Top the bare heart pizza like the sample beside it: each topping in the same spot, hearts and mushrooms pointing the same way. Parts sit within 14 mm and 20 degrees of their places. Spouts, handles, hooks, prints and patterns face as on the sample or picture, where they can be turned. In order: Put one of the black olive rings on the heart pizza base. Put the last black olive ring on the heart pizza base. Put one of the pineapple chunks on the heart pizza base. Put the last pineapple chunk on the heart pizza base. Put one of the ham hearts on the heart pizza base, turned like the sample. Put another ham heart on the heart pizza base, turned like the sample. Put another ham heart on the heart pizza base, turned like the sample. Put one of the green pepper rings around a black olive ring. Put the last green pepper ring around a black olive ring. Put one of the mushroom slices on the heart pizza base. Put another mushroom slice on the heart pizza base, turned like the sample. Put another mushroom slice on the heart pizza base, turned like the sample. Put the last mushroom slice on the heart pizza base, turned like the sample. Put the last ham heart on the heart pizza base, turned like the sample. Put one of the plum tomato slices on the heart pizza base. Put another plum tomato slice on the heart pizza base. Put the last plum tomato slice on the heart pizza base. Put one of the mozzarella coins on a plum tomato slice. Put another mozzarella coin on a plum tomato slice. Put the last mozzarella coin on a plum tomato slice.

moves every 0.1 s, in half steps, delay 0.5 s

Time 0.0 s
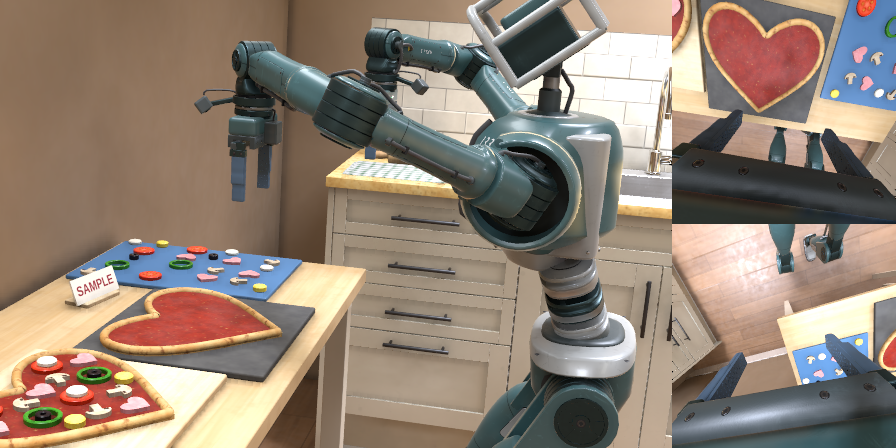C514 R524583732500600501474501403110e577540783 L468588644501600500526500597110e506544580

hold
R500494500 L500494500
R500482500e500482500 L500482500e500482500
R500464500e500464500 L500464500e500464500
R500450500e500454500 L500452500e500454500
R500448500e499454498 L500448500e501454502
R500454500e499456498 L500452500e501456502
R500458500e500458500 L500458500e500458500
R500462500e500460500 L500462500e499460498
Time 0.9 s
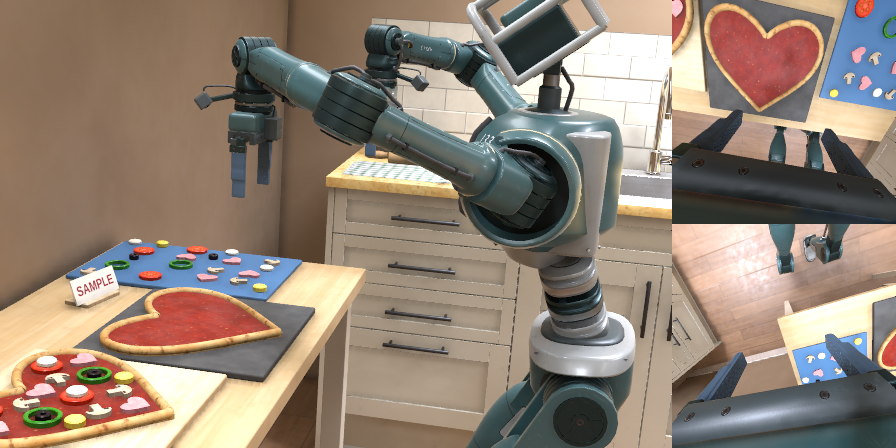C514 R524579732500600501474501403110e577536783 L468584644501600500526500597110e506540580

R500472500e499462503 L500472500e499464498
hold
hold
hold
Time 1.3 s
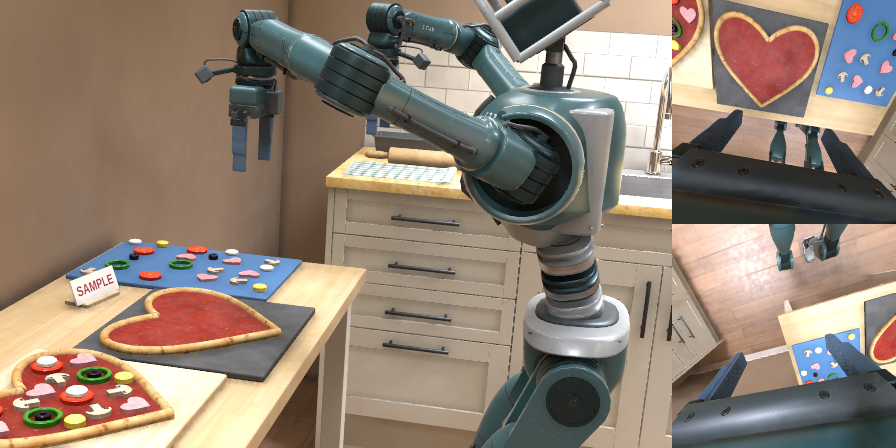C514 R524569732500600501474501403110e577527783 L468574644501600500526500597110e506531580

hold
hold
B501501501
B508504505
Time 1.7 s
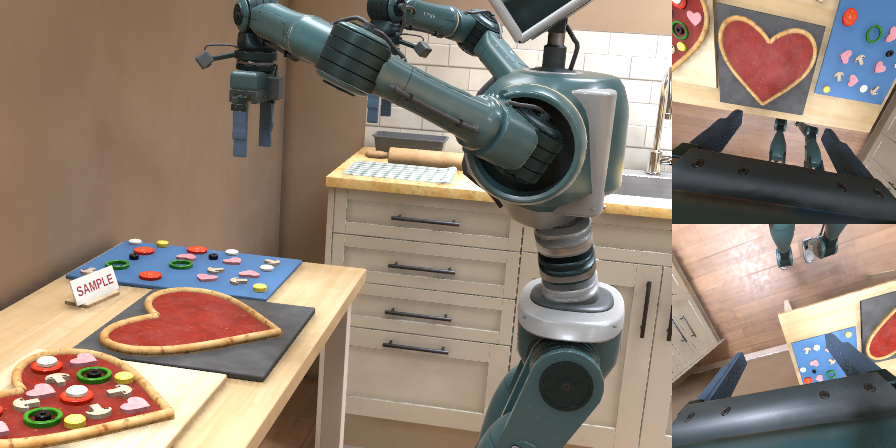C514 R524566732500600501474501403110e577522783 L468571644501600500526500597110e506526580

B518510512
B530517521
B540524528
B549529533
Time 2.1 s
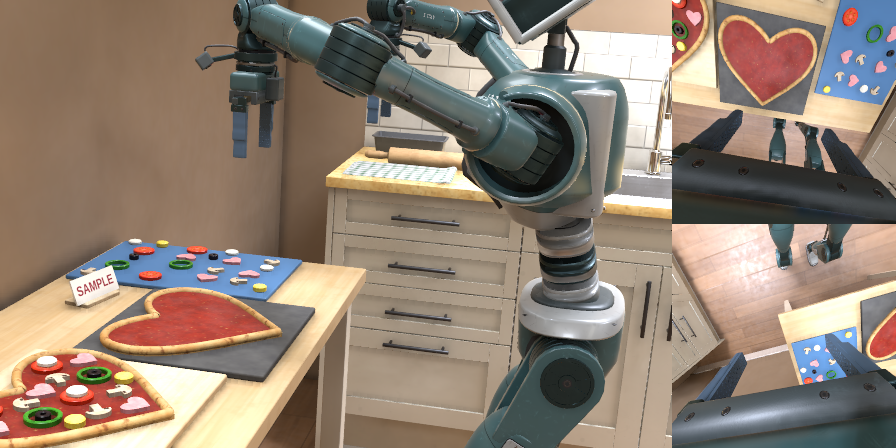C514 R524566732500600501474501403110e577522783 L468571643501600500526500597110e506526580

B554532536
B556533538
B555533538
B552531536
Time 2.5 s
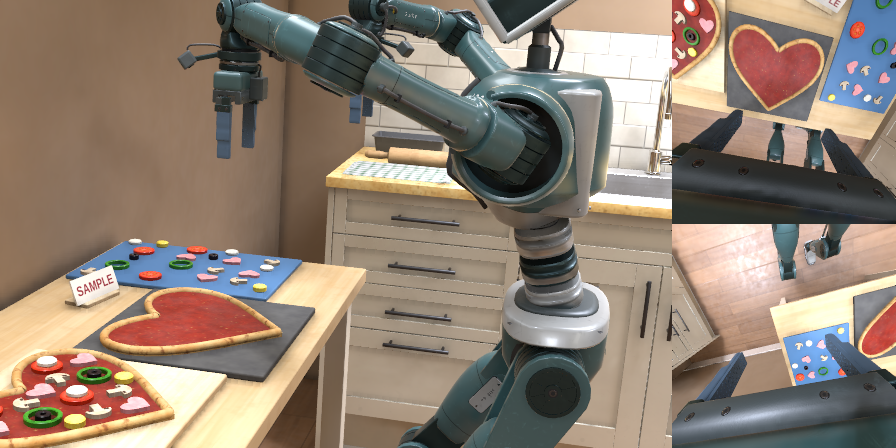C514 R508565725500600500479500402110e558522778 L457570633500600500521500598110e498526571

B546528532
B538523527
B528517520
B517510512
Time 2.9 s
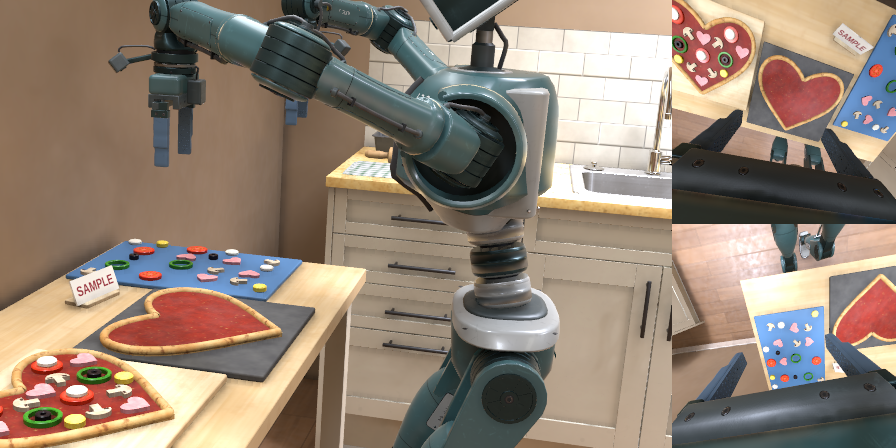C514 R471566704500600501491501400110e519522765 L432571607501600500508500600110e483526553

hold
hold
hold
hold
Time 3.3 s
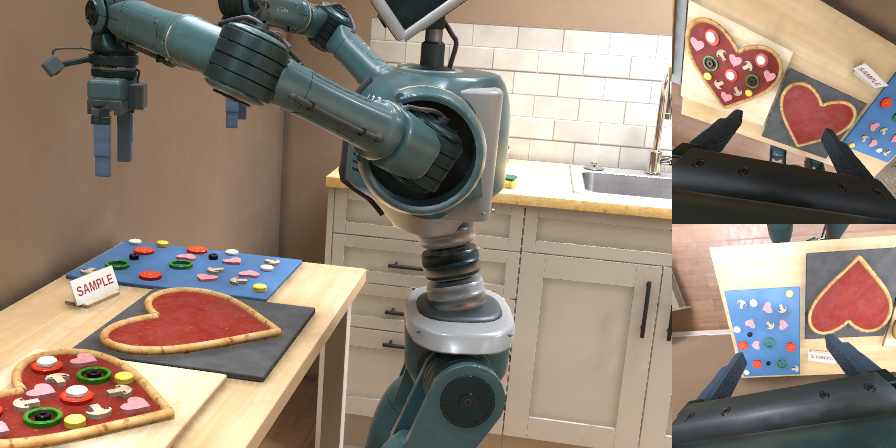C514 R452566689501600501499501400110e492522753 L420571590501600501501499600110e473526538

hold
hold
hold
R499514510500504500460 L503502494500498500500
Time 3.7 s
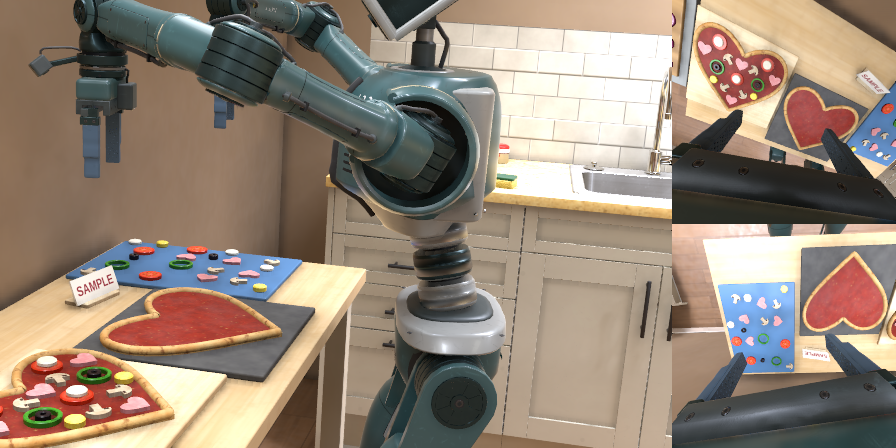C514 R452565690500600501499501400110e490522752 L420570590501600500501500600110e472526537

R495530519498512501460 L506506483501496502500
R493554536498520501460 L513512470501494502500
R489572550500526500460 L518514458500490500500
R487588558500532500460 L521518451500488500500
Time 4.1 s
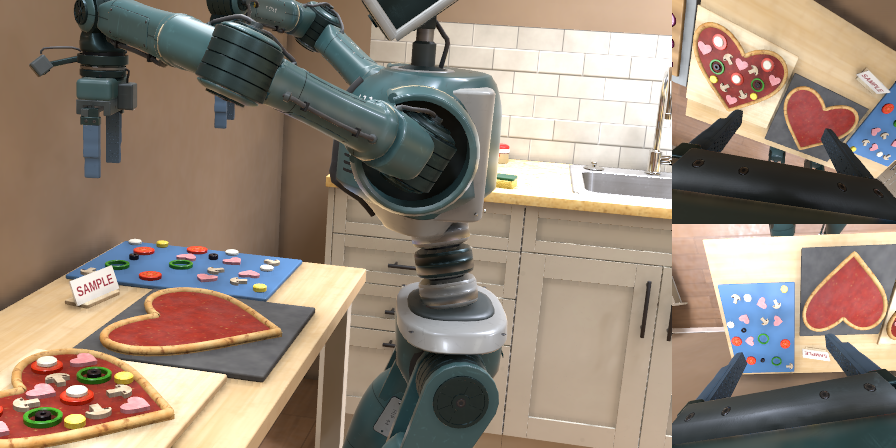C514 R452565689500600501499501400110e490522752 L420571590501600500501500600110e472526537

R485594563500534500460e529548534 L521518447500488500500
R486596565500534500464e531546531 L522520446500488500500
R486596565500536500500e529544527 L524518445500488500500
R485596563500536500500e527544524 L523518448499488498500
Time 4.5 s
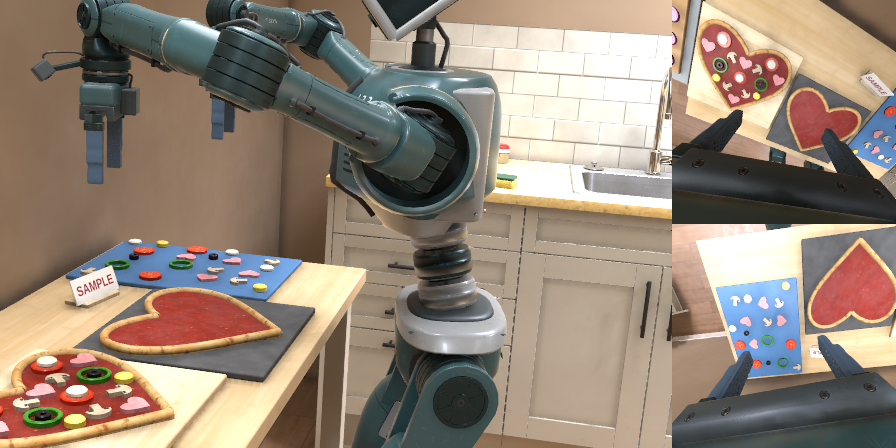C514 R450578698500600500483500401077e493529757 L423573583500600500495500600110e476528532

R485598566500536500500e525542520 L522518446499488498500
R485598566501534502500e523540517 L522520446500488500500
R485596563501534502500e519530512 L522520446500488500500
R486592561500534500500 L522520449500488500500
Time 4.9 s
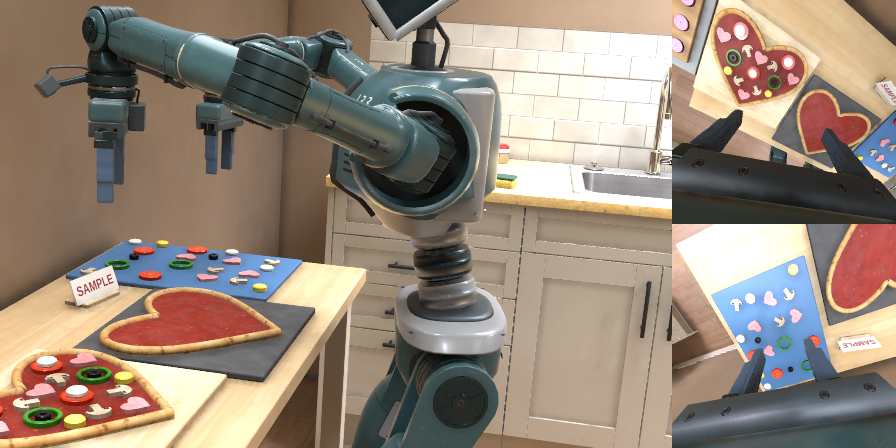C514 R447596709500600500462500408046e499539763 L427577573500600501487499599110e483532523

R487586558500532500500 L521518451500490500500
R489572550500526500500 L517514461500492500500
R493552536501520502500e505526504 L513510470499494498500
R496530521501512502500e504518502 L508506482499496498500
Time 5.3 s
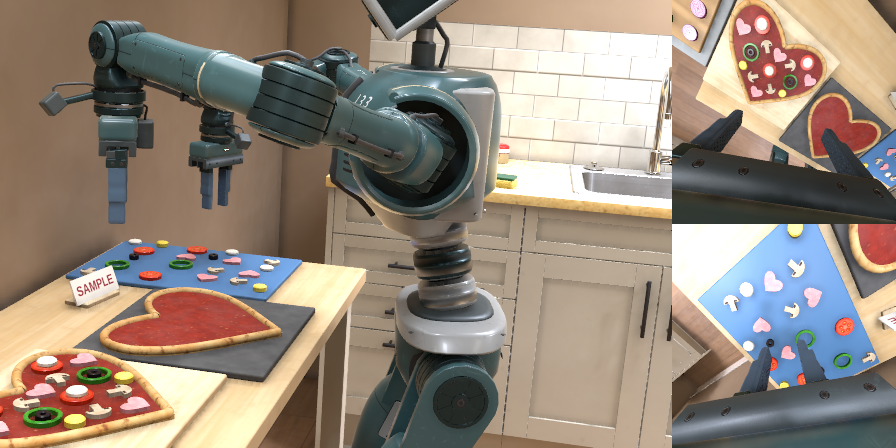C514 R444619725500600500437500422037e503547767 L432581560500600500478500597110e491536516

R497516511500506500500 L504504491
hold
R500502500 L499500498
hold
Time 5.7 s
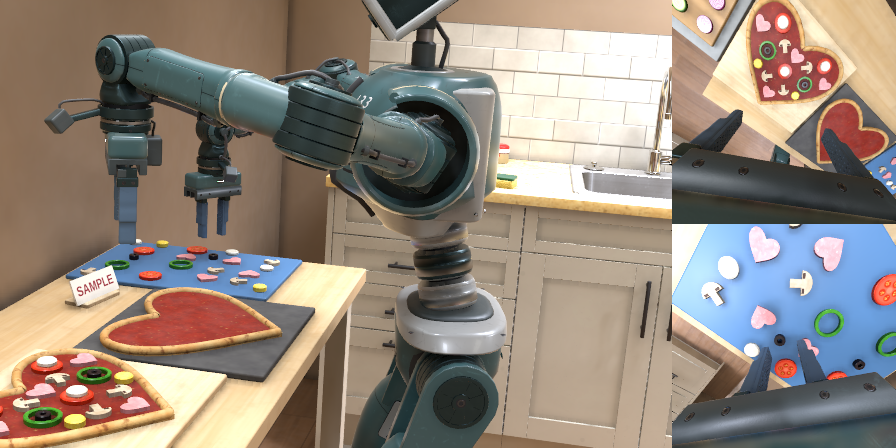C514 R442633734500600500424500435037e504552767 L436584552500600500472500596110e497540511

hold
hold
R502502499
R503506498
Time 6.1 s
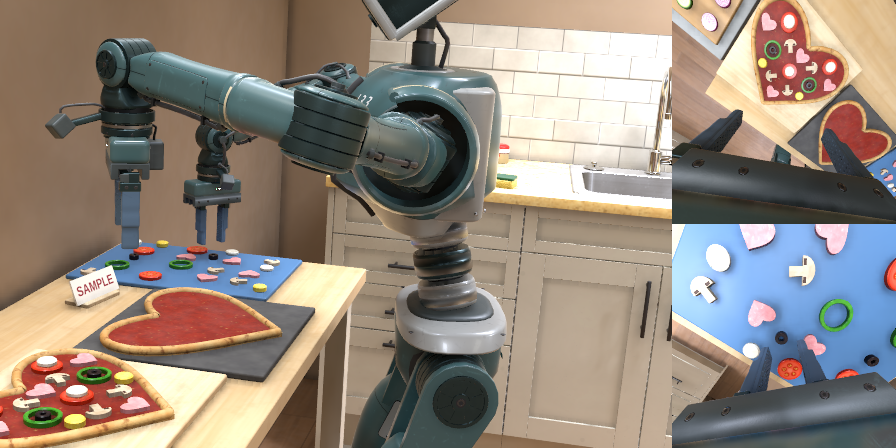C514 R442634735500600500423500436037e504553768 L436584551500600500472500596110e498540511

R507510496
R507510496
R504510500
R503510501
R500510500
R500510500
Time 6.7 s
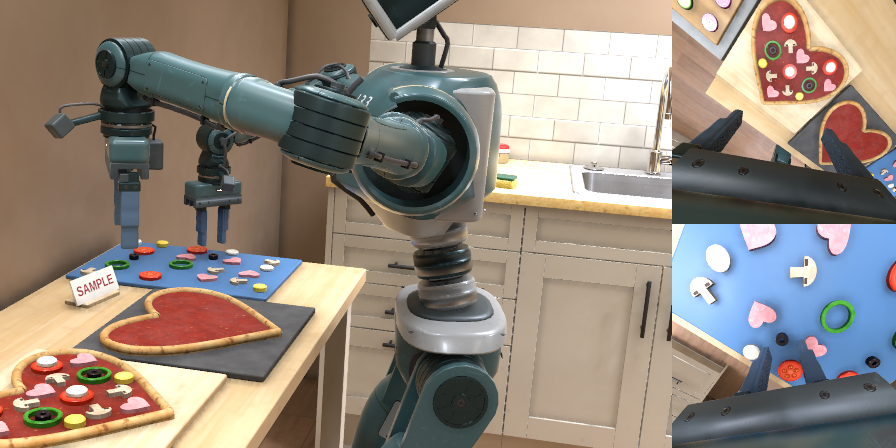C514 R443636734500600500423500436037e504553768 L436584551500600500472500596110e498540511

R500510500
R500510500499500503500
R499510498
R500510500500500500500
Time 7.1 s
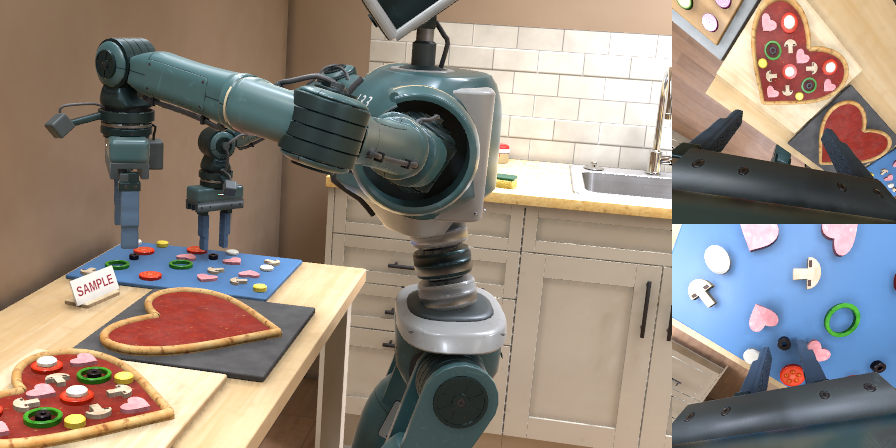C514 R444638734500600500423500436037e504554768 L436584551500600500472500596110e498540511

R500510500
R500510500
R500510500
R498510501
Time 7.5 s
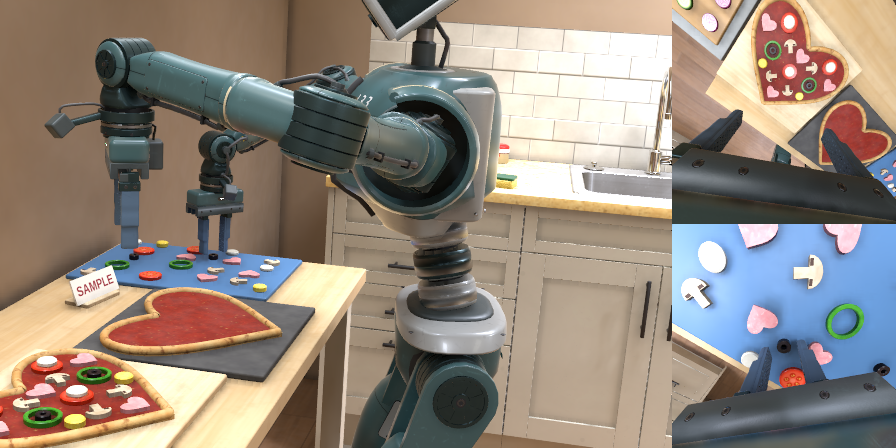C514 R444640734499600500423499436037e504555768 L436584551500600500472500596110e498540511

R500510500
R500510500
R500500500
hold
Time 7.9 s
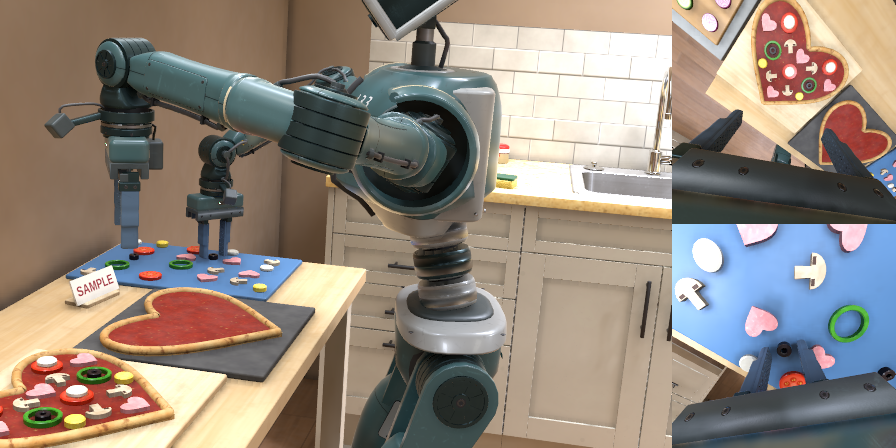C514 R444642734500600500423500436037e503555767 L436584551500600500472500596110e498540511

R500500500
hold
hold
hold
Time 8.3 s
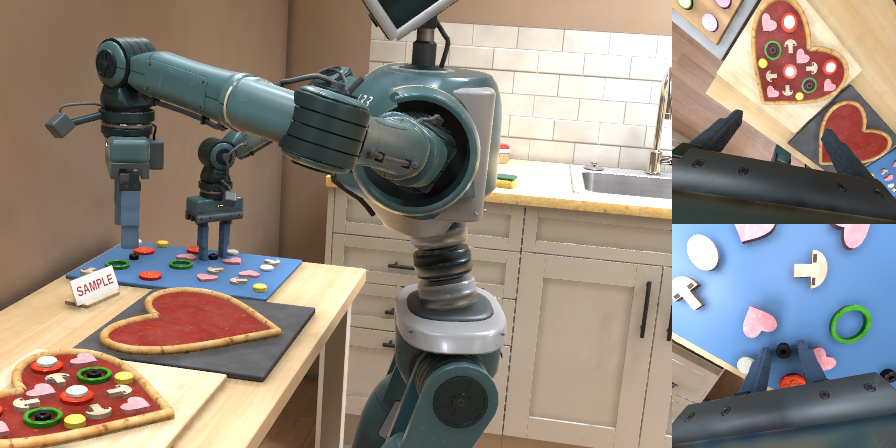C514 R443643734500600500423500436037e502555767 L436584551500600500472500596110e498540511

R502498499500500500497
hold
hold
R498500501500500500497
hold
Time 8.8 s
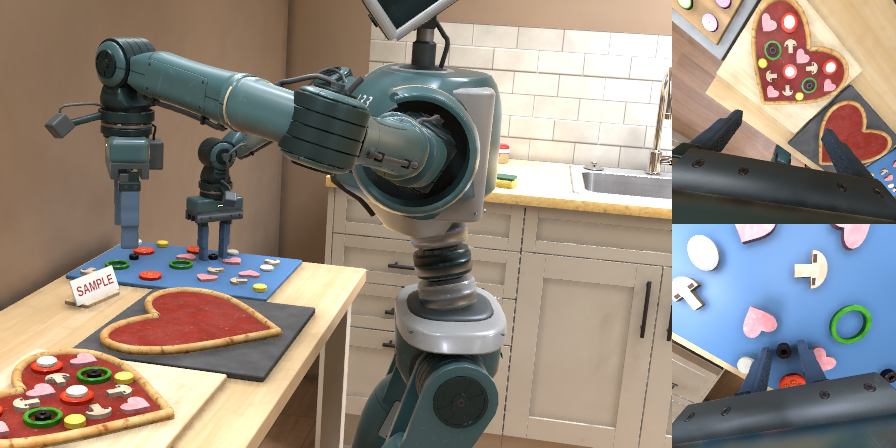C514 R443643734500600500423500436037e502555767 L436584551500600500472500596110e498540511

R500500500500500500497
hold
R500500500500500500497
hold
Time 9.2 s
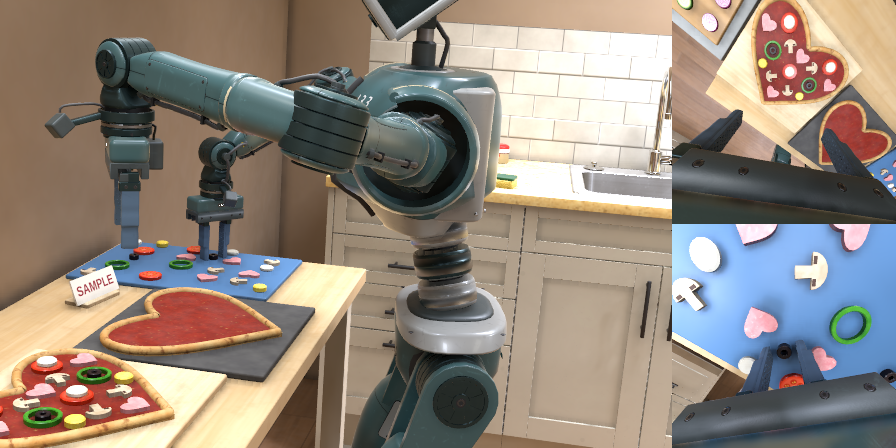C514 R444642734500600500423500436031e503555767 L436584551500600500472500596110e498540511

R500500500500500500497
hold
R500500500500500500497
hold
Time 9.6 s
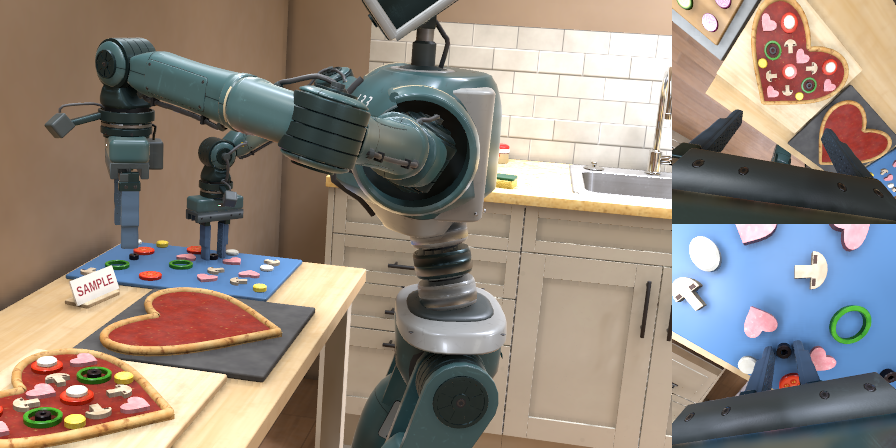C514 R444642734500600500423500436025e503555767 L436584551500600500472500596110e498540511

hold
R500482500
R501462497
R502448483
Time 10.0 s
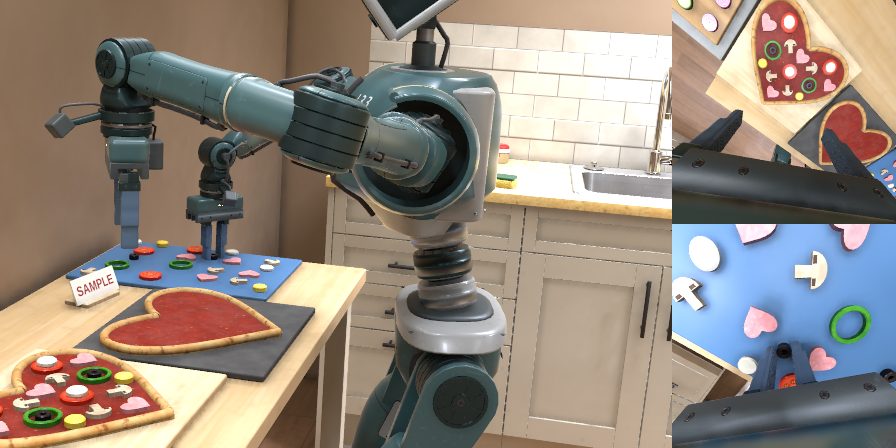C514 R444642734500600500423500436019e503555767 L436584551500600500472500596110e498540511

R505448465
R506458434
R510472407
R511488390e438484471
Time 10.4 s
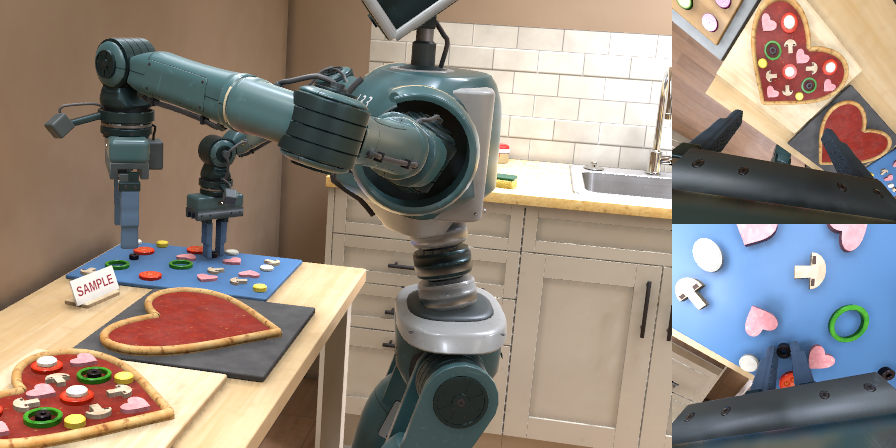C514 R444637734500600500423500436019e504555768 L436584551500600500472500596110e498540511

R514498382499500498500e424484460
R514500379
R513500380
R512500378
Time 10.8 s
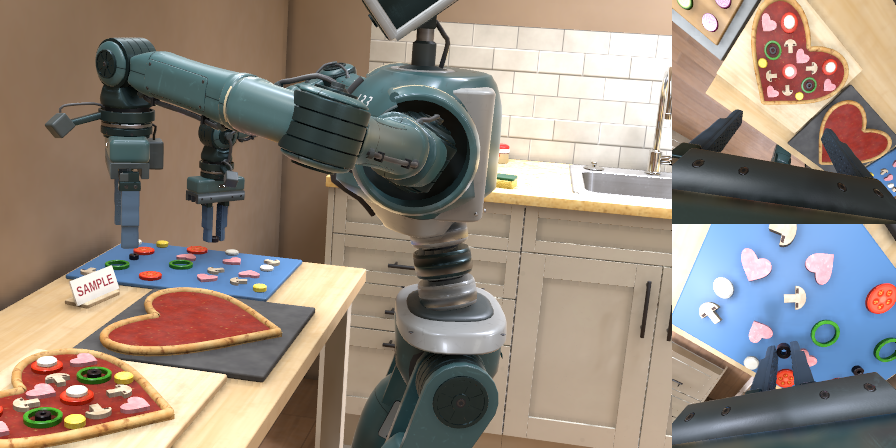C514 R445629719499600500423500436019e501552766 L436584551500600500472500596110e498540511

R513502378e415494424
R513502378
R513504380
R512512383499500498500
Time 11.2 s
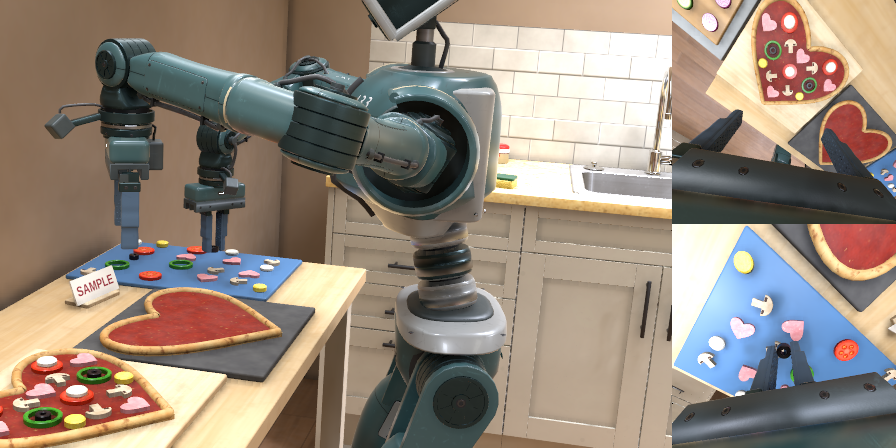C514 R447629694500600500423500436019e484550757 L436584551500600500472500596110e498540511

R512518392
R510518412
R507516432e471506433
R502510460e485502460
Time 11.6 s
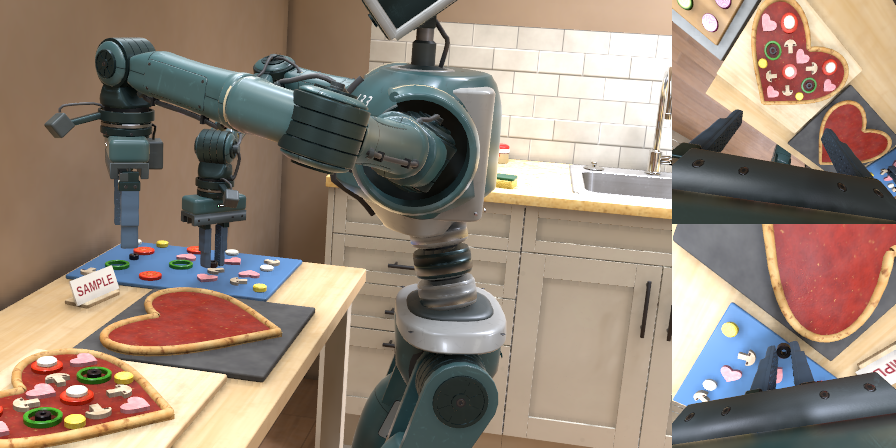C514 R450630671499600500423500436019e467550739 L436584551500600500472500596110e498540511

R501504481
hold
R501500497
R500500500
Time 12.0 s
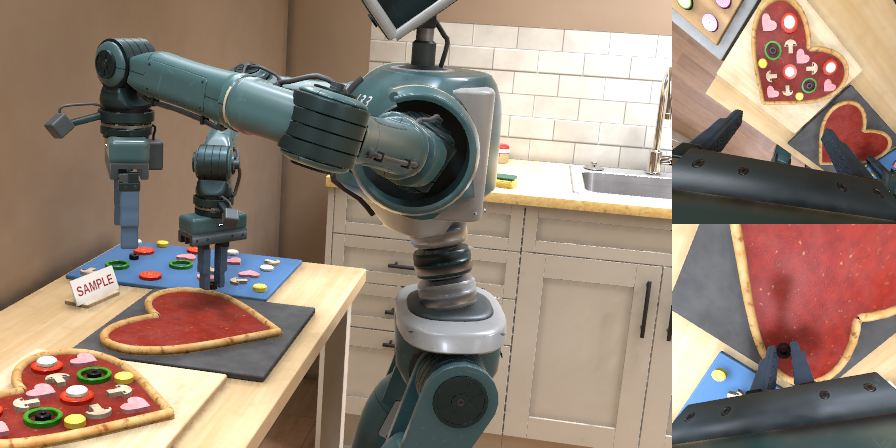C514 R452633652500600500423500436019e458553721 L436584551500600500472500596110e498540511

hold
hold
hold
R501512497
R501524497
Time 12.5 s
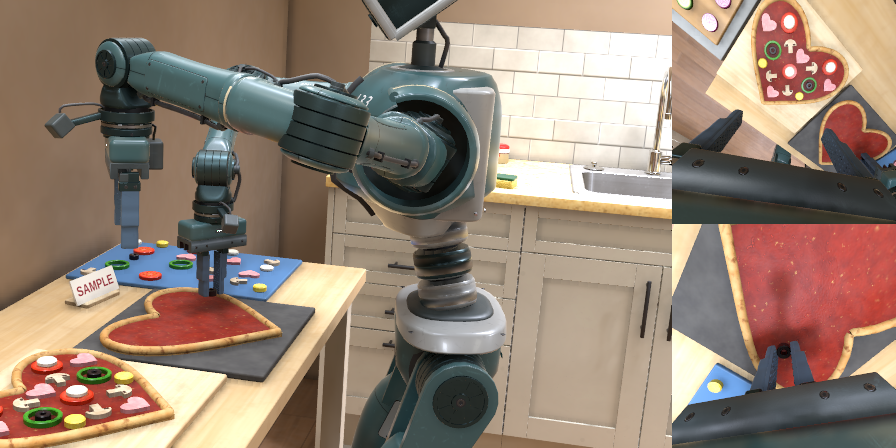C514 R452634649500600500423500436019e457553719 L436584551500600500472500596110e498540511

R501528497
R497522499
R500516500
R500508500
R500502500
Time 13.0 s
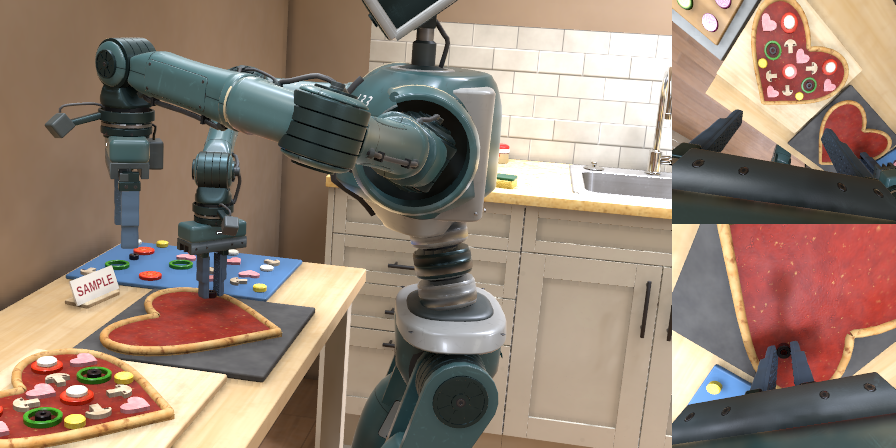C514 R452637649500600500423500436019e457554718 L436584551500600500472500596110e498540511

hold
hold
R500502500500500500505
hold
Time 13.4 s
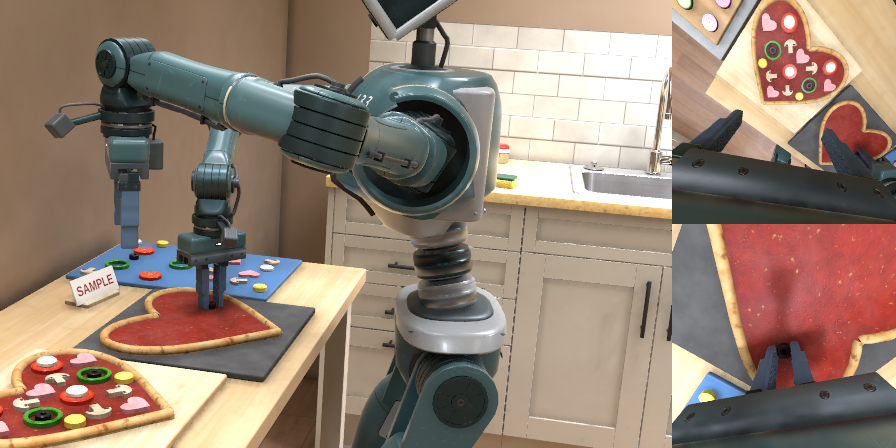C514 R452640649500600500423500436019e456557718 L436584551500600500472500596110e498540511

R500500500
hold
hold
hold
R500482500
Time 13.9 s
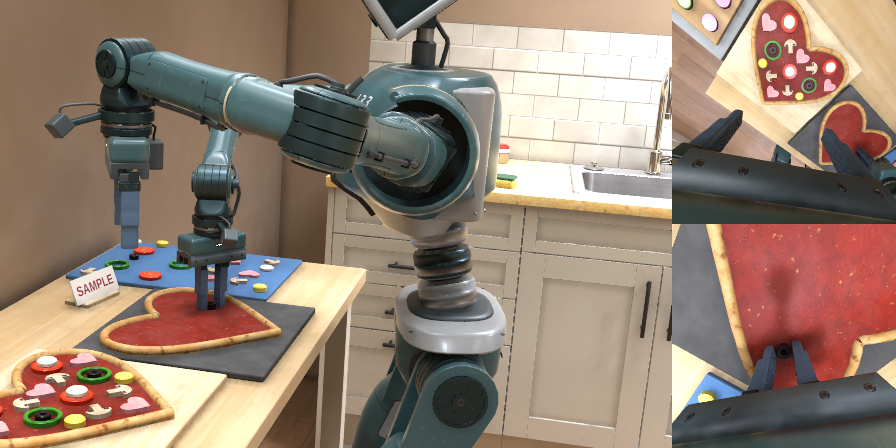C514 R452640649500600500423500436024e456557718 L436584551500600500472500596110e498540511

R499464503
R490456515
R480462534500500500509
R461470561
R449480584
R437490600
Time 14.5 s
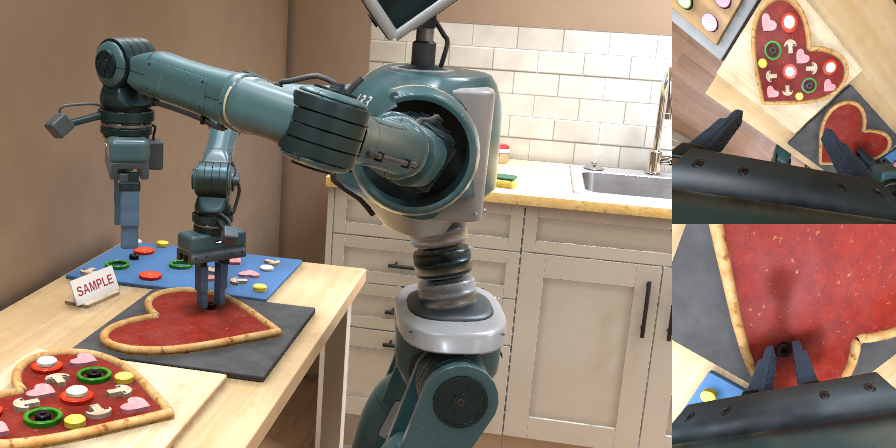C514 R452636649500600500423500436024e457555719 L436584551500600500472500596110e498540511

R432498607
R430500611e540494558
R433500609
R431498610501500502500
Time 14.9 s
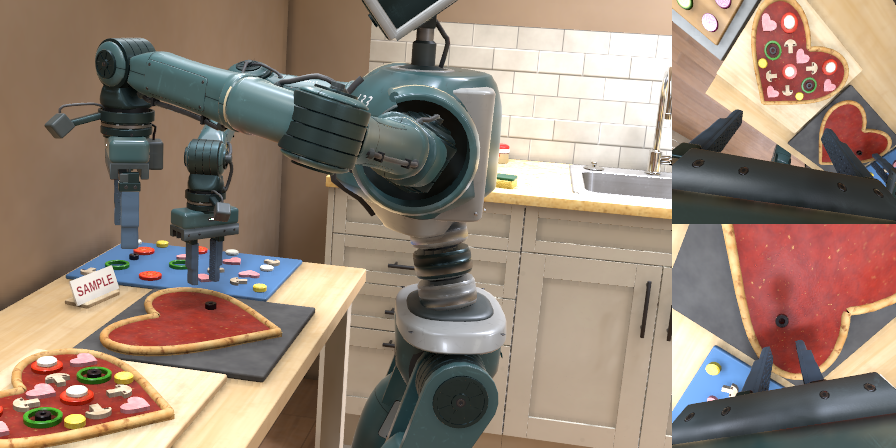C514 R443629663500600500423500436033e461551729 L436584551500600500472500596110e498540511

R430498608
R431502610
R432508607
R434516606
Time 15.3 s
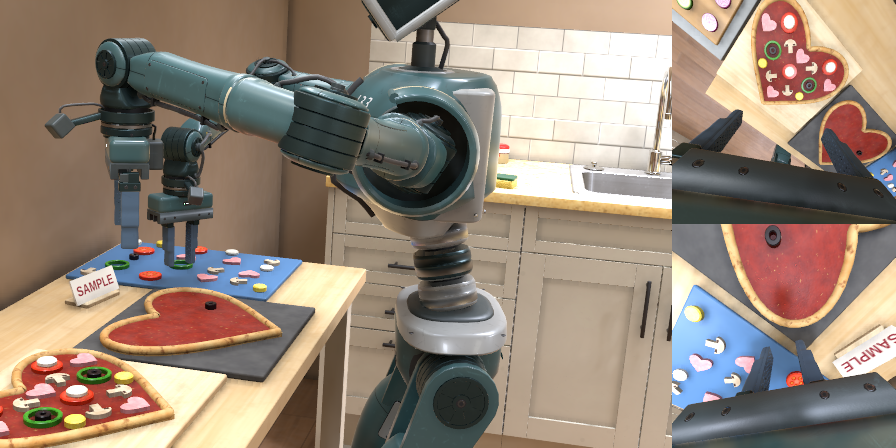C514 R429629686501600500423500436033e470550742 L436584551500600500472500596110e498541511

R439524599501500502500e493514495
R448528582
R460526559
R477520536
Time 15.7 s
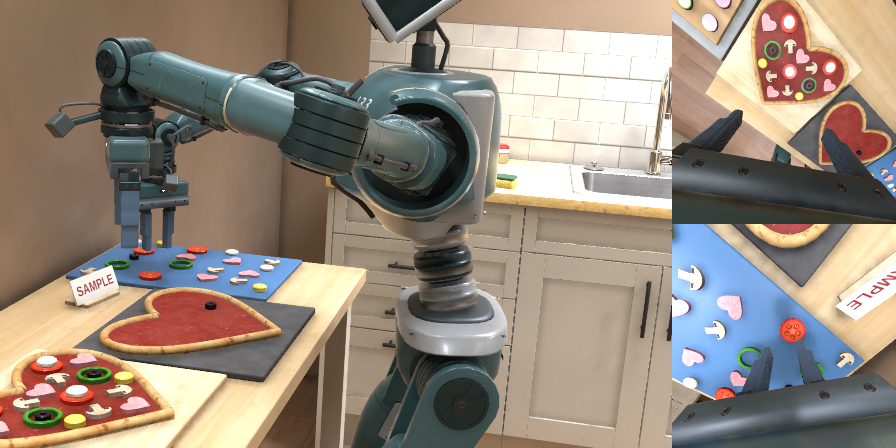C514 R416630707501600500423500436033e474553748 L436584551500600500472500596110e498541511

R488508516
hold
hold
hold
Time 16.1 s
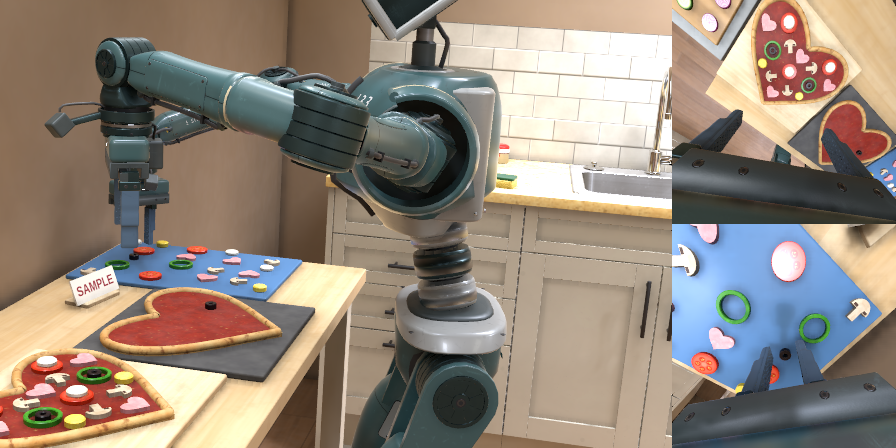C514 R405636725501600500423500436033e473556746 L436584551500600500472500596110e498540511

R498514504500510500500
R495526507500518500500
R497532506500516500500
R499528503
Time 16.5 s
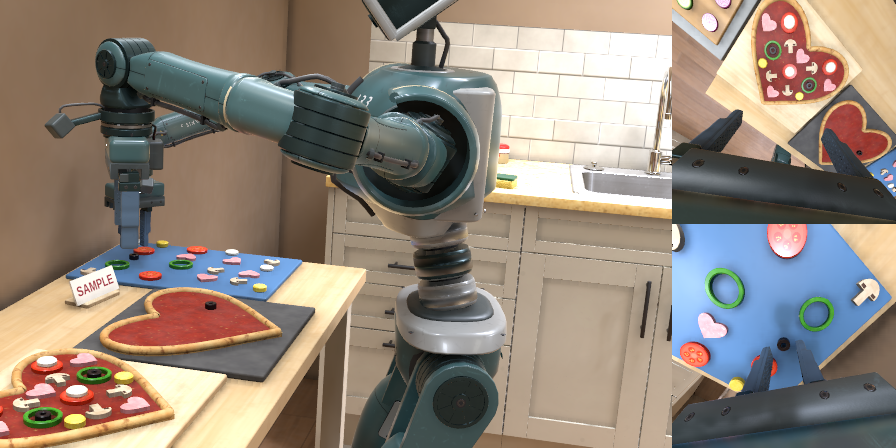C514 R404636726500600500423500436033e472557746 L436584551500600500472500596110e498540511

R500518500
R500510500
hold
hold
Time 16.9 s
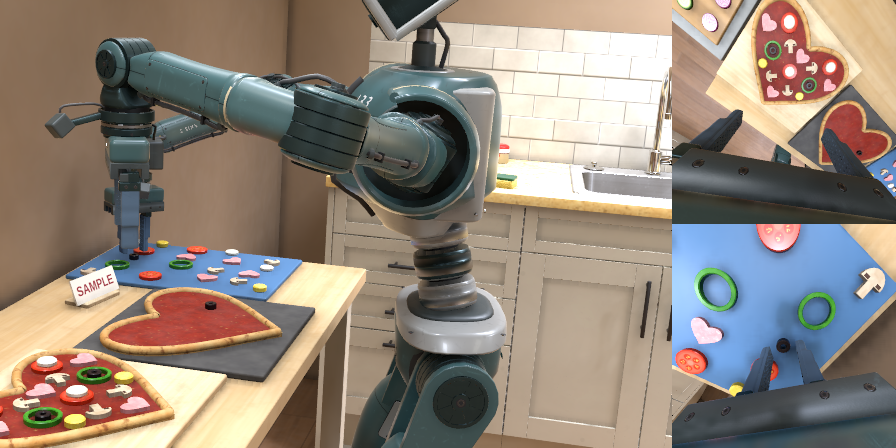C514 R404641728500600500418500443033e471560745 L436584551500600500472500596110e498540511

hold
R500500500500500500497
R500498500500500500496
hold
R500498500498498501497
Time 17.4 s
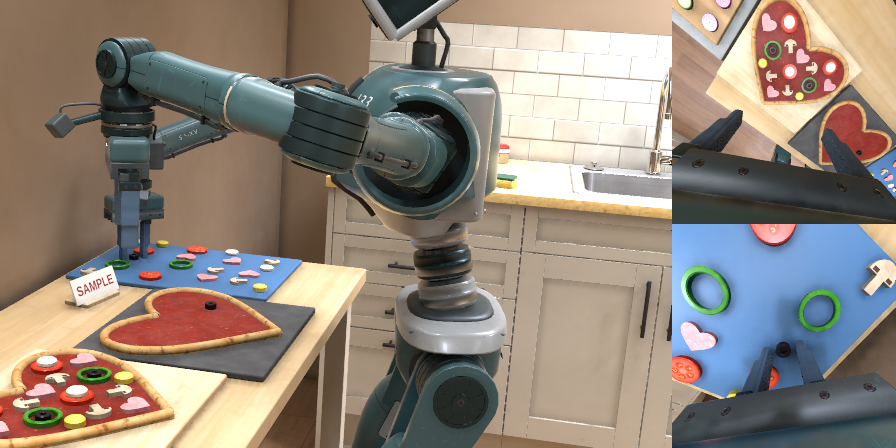C514 R404643728500600500418500443033e471561744 L436584551500600500472500596110e498540511

hold
R500500500500500500497
hold
R500500500500500500497
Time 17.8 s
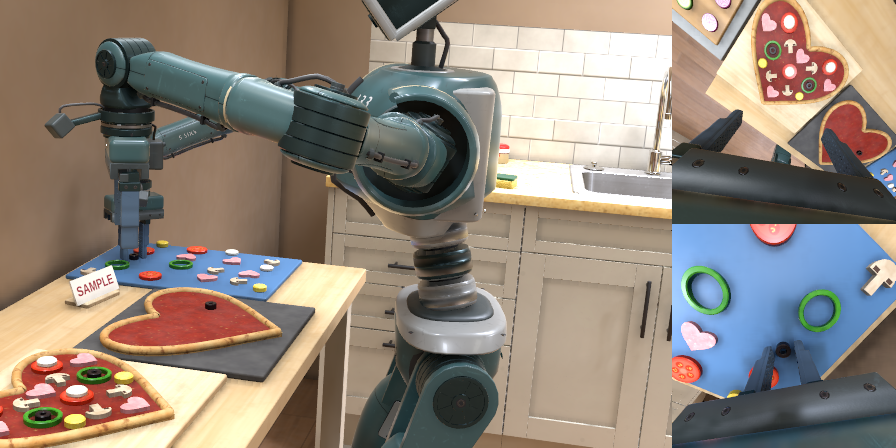C514 R404643728500600500418500443026e471561744 L436584551500600500472500596110e498540511

R500500500
R500500500500500500497
hold
hold
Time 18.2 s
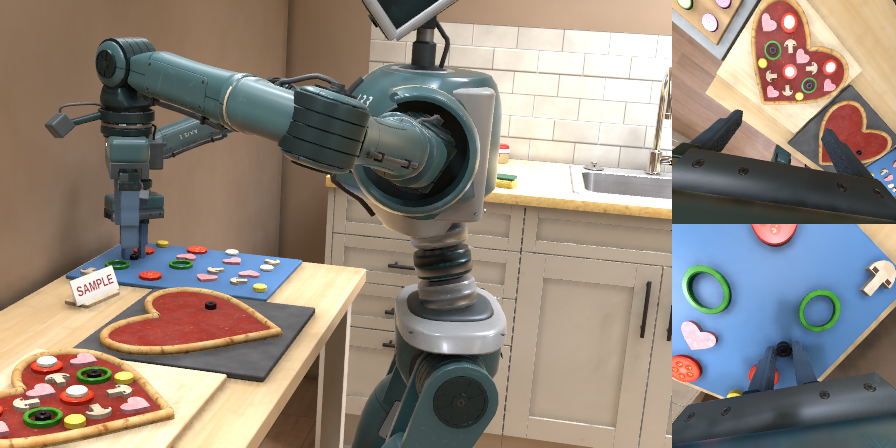C514 R404643728500600500418500443023e471561745 L436584551500600500472500596110e498540511

R500482500
R501462497
R506448483
R515448462
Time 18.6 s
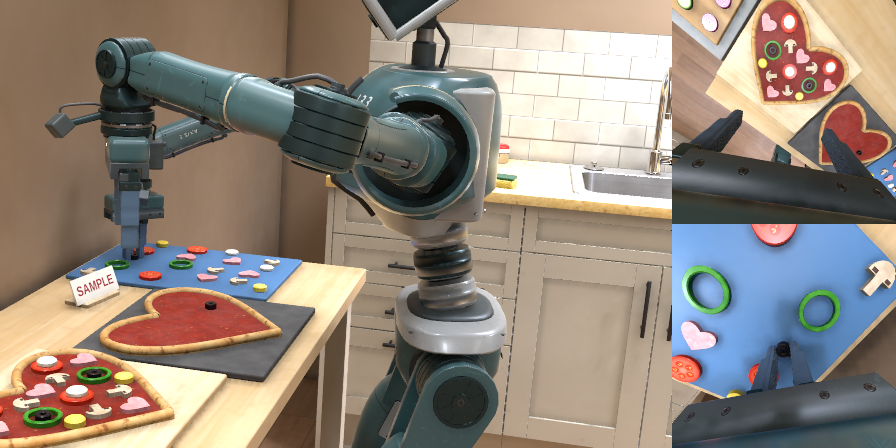C514 R404642728500600500418500443018e471561745 L436584551500600500472500596110e498540511

R526458432500502500500
R535472407
R542486387501502497500e485480481
R542496380499504498500e477482472
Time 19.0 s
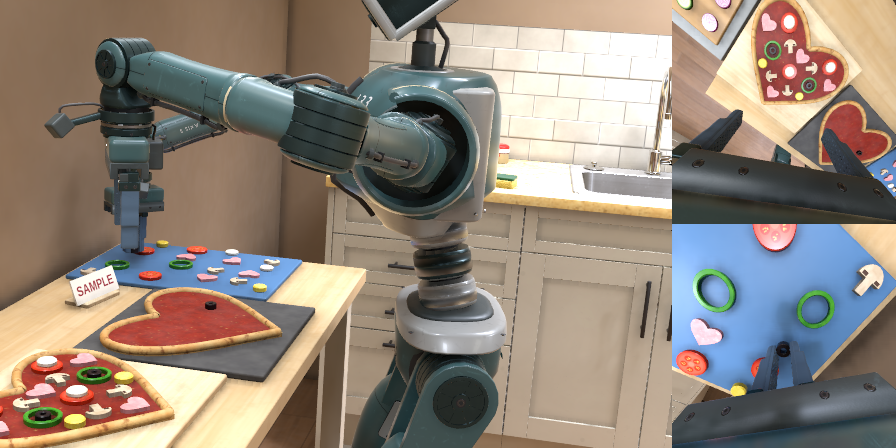C514 R404635725500600500418500443018e472557746 L436584551500600500472500596110e498540511

R545500376
R546502378500502500500
R545500376499502498500
R545500373499504498500
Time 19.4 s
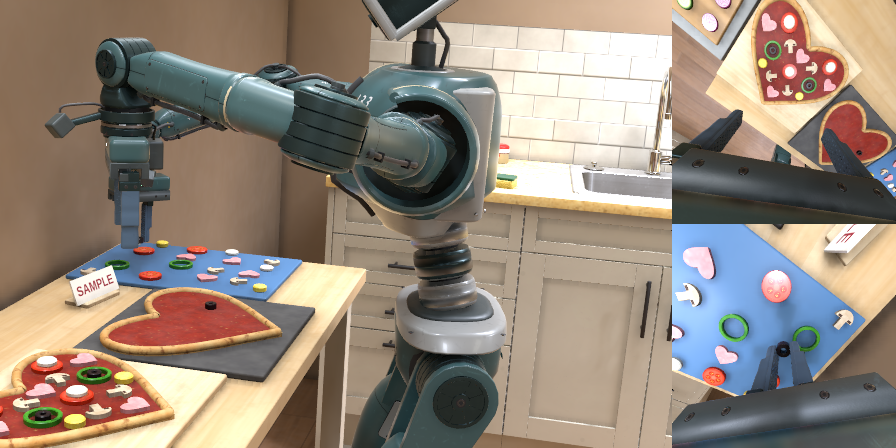C514 R411629708500600500417500444018e472553745 L436584551500600500472500596110e498540511

R546500378
R546500378500502500500
R545500376499502498500e464496412
R545502376499504498500
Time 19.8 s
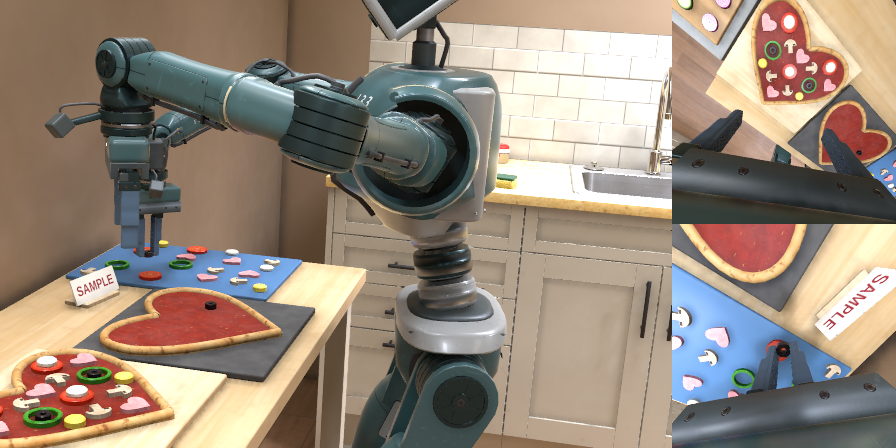C514 R421629679500600500416500446018e465551736 L436584551500600500472500596110e498540511

R546502378
R546504378500502500500
R543512381500502500500
R539518390
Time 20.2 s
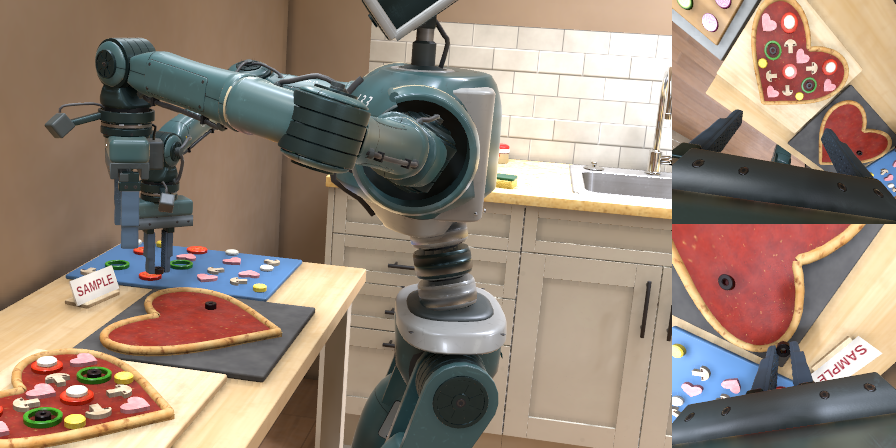C514 R430629653500600501415500448018e458551720 L436584551500600500472500596110e498540511

R533520408498502501500
R524516433
R516510459
R507504480
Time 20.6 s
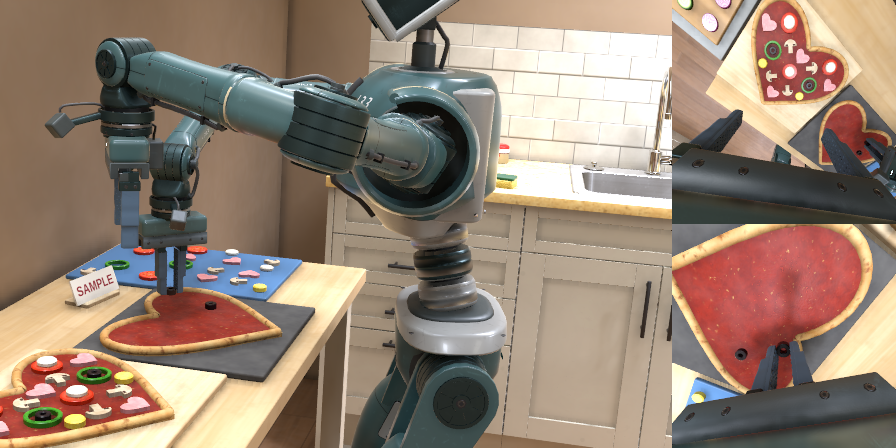C514 R439631627500600501414501449018e453553699 L436584551500600500472500596110e498540511

R502502492
hold
hold
hold
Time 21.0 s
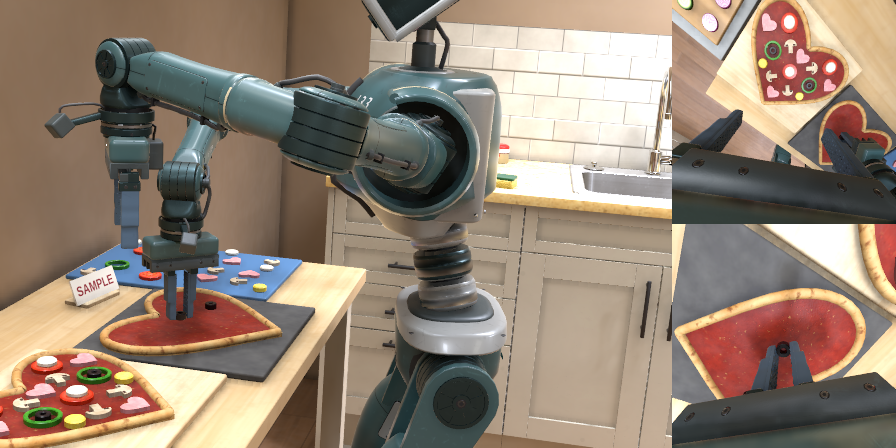C514 R444634615500600501413500450018e454556685 L436584551500600500472500596110e498540511

R496510505499502498500
R492522507
R492526507
R498524504
R500516500
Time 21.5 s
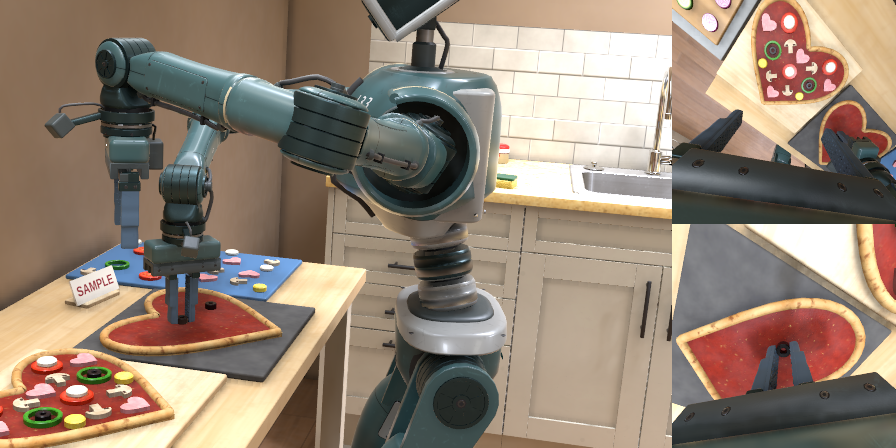C514 R444634614500600500413500450018e454556684 L436584551500600500472500596110e498540511

R500508500
hold
hold
R500500500500500500506
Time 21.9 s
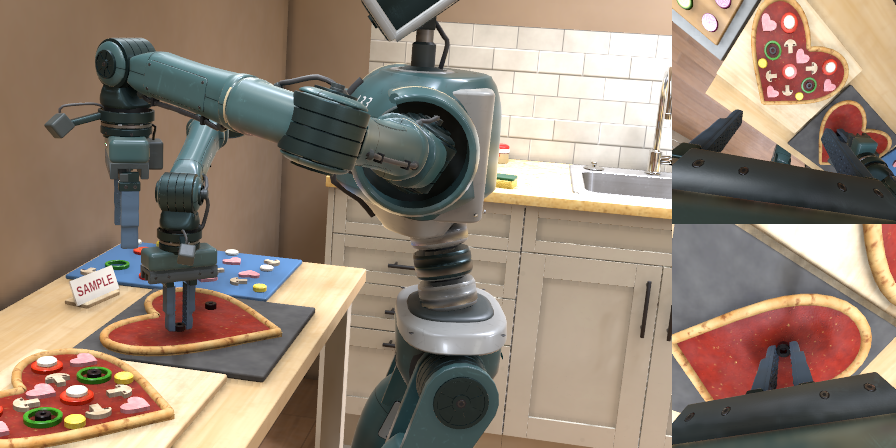C514 R443639615501600500413500451018e454559685 L436584551500600500472500596110e498540511

hold
hold
hold
hold
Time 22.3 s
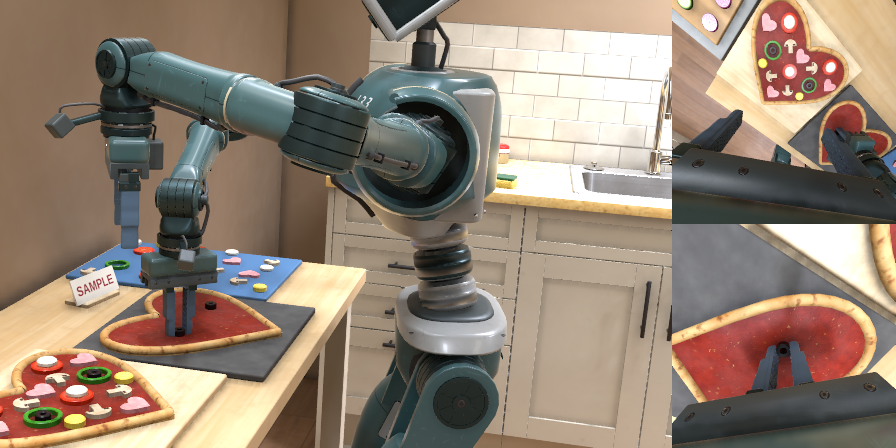C514 R443640615500600500413500451018e454560685 L436584551500600500472500596110e498540511

hold
R500482500
R499464503
R495456516
R491462537500500500515
R486472568
R479480592
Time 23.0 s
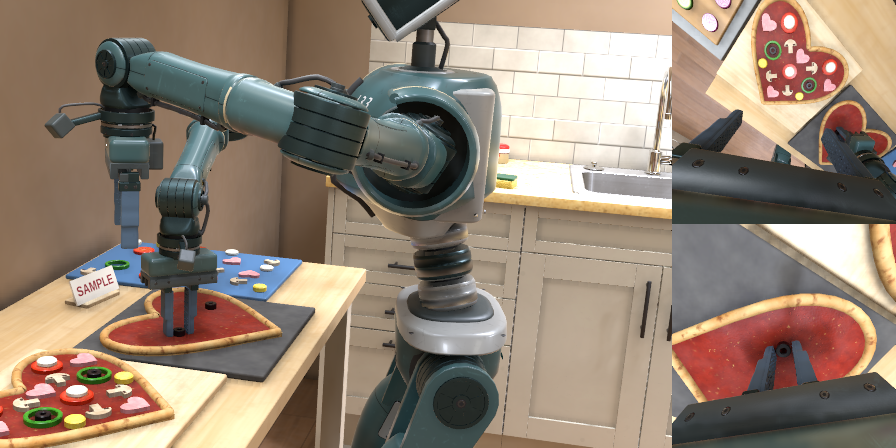C514 R443639615500600500413500451024e454559685 L436584551500600500472500596110e498540511

R475490611e508476599
R474498620e515482604
R473500623503498501500
R473500623
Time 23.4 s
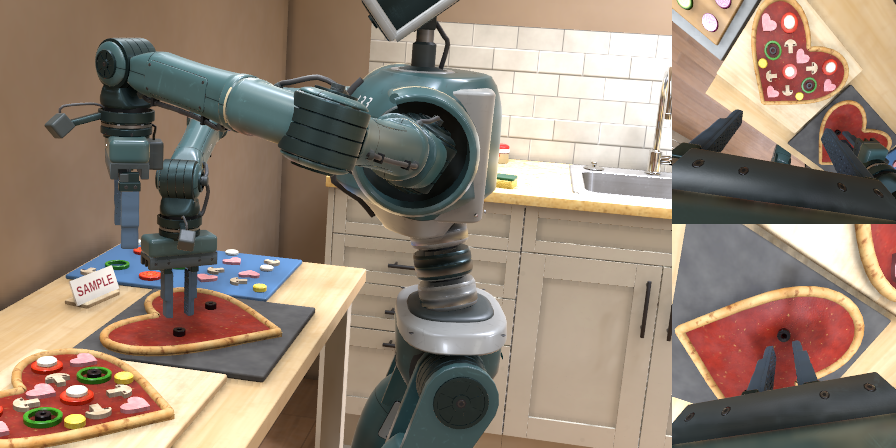C514 R442631620500600500413500451033e453554693 L436584551500600500472500596110e498540511

R472500621500500500500
R472500621
R472500624
R472500621
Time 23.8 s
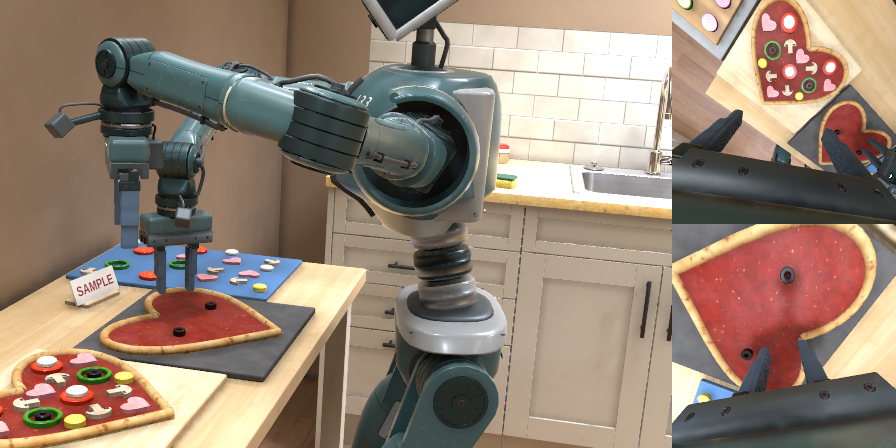C514 R436629647500600500413500450039e456550715 L436584551500600500472500596110e498540511

R472500621e550494568
R472500621
R474500620501500502500
R472500624
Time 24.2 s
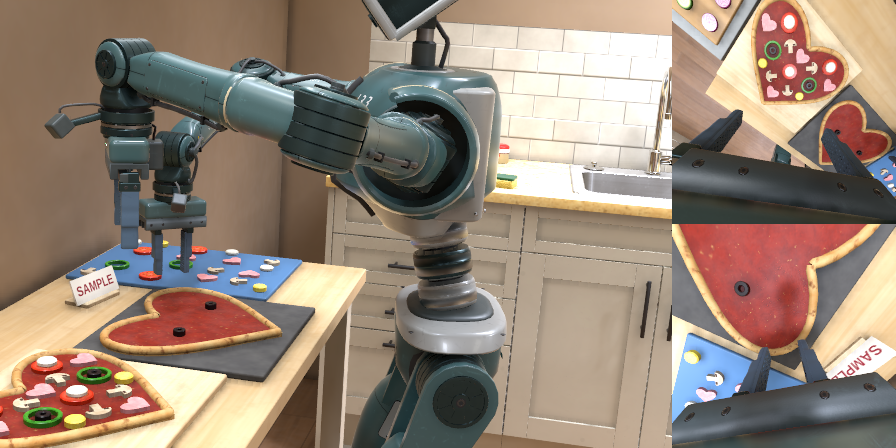C514 R431629670500600499413500450039e465550735 L436584551500600500472500596110e498540511

R472500624
R472500621e533502530
R473502623
R472506621
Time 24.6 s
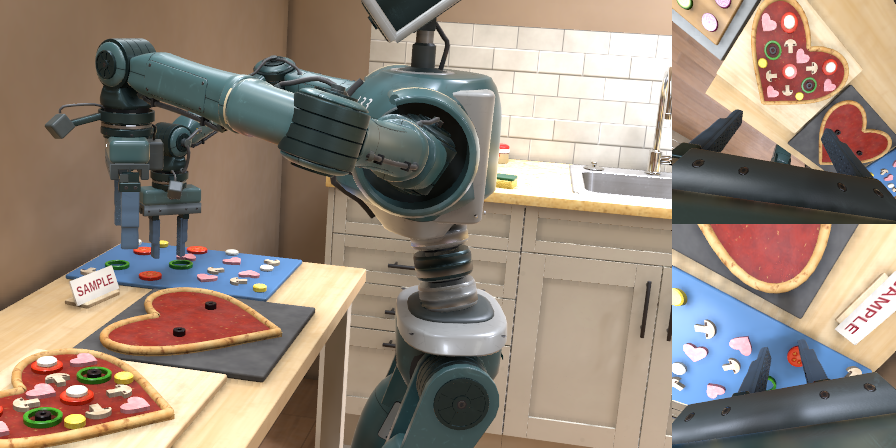C514 R426629695500600499413500450039e475550749 L436584551500600500472500596110e498541511

R473518619
R475526611
R481528591503498501500
R483524567
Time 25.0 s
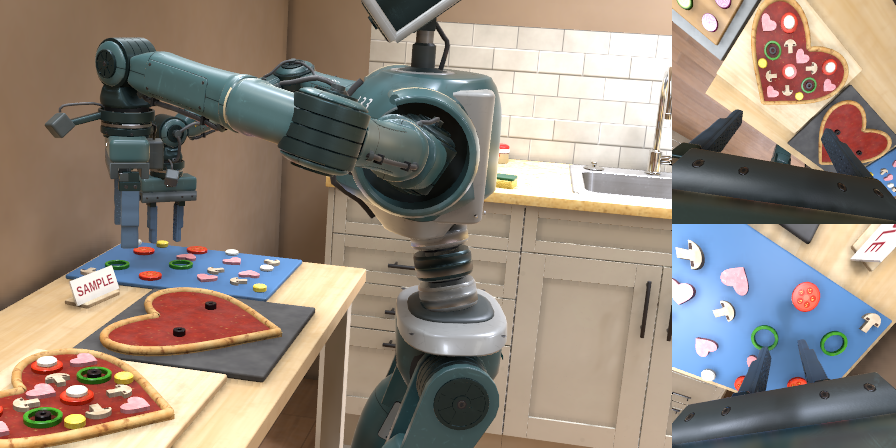C514 R419630724500600499413500450039e483551756 L436584551500600500472500596110e498540511

R490516540501500502500
R495508519
hold
R498500501
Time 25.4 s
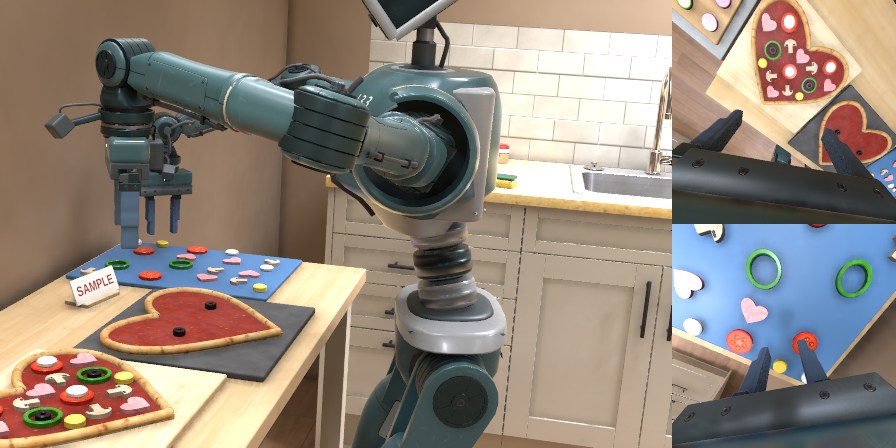C514 R415634745501600499413500450039e485555757 L436584551500600500472500596110e498540511

hold
hold
R503512501
R505522504
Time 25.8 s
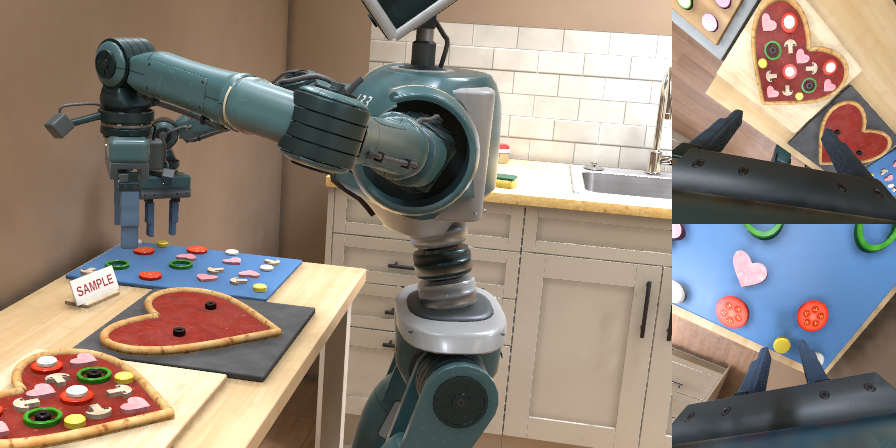C514 R413636753500600500413500450039e484557757 L436584551500600500472500596110e498540511

R505528504
R501524502500500500497
R499516498500500500496
R499508498
R500504500500500500497
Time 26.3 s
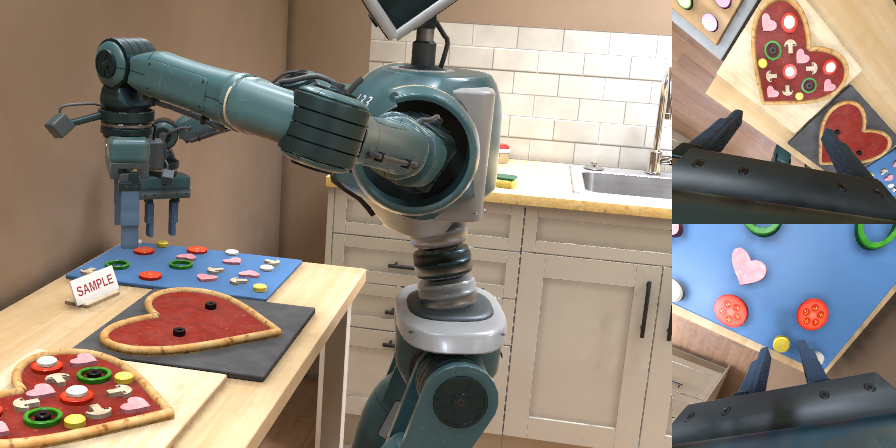C514 R414639753500600500413500450039e484558757 L436584551500600500472500596110e498540511

hold
R500500500500500500497
hold
R500500500500500500497
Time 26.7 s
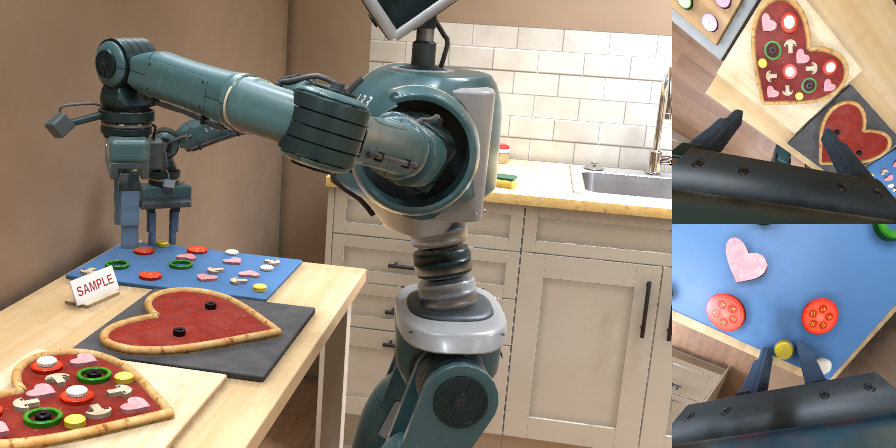C514 R414642753500600500413500450035e483560756 L436584551500600500472500596110e498540511

hold
R500500500500500500497
hold
hold
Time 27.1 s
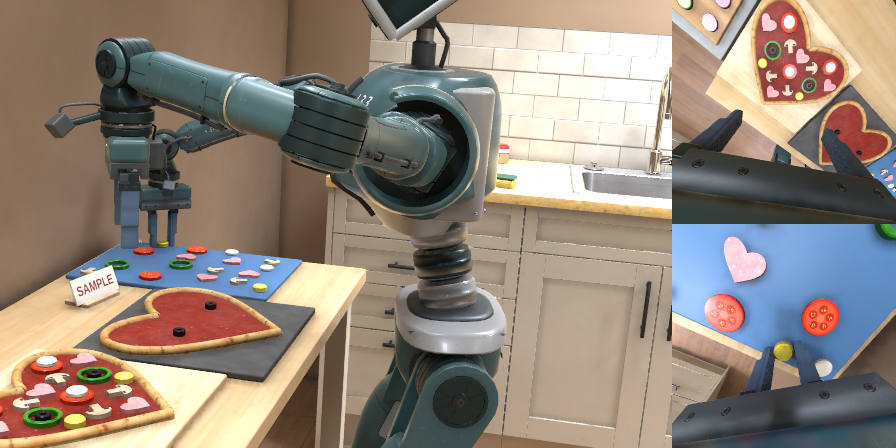C514 R414642753500600500413500450029e483560756 L436584551500600500472500596110e498540511

R500482500500500500496
R501462497500500500509e506478506
R506448483e512472509
R511446462e514470508
R521456431
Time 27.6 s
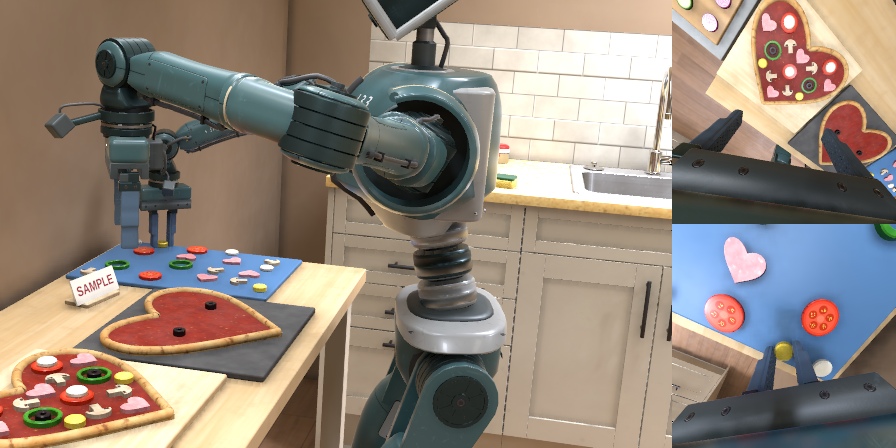C514 R414642753500600500414500450024e483560756 L436584551500600500472500596110e498540511

R529472405499498498509
R533486385
R536496376499498498509
R536500374
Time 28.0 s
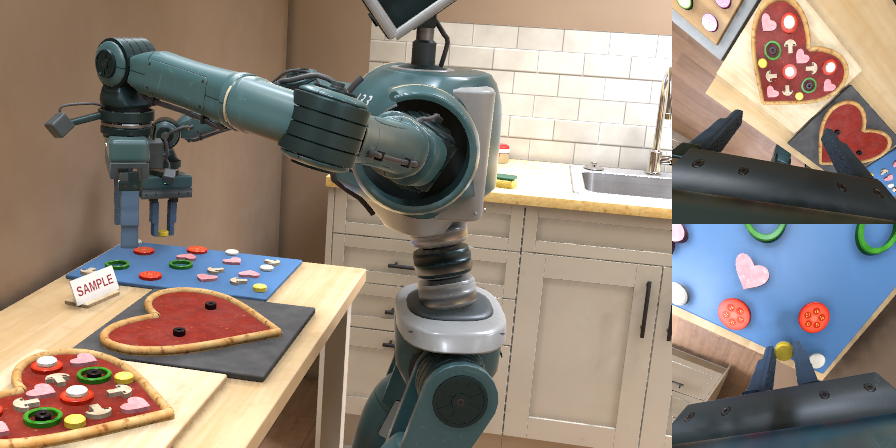C514 R415632748500600500413500450025e486555758 L436584551500600500472500596110e498540511

R537500371499498498500e467490475
R537500371499496498500e462488469
R537500371e454490459
R536502374e450496452
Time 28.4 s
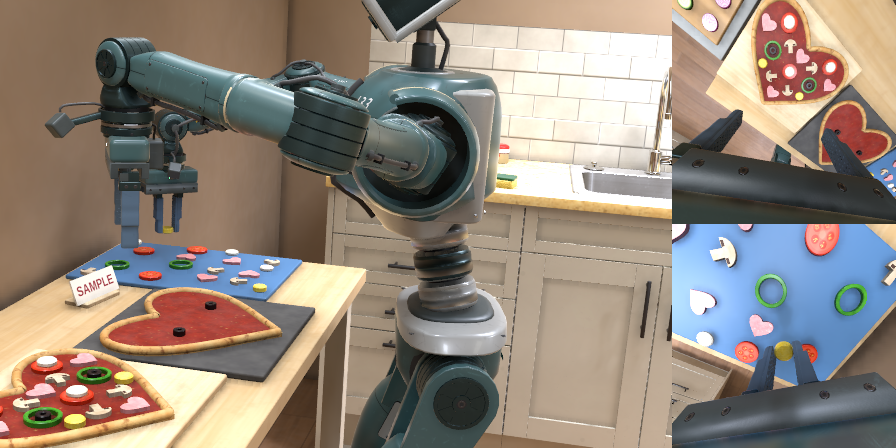C514 R422629724500600500414500449025e486552758 L436584551500600500472500596110e498541511

R536502374498498501500e448496444
R538500373
R537500375500498500500
R536500374499498498500
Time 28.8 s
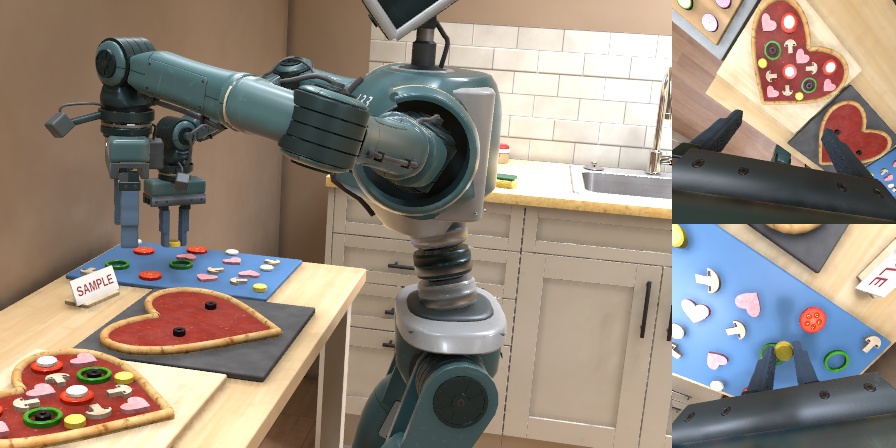C514 R430629697500600501415501447025e478550751 L436584551500600500472500596110e498540511

R536500374499498498500
R536500374499498498500e455500404
R536500374e460500394
R536502374500496500500
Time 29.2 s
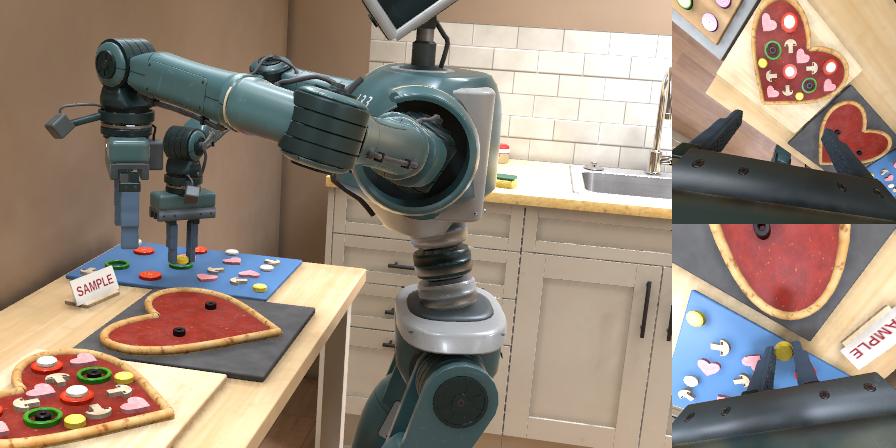C514 R437629671500600501416500446025e466549738 L436584551500600500472500596110e498540511

R536504376
R535510379498498501500
R534518386498498501500
R527520406
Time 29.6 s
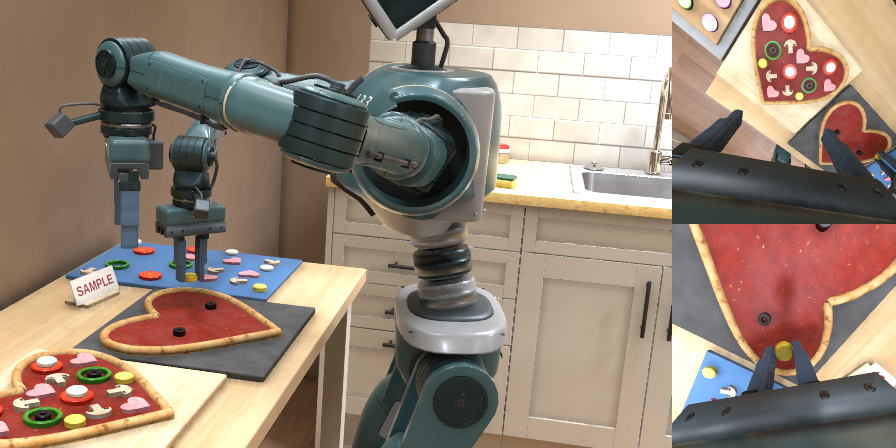C514 R445630644500600500417500445025e456550716 L436584551500600500472500596110e498540511

R520516429
R510510457
R504504479
R502502495
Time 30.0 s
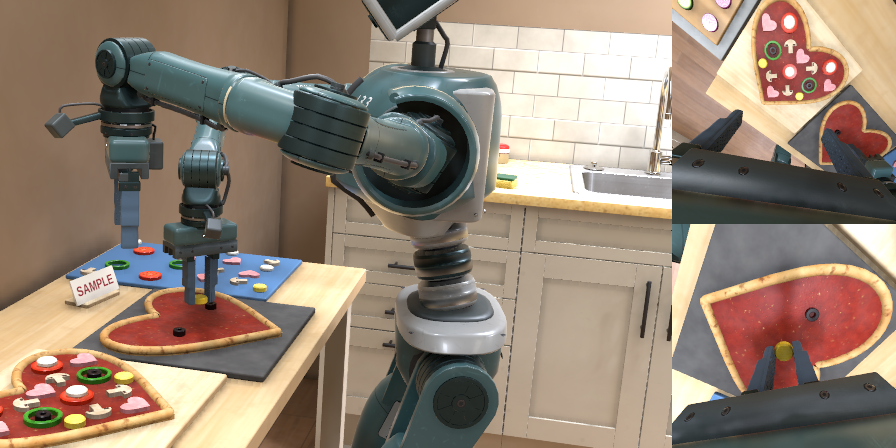C514 R452632619500600501418500443025e453554692 L436584551500600500472500596110e498540511

hold
hold
hold
R498510501
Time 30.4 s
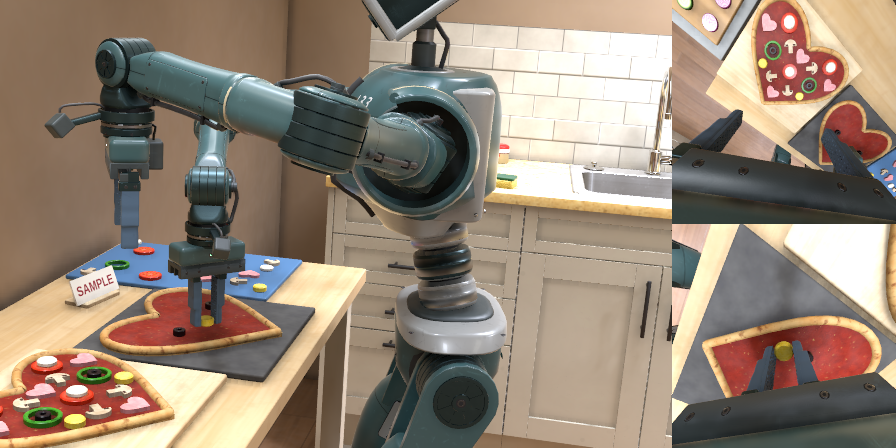C514 R454634611500600500418500443025e454557682 L436584551500600500472500596110e498540511

R497520502
R498526501
R500524500
R500516500
R500508500
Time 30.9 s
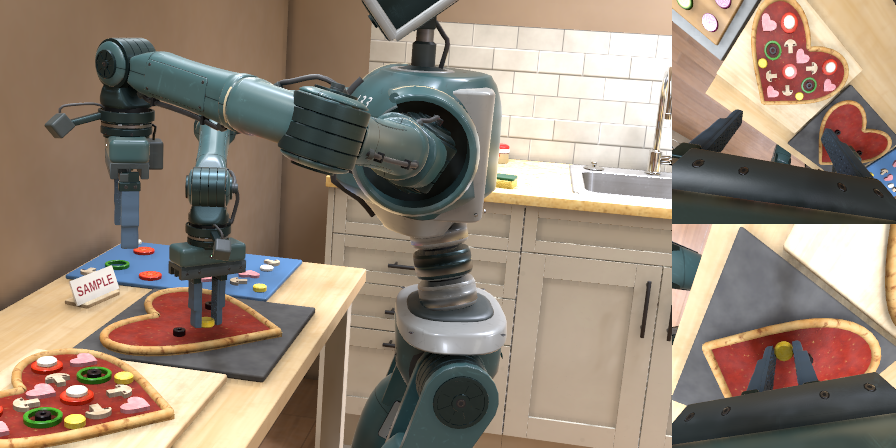C514 R454635611500600500418500443025e454557682 L436584551500600500472500596110e498540511

hold
hold
hold
R500500500499500498510
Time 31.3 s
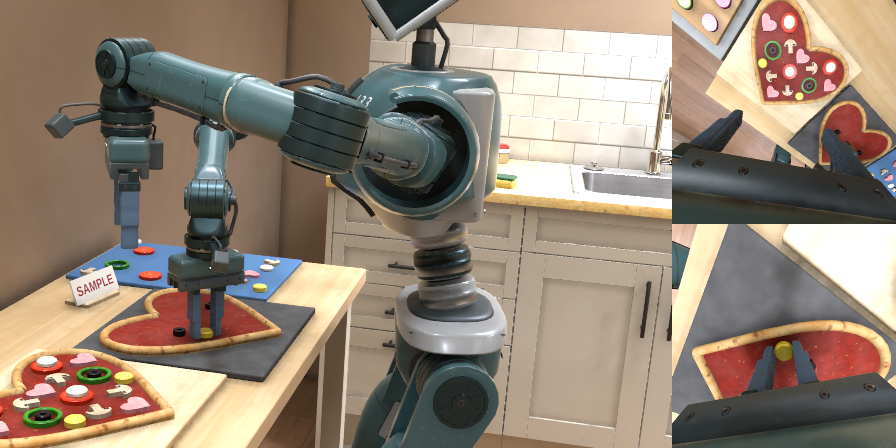C514 R454640611500600500418500443025e454560682 L436584551500600500472500596110e498540511

R500500500499500498505
hold
hold
hold
hold
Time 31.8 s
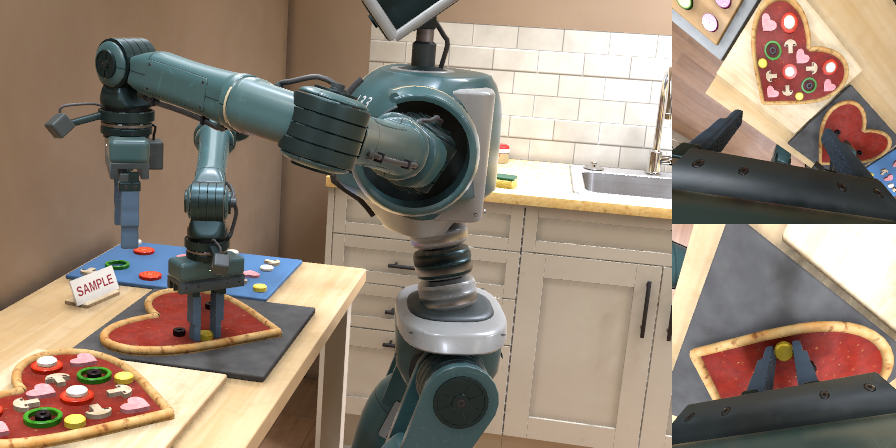C514 R454640611500600500418500443028e454560682 L436584551500600500472500596110e498540511

R500482500503500501500
R500464504
R504456516501508502500
R508460539500520500509
R515470567500536500500
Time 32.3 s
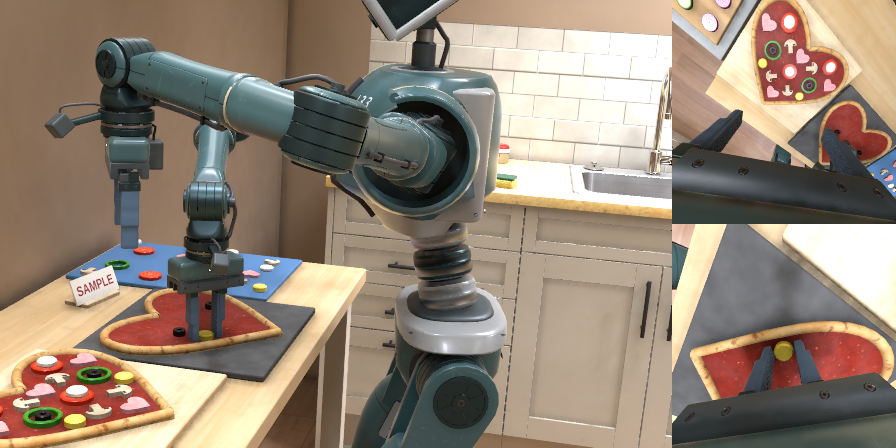C514 R454640611500600500418500443030e454560682 L436584551500600500472500596110e498540511

R521482594500550500500e498468586
R526492611502560499500
R527498620501566497500
R529502624501568497500
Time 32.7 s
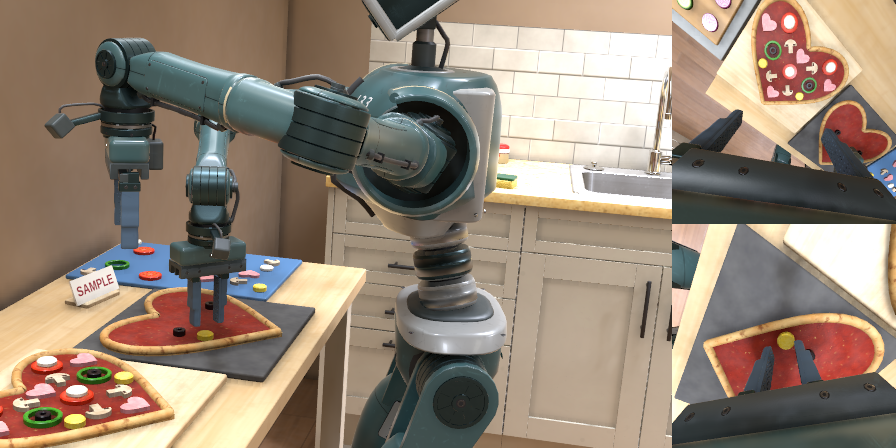C514 R455631617500600500413500451039e453555686 L436584551500600500472500596110e498540511

R529500624502568499500
R528502622502566499500
R529508624502568499500
R528518622502566499500e567506614
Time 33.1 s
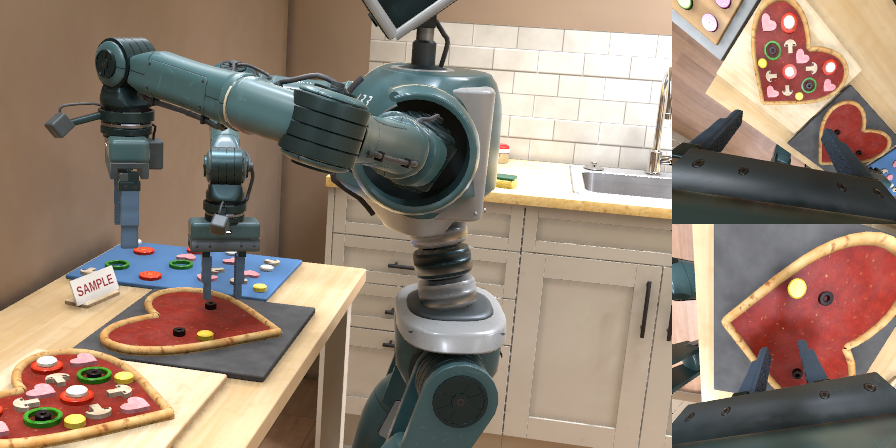C514 R460629637500600500401500487039e454549707 L436584551500600500472500596110e498540511

R525524612502560499500e574508605
R520528592502550499500e567514582
R516526569502538499500
R509518541502522499500
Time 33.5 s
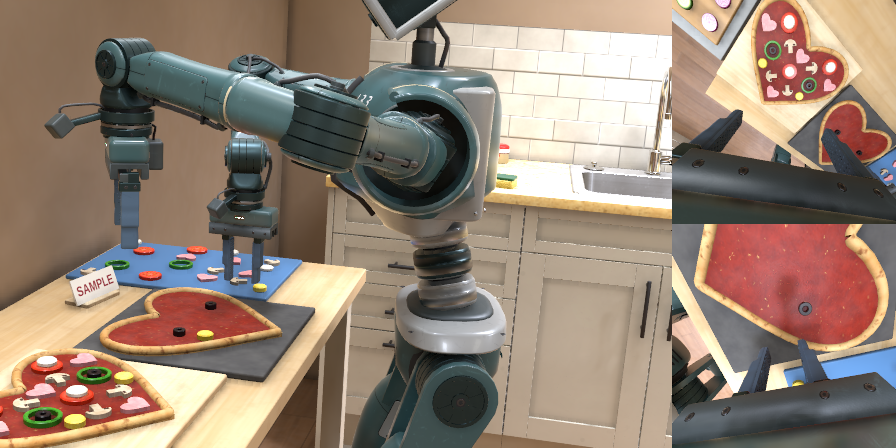C514 R467630666500600500409500541039e463549733 L436584551500600500472500596110e498540511

R505510520500510500500
R501502506500504500500
hold
hold
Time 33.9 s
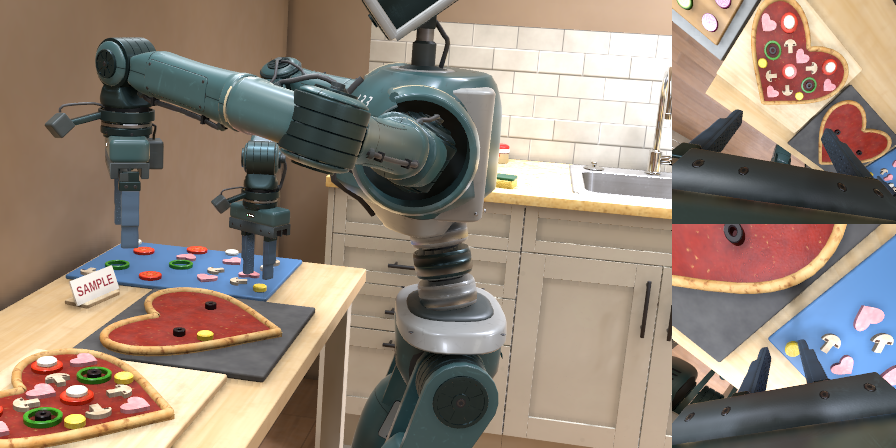C514 R471636683501600500427500569039e477551751 L436584551500600500472500596110e498540511

hold
R500512500
R497524499501500502500
R499530498
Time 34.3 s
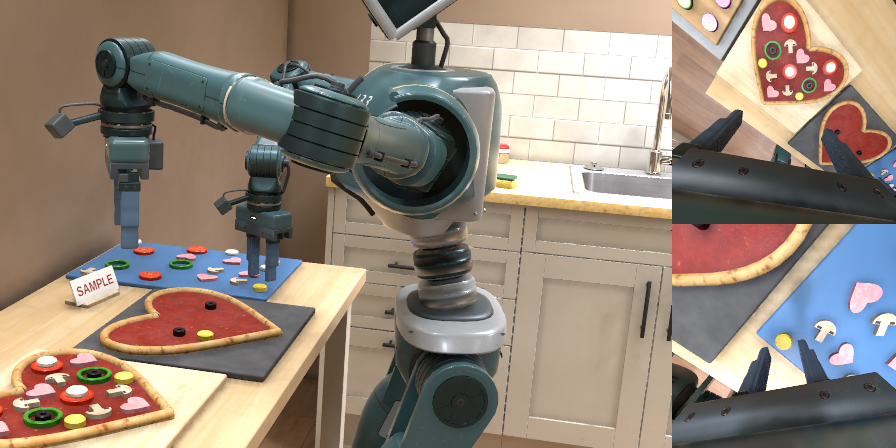C514 R471636685501600500429500571039e480552753 L436584551500600500472500596110e498540511

R499526498500500500497
R500516500500500500496
R500508500
R500504500500500500497
hold
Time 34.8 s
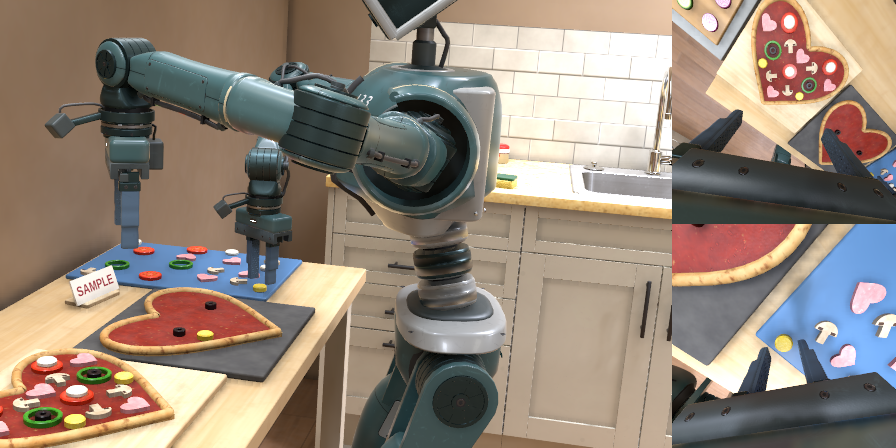C514 R471639685500600500429500571039e479554752 L436584551500600500472500596110e498540511

R500500500500500500497
hold
R500500500500500500497
hold
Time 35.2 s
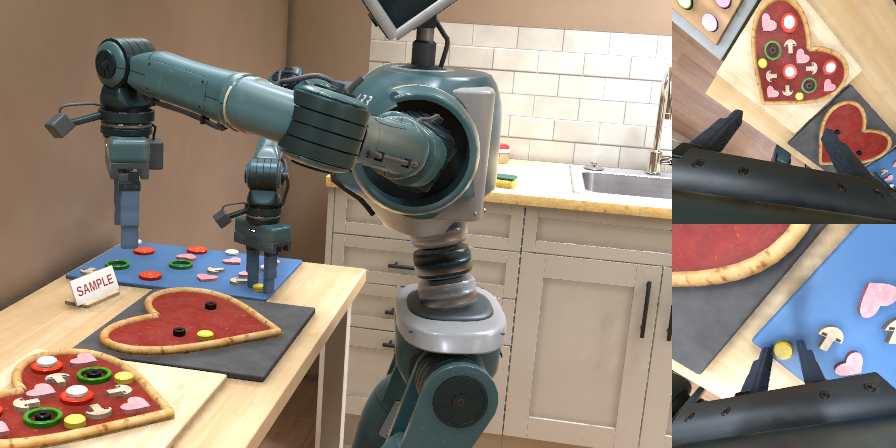C514 R471642685500600501429500571032e478556752 L436584551500600500472500596110e498540511

R500500500500500500497
hold
hold
R500482500498500501496
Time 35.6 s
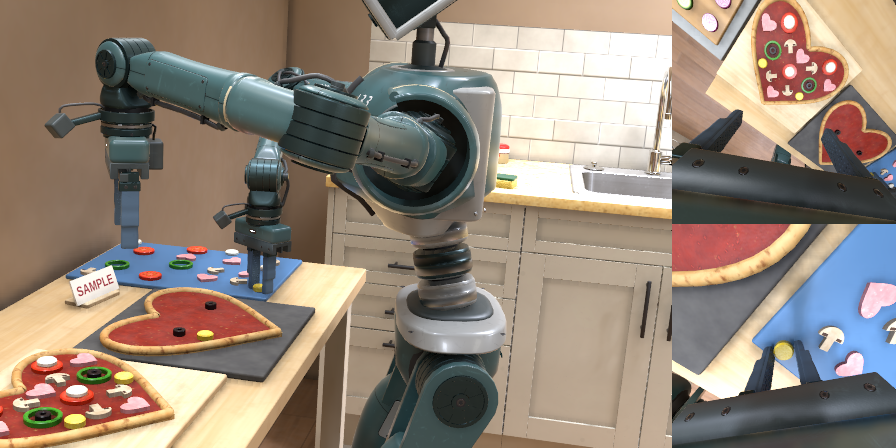C514 R471643685500600501429500571026e478556752 L436584551500600500472500596110e498540511

R498462497498500501509
R496448481500504500500e491470489
R492448461500508500500e472468470
R483458429500514500500e444476438
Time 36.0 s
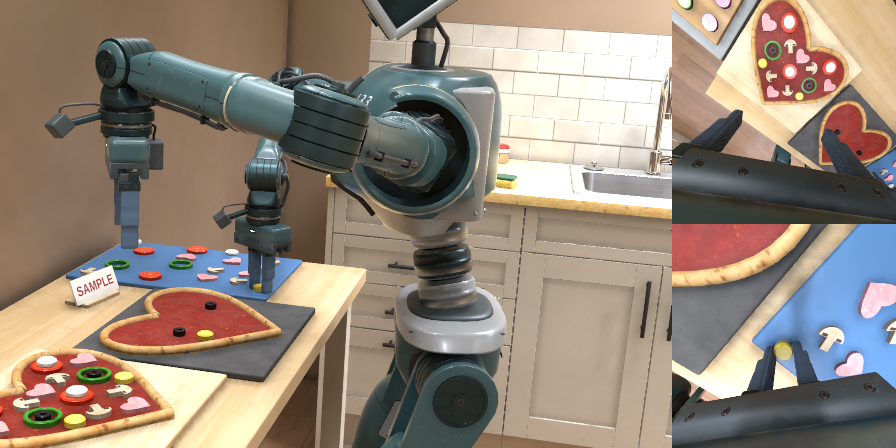C514 R471643685500600501429500571024e478556752 L436584551500600500472500596110e498540511

R476474401499520498509e425486412
R472496385501522497500
R473512384500522500509
R478520400498520501500
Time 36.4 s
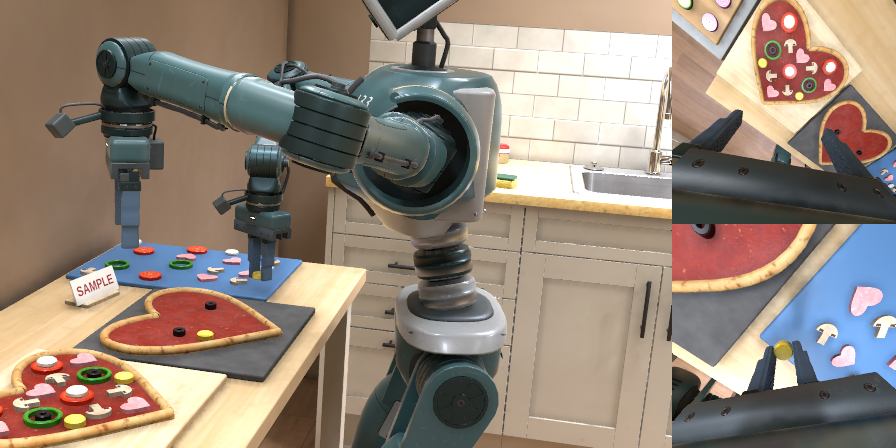C514 R470632679499600500432500574024e476551750 L436584551500600500472500596110e498540511

R483520425498516501500
R489514456498510501500
R494508478
R496502493
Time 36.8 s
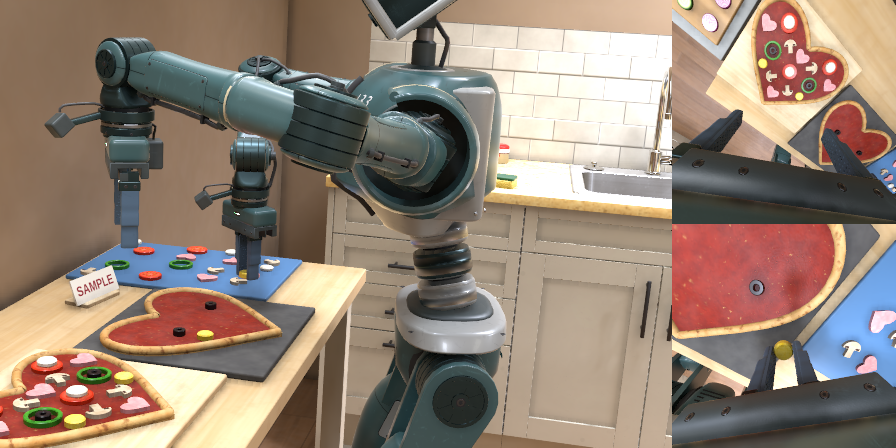C514 R464632656500600501445499583024e461551728 L436584551500600500472500596110e498540511

R499500498
hold
hold
R500512500
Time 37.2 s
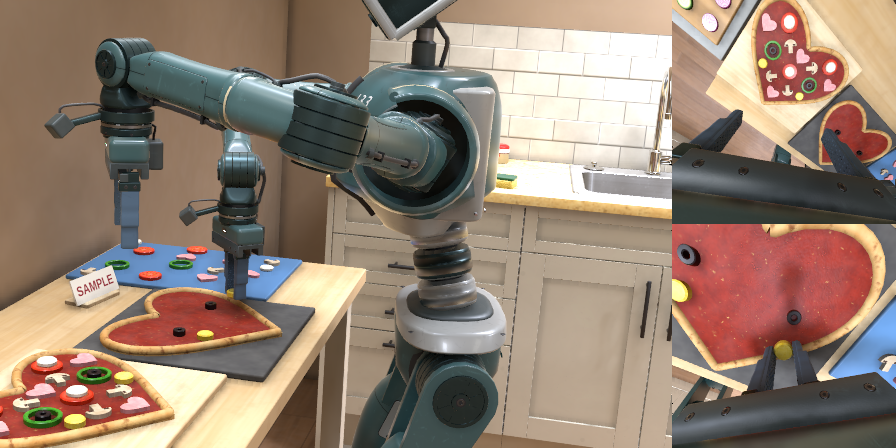C514 R462634647500600500450500587024e456554718 L436584551500600500472500596110e498540511

R501522502501500497500
R503526501
R500524500500500500500
R500516500
R500508500
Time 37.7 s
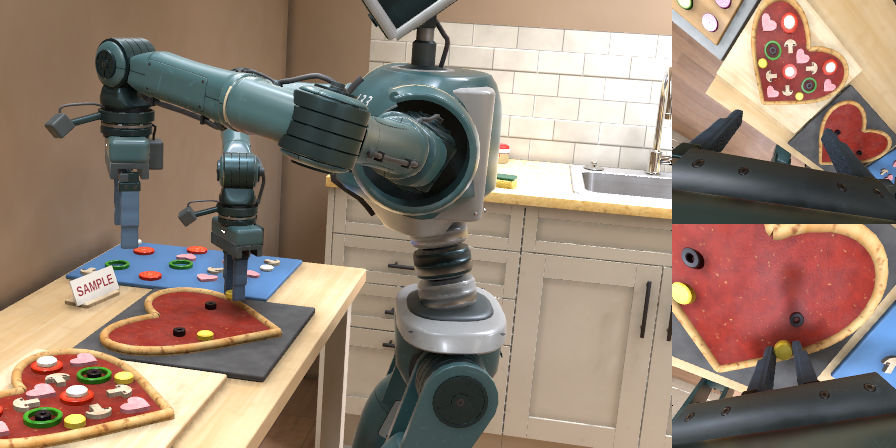C514 R462636647500600500450500586024e456555717 L436584551500600500472500596110e498540511

hold
hold
hold
R500500500500500500510
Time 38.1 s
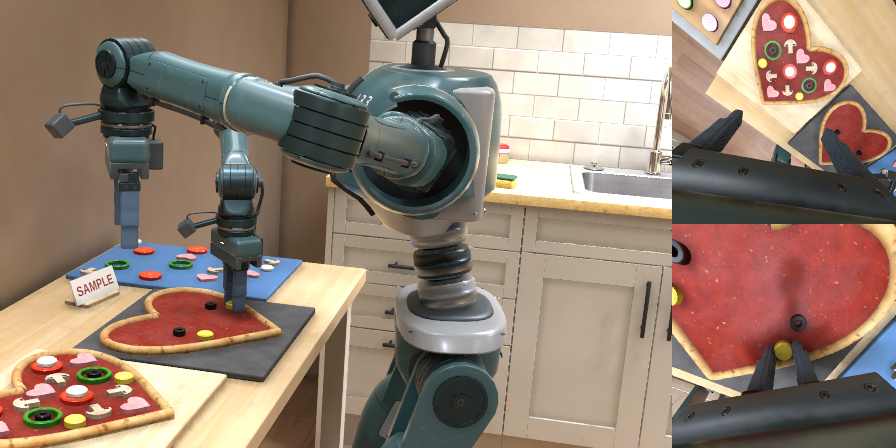C514 R462640647500600500450500586024e456558717 L436584551500600500472500596110e498540511

R500500500500500500505
hold
hold
hold
hold
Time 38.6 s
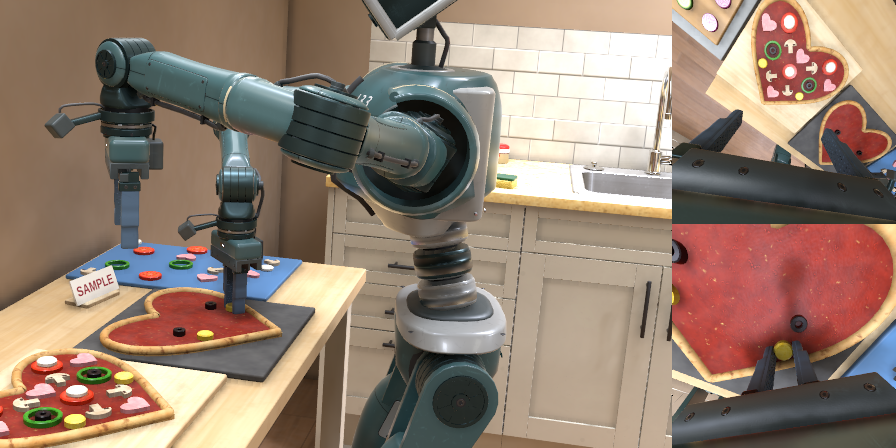C514 R462640647500600500450500586032e456558717 L436584551500600500472500596110e498540511

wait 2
R500482500
R499464503
R501456518500492500500e507464521
R503460537500482500526
R502470568500468500500
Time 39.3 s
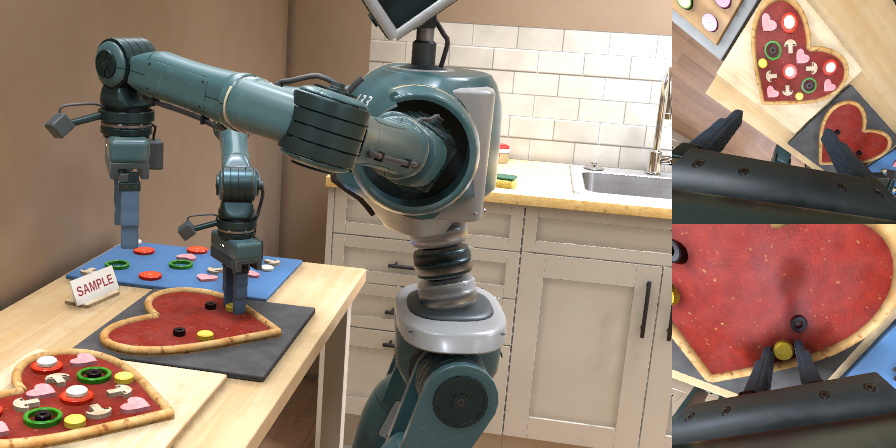C514 R462640647500600500450500586029e456558717 L436584551500600500472500596110e498540511

R501480591500456500500
R502490609500448500500
R503498618500444500500
R504504620501444502500e587494605
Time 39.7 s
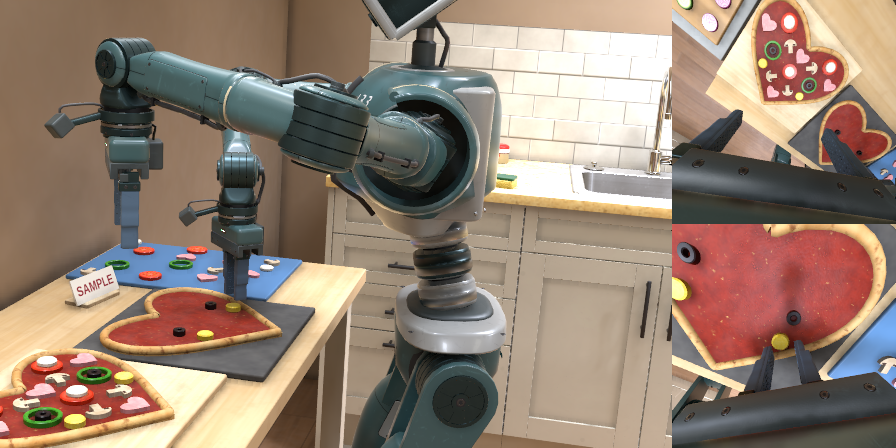C514 R462631652500600500442500582035e458552721 L436584551500600500472500596110e498540511

R505506622501442502500e598496596
R504514617500442500500e604504586
R502524609500448500500e600516572
R501528591501456502500e584526551
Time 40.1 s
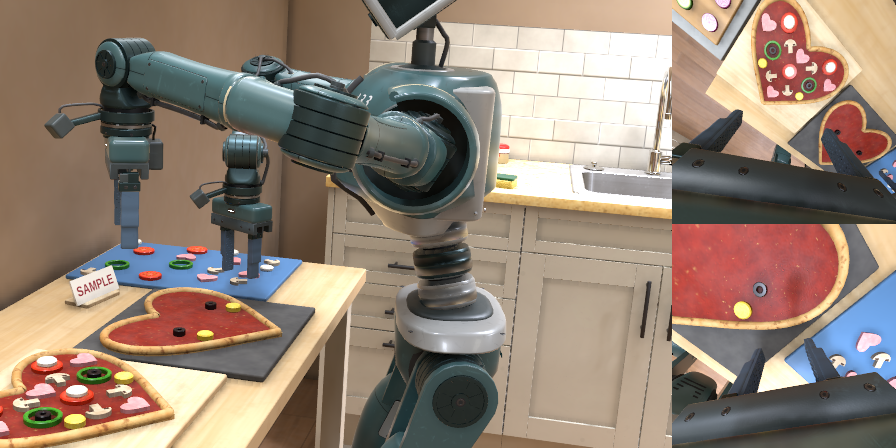C514 R463629672500600500419500559055e470549743 L436584551500600500472500596110e498540511

R502526568503466501500e560526533
R500518541503478501500
R500508521500490500500
R499502507
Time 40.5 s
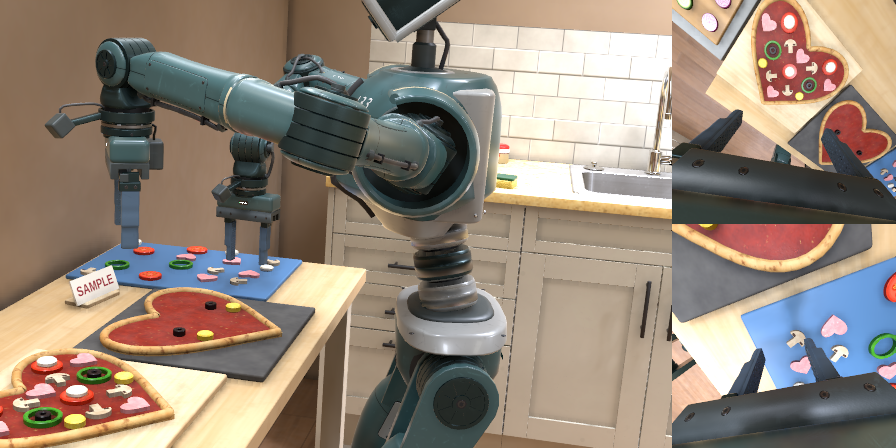C514 R464632697500600499403500523055e491550761 L436584551500600500472500596110e498541511

hold
hold
hold
R499512498
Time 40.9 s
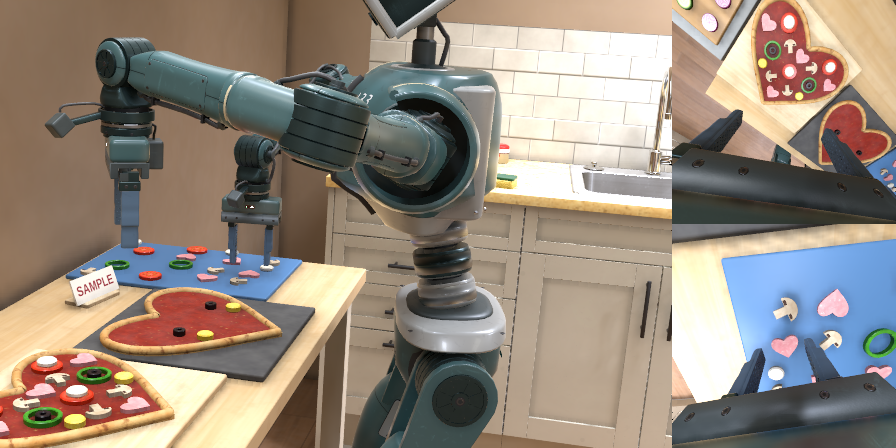C514 R464636707500600499400500505055e501554766 L436584551500600500472500596110e498540511

R498524497503500501500
R501530497
R502526499500500500497
R500516500500500500496
R500508500
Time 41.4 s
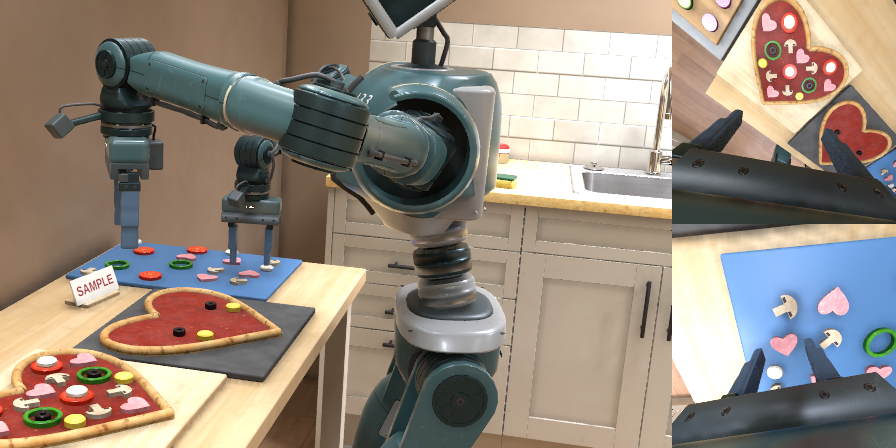C514 R464638707500600500400500505055e501554766 L436584551500600500472500596110e498540511

R500504500500500500497
hold
R500500500500500500497
hold
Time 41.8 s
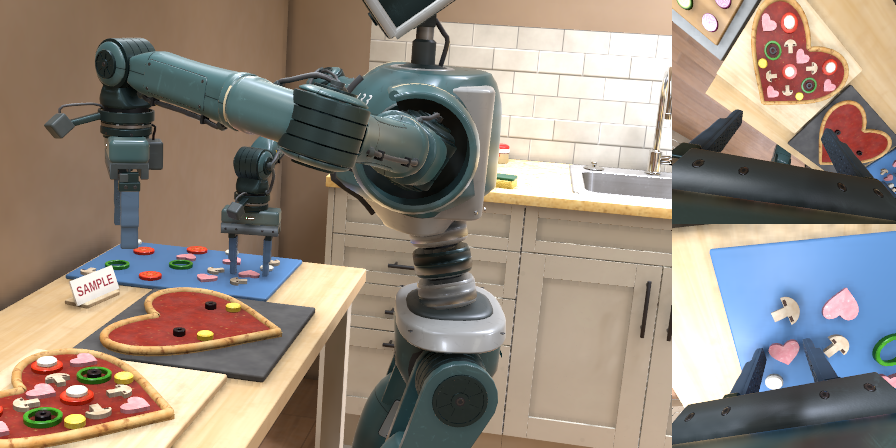C514 R464642707500600501400500505051e498556765 L436584551500600500472500596110e498540511

R500500500500500500497
hold
R500500500500500500497
hold
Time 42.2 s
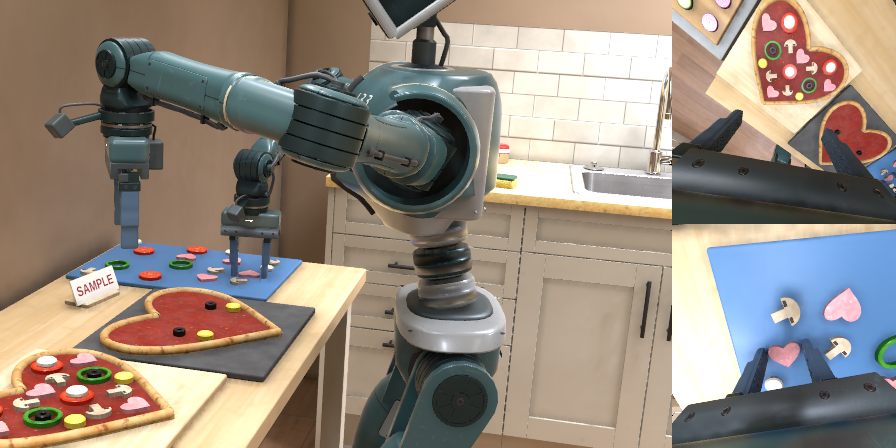C514 R464643707500600501400500505045e498556765 L436584551500600500472500596110e498540511

hold
R500482500
R501462497498502501500
R500448484498510501500
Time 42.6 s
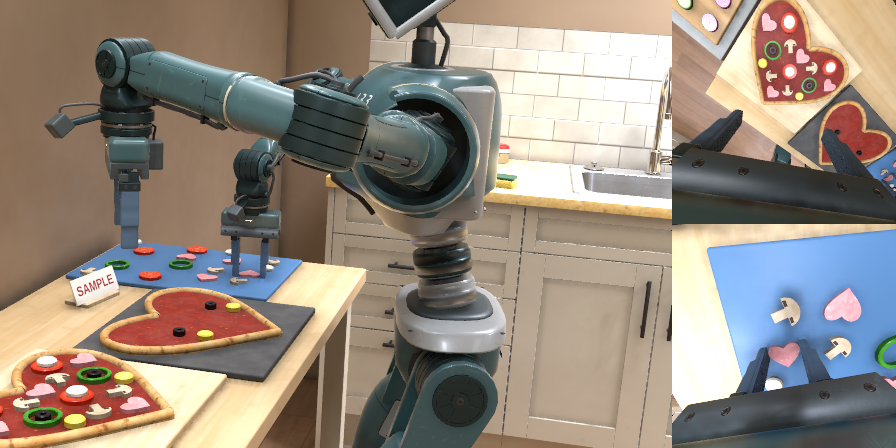C514 R464643707500600501400500505041e498556765 L436584551500600500472500596110e498540511

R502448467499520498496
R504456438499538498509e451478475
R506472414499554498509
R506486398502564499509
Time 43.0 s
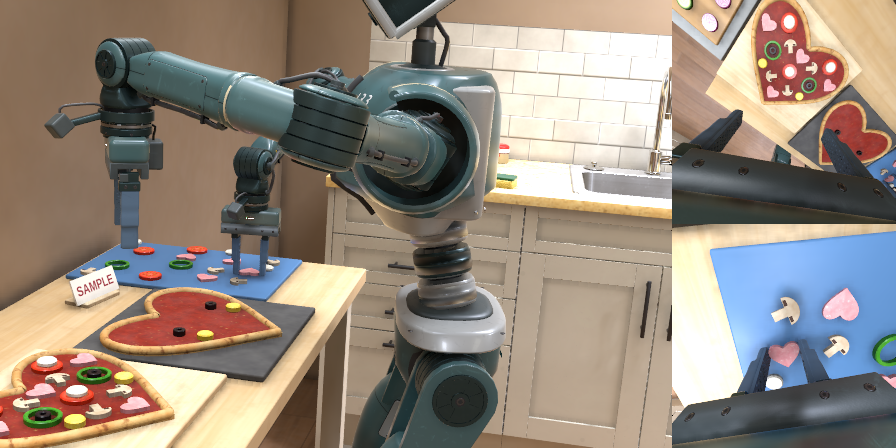C514 R464638706500600500400500507041e499555766 L436584551500600500472500596110e498540511

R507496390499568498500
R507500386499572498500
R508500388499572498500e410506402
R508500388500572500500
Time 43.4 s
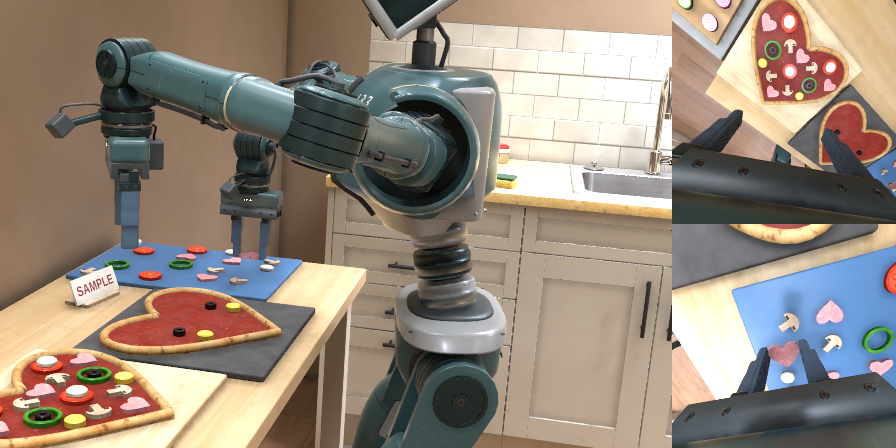C514 R465630695500600500405500531041e490551761 L436584551500600500472500596110e498541511

R508500388500572500500
R508504388498572501500
R507506390498572501500
R506512393500570500500
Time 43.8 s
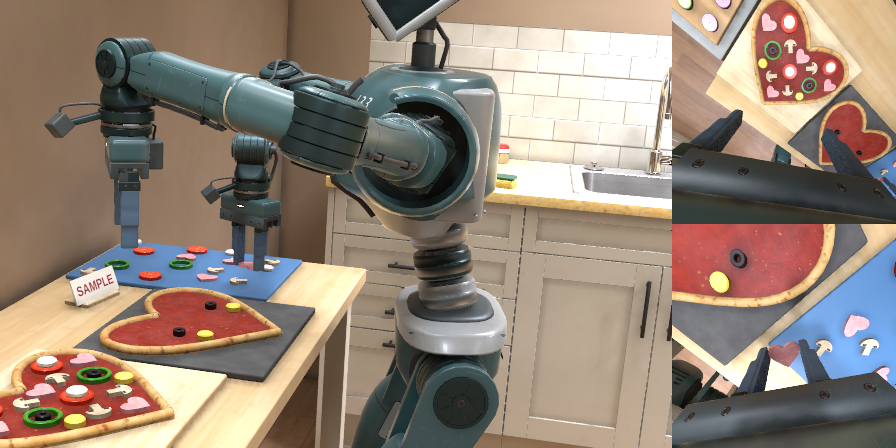C514 R466629668500600500437500577041e469552742 L436584551500600500472500596110e498540511

R507516399499564498500e477524394
R506518416499554498500
R504518438498540501500
R502512462498524501500
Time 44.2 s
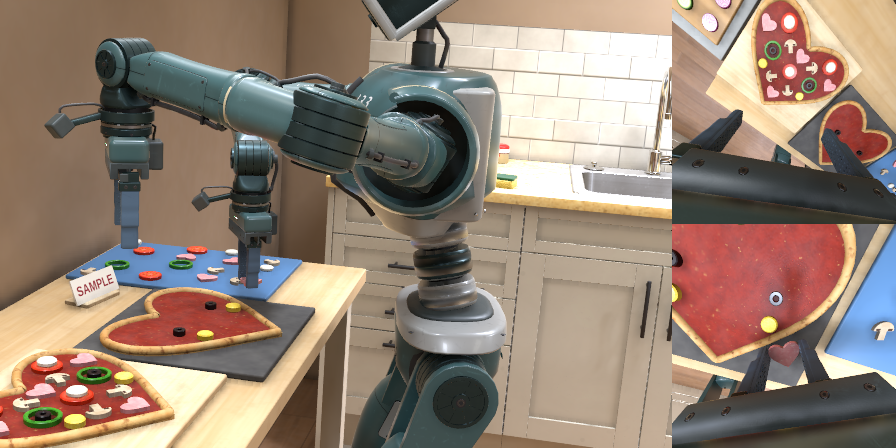C514 R467630647500600500477500597041e457556719 L436584551500600500472500596110e498540511

R499504482500512500500
R500500496500506500500
hold
R500500500
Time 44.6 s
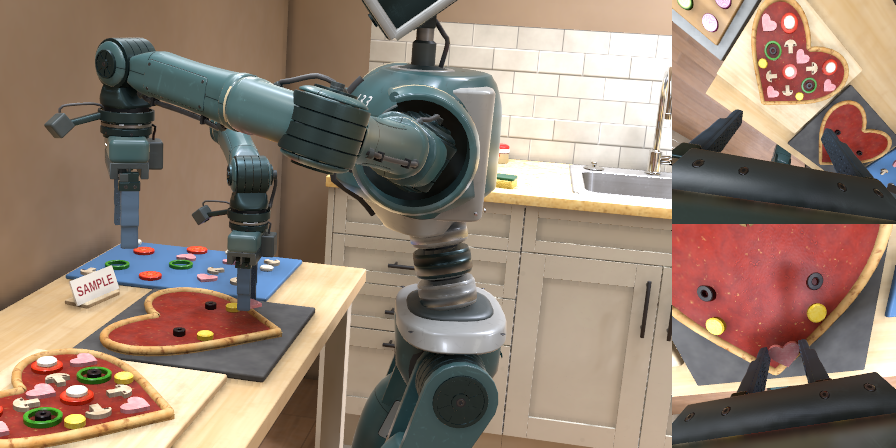C514 R469634628500600500519500598041e453561700 L436584551500600500472500596110e498540511

hold
R500502500
R502512499500508500500
R501522497500514500500
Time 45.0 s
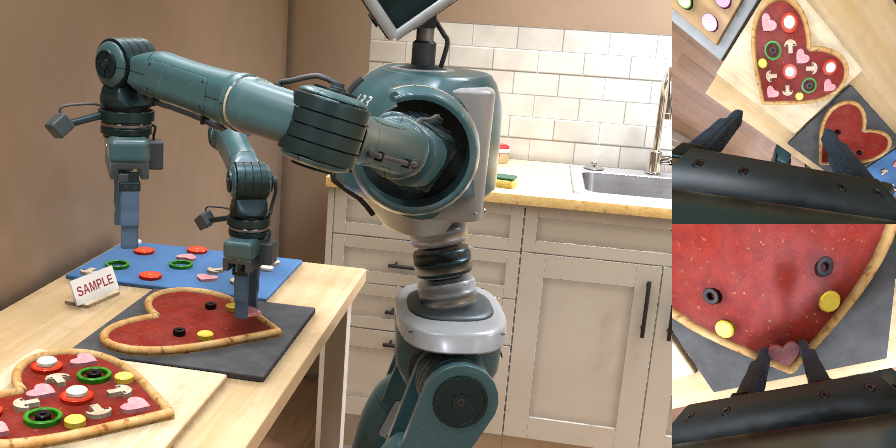C514 R469634627500600500523500597041e453562698 L436584551500600500472500596110e498540511

R501526497499512498500
R499524498
R500516500
hold
R500502500
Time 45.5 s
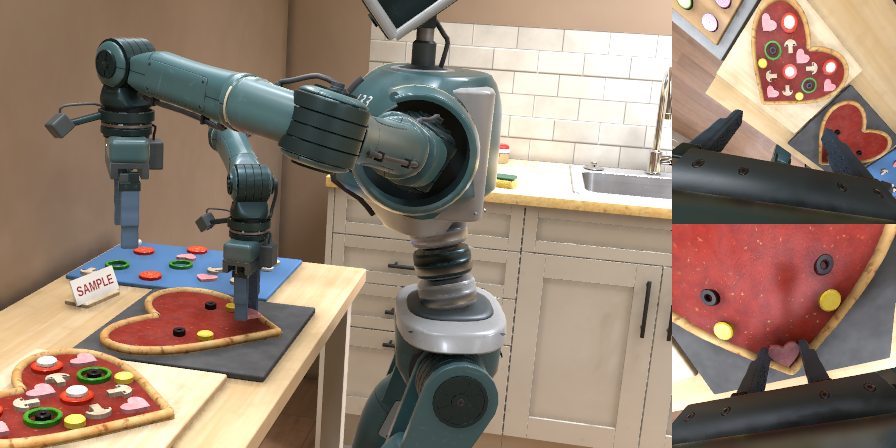C514 R469637627500600500527500596041e453564698 L436584551500600500472500596110e498540511

hold
hold
hold
R500500500500500500510
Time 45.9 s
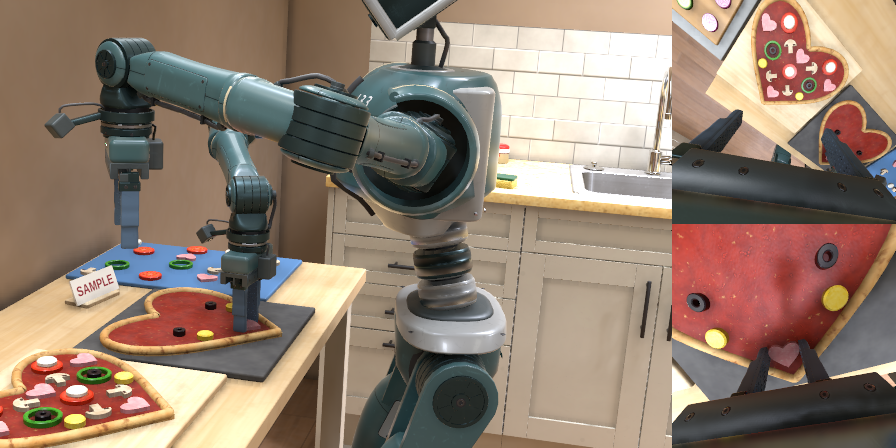C514 R469640627500600500529500596041e454566697 L436584551500600500472500596110e498540511

R500500500500500500505
hold
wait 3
R500482500501500502500
R499464503
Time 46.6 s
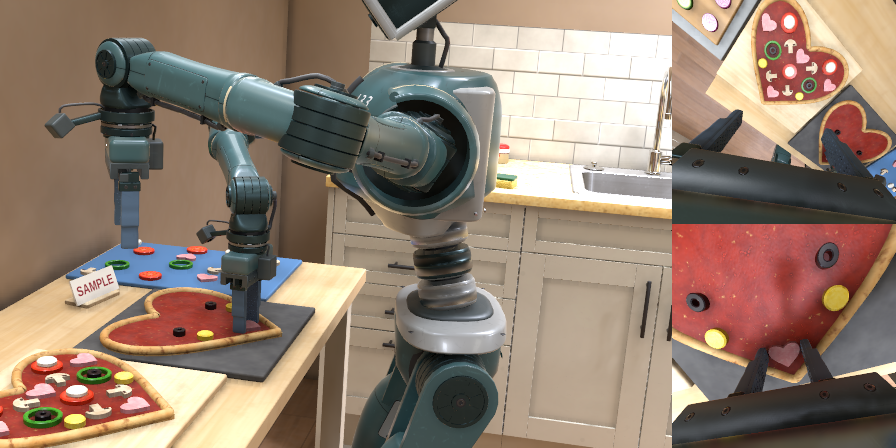C514 R469640627500600500529500596046e454566697 L436584551500600500472500596110e498540511

R498456517501494502500
R495460540502486499505
R488470569500476500500
R484480594500468500500
R483490613500462500500e527474613
R483496620500460500500e542478623
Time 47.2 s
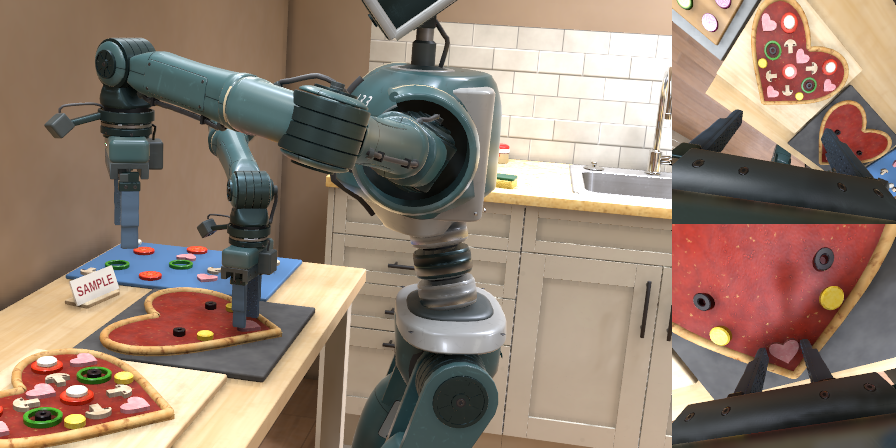C514 R469635627499600500529500596046e453562699 L436584551500600500472500596110e498540511

R482500623500458500500e556484623
R480502626501456502500e569486622
R480502624501456502500e578486610
R480500626501456502500e590486603
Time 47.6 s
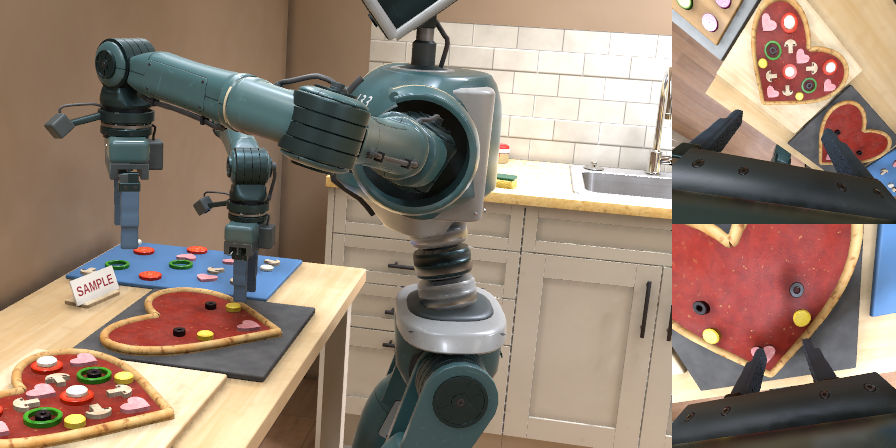C514 R466629646499600500507500600051e457557718 L436584551500600500472500596110e498540511

R480500624502458499500e596494593
R480500626502456499500e603498584
R480502626501456502500e604498570
R480506624501456502500
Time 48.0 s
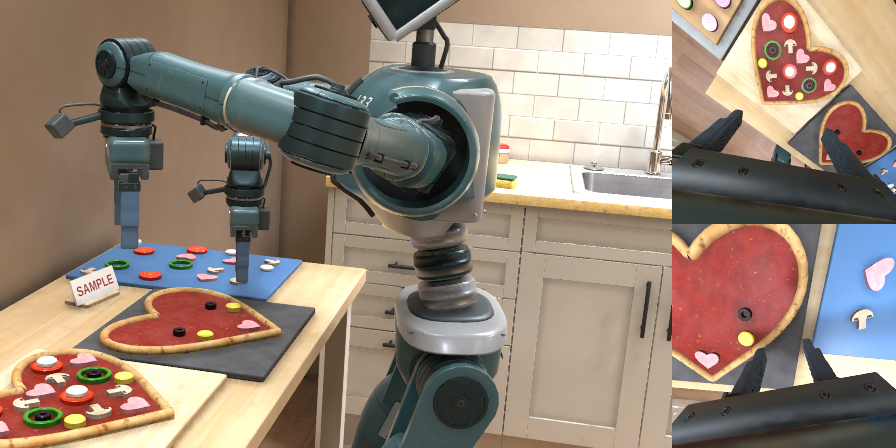C514 R462629672499600500476500597051e471554744 L436584551500600500472500596110e498540511

R481516621501458502500
R482524611503460501500
R484528594503466501500
R488526571501474502500
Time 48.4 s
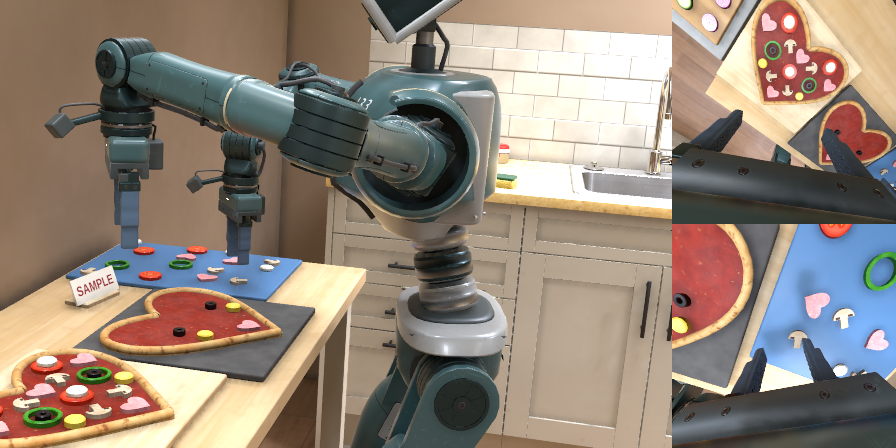C514 R459629695500600500451500587051e492553762 L436584551500600500472500596110e498540511

R492518543500484500500
R497508520
hold
R499500503
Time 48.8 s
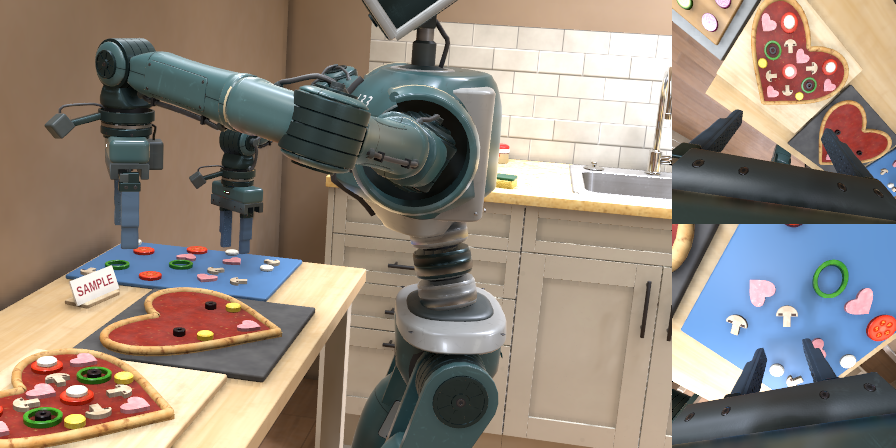C514 R455633720499600500428500569051e508555769 L436584551500600500472500596110e498540511

hold
hold
R499512498
R499522498502502499500
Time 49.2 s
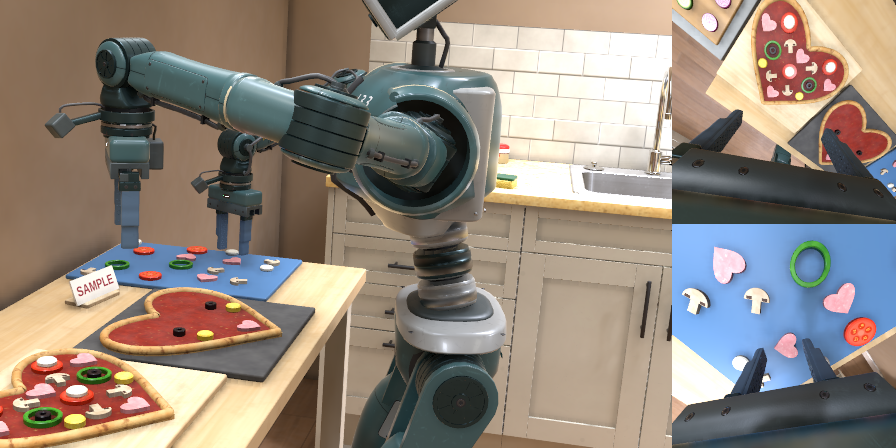C514 R454636728500600499421500562051e511556770 L436584551500600500472500596110e498540511

R500528500
R500524500500500500497
R500516500500500500496
R500508500
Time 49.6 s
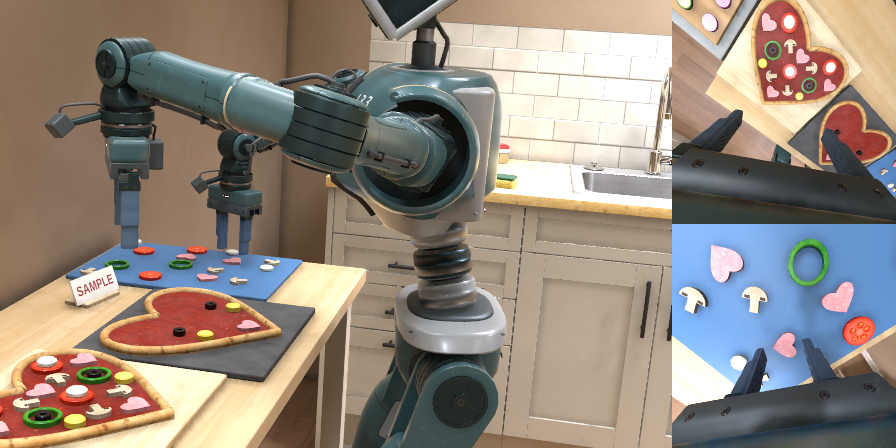C514 R454638728500600500422500562051e510556770 L436584551500600500472500596110e498540511

R500504500500500500497
hold
R500500500500500500497
hold
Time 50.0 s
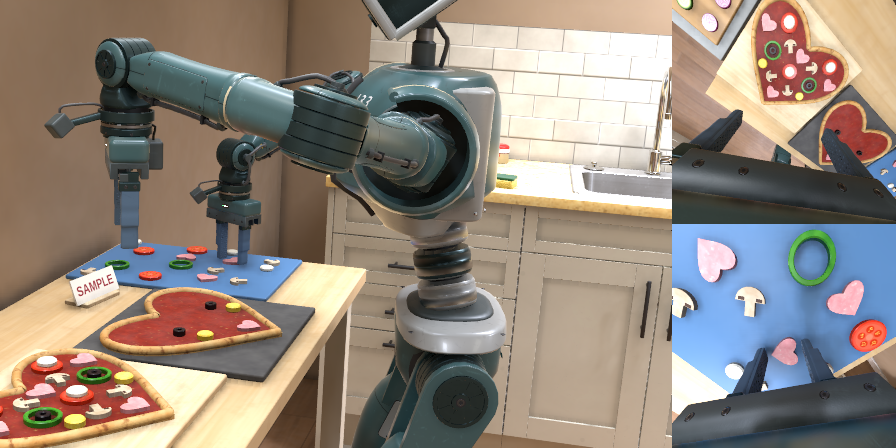C514 R454642728500600501422500563047e508557769 L436584551500600500472500596110e498540511

R500500500500500500497
hold
R500500500499500503497
hold
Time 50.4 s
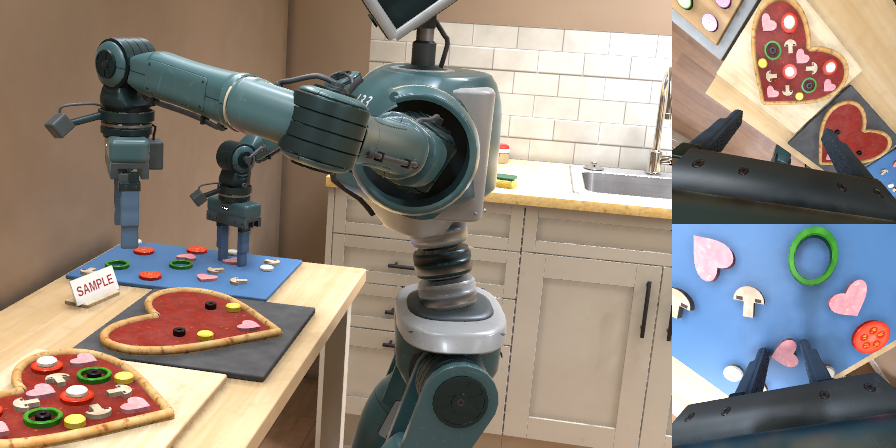C514 R454643728500600501422500563041e508557769 L436584551500600500472500596110e498540511

R500500500500500500500
hold
hold
R500482500
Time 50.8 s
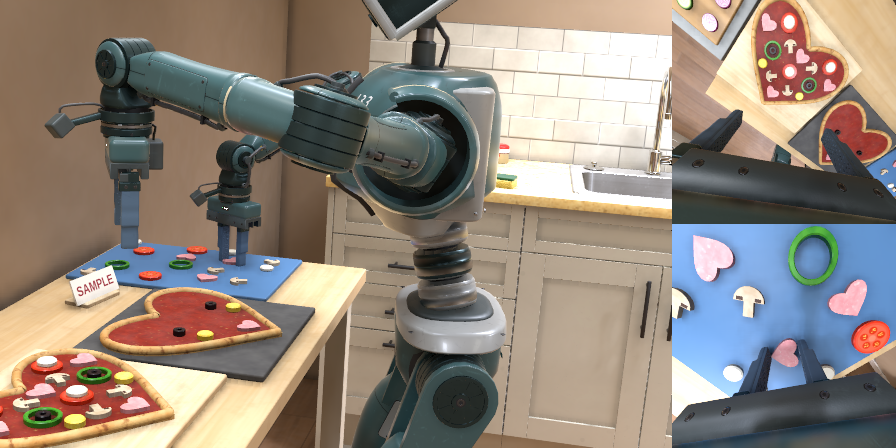C514 R454642728500600500422499562036e508557769 L436584551500600500472500596110e498540511

R501462497499500498500
R498448480499496498500
R495448459500490500500
R490458425500482500500e448480481
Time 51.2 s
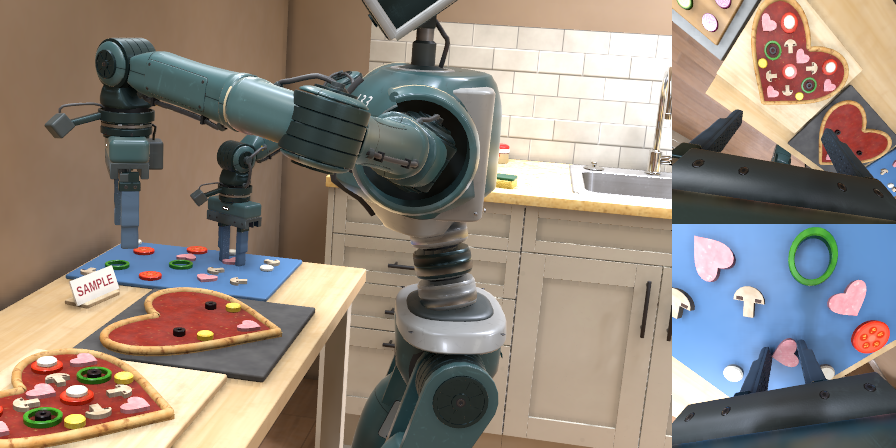C514 R454642728500600500422500562036e508557769 L436584551500600500472500596110e498540511

R487472397500476500500e417478467
R484486378502472499500e395480452
R484496371500468500500e387486435
R483502365499468498500
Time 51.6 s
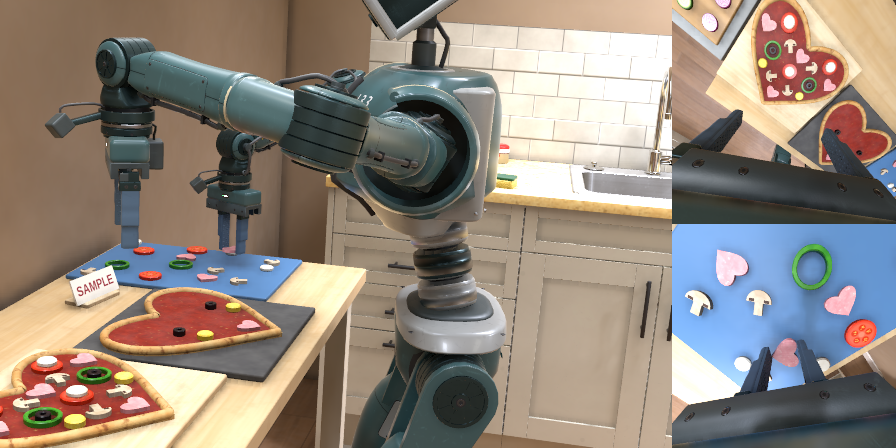C514 R453633724500600500420500560036e508556769 L436584551500600500472500596110e498540511

R484508366499468498500
R483512369498468501500
R484518378498472501500
R486518398498476501500
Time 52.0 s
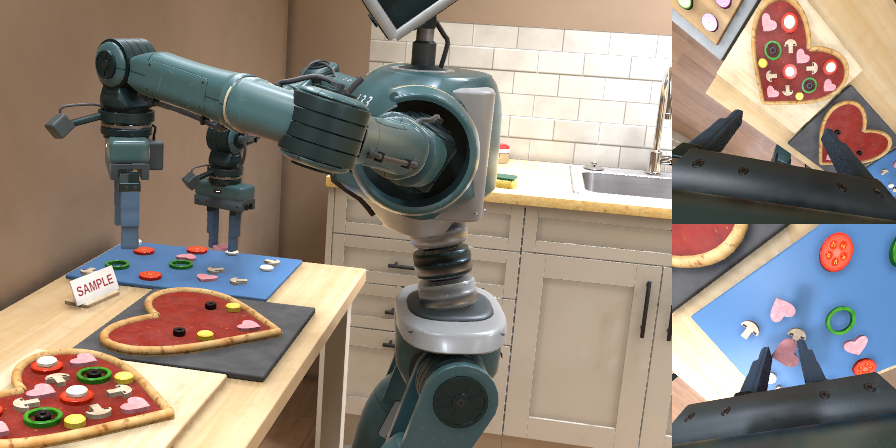C514 R450629700500600501410500543036e488551759 L436584551500600500472500596110e498540511

R489516424498482501500e457506432
R493510456498488501500
R497504479
R499502494
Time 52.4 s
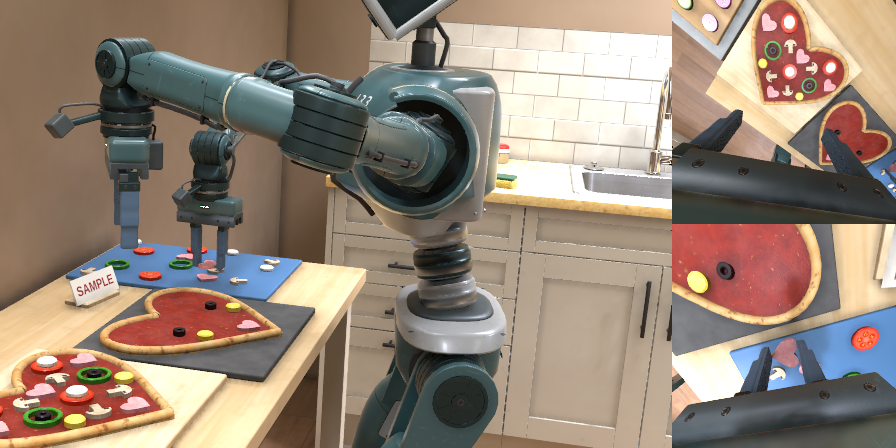C514 R446632673500600501402500522036e468553740 L436584551500600500472500596110e498540511

R499500498500500500500
hold
hold
R500512504
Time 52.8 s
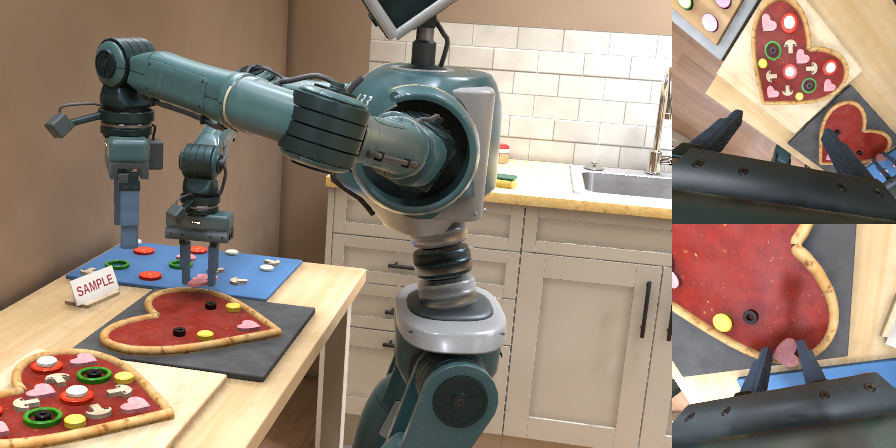C514 R445634662500600500401500512036e461554730 L436584551500600500472500596110e498540511

R501522506498502501500
R500526504
R501522502500502500500
R500516500
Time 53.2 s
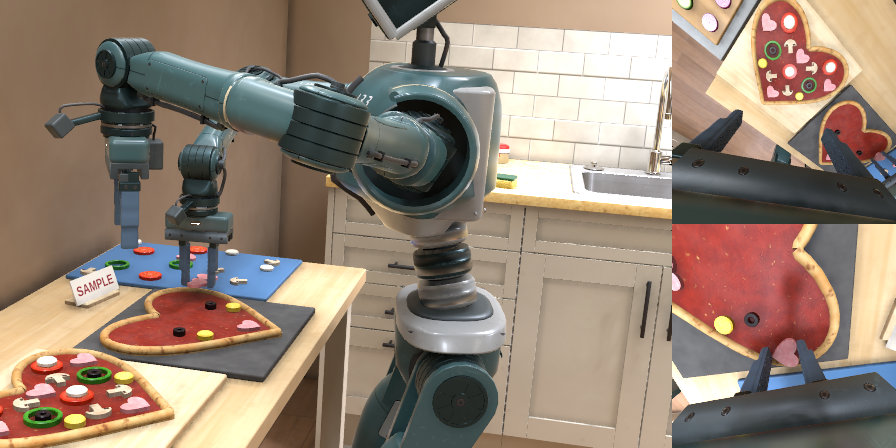C514 R445634661500600500401500512036e461554729 L436584551500600500472500596110e498540511

R500508500
hold
hold
hold
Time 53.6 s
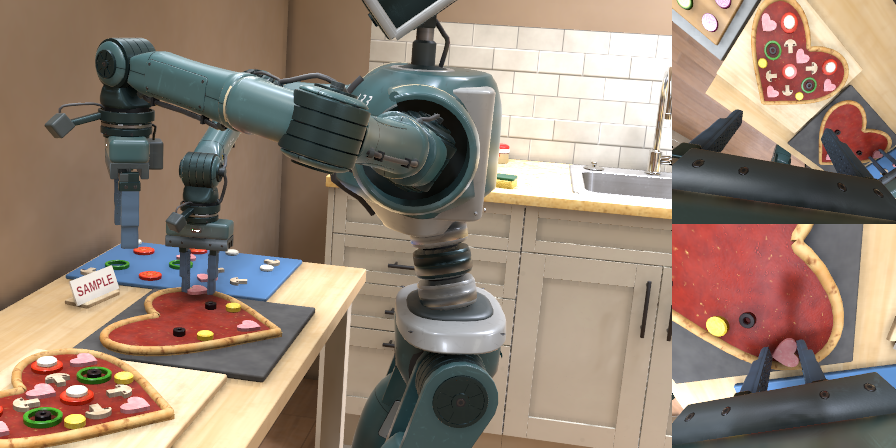C514 R445639662500600500401500513036e461557730 L436584551500600500472500596110e498540511

R500500500500500500505
hold
hold
hold
hold
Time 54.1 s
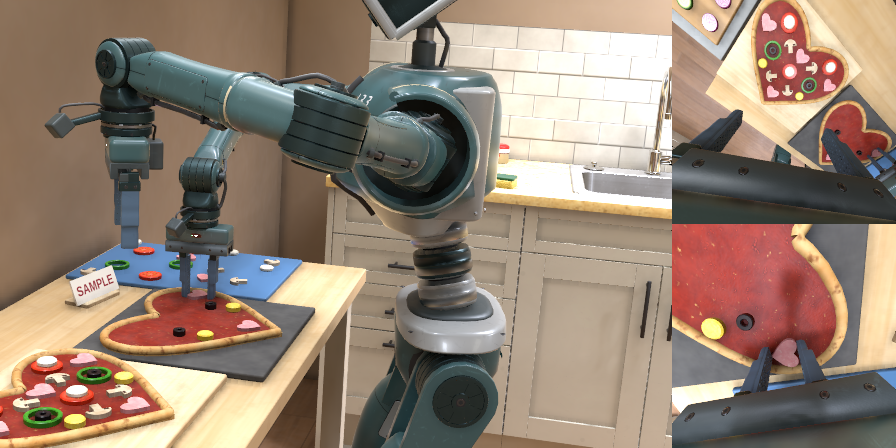C514 R445640662500600500401500514036e461557730 L436584551500600500472500596110e498540511

hold
R500482500
R499464503
R495456516
R492462534500502500515
R485472563500504500500
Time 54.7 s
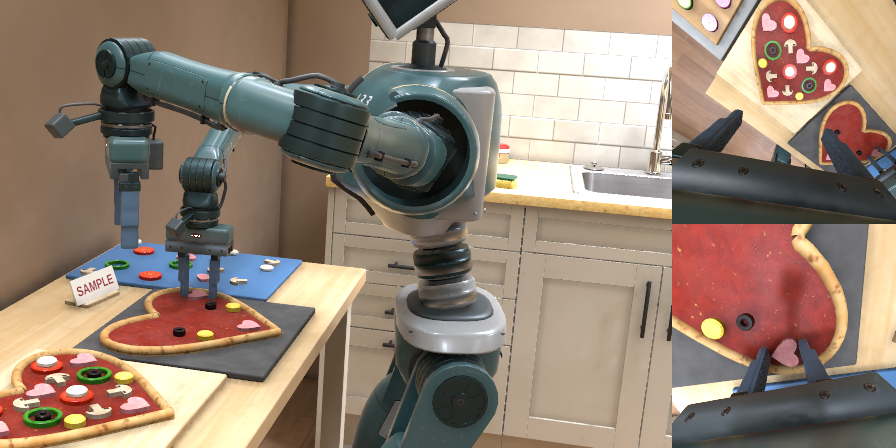C514 R445640662500600500401500514041e461557730 L436584551500600500472500596110e498540511

R482482586500504500500
R477490605500506500500
R475496613500506500500e559494568
R476500615500506500500e559496559
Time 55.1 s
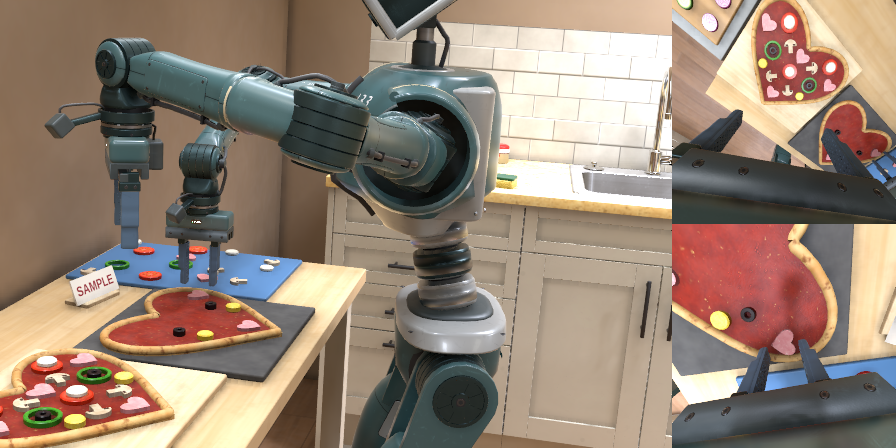C514 R444632666500600500401500514043e464553734 L436584551500600500472500596110e498540511

R474500616500506500500
R474504616500508500500
R474506616503508501500
R474516612503506501500
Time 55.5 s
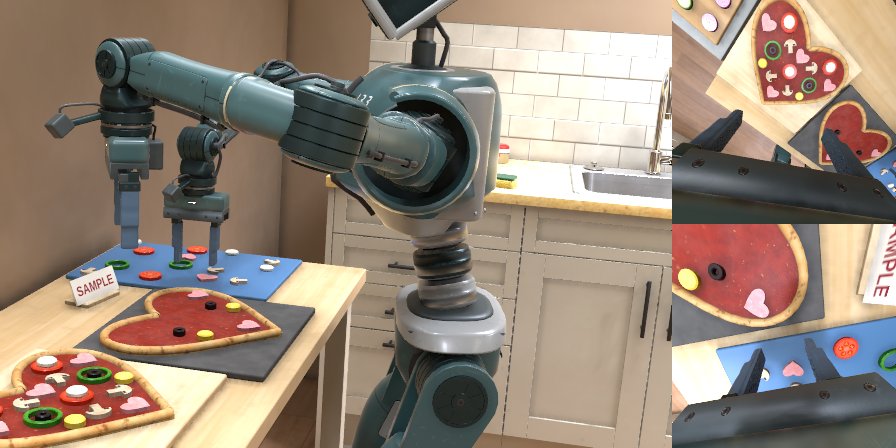C514 R439629689500600499402500518056e475552748 L436584551500600500472500596110e498540511

R476524603500506500500
R480528587
R486526565501504502500
R491516537
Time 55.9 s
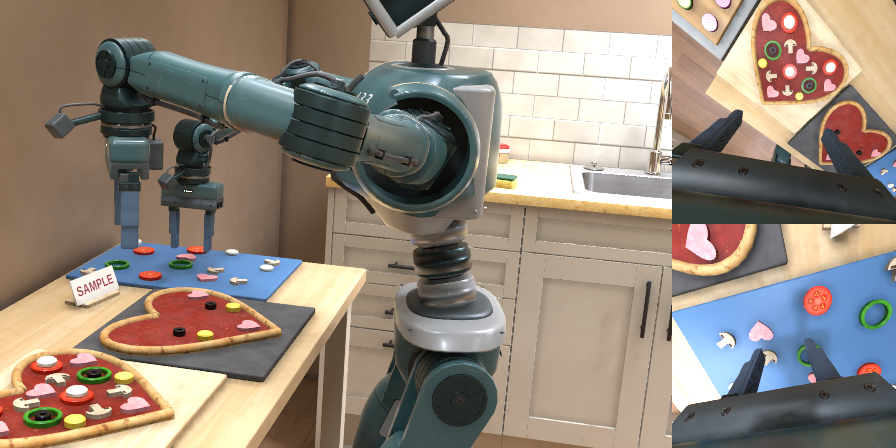C514 R435630711500600500403500523056e487552759 L436584551500600500472500596110e498540511

R496508518
R497502506
hold
hold
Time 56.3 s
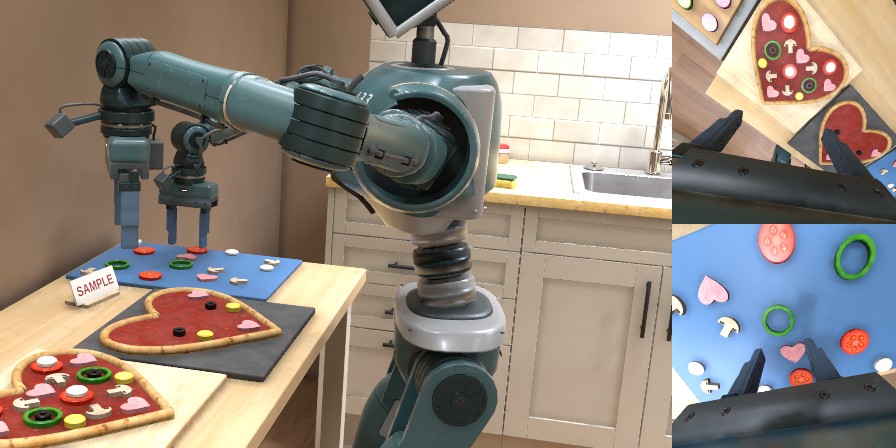C514 R431635729500600499404500526056e493555762 L436584551500600500472500596110e498540511

hold
R500512500
R500522500
R500528500
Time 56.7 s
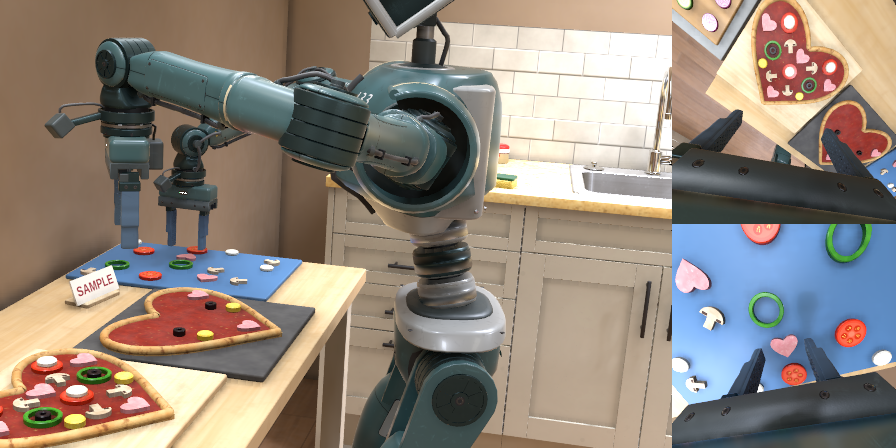C514 R430636731500600500404500527056e493555763 L436584551500600500472500596110e498540511

R500524500502500499497
R500516500e491500496
R500508500500500500500e495494498
R500502500500500500497
hold
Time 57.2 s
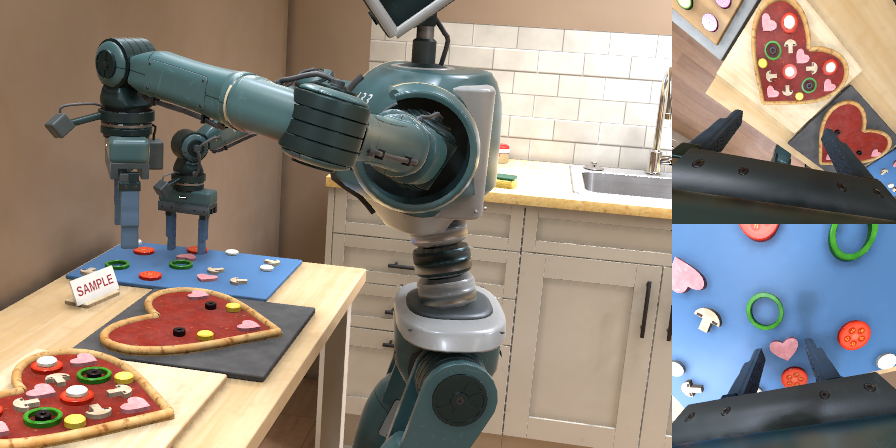C514 R430641731500600500404500527056e492557762 L436584551500600500472500596110e498540511

R499500498500500500497
hold
R500500500500500500497
hold
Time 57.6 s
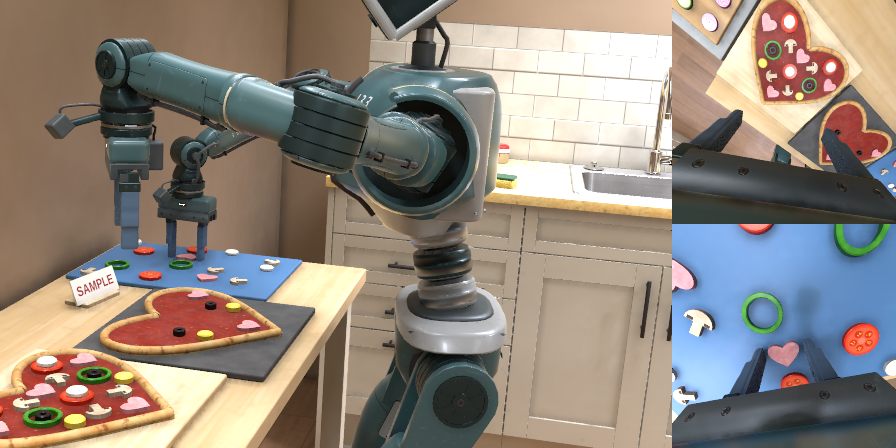C514 R430642731500600501404500527050e491556761 L436584551500600500472500596110e498540511

R500500500500500500497
hold
hold
R500482500498500501500
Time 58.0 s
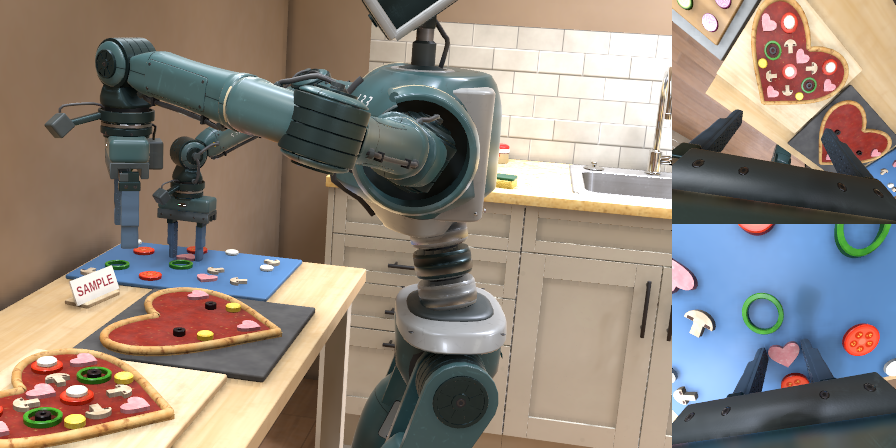C514 R430642731500600501404500527044e491556761 L436584551500600500472500596110e498540511

R501462497498502501500
R502448483498508501500
R503448464500516500500
R505458435499528498500
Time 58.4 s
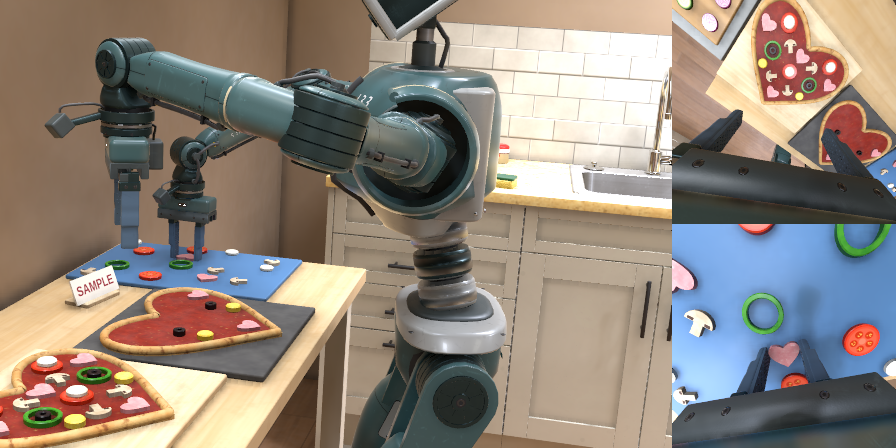C514 R430642731500600500404500527041e491556761 L436584551500600500472500596110e498540511

R506472409499540498500
R507486390499550498500
R507496383499554498500e441490457
R510500379499556498500
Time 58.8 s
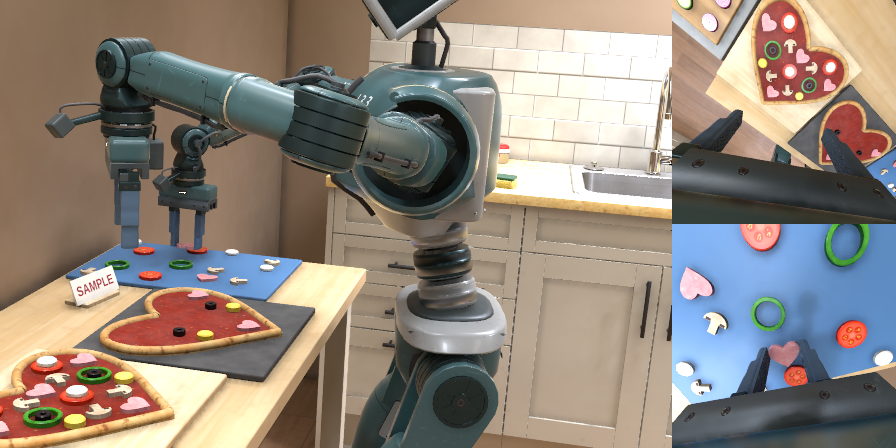C514 R430632726499600500406500535041e492554762 L436584551500600500472500596110e498540511

R511500381500556500500
R509500378500556500500
R508502380499554498500
R509500382499554498500e440498422
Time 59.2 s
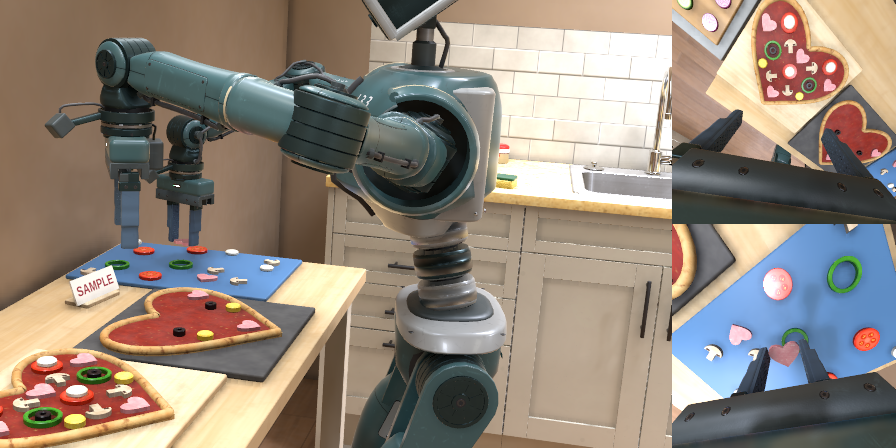C514 R432629703500600499424500565041e483552756 L436584551500600500472500596110e498540511

R510500379499556498500e443496411
R508502380499556498500
R508506380499556498500
R507508383500554500500
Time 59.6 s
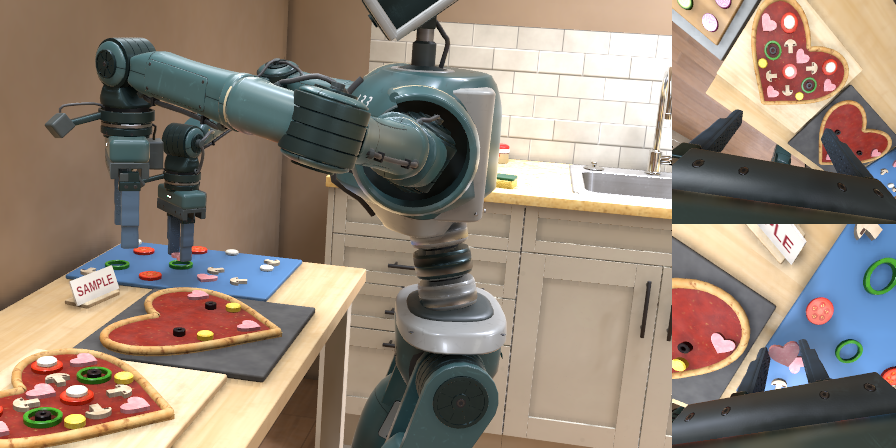C514 R433629681499600500451500587041e469552742 L436584551500600500472500596110e498540511

R508518392500550500500
R505520412498540501500
R504518434498532501500
R503510461500520500500
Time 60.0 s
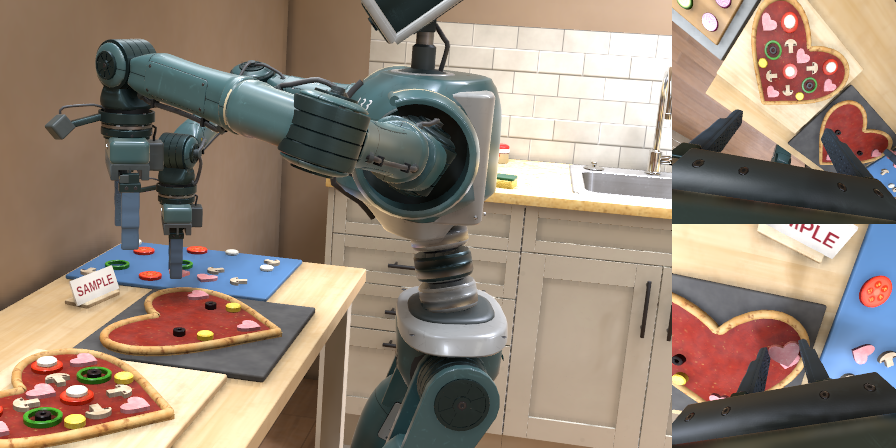C514 R435630653500600500494500600041e458552723 L436584551500600500472500596110e498541511

R501504481500510500500
hold
hold
hold
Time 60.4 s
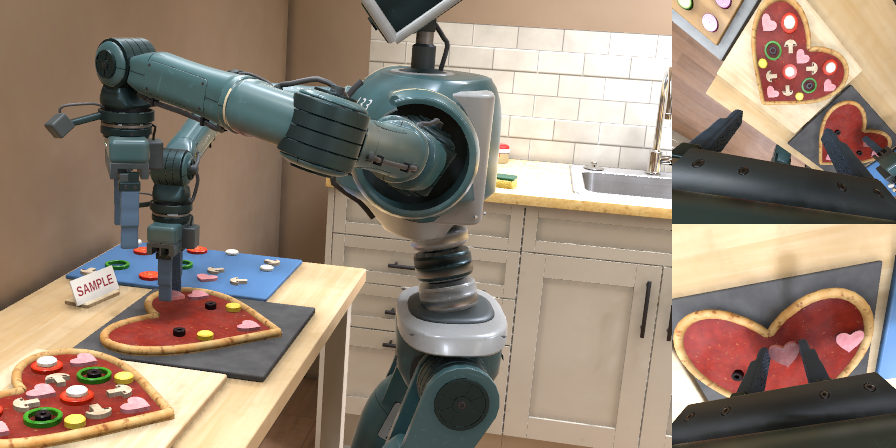C514 R436634636499600500521500598041e454556705 L436584551500600500472500596110e498541511

R502510499497498499500
R503522498
R504526500500498500500
R502522499
R500516500
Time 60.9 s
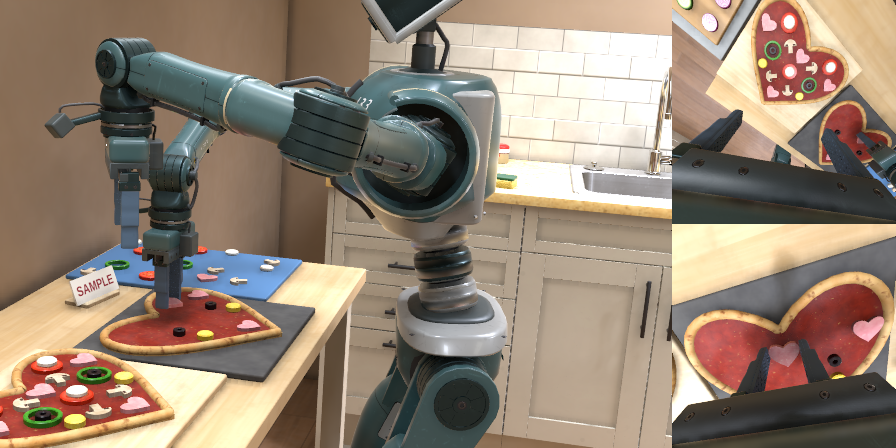C514 R436634634500600500524500597041e453556703 L436584551500600500472500596110e498541511

hold
R500502500
hold
hold
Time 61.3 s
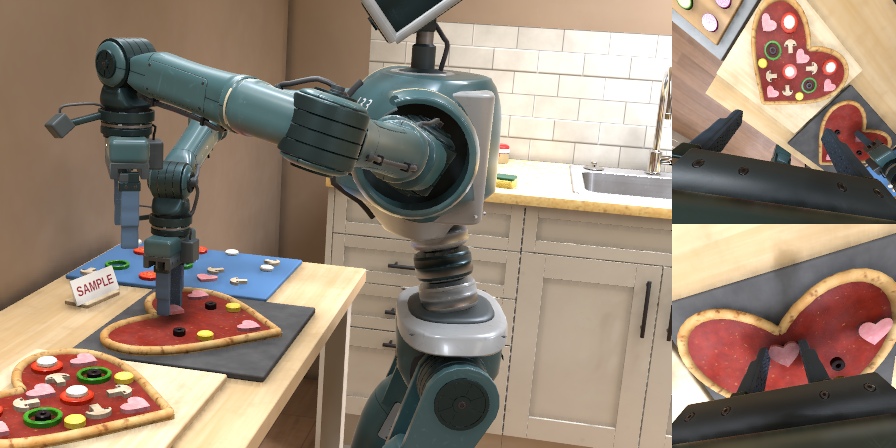C514 R437639634500600500522500597041e453559703 L436584551500600500472500596110e498541511

R500500500500500500505
hold
hold
hold
hold
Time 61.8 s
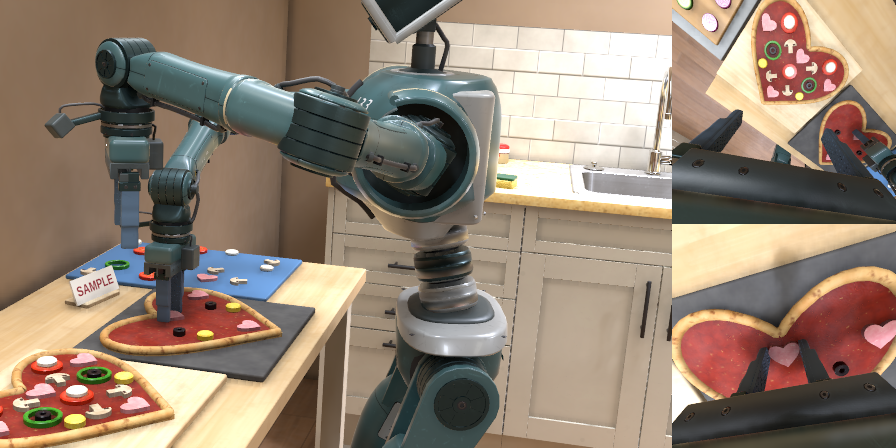C514 R437640634500600500522500597041e453560702 L436584551500600500472500596110e498541511

hold
R500482500
R498462504502498499500
R491442517502490499500
R485438534500480500511
R470446561500466500500
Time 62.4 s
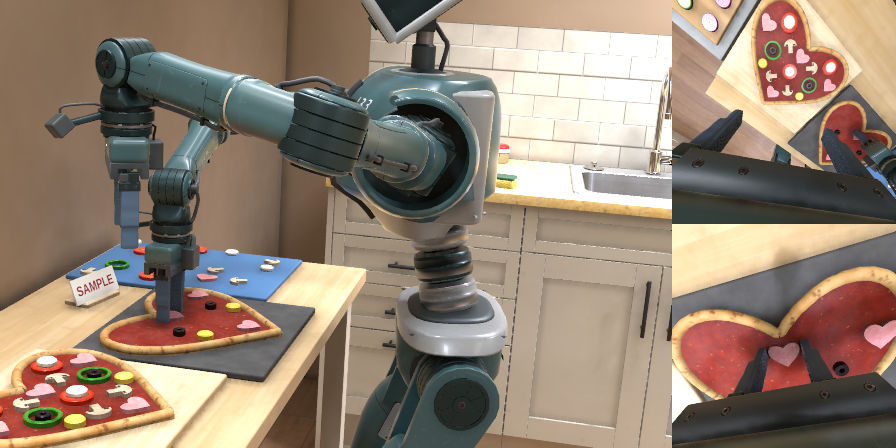C514 R437640634500600500522500597046e453560702 L436584551500600500472500596110e498541511

R459464585500450500500
R449482600500440500500
R446494607500436500500
R445500609500434500500
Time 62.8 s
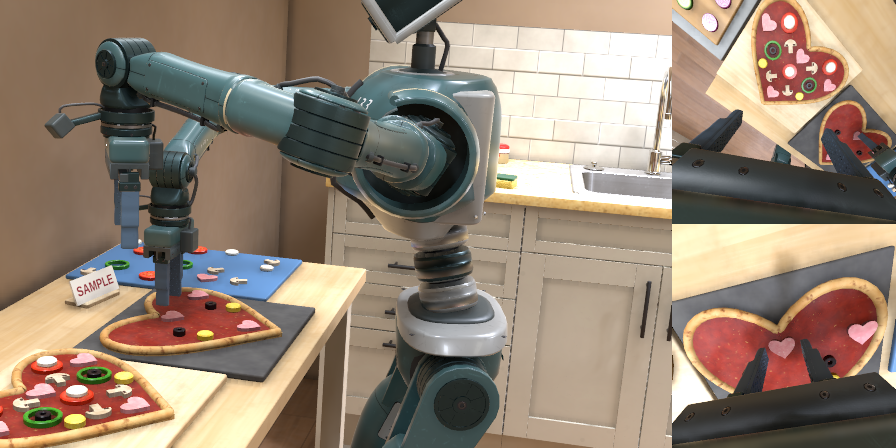C514 R434628639500600500512500599055e454554707 L436584551500600500472500596110e498541511

R446500611501432502500
R444500612501432502500
R445502609501434502500e527500547
R446504611501432502500
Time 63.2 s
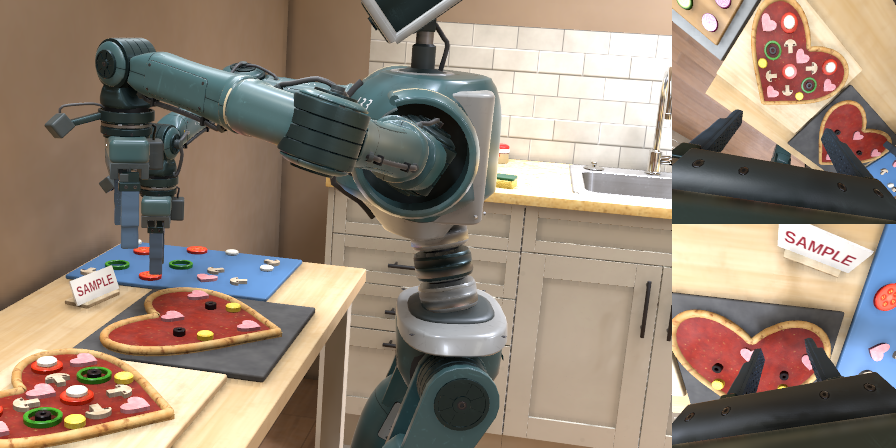C514 R424624660501600500470500595057e458552722 L436584551500600500472500596110e498541511

R445510609501432502500
R447526606501436502500
R449542600501438502500
R459548581501450502500
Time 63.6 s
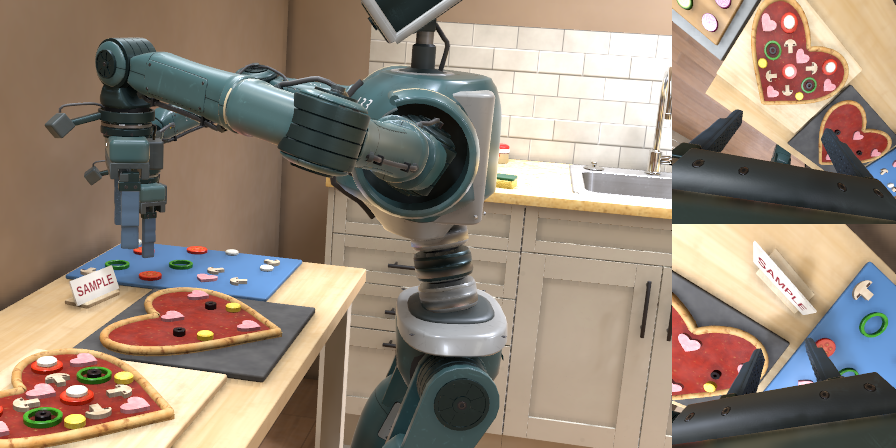C514 R414625681500600500434500575057e463553733 L436584551500600500472500596110e498541511

R468546562501462502500
R481530536501476502500
R491514517500488500500
hold
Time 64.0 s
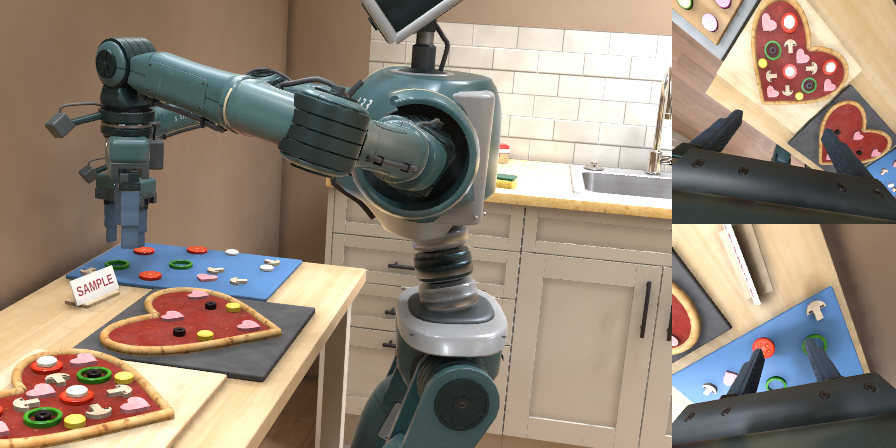C514 R403629703500600500407500537057e466557738 L436584551500600500472500596110e498541511

R498500501500498500500
hold
hold
R502512499501500502500
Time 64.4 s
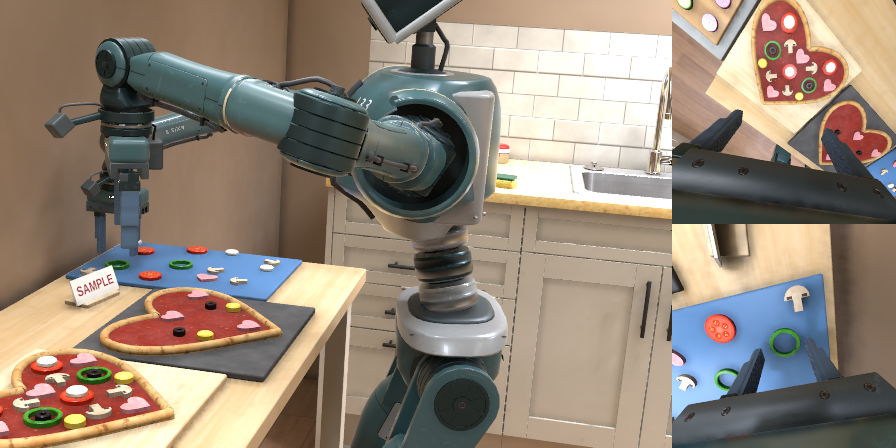C514 R399636712500600500402500518057e466562737 L436584551500600500472500596110e498541511

R503524498
R502528499
R500524500498500501497
R500516500498500501496
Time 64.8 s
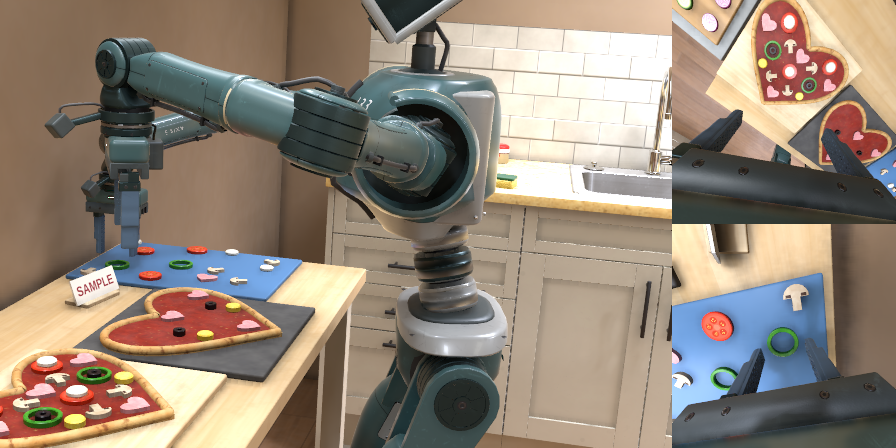C514 R398636712500600500402500517057e466562737 L436584551500600500472500596110e498541511

R500508500
R500504500500500500497
hold
R500500500500500500497
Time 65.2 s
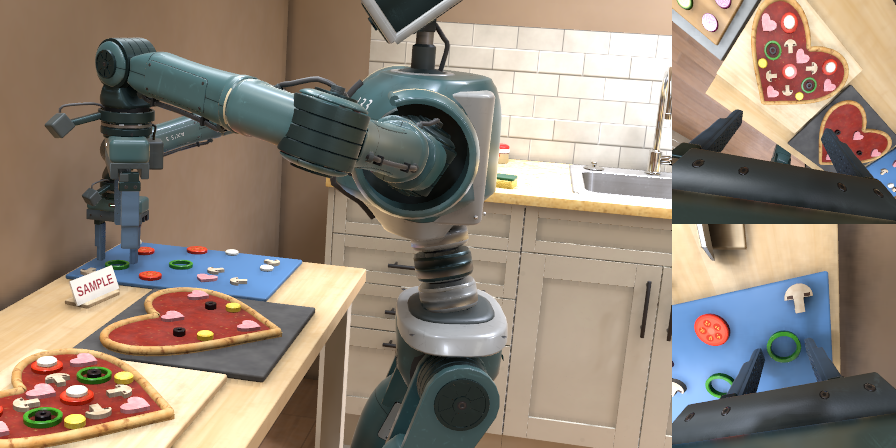C514 R399641712500600500402500517056e466564737 L436584551500600500472500596110e498541511

hold
hold
hold
hold
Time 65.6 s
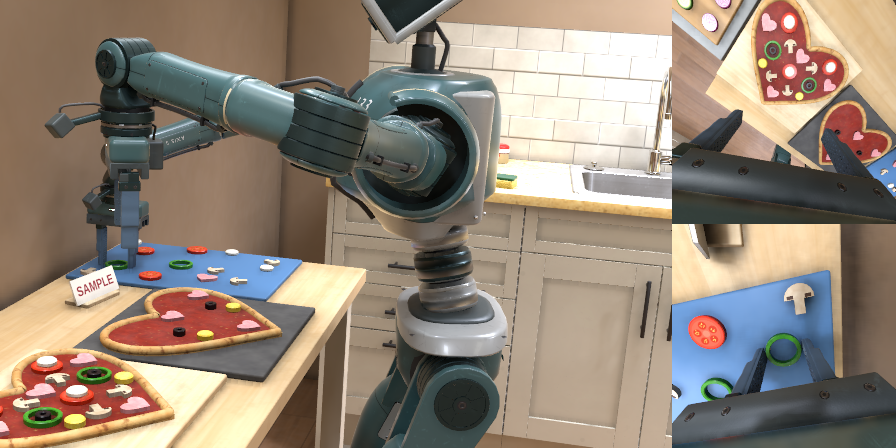C514 R399642712499600500402499517048e466565737 L436584551500600500472500596110e498541511

R502482499502500499500
R502460496501500497497
R509434483502496499509
R517424465500492500500
R530434435500486500497e502458503 Le498500501
R543454409499482498500
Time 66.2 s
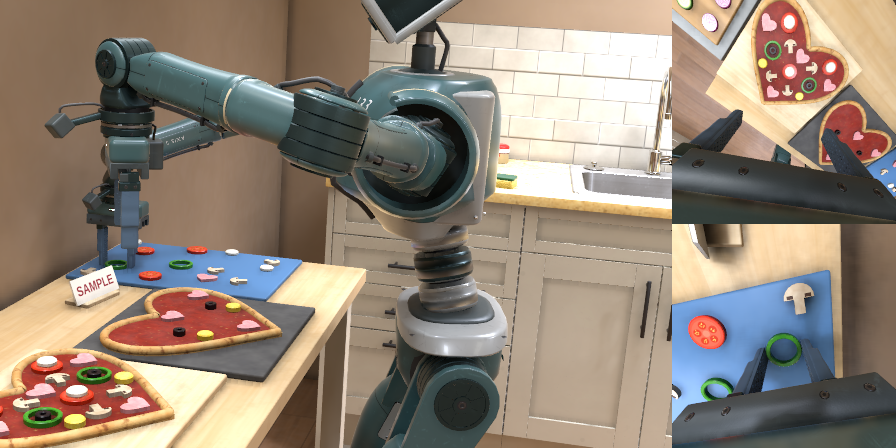C514 R399641712500600500402500517047e466564737 L436584551500600500472500596110e498541511

R553478390501478497500
R556492383500476500496
R557500378500474500509
R557500378499476498500
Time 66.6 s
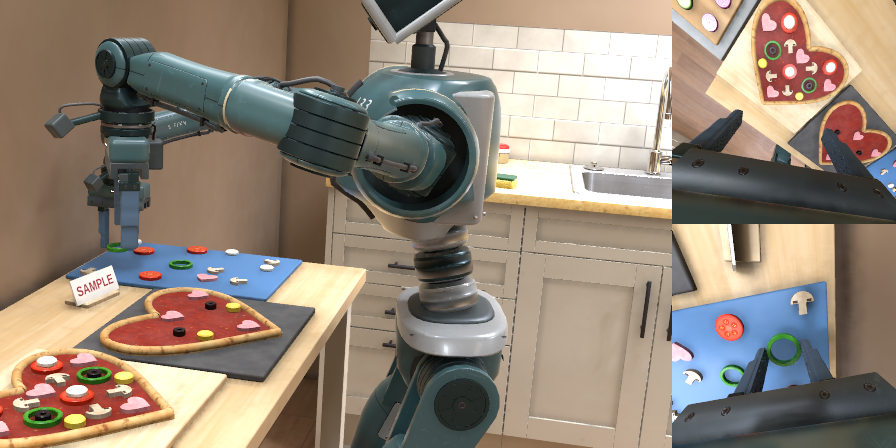C514 R402627705500600500401499512045e467557739 L436584551500600500472500596110e498541511

R557502378499476498497
R556502379499476498509e472496438
R557500378500476500509e471494424
R557500378500476500500e473496419 Le500502500
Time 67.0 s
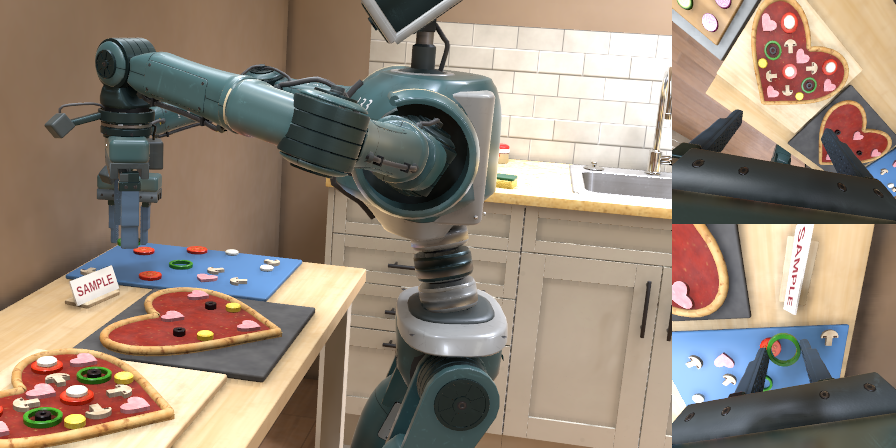C514 R412624684500600501400500497044e463554733 L436584551500600500472500596110e498541511

R557504381500474500500
R555508382498474501500
R556526383499476498500
R550534389499478498500
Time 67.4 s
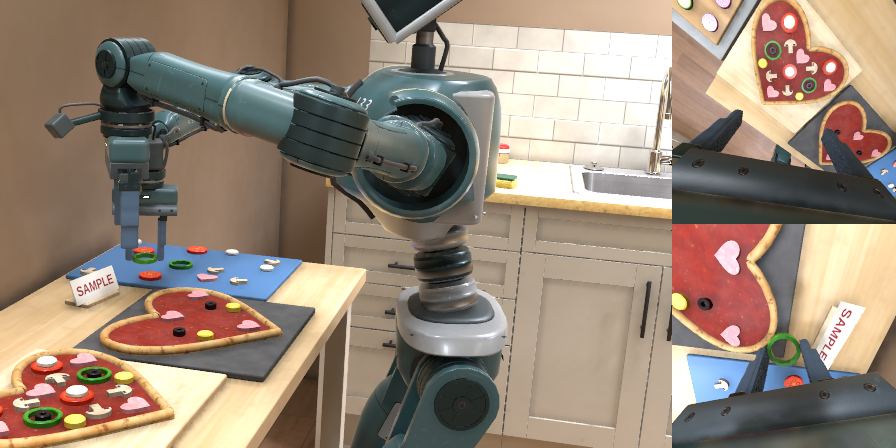C514 R423624658500600501402500480044e457553720 L436584551500600500472500596110e498541511

R541538410498482501500
R532536434498486501500
R519524461
R507510480500496500500
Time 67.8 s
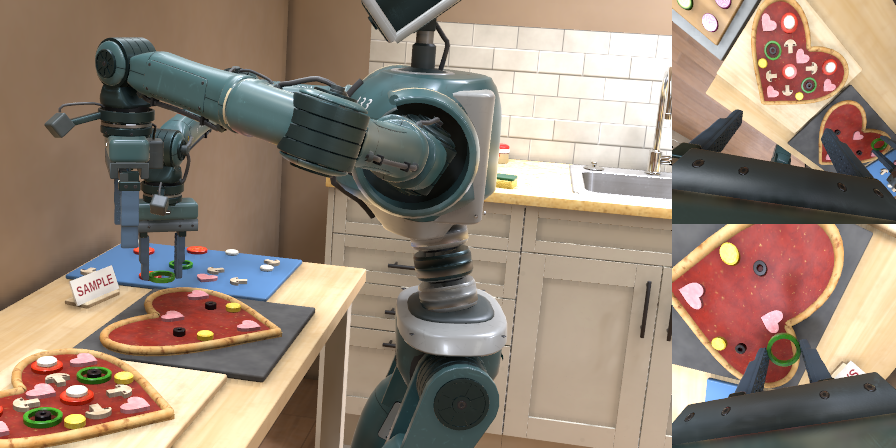C514 R437627630500600501408501460044e453555700 L436584551500600500472500596110e498541511

R501502493
hold
hold
R499510503498500501500
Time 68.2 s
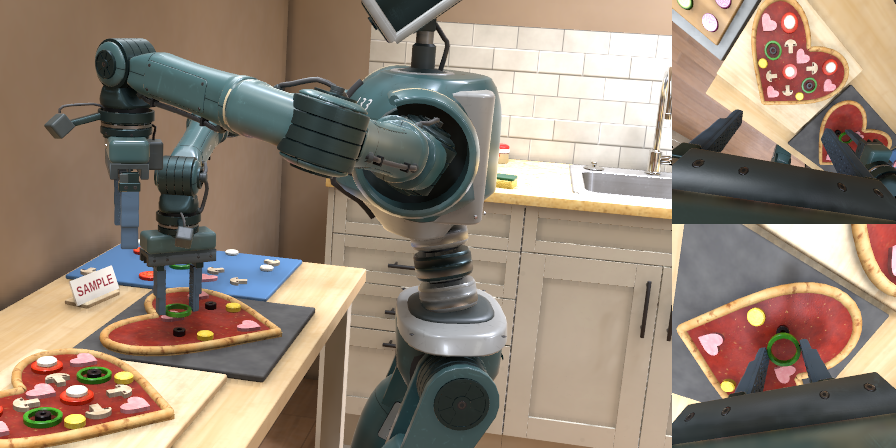C514 R443634615500600501413501451044e453560686 L436584551500600500472500596110e498541511

R500522504
R500526504
R498522501
R499516498
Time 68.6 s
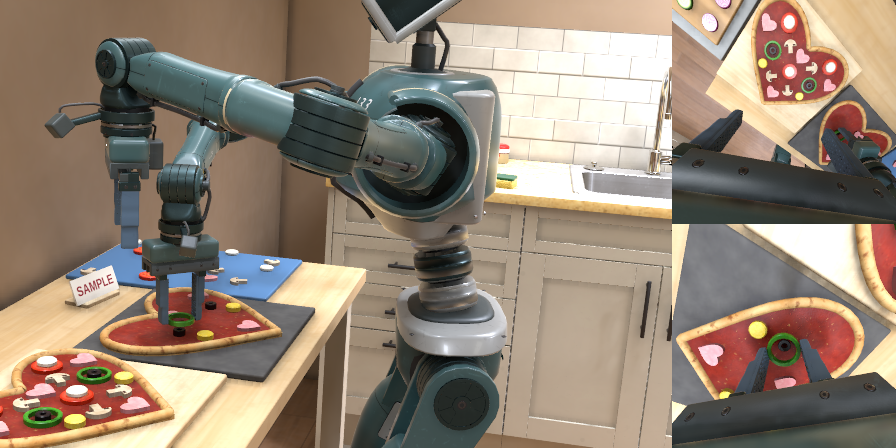C514 R444634614500600501413500450044e454561685 L436584551500600500472500596110e498541511

hold
R500502500
hold
hold
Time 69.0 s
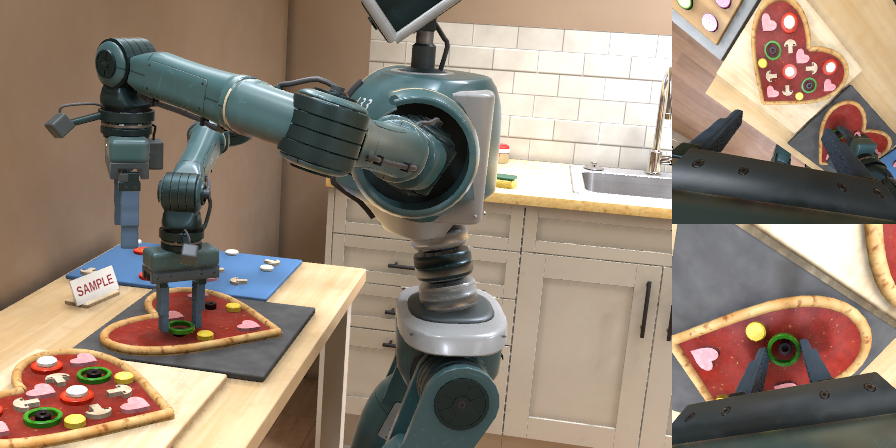C514 R443639615500600500413500450044e454563686 L436584551500600500472500596110e498541511

R500500500500500500510
R500500500500500500508
hold
hold
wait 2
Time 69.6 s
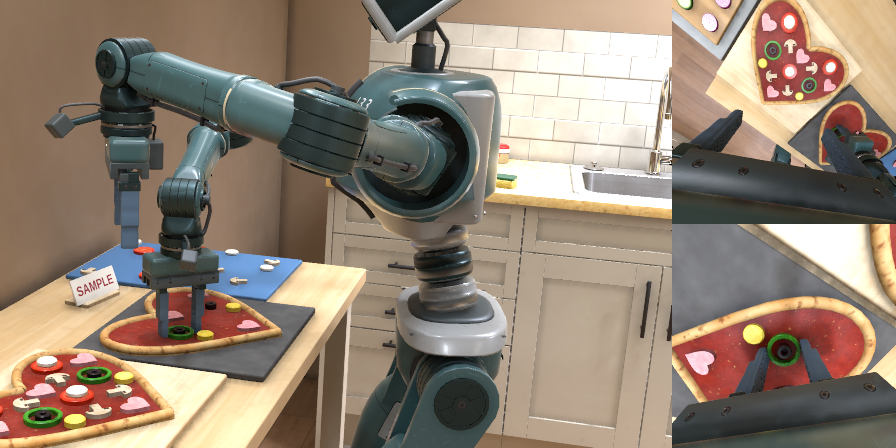C514 R443640614500600500413500450044e454564685 L436584551500600500472500596110e498541511

R500482500
R500464504499500498500
R496458518
R494464538500500500505
R489472570500498500500
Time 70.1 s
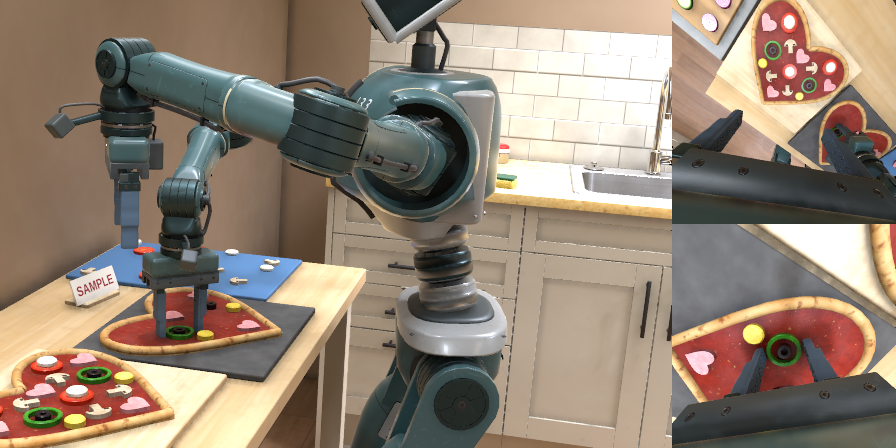C514 R443640614500600500413500450052e454564685 L436584551500600500472500596110e498541511

R486480597
R483490616500498500500
R481498625500496500500
R482500627e528486610
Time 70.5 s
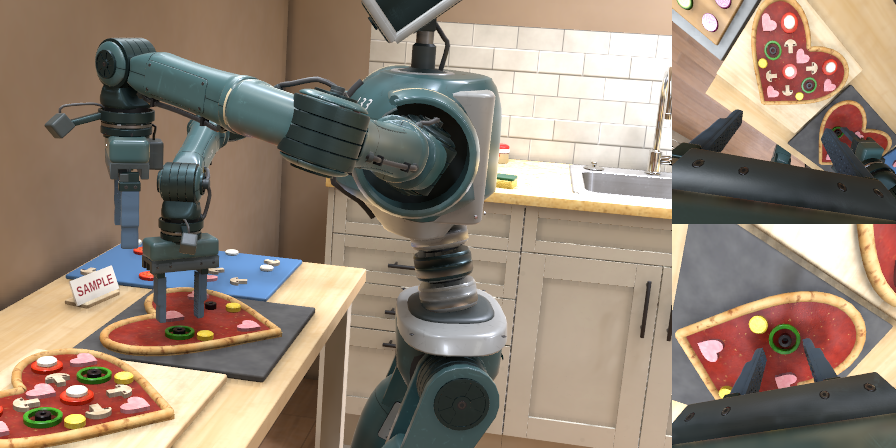C514 R443632618500600500413500450057e453559690 L436584551500600500472500596110e498541511

R482500627502498499500e536484604
R481500628502498499500
R481500628500496500500
R481500628
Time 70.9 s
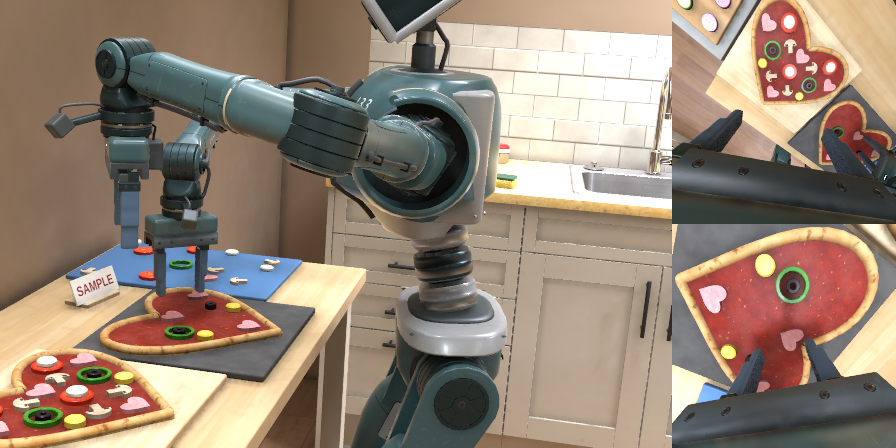C514 R440629641500600499414499448057e455556713 L436584551500600500472500596110e498541511

R481502628503496501500
R482502627
R481506625500498500500e562498564
R480516624500498500500e558498554
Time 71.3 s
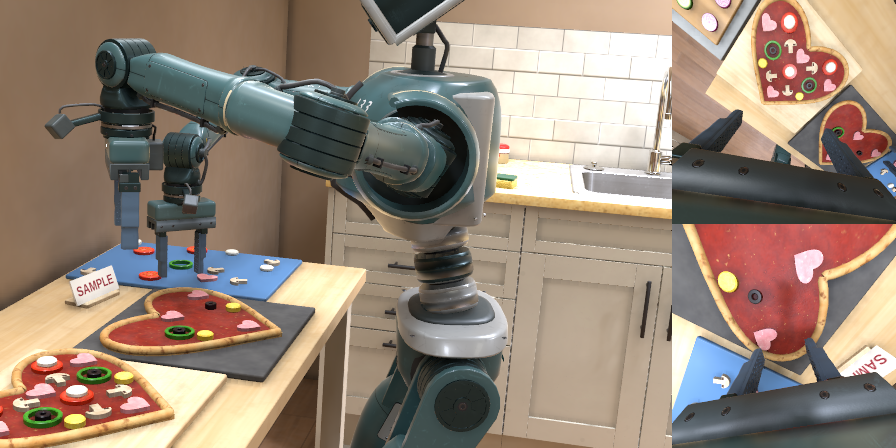C514 R436629671500600499416499446057e464554735 L436584551500600500472500596110e498542511

R481524617
R485528596501498502500
R489526570501498502500
R495518544
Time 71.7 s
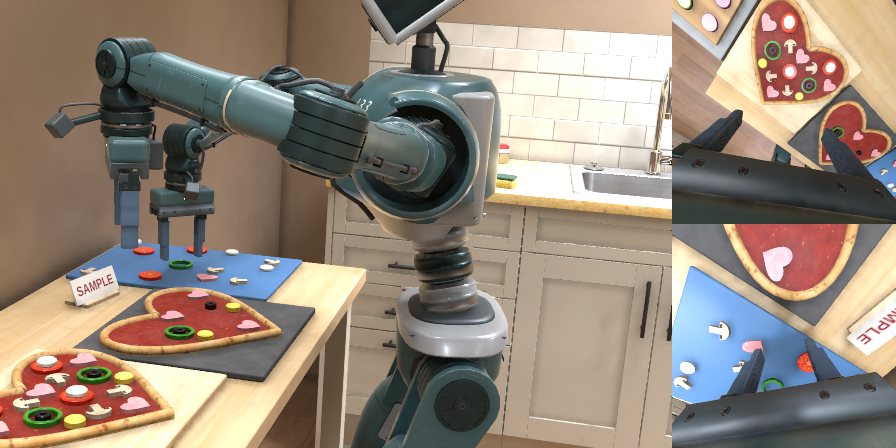C514 R432630695500600499417500445057e477555751 L436584551500600500472500596110e498541511

R496508521
hold
hold
R500500500
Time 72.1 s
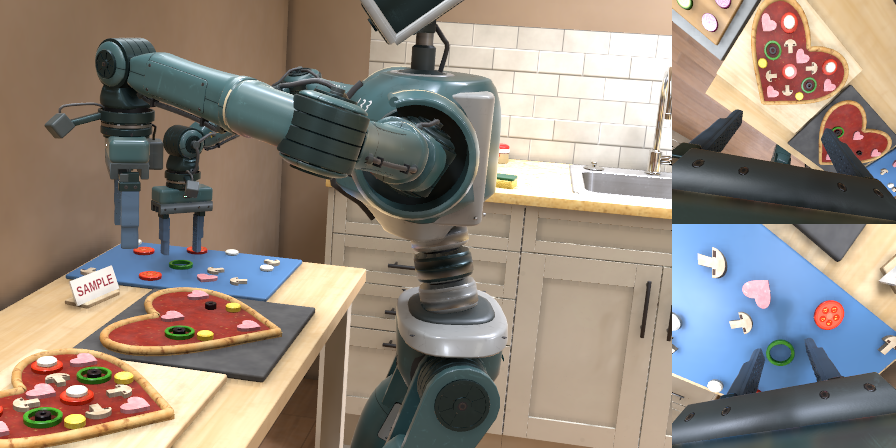C514 R429636717500600499418500443057e486556758 L436584551500600500472500596110e498541511

hold
R500502500
R502512499502498499500
R502522499
R502526499
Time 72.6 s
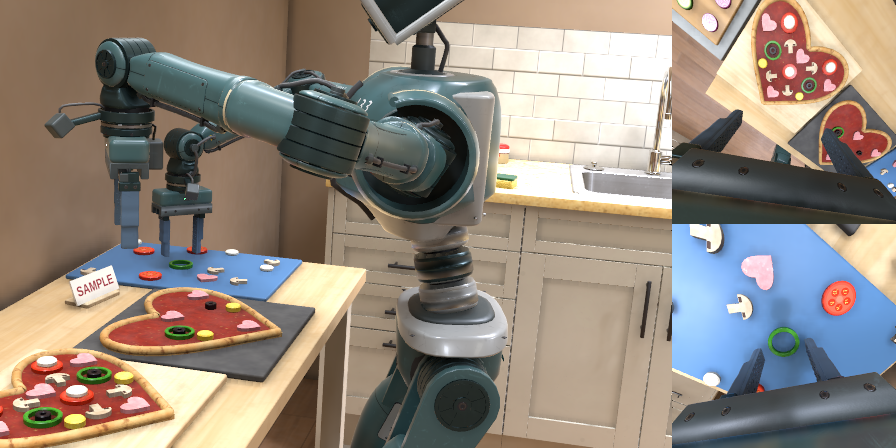C514 R429636718500600499418500443057e487557759 L436584551500600500472500596110e498541511

R500524500500500500497
R499516498
R499508498500500500497
hold
R500502500500500500497
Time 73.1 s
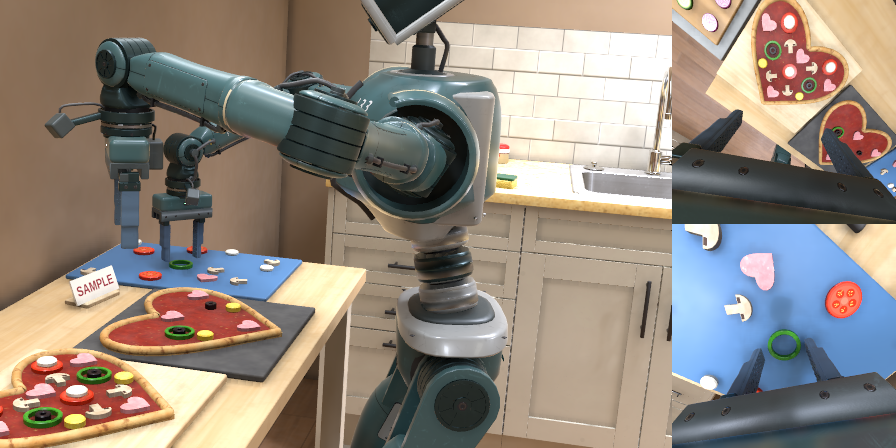C514 R429640718500600500418501442057e486558758 L436584551500600500472500596110e498541511

R500500500
R500500500500500500497
hold
hold
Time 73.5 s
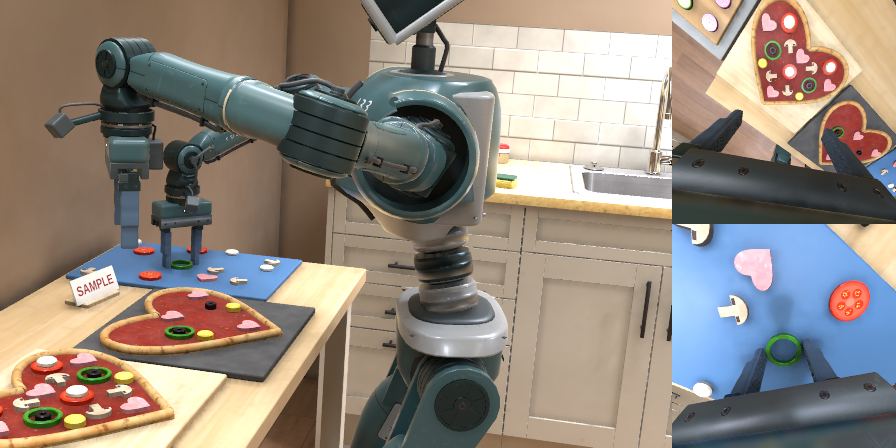C514 R429642718500600500418501442051e485559758 L436584551500600500472500596110e498541511

hold
R500480500
R502462499
R507448484
R513448465498498501500
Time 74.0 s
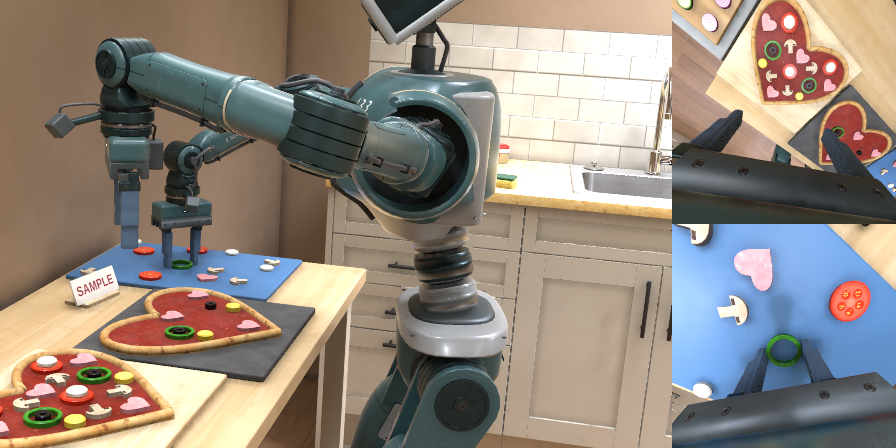C514 R429642718500600500418501442046e485559758 L436584551500600500472500596110e498541511

R519458436
R529474413500496500500e472480479
R535486395
R537496387502496499500
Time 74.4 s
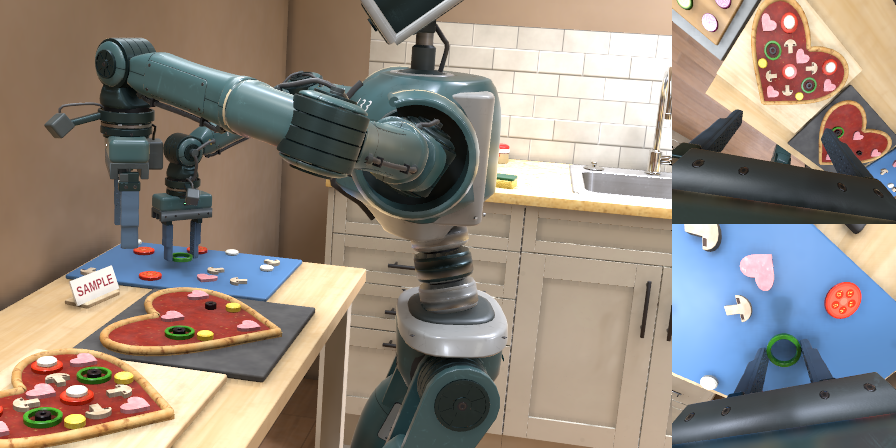C514 R430634716500600500418500442046e487557759 L436584551500600500472500596110e498541511

R539500386499496498500
R541502385499496498500
R541502385499496498500
R539506386500496500500
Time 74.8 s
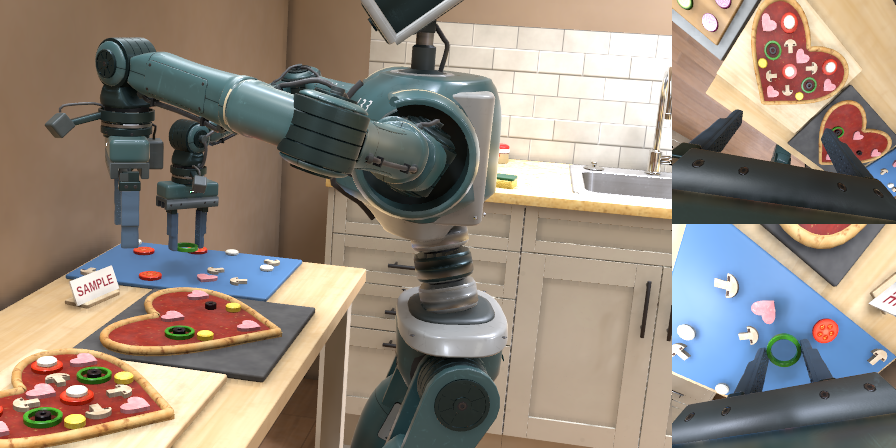C514 R435629700499600500419499441046e482553755 L436584551500600500472500596110e498541511

R535512388500496500500e444508417
R534518398499496498500e451510413
R530520414497496499500
R523518434
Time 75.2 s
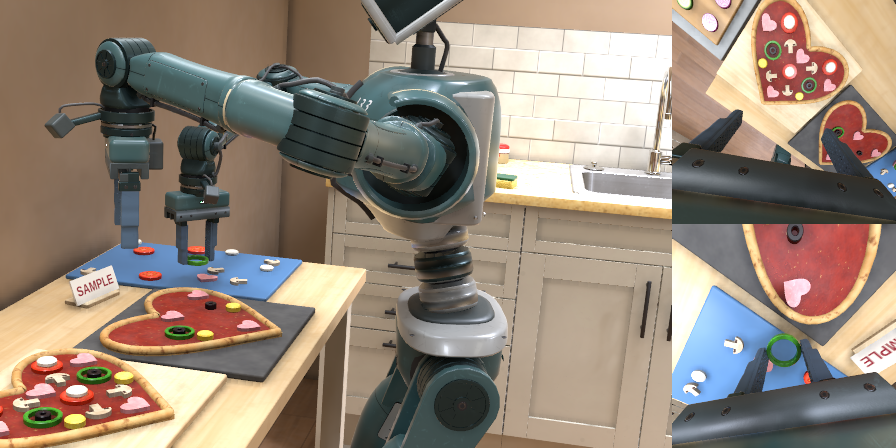C514 R443630676500600500421500439046e470554742 L436584551500600500472500596110e498541511

R512510461
R505504481500498500500
R502500495
hold
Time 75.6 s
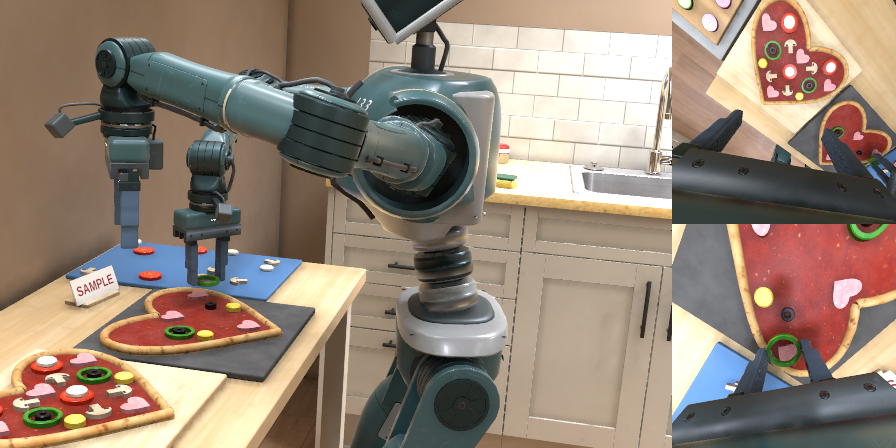C514 R451633653500600500423500436046e459556725 L436584551500600500472500596110e498541511

hold
R498510501
R498522501
R498526501
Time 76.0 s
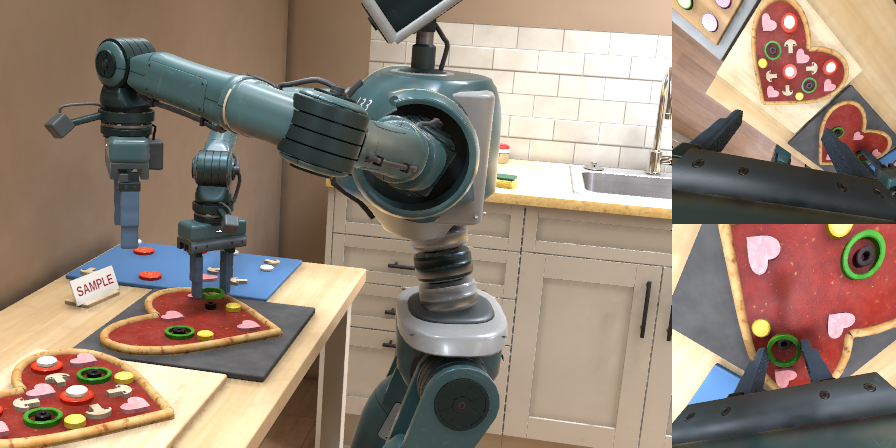C514 R452634649500600500424500435046e457558720 L436584551500600500472500596110e498541511

R500522500
R500516500
hold
hold
R499500498
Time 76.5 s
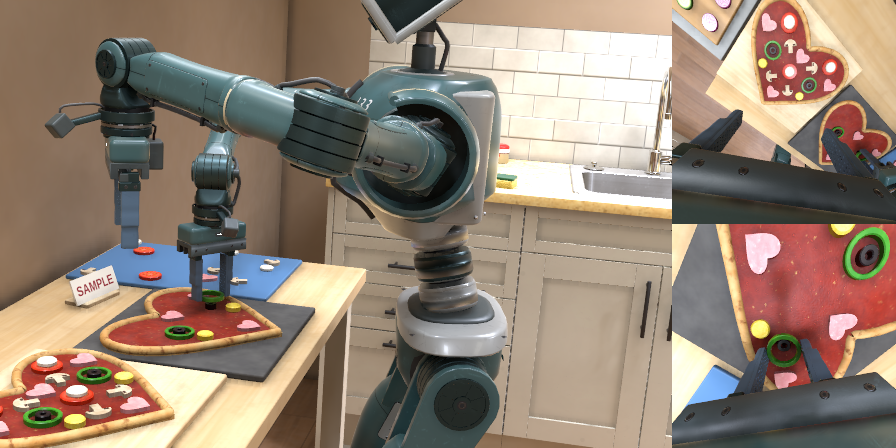C514 R452638649500600500424500435046e457560720 L436584551500600500472500596110e498541511

hold
hold
R501500502500500500506
hold
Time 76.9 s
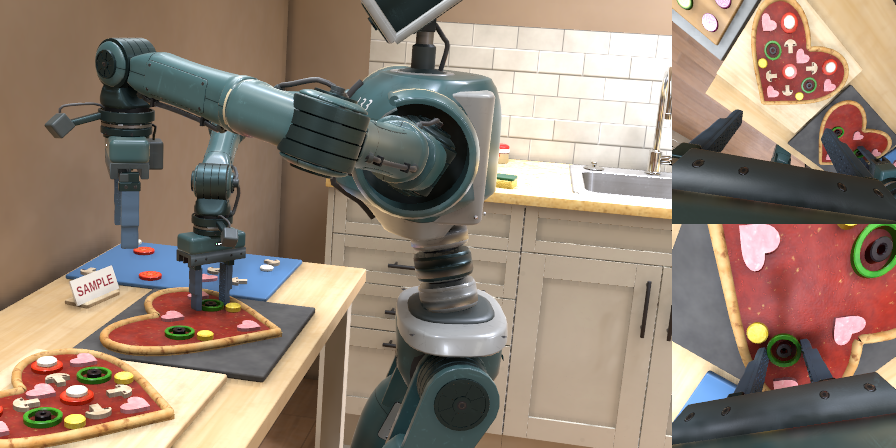C514 R452640649500600500424500435046e457561720 L436584551500600500472500596110e498541511

hold
hold
hold
hold
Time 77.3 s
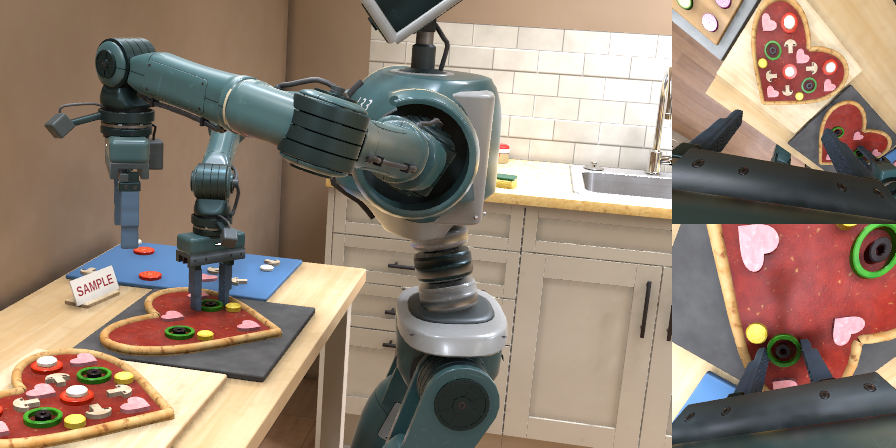C514 R451640649500600500424500435046e457561719 L436584551500600500472500596110e498541511

R500482500
R499464503
R498458517500504500500
R498462538500506500491
R495472567500510500500
R493482593500514500500
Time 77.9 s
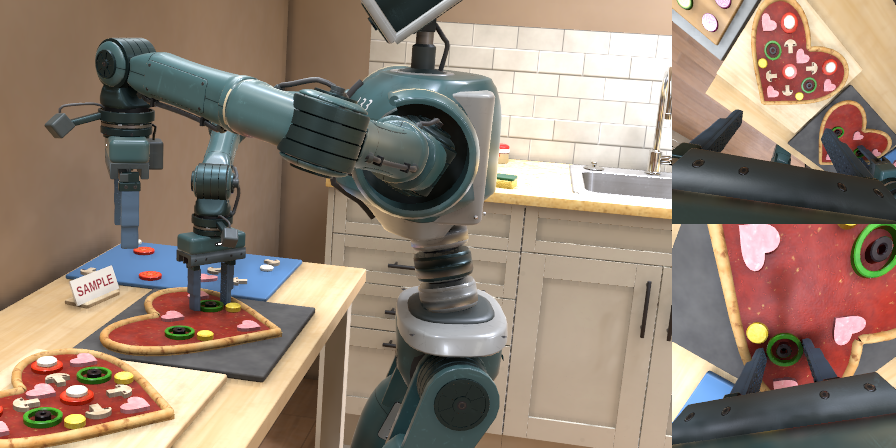C514 R452640649500600500424500435052e457560720 L436584551500600500472500596110e498541511

R492492612500516500500e559486595
R490496621500518500500e569490594
R489502623500518500500e580496593
R492506624502518499500e584502583 Le500498500
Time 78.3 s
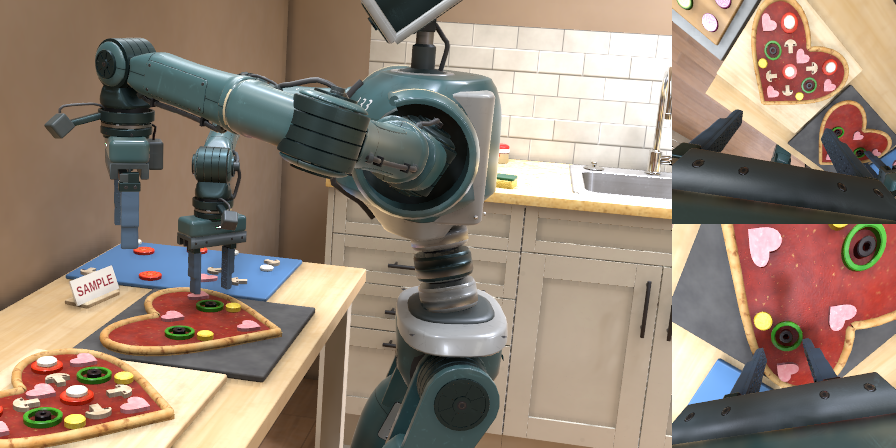C514 R451631654500600500422500438046e461556728 L436584551500600500472500596110e498541511

R493516621502518499500e581506569
R491524611500516500500
R493530593500514500500
R493526573500510500500
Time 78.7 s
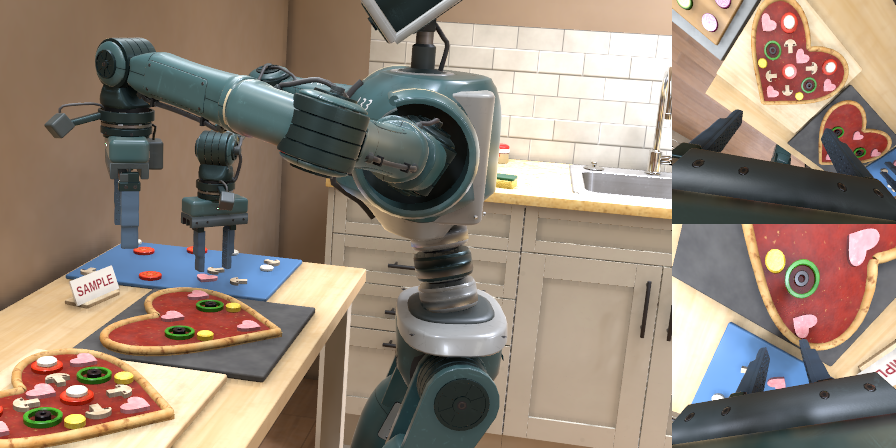C514 R449630681500600499414499449043e475554749 L436584551500600500472500596110e498542511

R497518543502506499500
R497508520
R498502505
hold
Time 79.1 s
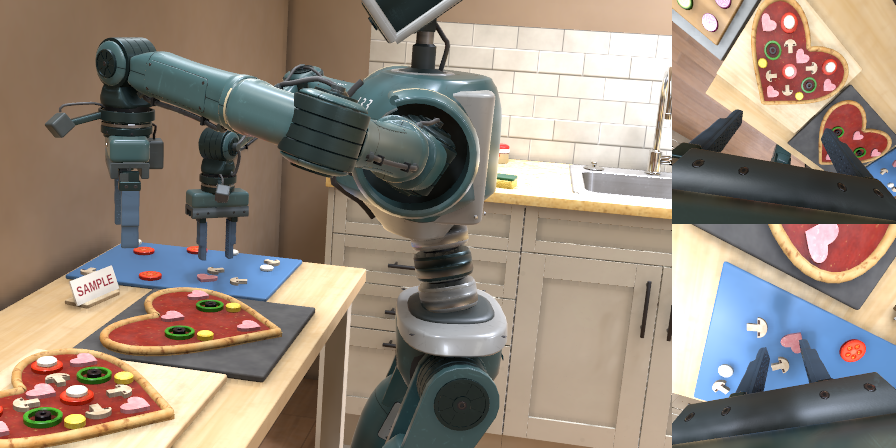C514 R448633702500600499409500459043e491556761 L436584551500600500472500596110e498541511

hold
R500512500501500502500
R498522501
R498528501
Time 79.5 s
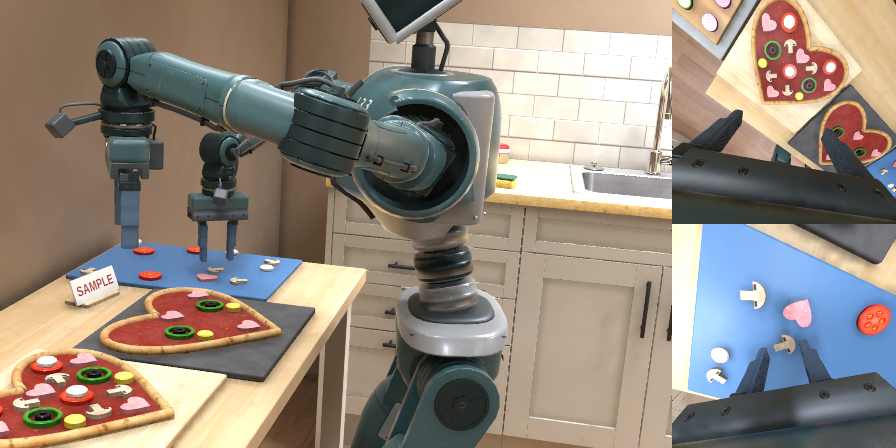C514 R448636711501600500408500462043e494557763 L436584551500600500472500596110e498541511

R500524500500498500497
R500516500500498500496
R500508500
R500504500500500500497
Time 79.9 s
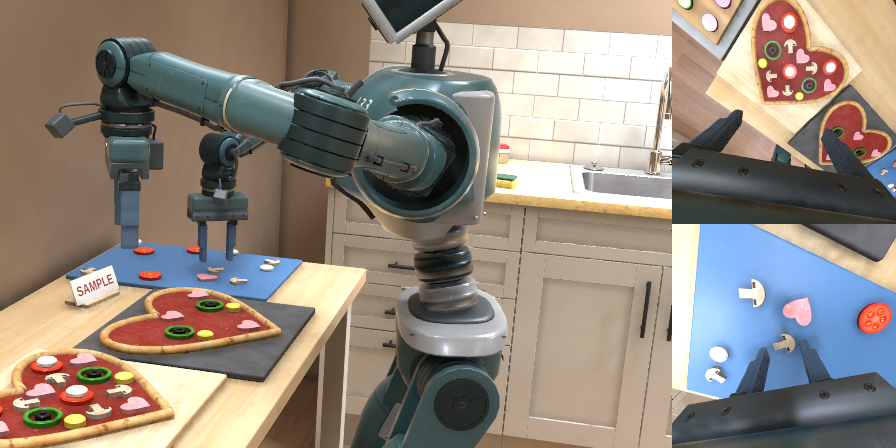C514 R447639711500600500408500462043e494558763 L436584551500600500472500596110e498541511

hold
R500500500500500500497
hold
hold
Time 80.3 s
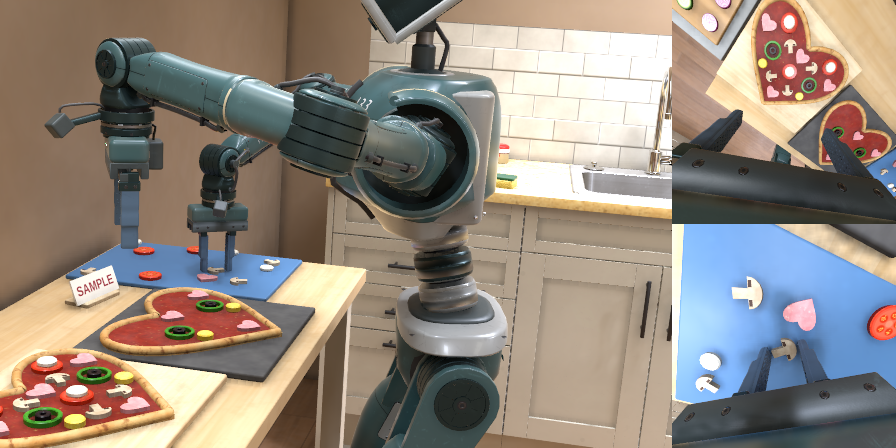C514 R447642711500600500408500461039e493559763 L436584551500600500472500596110e498541511

hold
R500500500500500500497
R500500500500500500496
hold
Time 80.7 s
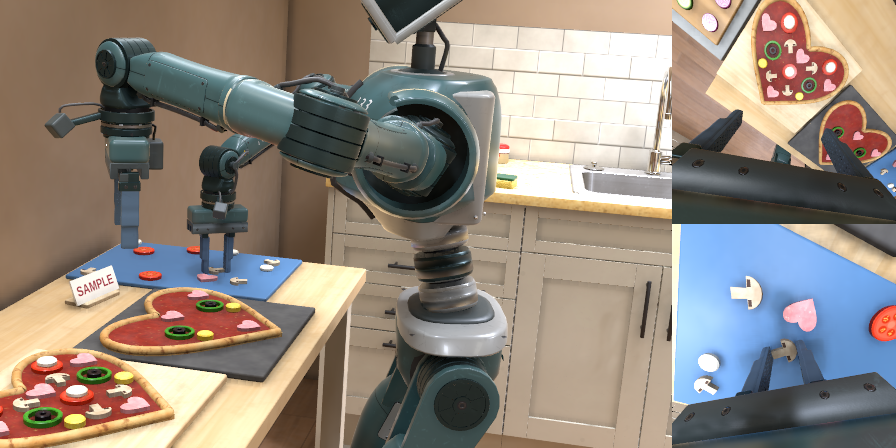C514 R447643711500600500408500461033e493559763 L436584551500600500472500596110e498541511

hold
R500480500
R499462498
R497448483
R497448463e483478491
R491456431500498500500e451478470
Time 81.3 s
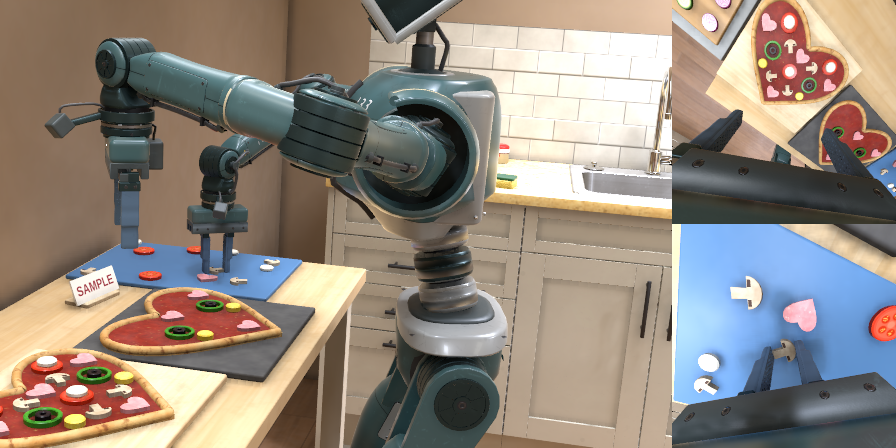C514 R447643711500600500408500461030e493559763 L436584551500600500472500596110e498541511

R488472406500496500500e430484454
R486488386500494500500e416490437
R486498377e412498421 Le500504500
R485498375500496500500e415498415
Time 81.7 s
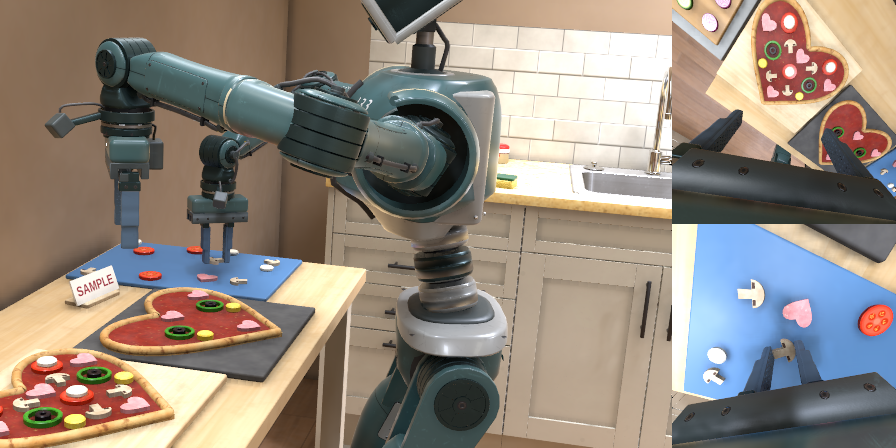C514 R447634708500600500408500461030e492556762 L436584551500600500472500596110e498541511

R486500377497494499500e422500404
R485502375
R483500376500496500500
R484500374500494500500
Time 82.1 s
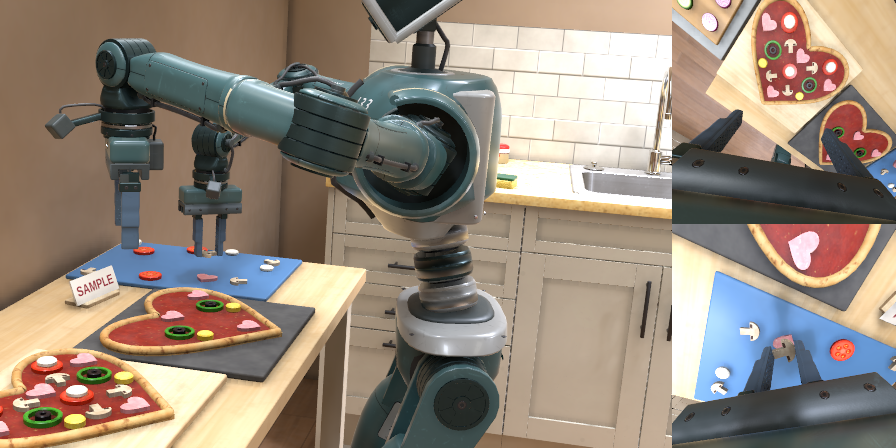C514 R444629685499600501409500458030e475554749 L436584551500600500472500596110e498542511

R486506374498494501500
R488512381498496501500
R486518386498496501500
R487520408
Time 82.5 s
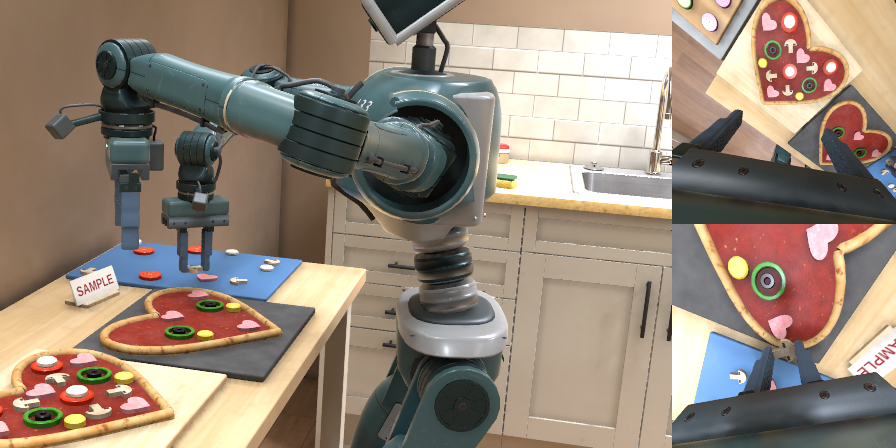C514 R441629662500600500410500456030e460554728 L436584551500600500472500596110e498542511

R488518431498496501500
R493510460
R495504480
R497502495
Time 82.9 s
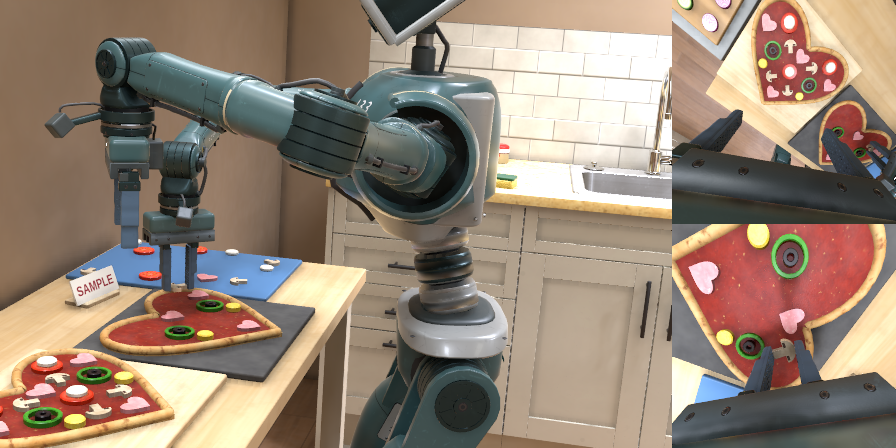C514 R438631636500600500412500453030e453558704 L436584551500600500472500596110e498542511

hold
hold
hold
R501510502
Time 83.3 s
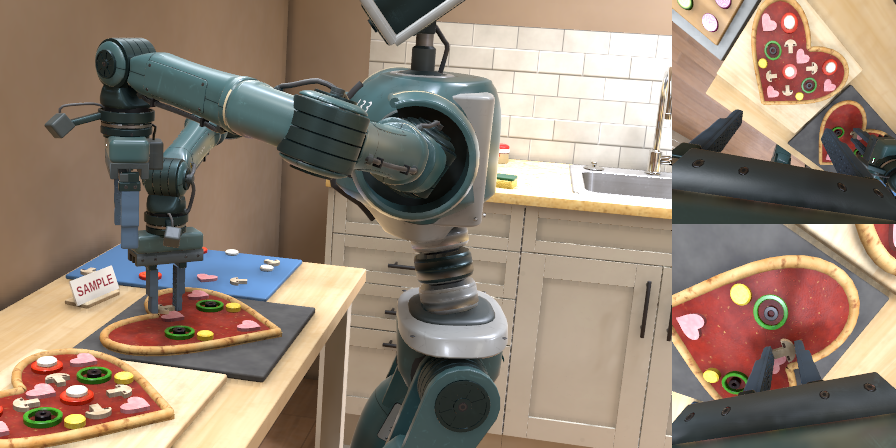C514 R436634623500600500413500451030e453561694 L436584551500600500472500596110e498542511

R499520503502498499500
R499526503
R500524500
R500516500
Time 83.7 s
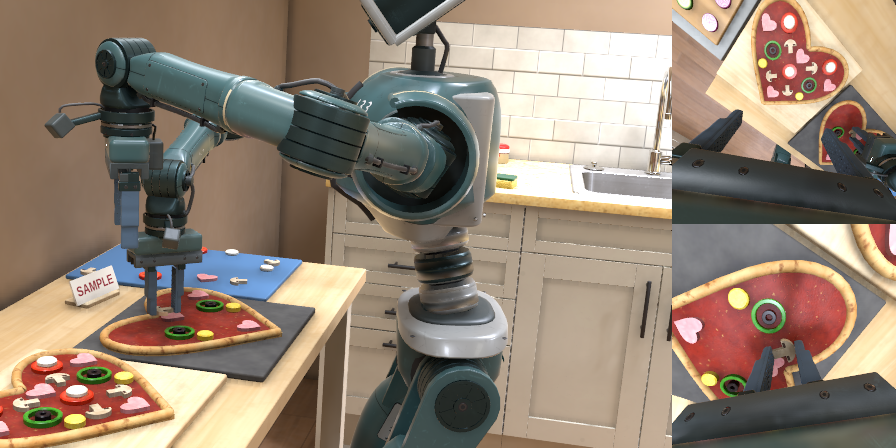C514 R436634623500600499413499451030e453561694 L436584551500600500472500596110e498542511

hold
R500502500
hold
hold
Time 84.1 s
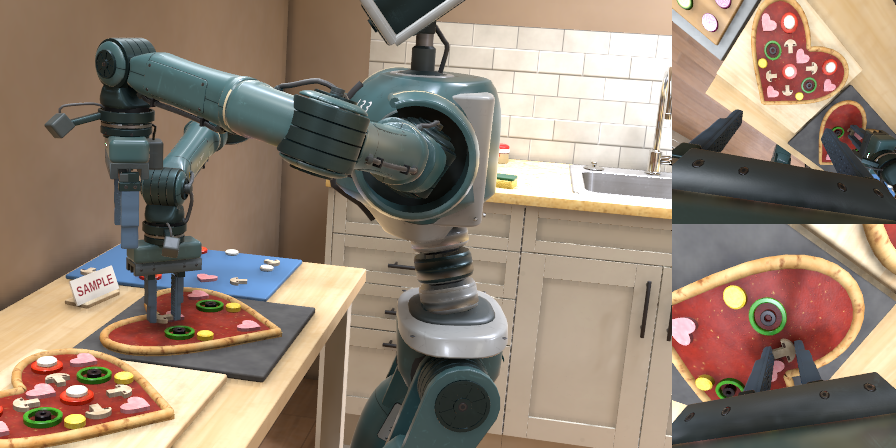C514 R436639623500600500413500450030e453563693 L436584551500600500472500596110e498542511

hold
R500500500500500500508
hold
hold
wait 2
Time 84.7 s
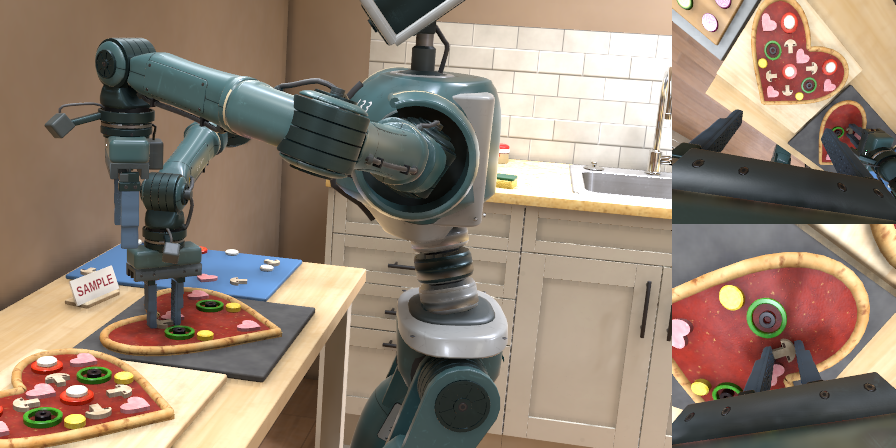C514 R436640623500600500413500450030e453564693 L436584551500600500472500596110e498542511

hold
R500482500
R498460501
R490430515500498500500
R480412534500494500506
R463422560500490500500
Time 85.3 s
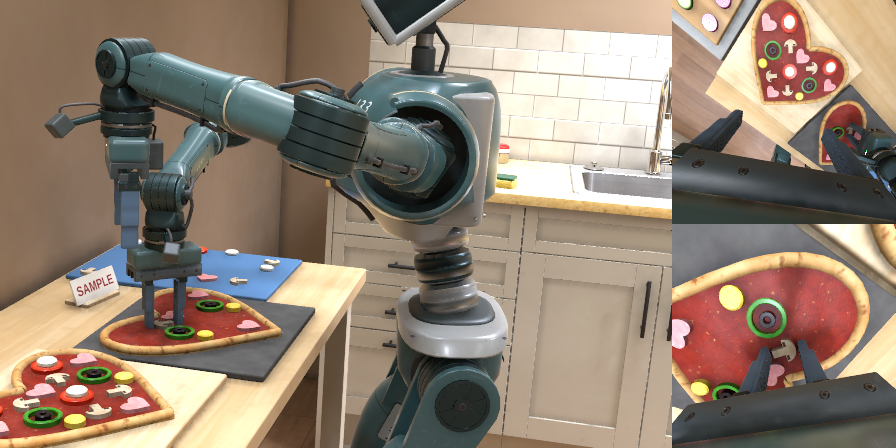C514 R436640623500600500413500450038e453564693 L436584551500600500472500596110e498542511

R449446580500486500500e508462567
R440474596500484500500e510482570
R433490605501482502500e514498573
R430500608501482502500e515506567
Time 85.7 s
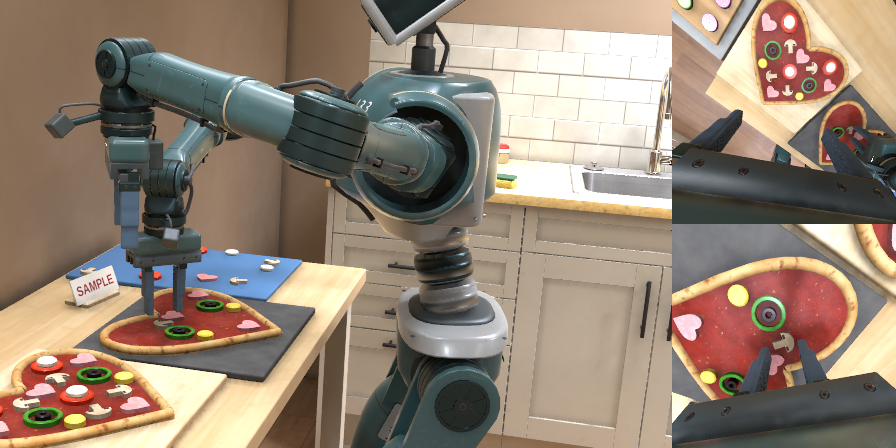C514 R434629625500600500414500449038e453557697 L436584551500600500472500596110e498542511

R432500607500482500500e517500559
R432502607500482500500
R432502607501480502500
R432506607501480502500
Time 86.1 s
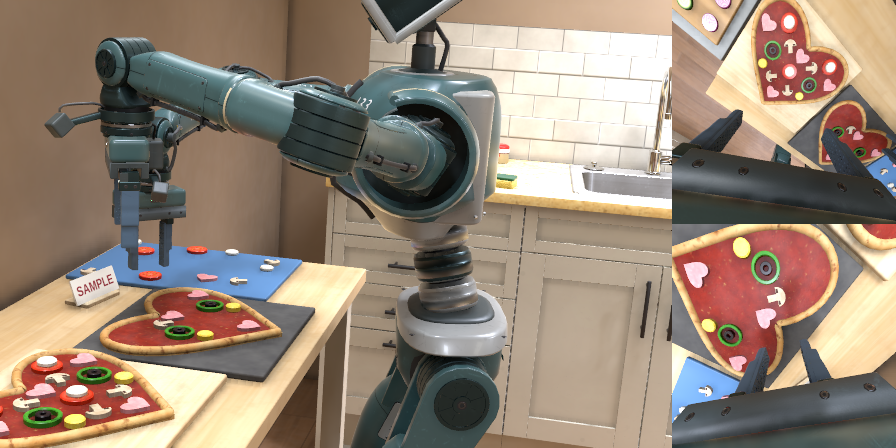C514 R424619643500600500420500440044e455553712 L436584551500600500472500596110e498541511

R434516606501482502500
R434538602501482502500
R438560597501484502500
R450570579500486500500
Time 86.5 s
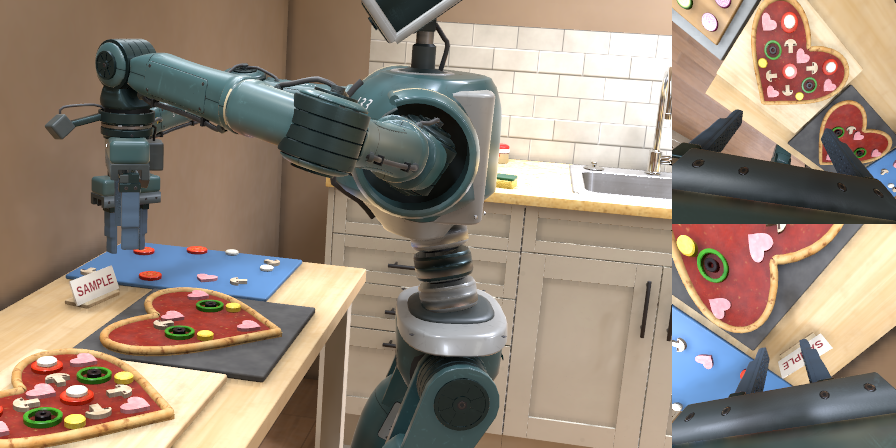C514 R409619665500600500428500430044e458554723 L436584551500600500472500596110e498541511

R462562558501490502500
R476540534501492502500
R488520516
R495506503
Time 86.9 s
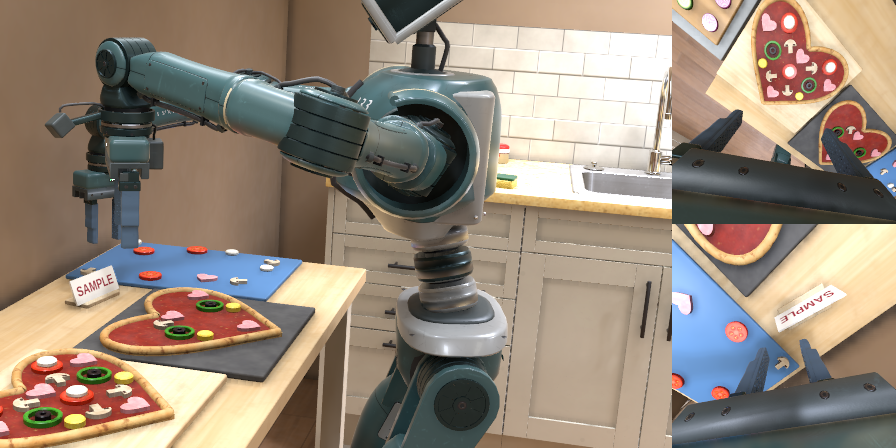C514 R394627690500600500439500421044e459559725 L436584551500600500472500596110e498541511

hold
hold
hold
hold
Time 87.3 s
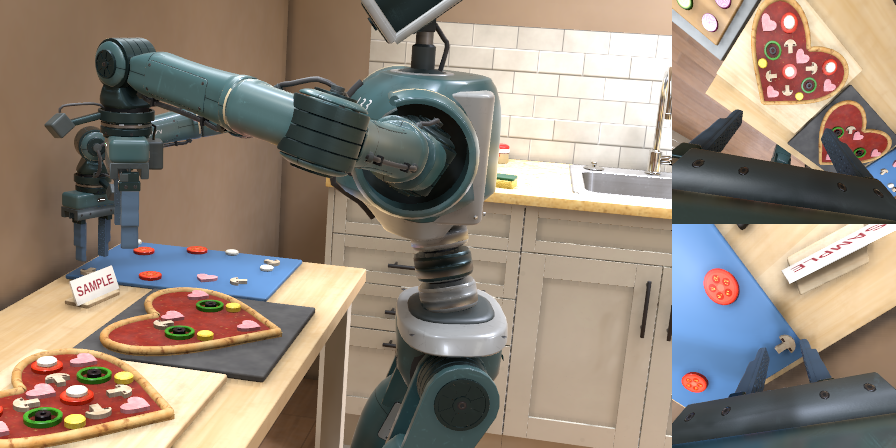C514 R389636699500600500444500417044e458565722 L436584551500600500472500596110e498541511

R498510501
R496522500502498499500
R497528499
R497524499500500500497
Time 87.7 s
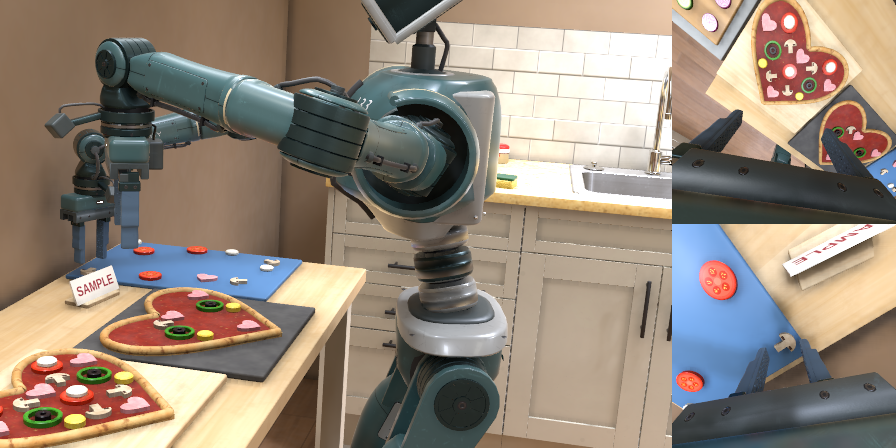C514 R389636699500600500444500417044e458565722 L436584551500600500472500596110e498541511

R500516500500500500496
R502510499
R500504500500500500497
hold
R500498500500500500497
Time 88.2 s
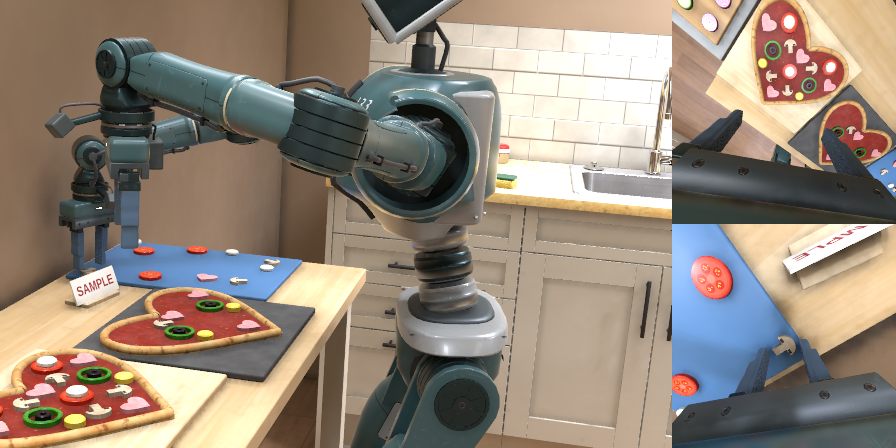C514 R388641699500600500444500417042e458568719 L436584551500600500472500596110e498541511

R500498500
R498500501500500500497
hold
R500500500
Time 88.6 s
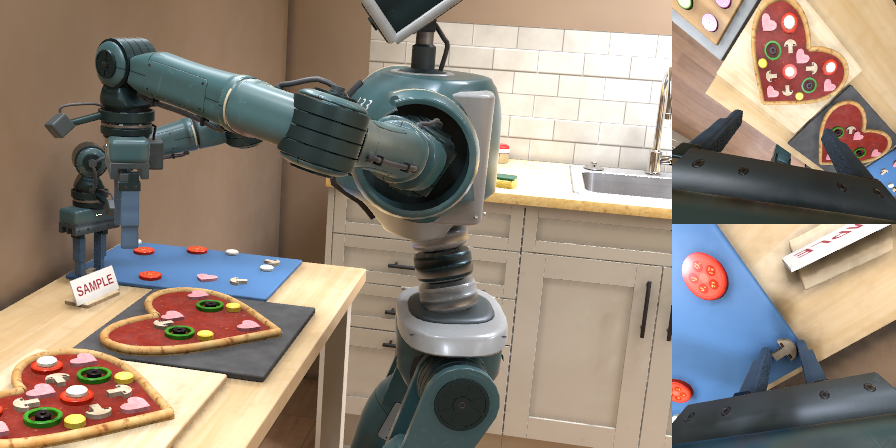C514 R388642699500600500445500417037e458569719 L436584551500600500472500596110e498541511

hold
hold
hold
R500482500
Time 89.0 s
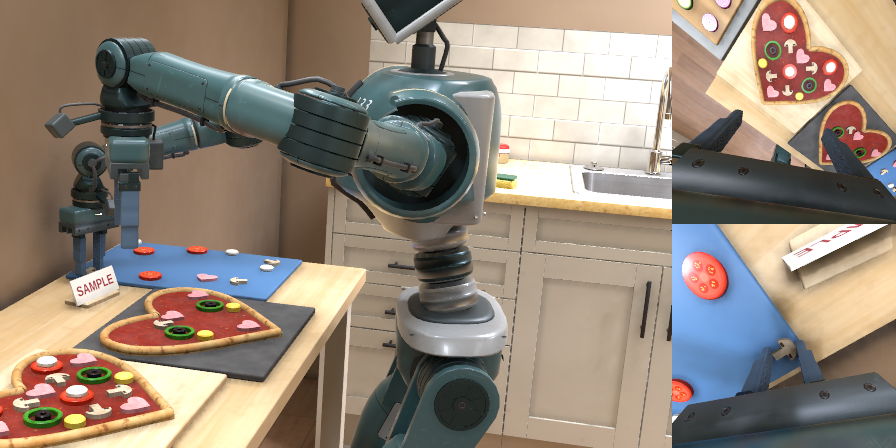C514 R388642699500600500445500417033e458569719 L436584551500600500472500596110e498541511

R503460498
R513436486498496501500
R527424471498490501500
R548432447500484500500
R569454427502478499500
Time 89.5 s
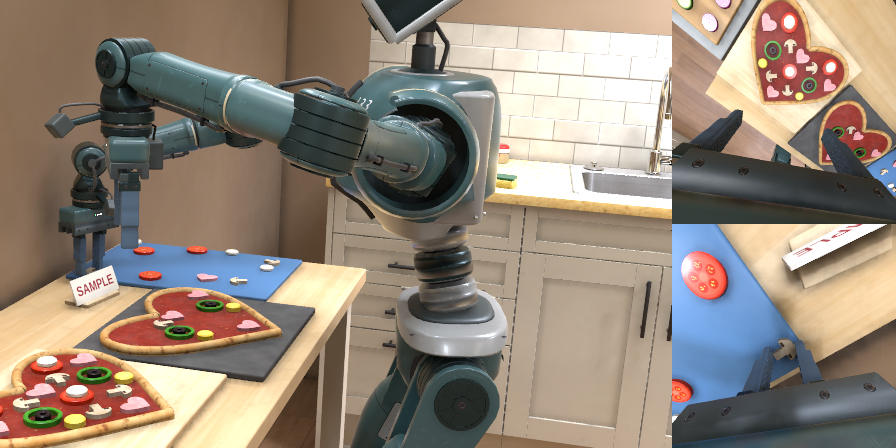C514 R388640699500600500445500417032e458568719 L436584551500600500472500596110e498541511

R581480412501474497500
R586494408499472498500e503482505 Le500498500
R590500403499472498500
R589500401500472500500
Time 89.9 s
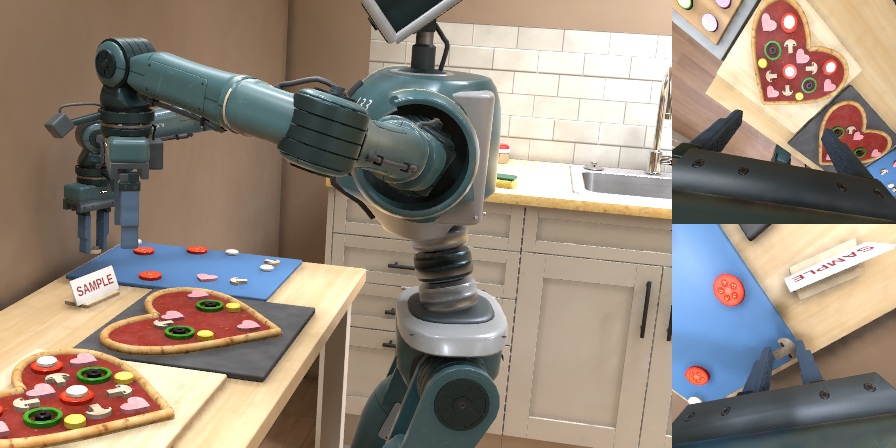C514 R393627693499600500450499413032e460560726 L436584551500600500472500596110e498541511

R590502403499472498500
R590502403499470498500
R588502404499470498500
R588502404500472500500
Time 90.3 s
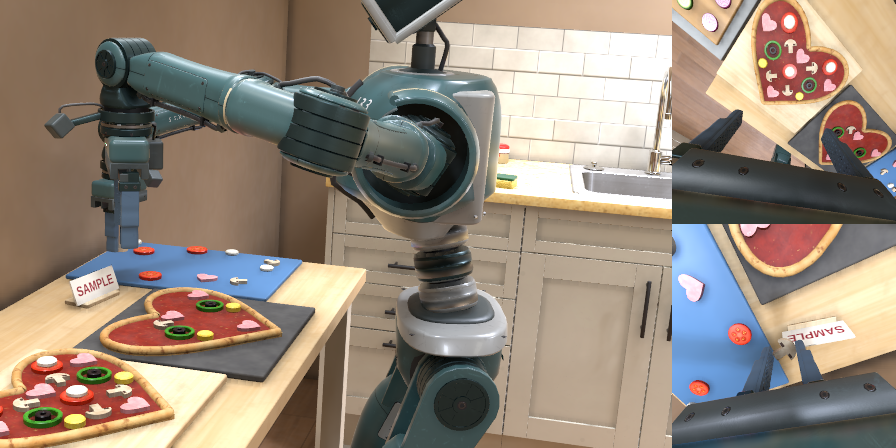C514 R411624674500600500468500405032e461556728 L436584551500600500472500596110e498541511

R588504404500472500500
R586510405499472498500
R586524408499472498500
R580536413500474500500
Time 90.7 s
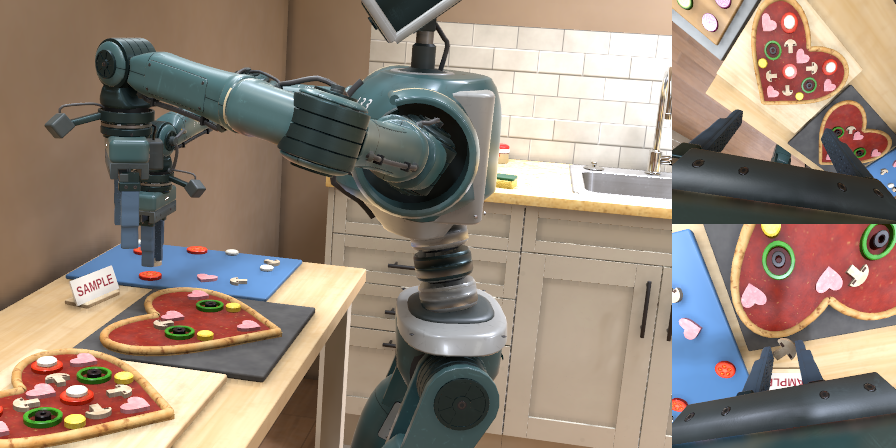C514 R429624653500600500489500401032e458555721 L436584551500600500472500596110e498541511

R567540428500478500500
R550534446499484498500
R530522467499490498500
R514512485
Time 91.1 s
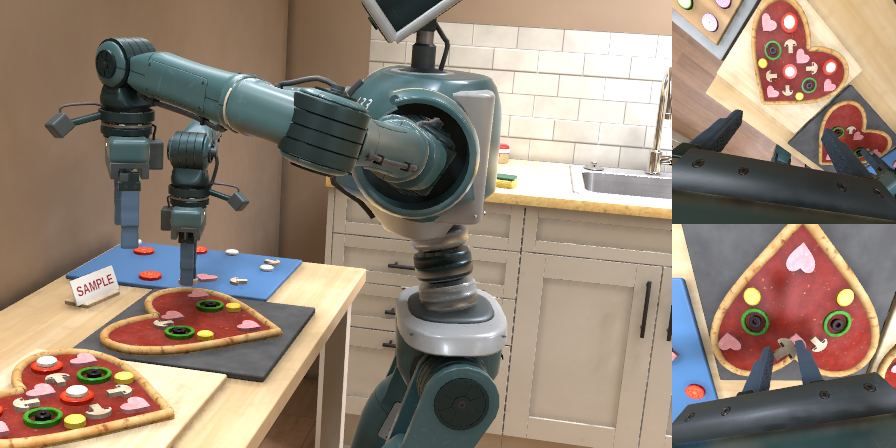C514 R447627633500600500509500400032e454557706 L436584551500600500472500596110e498541511

hold
hold
hold
R502510499498498501500
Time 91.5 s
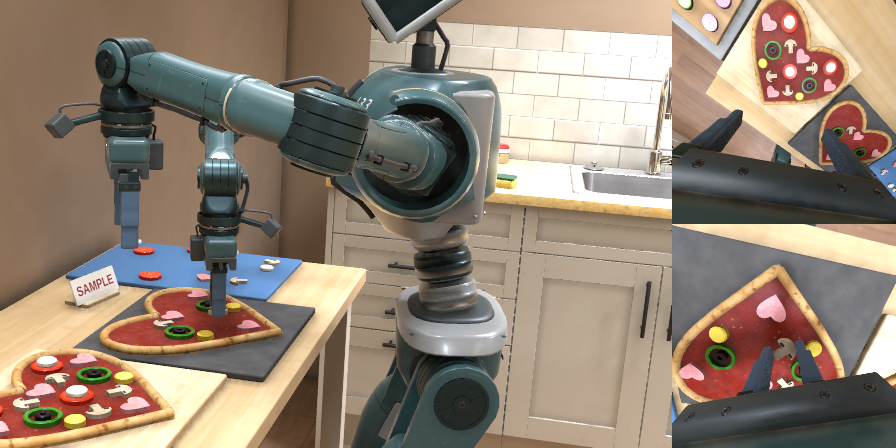C514 R459634621500600500522500402032e453562694 L436584551500600500472500596110e498541511

R502520499
R502524499500498500500
R499522498
R500514500
R500508500
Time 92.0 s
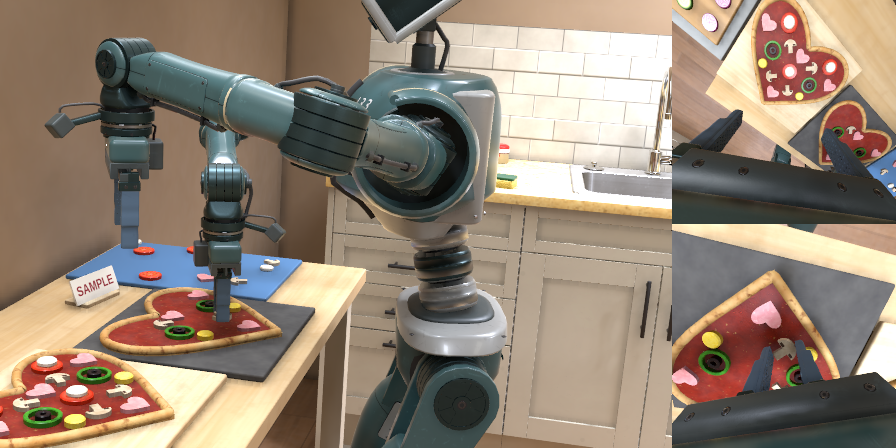C514 R459635621500600500523500403032e453562693 L436584551500600500472500596110e498541511

hold
hold
hold
R500500500500500500506
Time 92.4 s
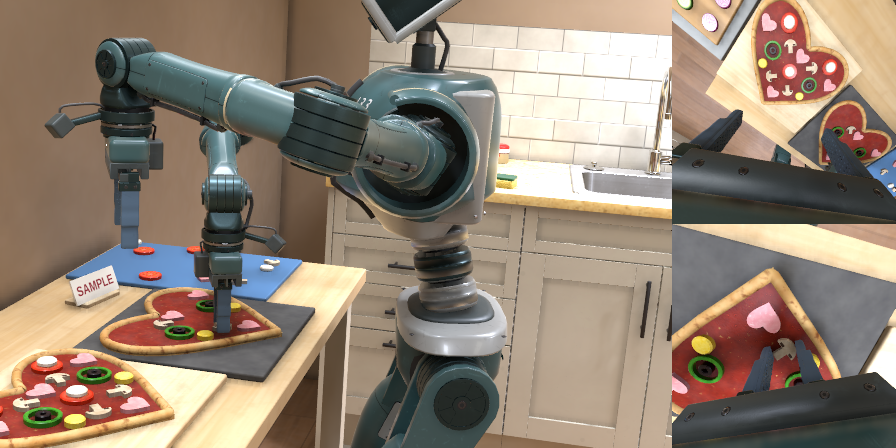C514 R459639621500600500523500403032e453565693 L436584551500600500472500596110e498541511

hold
hold
hold
hold
hold
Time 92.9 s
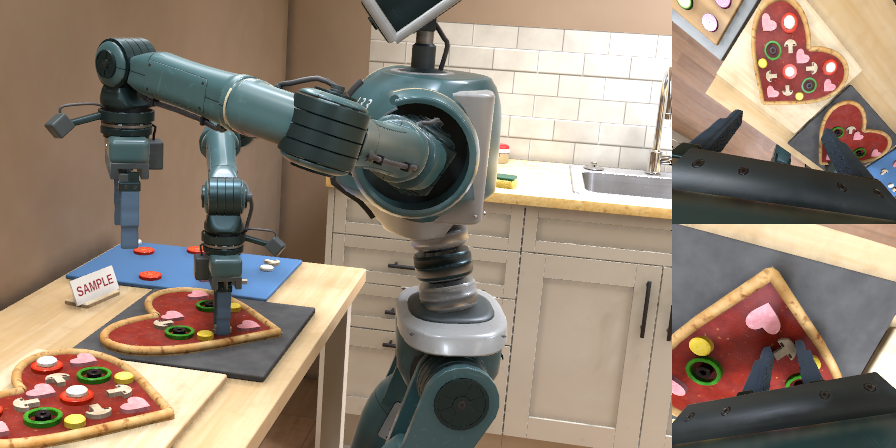C514 R459640621500600500523500403033e453565692 L436584551500600500472500596110e498541511

R500480500
R500462504500502500500
R501456518501510502500e497466520
R505464536502522499505
R510472566502540499500
R513480592500558500500
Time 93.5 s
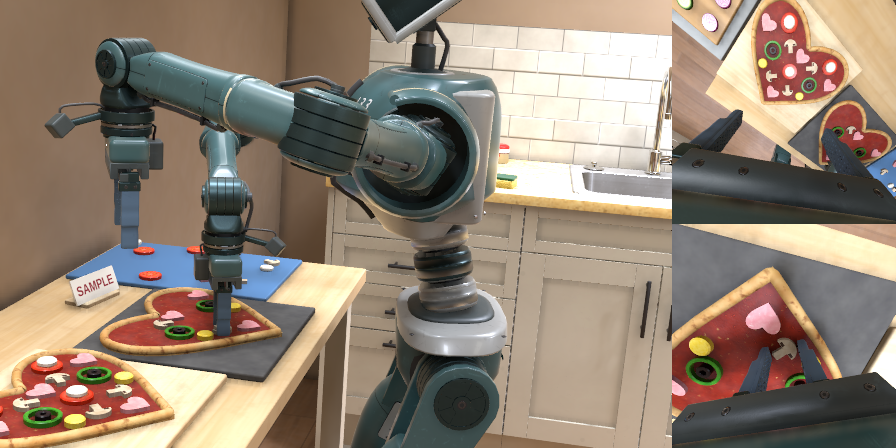C514 R459638621500600500523500403038e453564693 L436584551500600500472500596110e498541511

R514492609500568500500
R514498618502572499500
R513500621501576497500
R515500620502576499500
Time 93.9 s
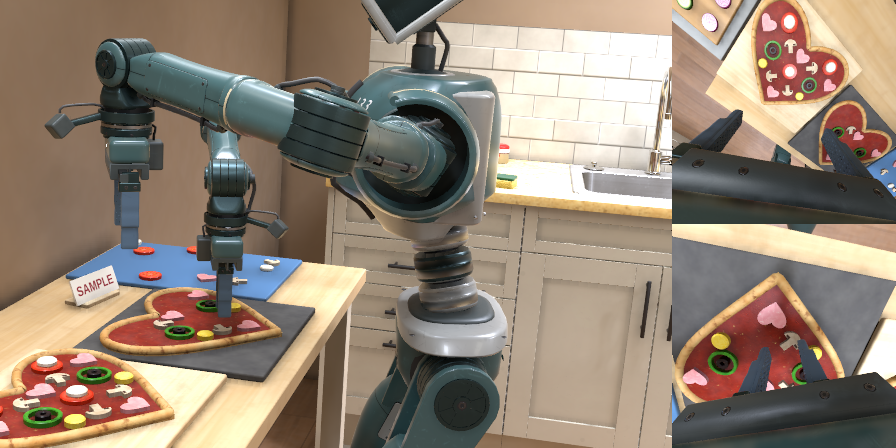C514 R460630628500600500507500400043e453558700 L436584551500600500472500596110e498541511

R515502620502576499500
R515502620502574499500e580494618
R515500620502576499500e595494614
R515500620502576499500e608500602
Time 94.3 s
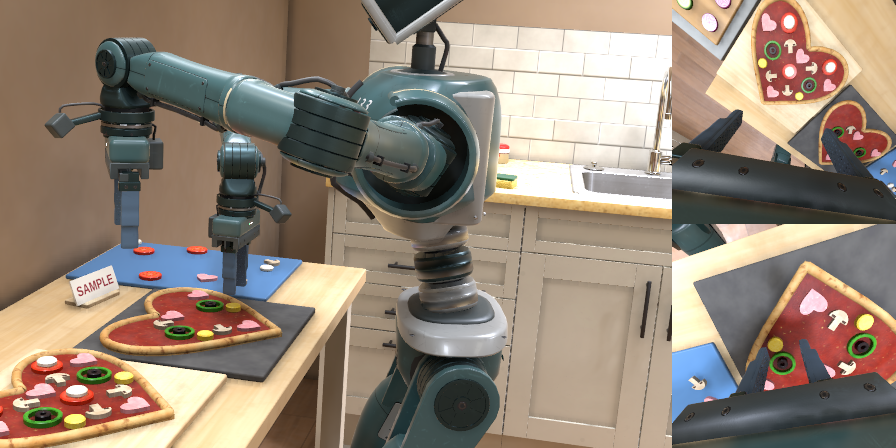C514 R463629649500600500463500407043e459557725 L436584551500600500472500596110e498541511

R513502621500576500500e625502595
R515502620500574500500
R513502621502574499500
R515506620502574499500
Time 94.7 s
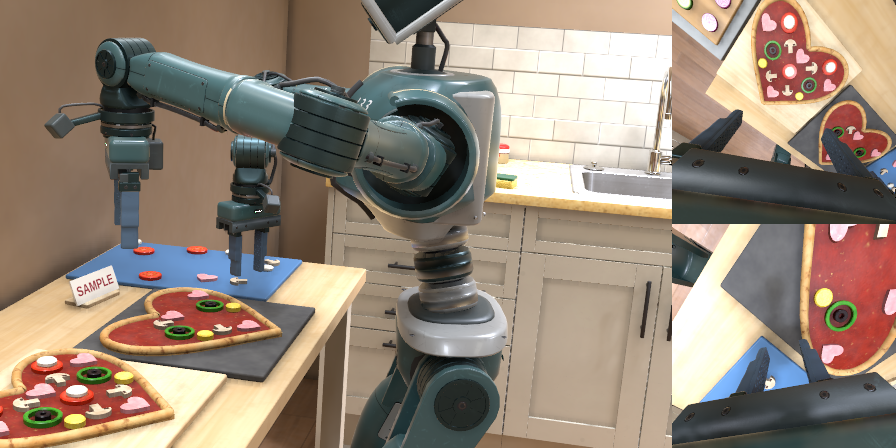C514 R467629677500600500416500446043e476557750 L436584551500600500472500596110e498541511

R514516618502572499500
R514524609500568500500
R511528593500558500500
R506526568500542500500
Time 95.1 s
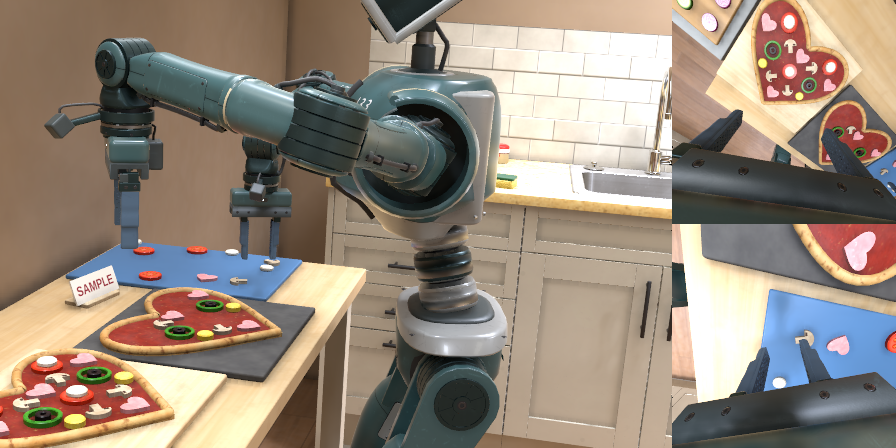C514 R470629703500600500400500498043e504558767 L436584551500600500472500596110e498541511

R504518539502524499500
R502508520502512499500
R499502507
hold
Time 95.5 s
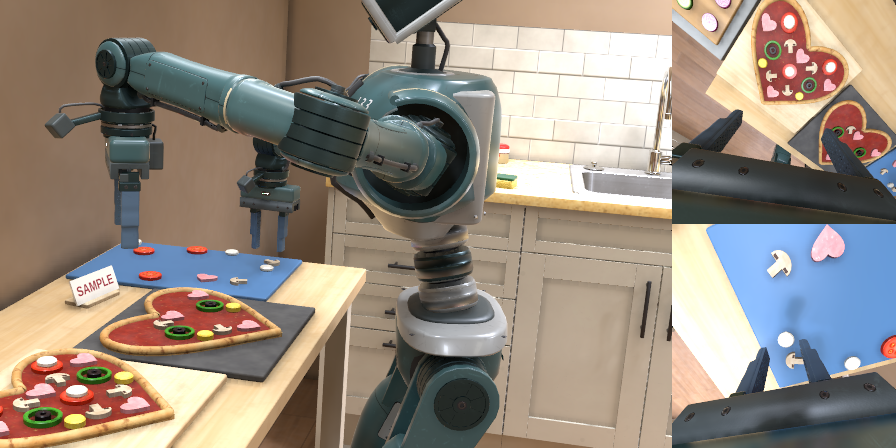C514 R473633723500600500409500542043e528559772 L436584551500600500472500596110e498541511

R500500500500500500500
hold
R501502497
R502512495
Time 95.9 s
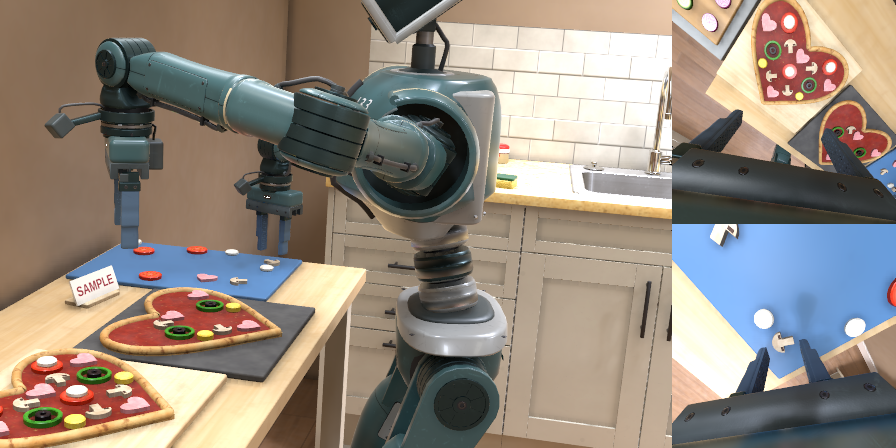C514 R474636731500600500417500556043e532559772 L436584551500600500472500596110e498541511

R501522493
R500528496501498502500
R499524498499498503497
R500516500
R500508500500500500497
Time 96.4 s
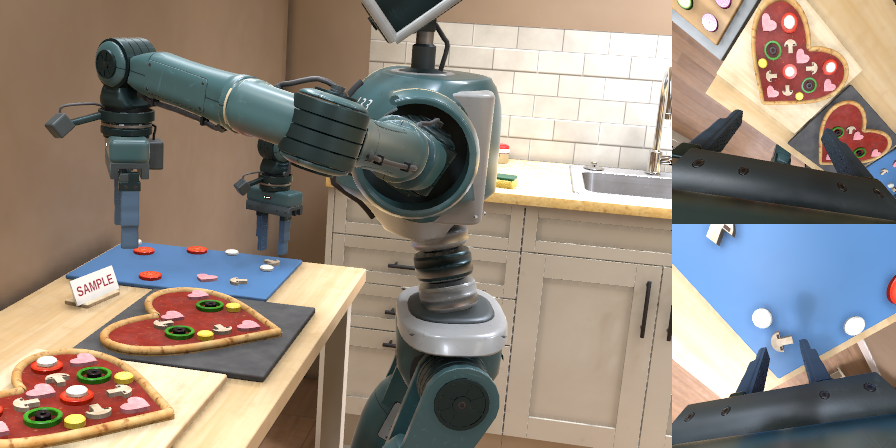C514 R474638730501600500417500556043e531559772 L436584551500600500472500596110e498541511

R500504500
R500502500500500500497
hold
R500500500500500500497
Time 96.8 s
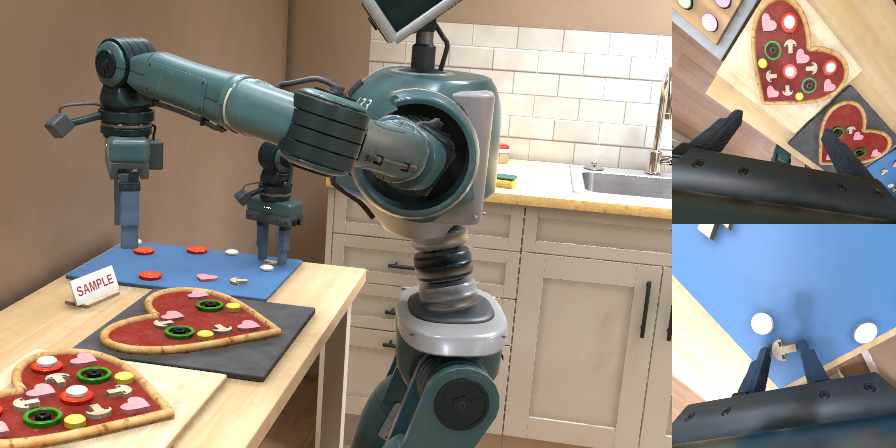C514 R474642730500600500416500555040e530559772 L436584551500600500472500596110e498541511

hold
hold
hold
R500482500
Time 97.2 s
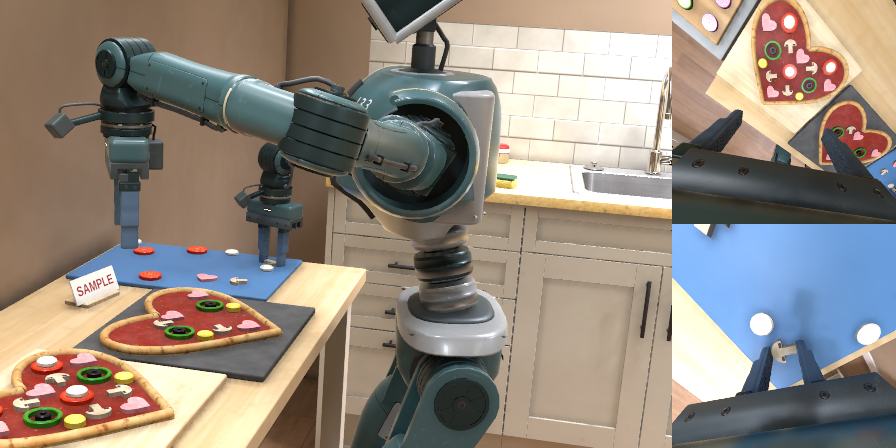C514 R474643730500600500416500555034e529560772 L436584551500600500472500596110e498541511

R499462498
R499448482500494500500
R495446459499486498500
R491458427499474498500
R488472398500464500500
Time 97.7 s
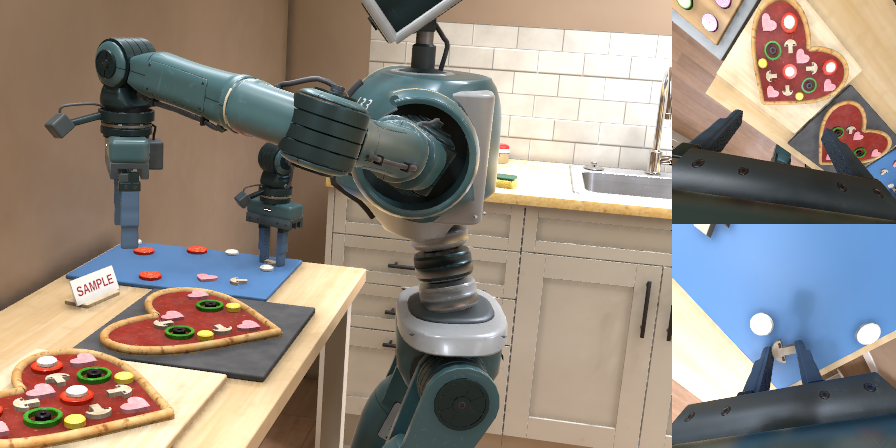C514 R474642730500600500416500555031e530559772 L436584551500600500472500596110e498541511

R488486378500458500500e364492478
R486496370500456500500e343486458
R485500368500454500500
R487502367499452498500
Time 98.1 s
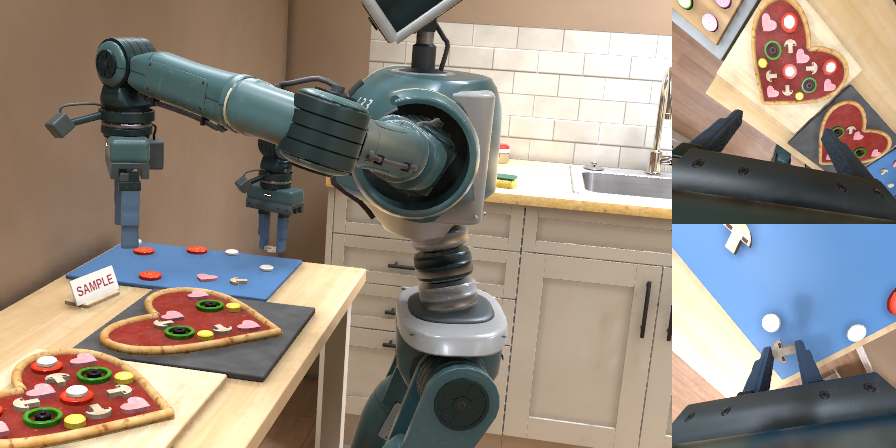C514 R473631722500600500411500546031e526559772 L436584551500600500472500596110e498541511

R486500365499452498500
R484500366498454501500e373502386
R485502364498454501500e388498375
R485504368498454501500
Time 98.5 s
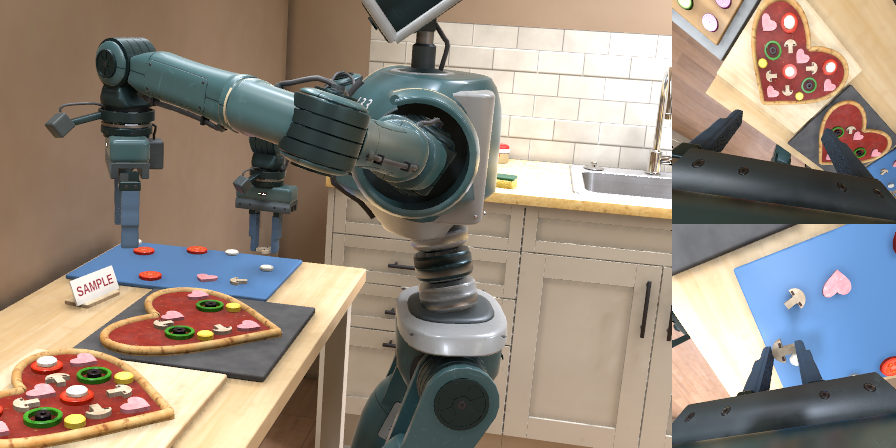C514 R470629699500600500402500520031e495557764 L436584551500600500472500596110e498541511

R485510373498454501500
R488518381498456501500
R488520398498464501500
R490516425498474501500
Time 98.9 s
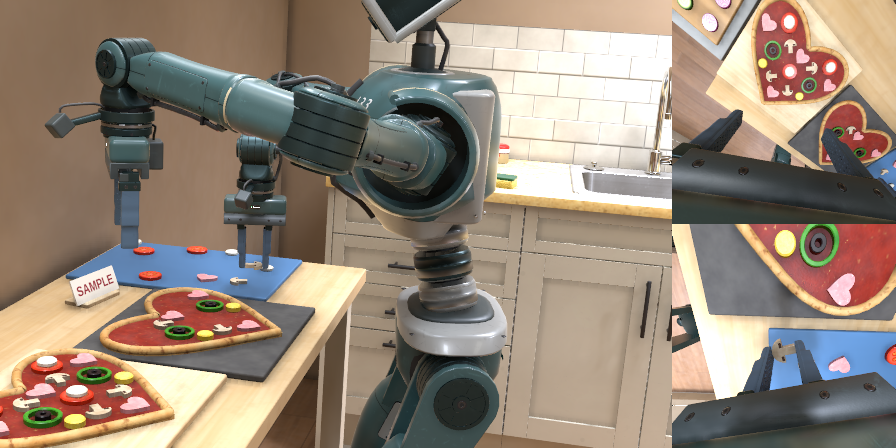C514 R467630667500600500402500482031e467557740 L436584551500600500472500596110e498541511

R493510456499484498500
R497506479500492500500
R498502492
R499500498498500501500
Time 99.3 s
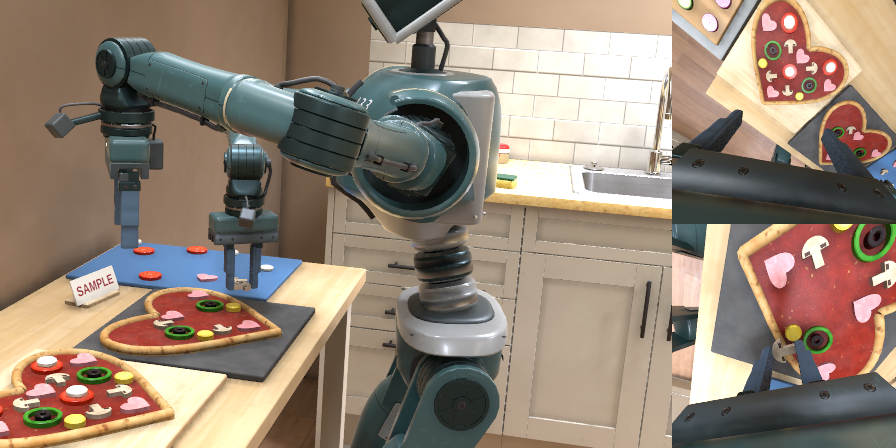C514 R464632645500600500410500455031e456561715 L436584551500600500472500596110e498541511

hold
hold
R501512502500498500500
R499522503
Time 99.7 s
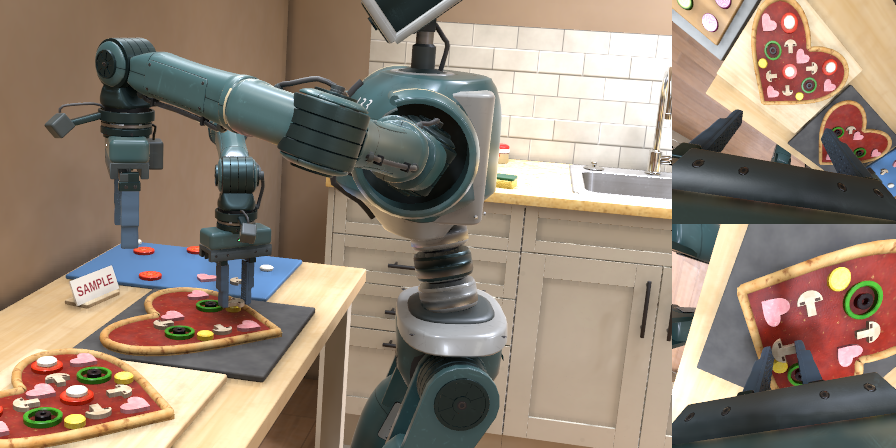C514 R463634636500600501416501446031e454562708 L436584551500600500472500596110e498541511

R498526501500498500500
R500524500
R500516500
R500508500
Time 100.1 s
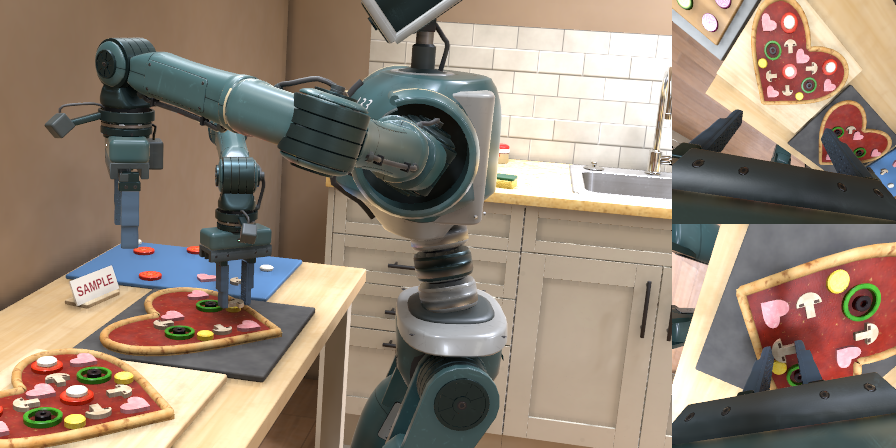C514 R463634636500600500416500446031e454563709 L436584551500600500472500596110e498541511

R500502500
hold
hold
R500500500500500500506
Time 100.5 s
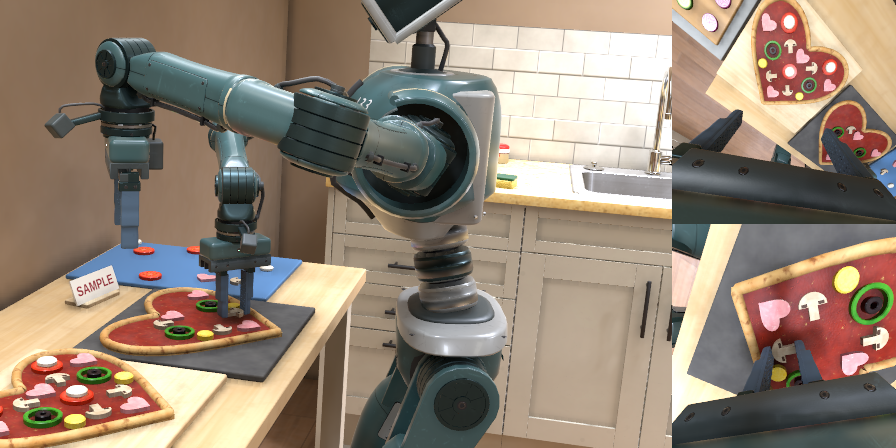C514 R463639637500600500416500445031e455565708 L436584551500600500472500596110e498541511

hold
hold
hold
hold
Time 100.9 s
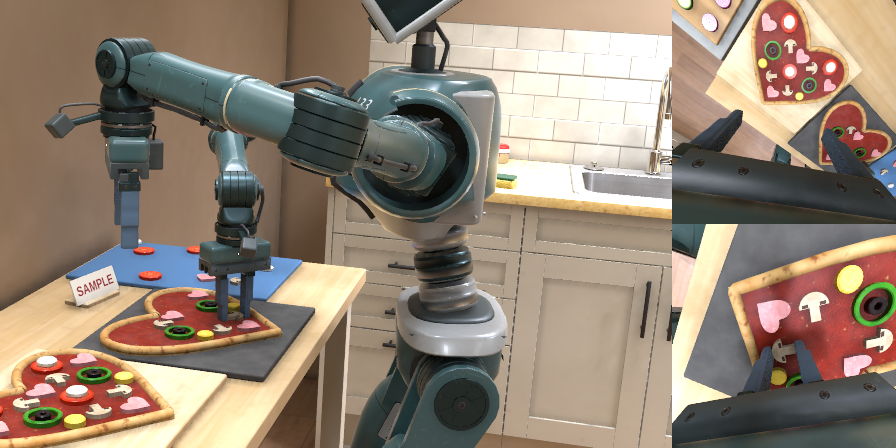C514 R463640637500600500416500445031e455565708 L436584551500600500472500596110e498541511

hold
R500482500
R499464503
R500456516500502500500
R498462538500506500506
R496470566500512500500e517472566
R494480591500518500500
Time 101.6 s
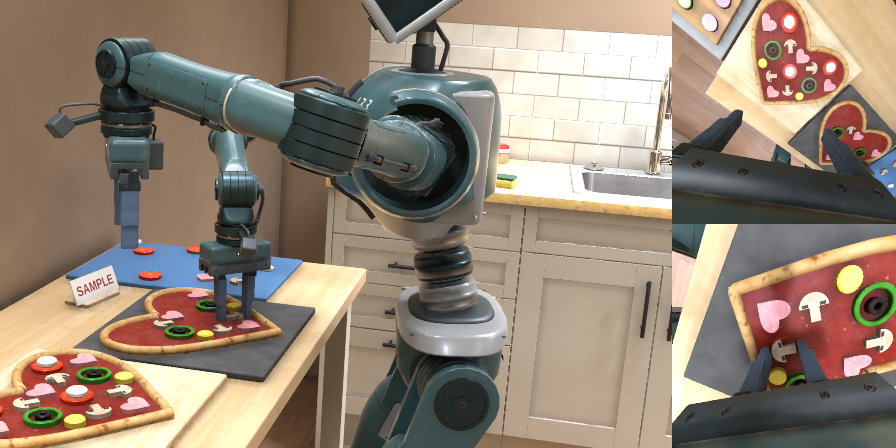C514 R463640637500600500416500445037e455565708 L436584551500600500472500596110e498541511

R494490607500520500500
R493498617502520499500
R495502620502522499500
R494506619500522500500
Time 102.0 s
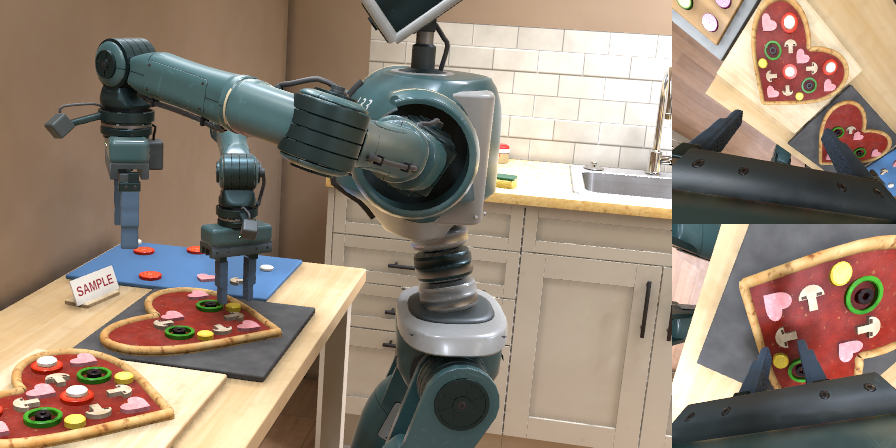C514 R462631644500600500414500449043e456559717 L436584551500600500472500596110e498541511

R493516614501520502500e583500593
R494526607502520499500e580500576
R494528586502516499500
R495526567500512500500
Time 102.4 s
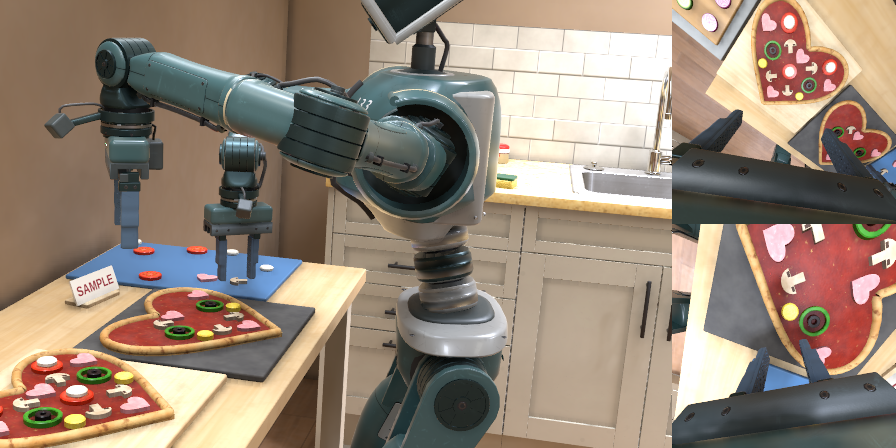C514 R461629665500600500408500461043e468557740 L436584551500600500472500596110e498541511

R498518540501508502500
R498508522
hold
hold
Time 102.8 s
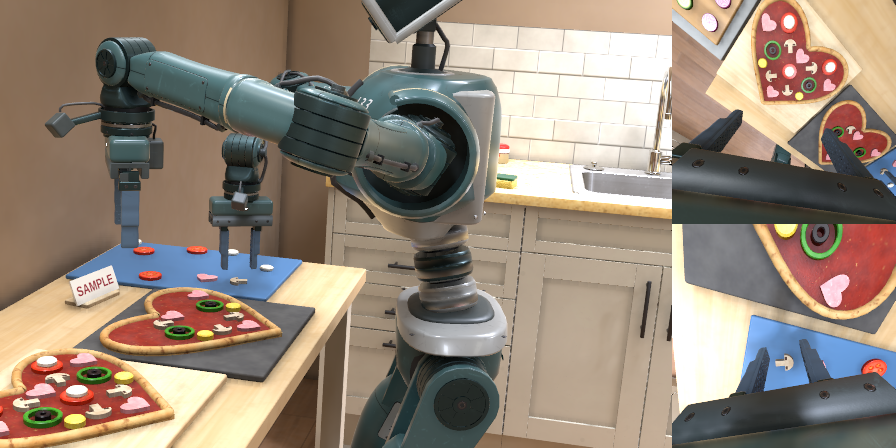C514 R460633688500600500403500475043e485558757 L436584551500600500472500596110e498541511

hold
R499512498499500498500
R499524498
R500528500
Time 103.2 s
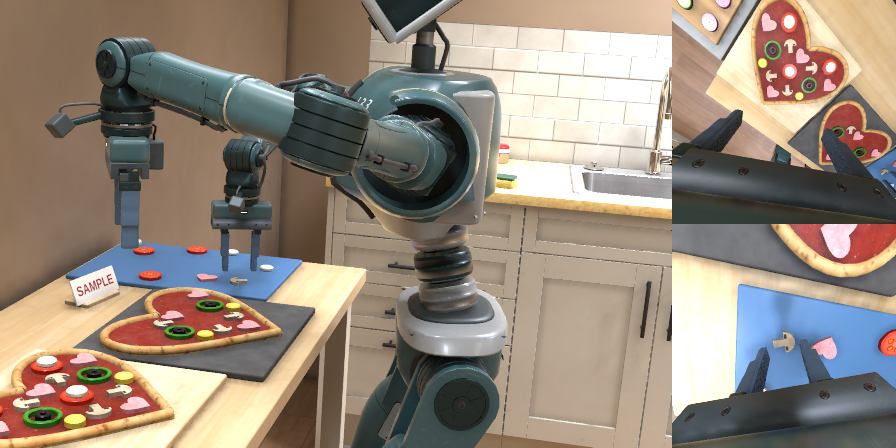C514 R460636696500600500402500480043e490559761 L436584551500600500472500596110e498541511

R500524500500500500497
R500518500500502500496
hold
R500502500500500500497
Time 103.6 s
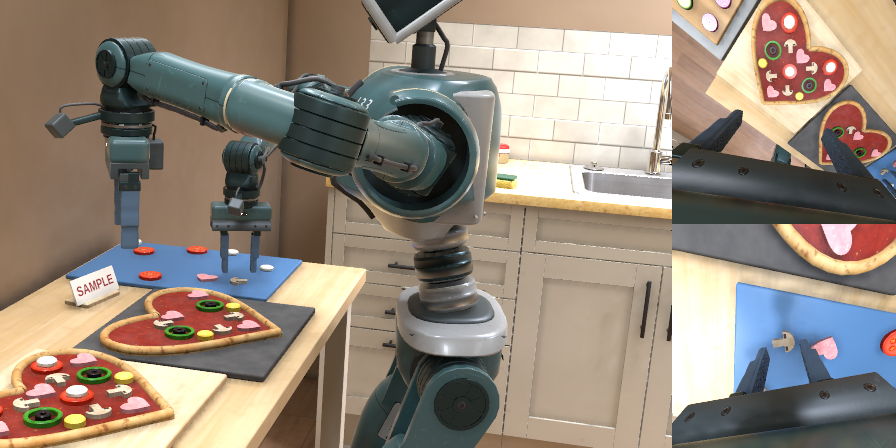C514 R460639695500600500402500480043e489560760 L436584551500600500472500596110e498541511

hold
R500500500500500500497
hold
R500500500500500500497
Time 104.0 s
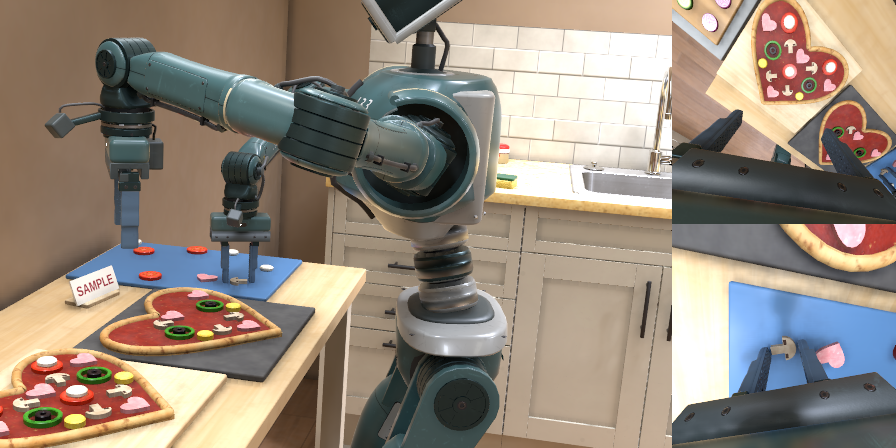C514 R460642696500600500402500480036e488561760 L436584551500600500472500596110e498541511

hold
hold
hold
R500482500
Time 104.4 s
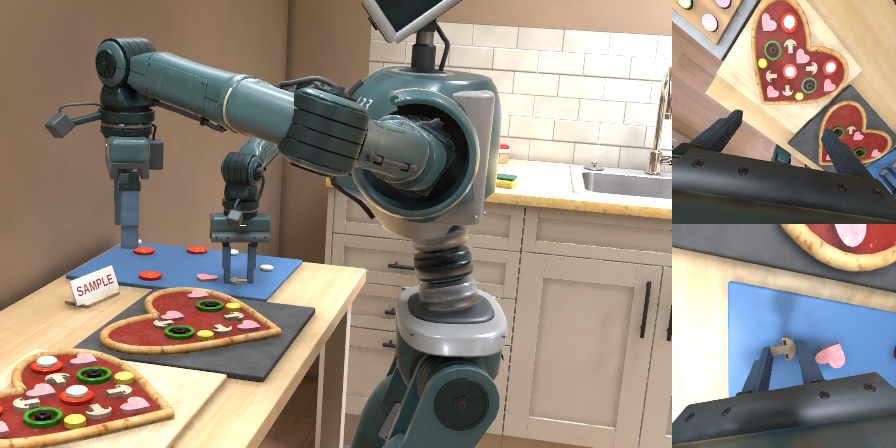C514 R460643696500600500402500480033e488561760 L436584551500600500472500596110e498541511

R499462498
R494448485501508502500
R489448469502520499500
R479458443502536499500e444482463
R471472420500550500500e426488438
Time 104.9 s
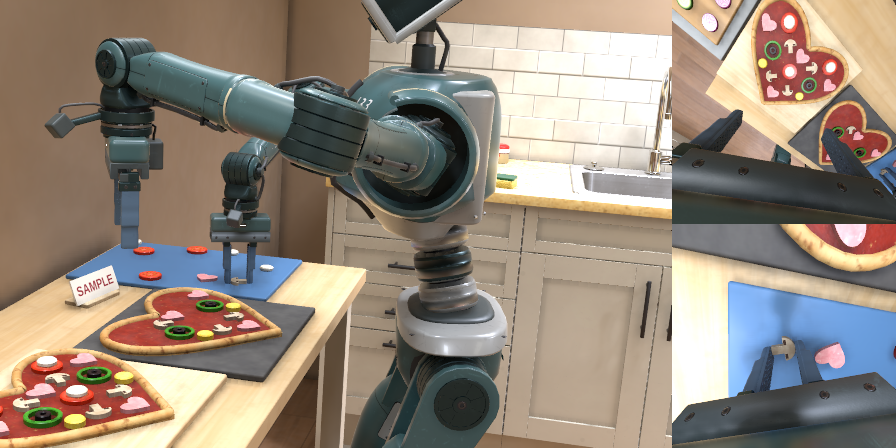C514 R460642696501600500402501480031e488561760 L436584551500600500472500596110e498541511

R466486404500560500500e416498426
R463496399499566498500e420504416
R462502397499566498500
R462506397500566500500
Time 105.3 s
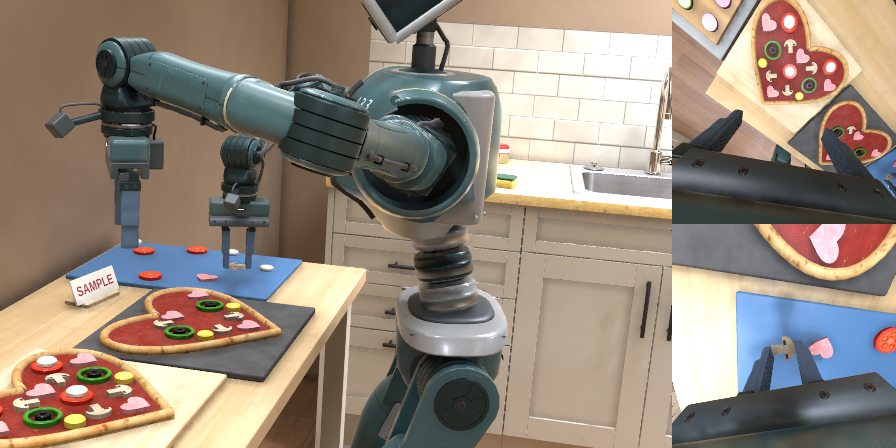C514 R458632691500600500401500490031e483557756 L436584551500600500472500596110e498541511

R463512399500564500500
R466518404498562501500
R472518422498550501500
R479516443498538501500
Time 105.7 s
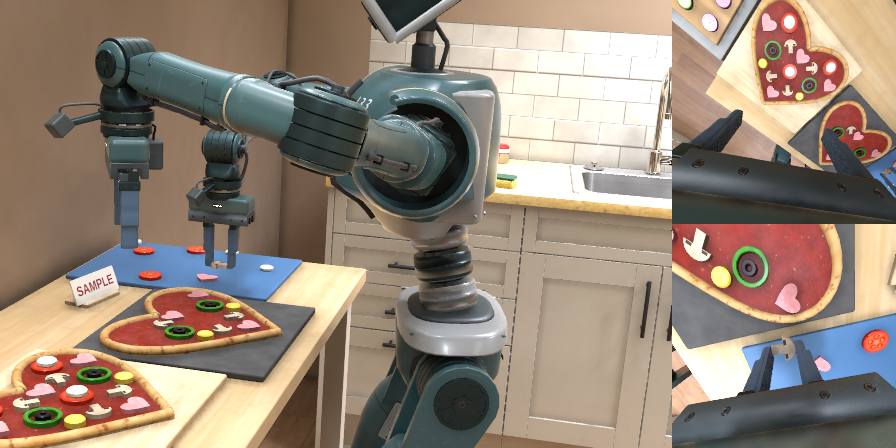C514 R450630668501600501408500539031e467558739 L436584551500600500472500596110e498541511

R486510467500522500500
R494506485500512500500
R497502495
hold
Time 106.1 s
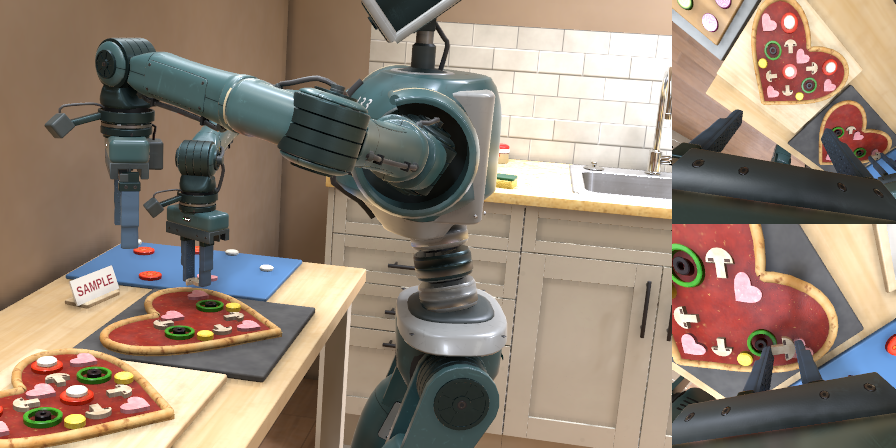C514 R443632650501600500430500571031e457562720 L436584551500600500472500596110e498541511

hold
hold
R502510503498500501500
R503520505
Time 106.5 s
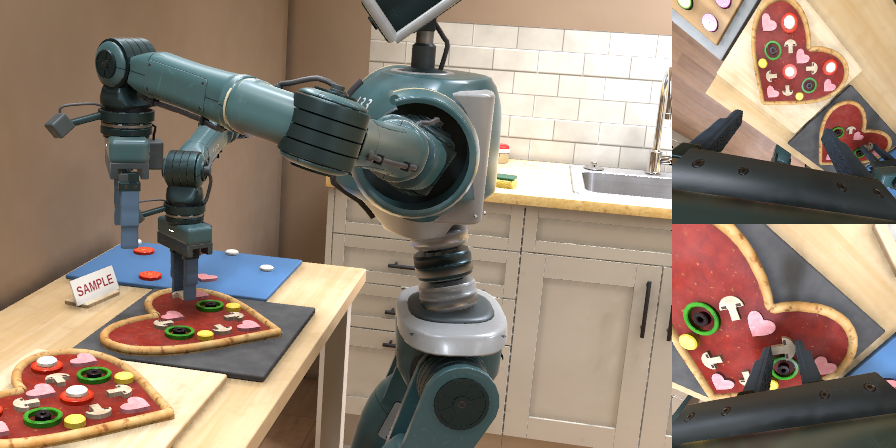C514 R441634644501600500441500581031e456563715 L436584551500600500472500596110e498541511

R502524503
R498522501
R500516500
R500508500
hold
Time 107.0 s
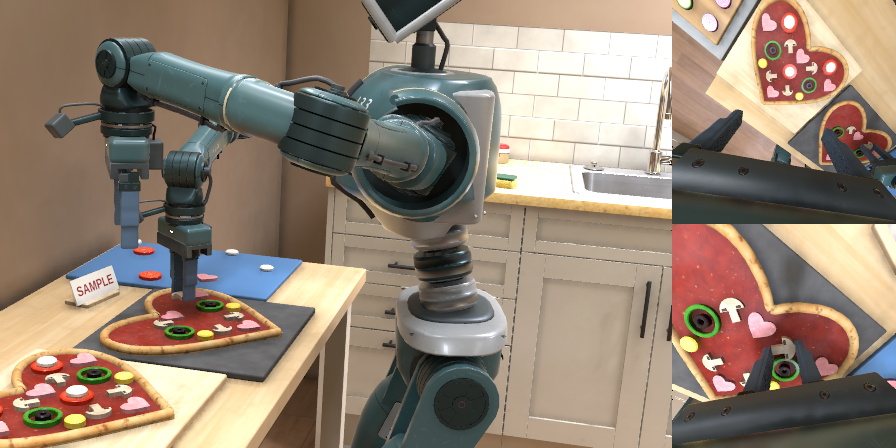C514 R441636644500600500441500581031e456564716 L436584551500600500472500596110e498541511

hold
R500500500500500500506
hold
hold
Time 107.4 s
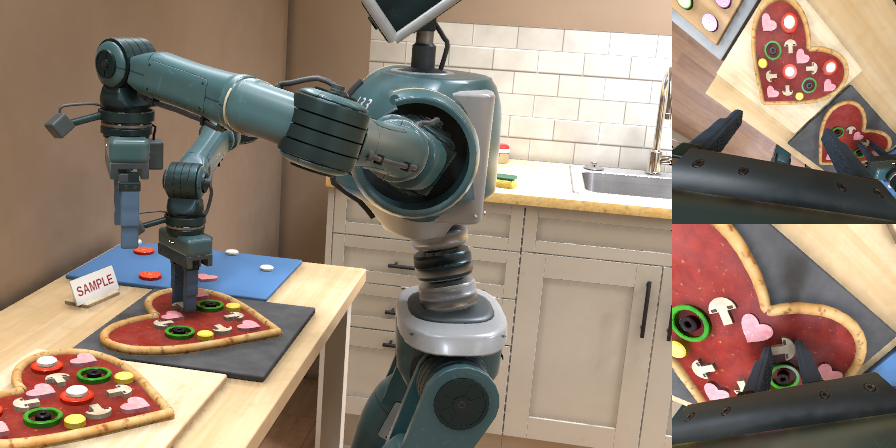C514 R441640645500600500441500581031e456566716 L436584551500600500472500596110e498541511

hold
hold
hold
R500482500501500502500
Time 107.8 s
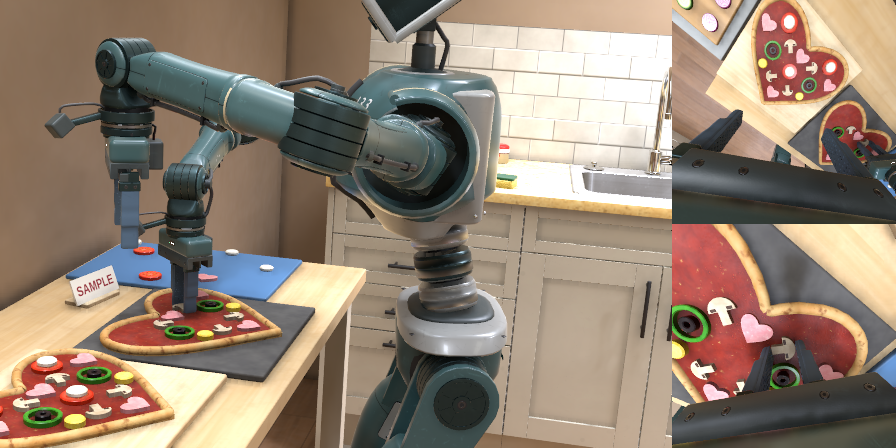C514 R441640645500600500441500581037e456566716 L436584551500600500472500596110e498541511

R500464504501502502500
R501456518500510500500
R505464541502524499513e511474540
R506472575500542500500e524474567
R508482603500560500500
R510494623499572498500
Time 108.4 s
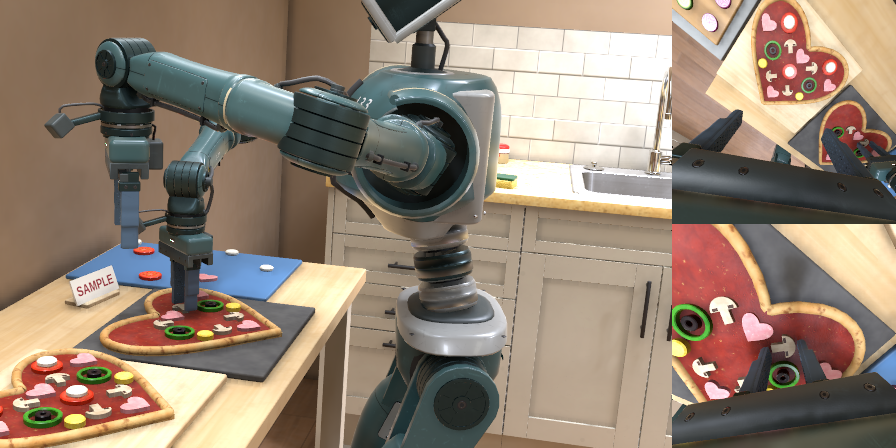C514 R441636645499600500442500581037e456564716 L436584551500600500472500596110e498541511

R509502630501576497500
R509516630501576497500
R509526621502572499500
R506528600500558500500
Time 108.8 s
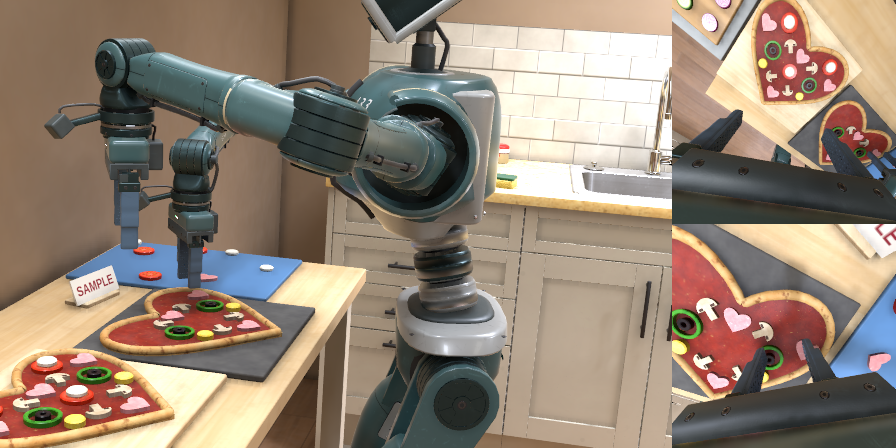C514 R442630659499600500467500594050e461560730 L436584551500600500472500596110e498541511

R505526578500544500500
R503518546502528499500e530498524
R501508522502514499500
hold
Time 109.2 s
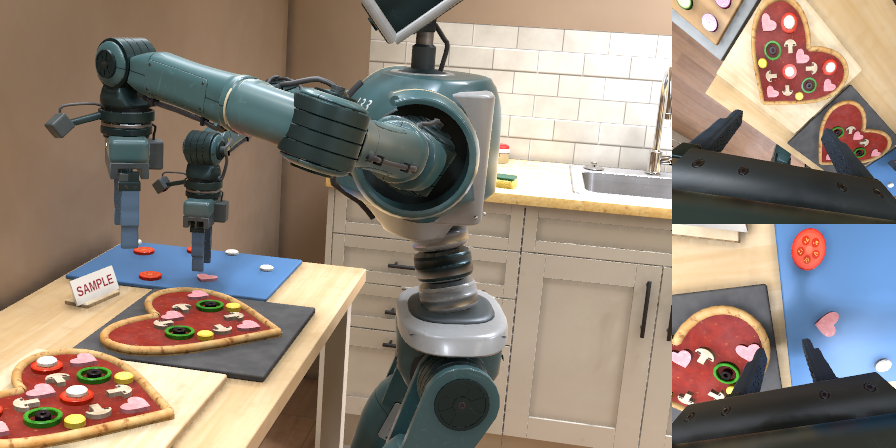C514 R445633689500600500526500596050e477561751 L436584551500600500472500596110e498541511

hold
hold
R500514500500502500500
R500526500
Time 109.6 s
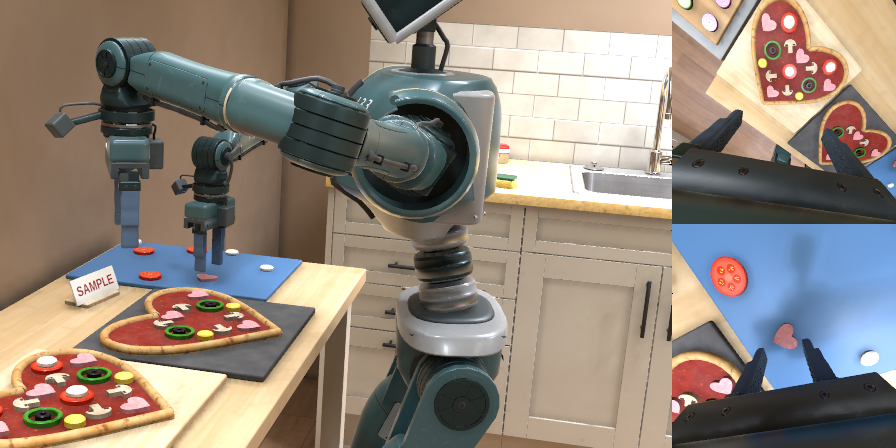C514 R445636697500600500543500590050e485561757 L436584551500600500472500596110e498541511

R500528500
R499524498500500500497
R500518500500500500496
R500510500
R500502500498500501497
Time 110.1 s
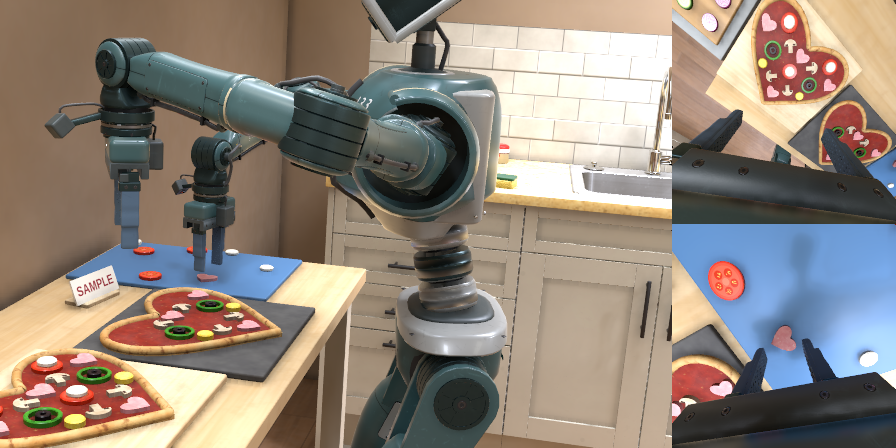C514 R445638697500600500544500590050e484562757 L436584551500600500472500596110e498541511

hold
R499500498500500500497
hold
R500500500500500500497
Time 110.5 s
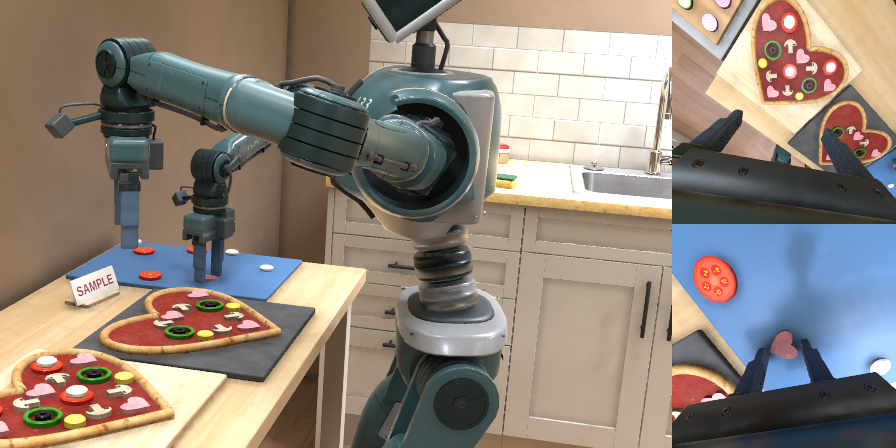C514 R445643697500600500544500590046e484564756 L436584551500600500472500596110e498541511

hold
R500500500500500500497
hold
hold
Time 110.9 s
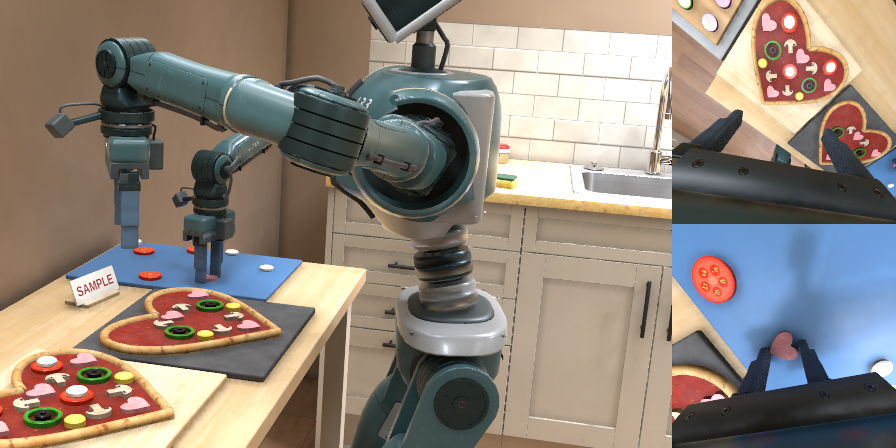C514 R445643697500600500544500590040e484564756 L436584551500600500472500596110e498541511

R500500500500500500496
R500500500500500500509
hold
R500500500500500500497
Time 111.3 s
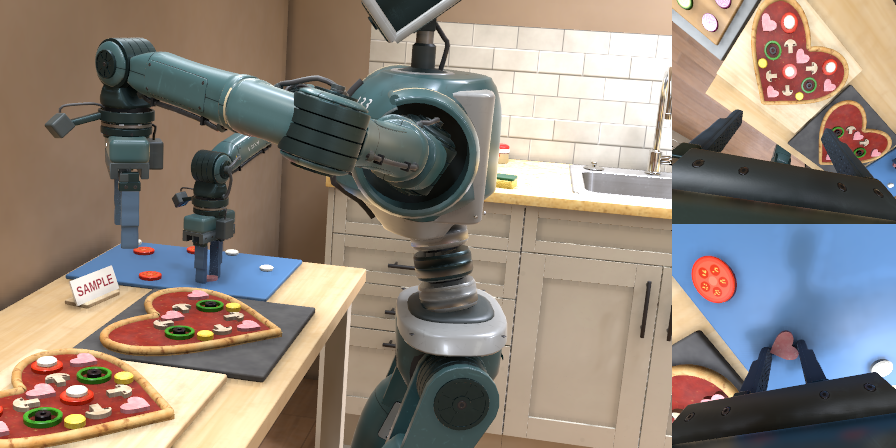C514 R445643697500600500544500590036e484564756 L436584551500600500472500596110e498541511

R500500500500500500509
R500500500500500500509
hold
hold
R500482500500500500509
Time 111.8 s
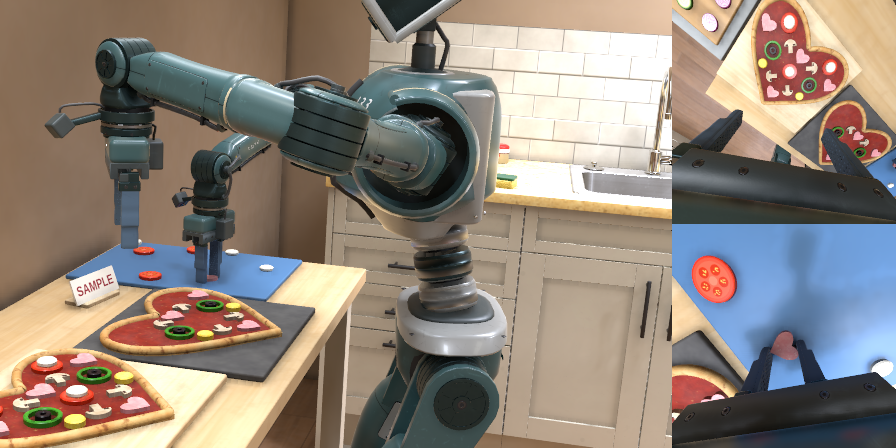C514 R445643697500600500544500590036e484564756 L436584551500600500472500596110e498541511

R501462497
R499448482500490500509
R496448461500480500500
R489458428500462500500
R487472399500448500500e429488435
R484484383500438500500e418492413
R484494374500434500500e420496400 Le500502500
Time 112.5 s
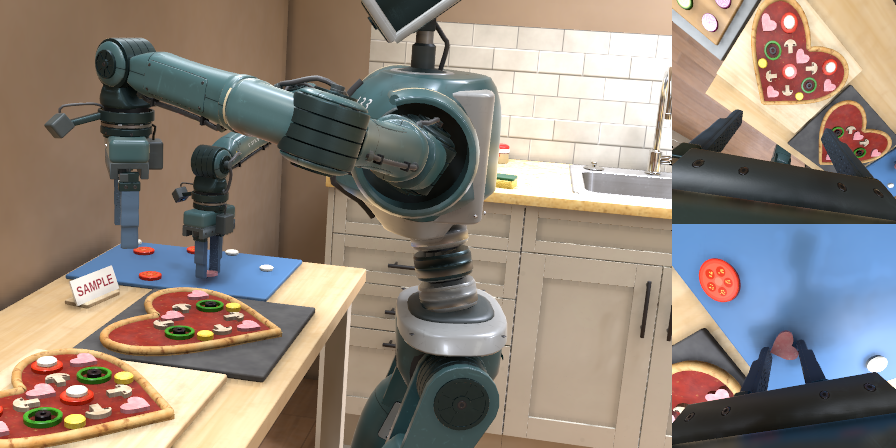C514 R445638697500600500544500590036e484562757 L436584551500600500472500596110e498541511

R483502369500432500500e426502390
R484502371498432501509
R483498369498432501500
R483500369498432501500
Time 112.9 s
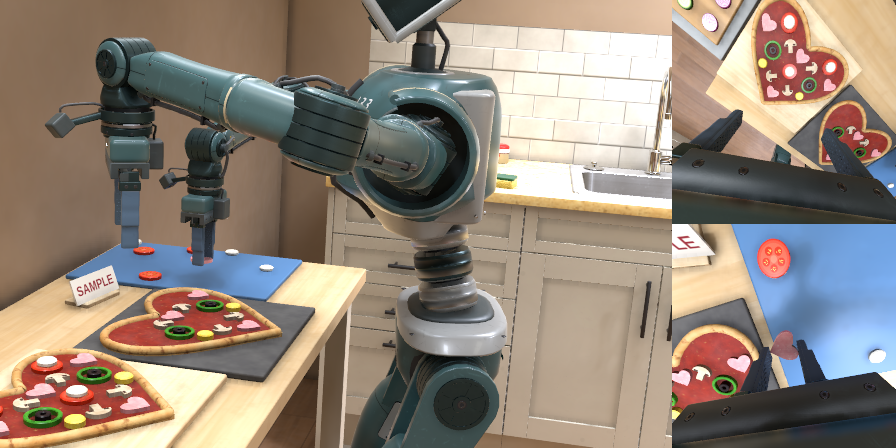C514 R443630680500600500515500599036e471559744 L436584551500600500472500596110e498540511

R483502369498432501500
R483504372498434501500
R483512376498436501500
R483518381498438501500
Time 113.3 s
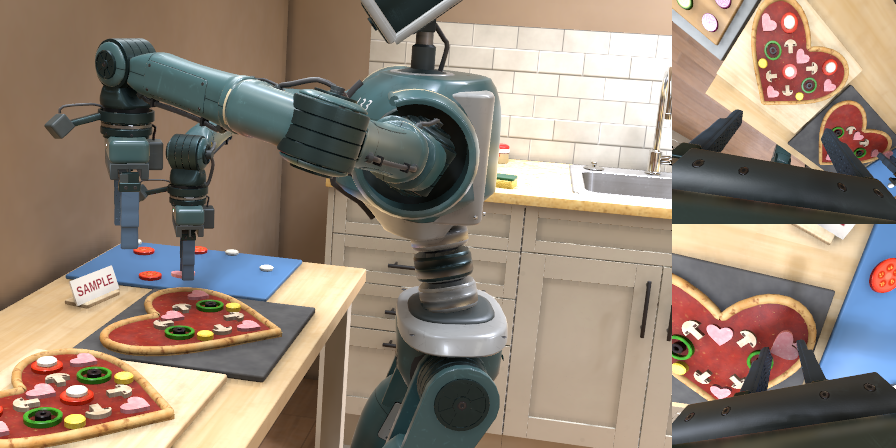C514 R439630650501600500460500592036e457560720 L436584551500600500472500596110e498541511

R486520402499448503500
R488516426498462504500
R492512458497478502500
R495506480498488501500
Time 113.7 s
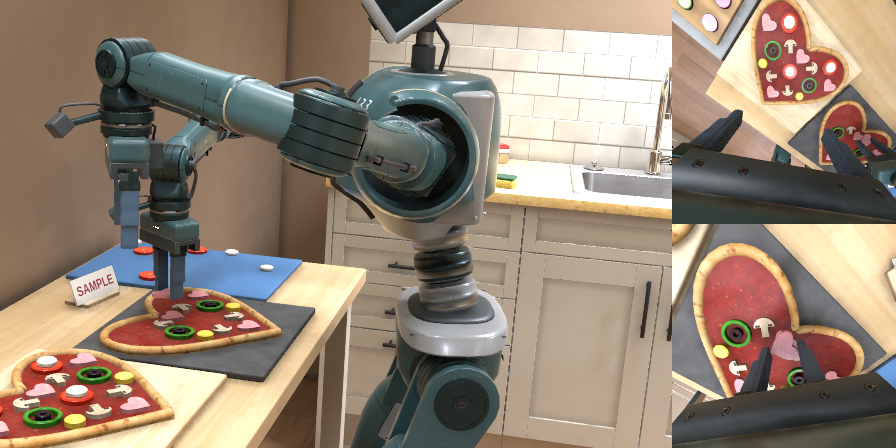C514 R435630626501600501425500567036e453563693 L436584551500600500472500596110e498541511

hold
hold
hold
hold
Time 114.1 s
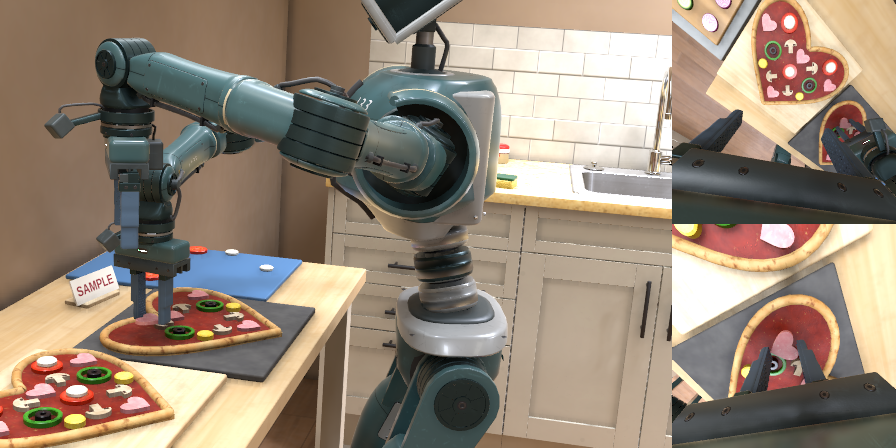C514 R433634607500600500407500538036e456566676 L436584551500600500472500596110e498541511

R498512501
R497522499500498500500
R499526498
R500522500
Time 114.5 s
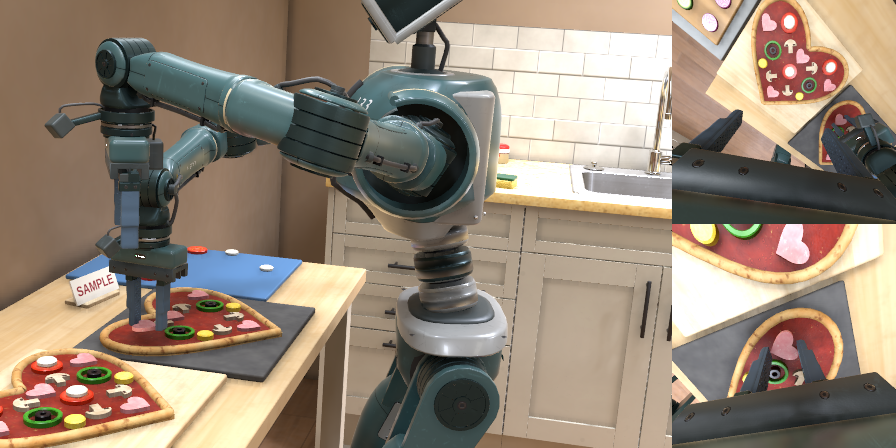C514 R433634606500600500406500535036e456566675 L436584551500600500472500596110e498541511

R500516500
R500508500
hold
hold
hold
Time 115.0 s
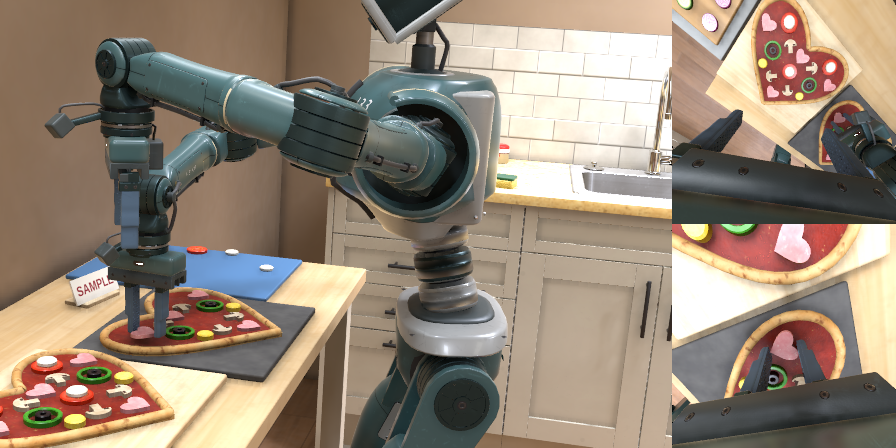C514 R432638605500600500406500534036e456569674 L436584551500600500472500596110e498541511

R498500501500500500510
R500500500500500500505
R500500500
hold
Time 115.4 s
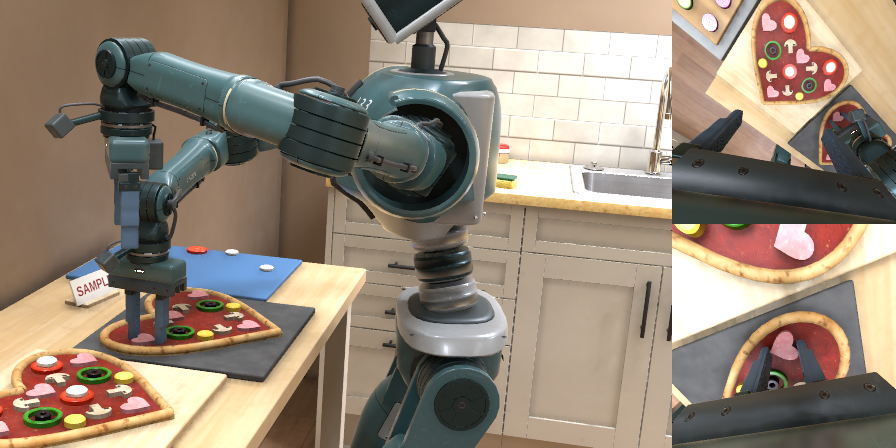C514 R432640605500600500406500534036e457569674 L436584551500600500472500596110e498541511

hold
hold
R500482500
R499462503
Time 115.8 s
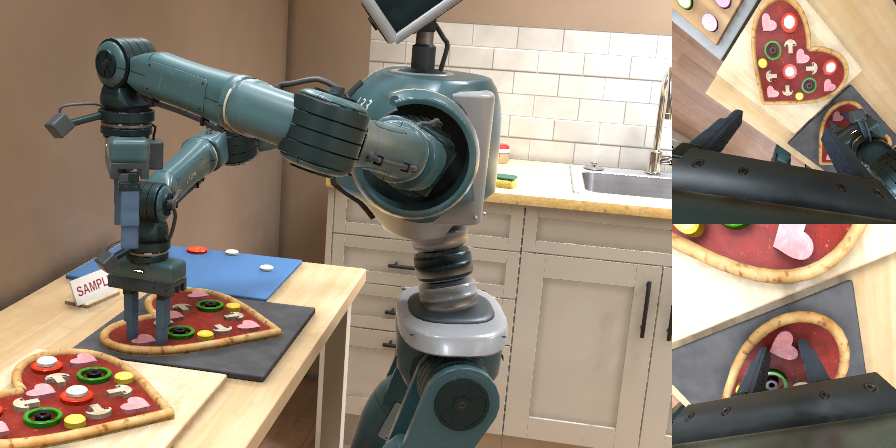C514 R432640606500600500406500534041e457569674 L436584551500600500472500596110e498541511

R496448518
R493448541502500499512
R486458572
R479472601
R475486622
R474496629
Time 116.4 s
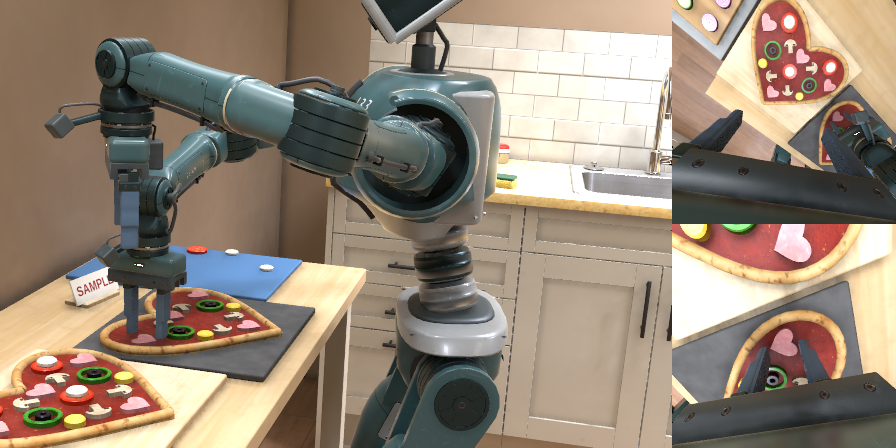C514 R432633607500600500406500534041e455566677 L436584551500600500472500596110e498541511

R475500631500500500500
R475502634
R473500635
R474500632e534490596
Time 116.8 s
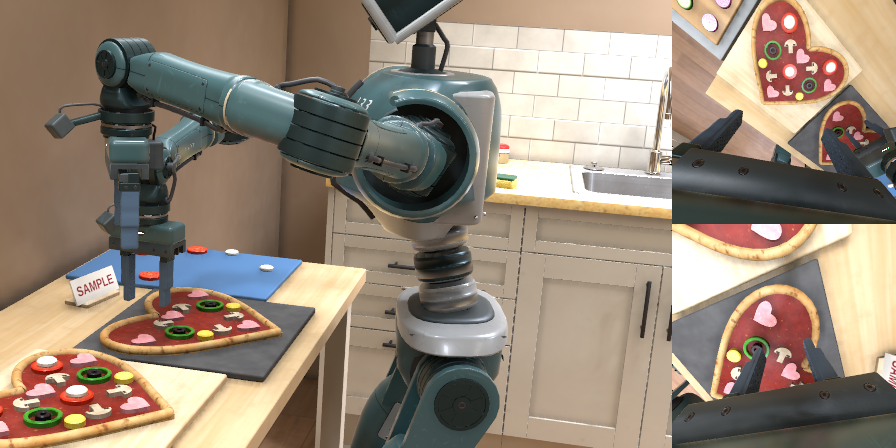C514 R429627623500600500406500534053e453561696 L436584551500600500472500596110e498541511

R474500629e540492590
R474500629e541494580
R474502632e545496576
R472500633
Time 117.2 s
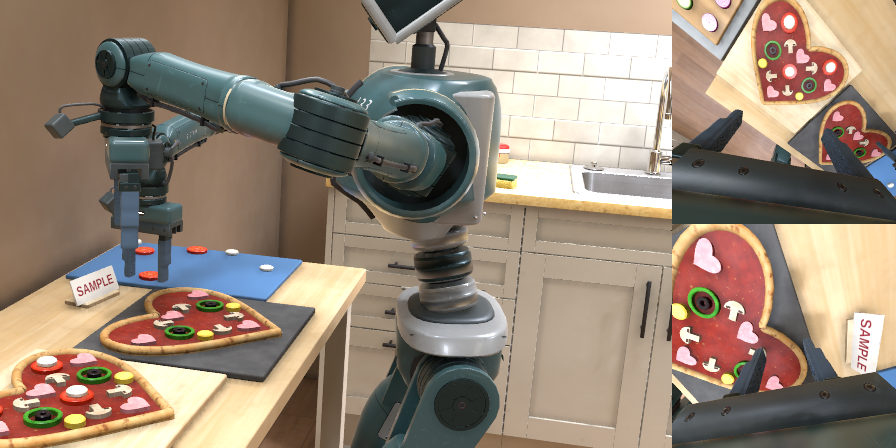C514 R423627654500600500406500534053e457560720 L436584551500600500472500596110e498541511

R473500635500502500500
R475500634
R475504634501500502500
R473508630
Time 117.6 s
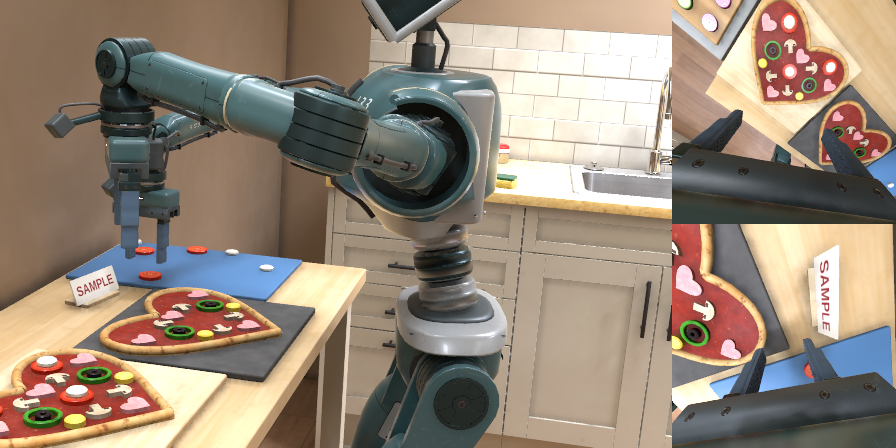C514 R418627678500600500406500534053e466559737 L436584551500600500472500596110e498541511

R472522626
R476534619
R482538598
R485534575
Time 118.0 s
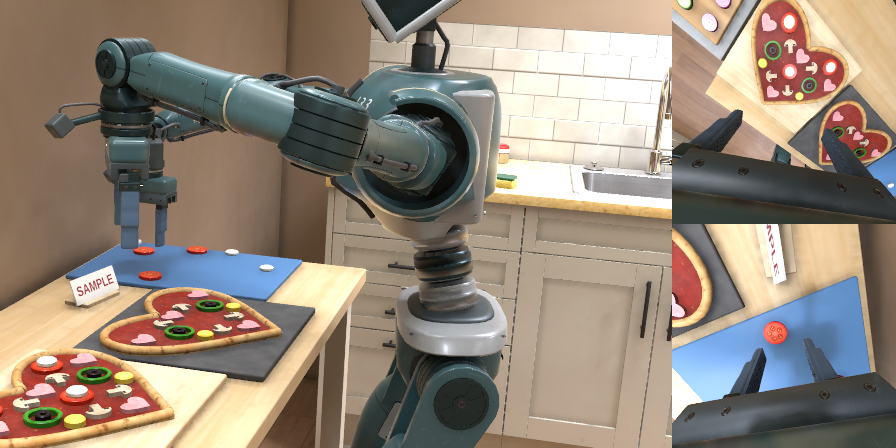C514 R413627707501600500406501535053e475559749 L436584551500600500472500596110e498541511

R491522544
R496512521
hold
hold
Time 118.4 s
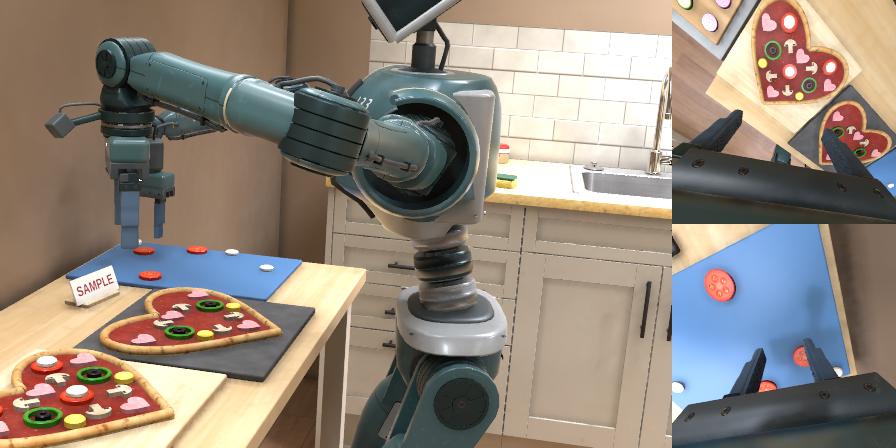C514 R408633735501600500406501534053e479562752 L436584551500600500472500596110e498541511

hold
hold
R500512496501502502500
R499524494
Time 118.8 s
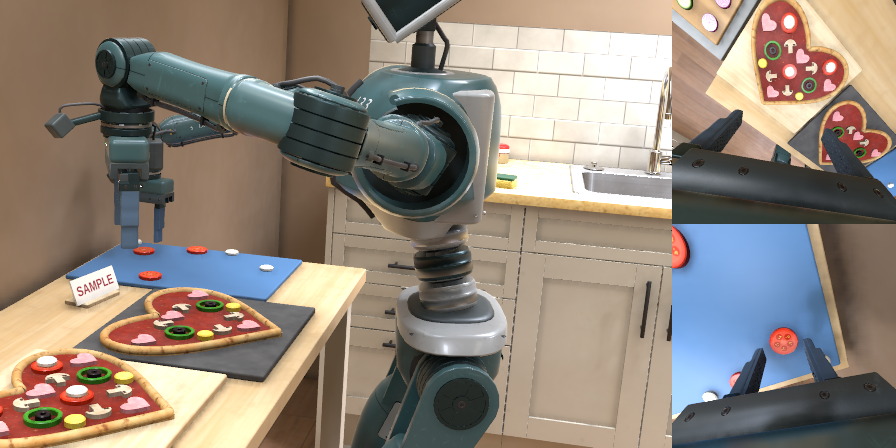C514 R407636741501600500406501534053e478564752 L436584551500600500472500596110e498541511

R502530495
R502524499500500500497
R500516500500500500496e495500496
R500508500
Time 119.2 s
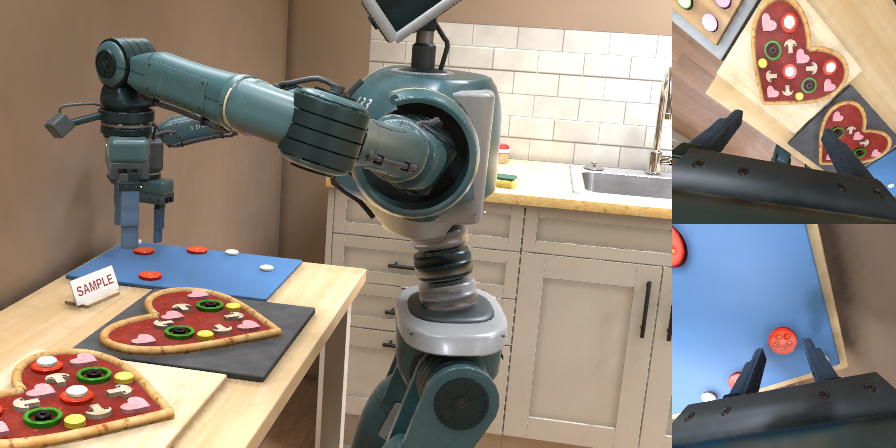C514 R407637741500600500406500535053e478564752 L436584551500600500472500596110e498541511

R500502500500500500497
hold
R500500500500500500497
hold
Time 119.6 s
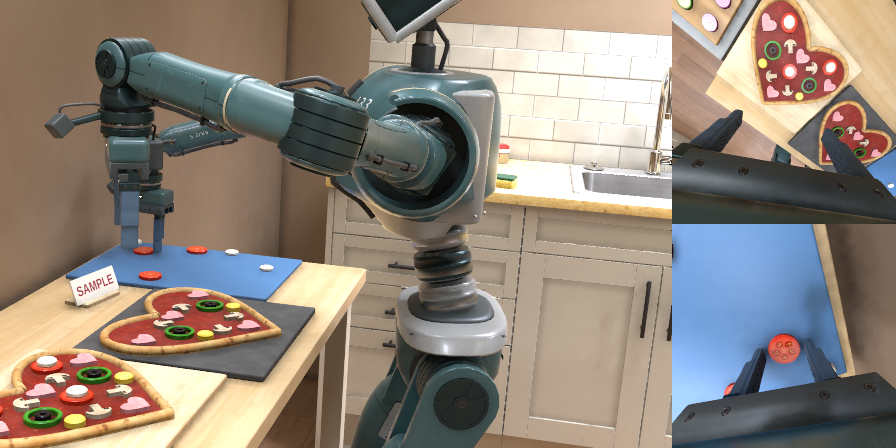C514 R407642740500600500406500535049e478566751 L436584551500600500472500596110e498541511

hold
hold
hold
R500500500500500500497
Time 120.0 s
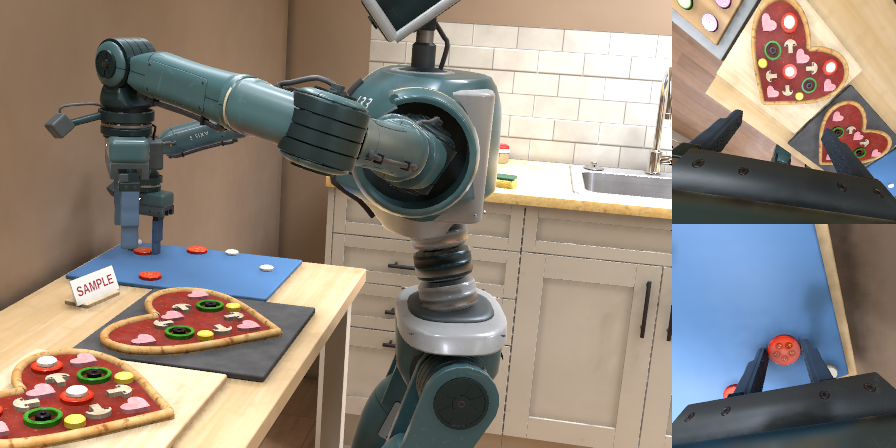C514 R407642740500600500406500535043e478566751 L436584551500600500472500596110e498541511

R500500500500500500496
R500500500500500500509
R500500500500500500497
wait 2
R500500500500500500496
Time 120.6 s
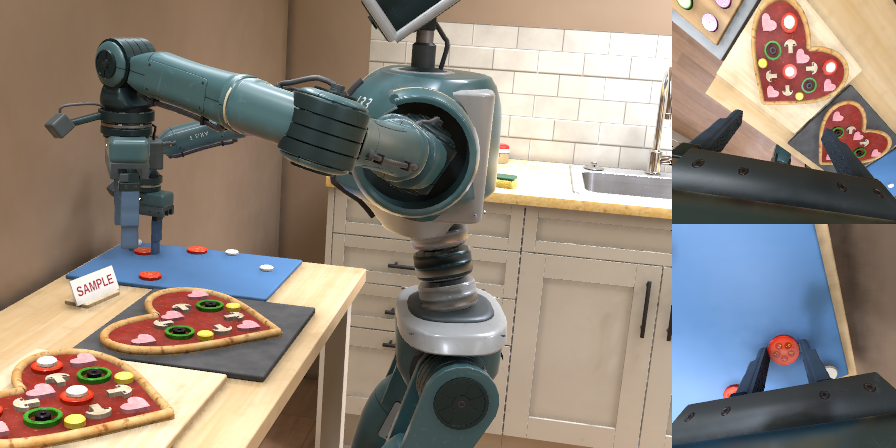C514 R407642740500600500406500535041e477566751 L436584551500600500472500596110e498541511

R500500500500500500509
hold
R500500500500500500497
R500500500500500500509
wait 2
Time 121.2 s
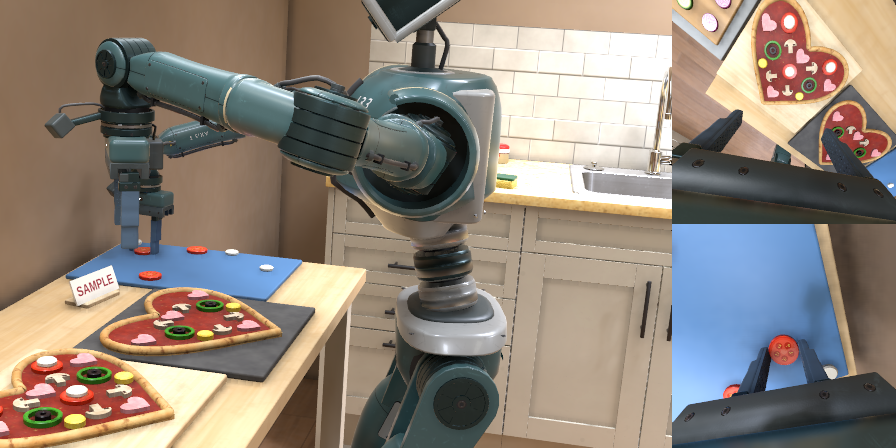C514 R407642740500600500406500535039e477566751 L436584551500600500472500596110e498541511

R500482500
R501462497
R502442483498506501500
R507436459500514500500
R510444425499524498500
R515462397499532498500
R520482376499540498500
R522494368499542498500
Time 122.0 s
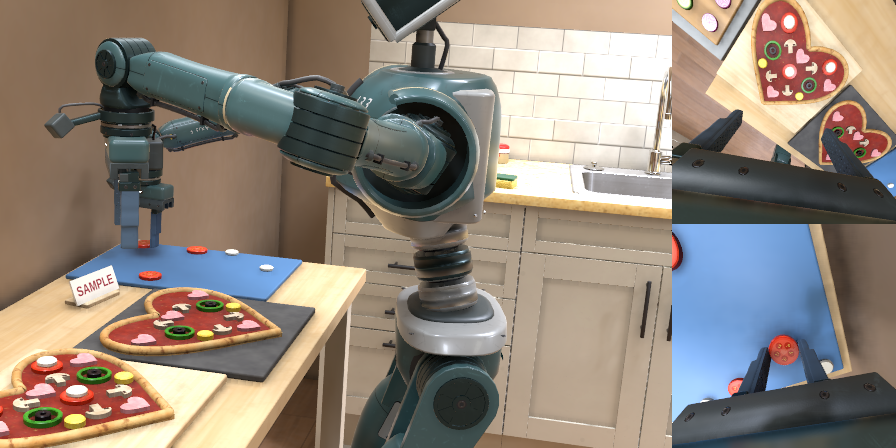C514 R407634738499600500407499538039e479563752 L436584551500600500472500596110e498541511

R521500366499544498500e461494460
R522502364499546498500e455496449
R523500365499544498500e454494443
R522500364499544498500e455498436
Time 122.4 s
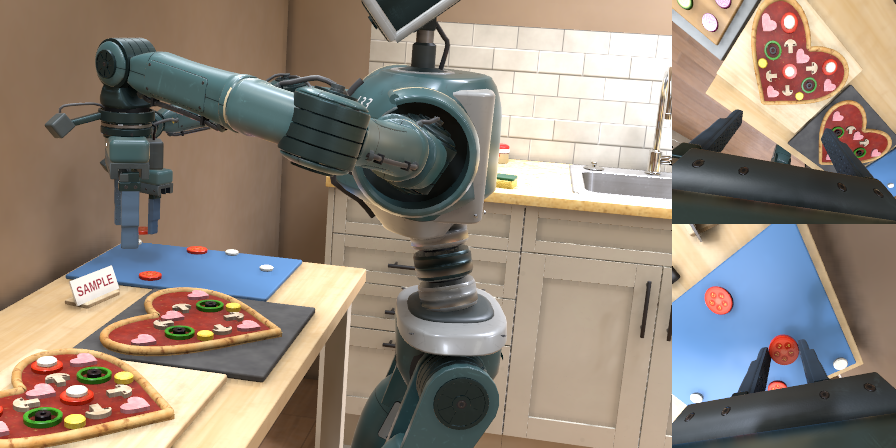C514 R410627719500600500417499556039e476559750 L436584551500600500472500596110e498541511

R521500366500544500500
R522500364500546500500
R522500364497546499500
R520500365497546499500
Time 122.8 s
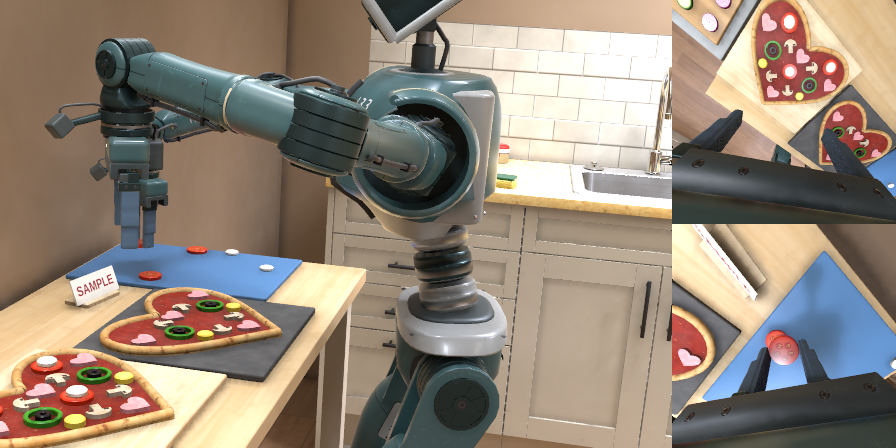C514 R415627687500600501442500581039e468558740 L436584551500600500472500596110e498541511

R521504366500544500500
R520508369500544500500
R519516372500542500500
R519526379499540498500
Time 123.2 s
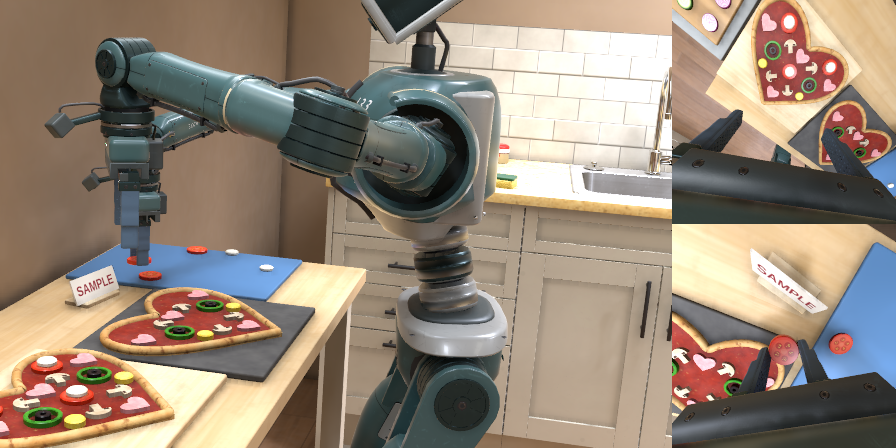C514 R419627658500600500471500596039e458559723 L436584551500600500472500596110e498541511

R516530399500534500500
R512526424498526501500
R507516455498514501500
R503506480498506501500
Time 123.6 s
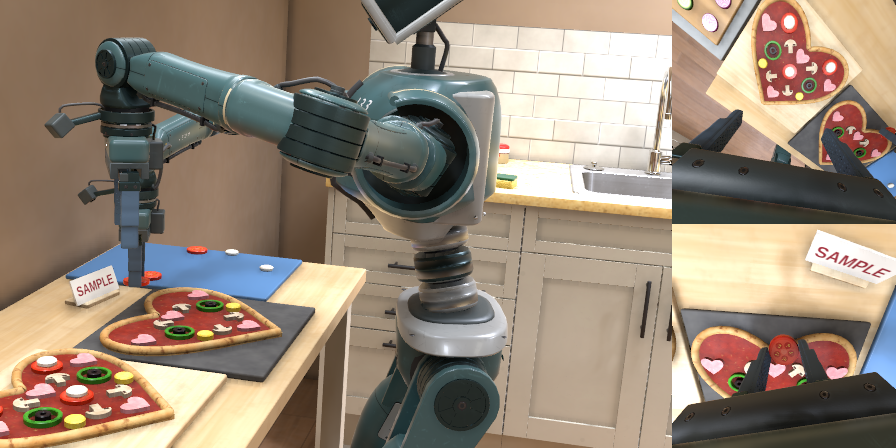C514 R422629634500600501498499600039e453561701 L436584551500600500472500596110e498541511

R501502493
hold
hold
hold
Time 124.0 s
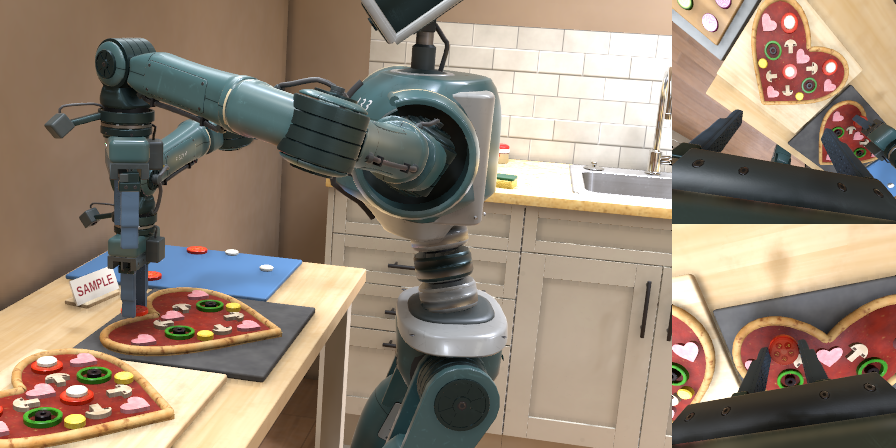C514 R425634617500600500517500599039e454565685 L436584551500600500472500596110e498541511

R501510502
R501522502502500499500
R501526502
R500522500
R500514500
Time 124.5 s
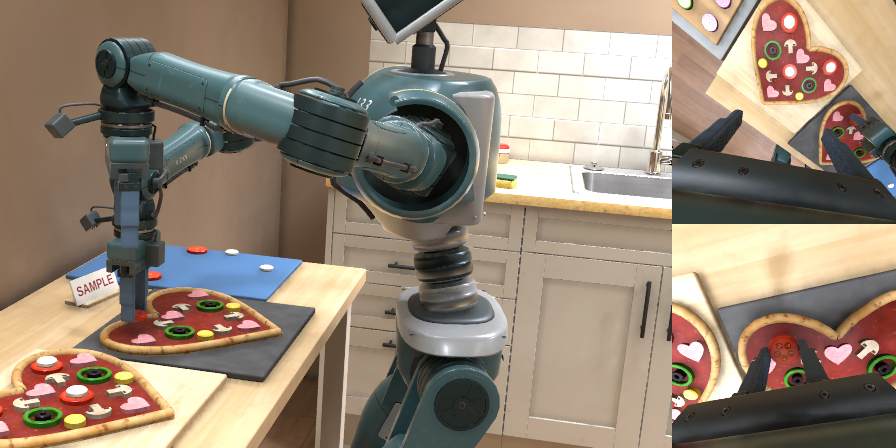C514 R425634616500600500518500598039e454565684 L436584551500600500472500596110e498541511

R500508500
hold
hold
hold
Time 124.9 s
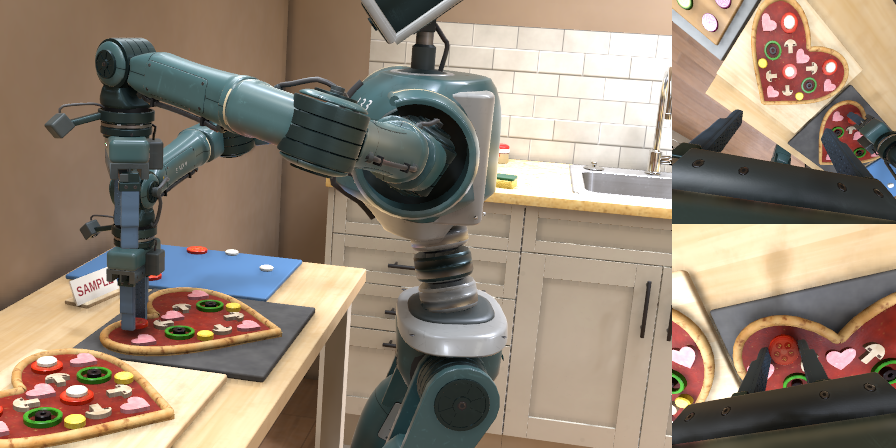C514 R425639617500600501518499598039e454568683 L436584551500600500472500596110e498541511

R500500500500500500510
R500500500500500500508
hold
hold
hold
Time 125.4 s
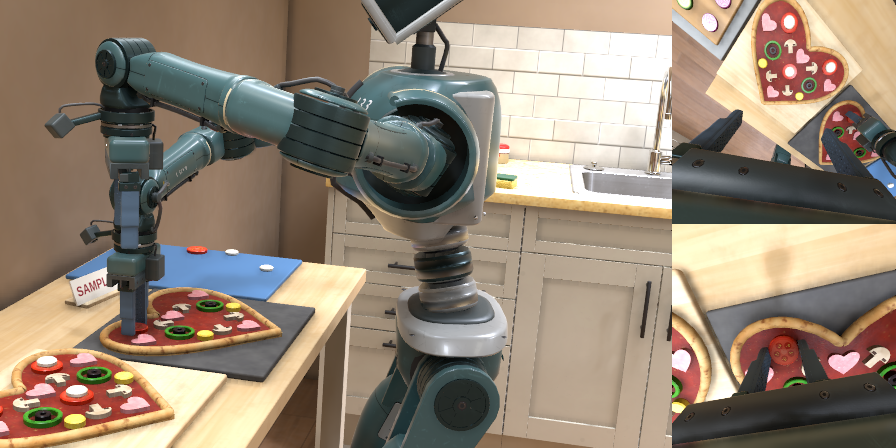C514 R425640617500600501518499598039e455568683 L436584551500600500472500596110e498541511

hold
R500480500498500501500
R499462503
R498456517
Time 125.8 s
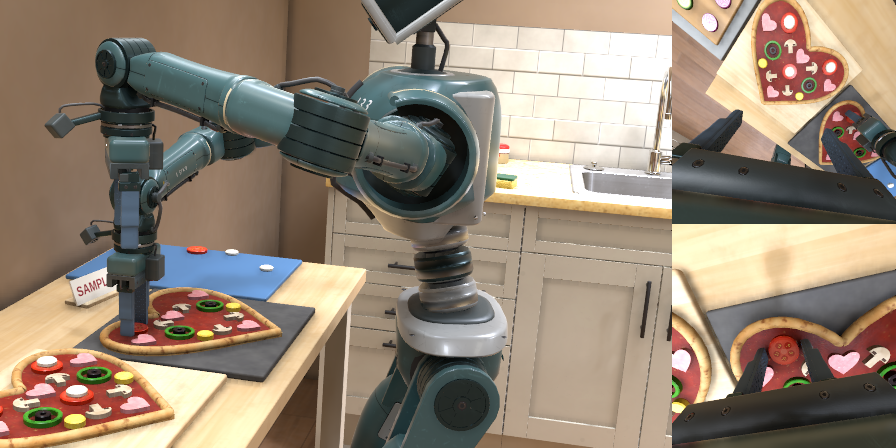C514 R425640617500600501518499598047e455568683 L436584551500600500472500596110e498541511

R496462541500500500505
R491472574
R487480604
R487492622
R485498632
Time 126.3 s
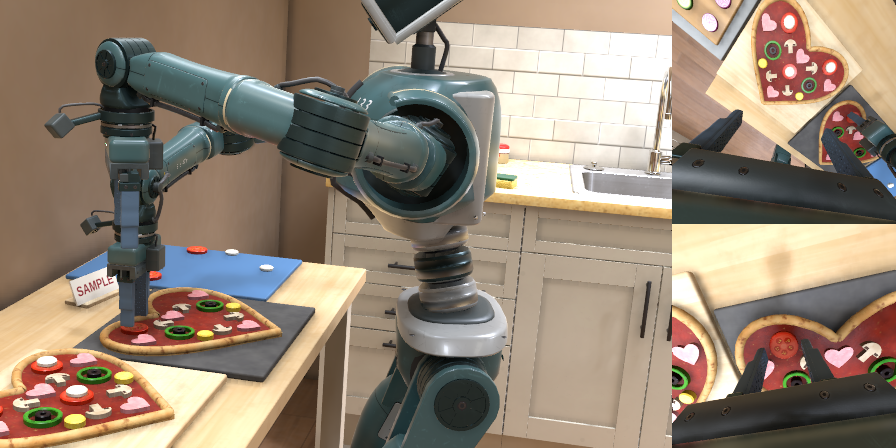C514 R425634618500600500518500598047e454565686 L436584551500600500472500596110e498541511

R485500635
R485500632
R485502632e539492597
R486506634e545492592
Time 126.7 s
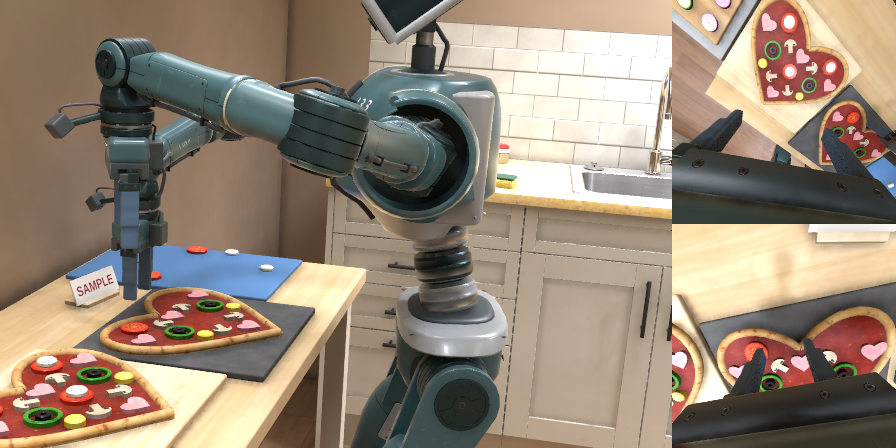C514 R423629641500600500518501598052e454562705 L436584551500600500472500596110e498541511

R487516631e545498580 Le500500500
R487526620e546506568
R487528599e535512549
R490524575501500502500e526504534
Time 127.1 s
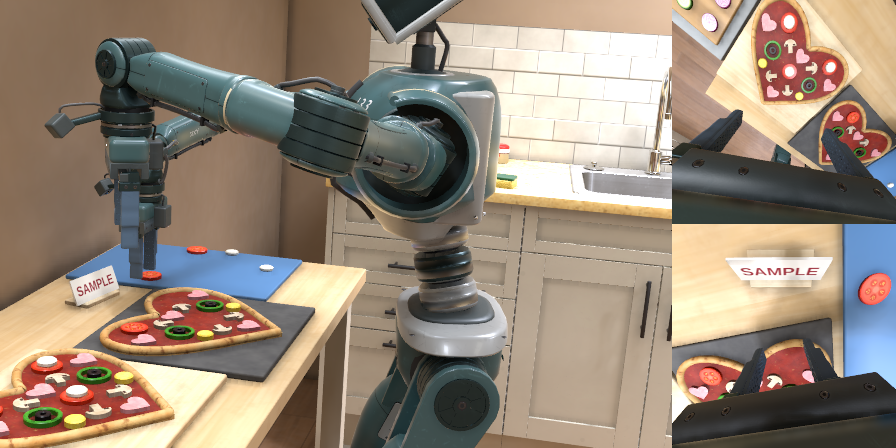C514 R420629666500600499518501598052e460560728 L436584551500600500472500596110e498541511

R496520546e515506519
R496506521
R499504507
hold
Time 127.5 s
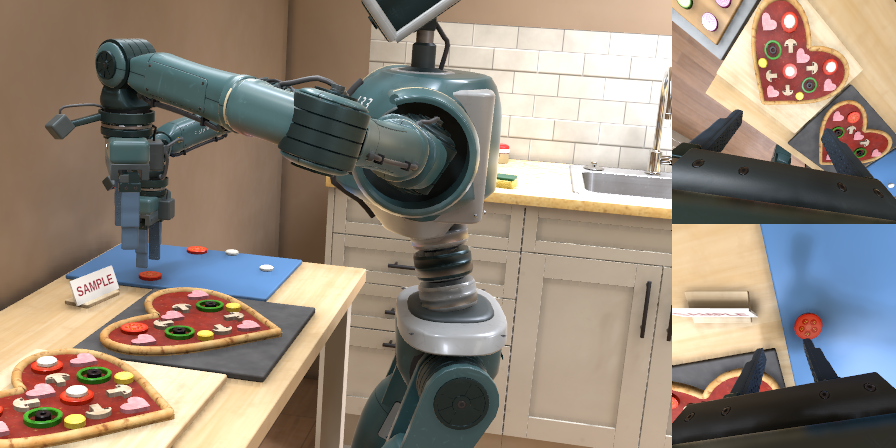C514 R418633691500600499518501598052e469561742 L436584551500600500472500596110e498541511

hold
hold
R502510496
R504522495
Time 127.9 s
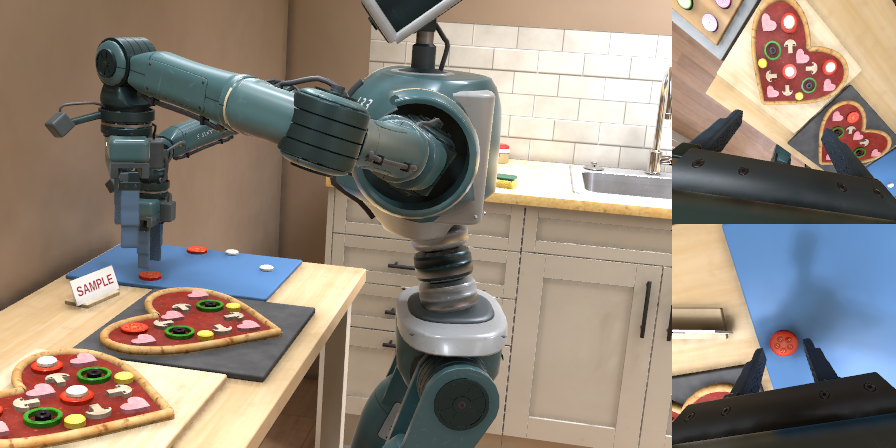C514 R417636697500600500518500598052e472562745 L436584551500600500472500596110e498541511

R503530498501500497500
R500526500502500499497
R500516500500500500500
R500508500
R500502500500500500497
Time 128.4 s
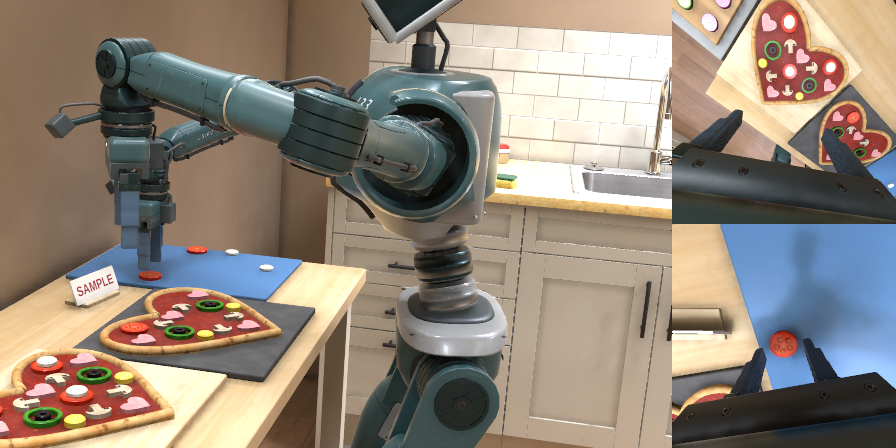C514 R418638697500600500518500598052e471563745 L436584551500600500472500596110e498541511

hold
R500500500500500500497
hold
R500500500500500500497
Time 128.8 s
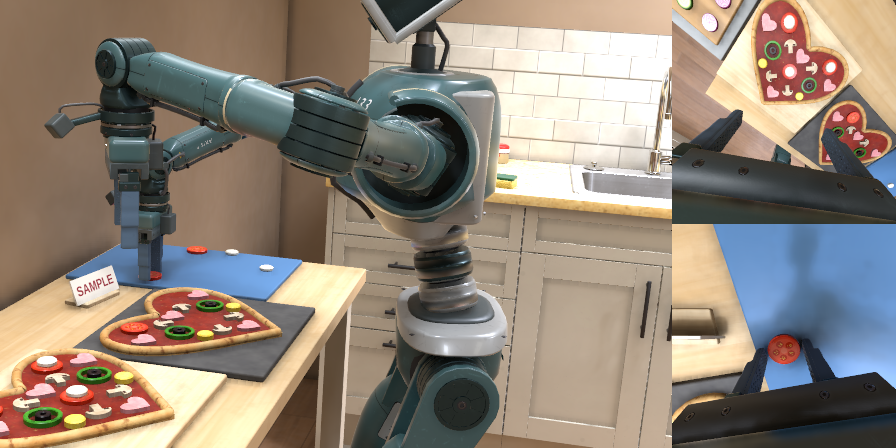C514 R418642697500600500518500598046e471565744 L436584551500600500472500596110e498541511

hold
hold
hold
hold
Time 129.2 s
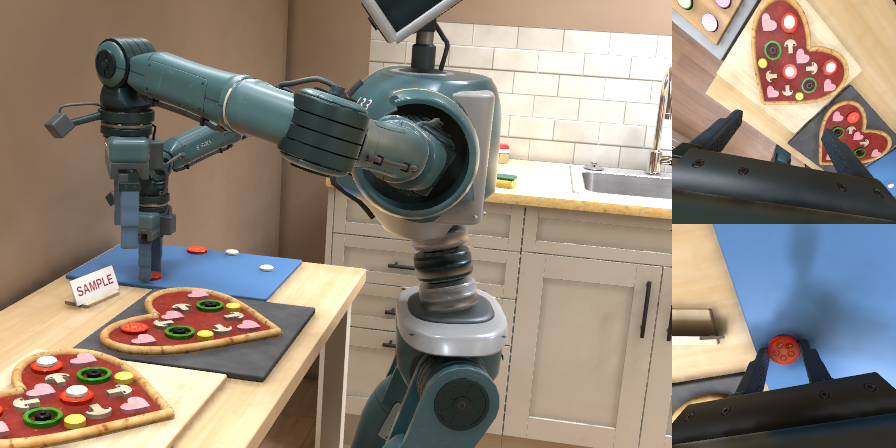C514 R418642697500600500518500598043e471565744 L436584551500600500472500596110e498541511

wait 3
R500482500
R501462497498500501500
R506448485
R513450470
R522458442
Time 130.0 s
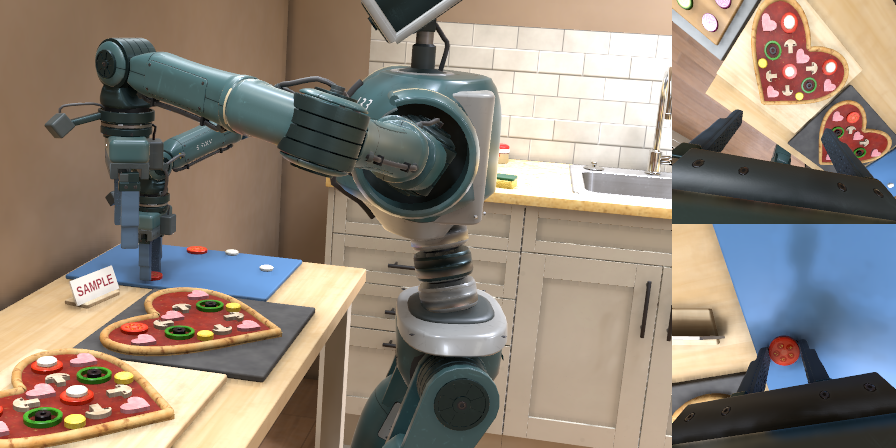C514 R418642697500600500518500598041e471565744 L436584551500600500472500596110e498541511

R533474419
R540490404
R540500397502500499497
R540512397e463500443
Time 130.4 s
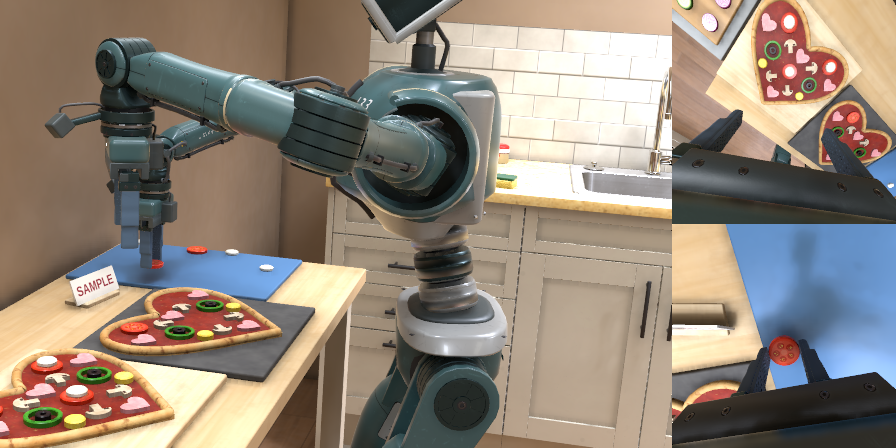C514 R419632692500600499518501598041e471561744 L436584551500600500472500596110e498541511

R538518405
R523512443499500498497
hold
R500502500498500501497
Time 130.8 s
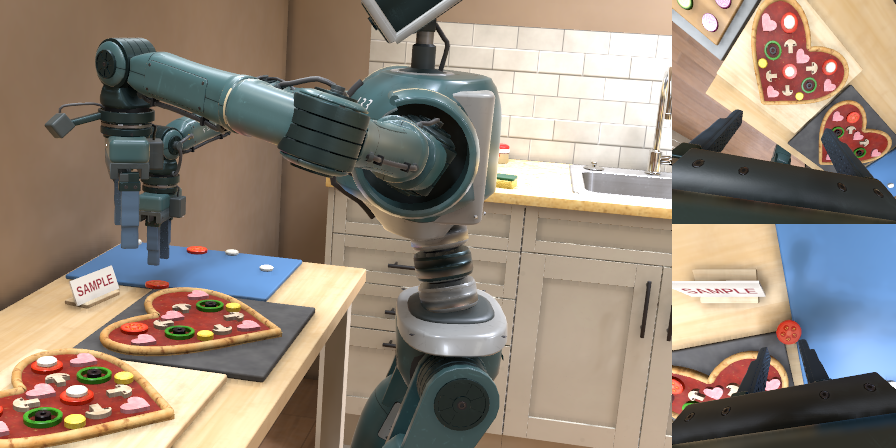C514 R426630675500600500518500598038e465560737 L436584551500600500472500596110e498541511

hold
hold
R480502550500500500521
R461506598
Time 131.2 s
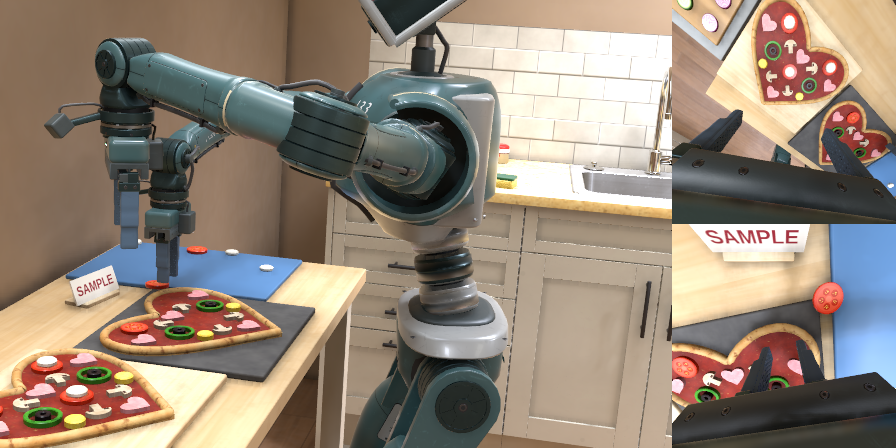C514 R431632662500600500518500598034e461561728 L436584551500600500472500596110e498542511

R458516609
R469524584
R481520548
hold
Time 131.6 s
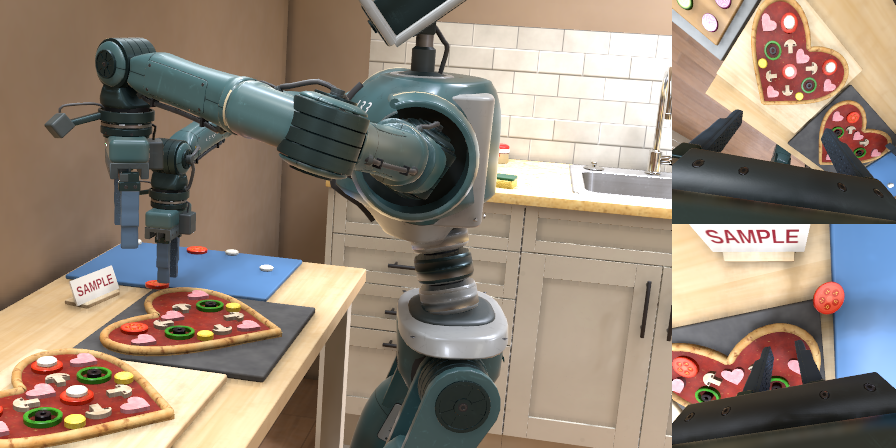C514 R430632665499600500517500598034e462561731 L436584551500600500472500596110e498542511

R499500503
hold
R500500500
R501504497502500499500
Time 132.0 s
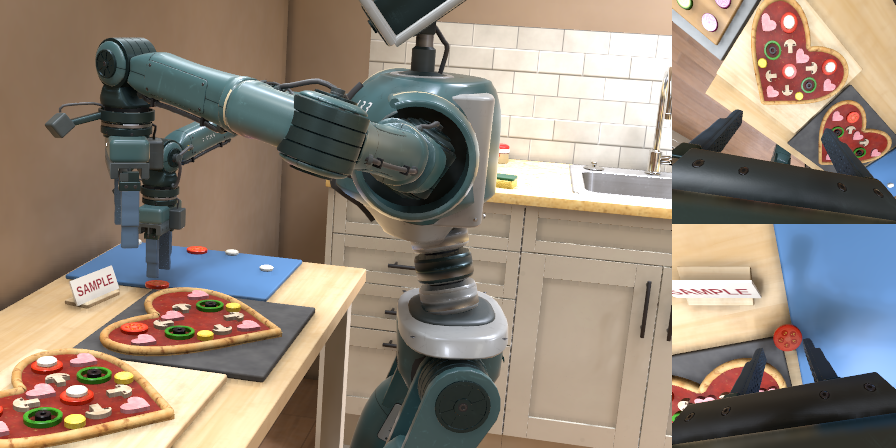C514 R423636683500600500517500598052e468563740 L436584551500600500472500596110e498542511

R502508495
R503510494
R503510494
R502510496
R501510497
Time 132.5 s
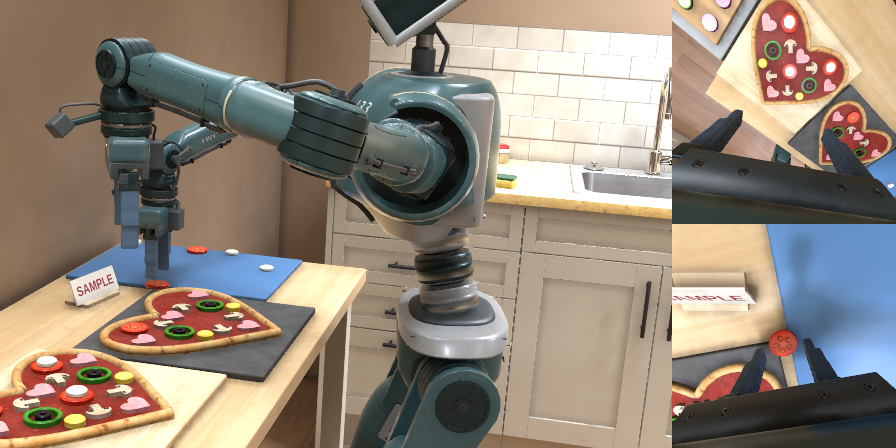C514 R423636683500600500517500598052e467563740 L436584551500600500472500596110e498542511

R500510500
R500510500
R500510500
R500510500
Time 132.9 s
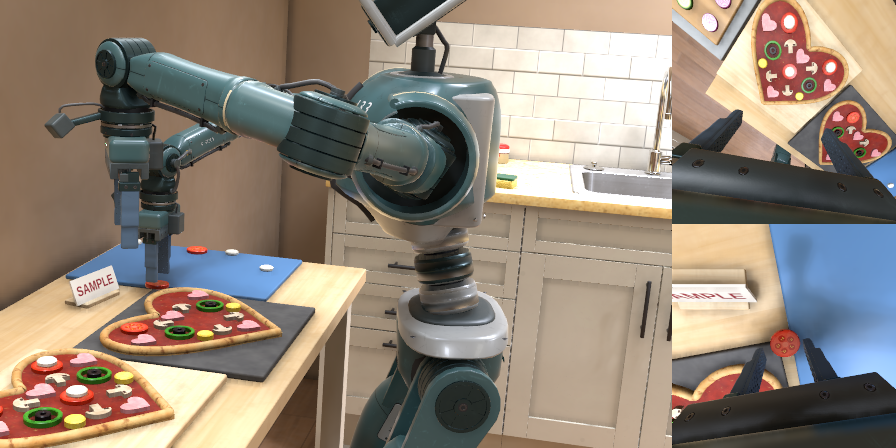C514 R424639682500600501517499598052e467564739 L436584551500600500472500596110e498542511

R500510500
R500508500
R500510500
R500510500
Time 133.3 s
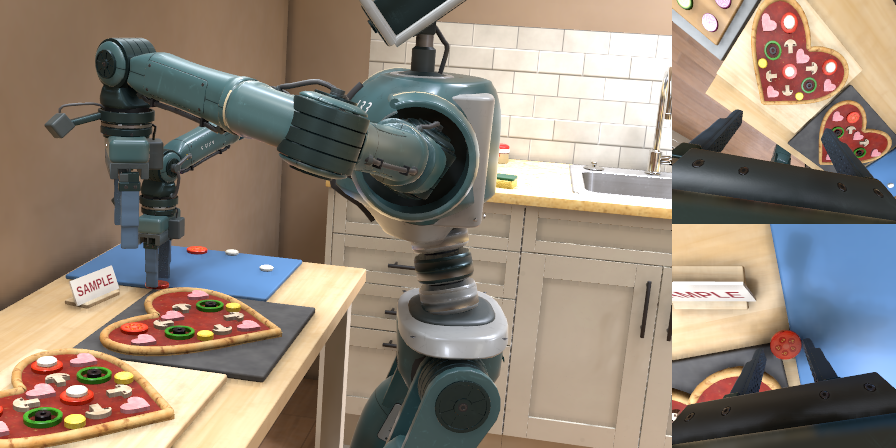C514 R424641682500600500517499598052e467565738 L436584551500600500472500596110e498542511

R500500500
hold
hold
hold
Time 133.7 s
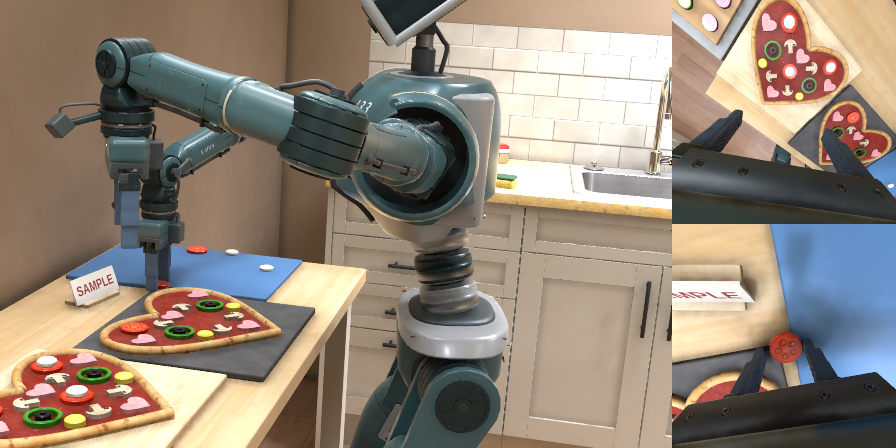C514 R424642682500600500517500598052e467565738 L436584551500600500472500596110e498542511

hold
hold
R500498500500500500497
R500498500500500500496
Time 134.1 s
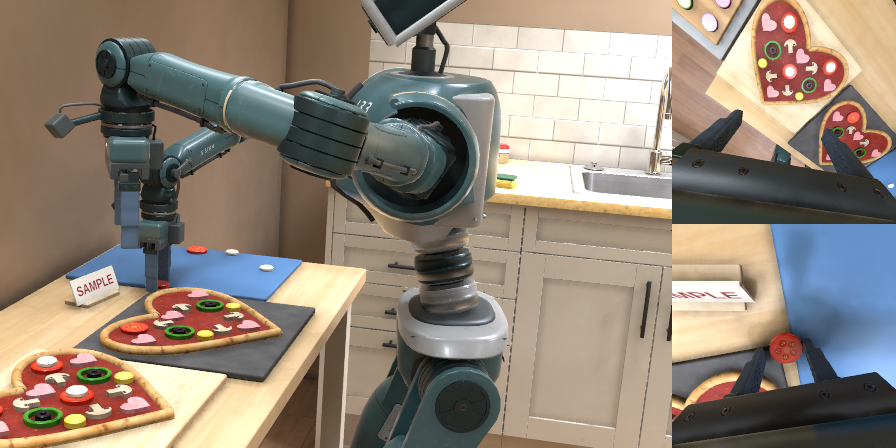C514 R424642682500600500517500598052e467566738 L436584551500600500472500596110e498542511

hold
R500500500500500500497
hold
R500500500500500500497
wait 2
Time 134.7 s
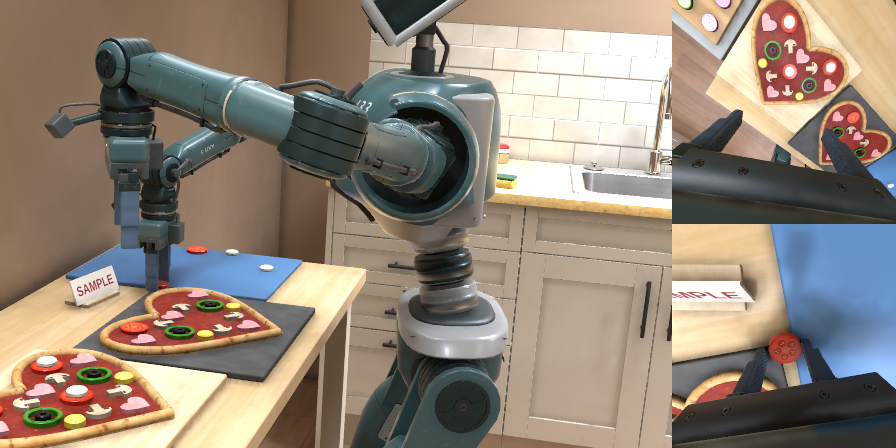C514 R424642682500600500517500598048e467565738 L436584551500600500472500596110e498542511

hold
hold
hold
R500500500500500500497
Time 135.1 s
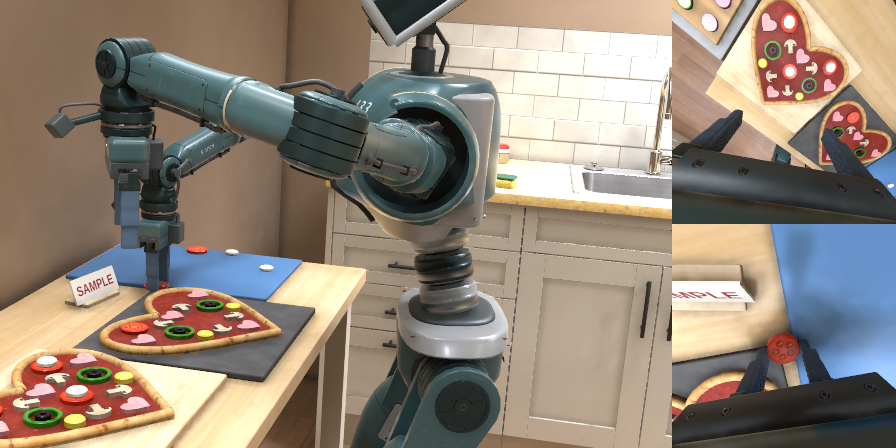C514 R424642682500600500517500598043e467565738 L436584551500600500472500596110e498542511

R500500500500500500496
R500500500500500500509
R500500500500500500497
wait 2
R500500500500500500496
R500500500500500500509
hold
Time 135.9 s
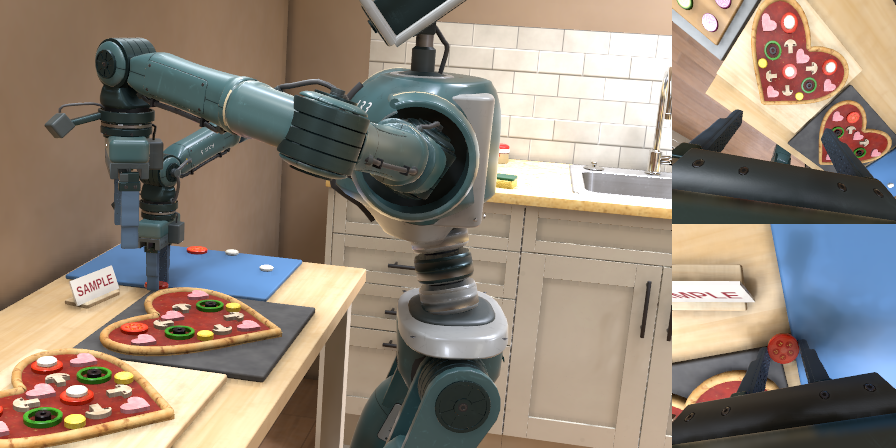C514 R424642682500600500517500598041e467565738 L436584551500600500472500596110e498542511

R500500500500500500497
R500500500500500500509
R500490500500500500509
R500472500
R504456491498500501500
R511448471
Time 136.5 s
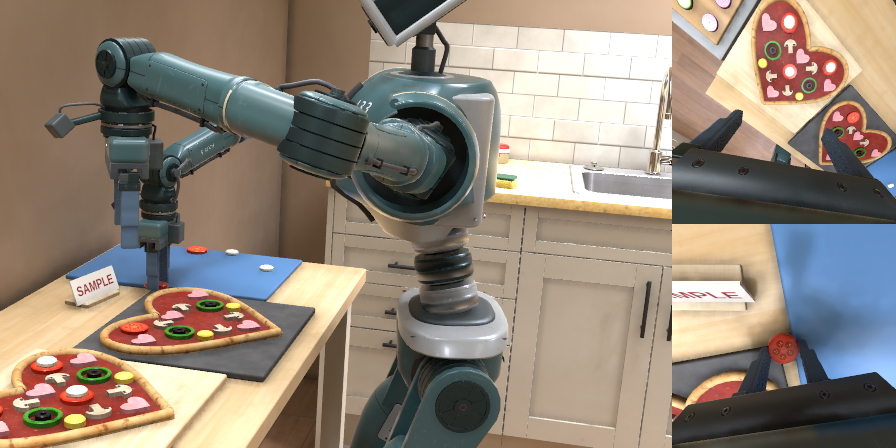C514 R424642682500600500517500598039e467565738 L436584551500600500472500596110e498542511

R523456443
R532472415
R537496403
R534516410
R528522431
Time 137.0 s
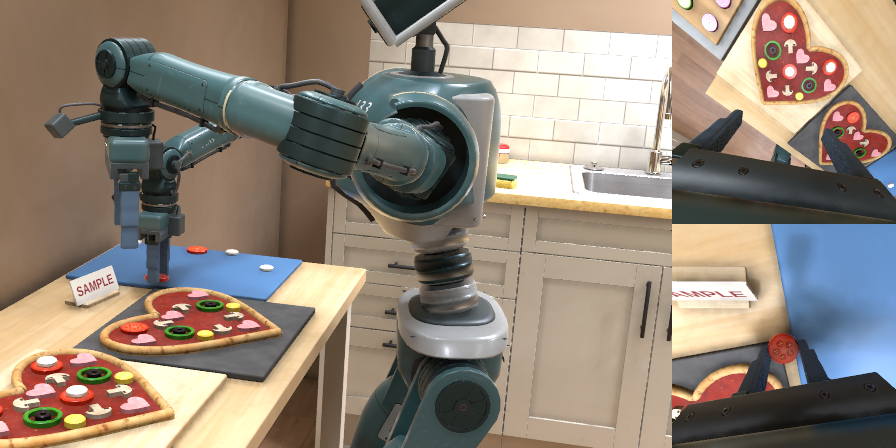C514 R425634679500600500518500598039e467562739 L436584551500600500472500596110e498542511

R516514459
R505504481
R502502495
R502500499
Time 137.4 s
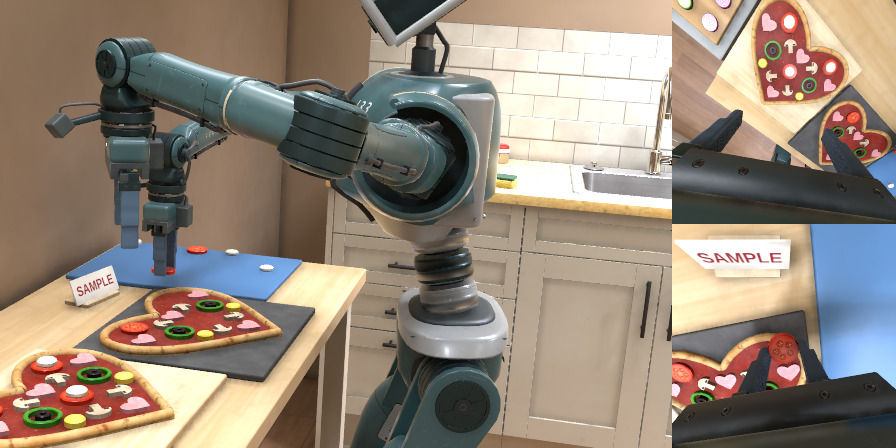C514 R431632661500600500517500598039e461562728 L436584551500600500472500596110e498542511

hold
hold
R501510502502500499500
R503522501
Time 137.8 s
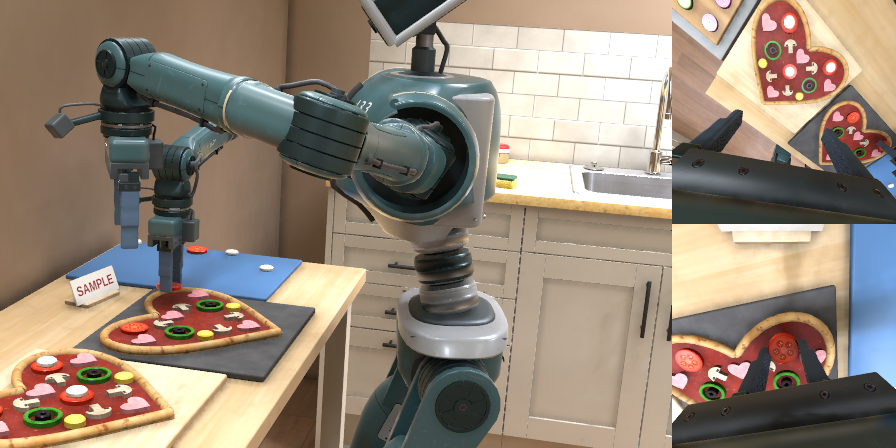C514 R434634655499600500517500598039e459564724 L436584551500600500472500596110e498542511

R503528501
R500522500
R500514500
R500508500
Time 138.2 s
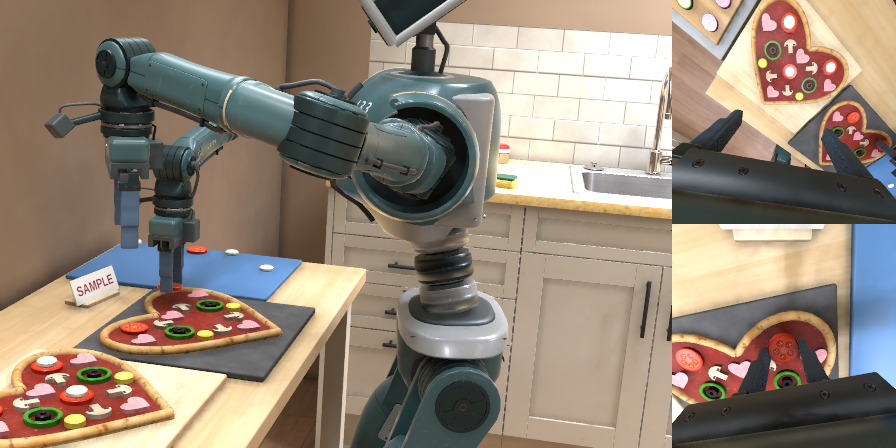C514 R434635655500600500517500598039e459564724 L436584551500600500472500596110e498542511

hold
hold
R500500500499500498510
R500500500499500498508
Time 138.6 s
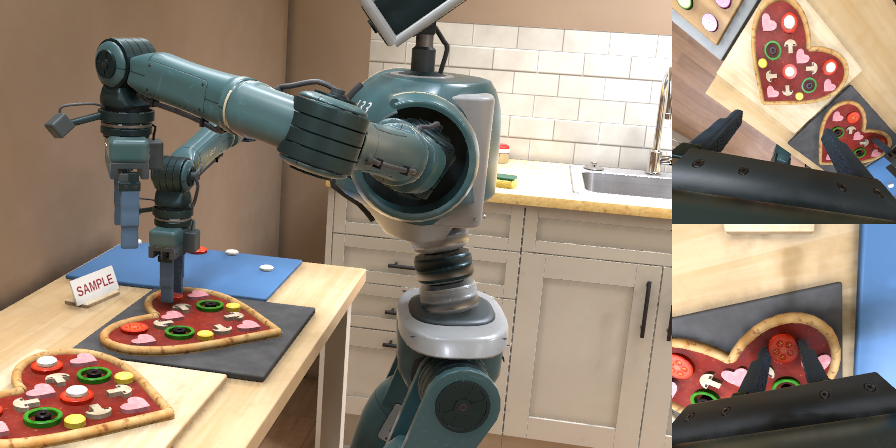C514 R434639655500600500517500598039e459566723 L436584551500600500472500596110e498542511

hold
hold
hold
hold
R500482500501500502500e499482503
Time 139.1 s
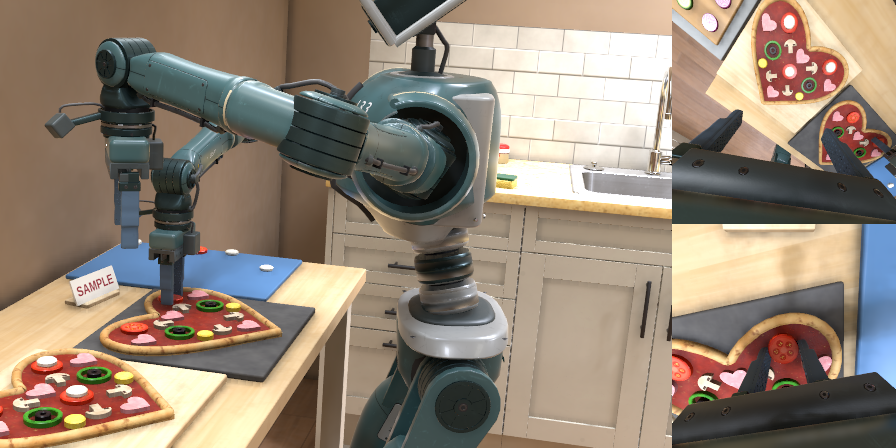C514 R434640655501600500517500598048e459567723 L436584551500600500472500596110e498542511

R499464503
R499458519
R499462539500500500505
R499472572500498500500
R501482598
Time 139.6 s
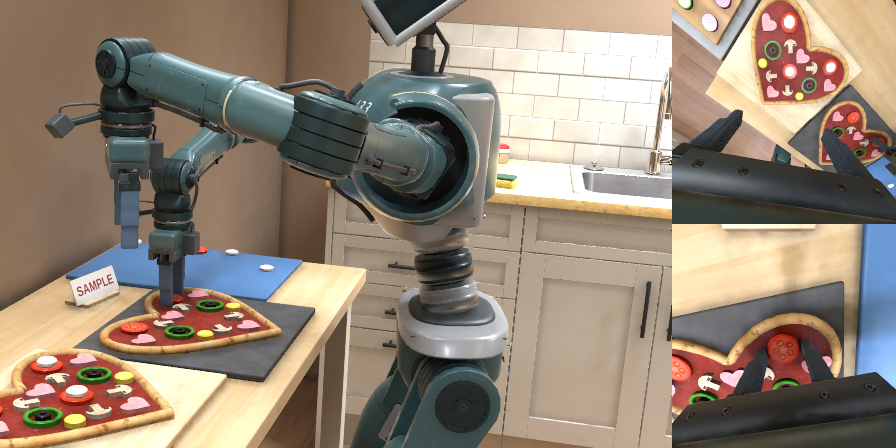C514 R434638655500600500517500598047e459565723 L436584551500600500472500596110e498542511

R499490620500496500500
R498496626
R497500628500496500500e571492581
R498502630e574492573
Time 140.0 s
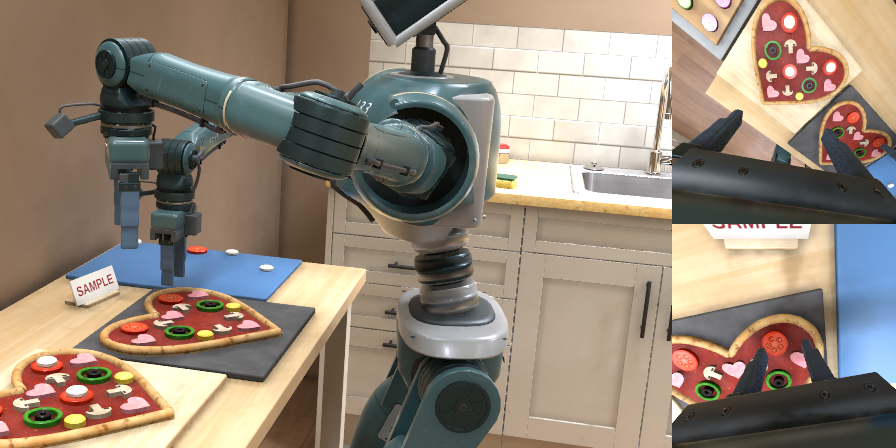C514 R434631663500600500517500599052e462561731 L436584551500600500472500596110e498542511

R498500630500496500500e576494565
R498500630e575498556
R498502630501496502500e570500546
R499508627e565502537
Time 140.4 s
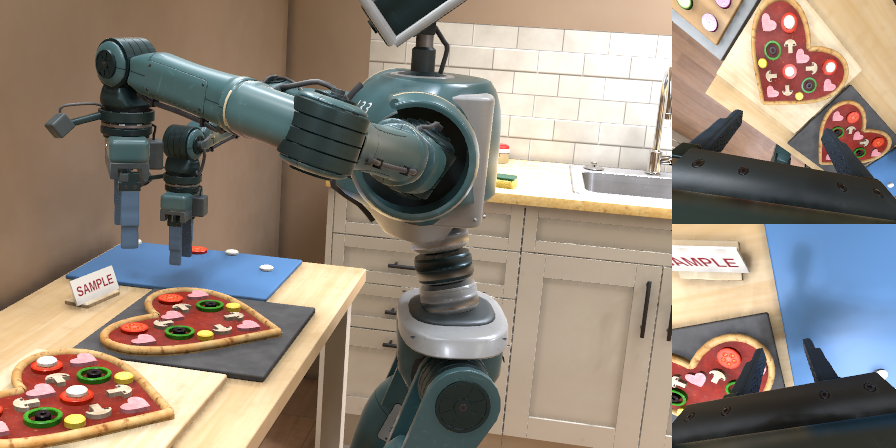C514 R434629689500600500515500599052e476559749 L436584551500600500472500596110e498542511

R497516624503496501500
R497524617
R499528599
R499526572500498500500
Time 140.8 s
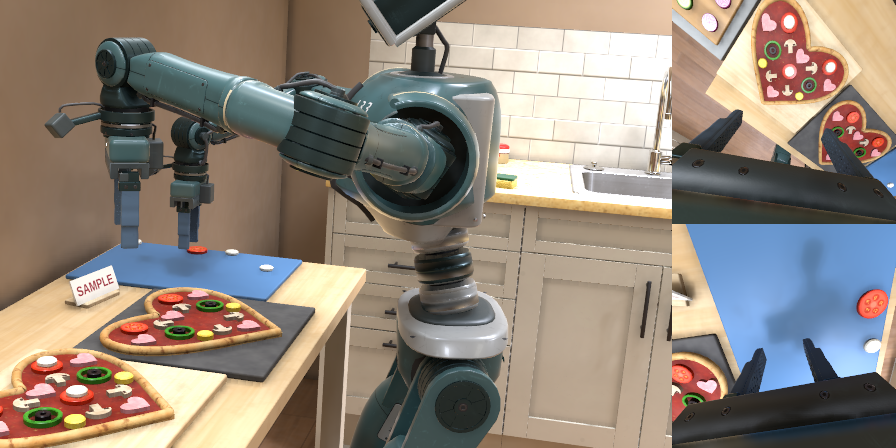C514 R434630720499600499512501599052e492559762 L436584551500600500472500596110e498542511

R500518544
R498508522
hold
hold
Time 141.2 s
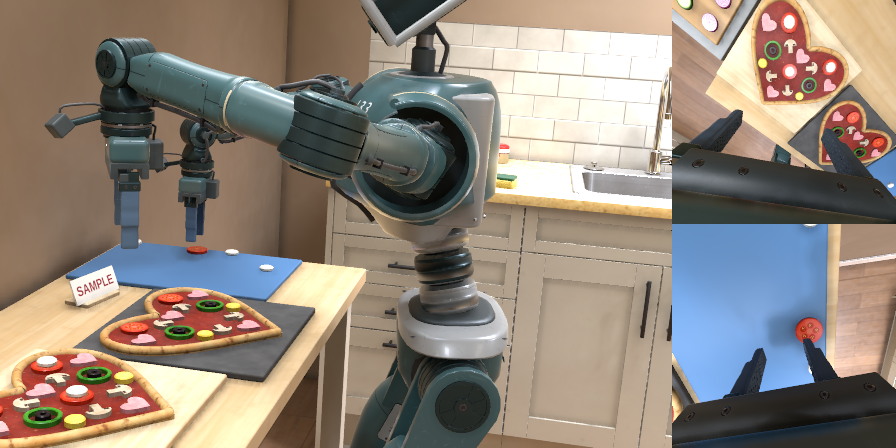C514 R434635743500600500510500599052e501560767 L436584551500600500472500596110e498542511

R500500500
hold
R500502500
R501512497
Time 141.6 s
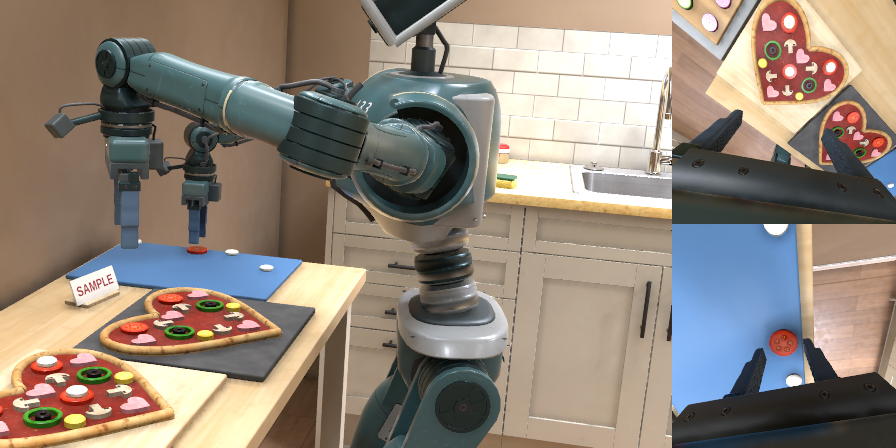C514 R434636747500600500509500600052e502561767 L436584551500600500472500596110e498542511

R502522495
R502526496
R502524499500500500497
R500518500
R500508500500500500496
R500504500
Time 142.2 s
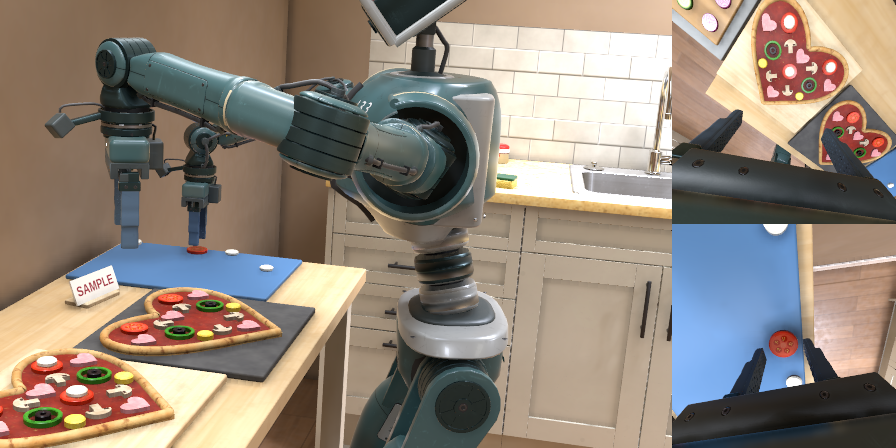C514 R434639746500600500509500600052e502561767 L436584551500600500472500596110e498542511

R500500500500500500497
hold
R500500500500500500497
hold
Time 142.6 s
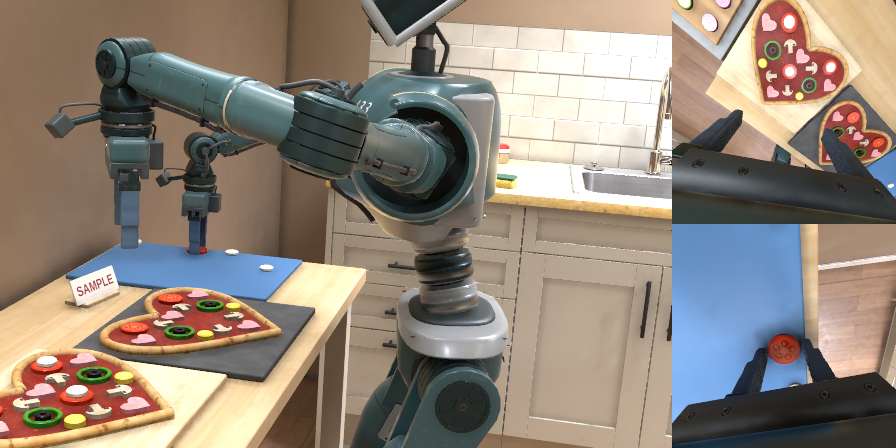C514 R434642746500600500509500600048e501562766 L436584551500600500472500596110e498542511

hold
R500500500
hold
hold
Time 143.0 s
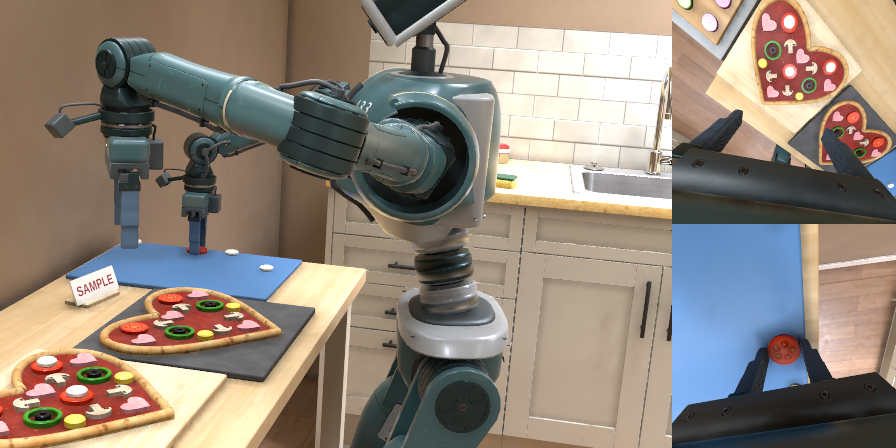C514 R434642746500600500509500600043e501563766 L436584551500600500472500596110e498542511

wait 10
R500500500500500500497
R500500500500500500509
hold
R500500500500500500497
R500500500500500500509
hold
hold
hold
hold
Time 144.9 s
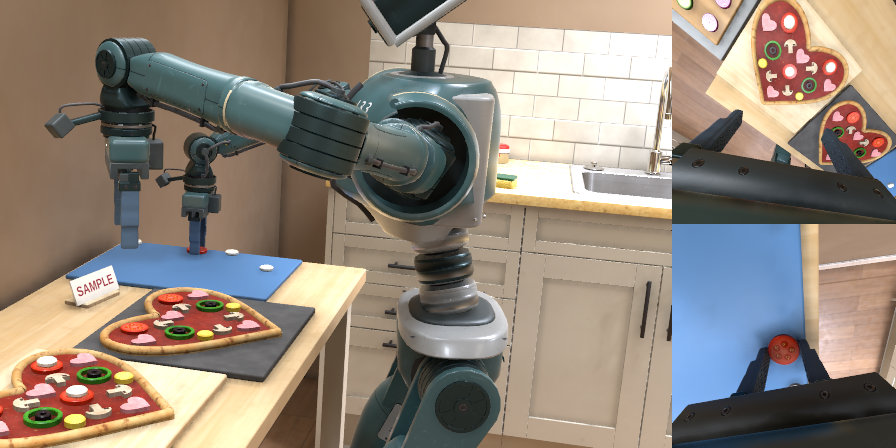C514 R434642746500600500509500600041e501563766 L436584551500600500472500596110e498542511

R500482500
R501462497
R504450482
R506448462
R510458432e490484499
R515470404e476486490
R517486384
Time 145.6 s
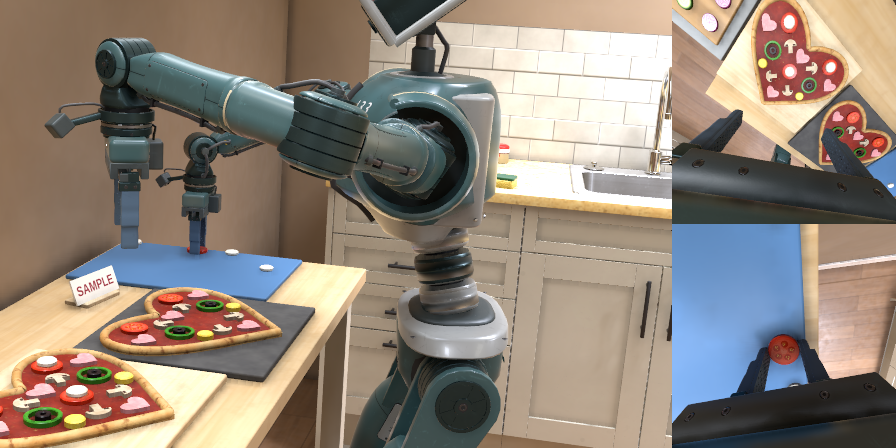C514 R434639746500600500509500600041e502562767 L436584551500600500472500596110e498542511

R519496375
R519502375
R519502375
R520500374e428498454
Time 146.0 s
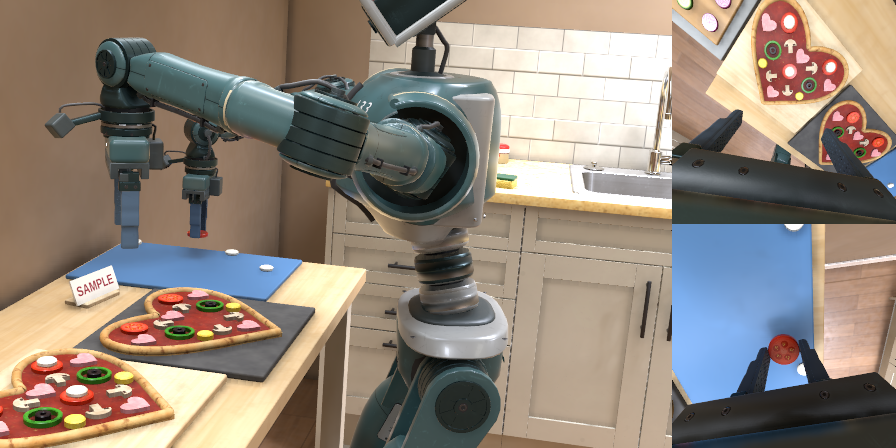C514 R435630736500600500509500600041e501559766 L436584551500600500472500596110e498542511

R520500374499498498500e425496444
R519500375e422498436
R519500372
R519500375
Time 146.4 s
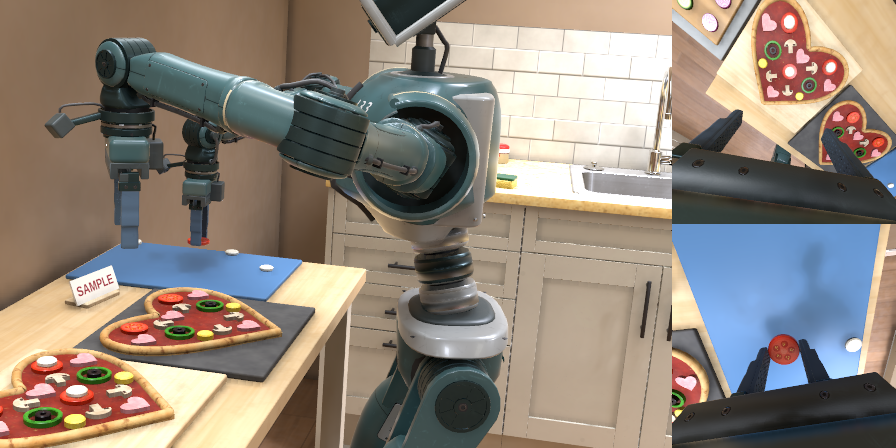C514 R439629707499600501509499600041e489559760 L436584551500600500472500596110e498542511

R519500375
R519502375
R519504375
R519510379
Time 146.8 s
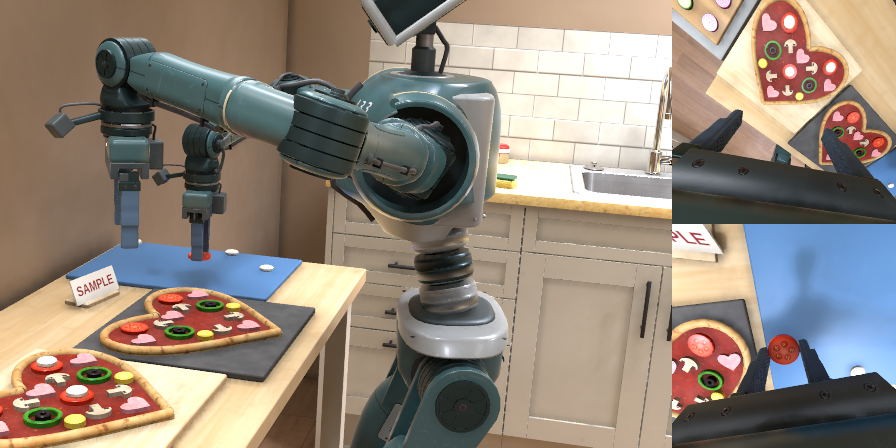C514 R443630680500600501508499600041e473559747 L436584551500600500472500596110e498542511

R518516386e465514393
R514520407e477510410
R509518431
R506512458
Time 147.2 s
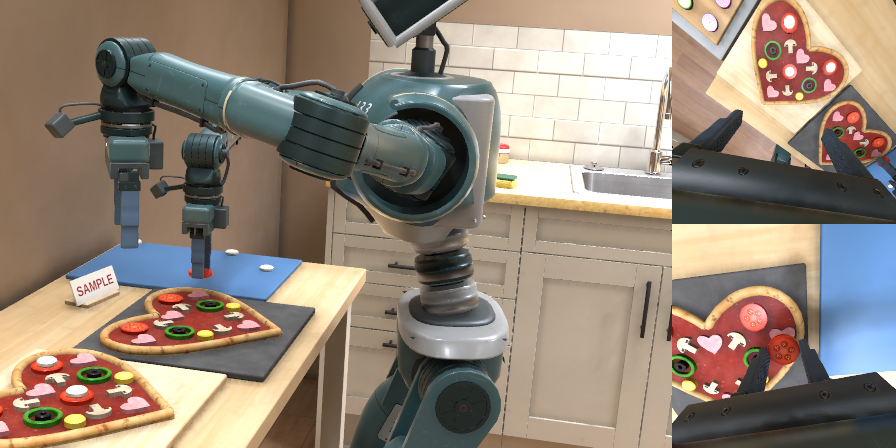C514 R446630657500600501508499600041e459562726 L436584551500600500472500596110e498542511

R503504480499500498500
R501500493
hold
hold
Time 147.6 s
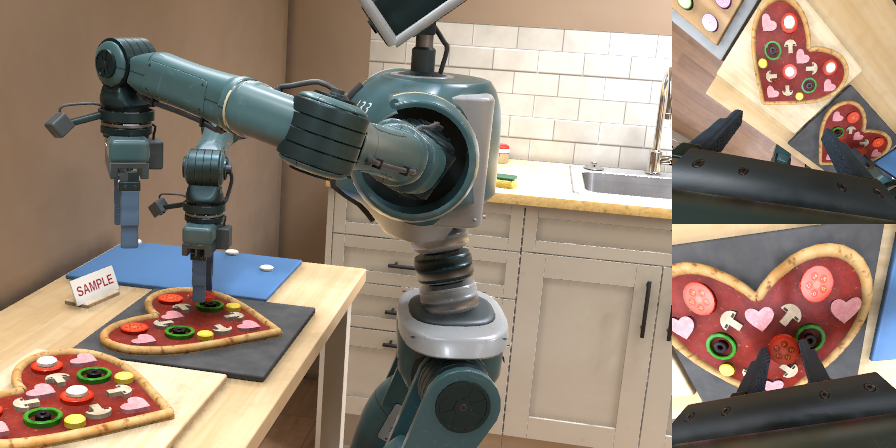C514 R450634634499600501509499600041e454564706 L436584551500600500472500596110e498542511

hold
R501510502
R502520503
R501526502
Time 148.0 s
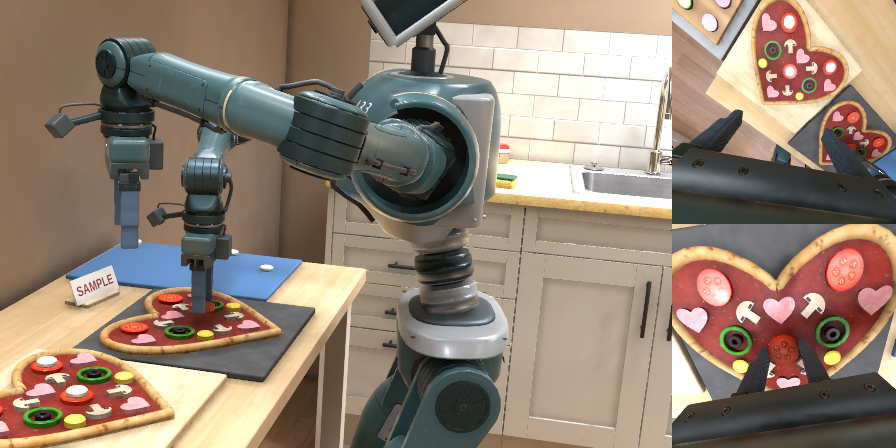C514 R450634631500600500509500600041e454565704 L436584551500600500472500596110e498542511

R498522501
R500516500
R500508500
hold
hold
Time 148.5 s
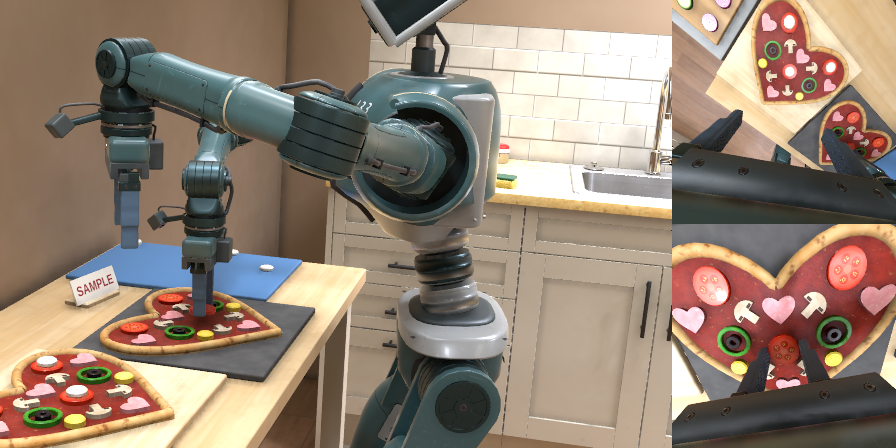C514 R450637631500600500509500600041e454567704 L436584551500600500472500596110e498542511

R500500500499500503510
R500500500499500503507
R500500500500500500500
hold
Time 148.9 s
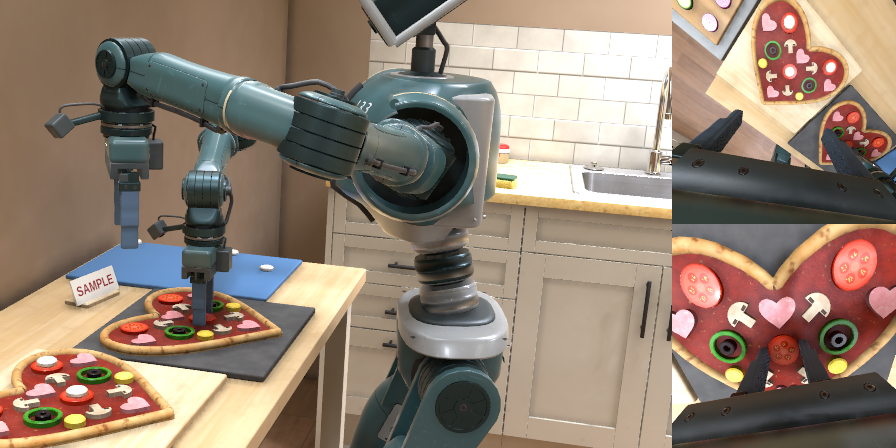C514 R450640631500600500509500600041e454568704 L436584551500600500472500596110e498542511

hold
hold
R500482500
R502464503
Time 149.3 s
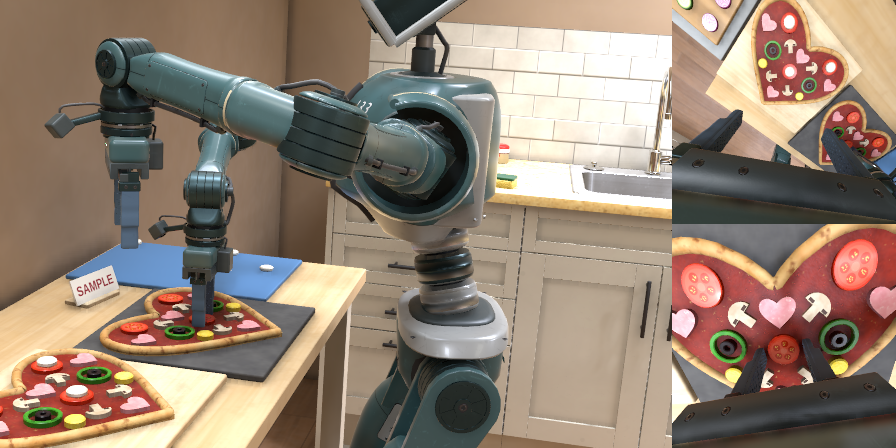C514 R450640631499600500508500600048e454568704 L436584551500600500472500596110e498542511

R504456519
R510462538502500499490
R516472569
R522482596500498500500
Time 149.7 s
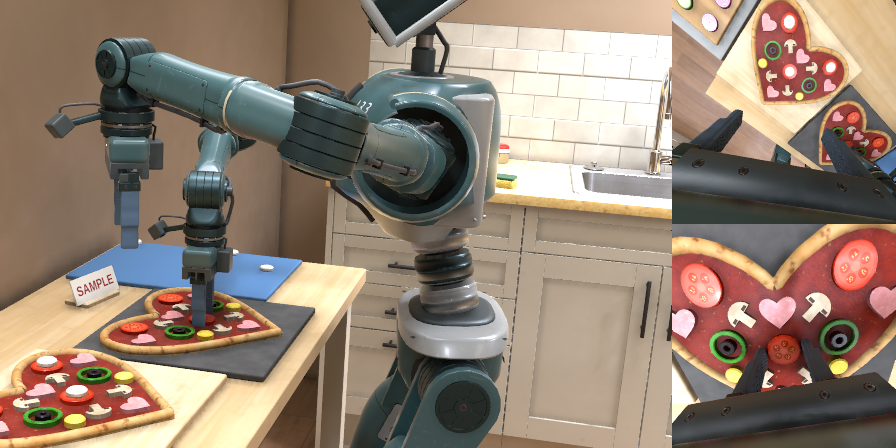C514 R450637631500600500508500600048e454567704 L436584551500600500472500596110e498542511

R526492614500496500500
R530498621500496500500
R532500625500496500500
R530500626e579486616
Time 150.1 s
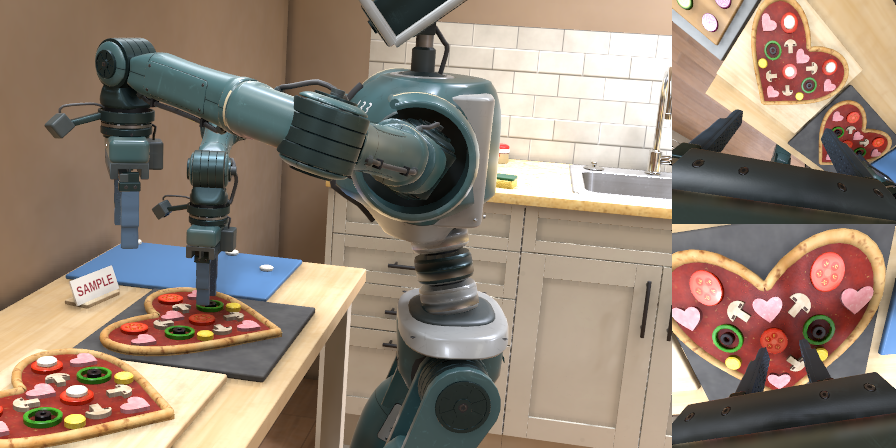C514 R453630642500600500508500600038e455563712 L436584551500600500472500596110e498542511

R529500624502496499500
R530502626502496499500
R530504626502496499500
R530508626
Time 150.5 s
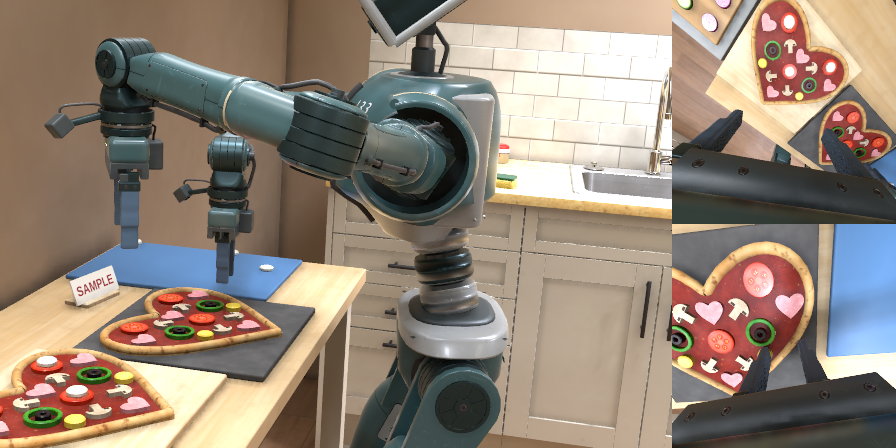C514 R459629667499600499506501600038e466561737 L436584551500600500472500596110e498542511

R529516624500498500500
R527524613500496500500
R521528594
R515528572
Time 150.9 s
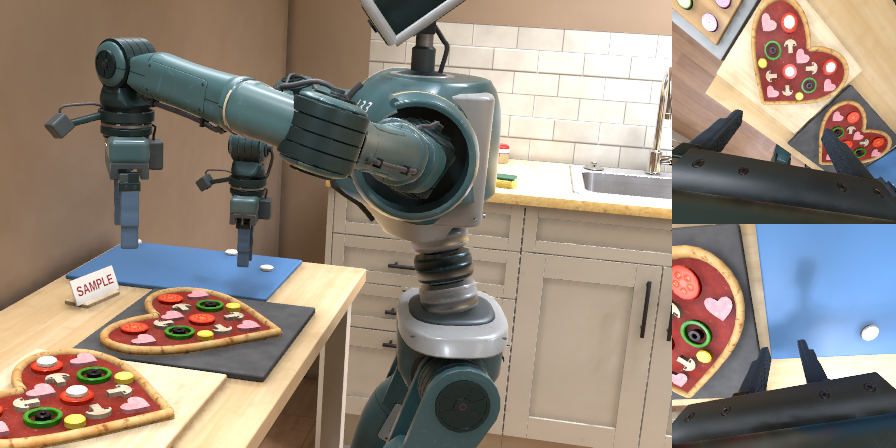C514 R466630693500600500503500600038e488559759 L436584551500600500472500596110e498542511

R509518543
R505508520
R501502506
hold
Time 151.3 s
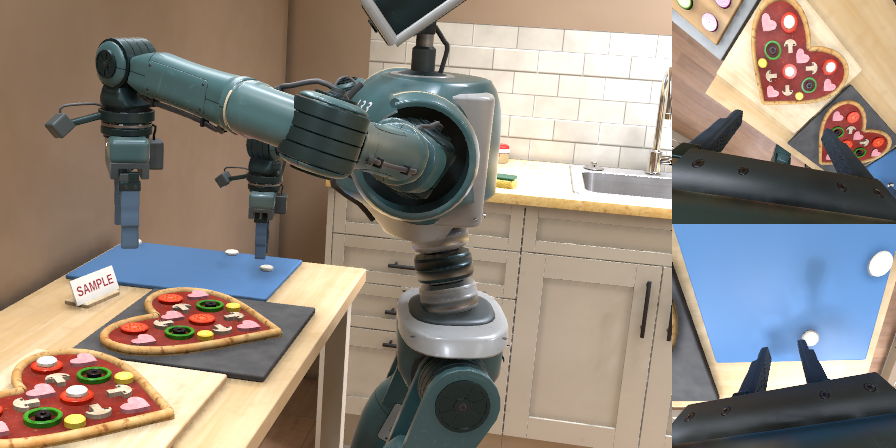C514 R471635715500600499501501600038e515560771 L436584551500600500472500596110e498542511

hold
R500512500502498499500
R500524500
R500528500500498500500
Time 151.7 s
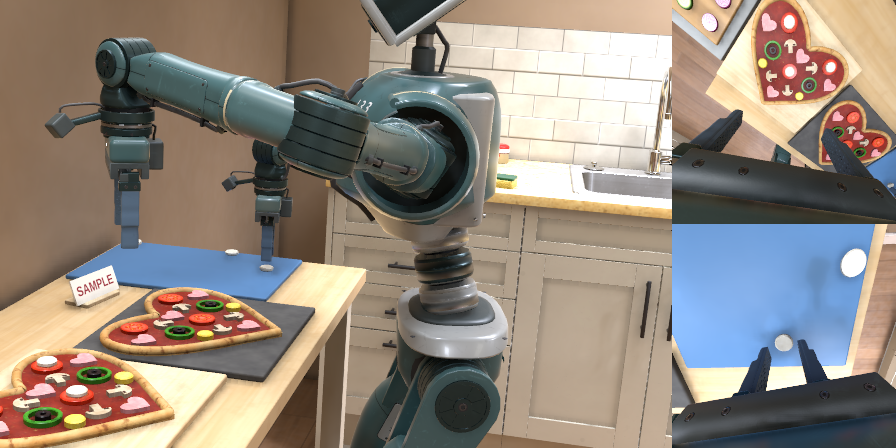C514 R472636719500600500501500600038e521561772 L436584551500600500472500596110e498542511

R500526500501500502497
R500518500
R500508500500500500500
R500502500500500500497
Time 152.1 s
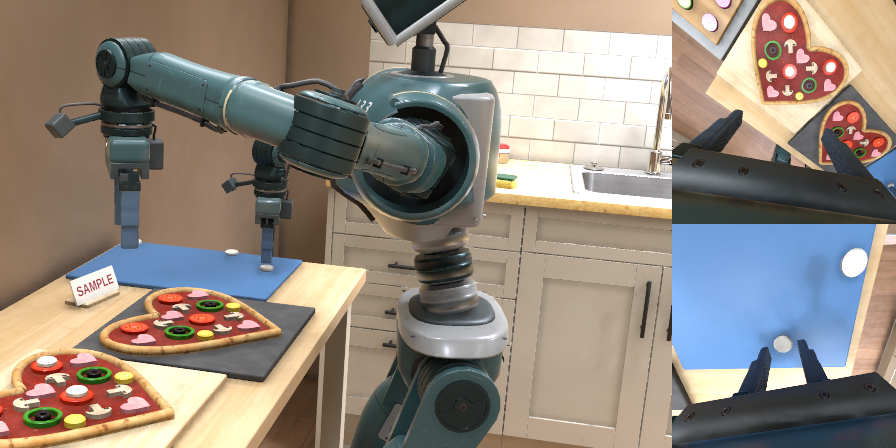C514 R472639719501600500500500600038e520561772 L436584551500600500472500596110e498542511

hold
R500500500500500500497
hold
R500500500500500500497
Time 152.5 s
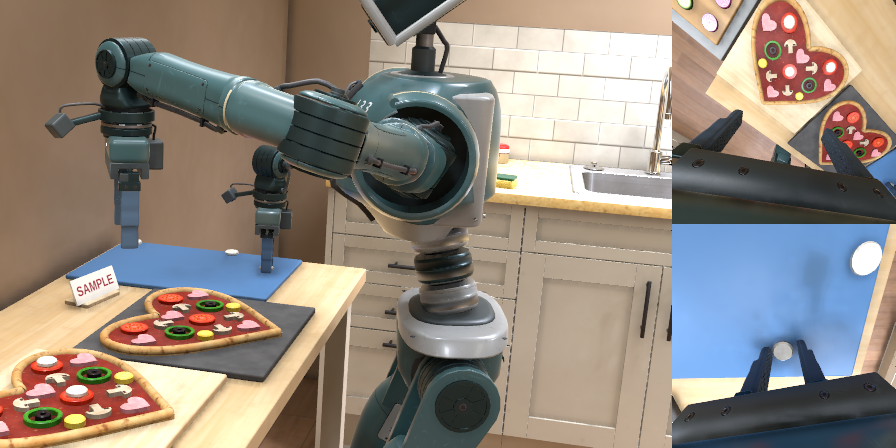C514 R472643719500600501500499600032e519562771 L436584551500600500472500596110e498542511

hold
hold
hold
hold
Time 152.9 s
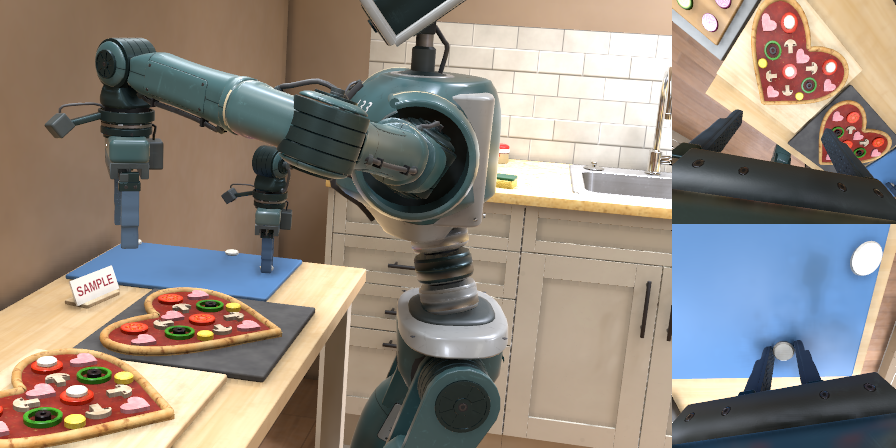C514 R472643719500600501500499600029e519562771 L436584551500600500472500596110e498542511

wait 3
R500482500497500499500
R501462497
R497448483
R490448462
R481458430e428490486 Le500502500
R476472405e387488472
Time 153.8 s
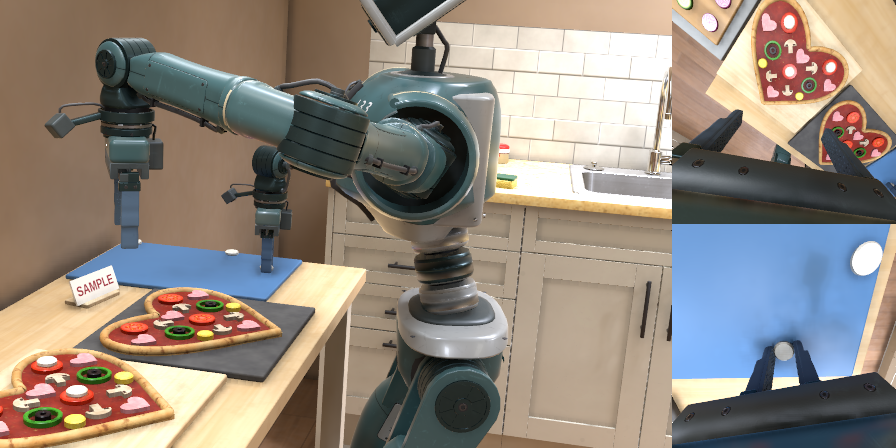C514 R472642719500600501500499600027e519561771 L436584551500600500472500596110e498542511

R473486387e363490453
R472496378499500498500e357496434
R470500374e362498419
R470500374
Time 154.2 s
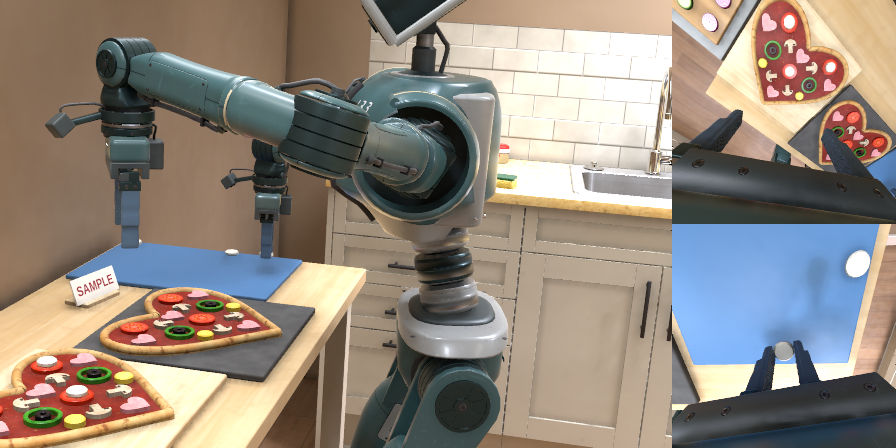C514 R471632714500600500500500600027e514560770 L436584551500600500472500596110e498542511

R470500374
R469500373
R469502373
R470504374e433510382
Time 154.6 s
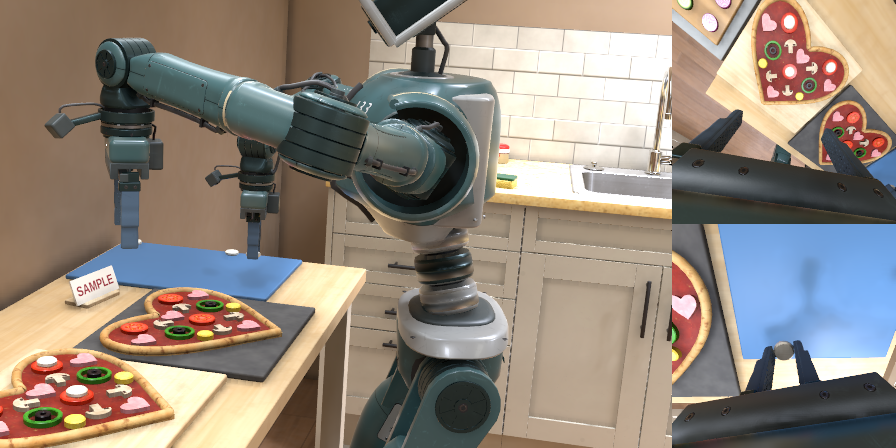C514 R464629687500600500500500600027e484559757 L436584551500600500472500596110e498542511

R470508379e447508383
R472514385e461514391
R477516407e476518408
R482514432e486510430
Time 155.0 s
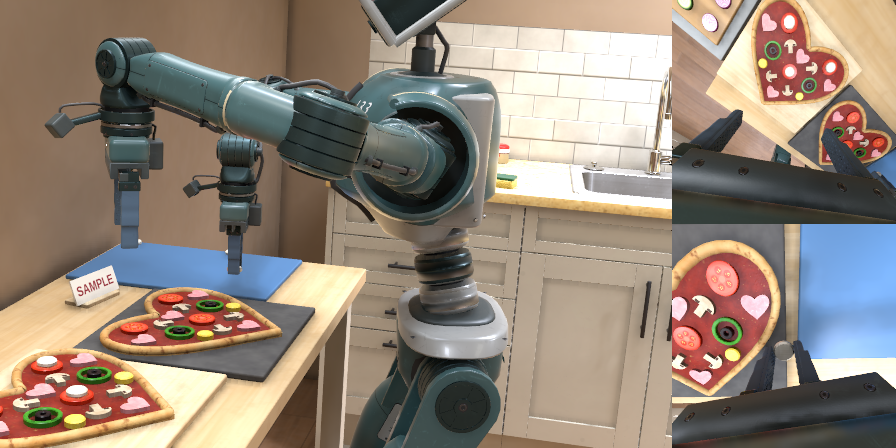C514 R457630661500600500500500600027e463561734 L436584551500600500472500596110e498542511

R488508459e494506465
R493504479e497502483
hold
hold
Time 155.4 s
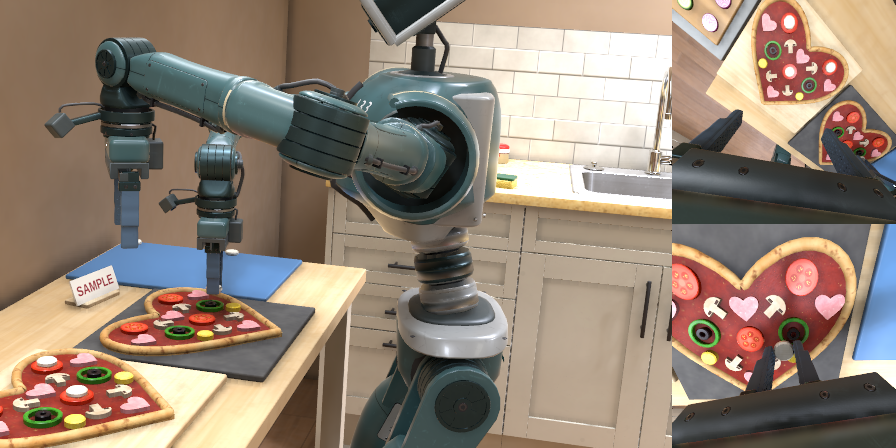C514 R452632637500600500500500600027e455563710 L436584551500600500472500596110e498542511

hold
R500500500
R500502500
R500510500
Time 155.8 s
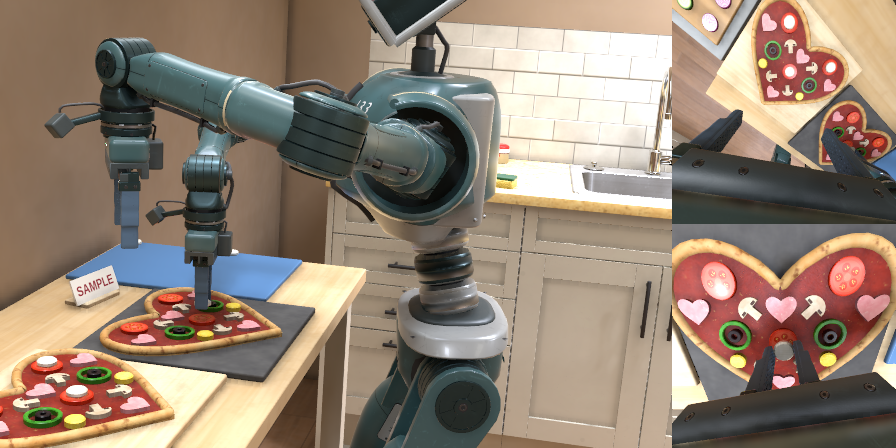C514 R450633631500600500500500600027e454564704 L436584551500600500472500596110e498542511

R500518500
R500520500
R500518500
R500512500
R500506500
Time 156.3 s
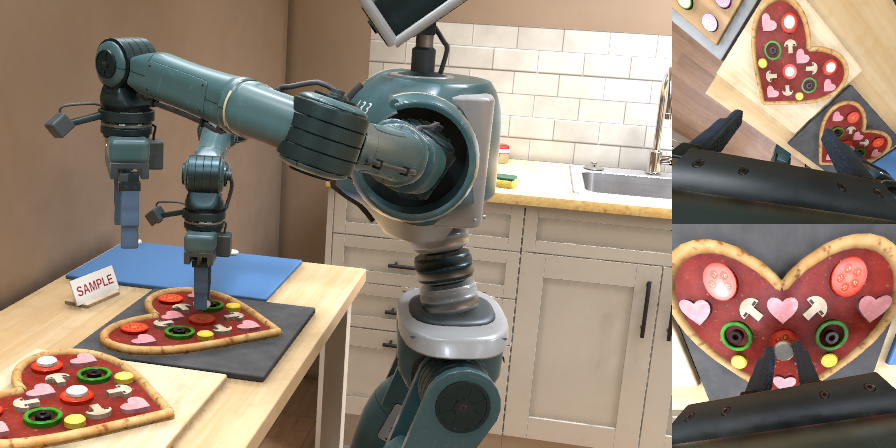C514 R450635631500600500500500600027e454564704 L436584551500600500472500596110e498542511

hold
hold
hold
R500500500502500499505
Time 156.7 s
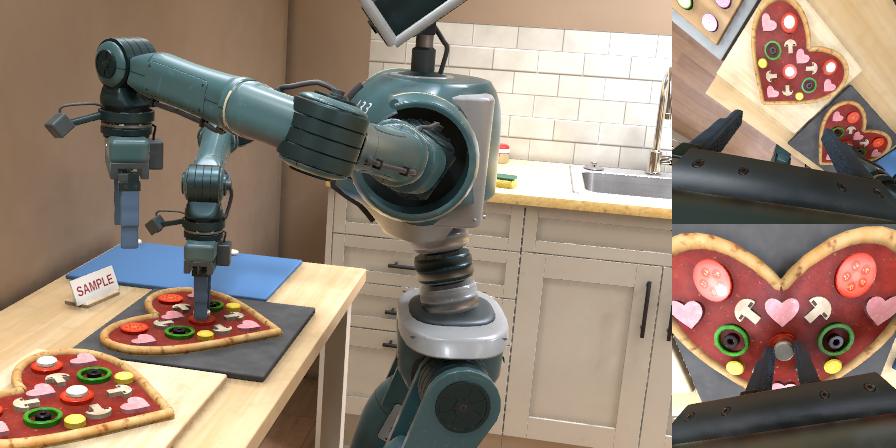C514 R450638631500600500500500600027e454566704 L436584551500600500472500596110e498542511

hold
hold
hold
hold
hold
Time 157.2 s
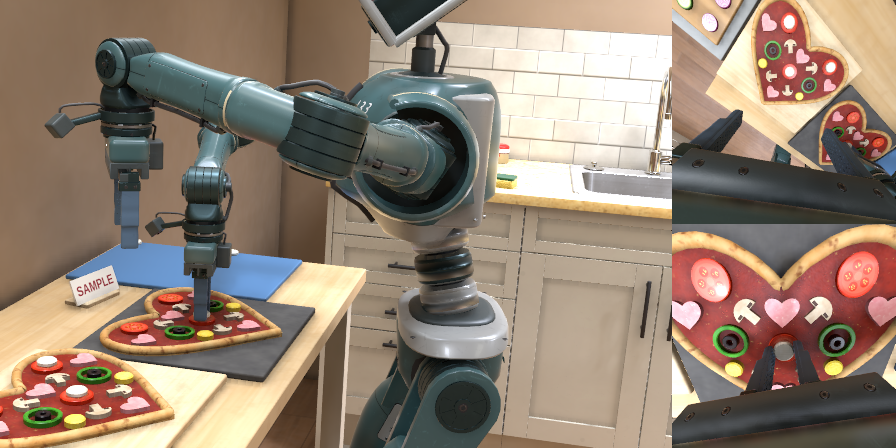C514 R450638631500600500500500600032e454566704 L436584551500600500472500596110e498542511

R500482500498500501500
R499466503
R501462518
R501470538500498500506
R502480568
R500488594500498500500
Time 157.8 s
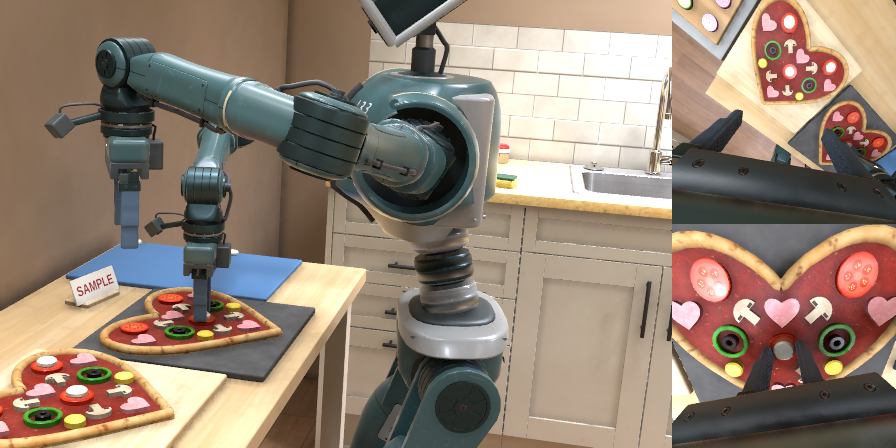C514 R450637631500600500500500600032e454566704 L436584551500600500472500596110e498542511

R501494615500498500500
R500498622500498500500
R501500624502496499500
R502500625e568488604
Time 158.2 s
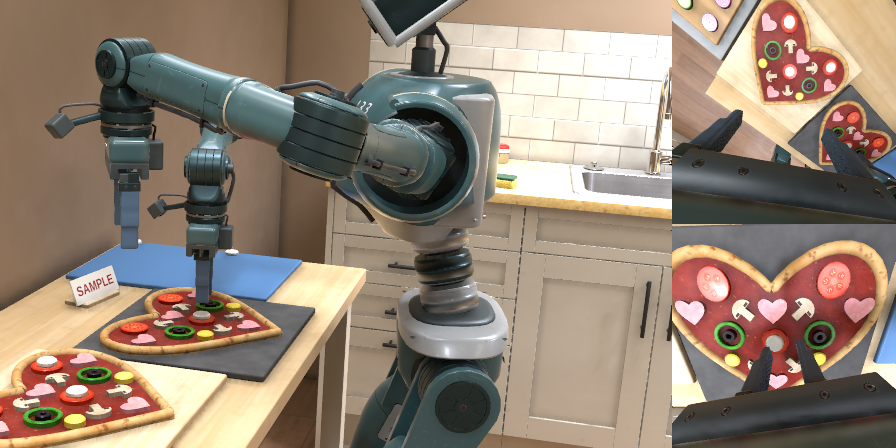C514 R450630639500600499499501600038e455562713 L436584551500600500472500596110e498542511

R502500625500498500500e580488600
R501500624500498500500e587492593
R501502624e590496582
R499500625503498501500e596496572
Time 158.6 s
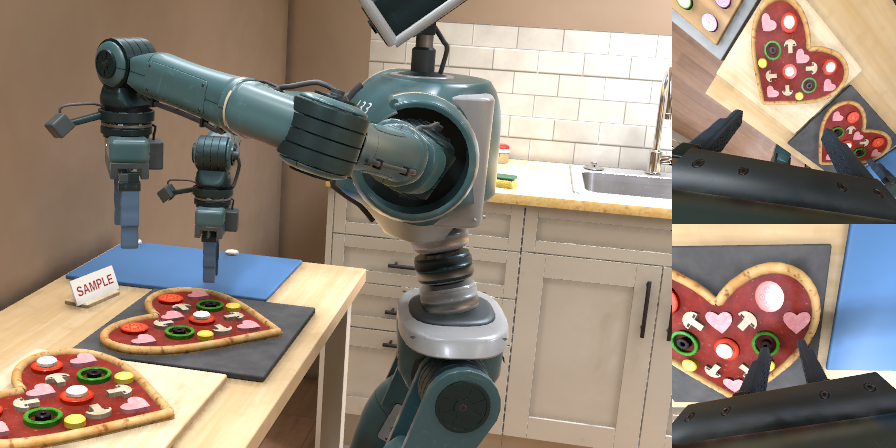C514 R451629667500600499497501600038e465561736 L436584551500600500472500596110e498542511

R499500625501496502500e600500563
R502500625e599500552
R502504625500498500500
R501506624502498499500
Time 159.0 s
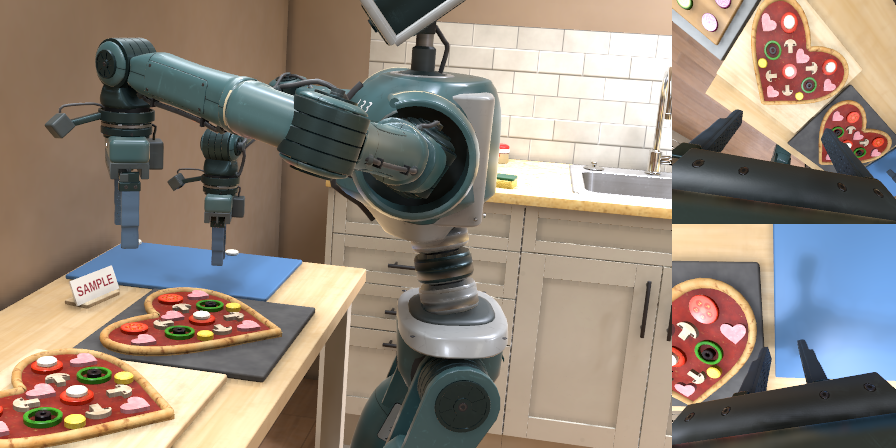C514 R451629690500600499496501600038e483559756 L436584551500600500472500596110e498542511

R500516622502496499500
R500524613
R499528592501498502500
R500526569
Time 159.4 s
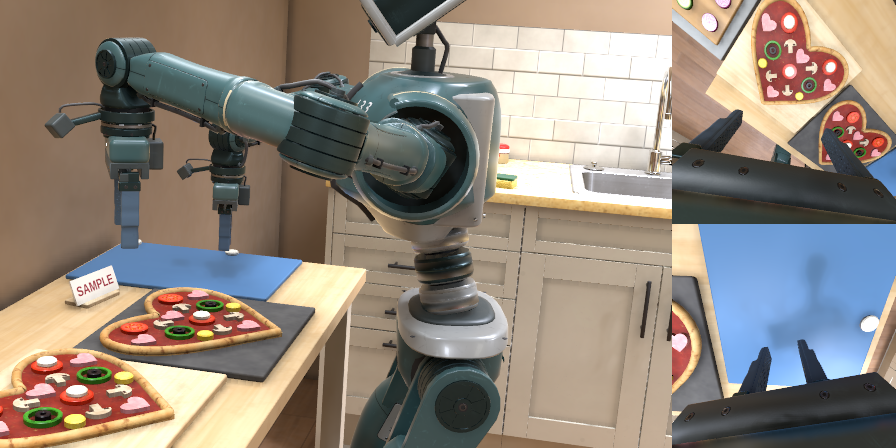C514 R452630719500600499494501600038e504559768 L436584551500600500472500596110e498542511

R500518541
R500508521
hold
hold
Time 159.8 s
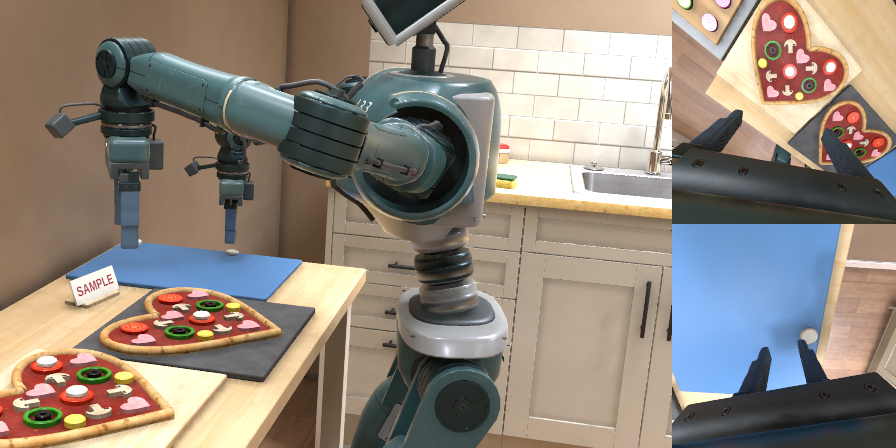C514 R452635741500600499492501600038e517560771 L436584551500600500472500596110e498542511

R500500500
hold
R500502500
R501512497
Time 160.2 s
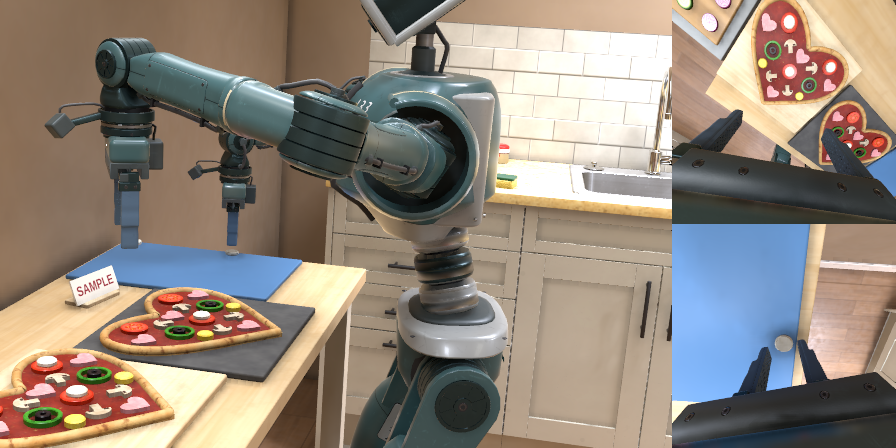C514 R452636745500600499492501600038e519560771 L436584551500600500472500596110e498542511

R501522497502498499500
R501528497
R500526500500500500497
R500516500500500500496
R499508498
R499502498500500500497
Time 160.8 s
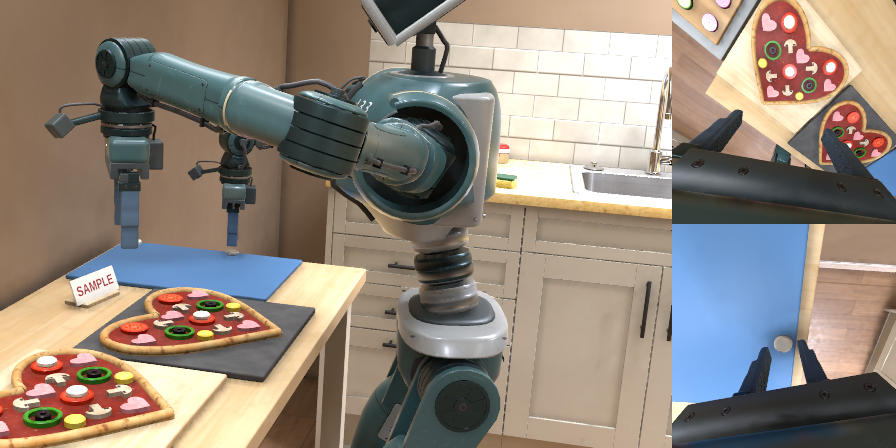C514 R452638745500600499491501600038e518560771 L436584551500600500472500596110e498542511

hold
R500500500500500500497
hold
R500500500500500500497
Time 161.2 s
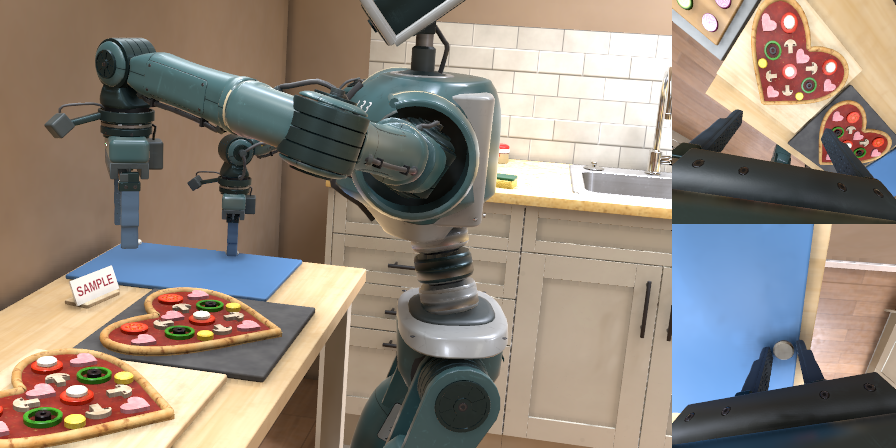C514 R452642745500600500491500600034e517561771 L436584551500600500472500596110e498542511

hold
hold
R500500500500500500496
R500500500500500500509
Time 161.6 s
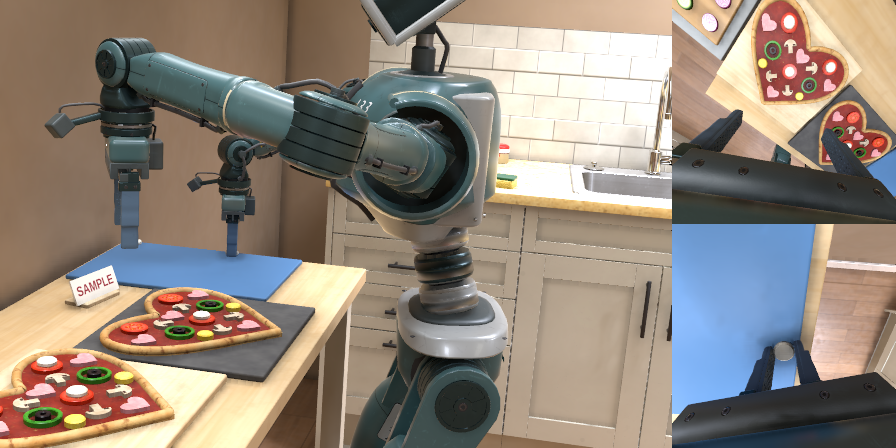C514 R452643745500600500491500600028e517561771 L436584551500600500472500596110e498542511

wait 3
R500482500
R501462497
R497448483501500502509
R493448463500498500500
R486458430500494500500
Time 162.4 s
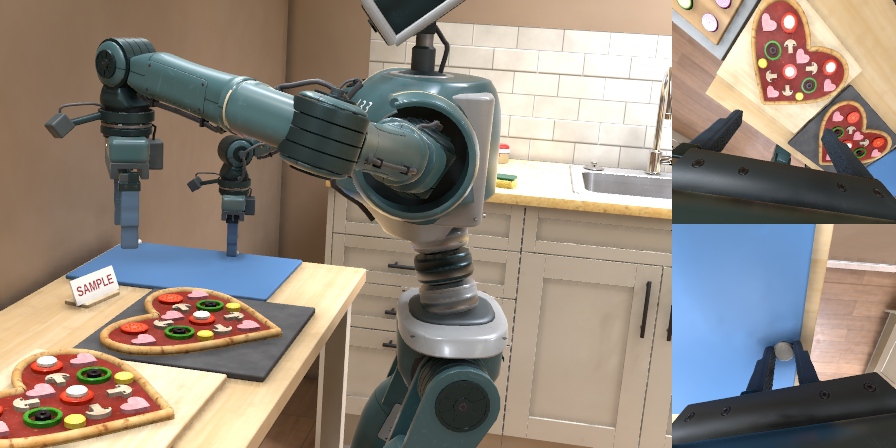C514 R452643745500600500491500600026e517561771 L436584551500600500472500596110e498542511

R480472403500490500500e438490487 Le500502500
R476486385500490500500e416488478
R476494376499490498500
R475500371499490498500
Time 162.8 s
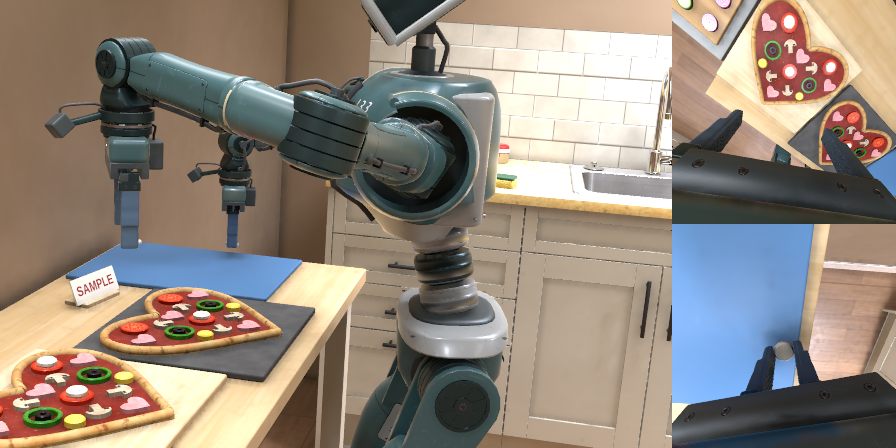C514 R452633741500600500490500600026e517560771 L436584551500600500472500596110e498542511

R474502372500490500500
R474500372498490501500e398500438
R475500371498488501500e401500427
R474500372498488501500e407500417
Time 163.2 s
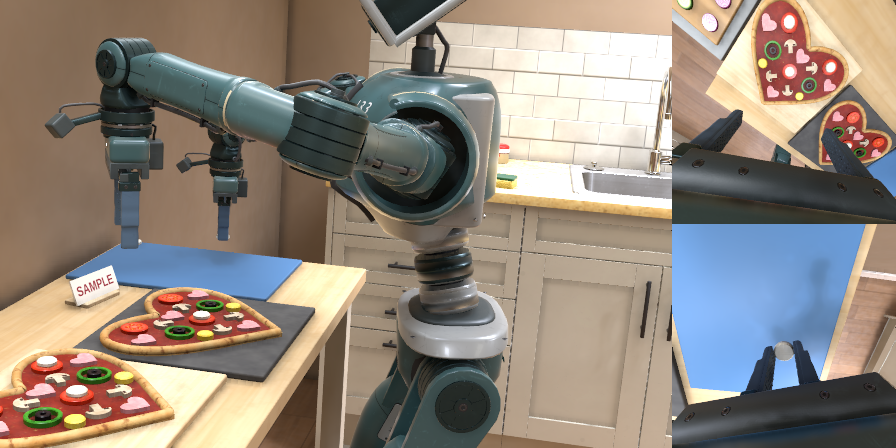C514 R447629718500600500483500599026e501558767 L436584551500600500472500596110e498542511

R474504372500490500500e411502408
R475510379500490500500
R479514386498490501500
R482514407498492501500
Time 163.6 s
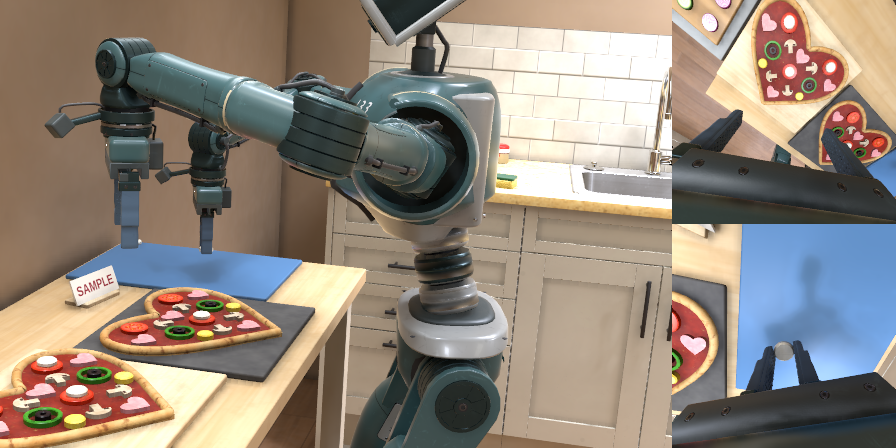C514 R442629695500600500477500597026e480558753 L436584551500600500472500596110e498542511

R486512427498494501500
R490508458
R495504480
hold
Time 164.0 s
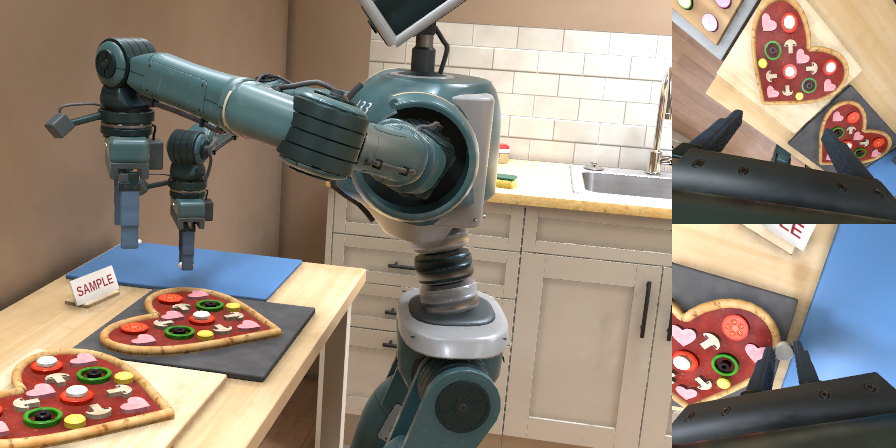C514 R436631666500600501469499595026e463560733 L436584551500600500472500596110e498542511

hold
hold
R500510500501498497500
R500518500
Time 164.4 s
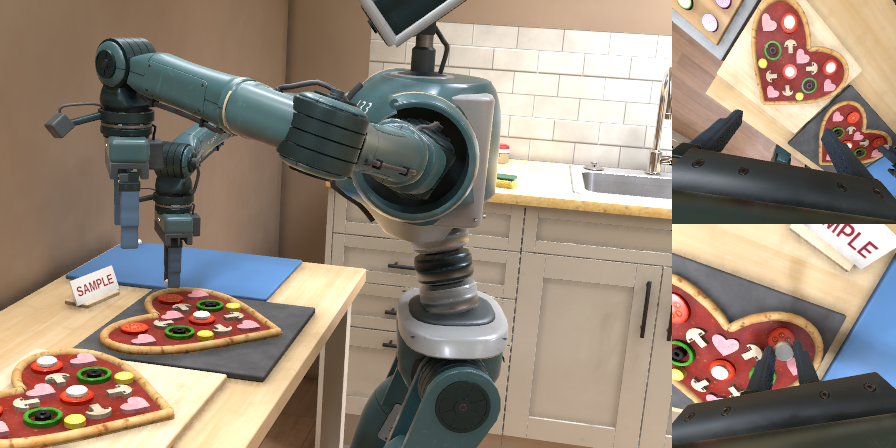C514 R433633656499600500466500594026e459562724 L436584551500600500472500596110e498542511

R501522502
R499520503
R498514501
hold
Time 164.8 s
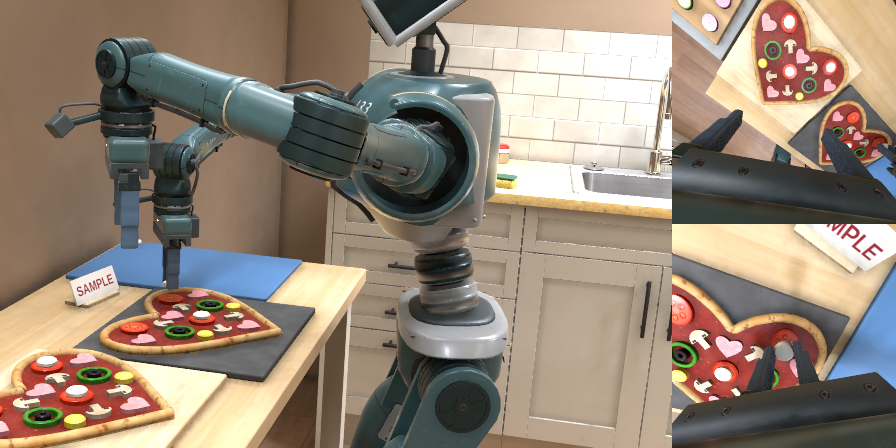C514 R433634655500600500466500594026e459562724 L436584551500600500472500596110e498542511

R500502500
hold
hold
hold
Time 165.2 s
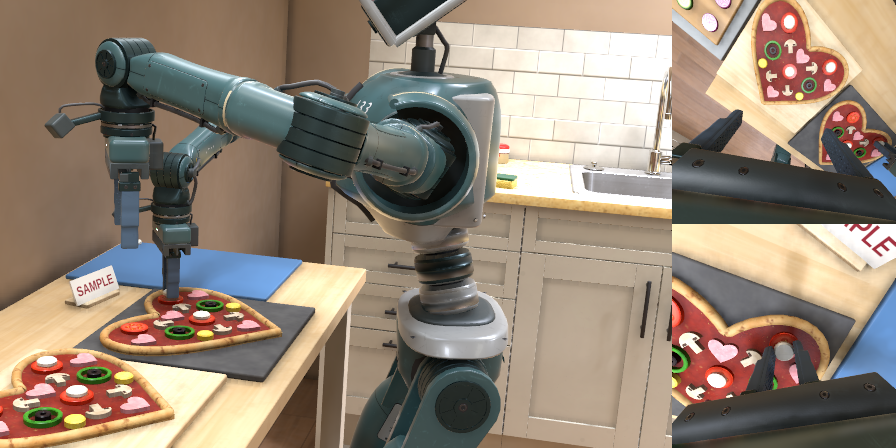C514 R433638655501600500465500594026e459564723 L436584551500600500472500596110e498542511

R500500500500500500510
R500500500500500500505
hold
hold
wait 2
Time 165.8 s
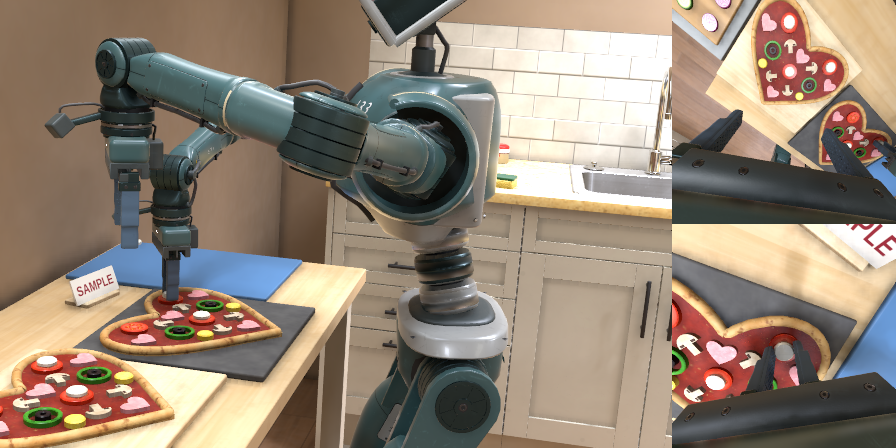C514 R433638656500600500465500594032e459565723 L436584551500600500472500596110e498542511

R500482500
R499464503
R494462517499490503500
R487470537499478503507
R476480567500460500500
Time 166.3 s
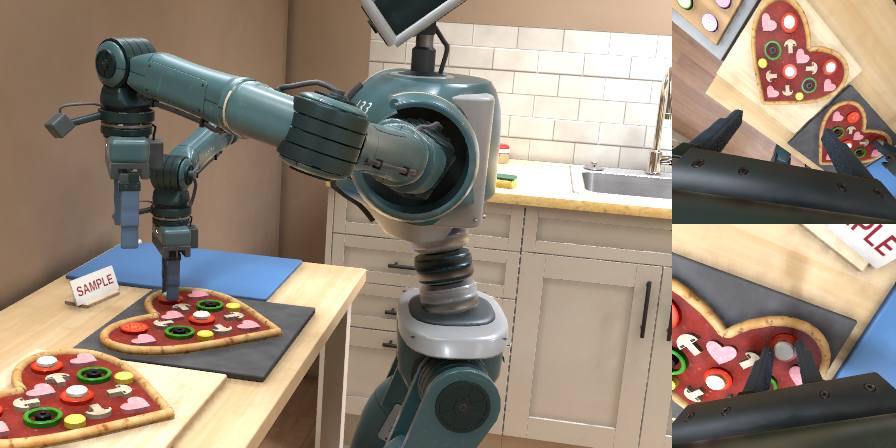C514 R433638656500600500465500594031e459565723 L436584551500600500472500596110e498542511

R465486593500444500500
R458492613500434500500e536486564
R456498621501428502500
R455500624501424502500
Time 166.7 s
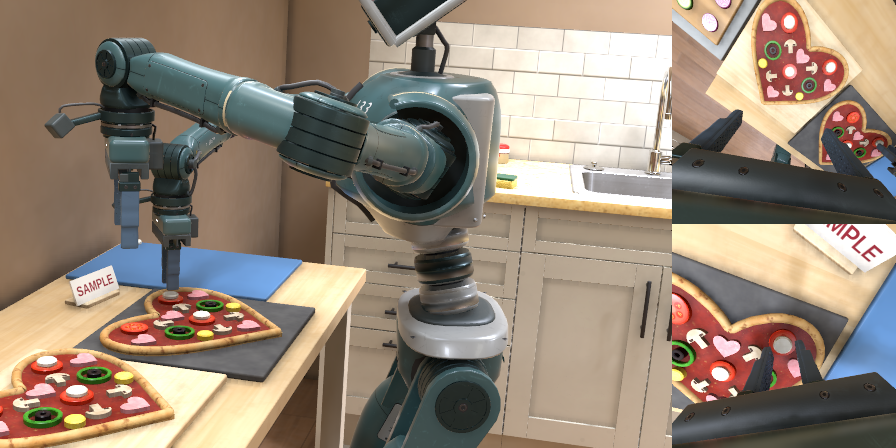C514 R432631659499600500458500591036e460561727 L436584551500600500472500596110e498542511

R457500623501424502500
R457500623501424502500
R455502624501424502500
R455502624501424502500
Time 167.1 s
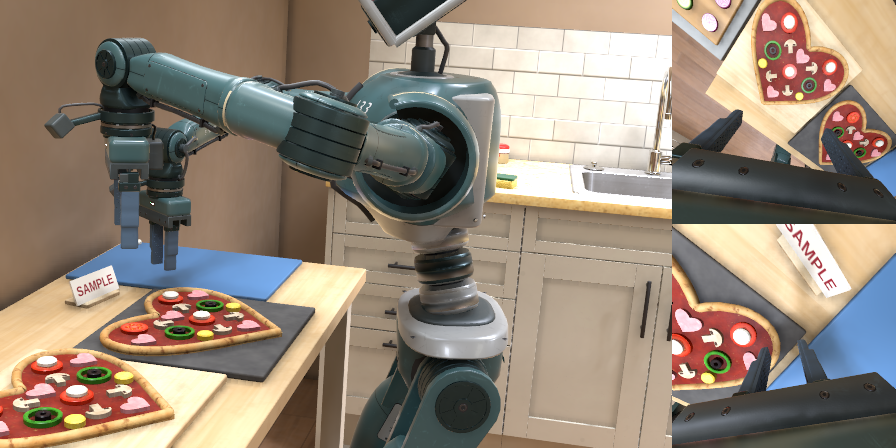C514 R424629681500600500423500564038e468559740 L436584551500600500472500596110e498542511

R455500624501424502500
R456502621501424502500
R456506621501424502500e499502498
R457516619503426501500
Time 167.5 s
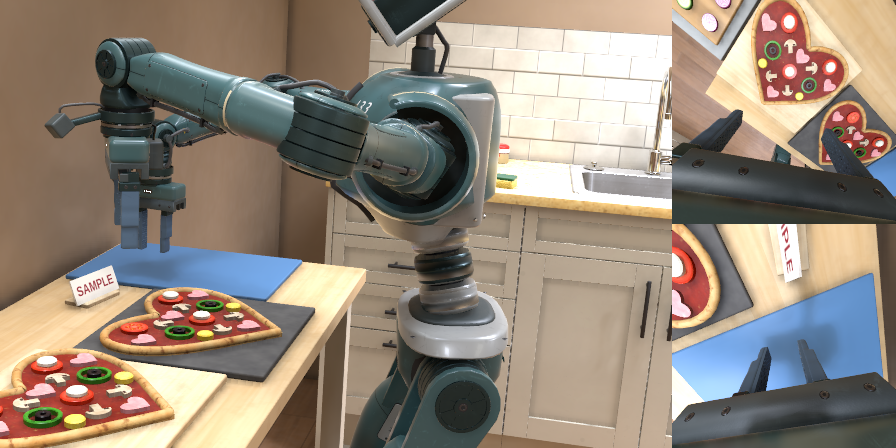C514 R417629704500600500402500522038e475559749 L436584551500600500472500596110e498542511

R459522610504432502500
R467528592502442503500
R475526569501456502500
R484518541503472501500
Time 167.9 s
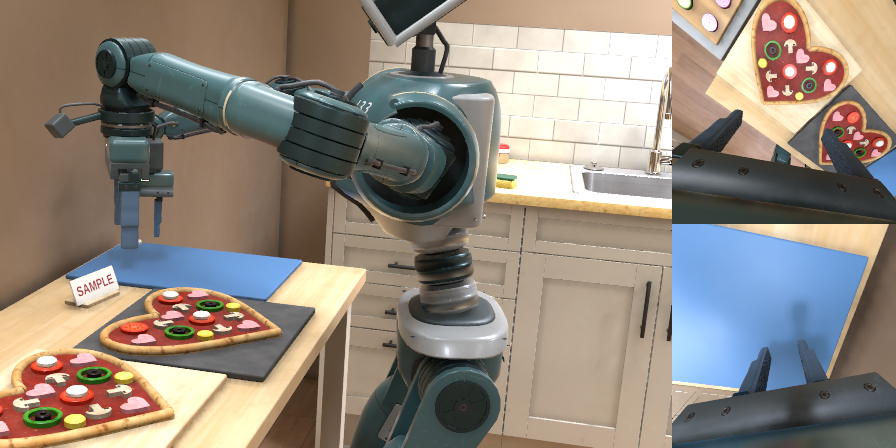C514 R406630733501600499408500462038e477561751 L436584551500600500472500596110e498542511

R490510519503486501500
hold
hold
hold
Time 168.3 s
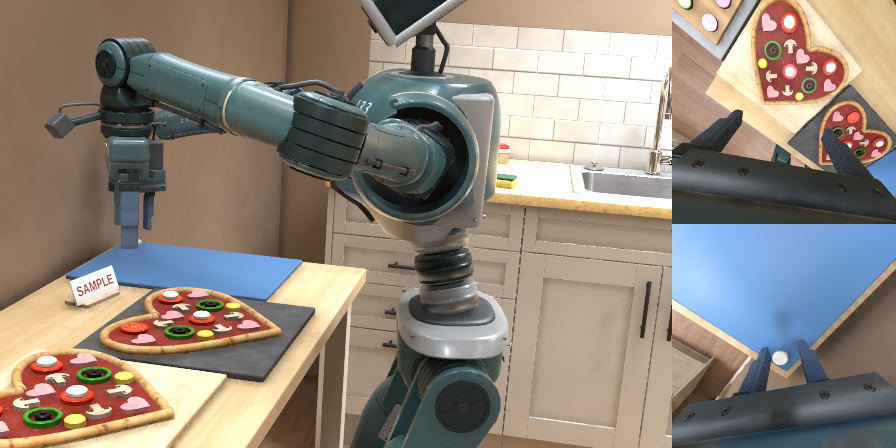C514 R400635753500600499431500428038e472565746 L436584551500600500472500596110e498542511

R499512503
R499524507
R500530504
R501526502500500500497
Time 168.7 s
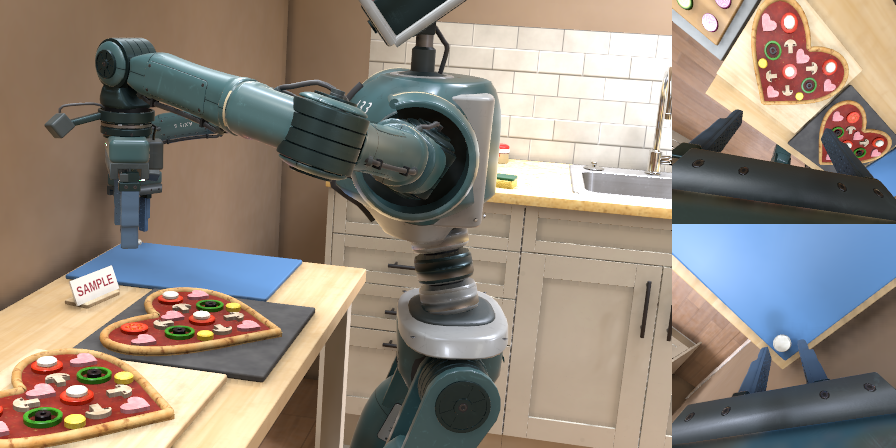C514 R399636756500600500435500424038e471566744 L436584551500600500472500596110e498542511

R500516500
R500508500500500500496
hold
R500500500500500500497
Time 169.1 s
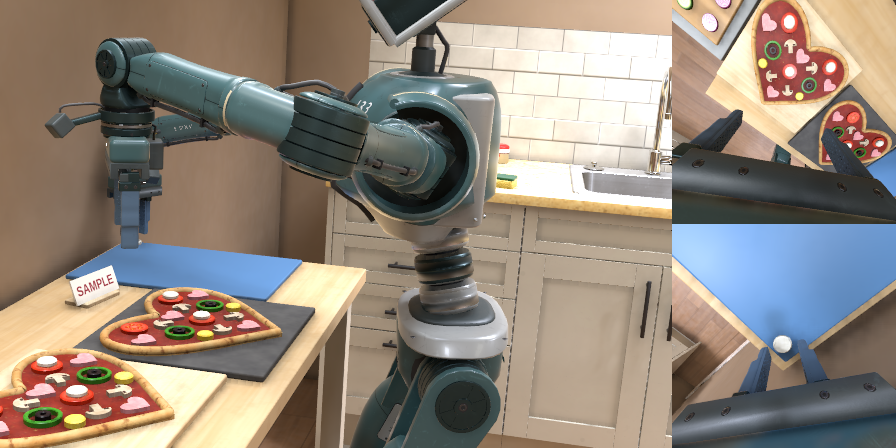C514 R399640757500600500435500424038e470568742 L436584551500600500472500596110e498542511

hold
R500500500500500500497
hold
R500500500500500500497
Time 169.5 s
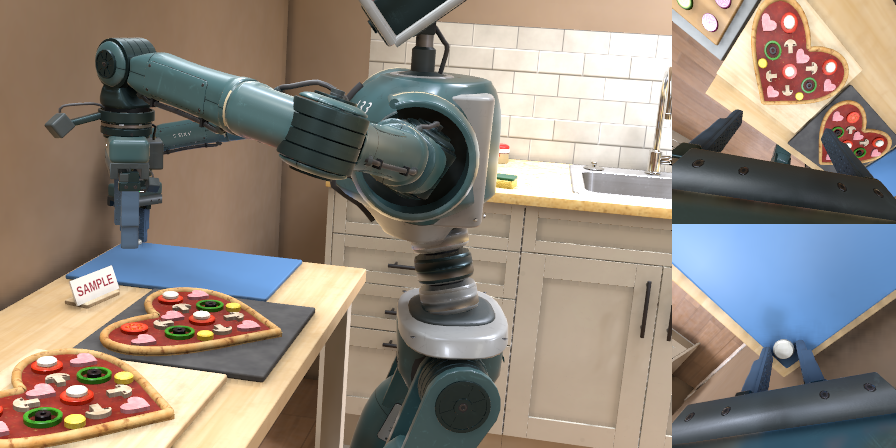C514 R399642757500600500435500424034e470570741 L436584551500600500472500596110e498542511

hold
hold
R500482500
R501460497
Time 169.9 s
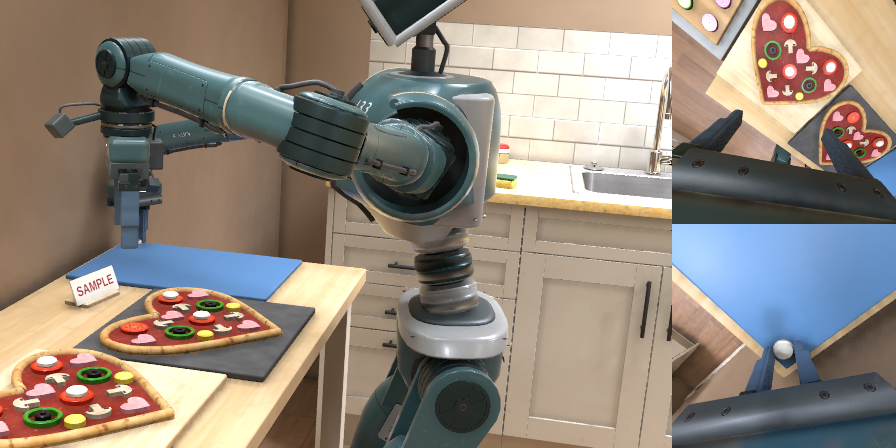C514 R399642757500600500435500424028e470570741 L436584551500600500472500596110e498542511

R505434484498500501496
R509422463498498501509
R513432433
R517454405
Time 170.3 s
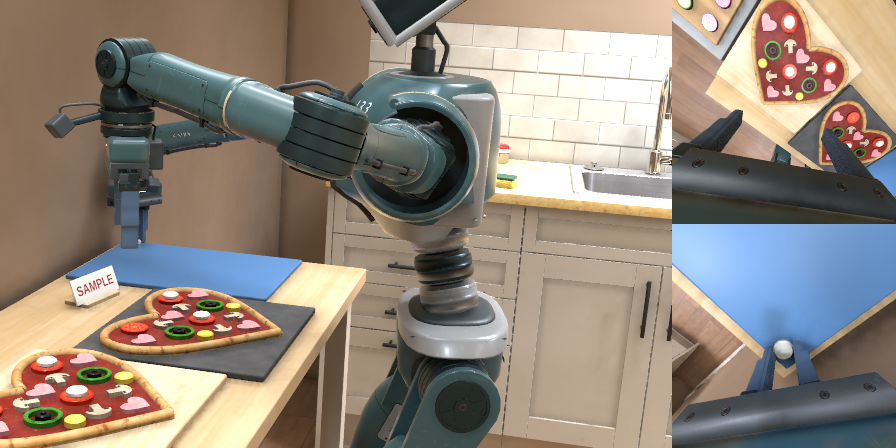C514 R399641757500600500435500424026e470569742 L436584551500600500472500596110e498542511

R523478386
R524492376
R526500375499500498500e488490491
R525500373499500498496e484486479
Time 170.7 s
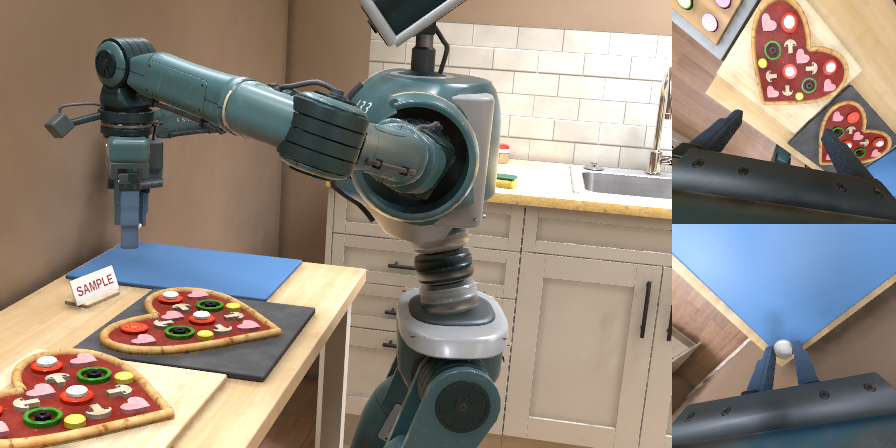C514 R400627749499600500436499423026e474561748 L436584551500600500472500596110e498542511

R525500373499500498509
R525500373
R526502375
R526502375
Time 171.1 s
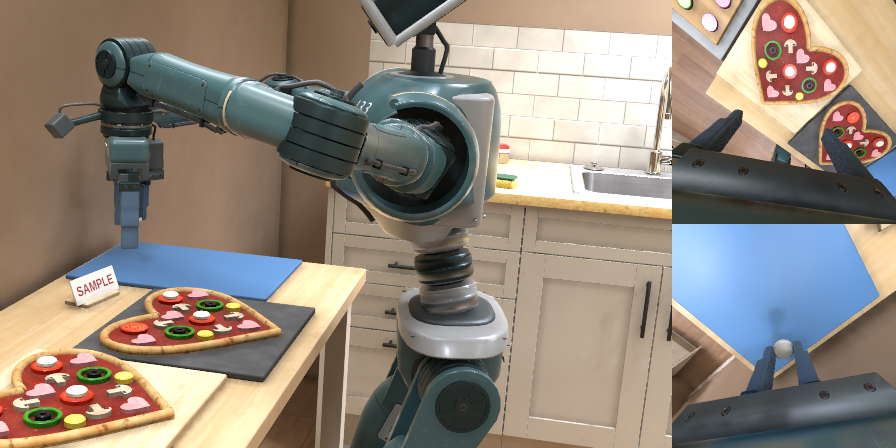C514 R405624724499600500436500423026e475558749 L436584551500600500472500596110e498542511

R524500376
R525500373
R525500378
R526500375499500498500
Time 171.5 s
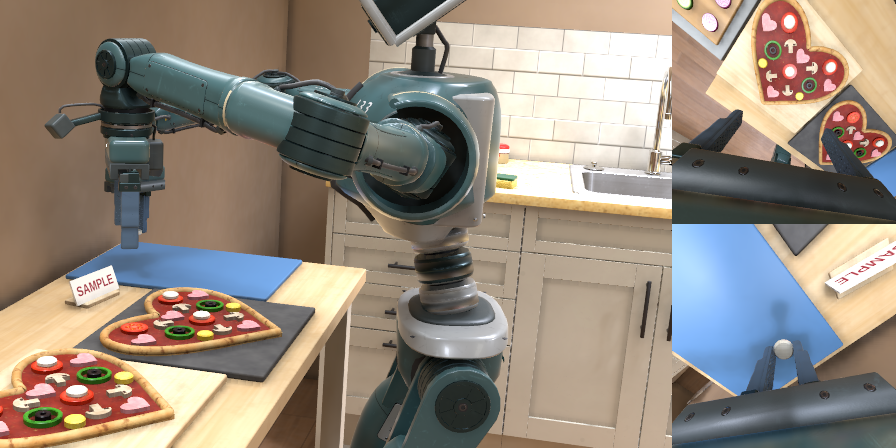C514 R410624698500600500436500423026e469557742 L436584551500600500472500596110e498542511

R524500376
R524500376e470498411
R524502376e475498406
R524508376e479504402
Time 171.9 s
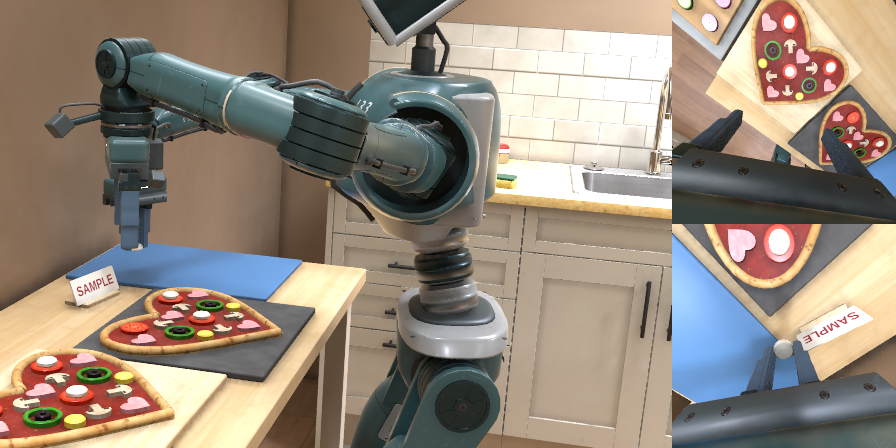C514 R415624672499600500436500423026e461558729 L436584551500600500472500596110e498542511

R524522381
R521532387
R518536410
R512532431
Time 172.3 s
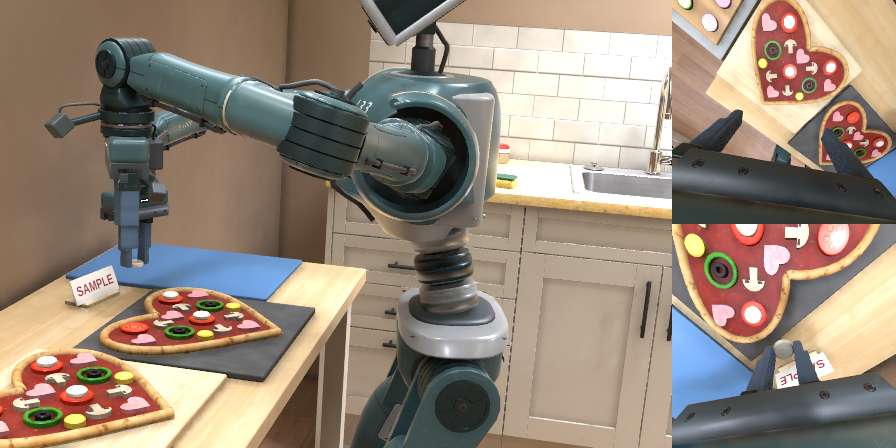C514 R419624649500600500436500423026e455558711 L436584551500600500472500596110e498542511

R509522458
R504508479
hold
hold
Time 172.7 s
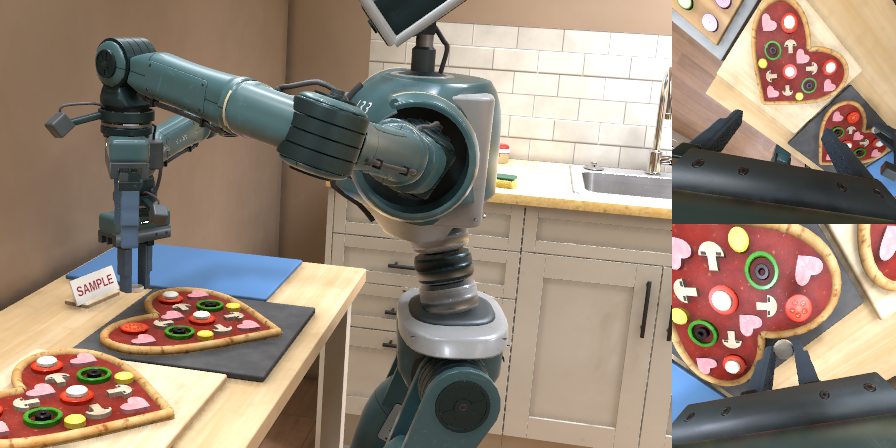C514 R424629624500600500436500423026e453562690 L436584551500600500472500596110e498542511

hold
R497510502
R495520503
R497524502
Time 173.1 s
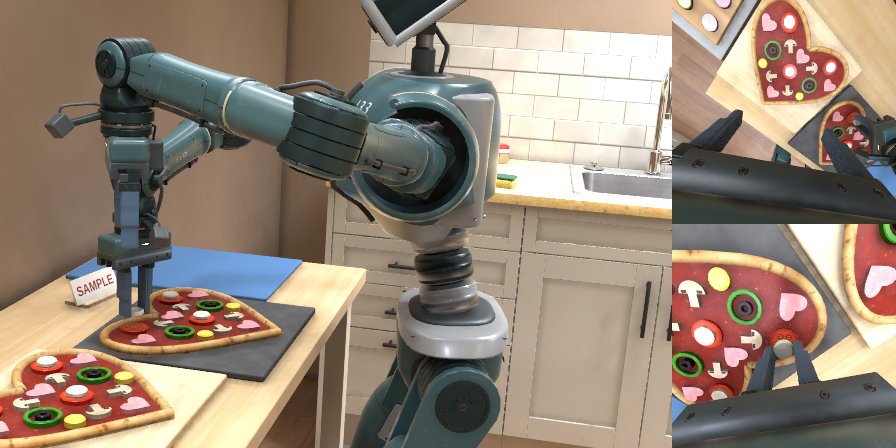C514 R425633617500600500436500423026e454564684 L436584551500600500472500596110e498542511

R498520501
R500514500
hold
R500502500
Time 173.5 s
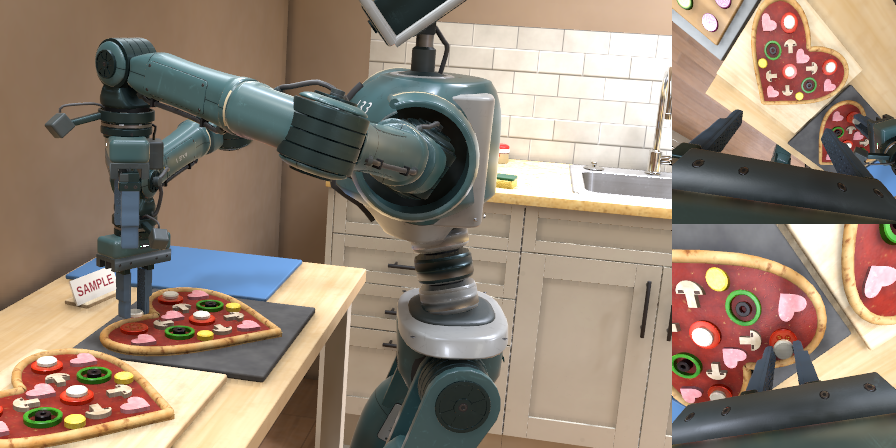C514 R425635617500600500436500423026e454565684 L436584551500600500472500596110e498542511

hold
hold
R500500500502500499510
R500500500502500499506
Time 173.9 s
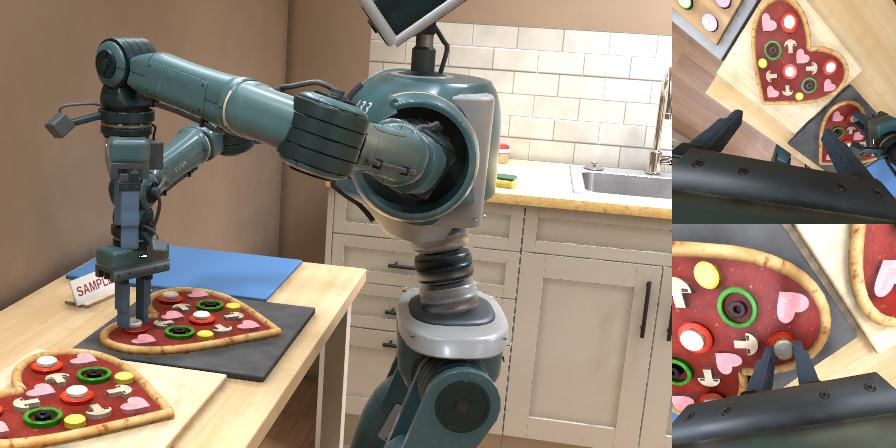C514 R424638617500600500436500423026e454567684 L436584551500600500472500596110e498542511

hold
hold
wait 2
R502482499498500501500
R503464501
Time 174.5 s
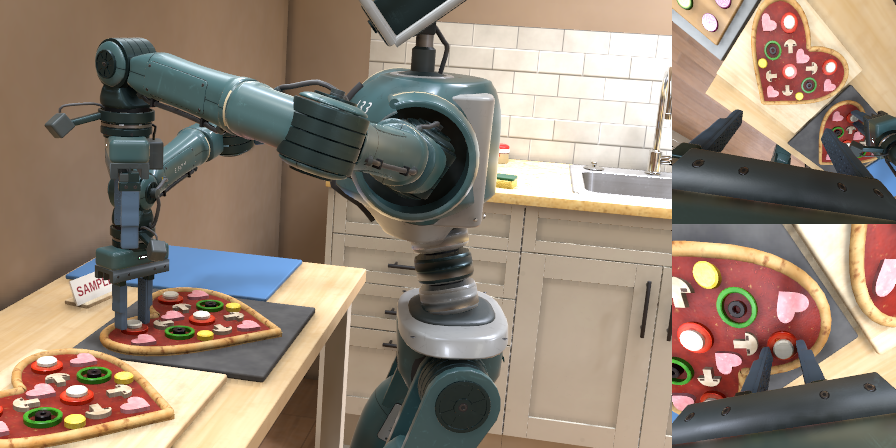C514 R424638617500600501436500423032e454567683 L436584551500600500472500596110e498542511

R512458505498490501500
R526460506500478500540
R549446509500458500540
R567424513500442500540
R578410516500432500540
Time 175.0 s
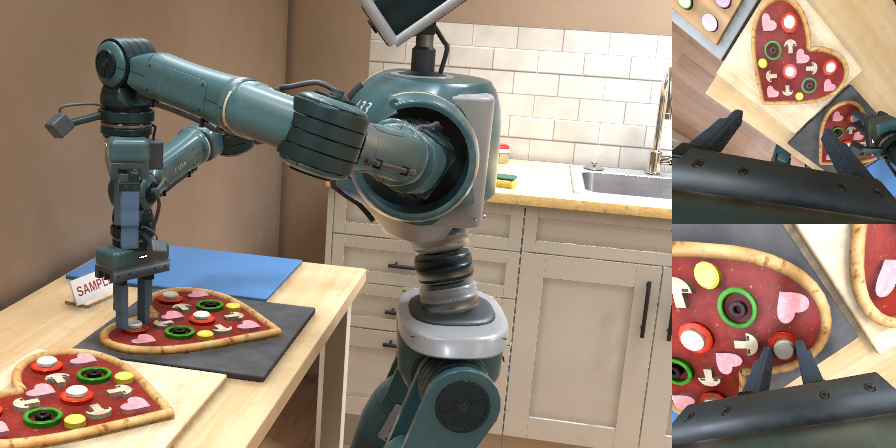C514 R425635617500600500436500423032e454565684 L436584551500600500472500596110e498542511

R586404518502426499539
R588404517502424499500
R590400518502424499500
R588402517502426499500
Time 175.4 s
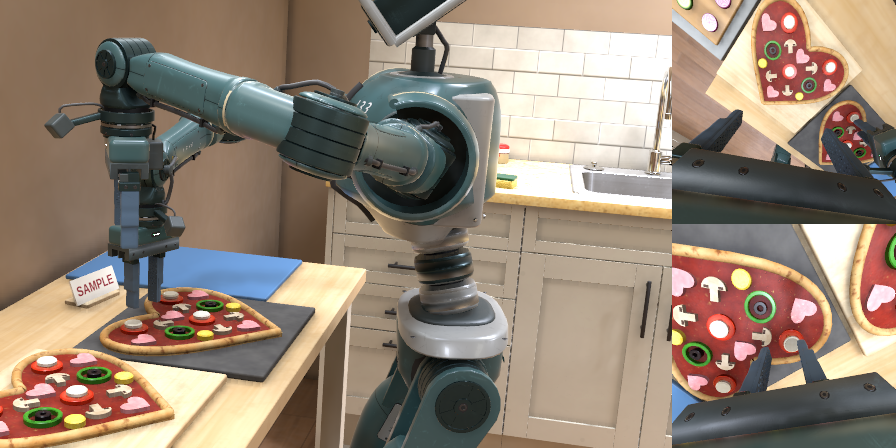C514 R432625618499600499454499411046e453558691 L436584551500600500472500596110e498542511

R581410516502430499500
R567426513501442497500
R552444510499456498500
R531466506500472500500
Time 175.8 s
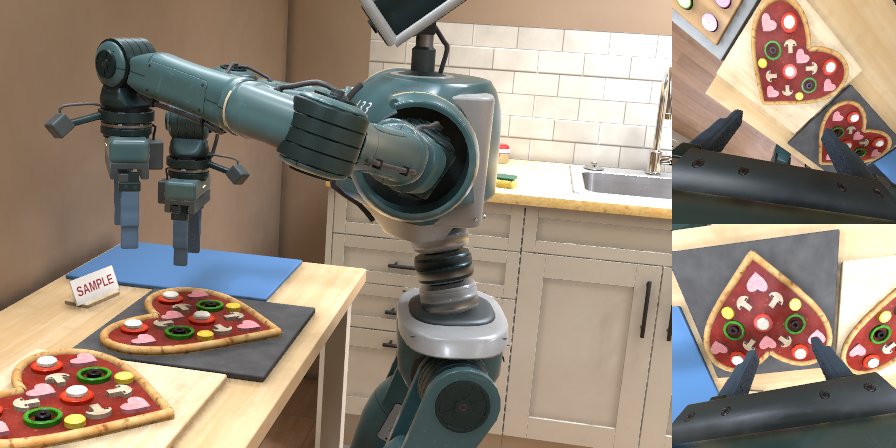C514 R452603622500600499512499401087e454547697 L436584551500600500472500596110e498542511

R515484503502488499500
hold
hold
R500500500500500500500
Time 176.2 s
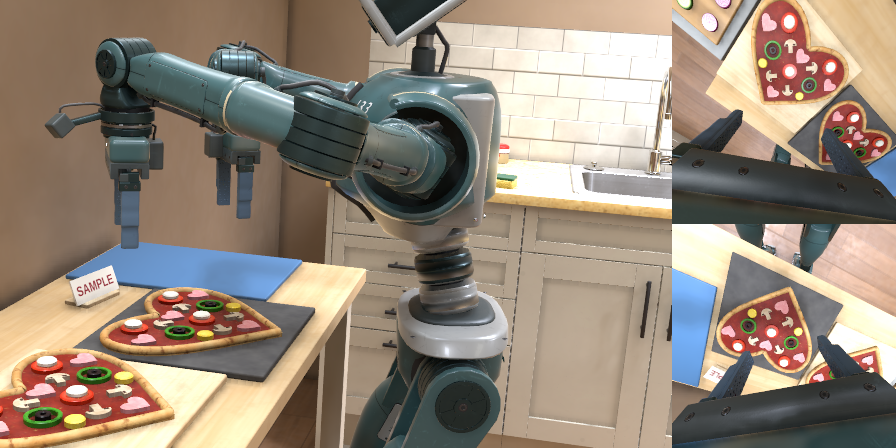C514 R466586625500600499552499414090e455540698 L436584551500600500472500596110e498542511

hold
hold
hold
hold
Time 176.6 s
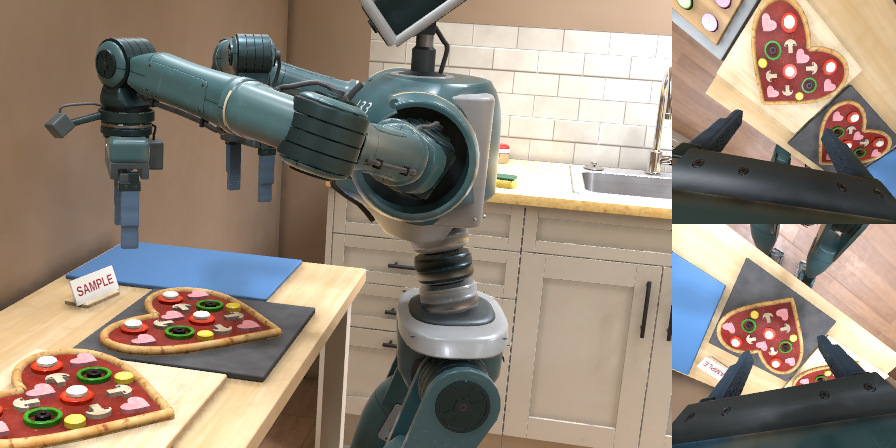C514 R468584625500600500556500417090e456539698 L436584551500600500472500596110e498542511

hold
hold
hold
hold
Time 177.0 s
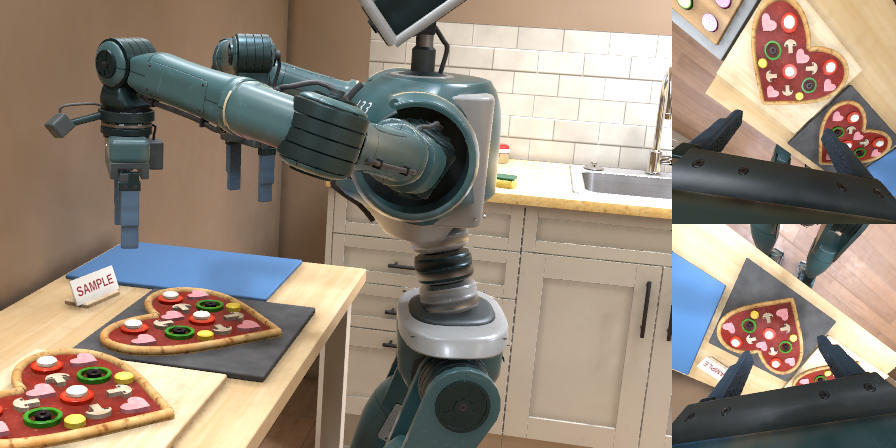C514 R468584625500600500556500417090e456539698 L436584551500600500472500596110e498542511

hold
hold
hold
hold
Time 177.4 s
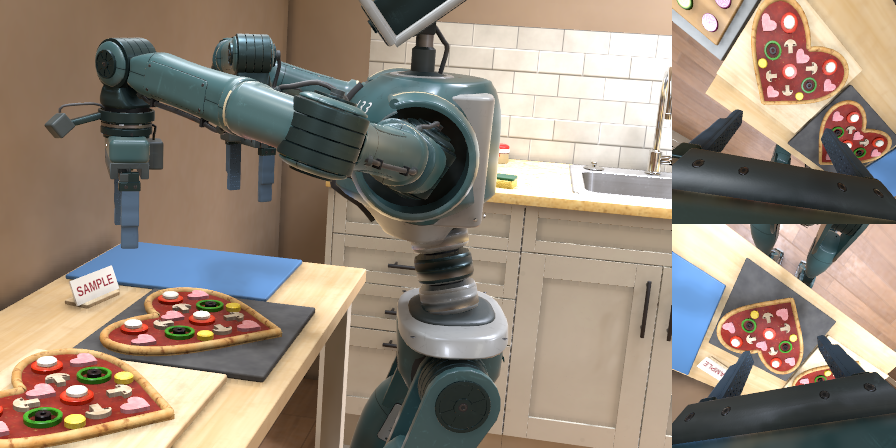C514 R468584625500600500556500417090e456539698 L436584551500600500472500596110e498542511

done
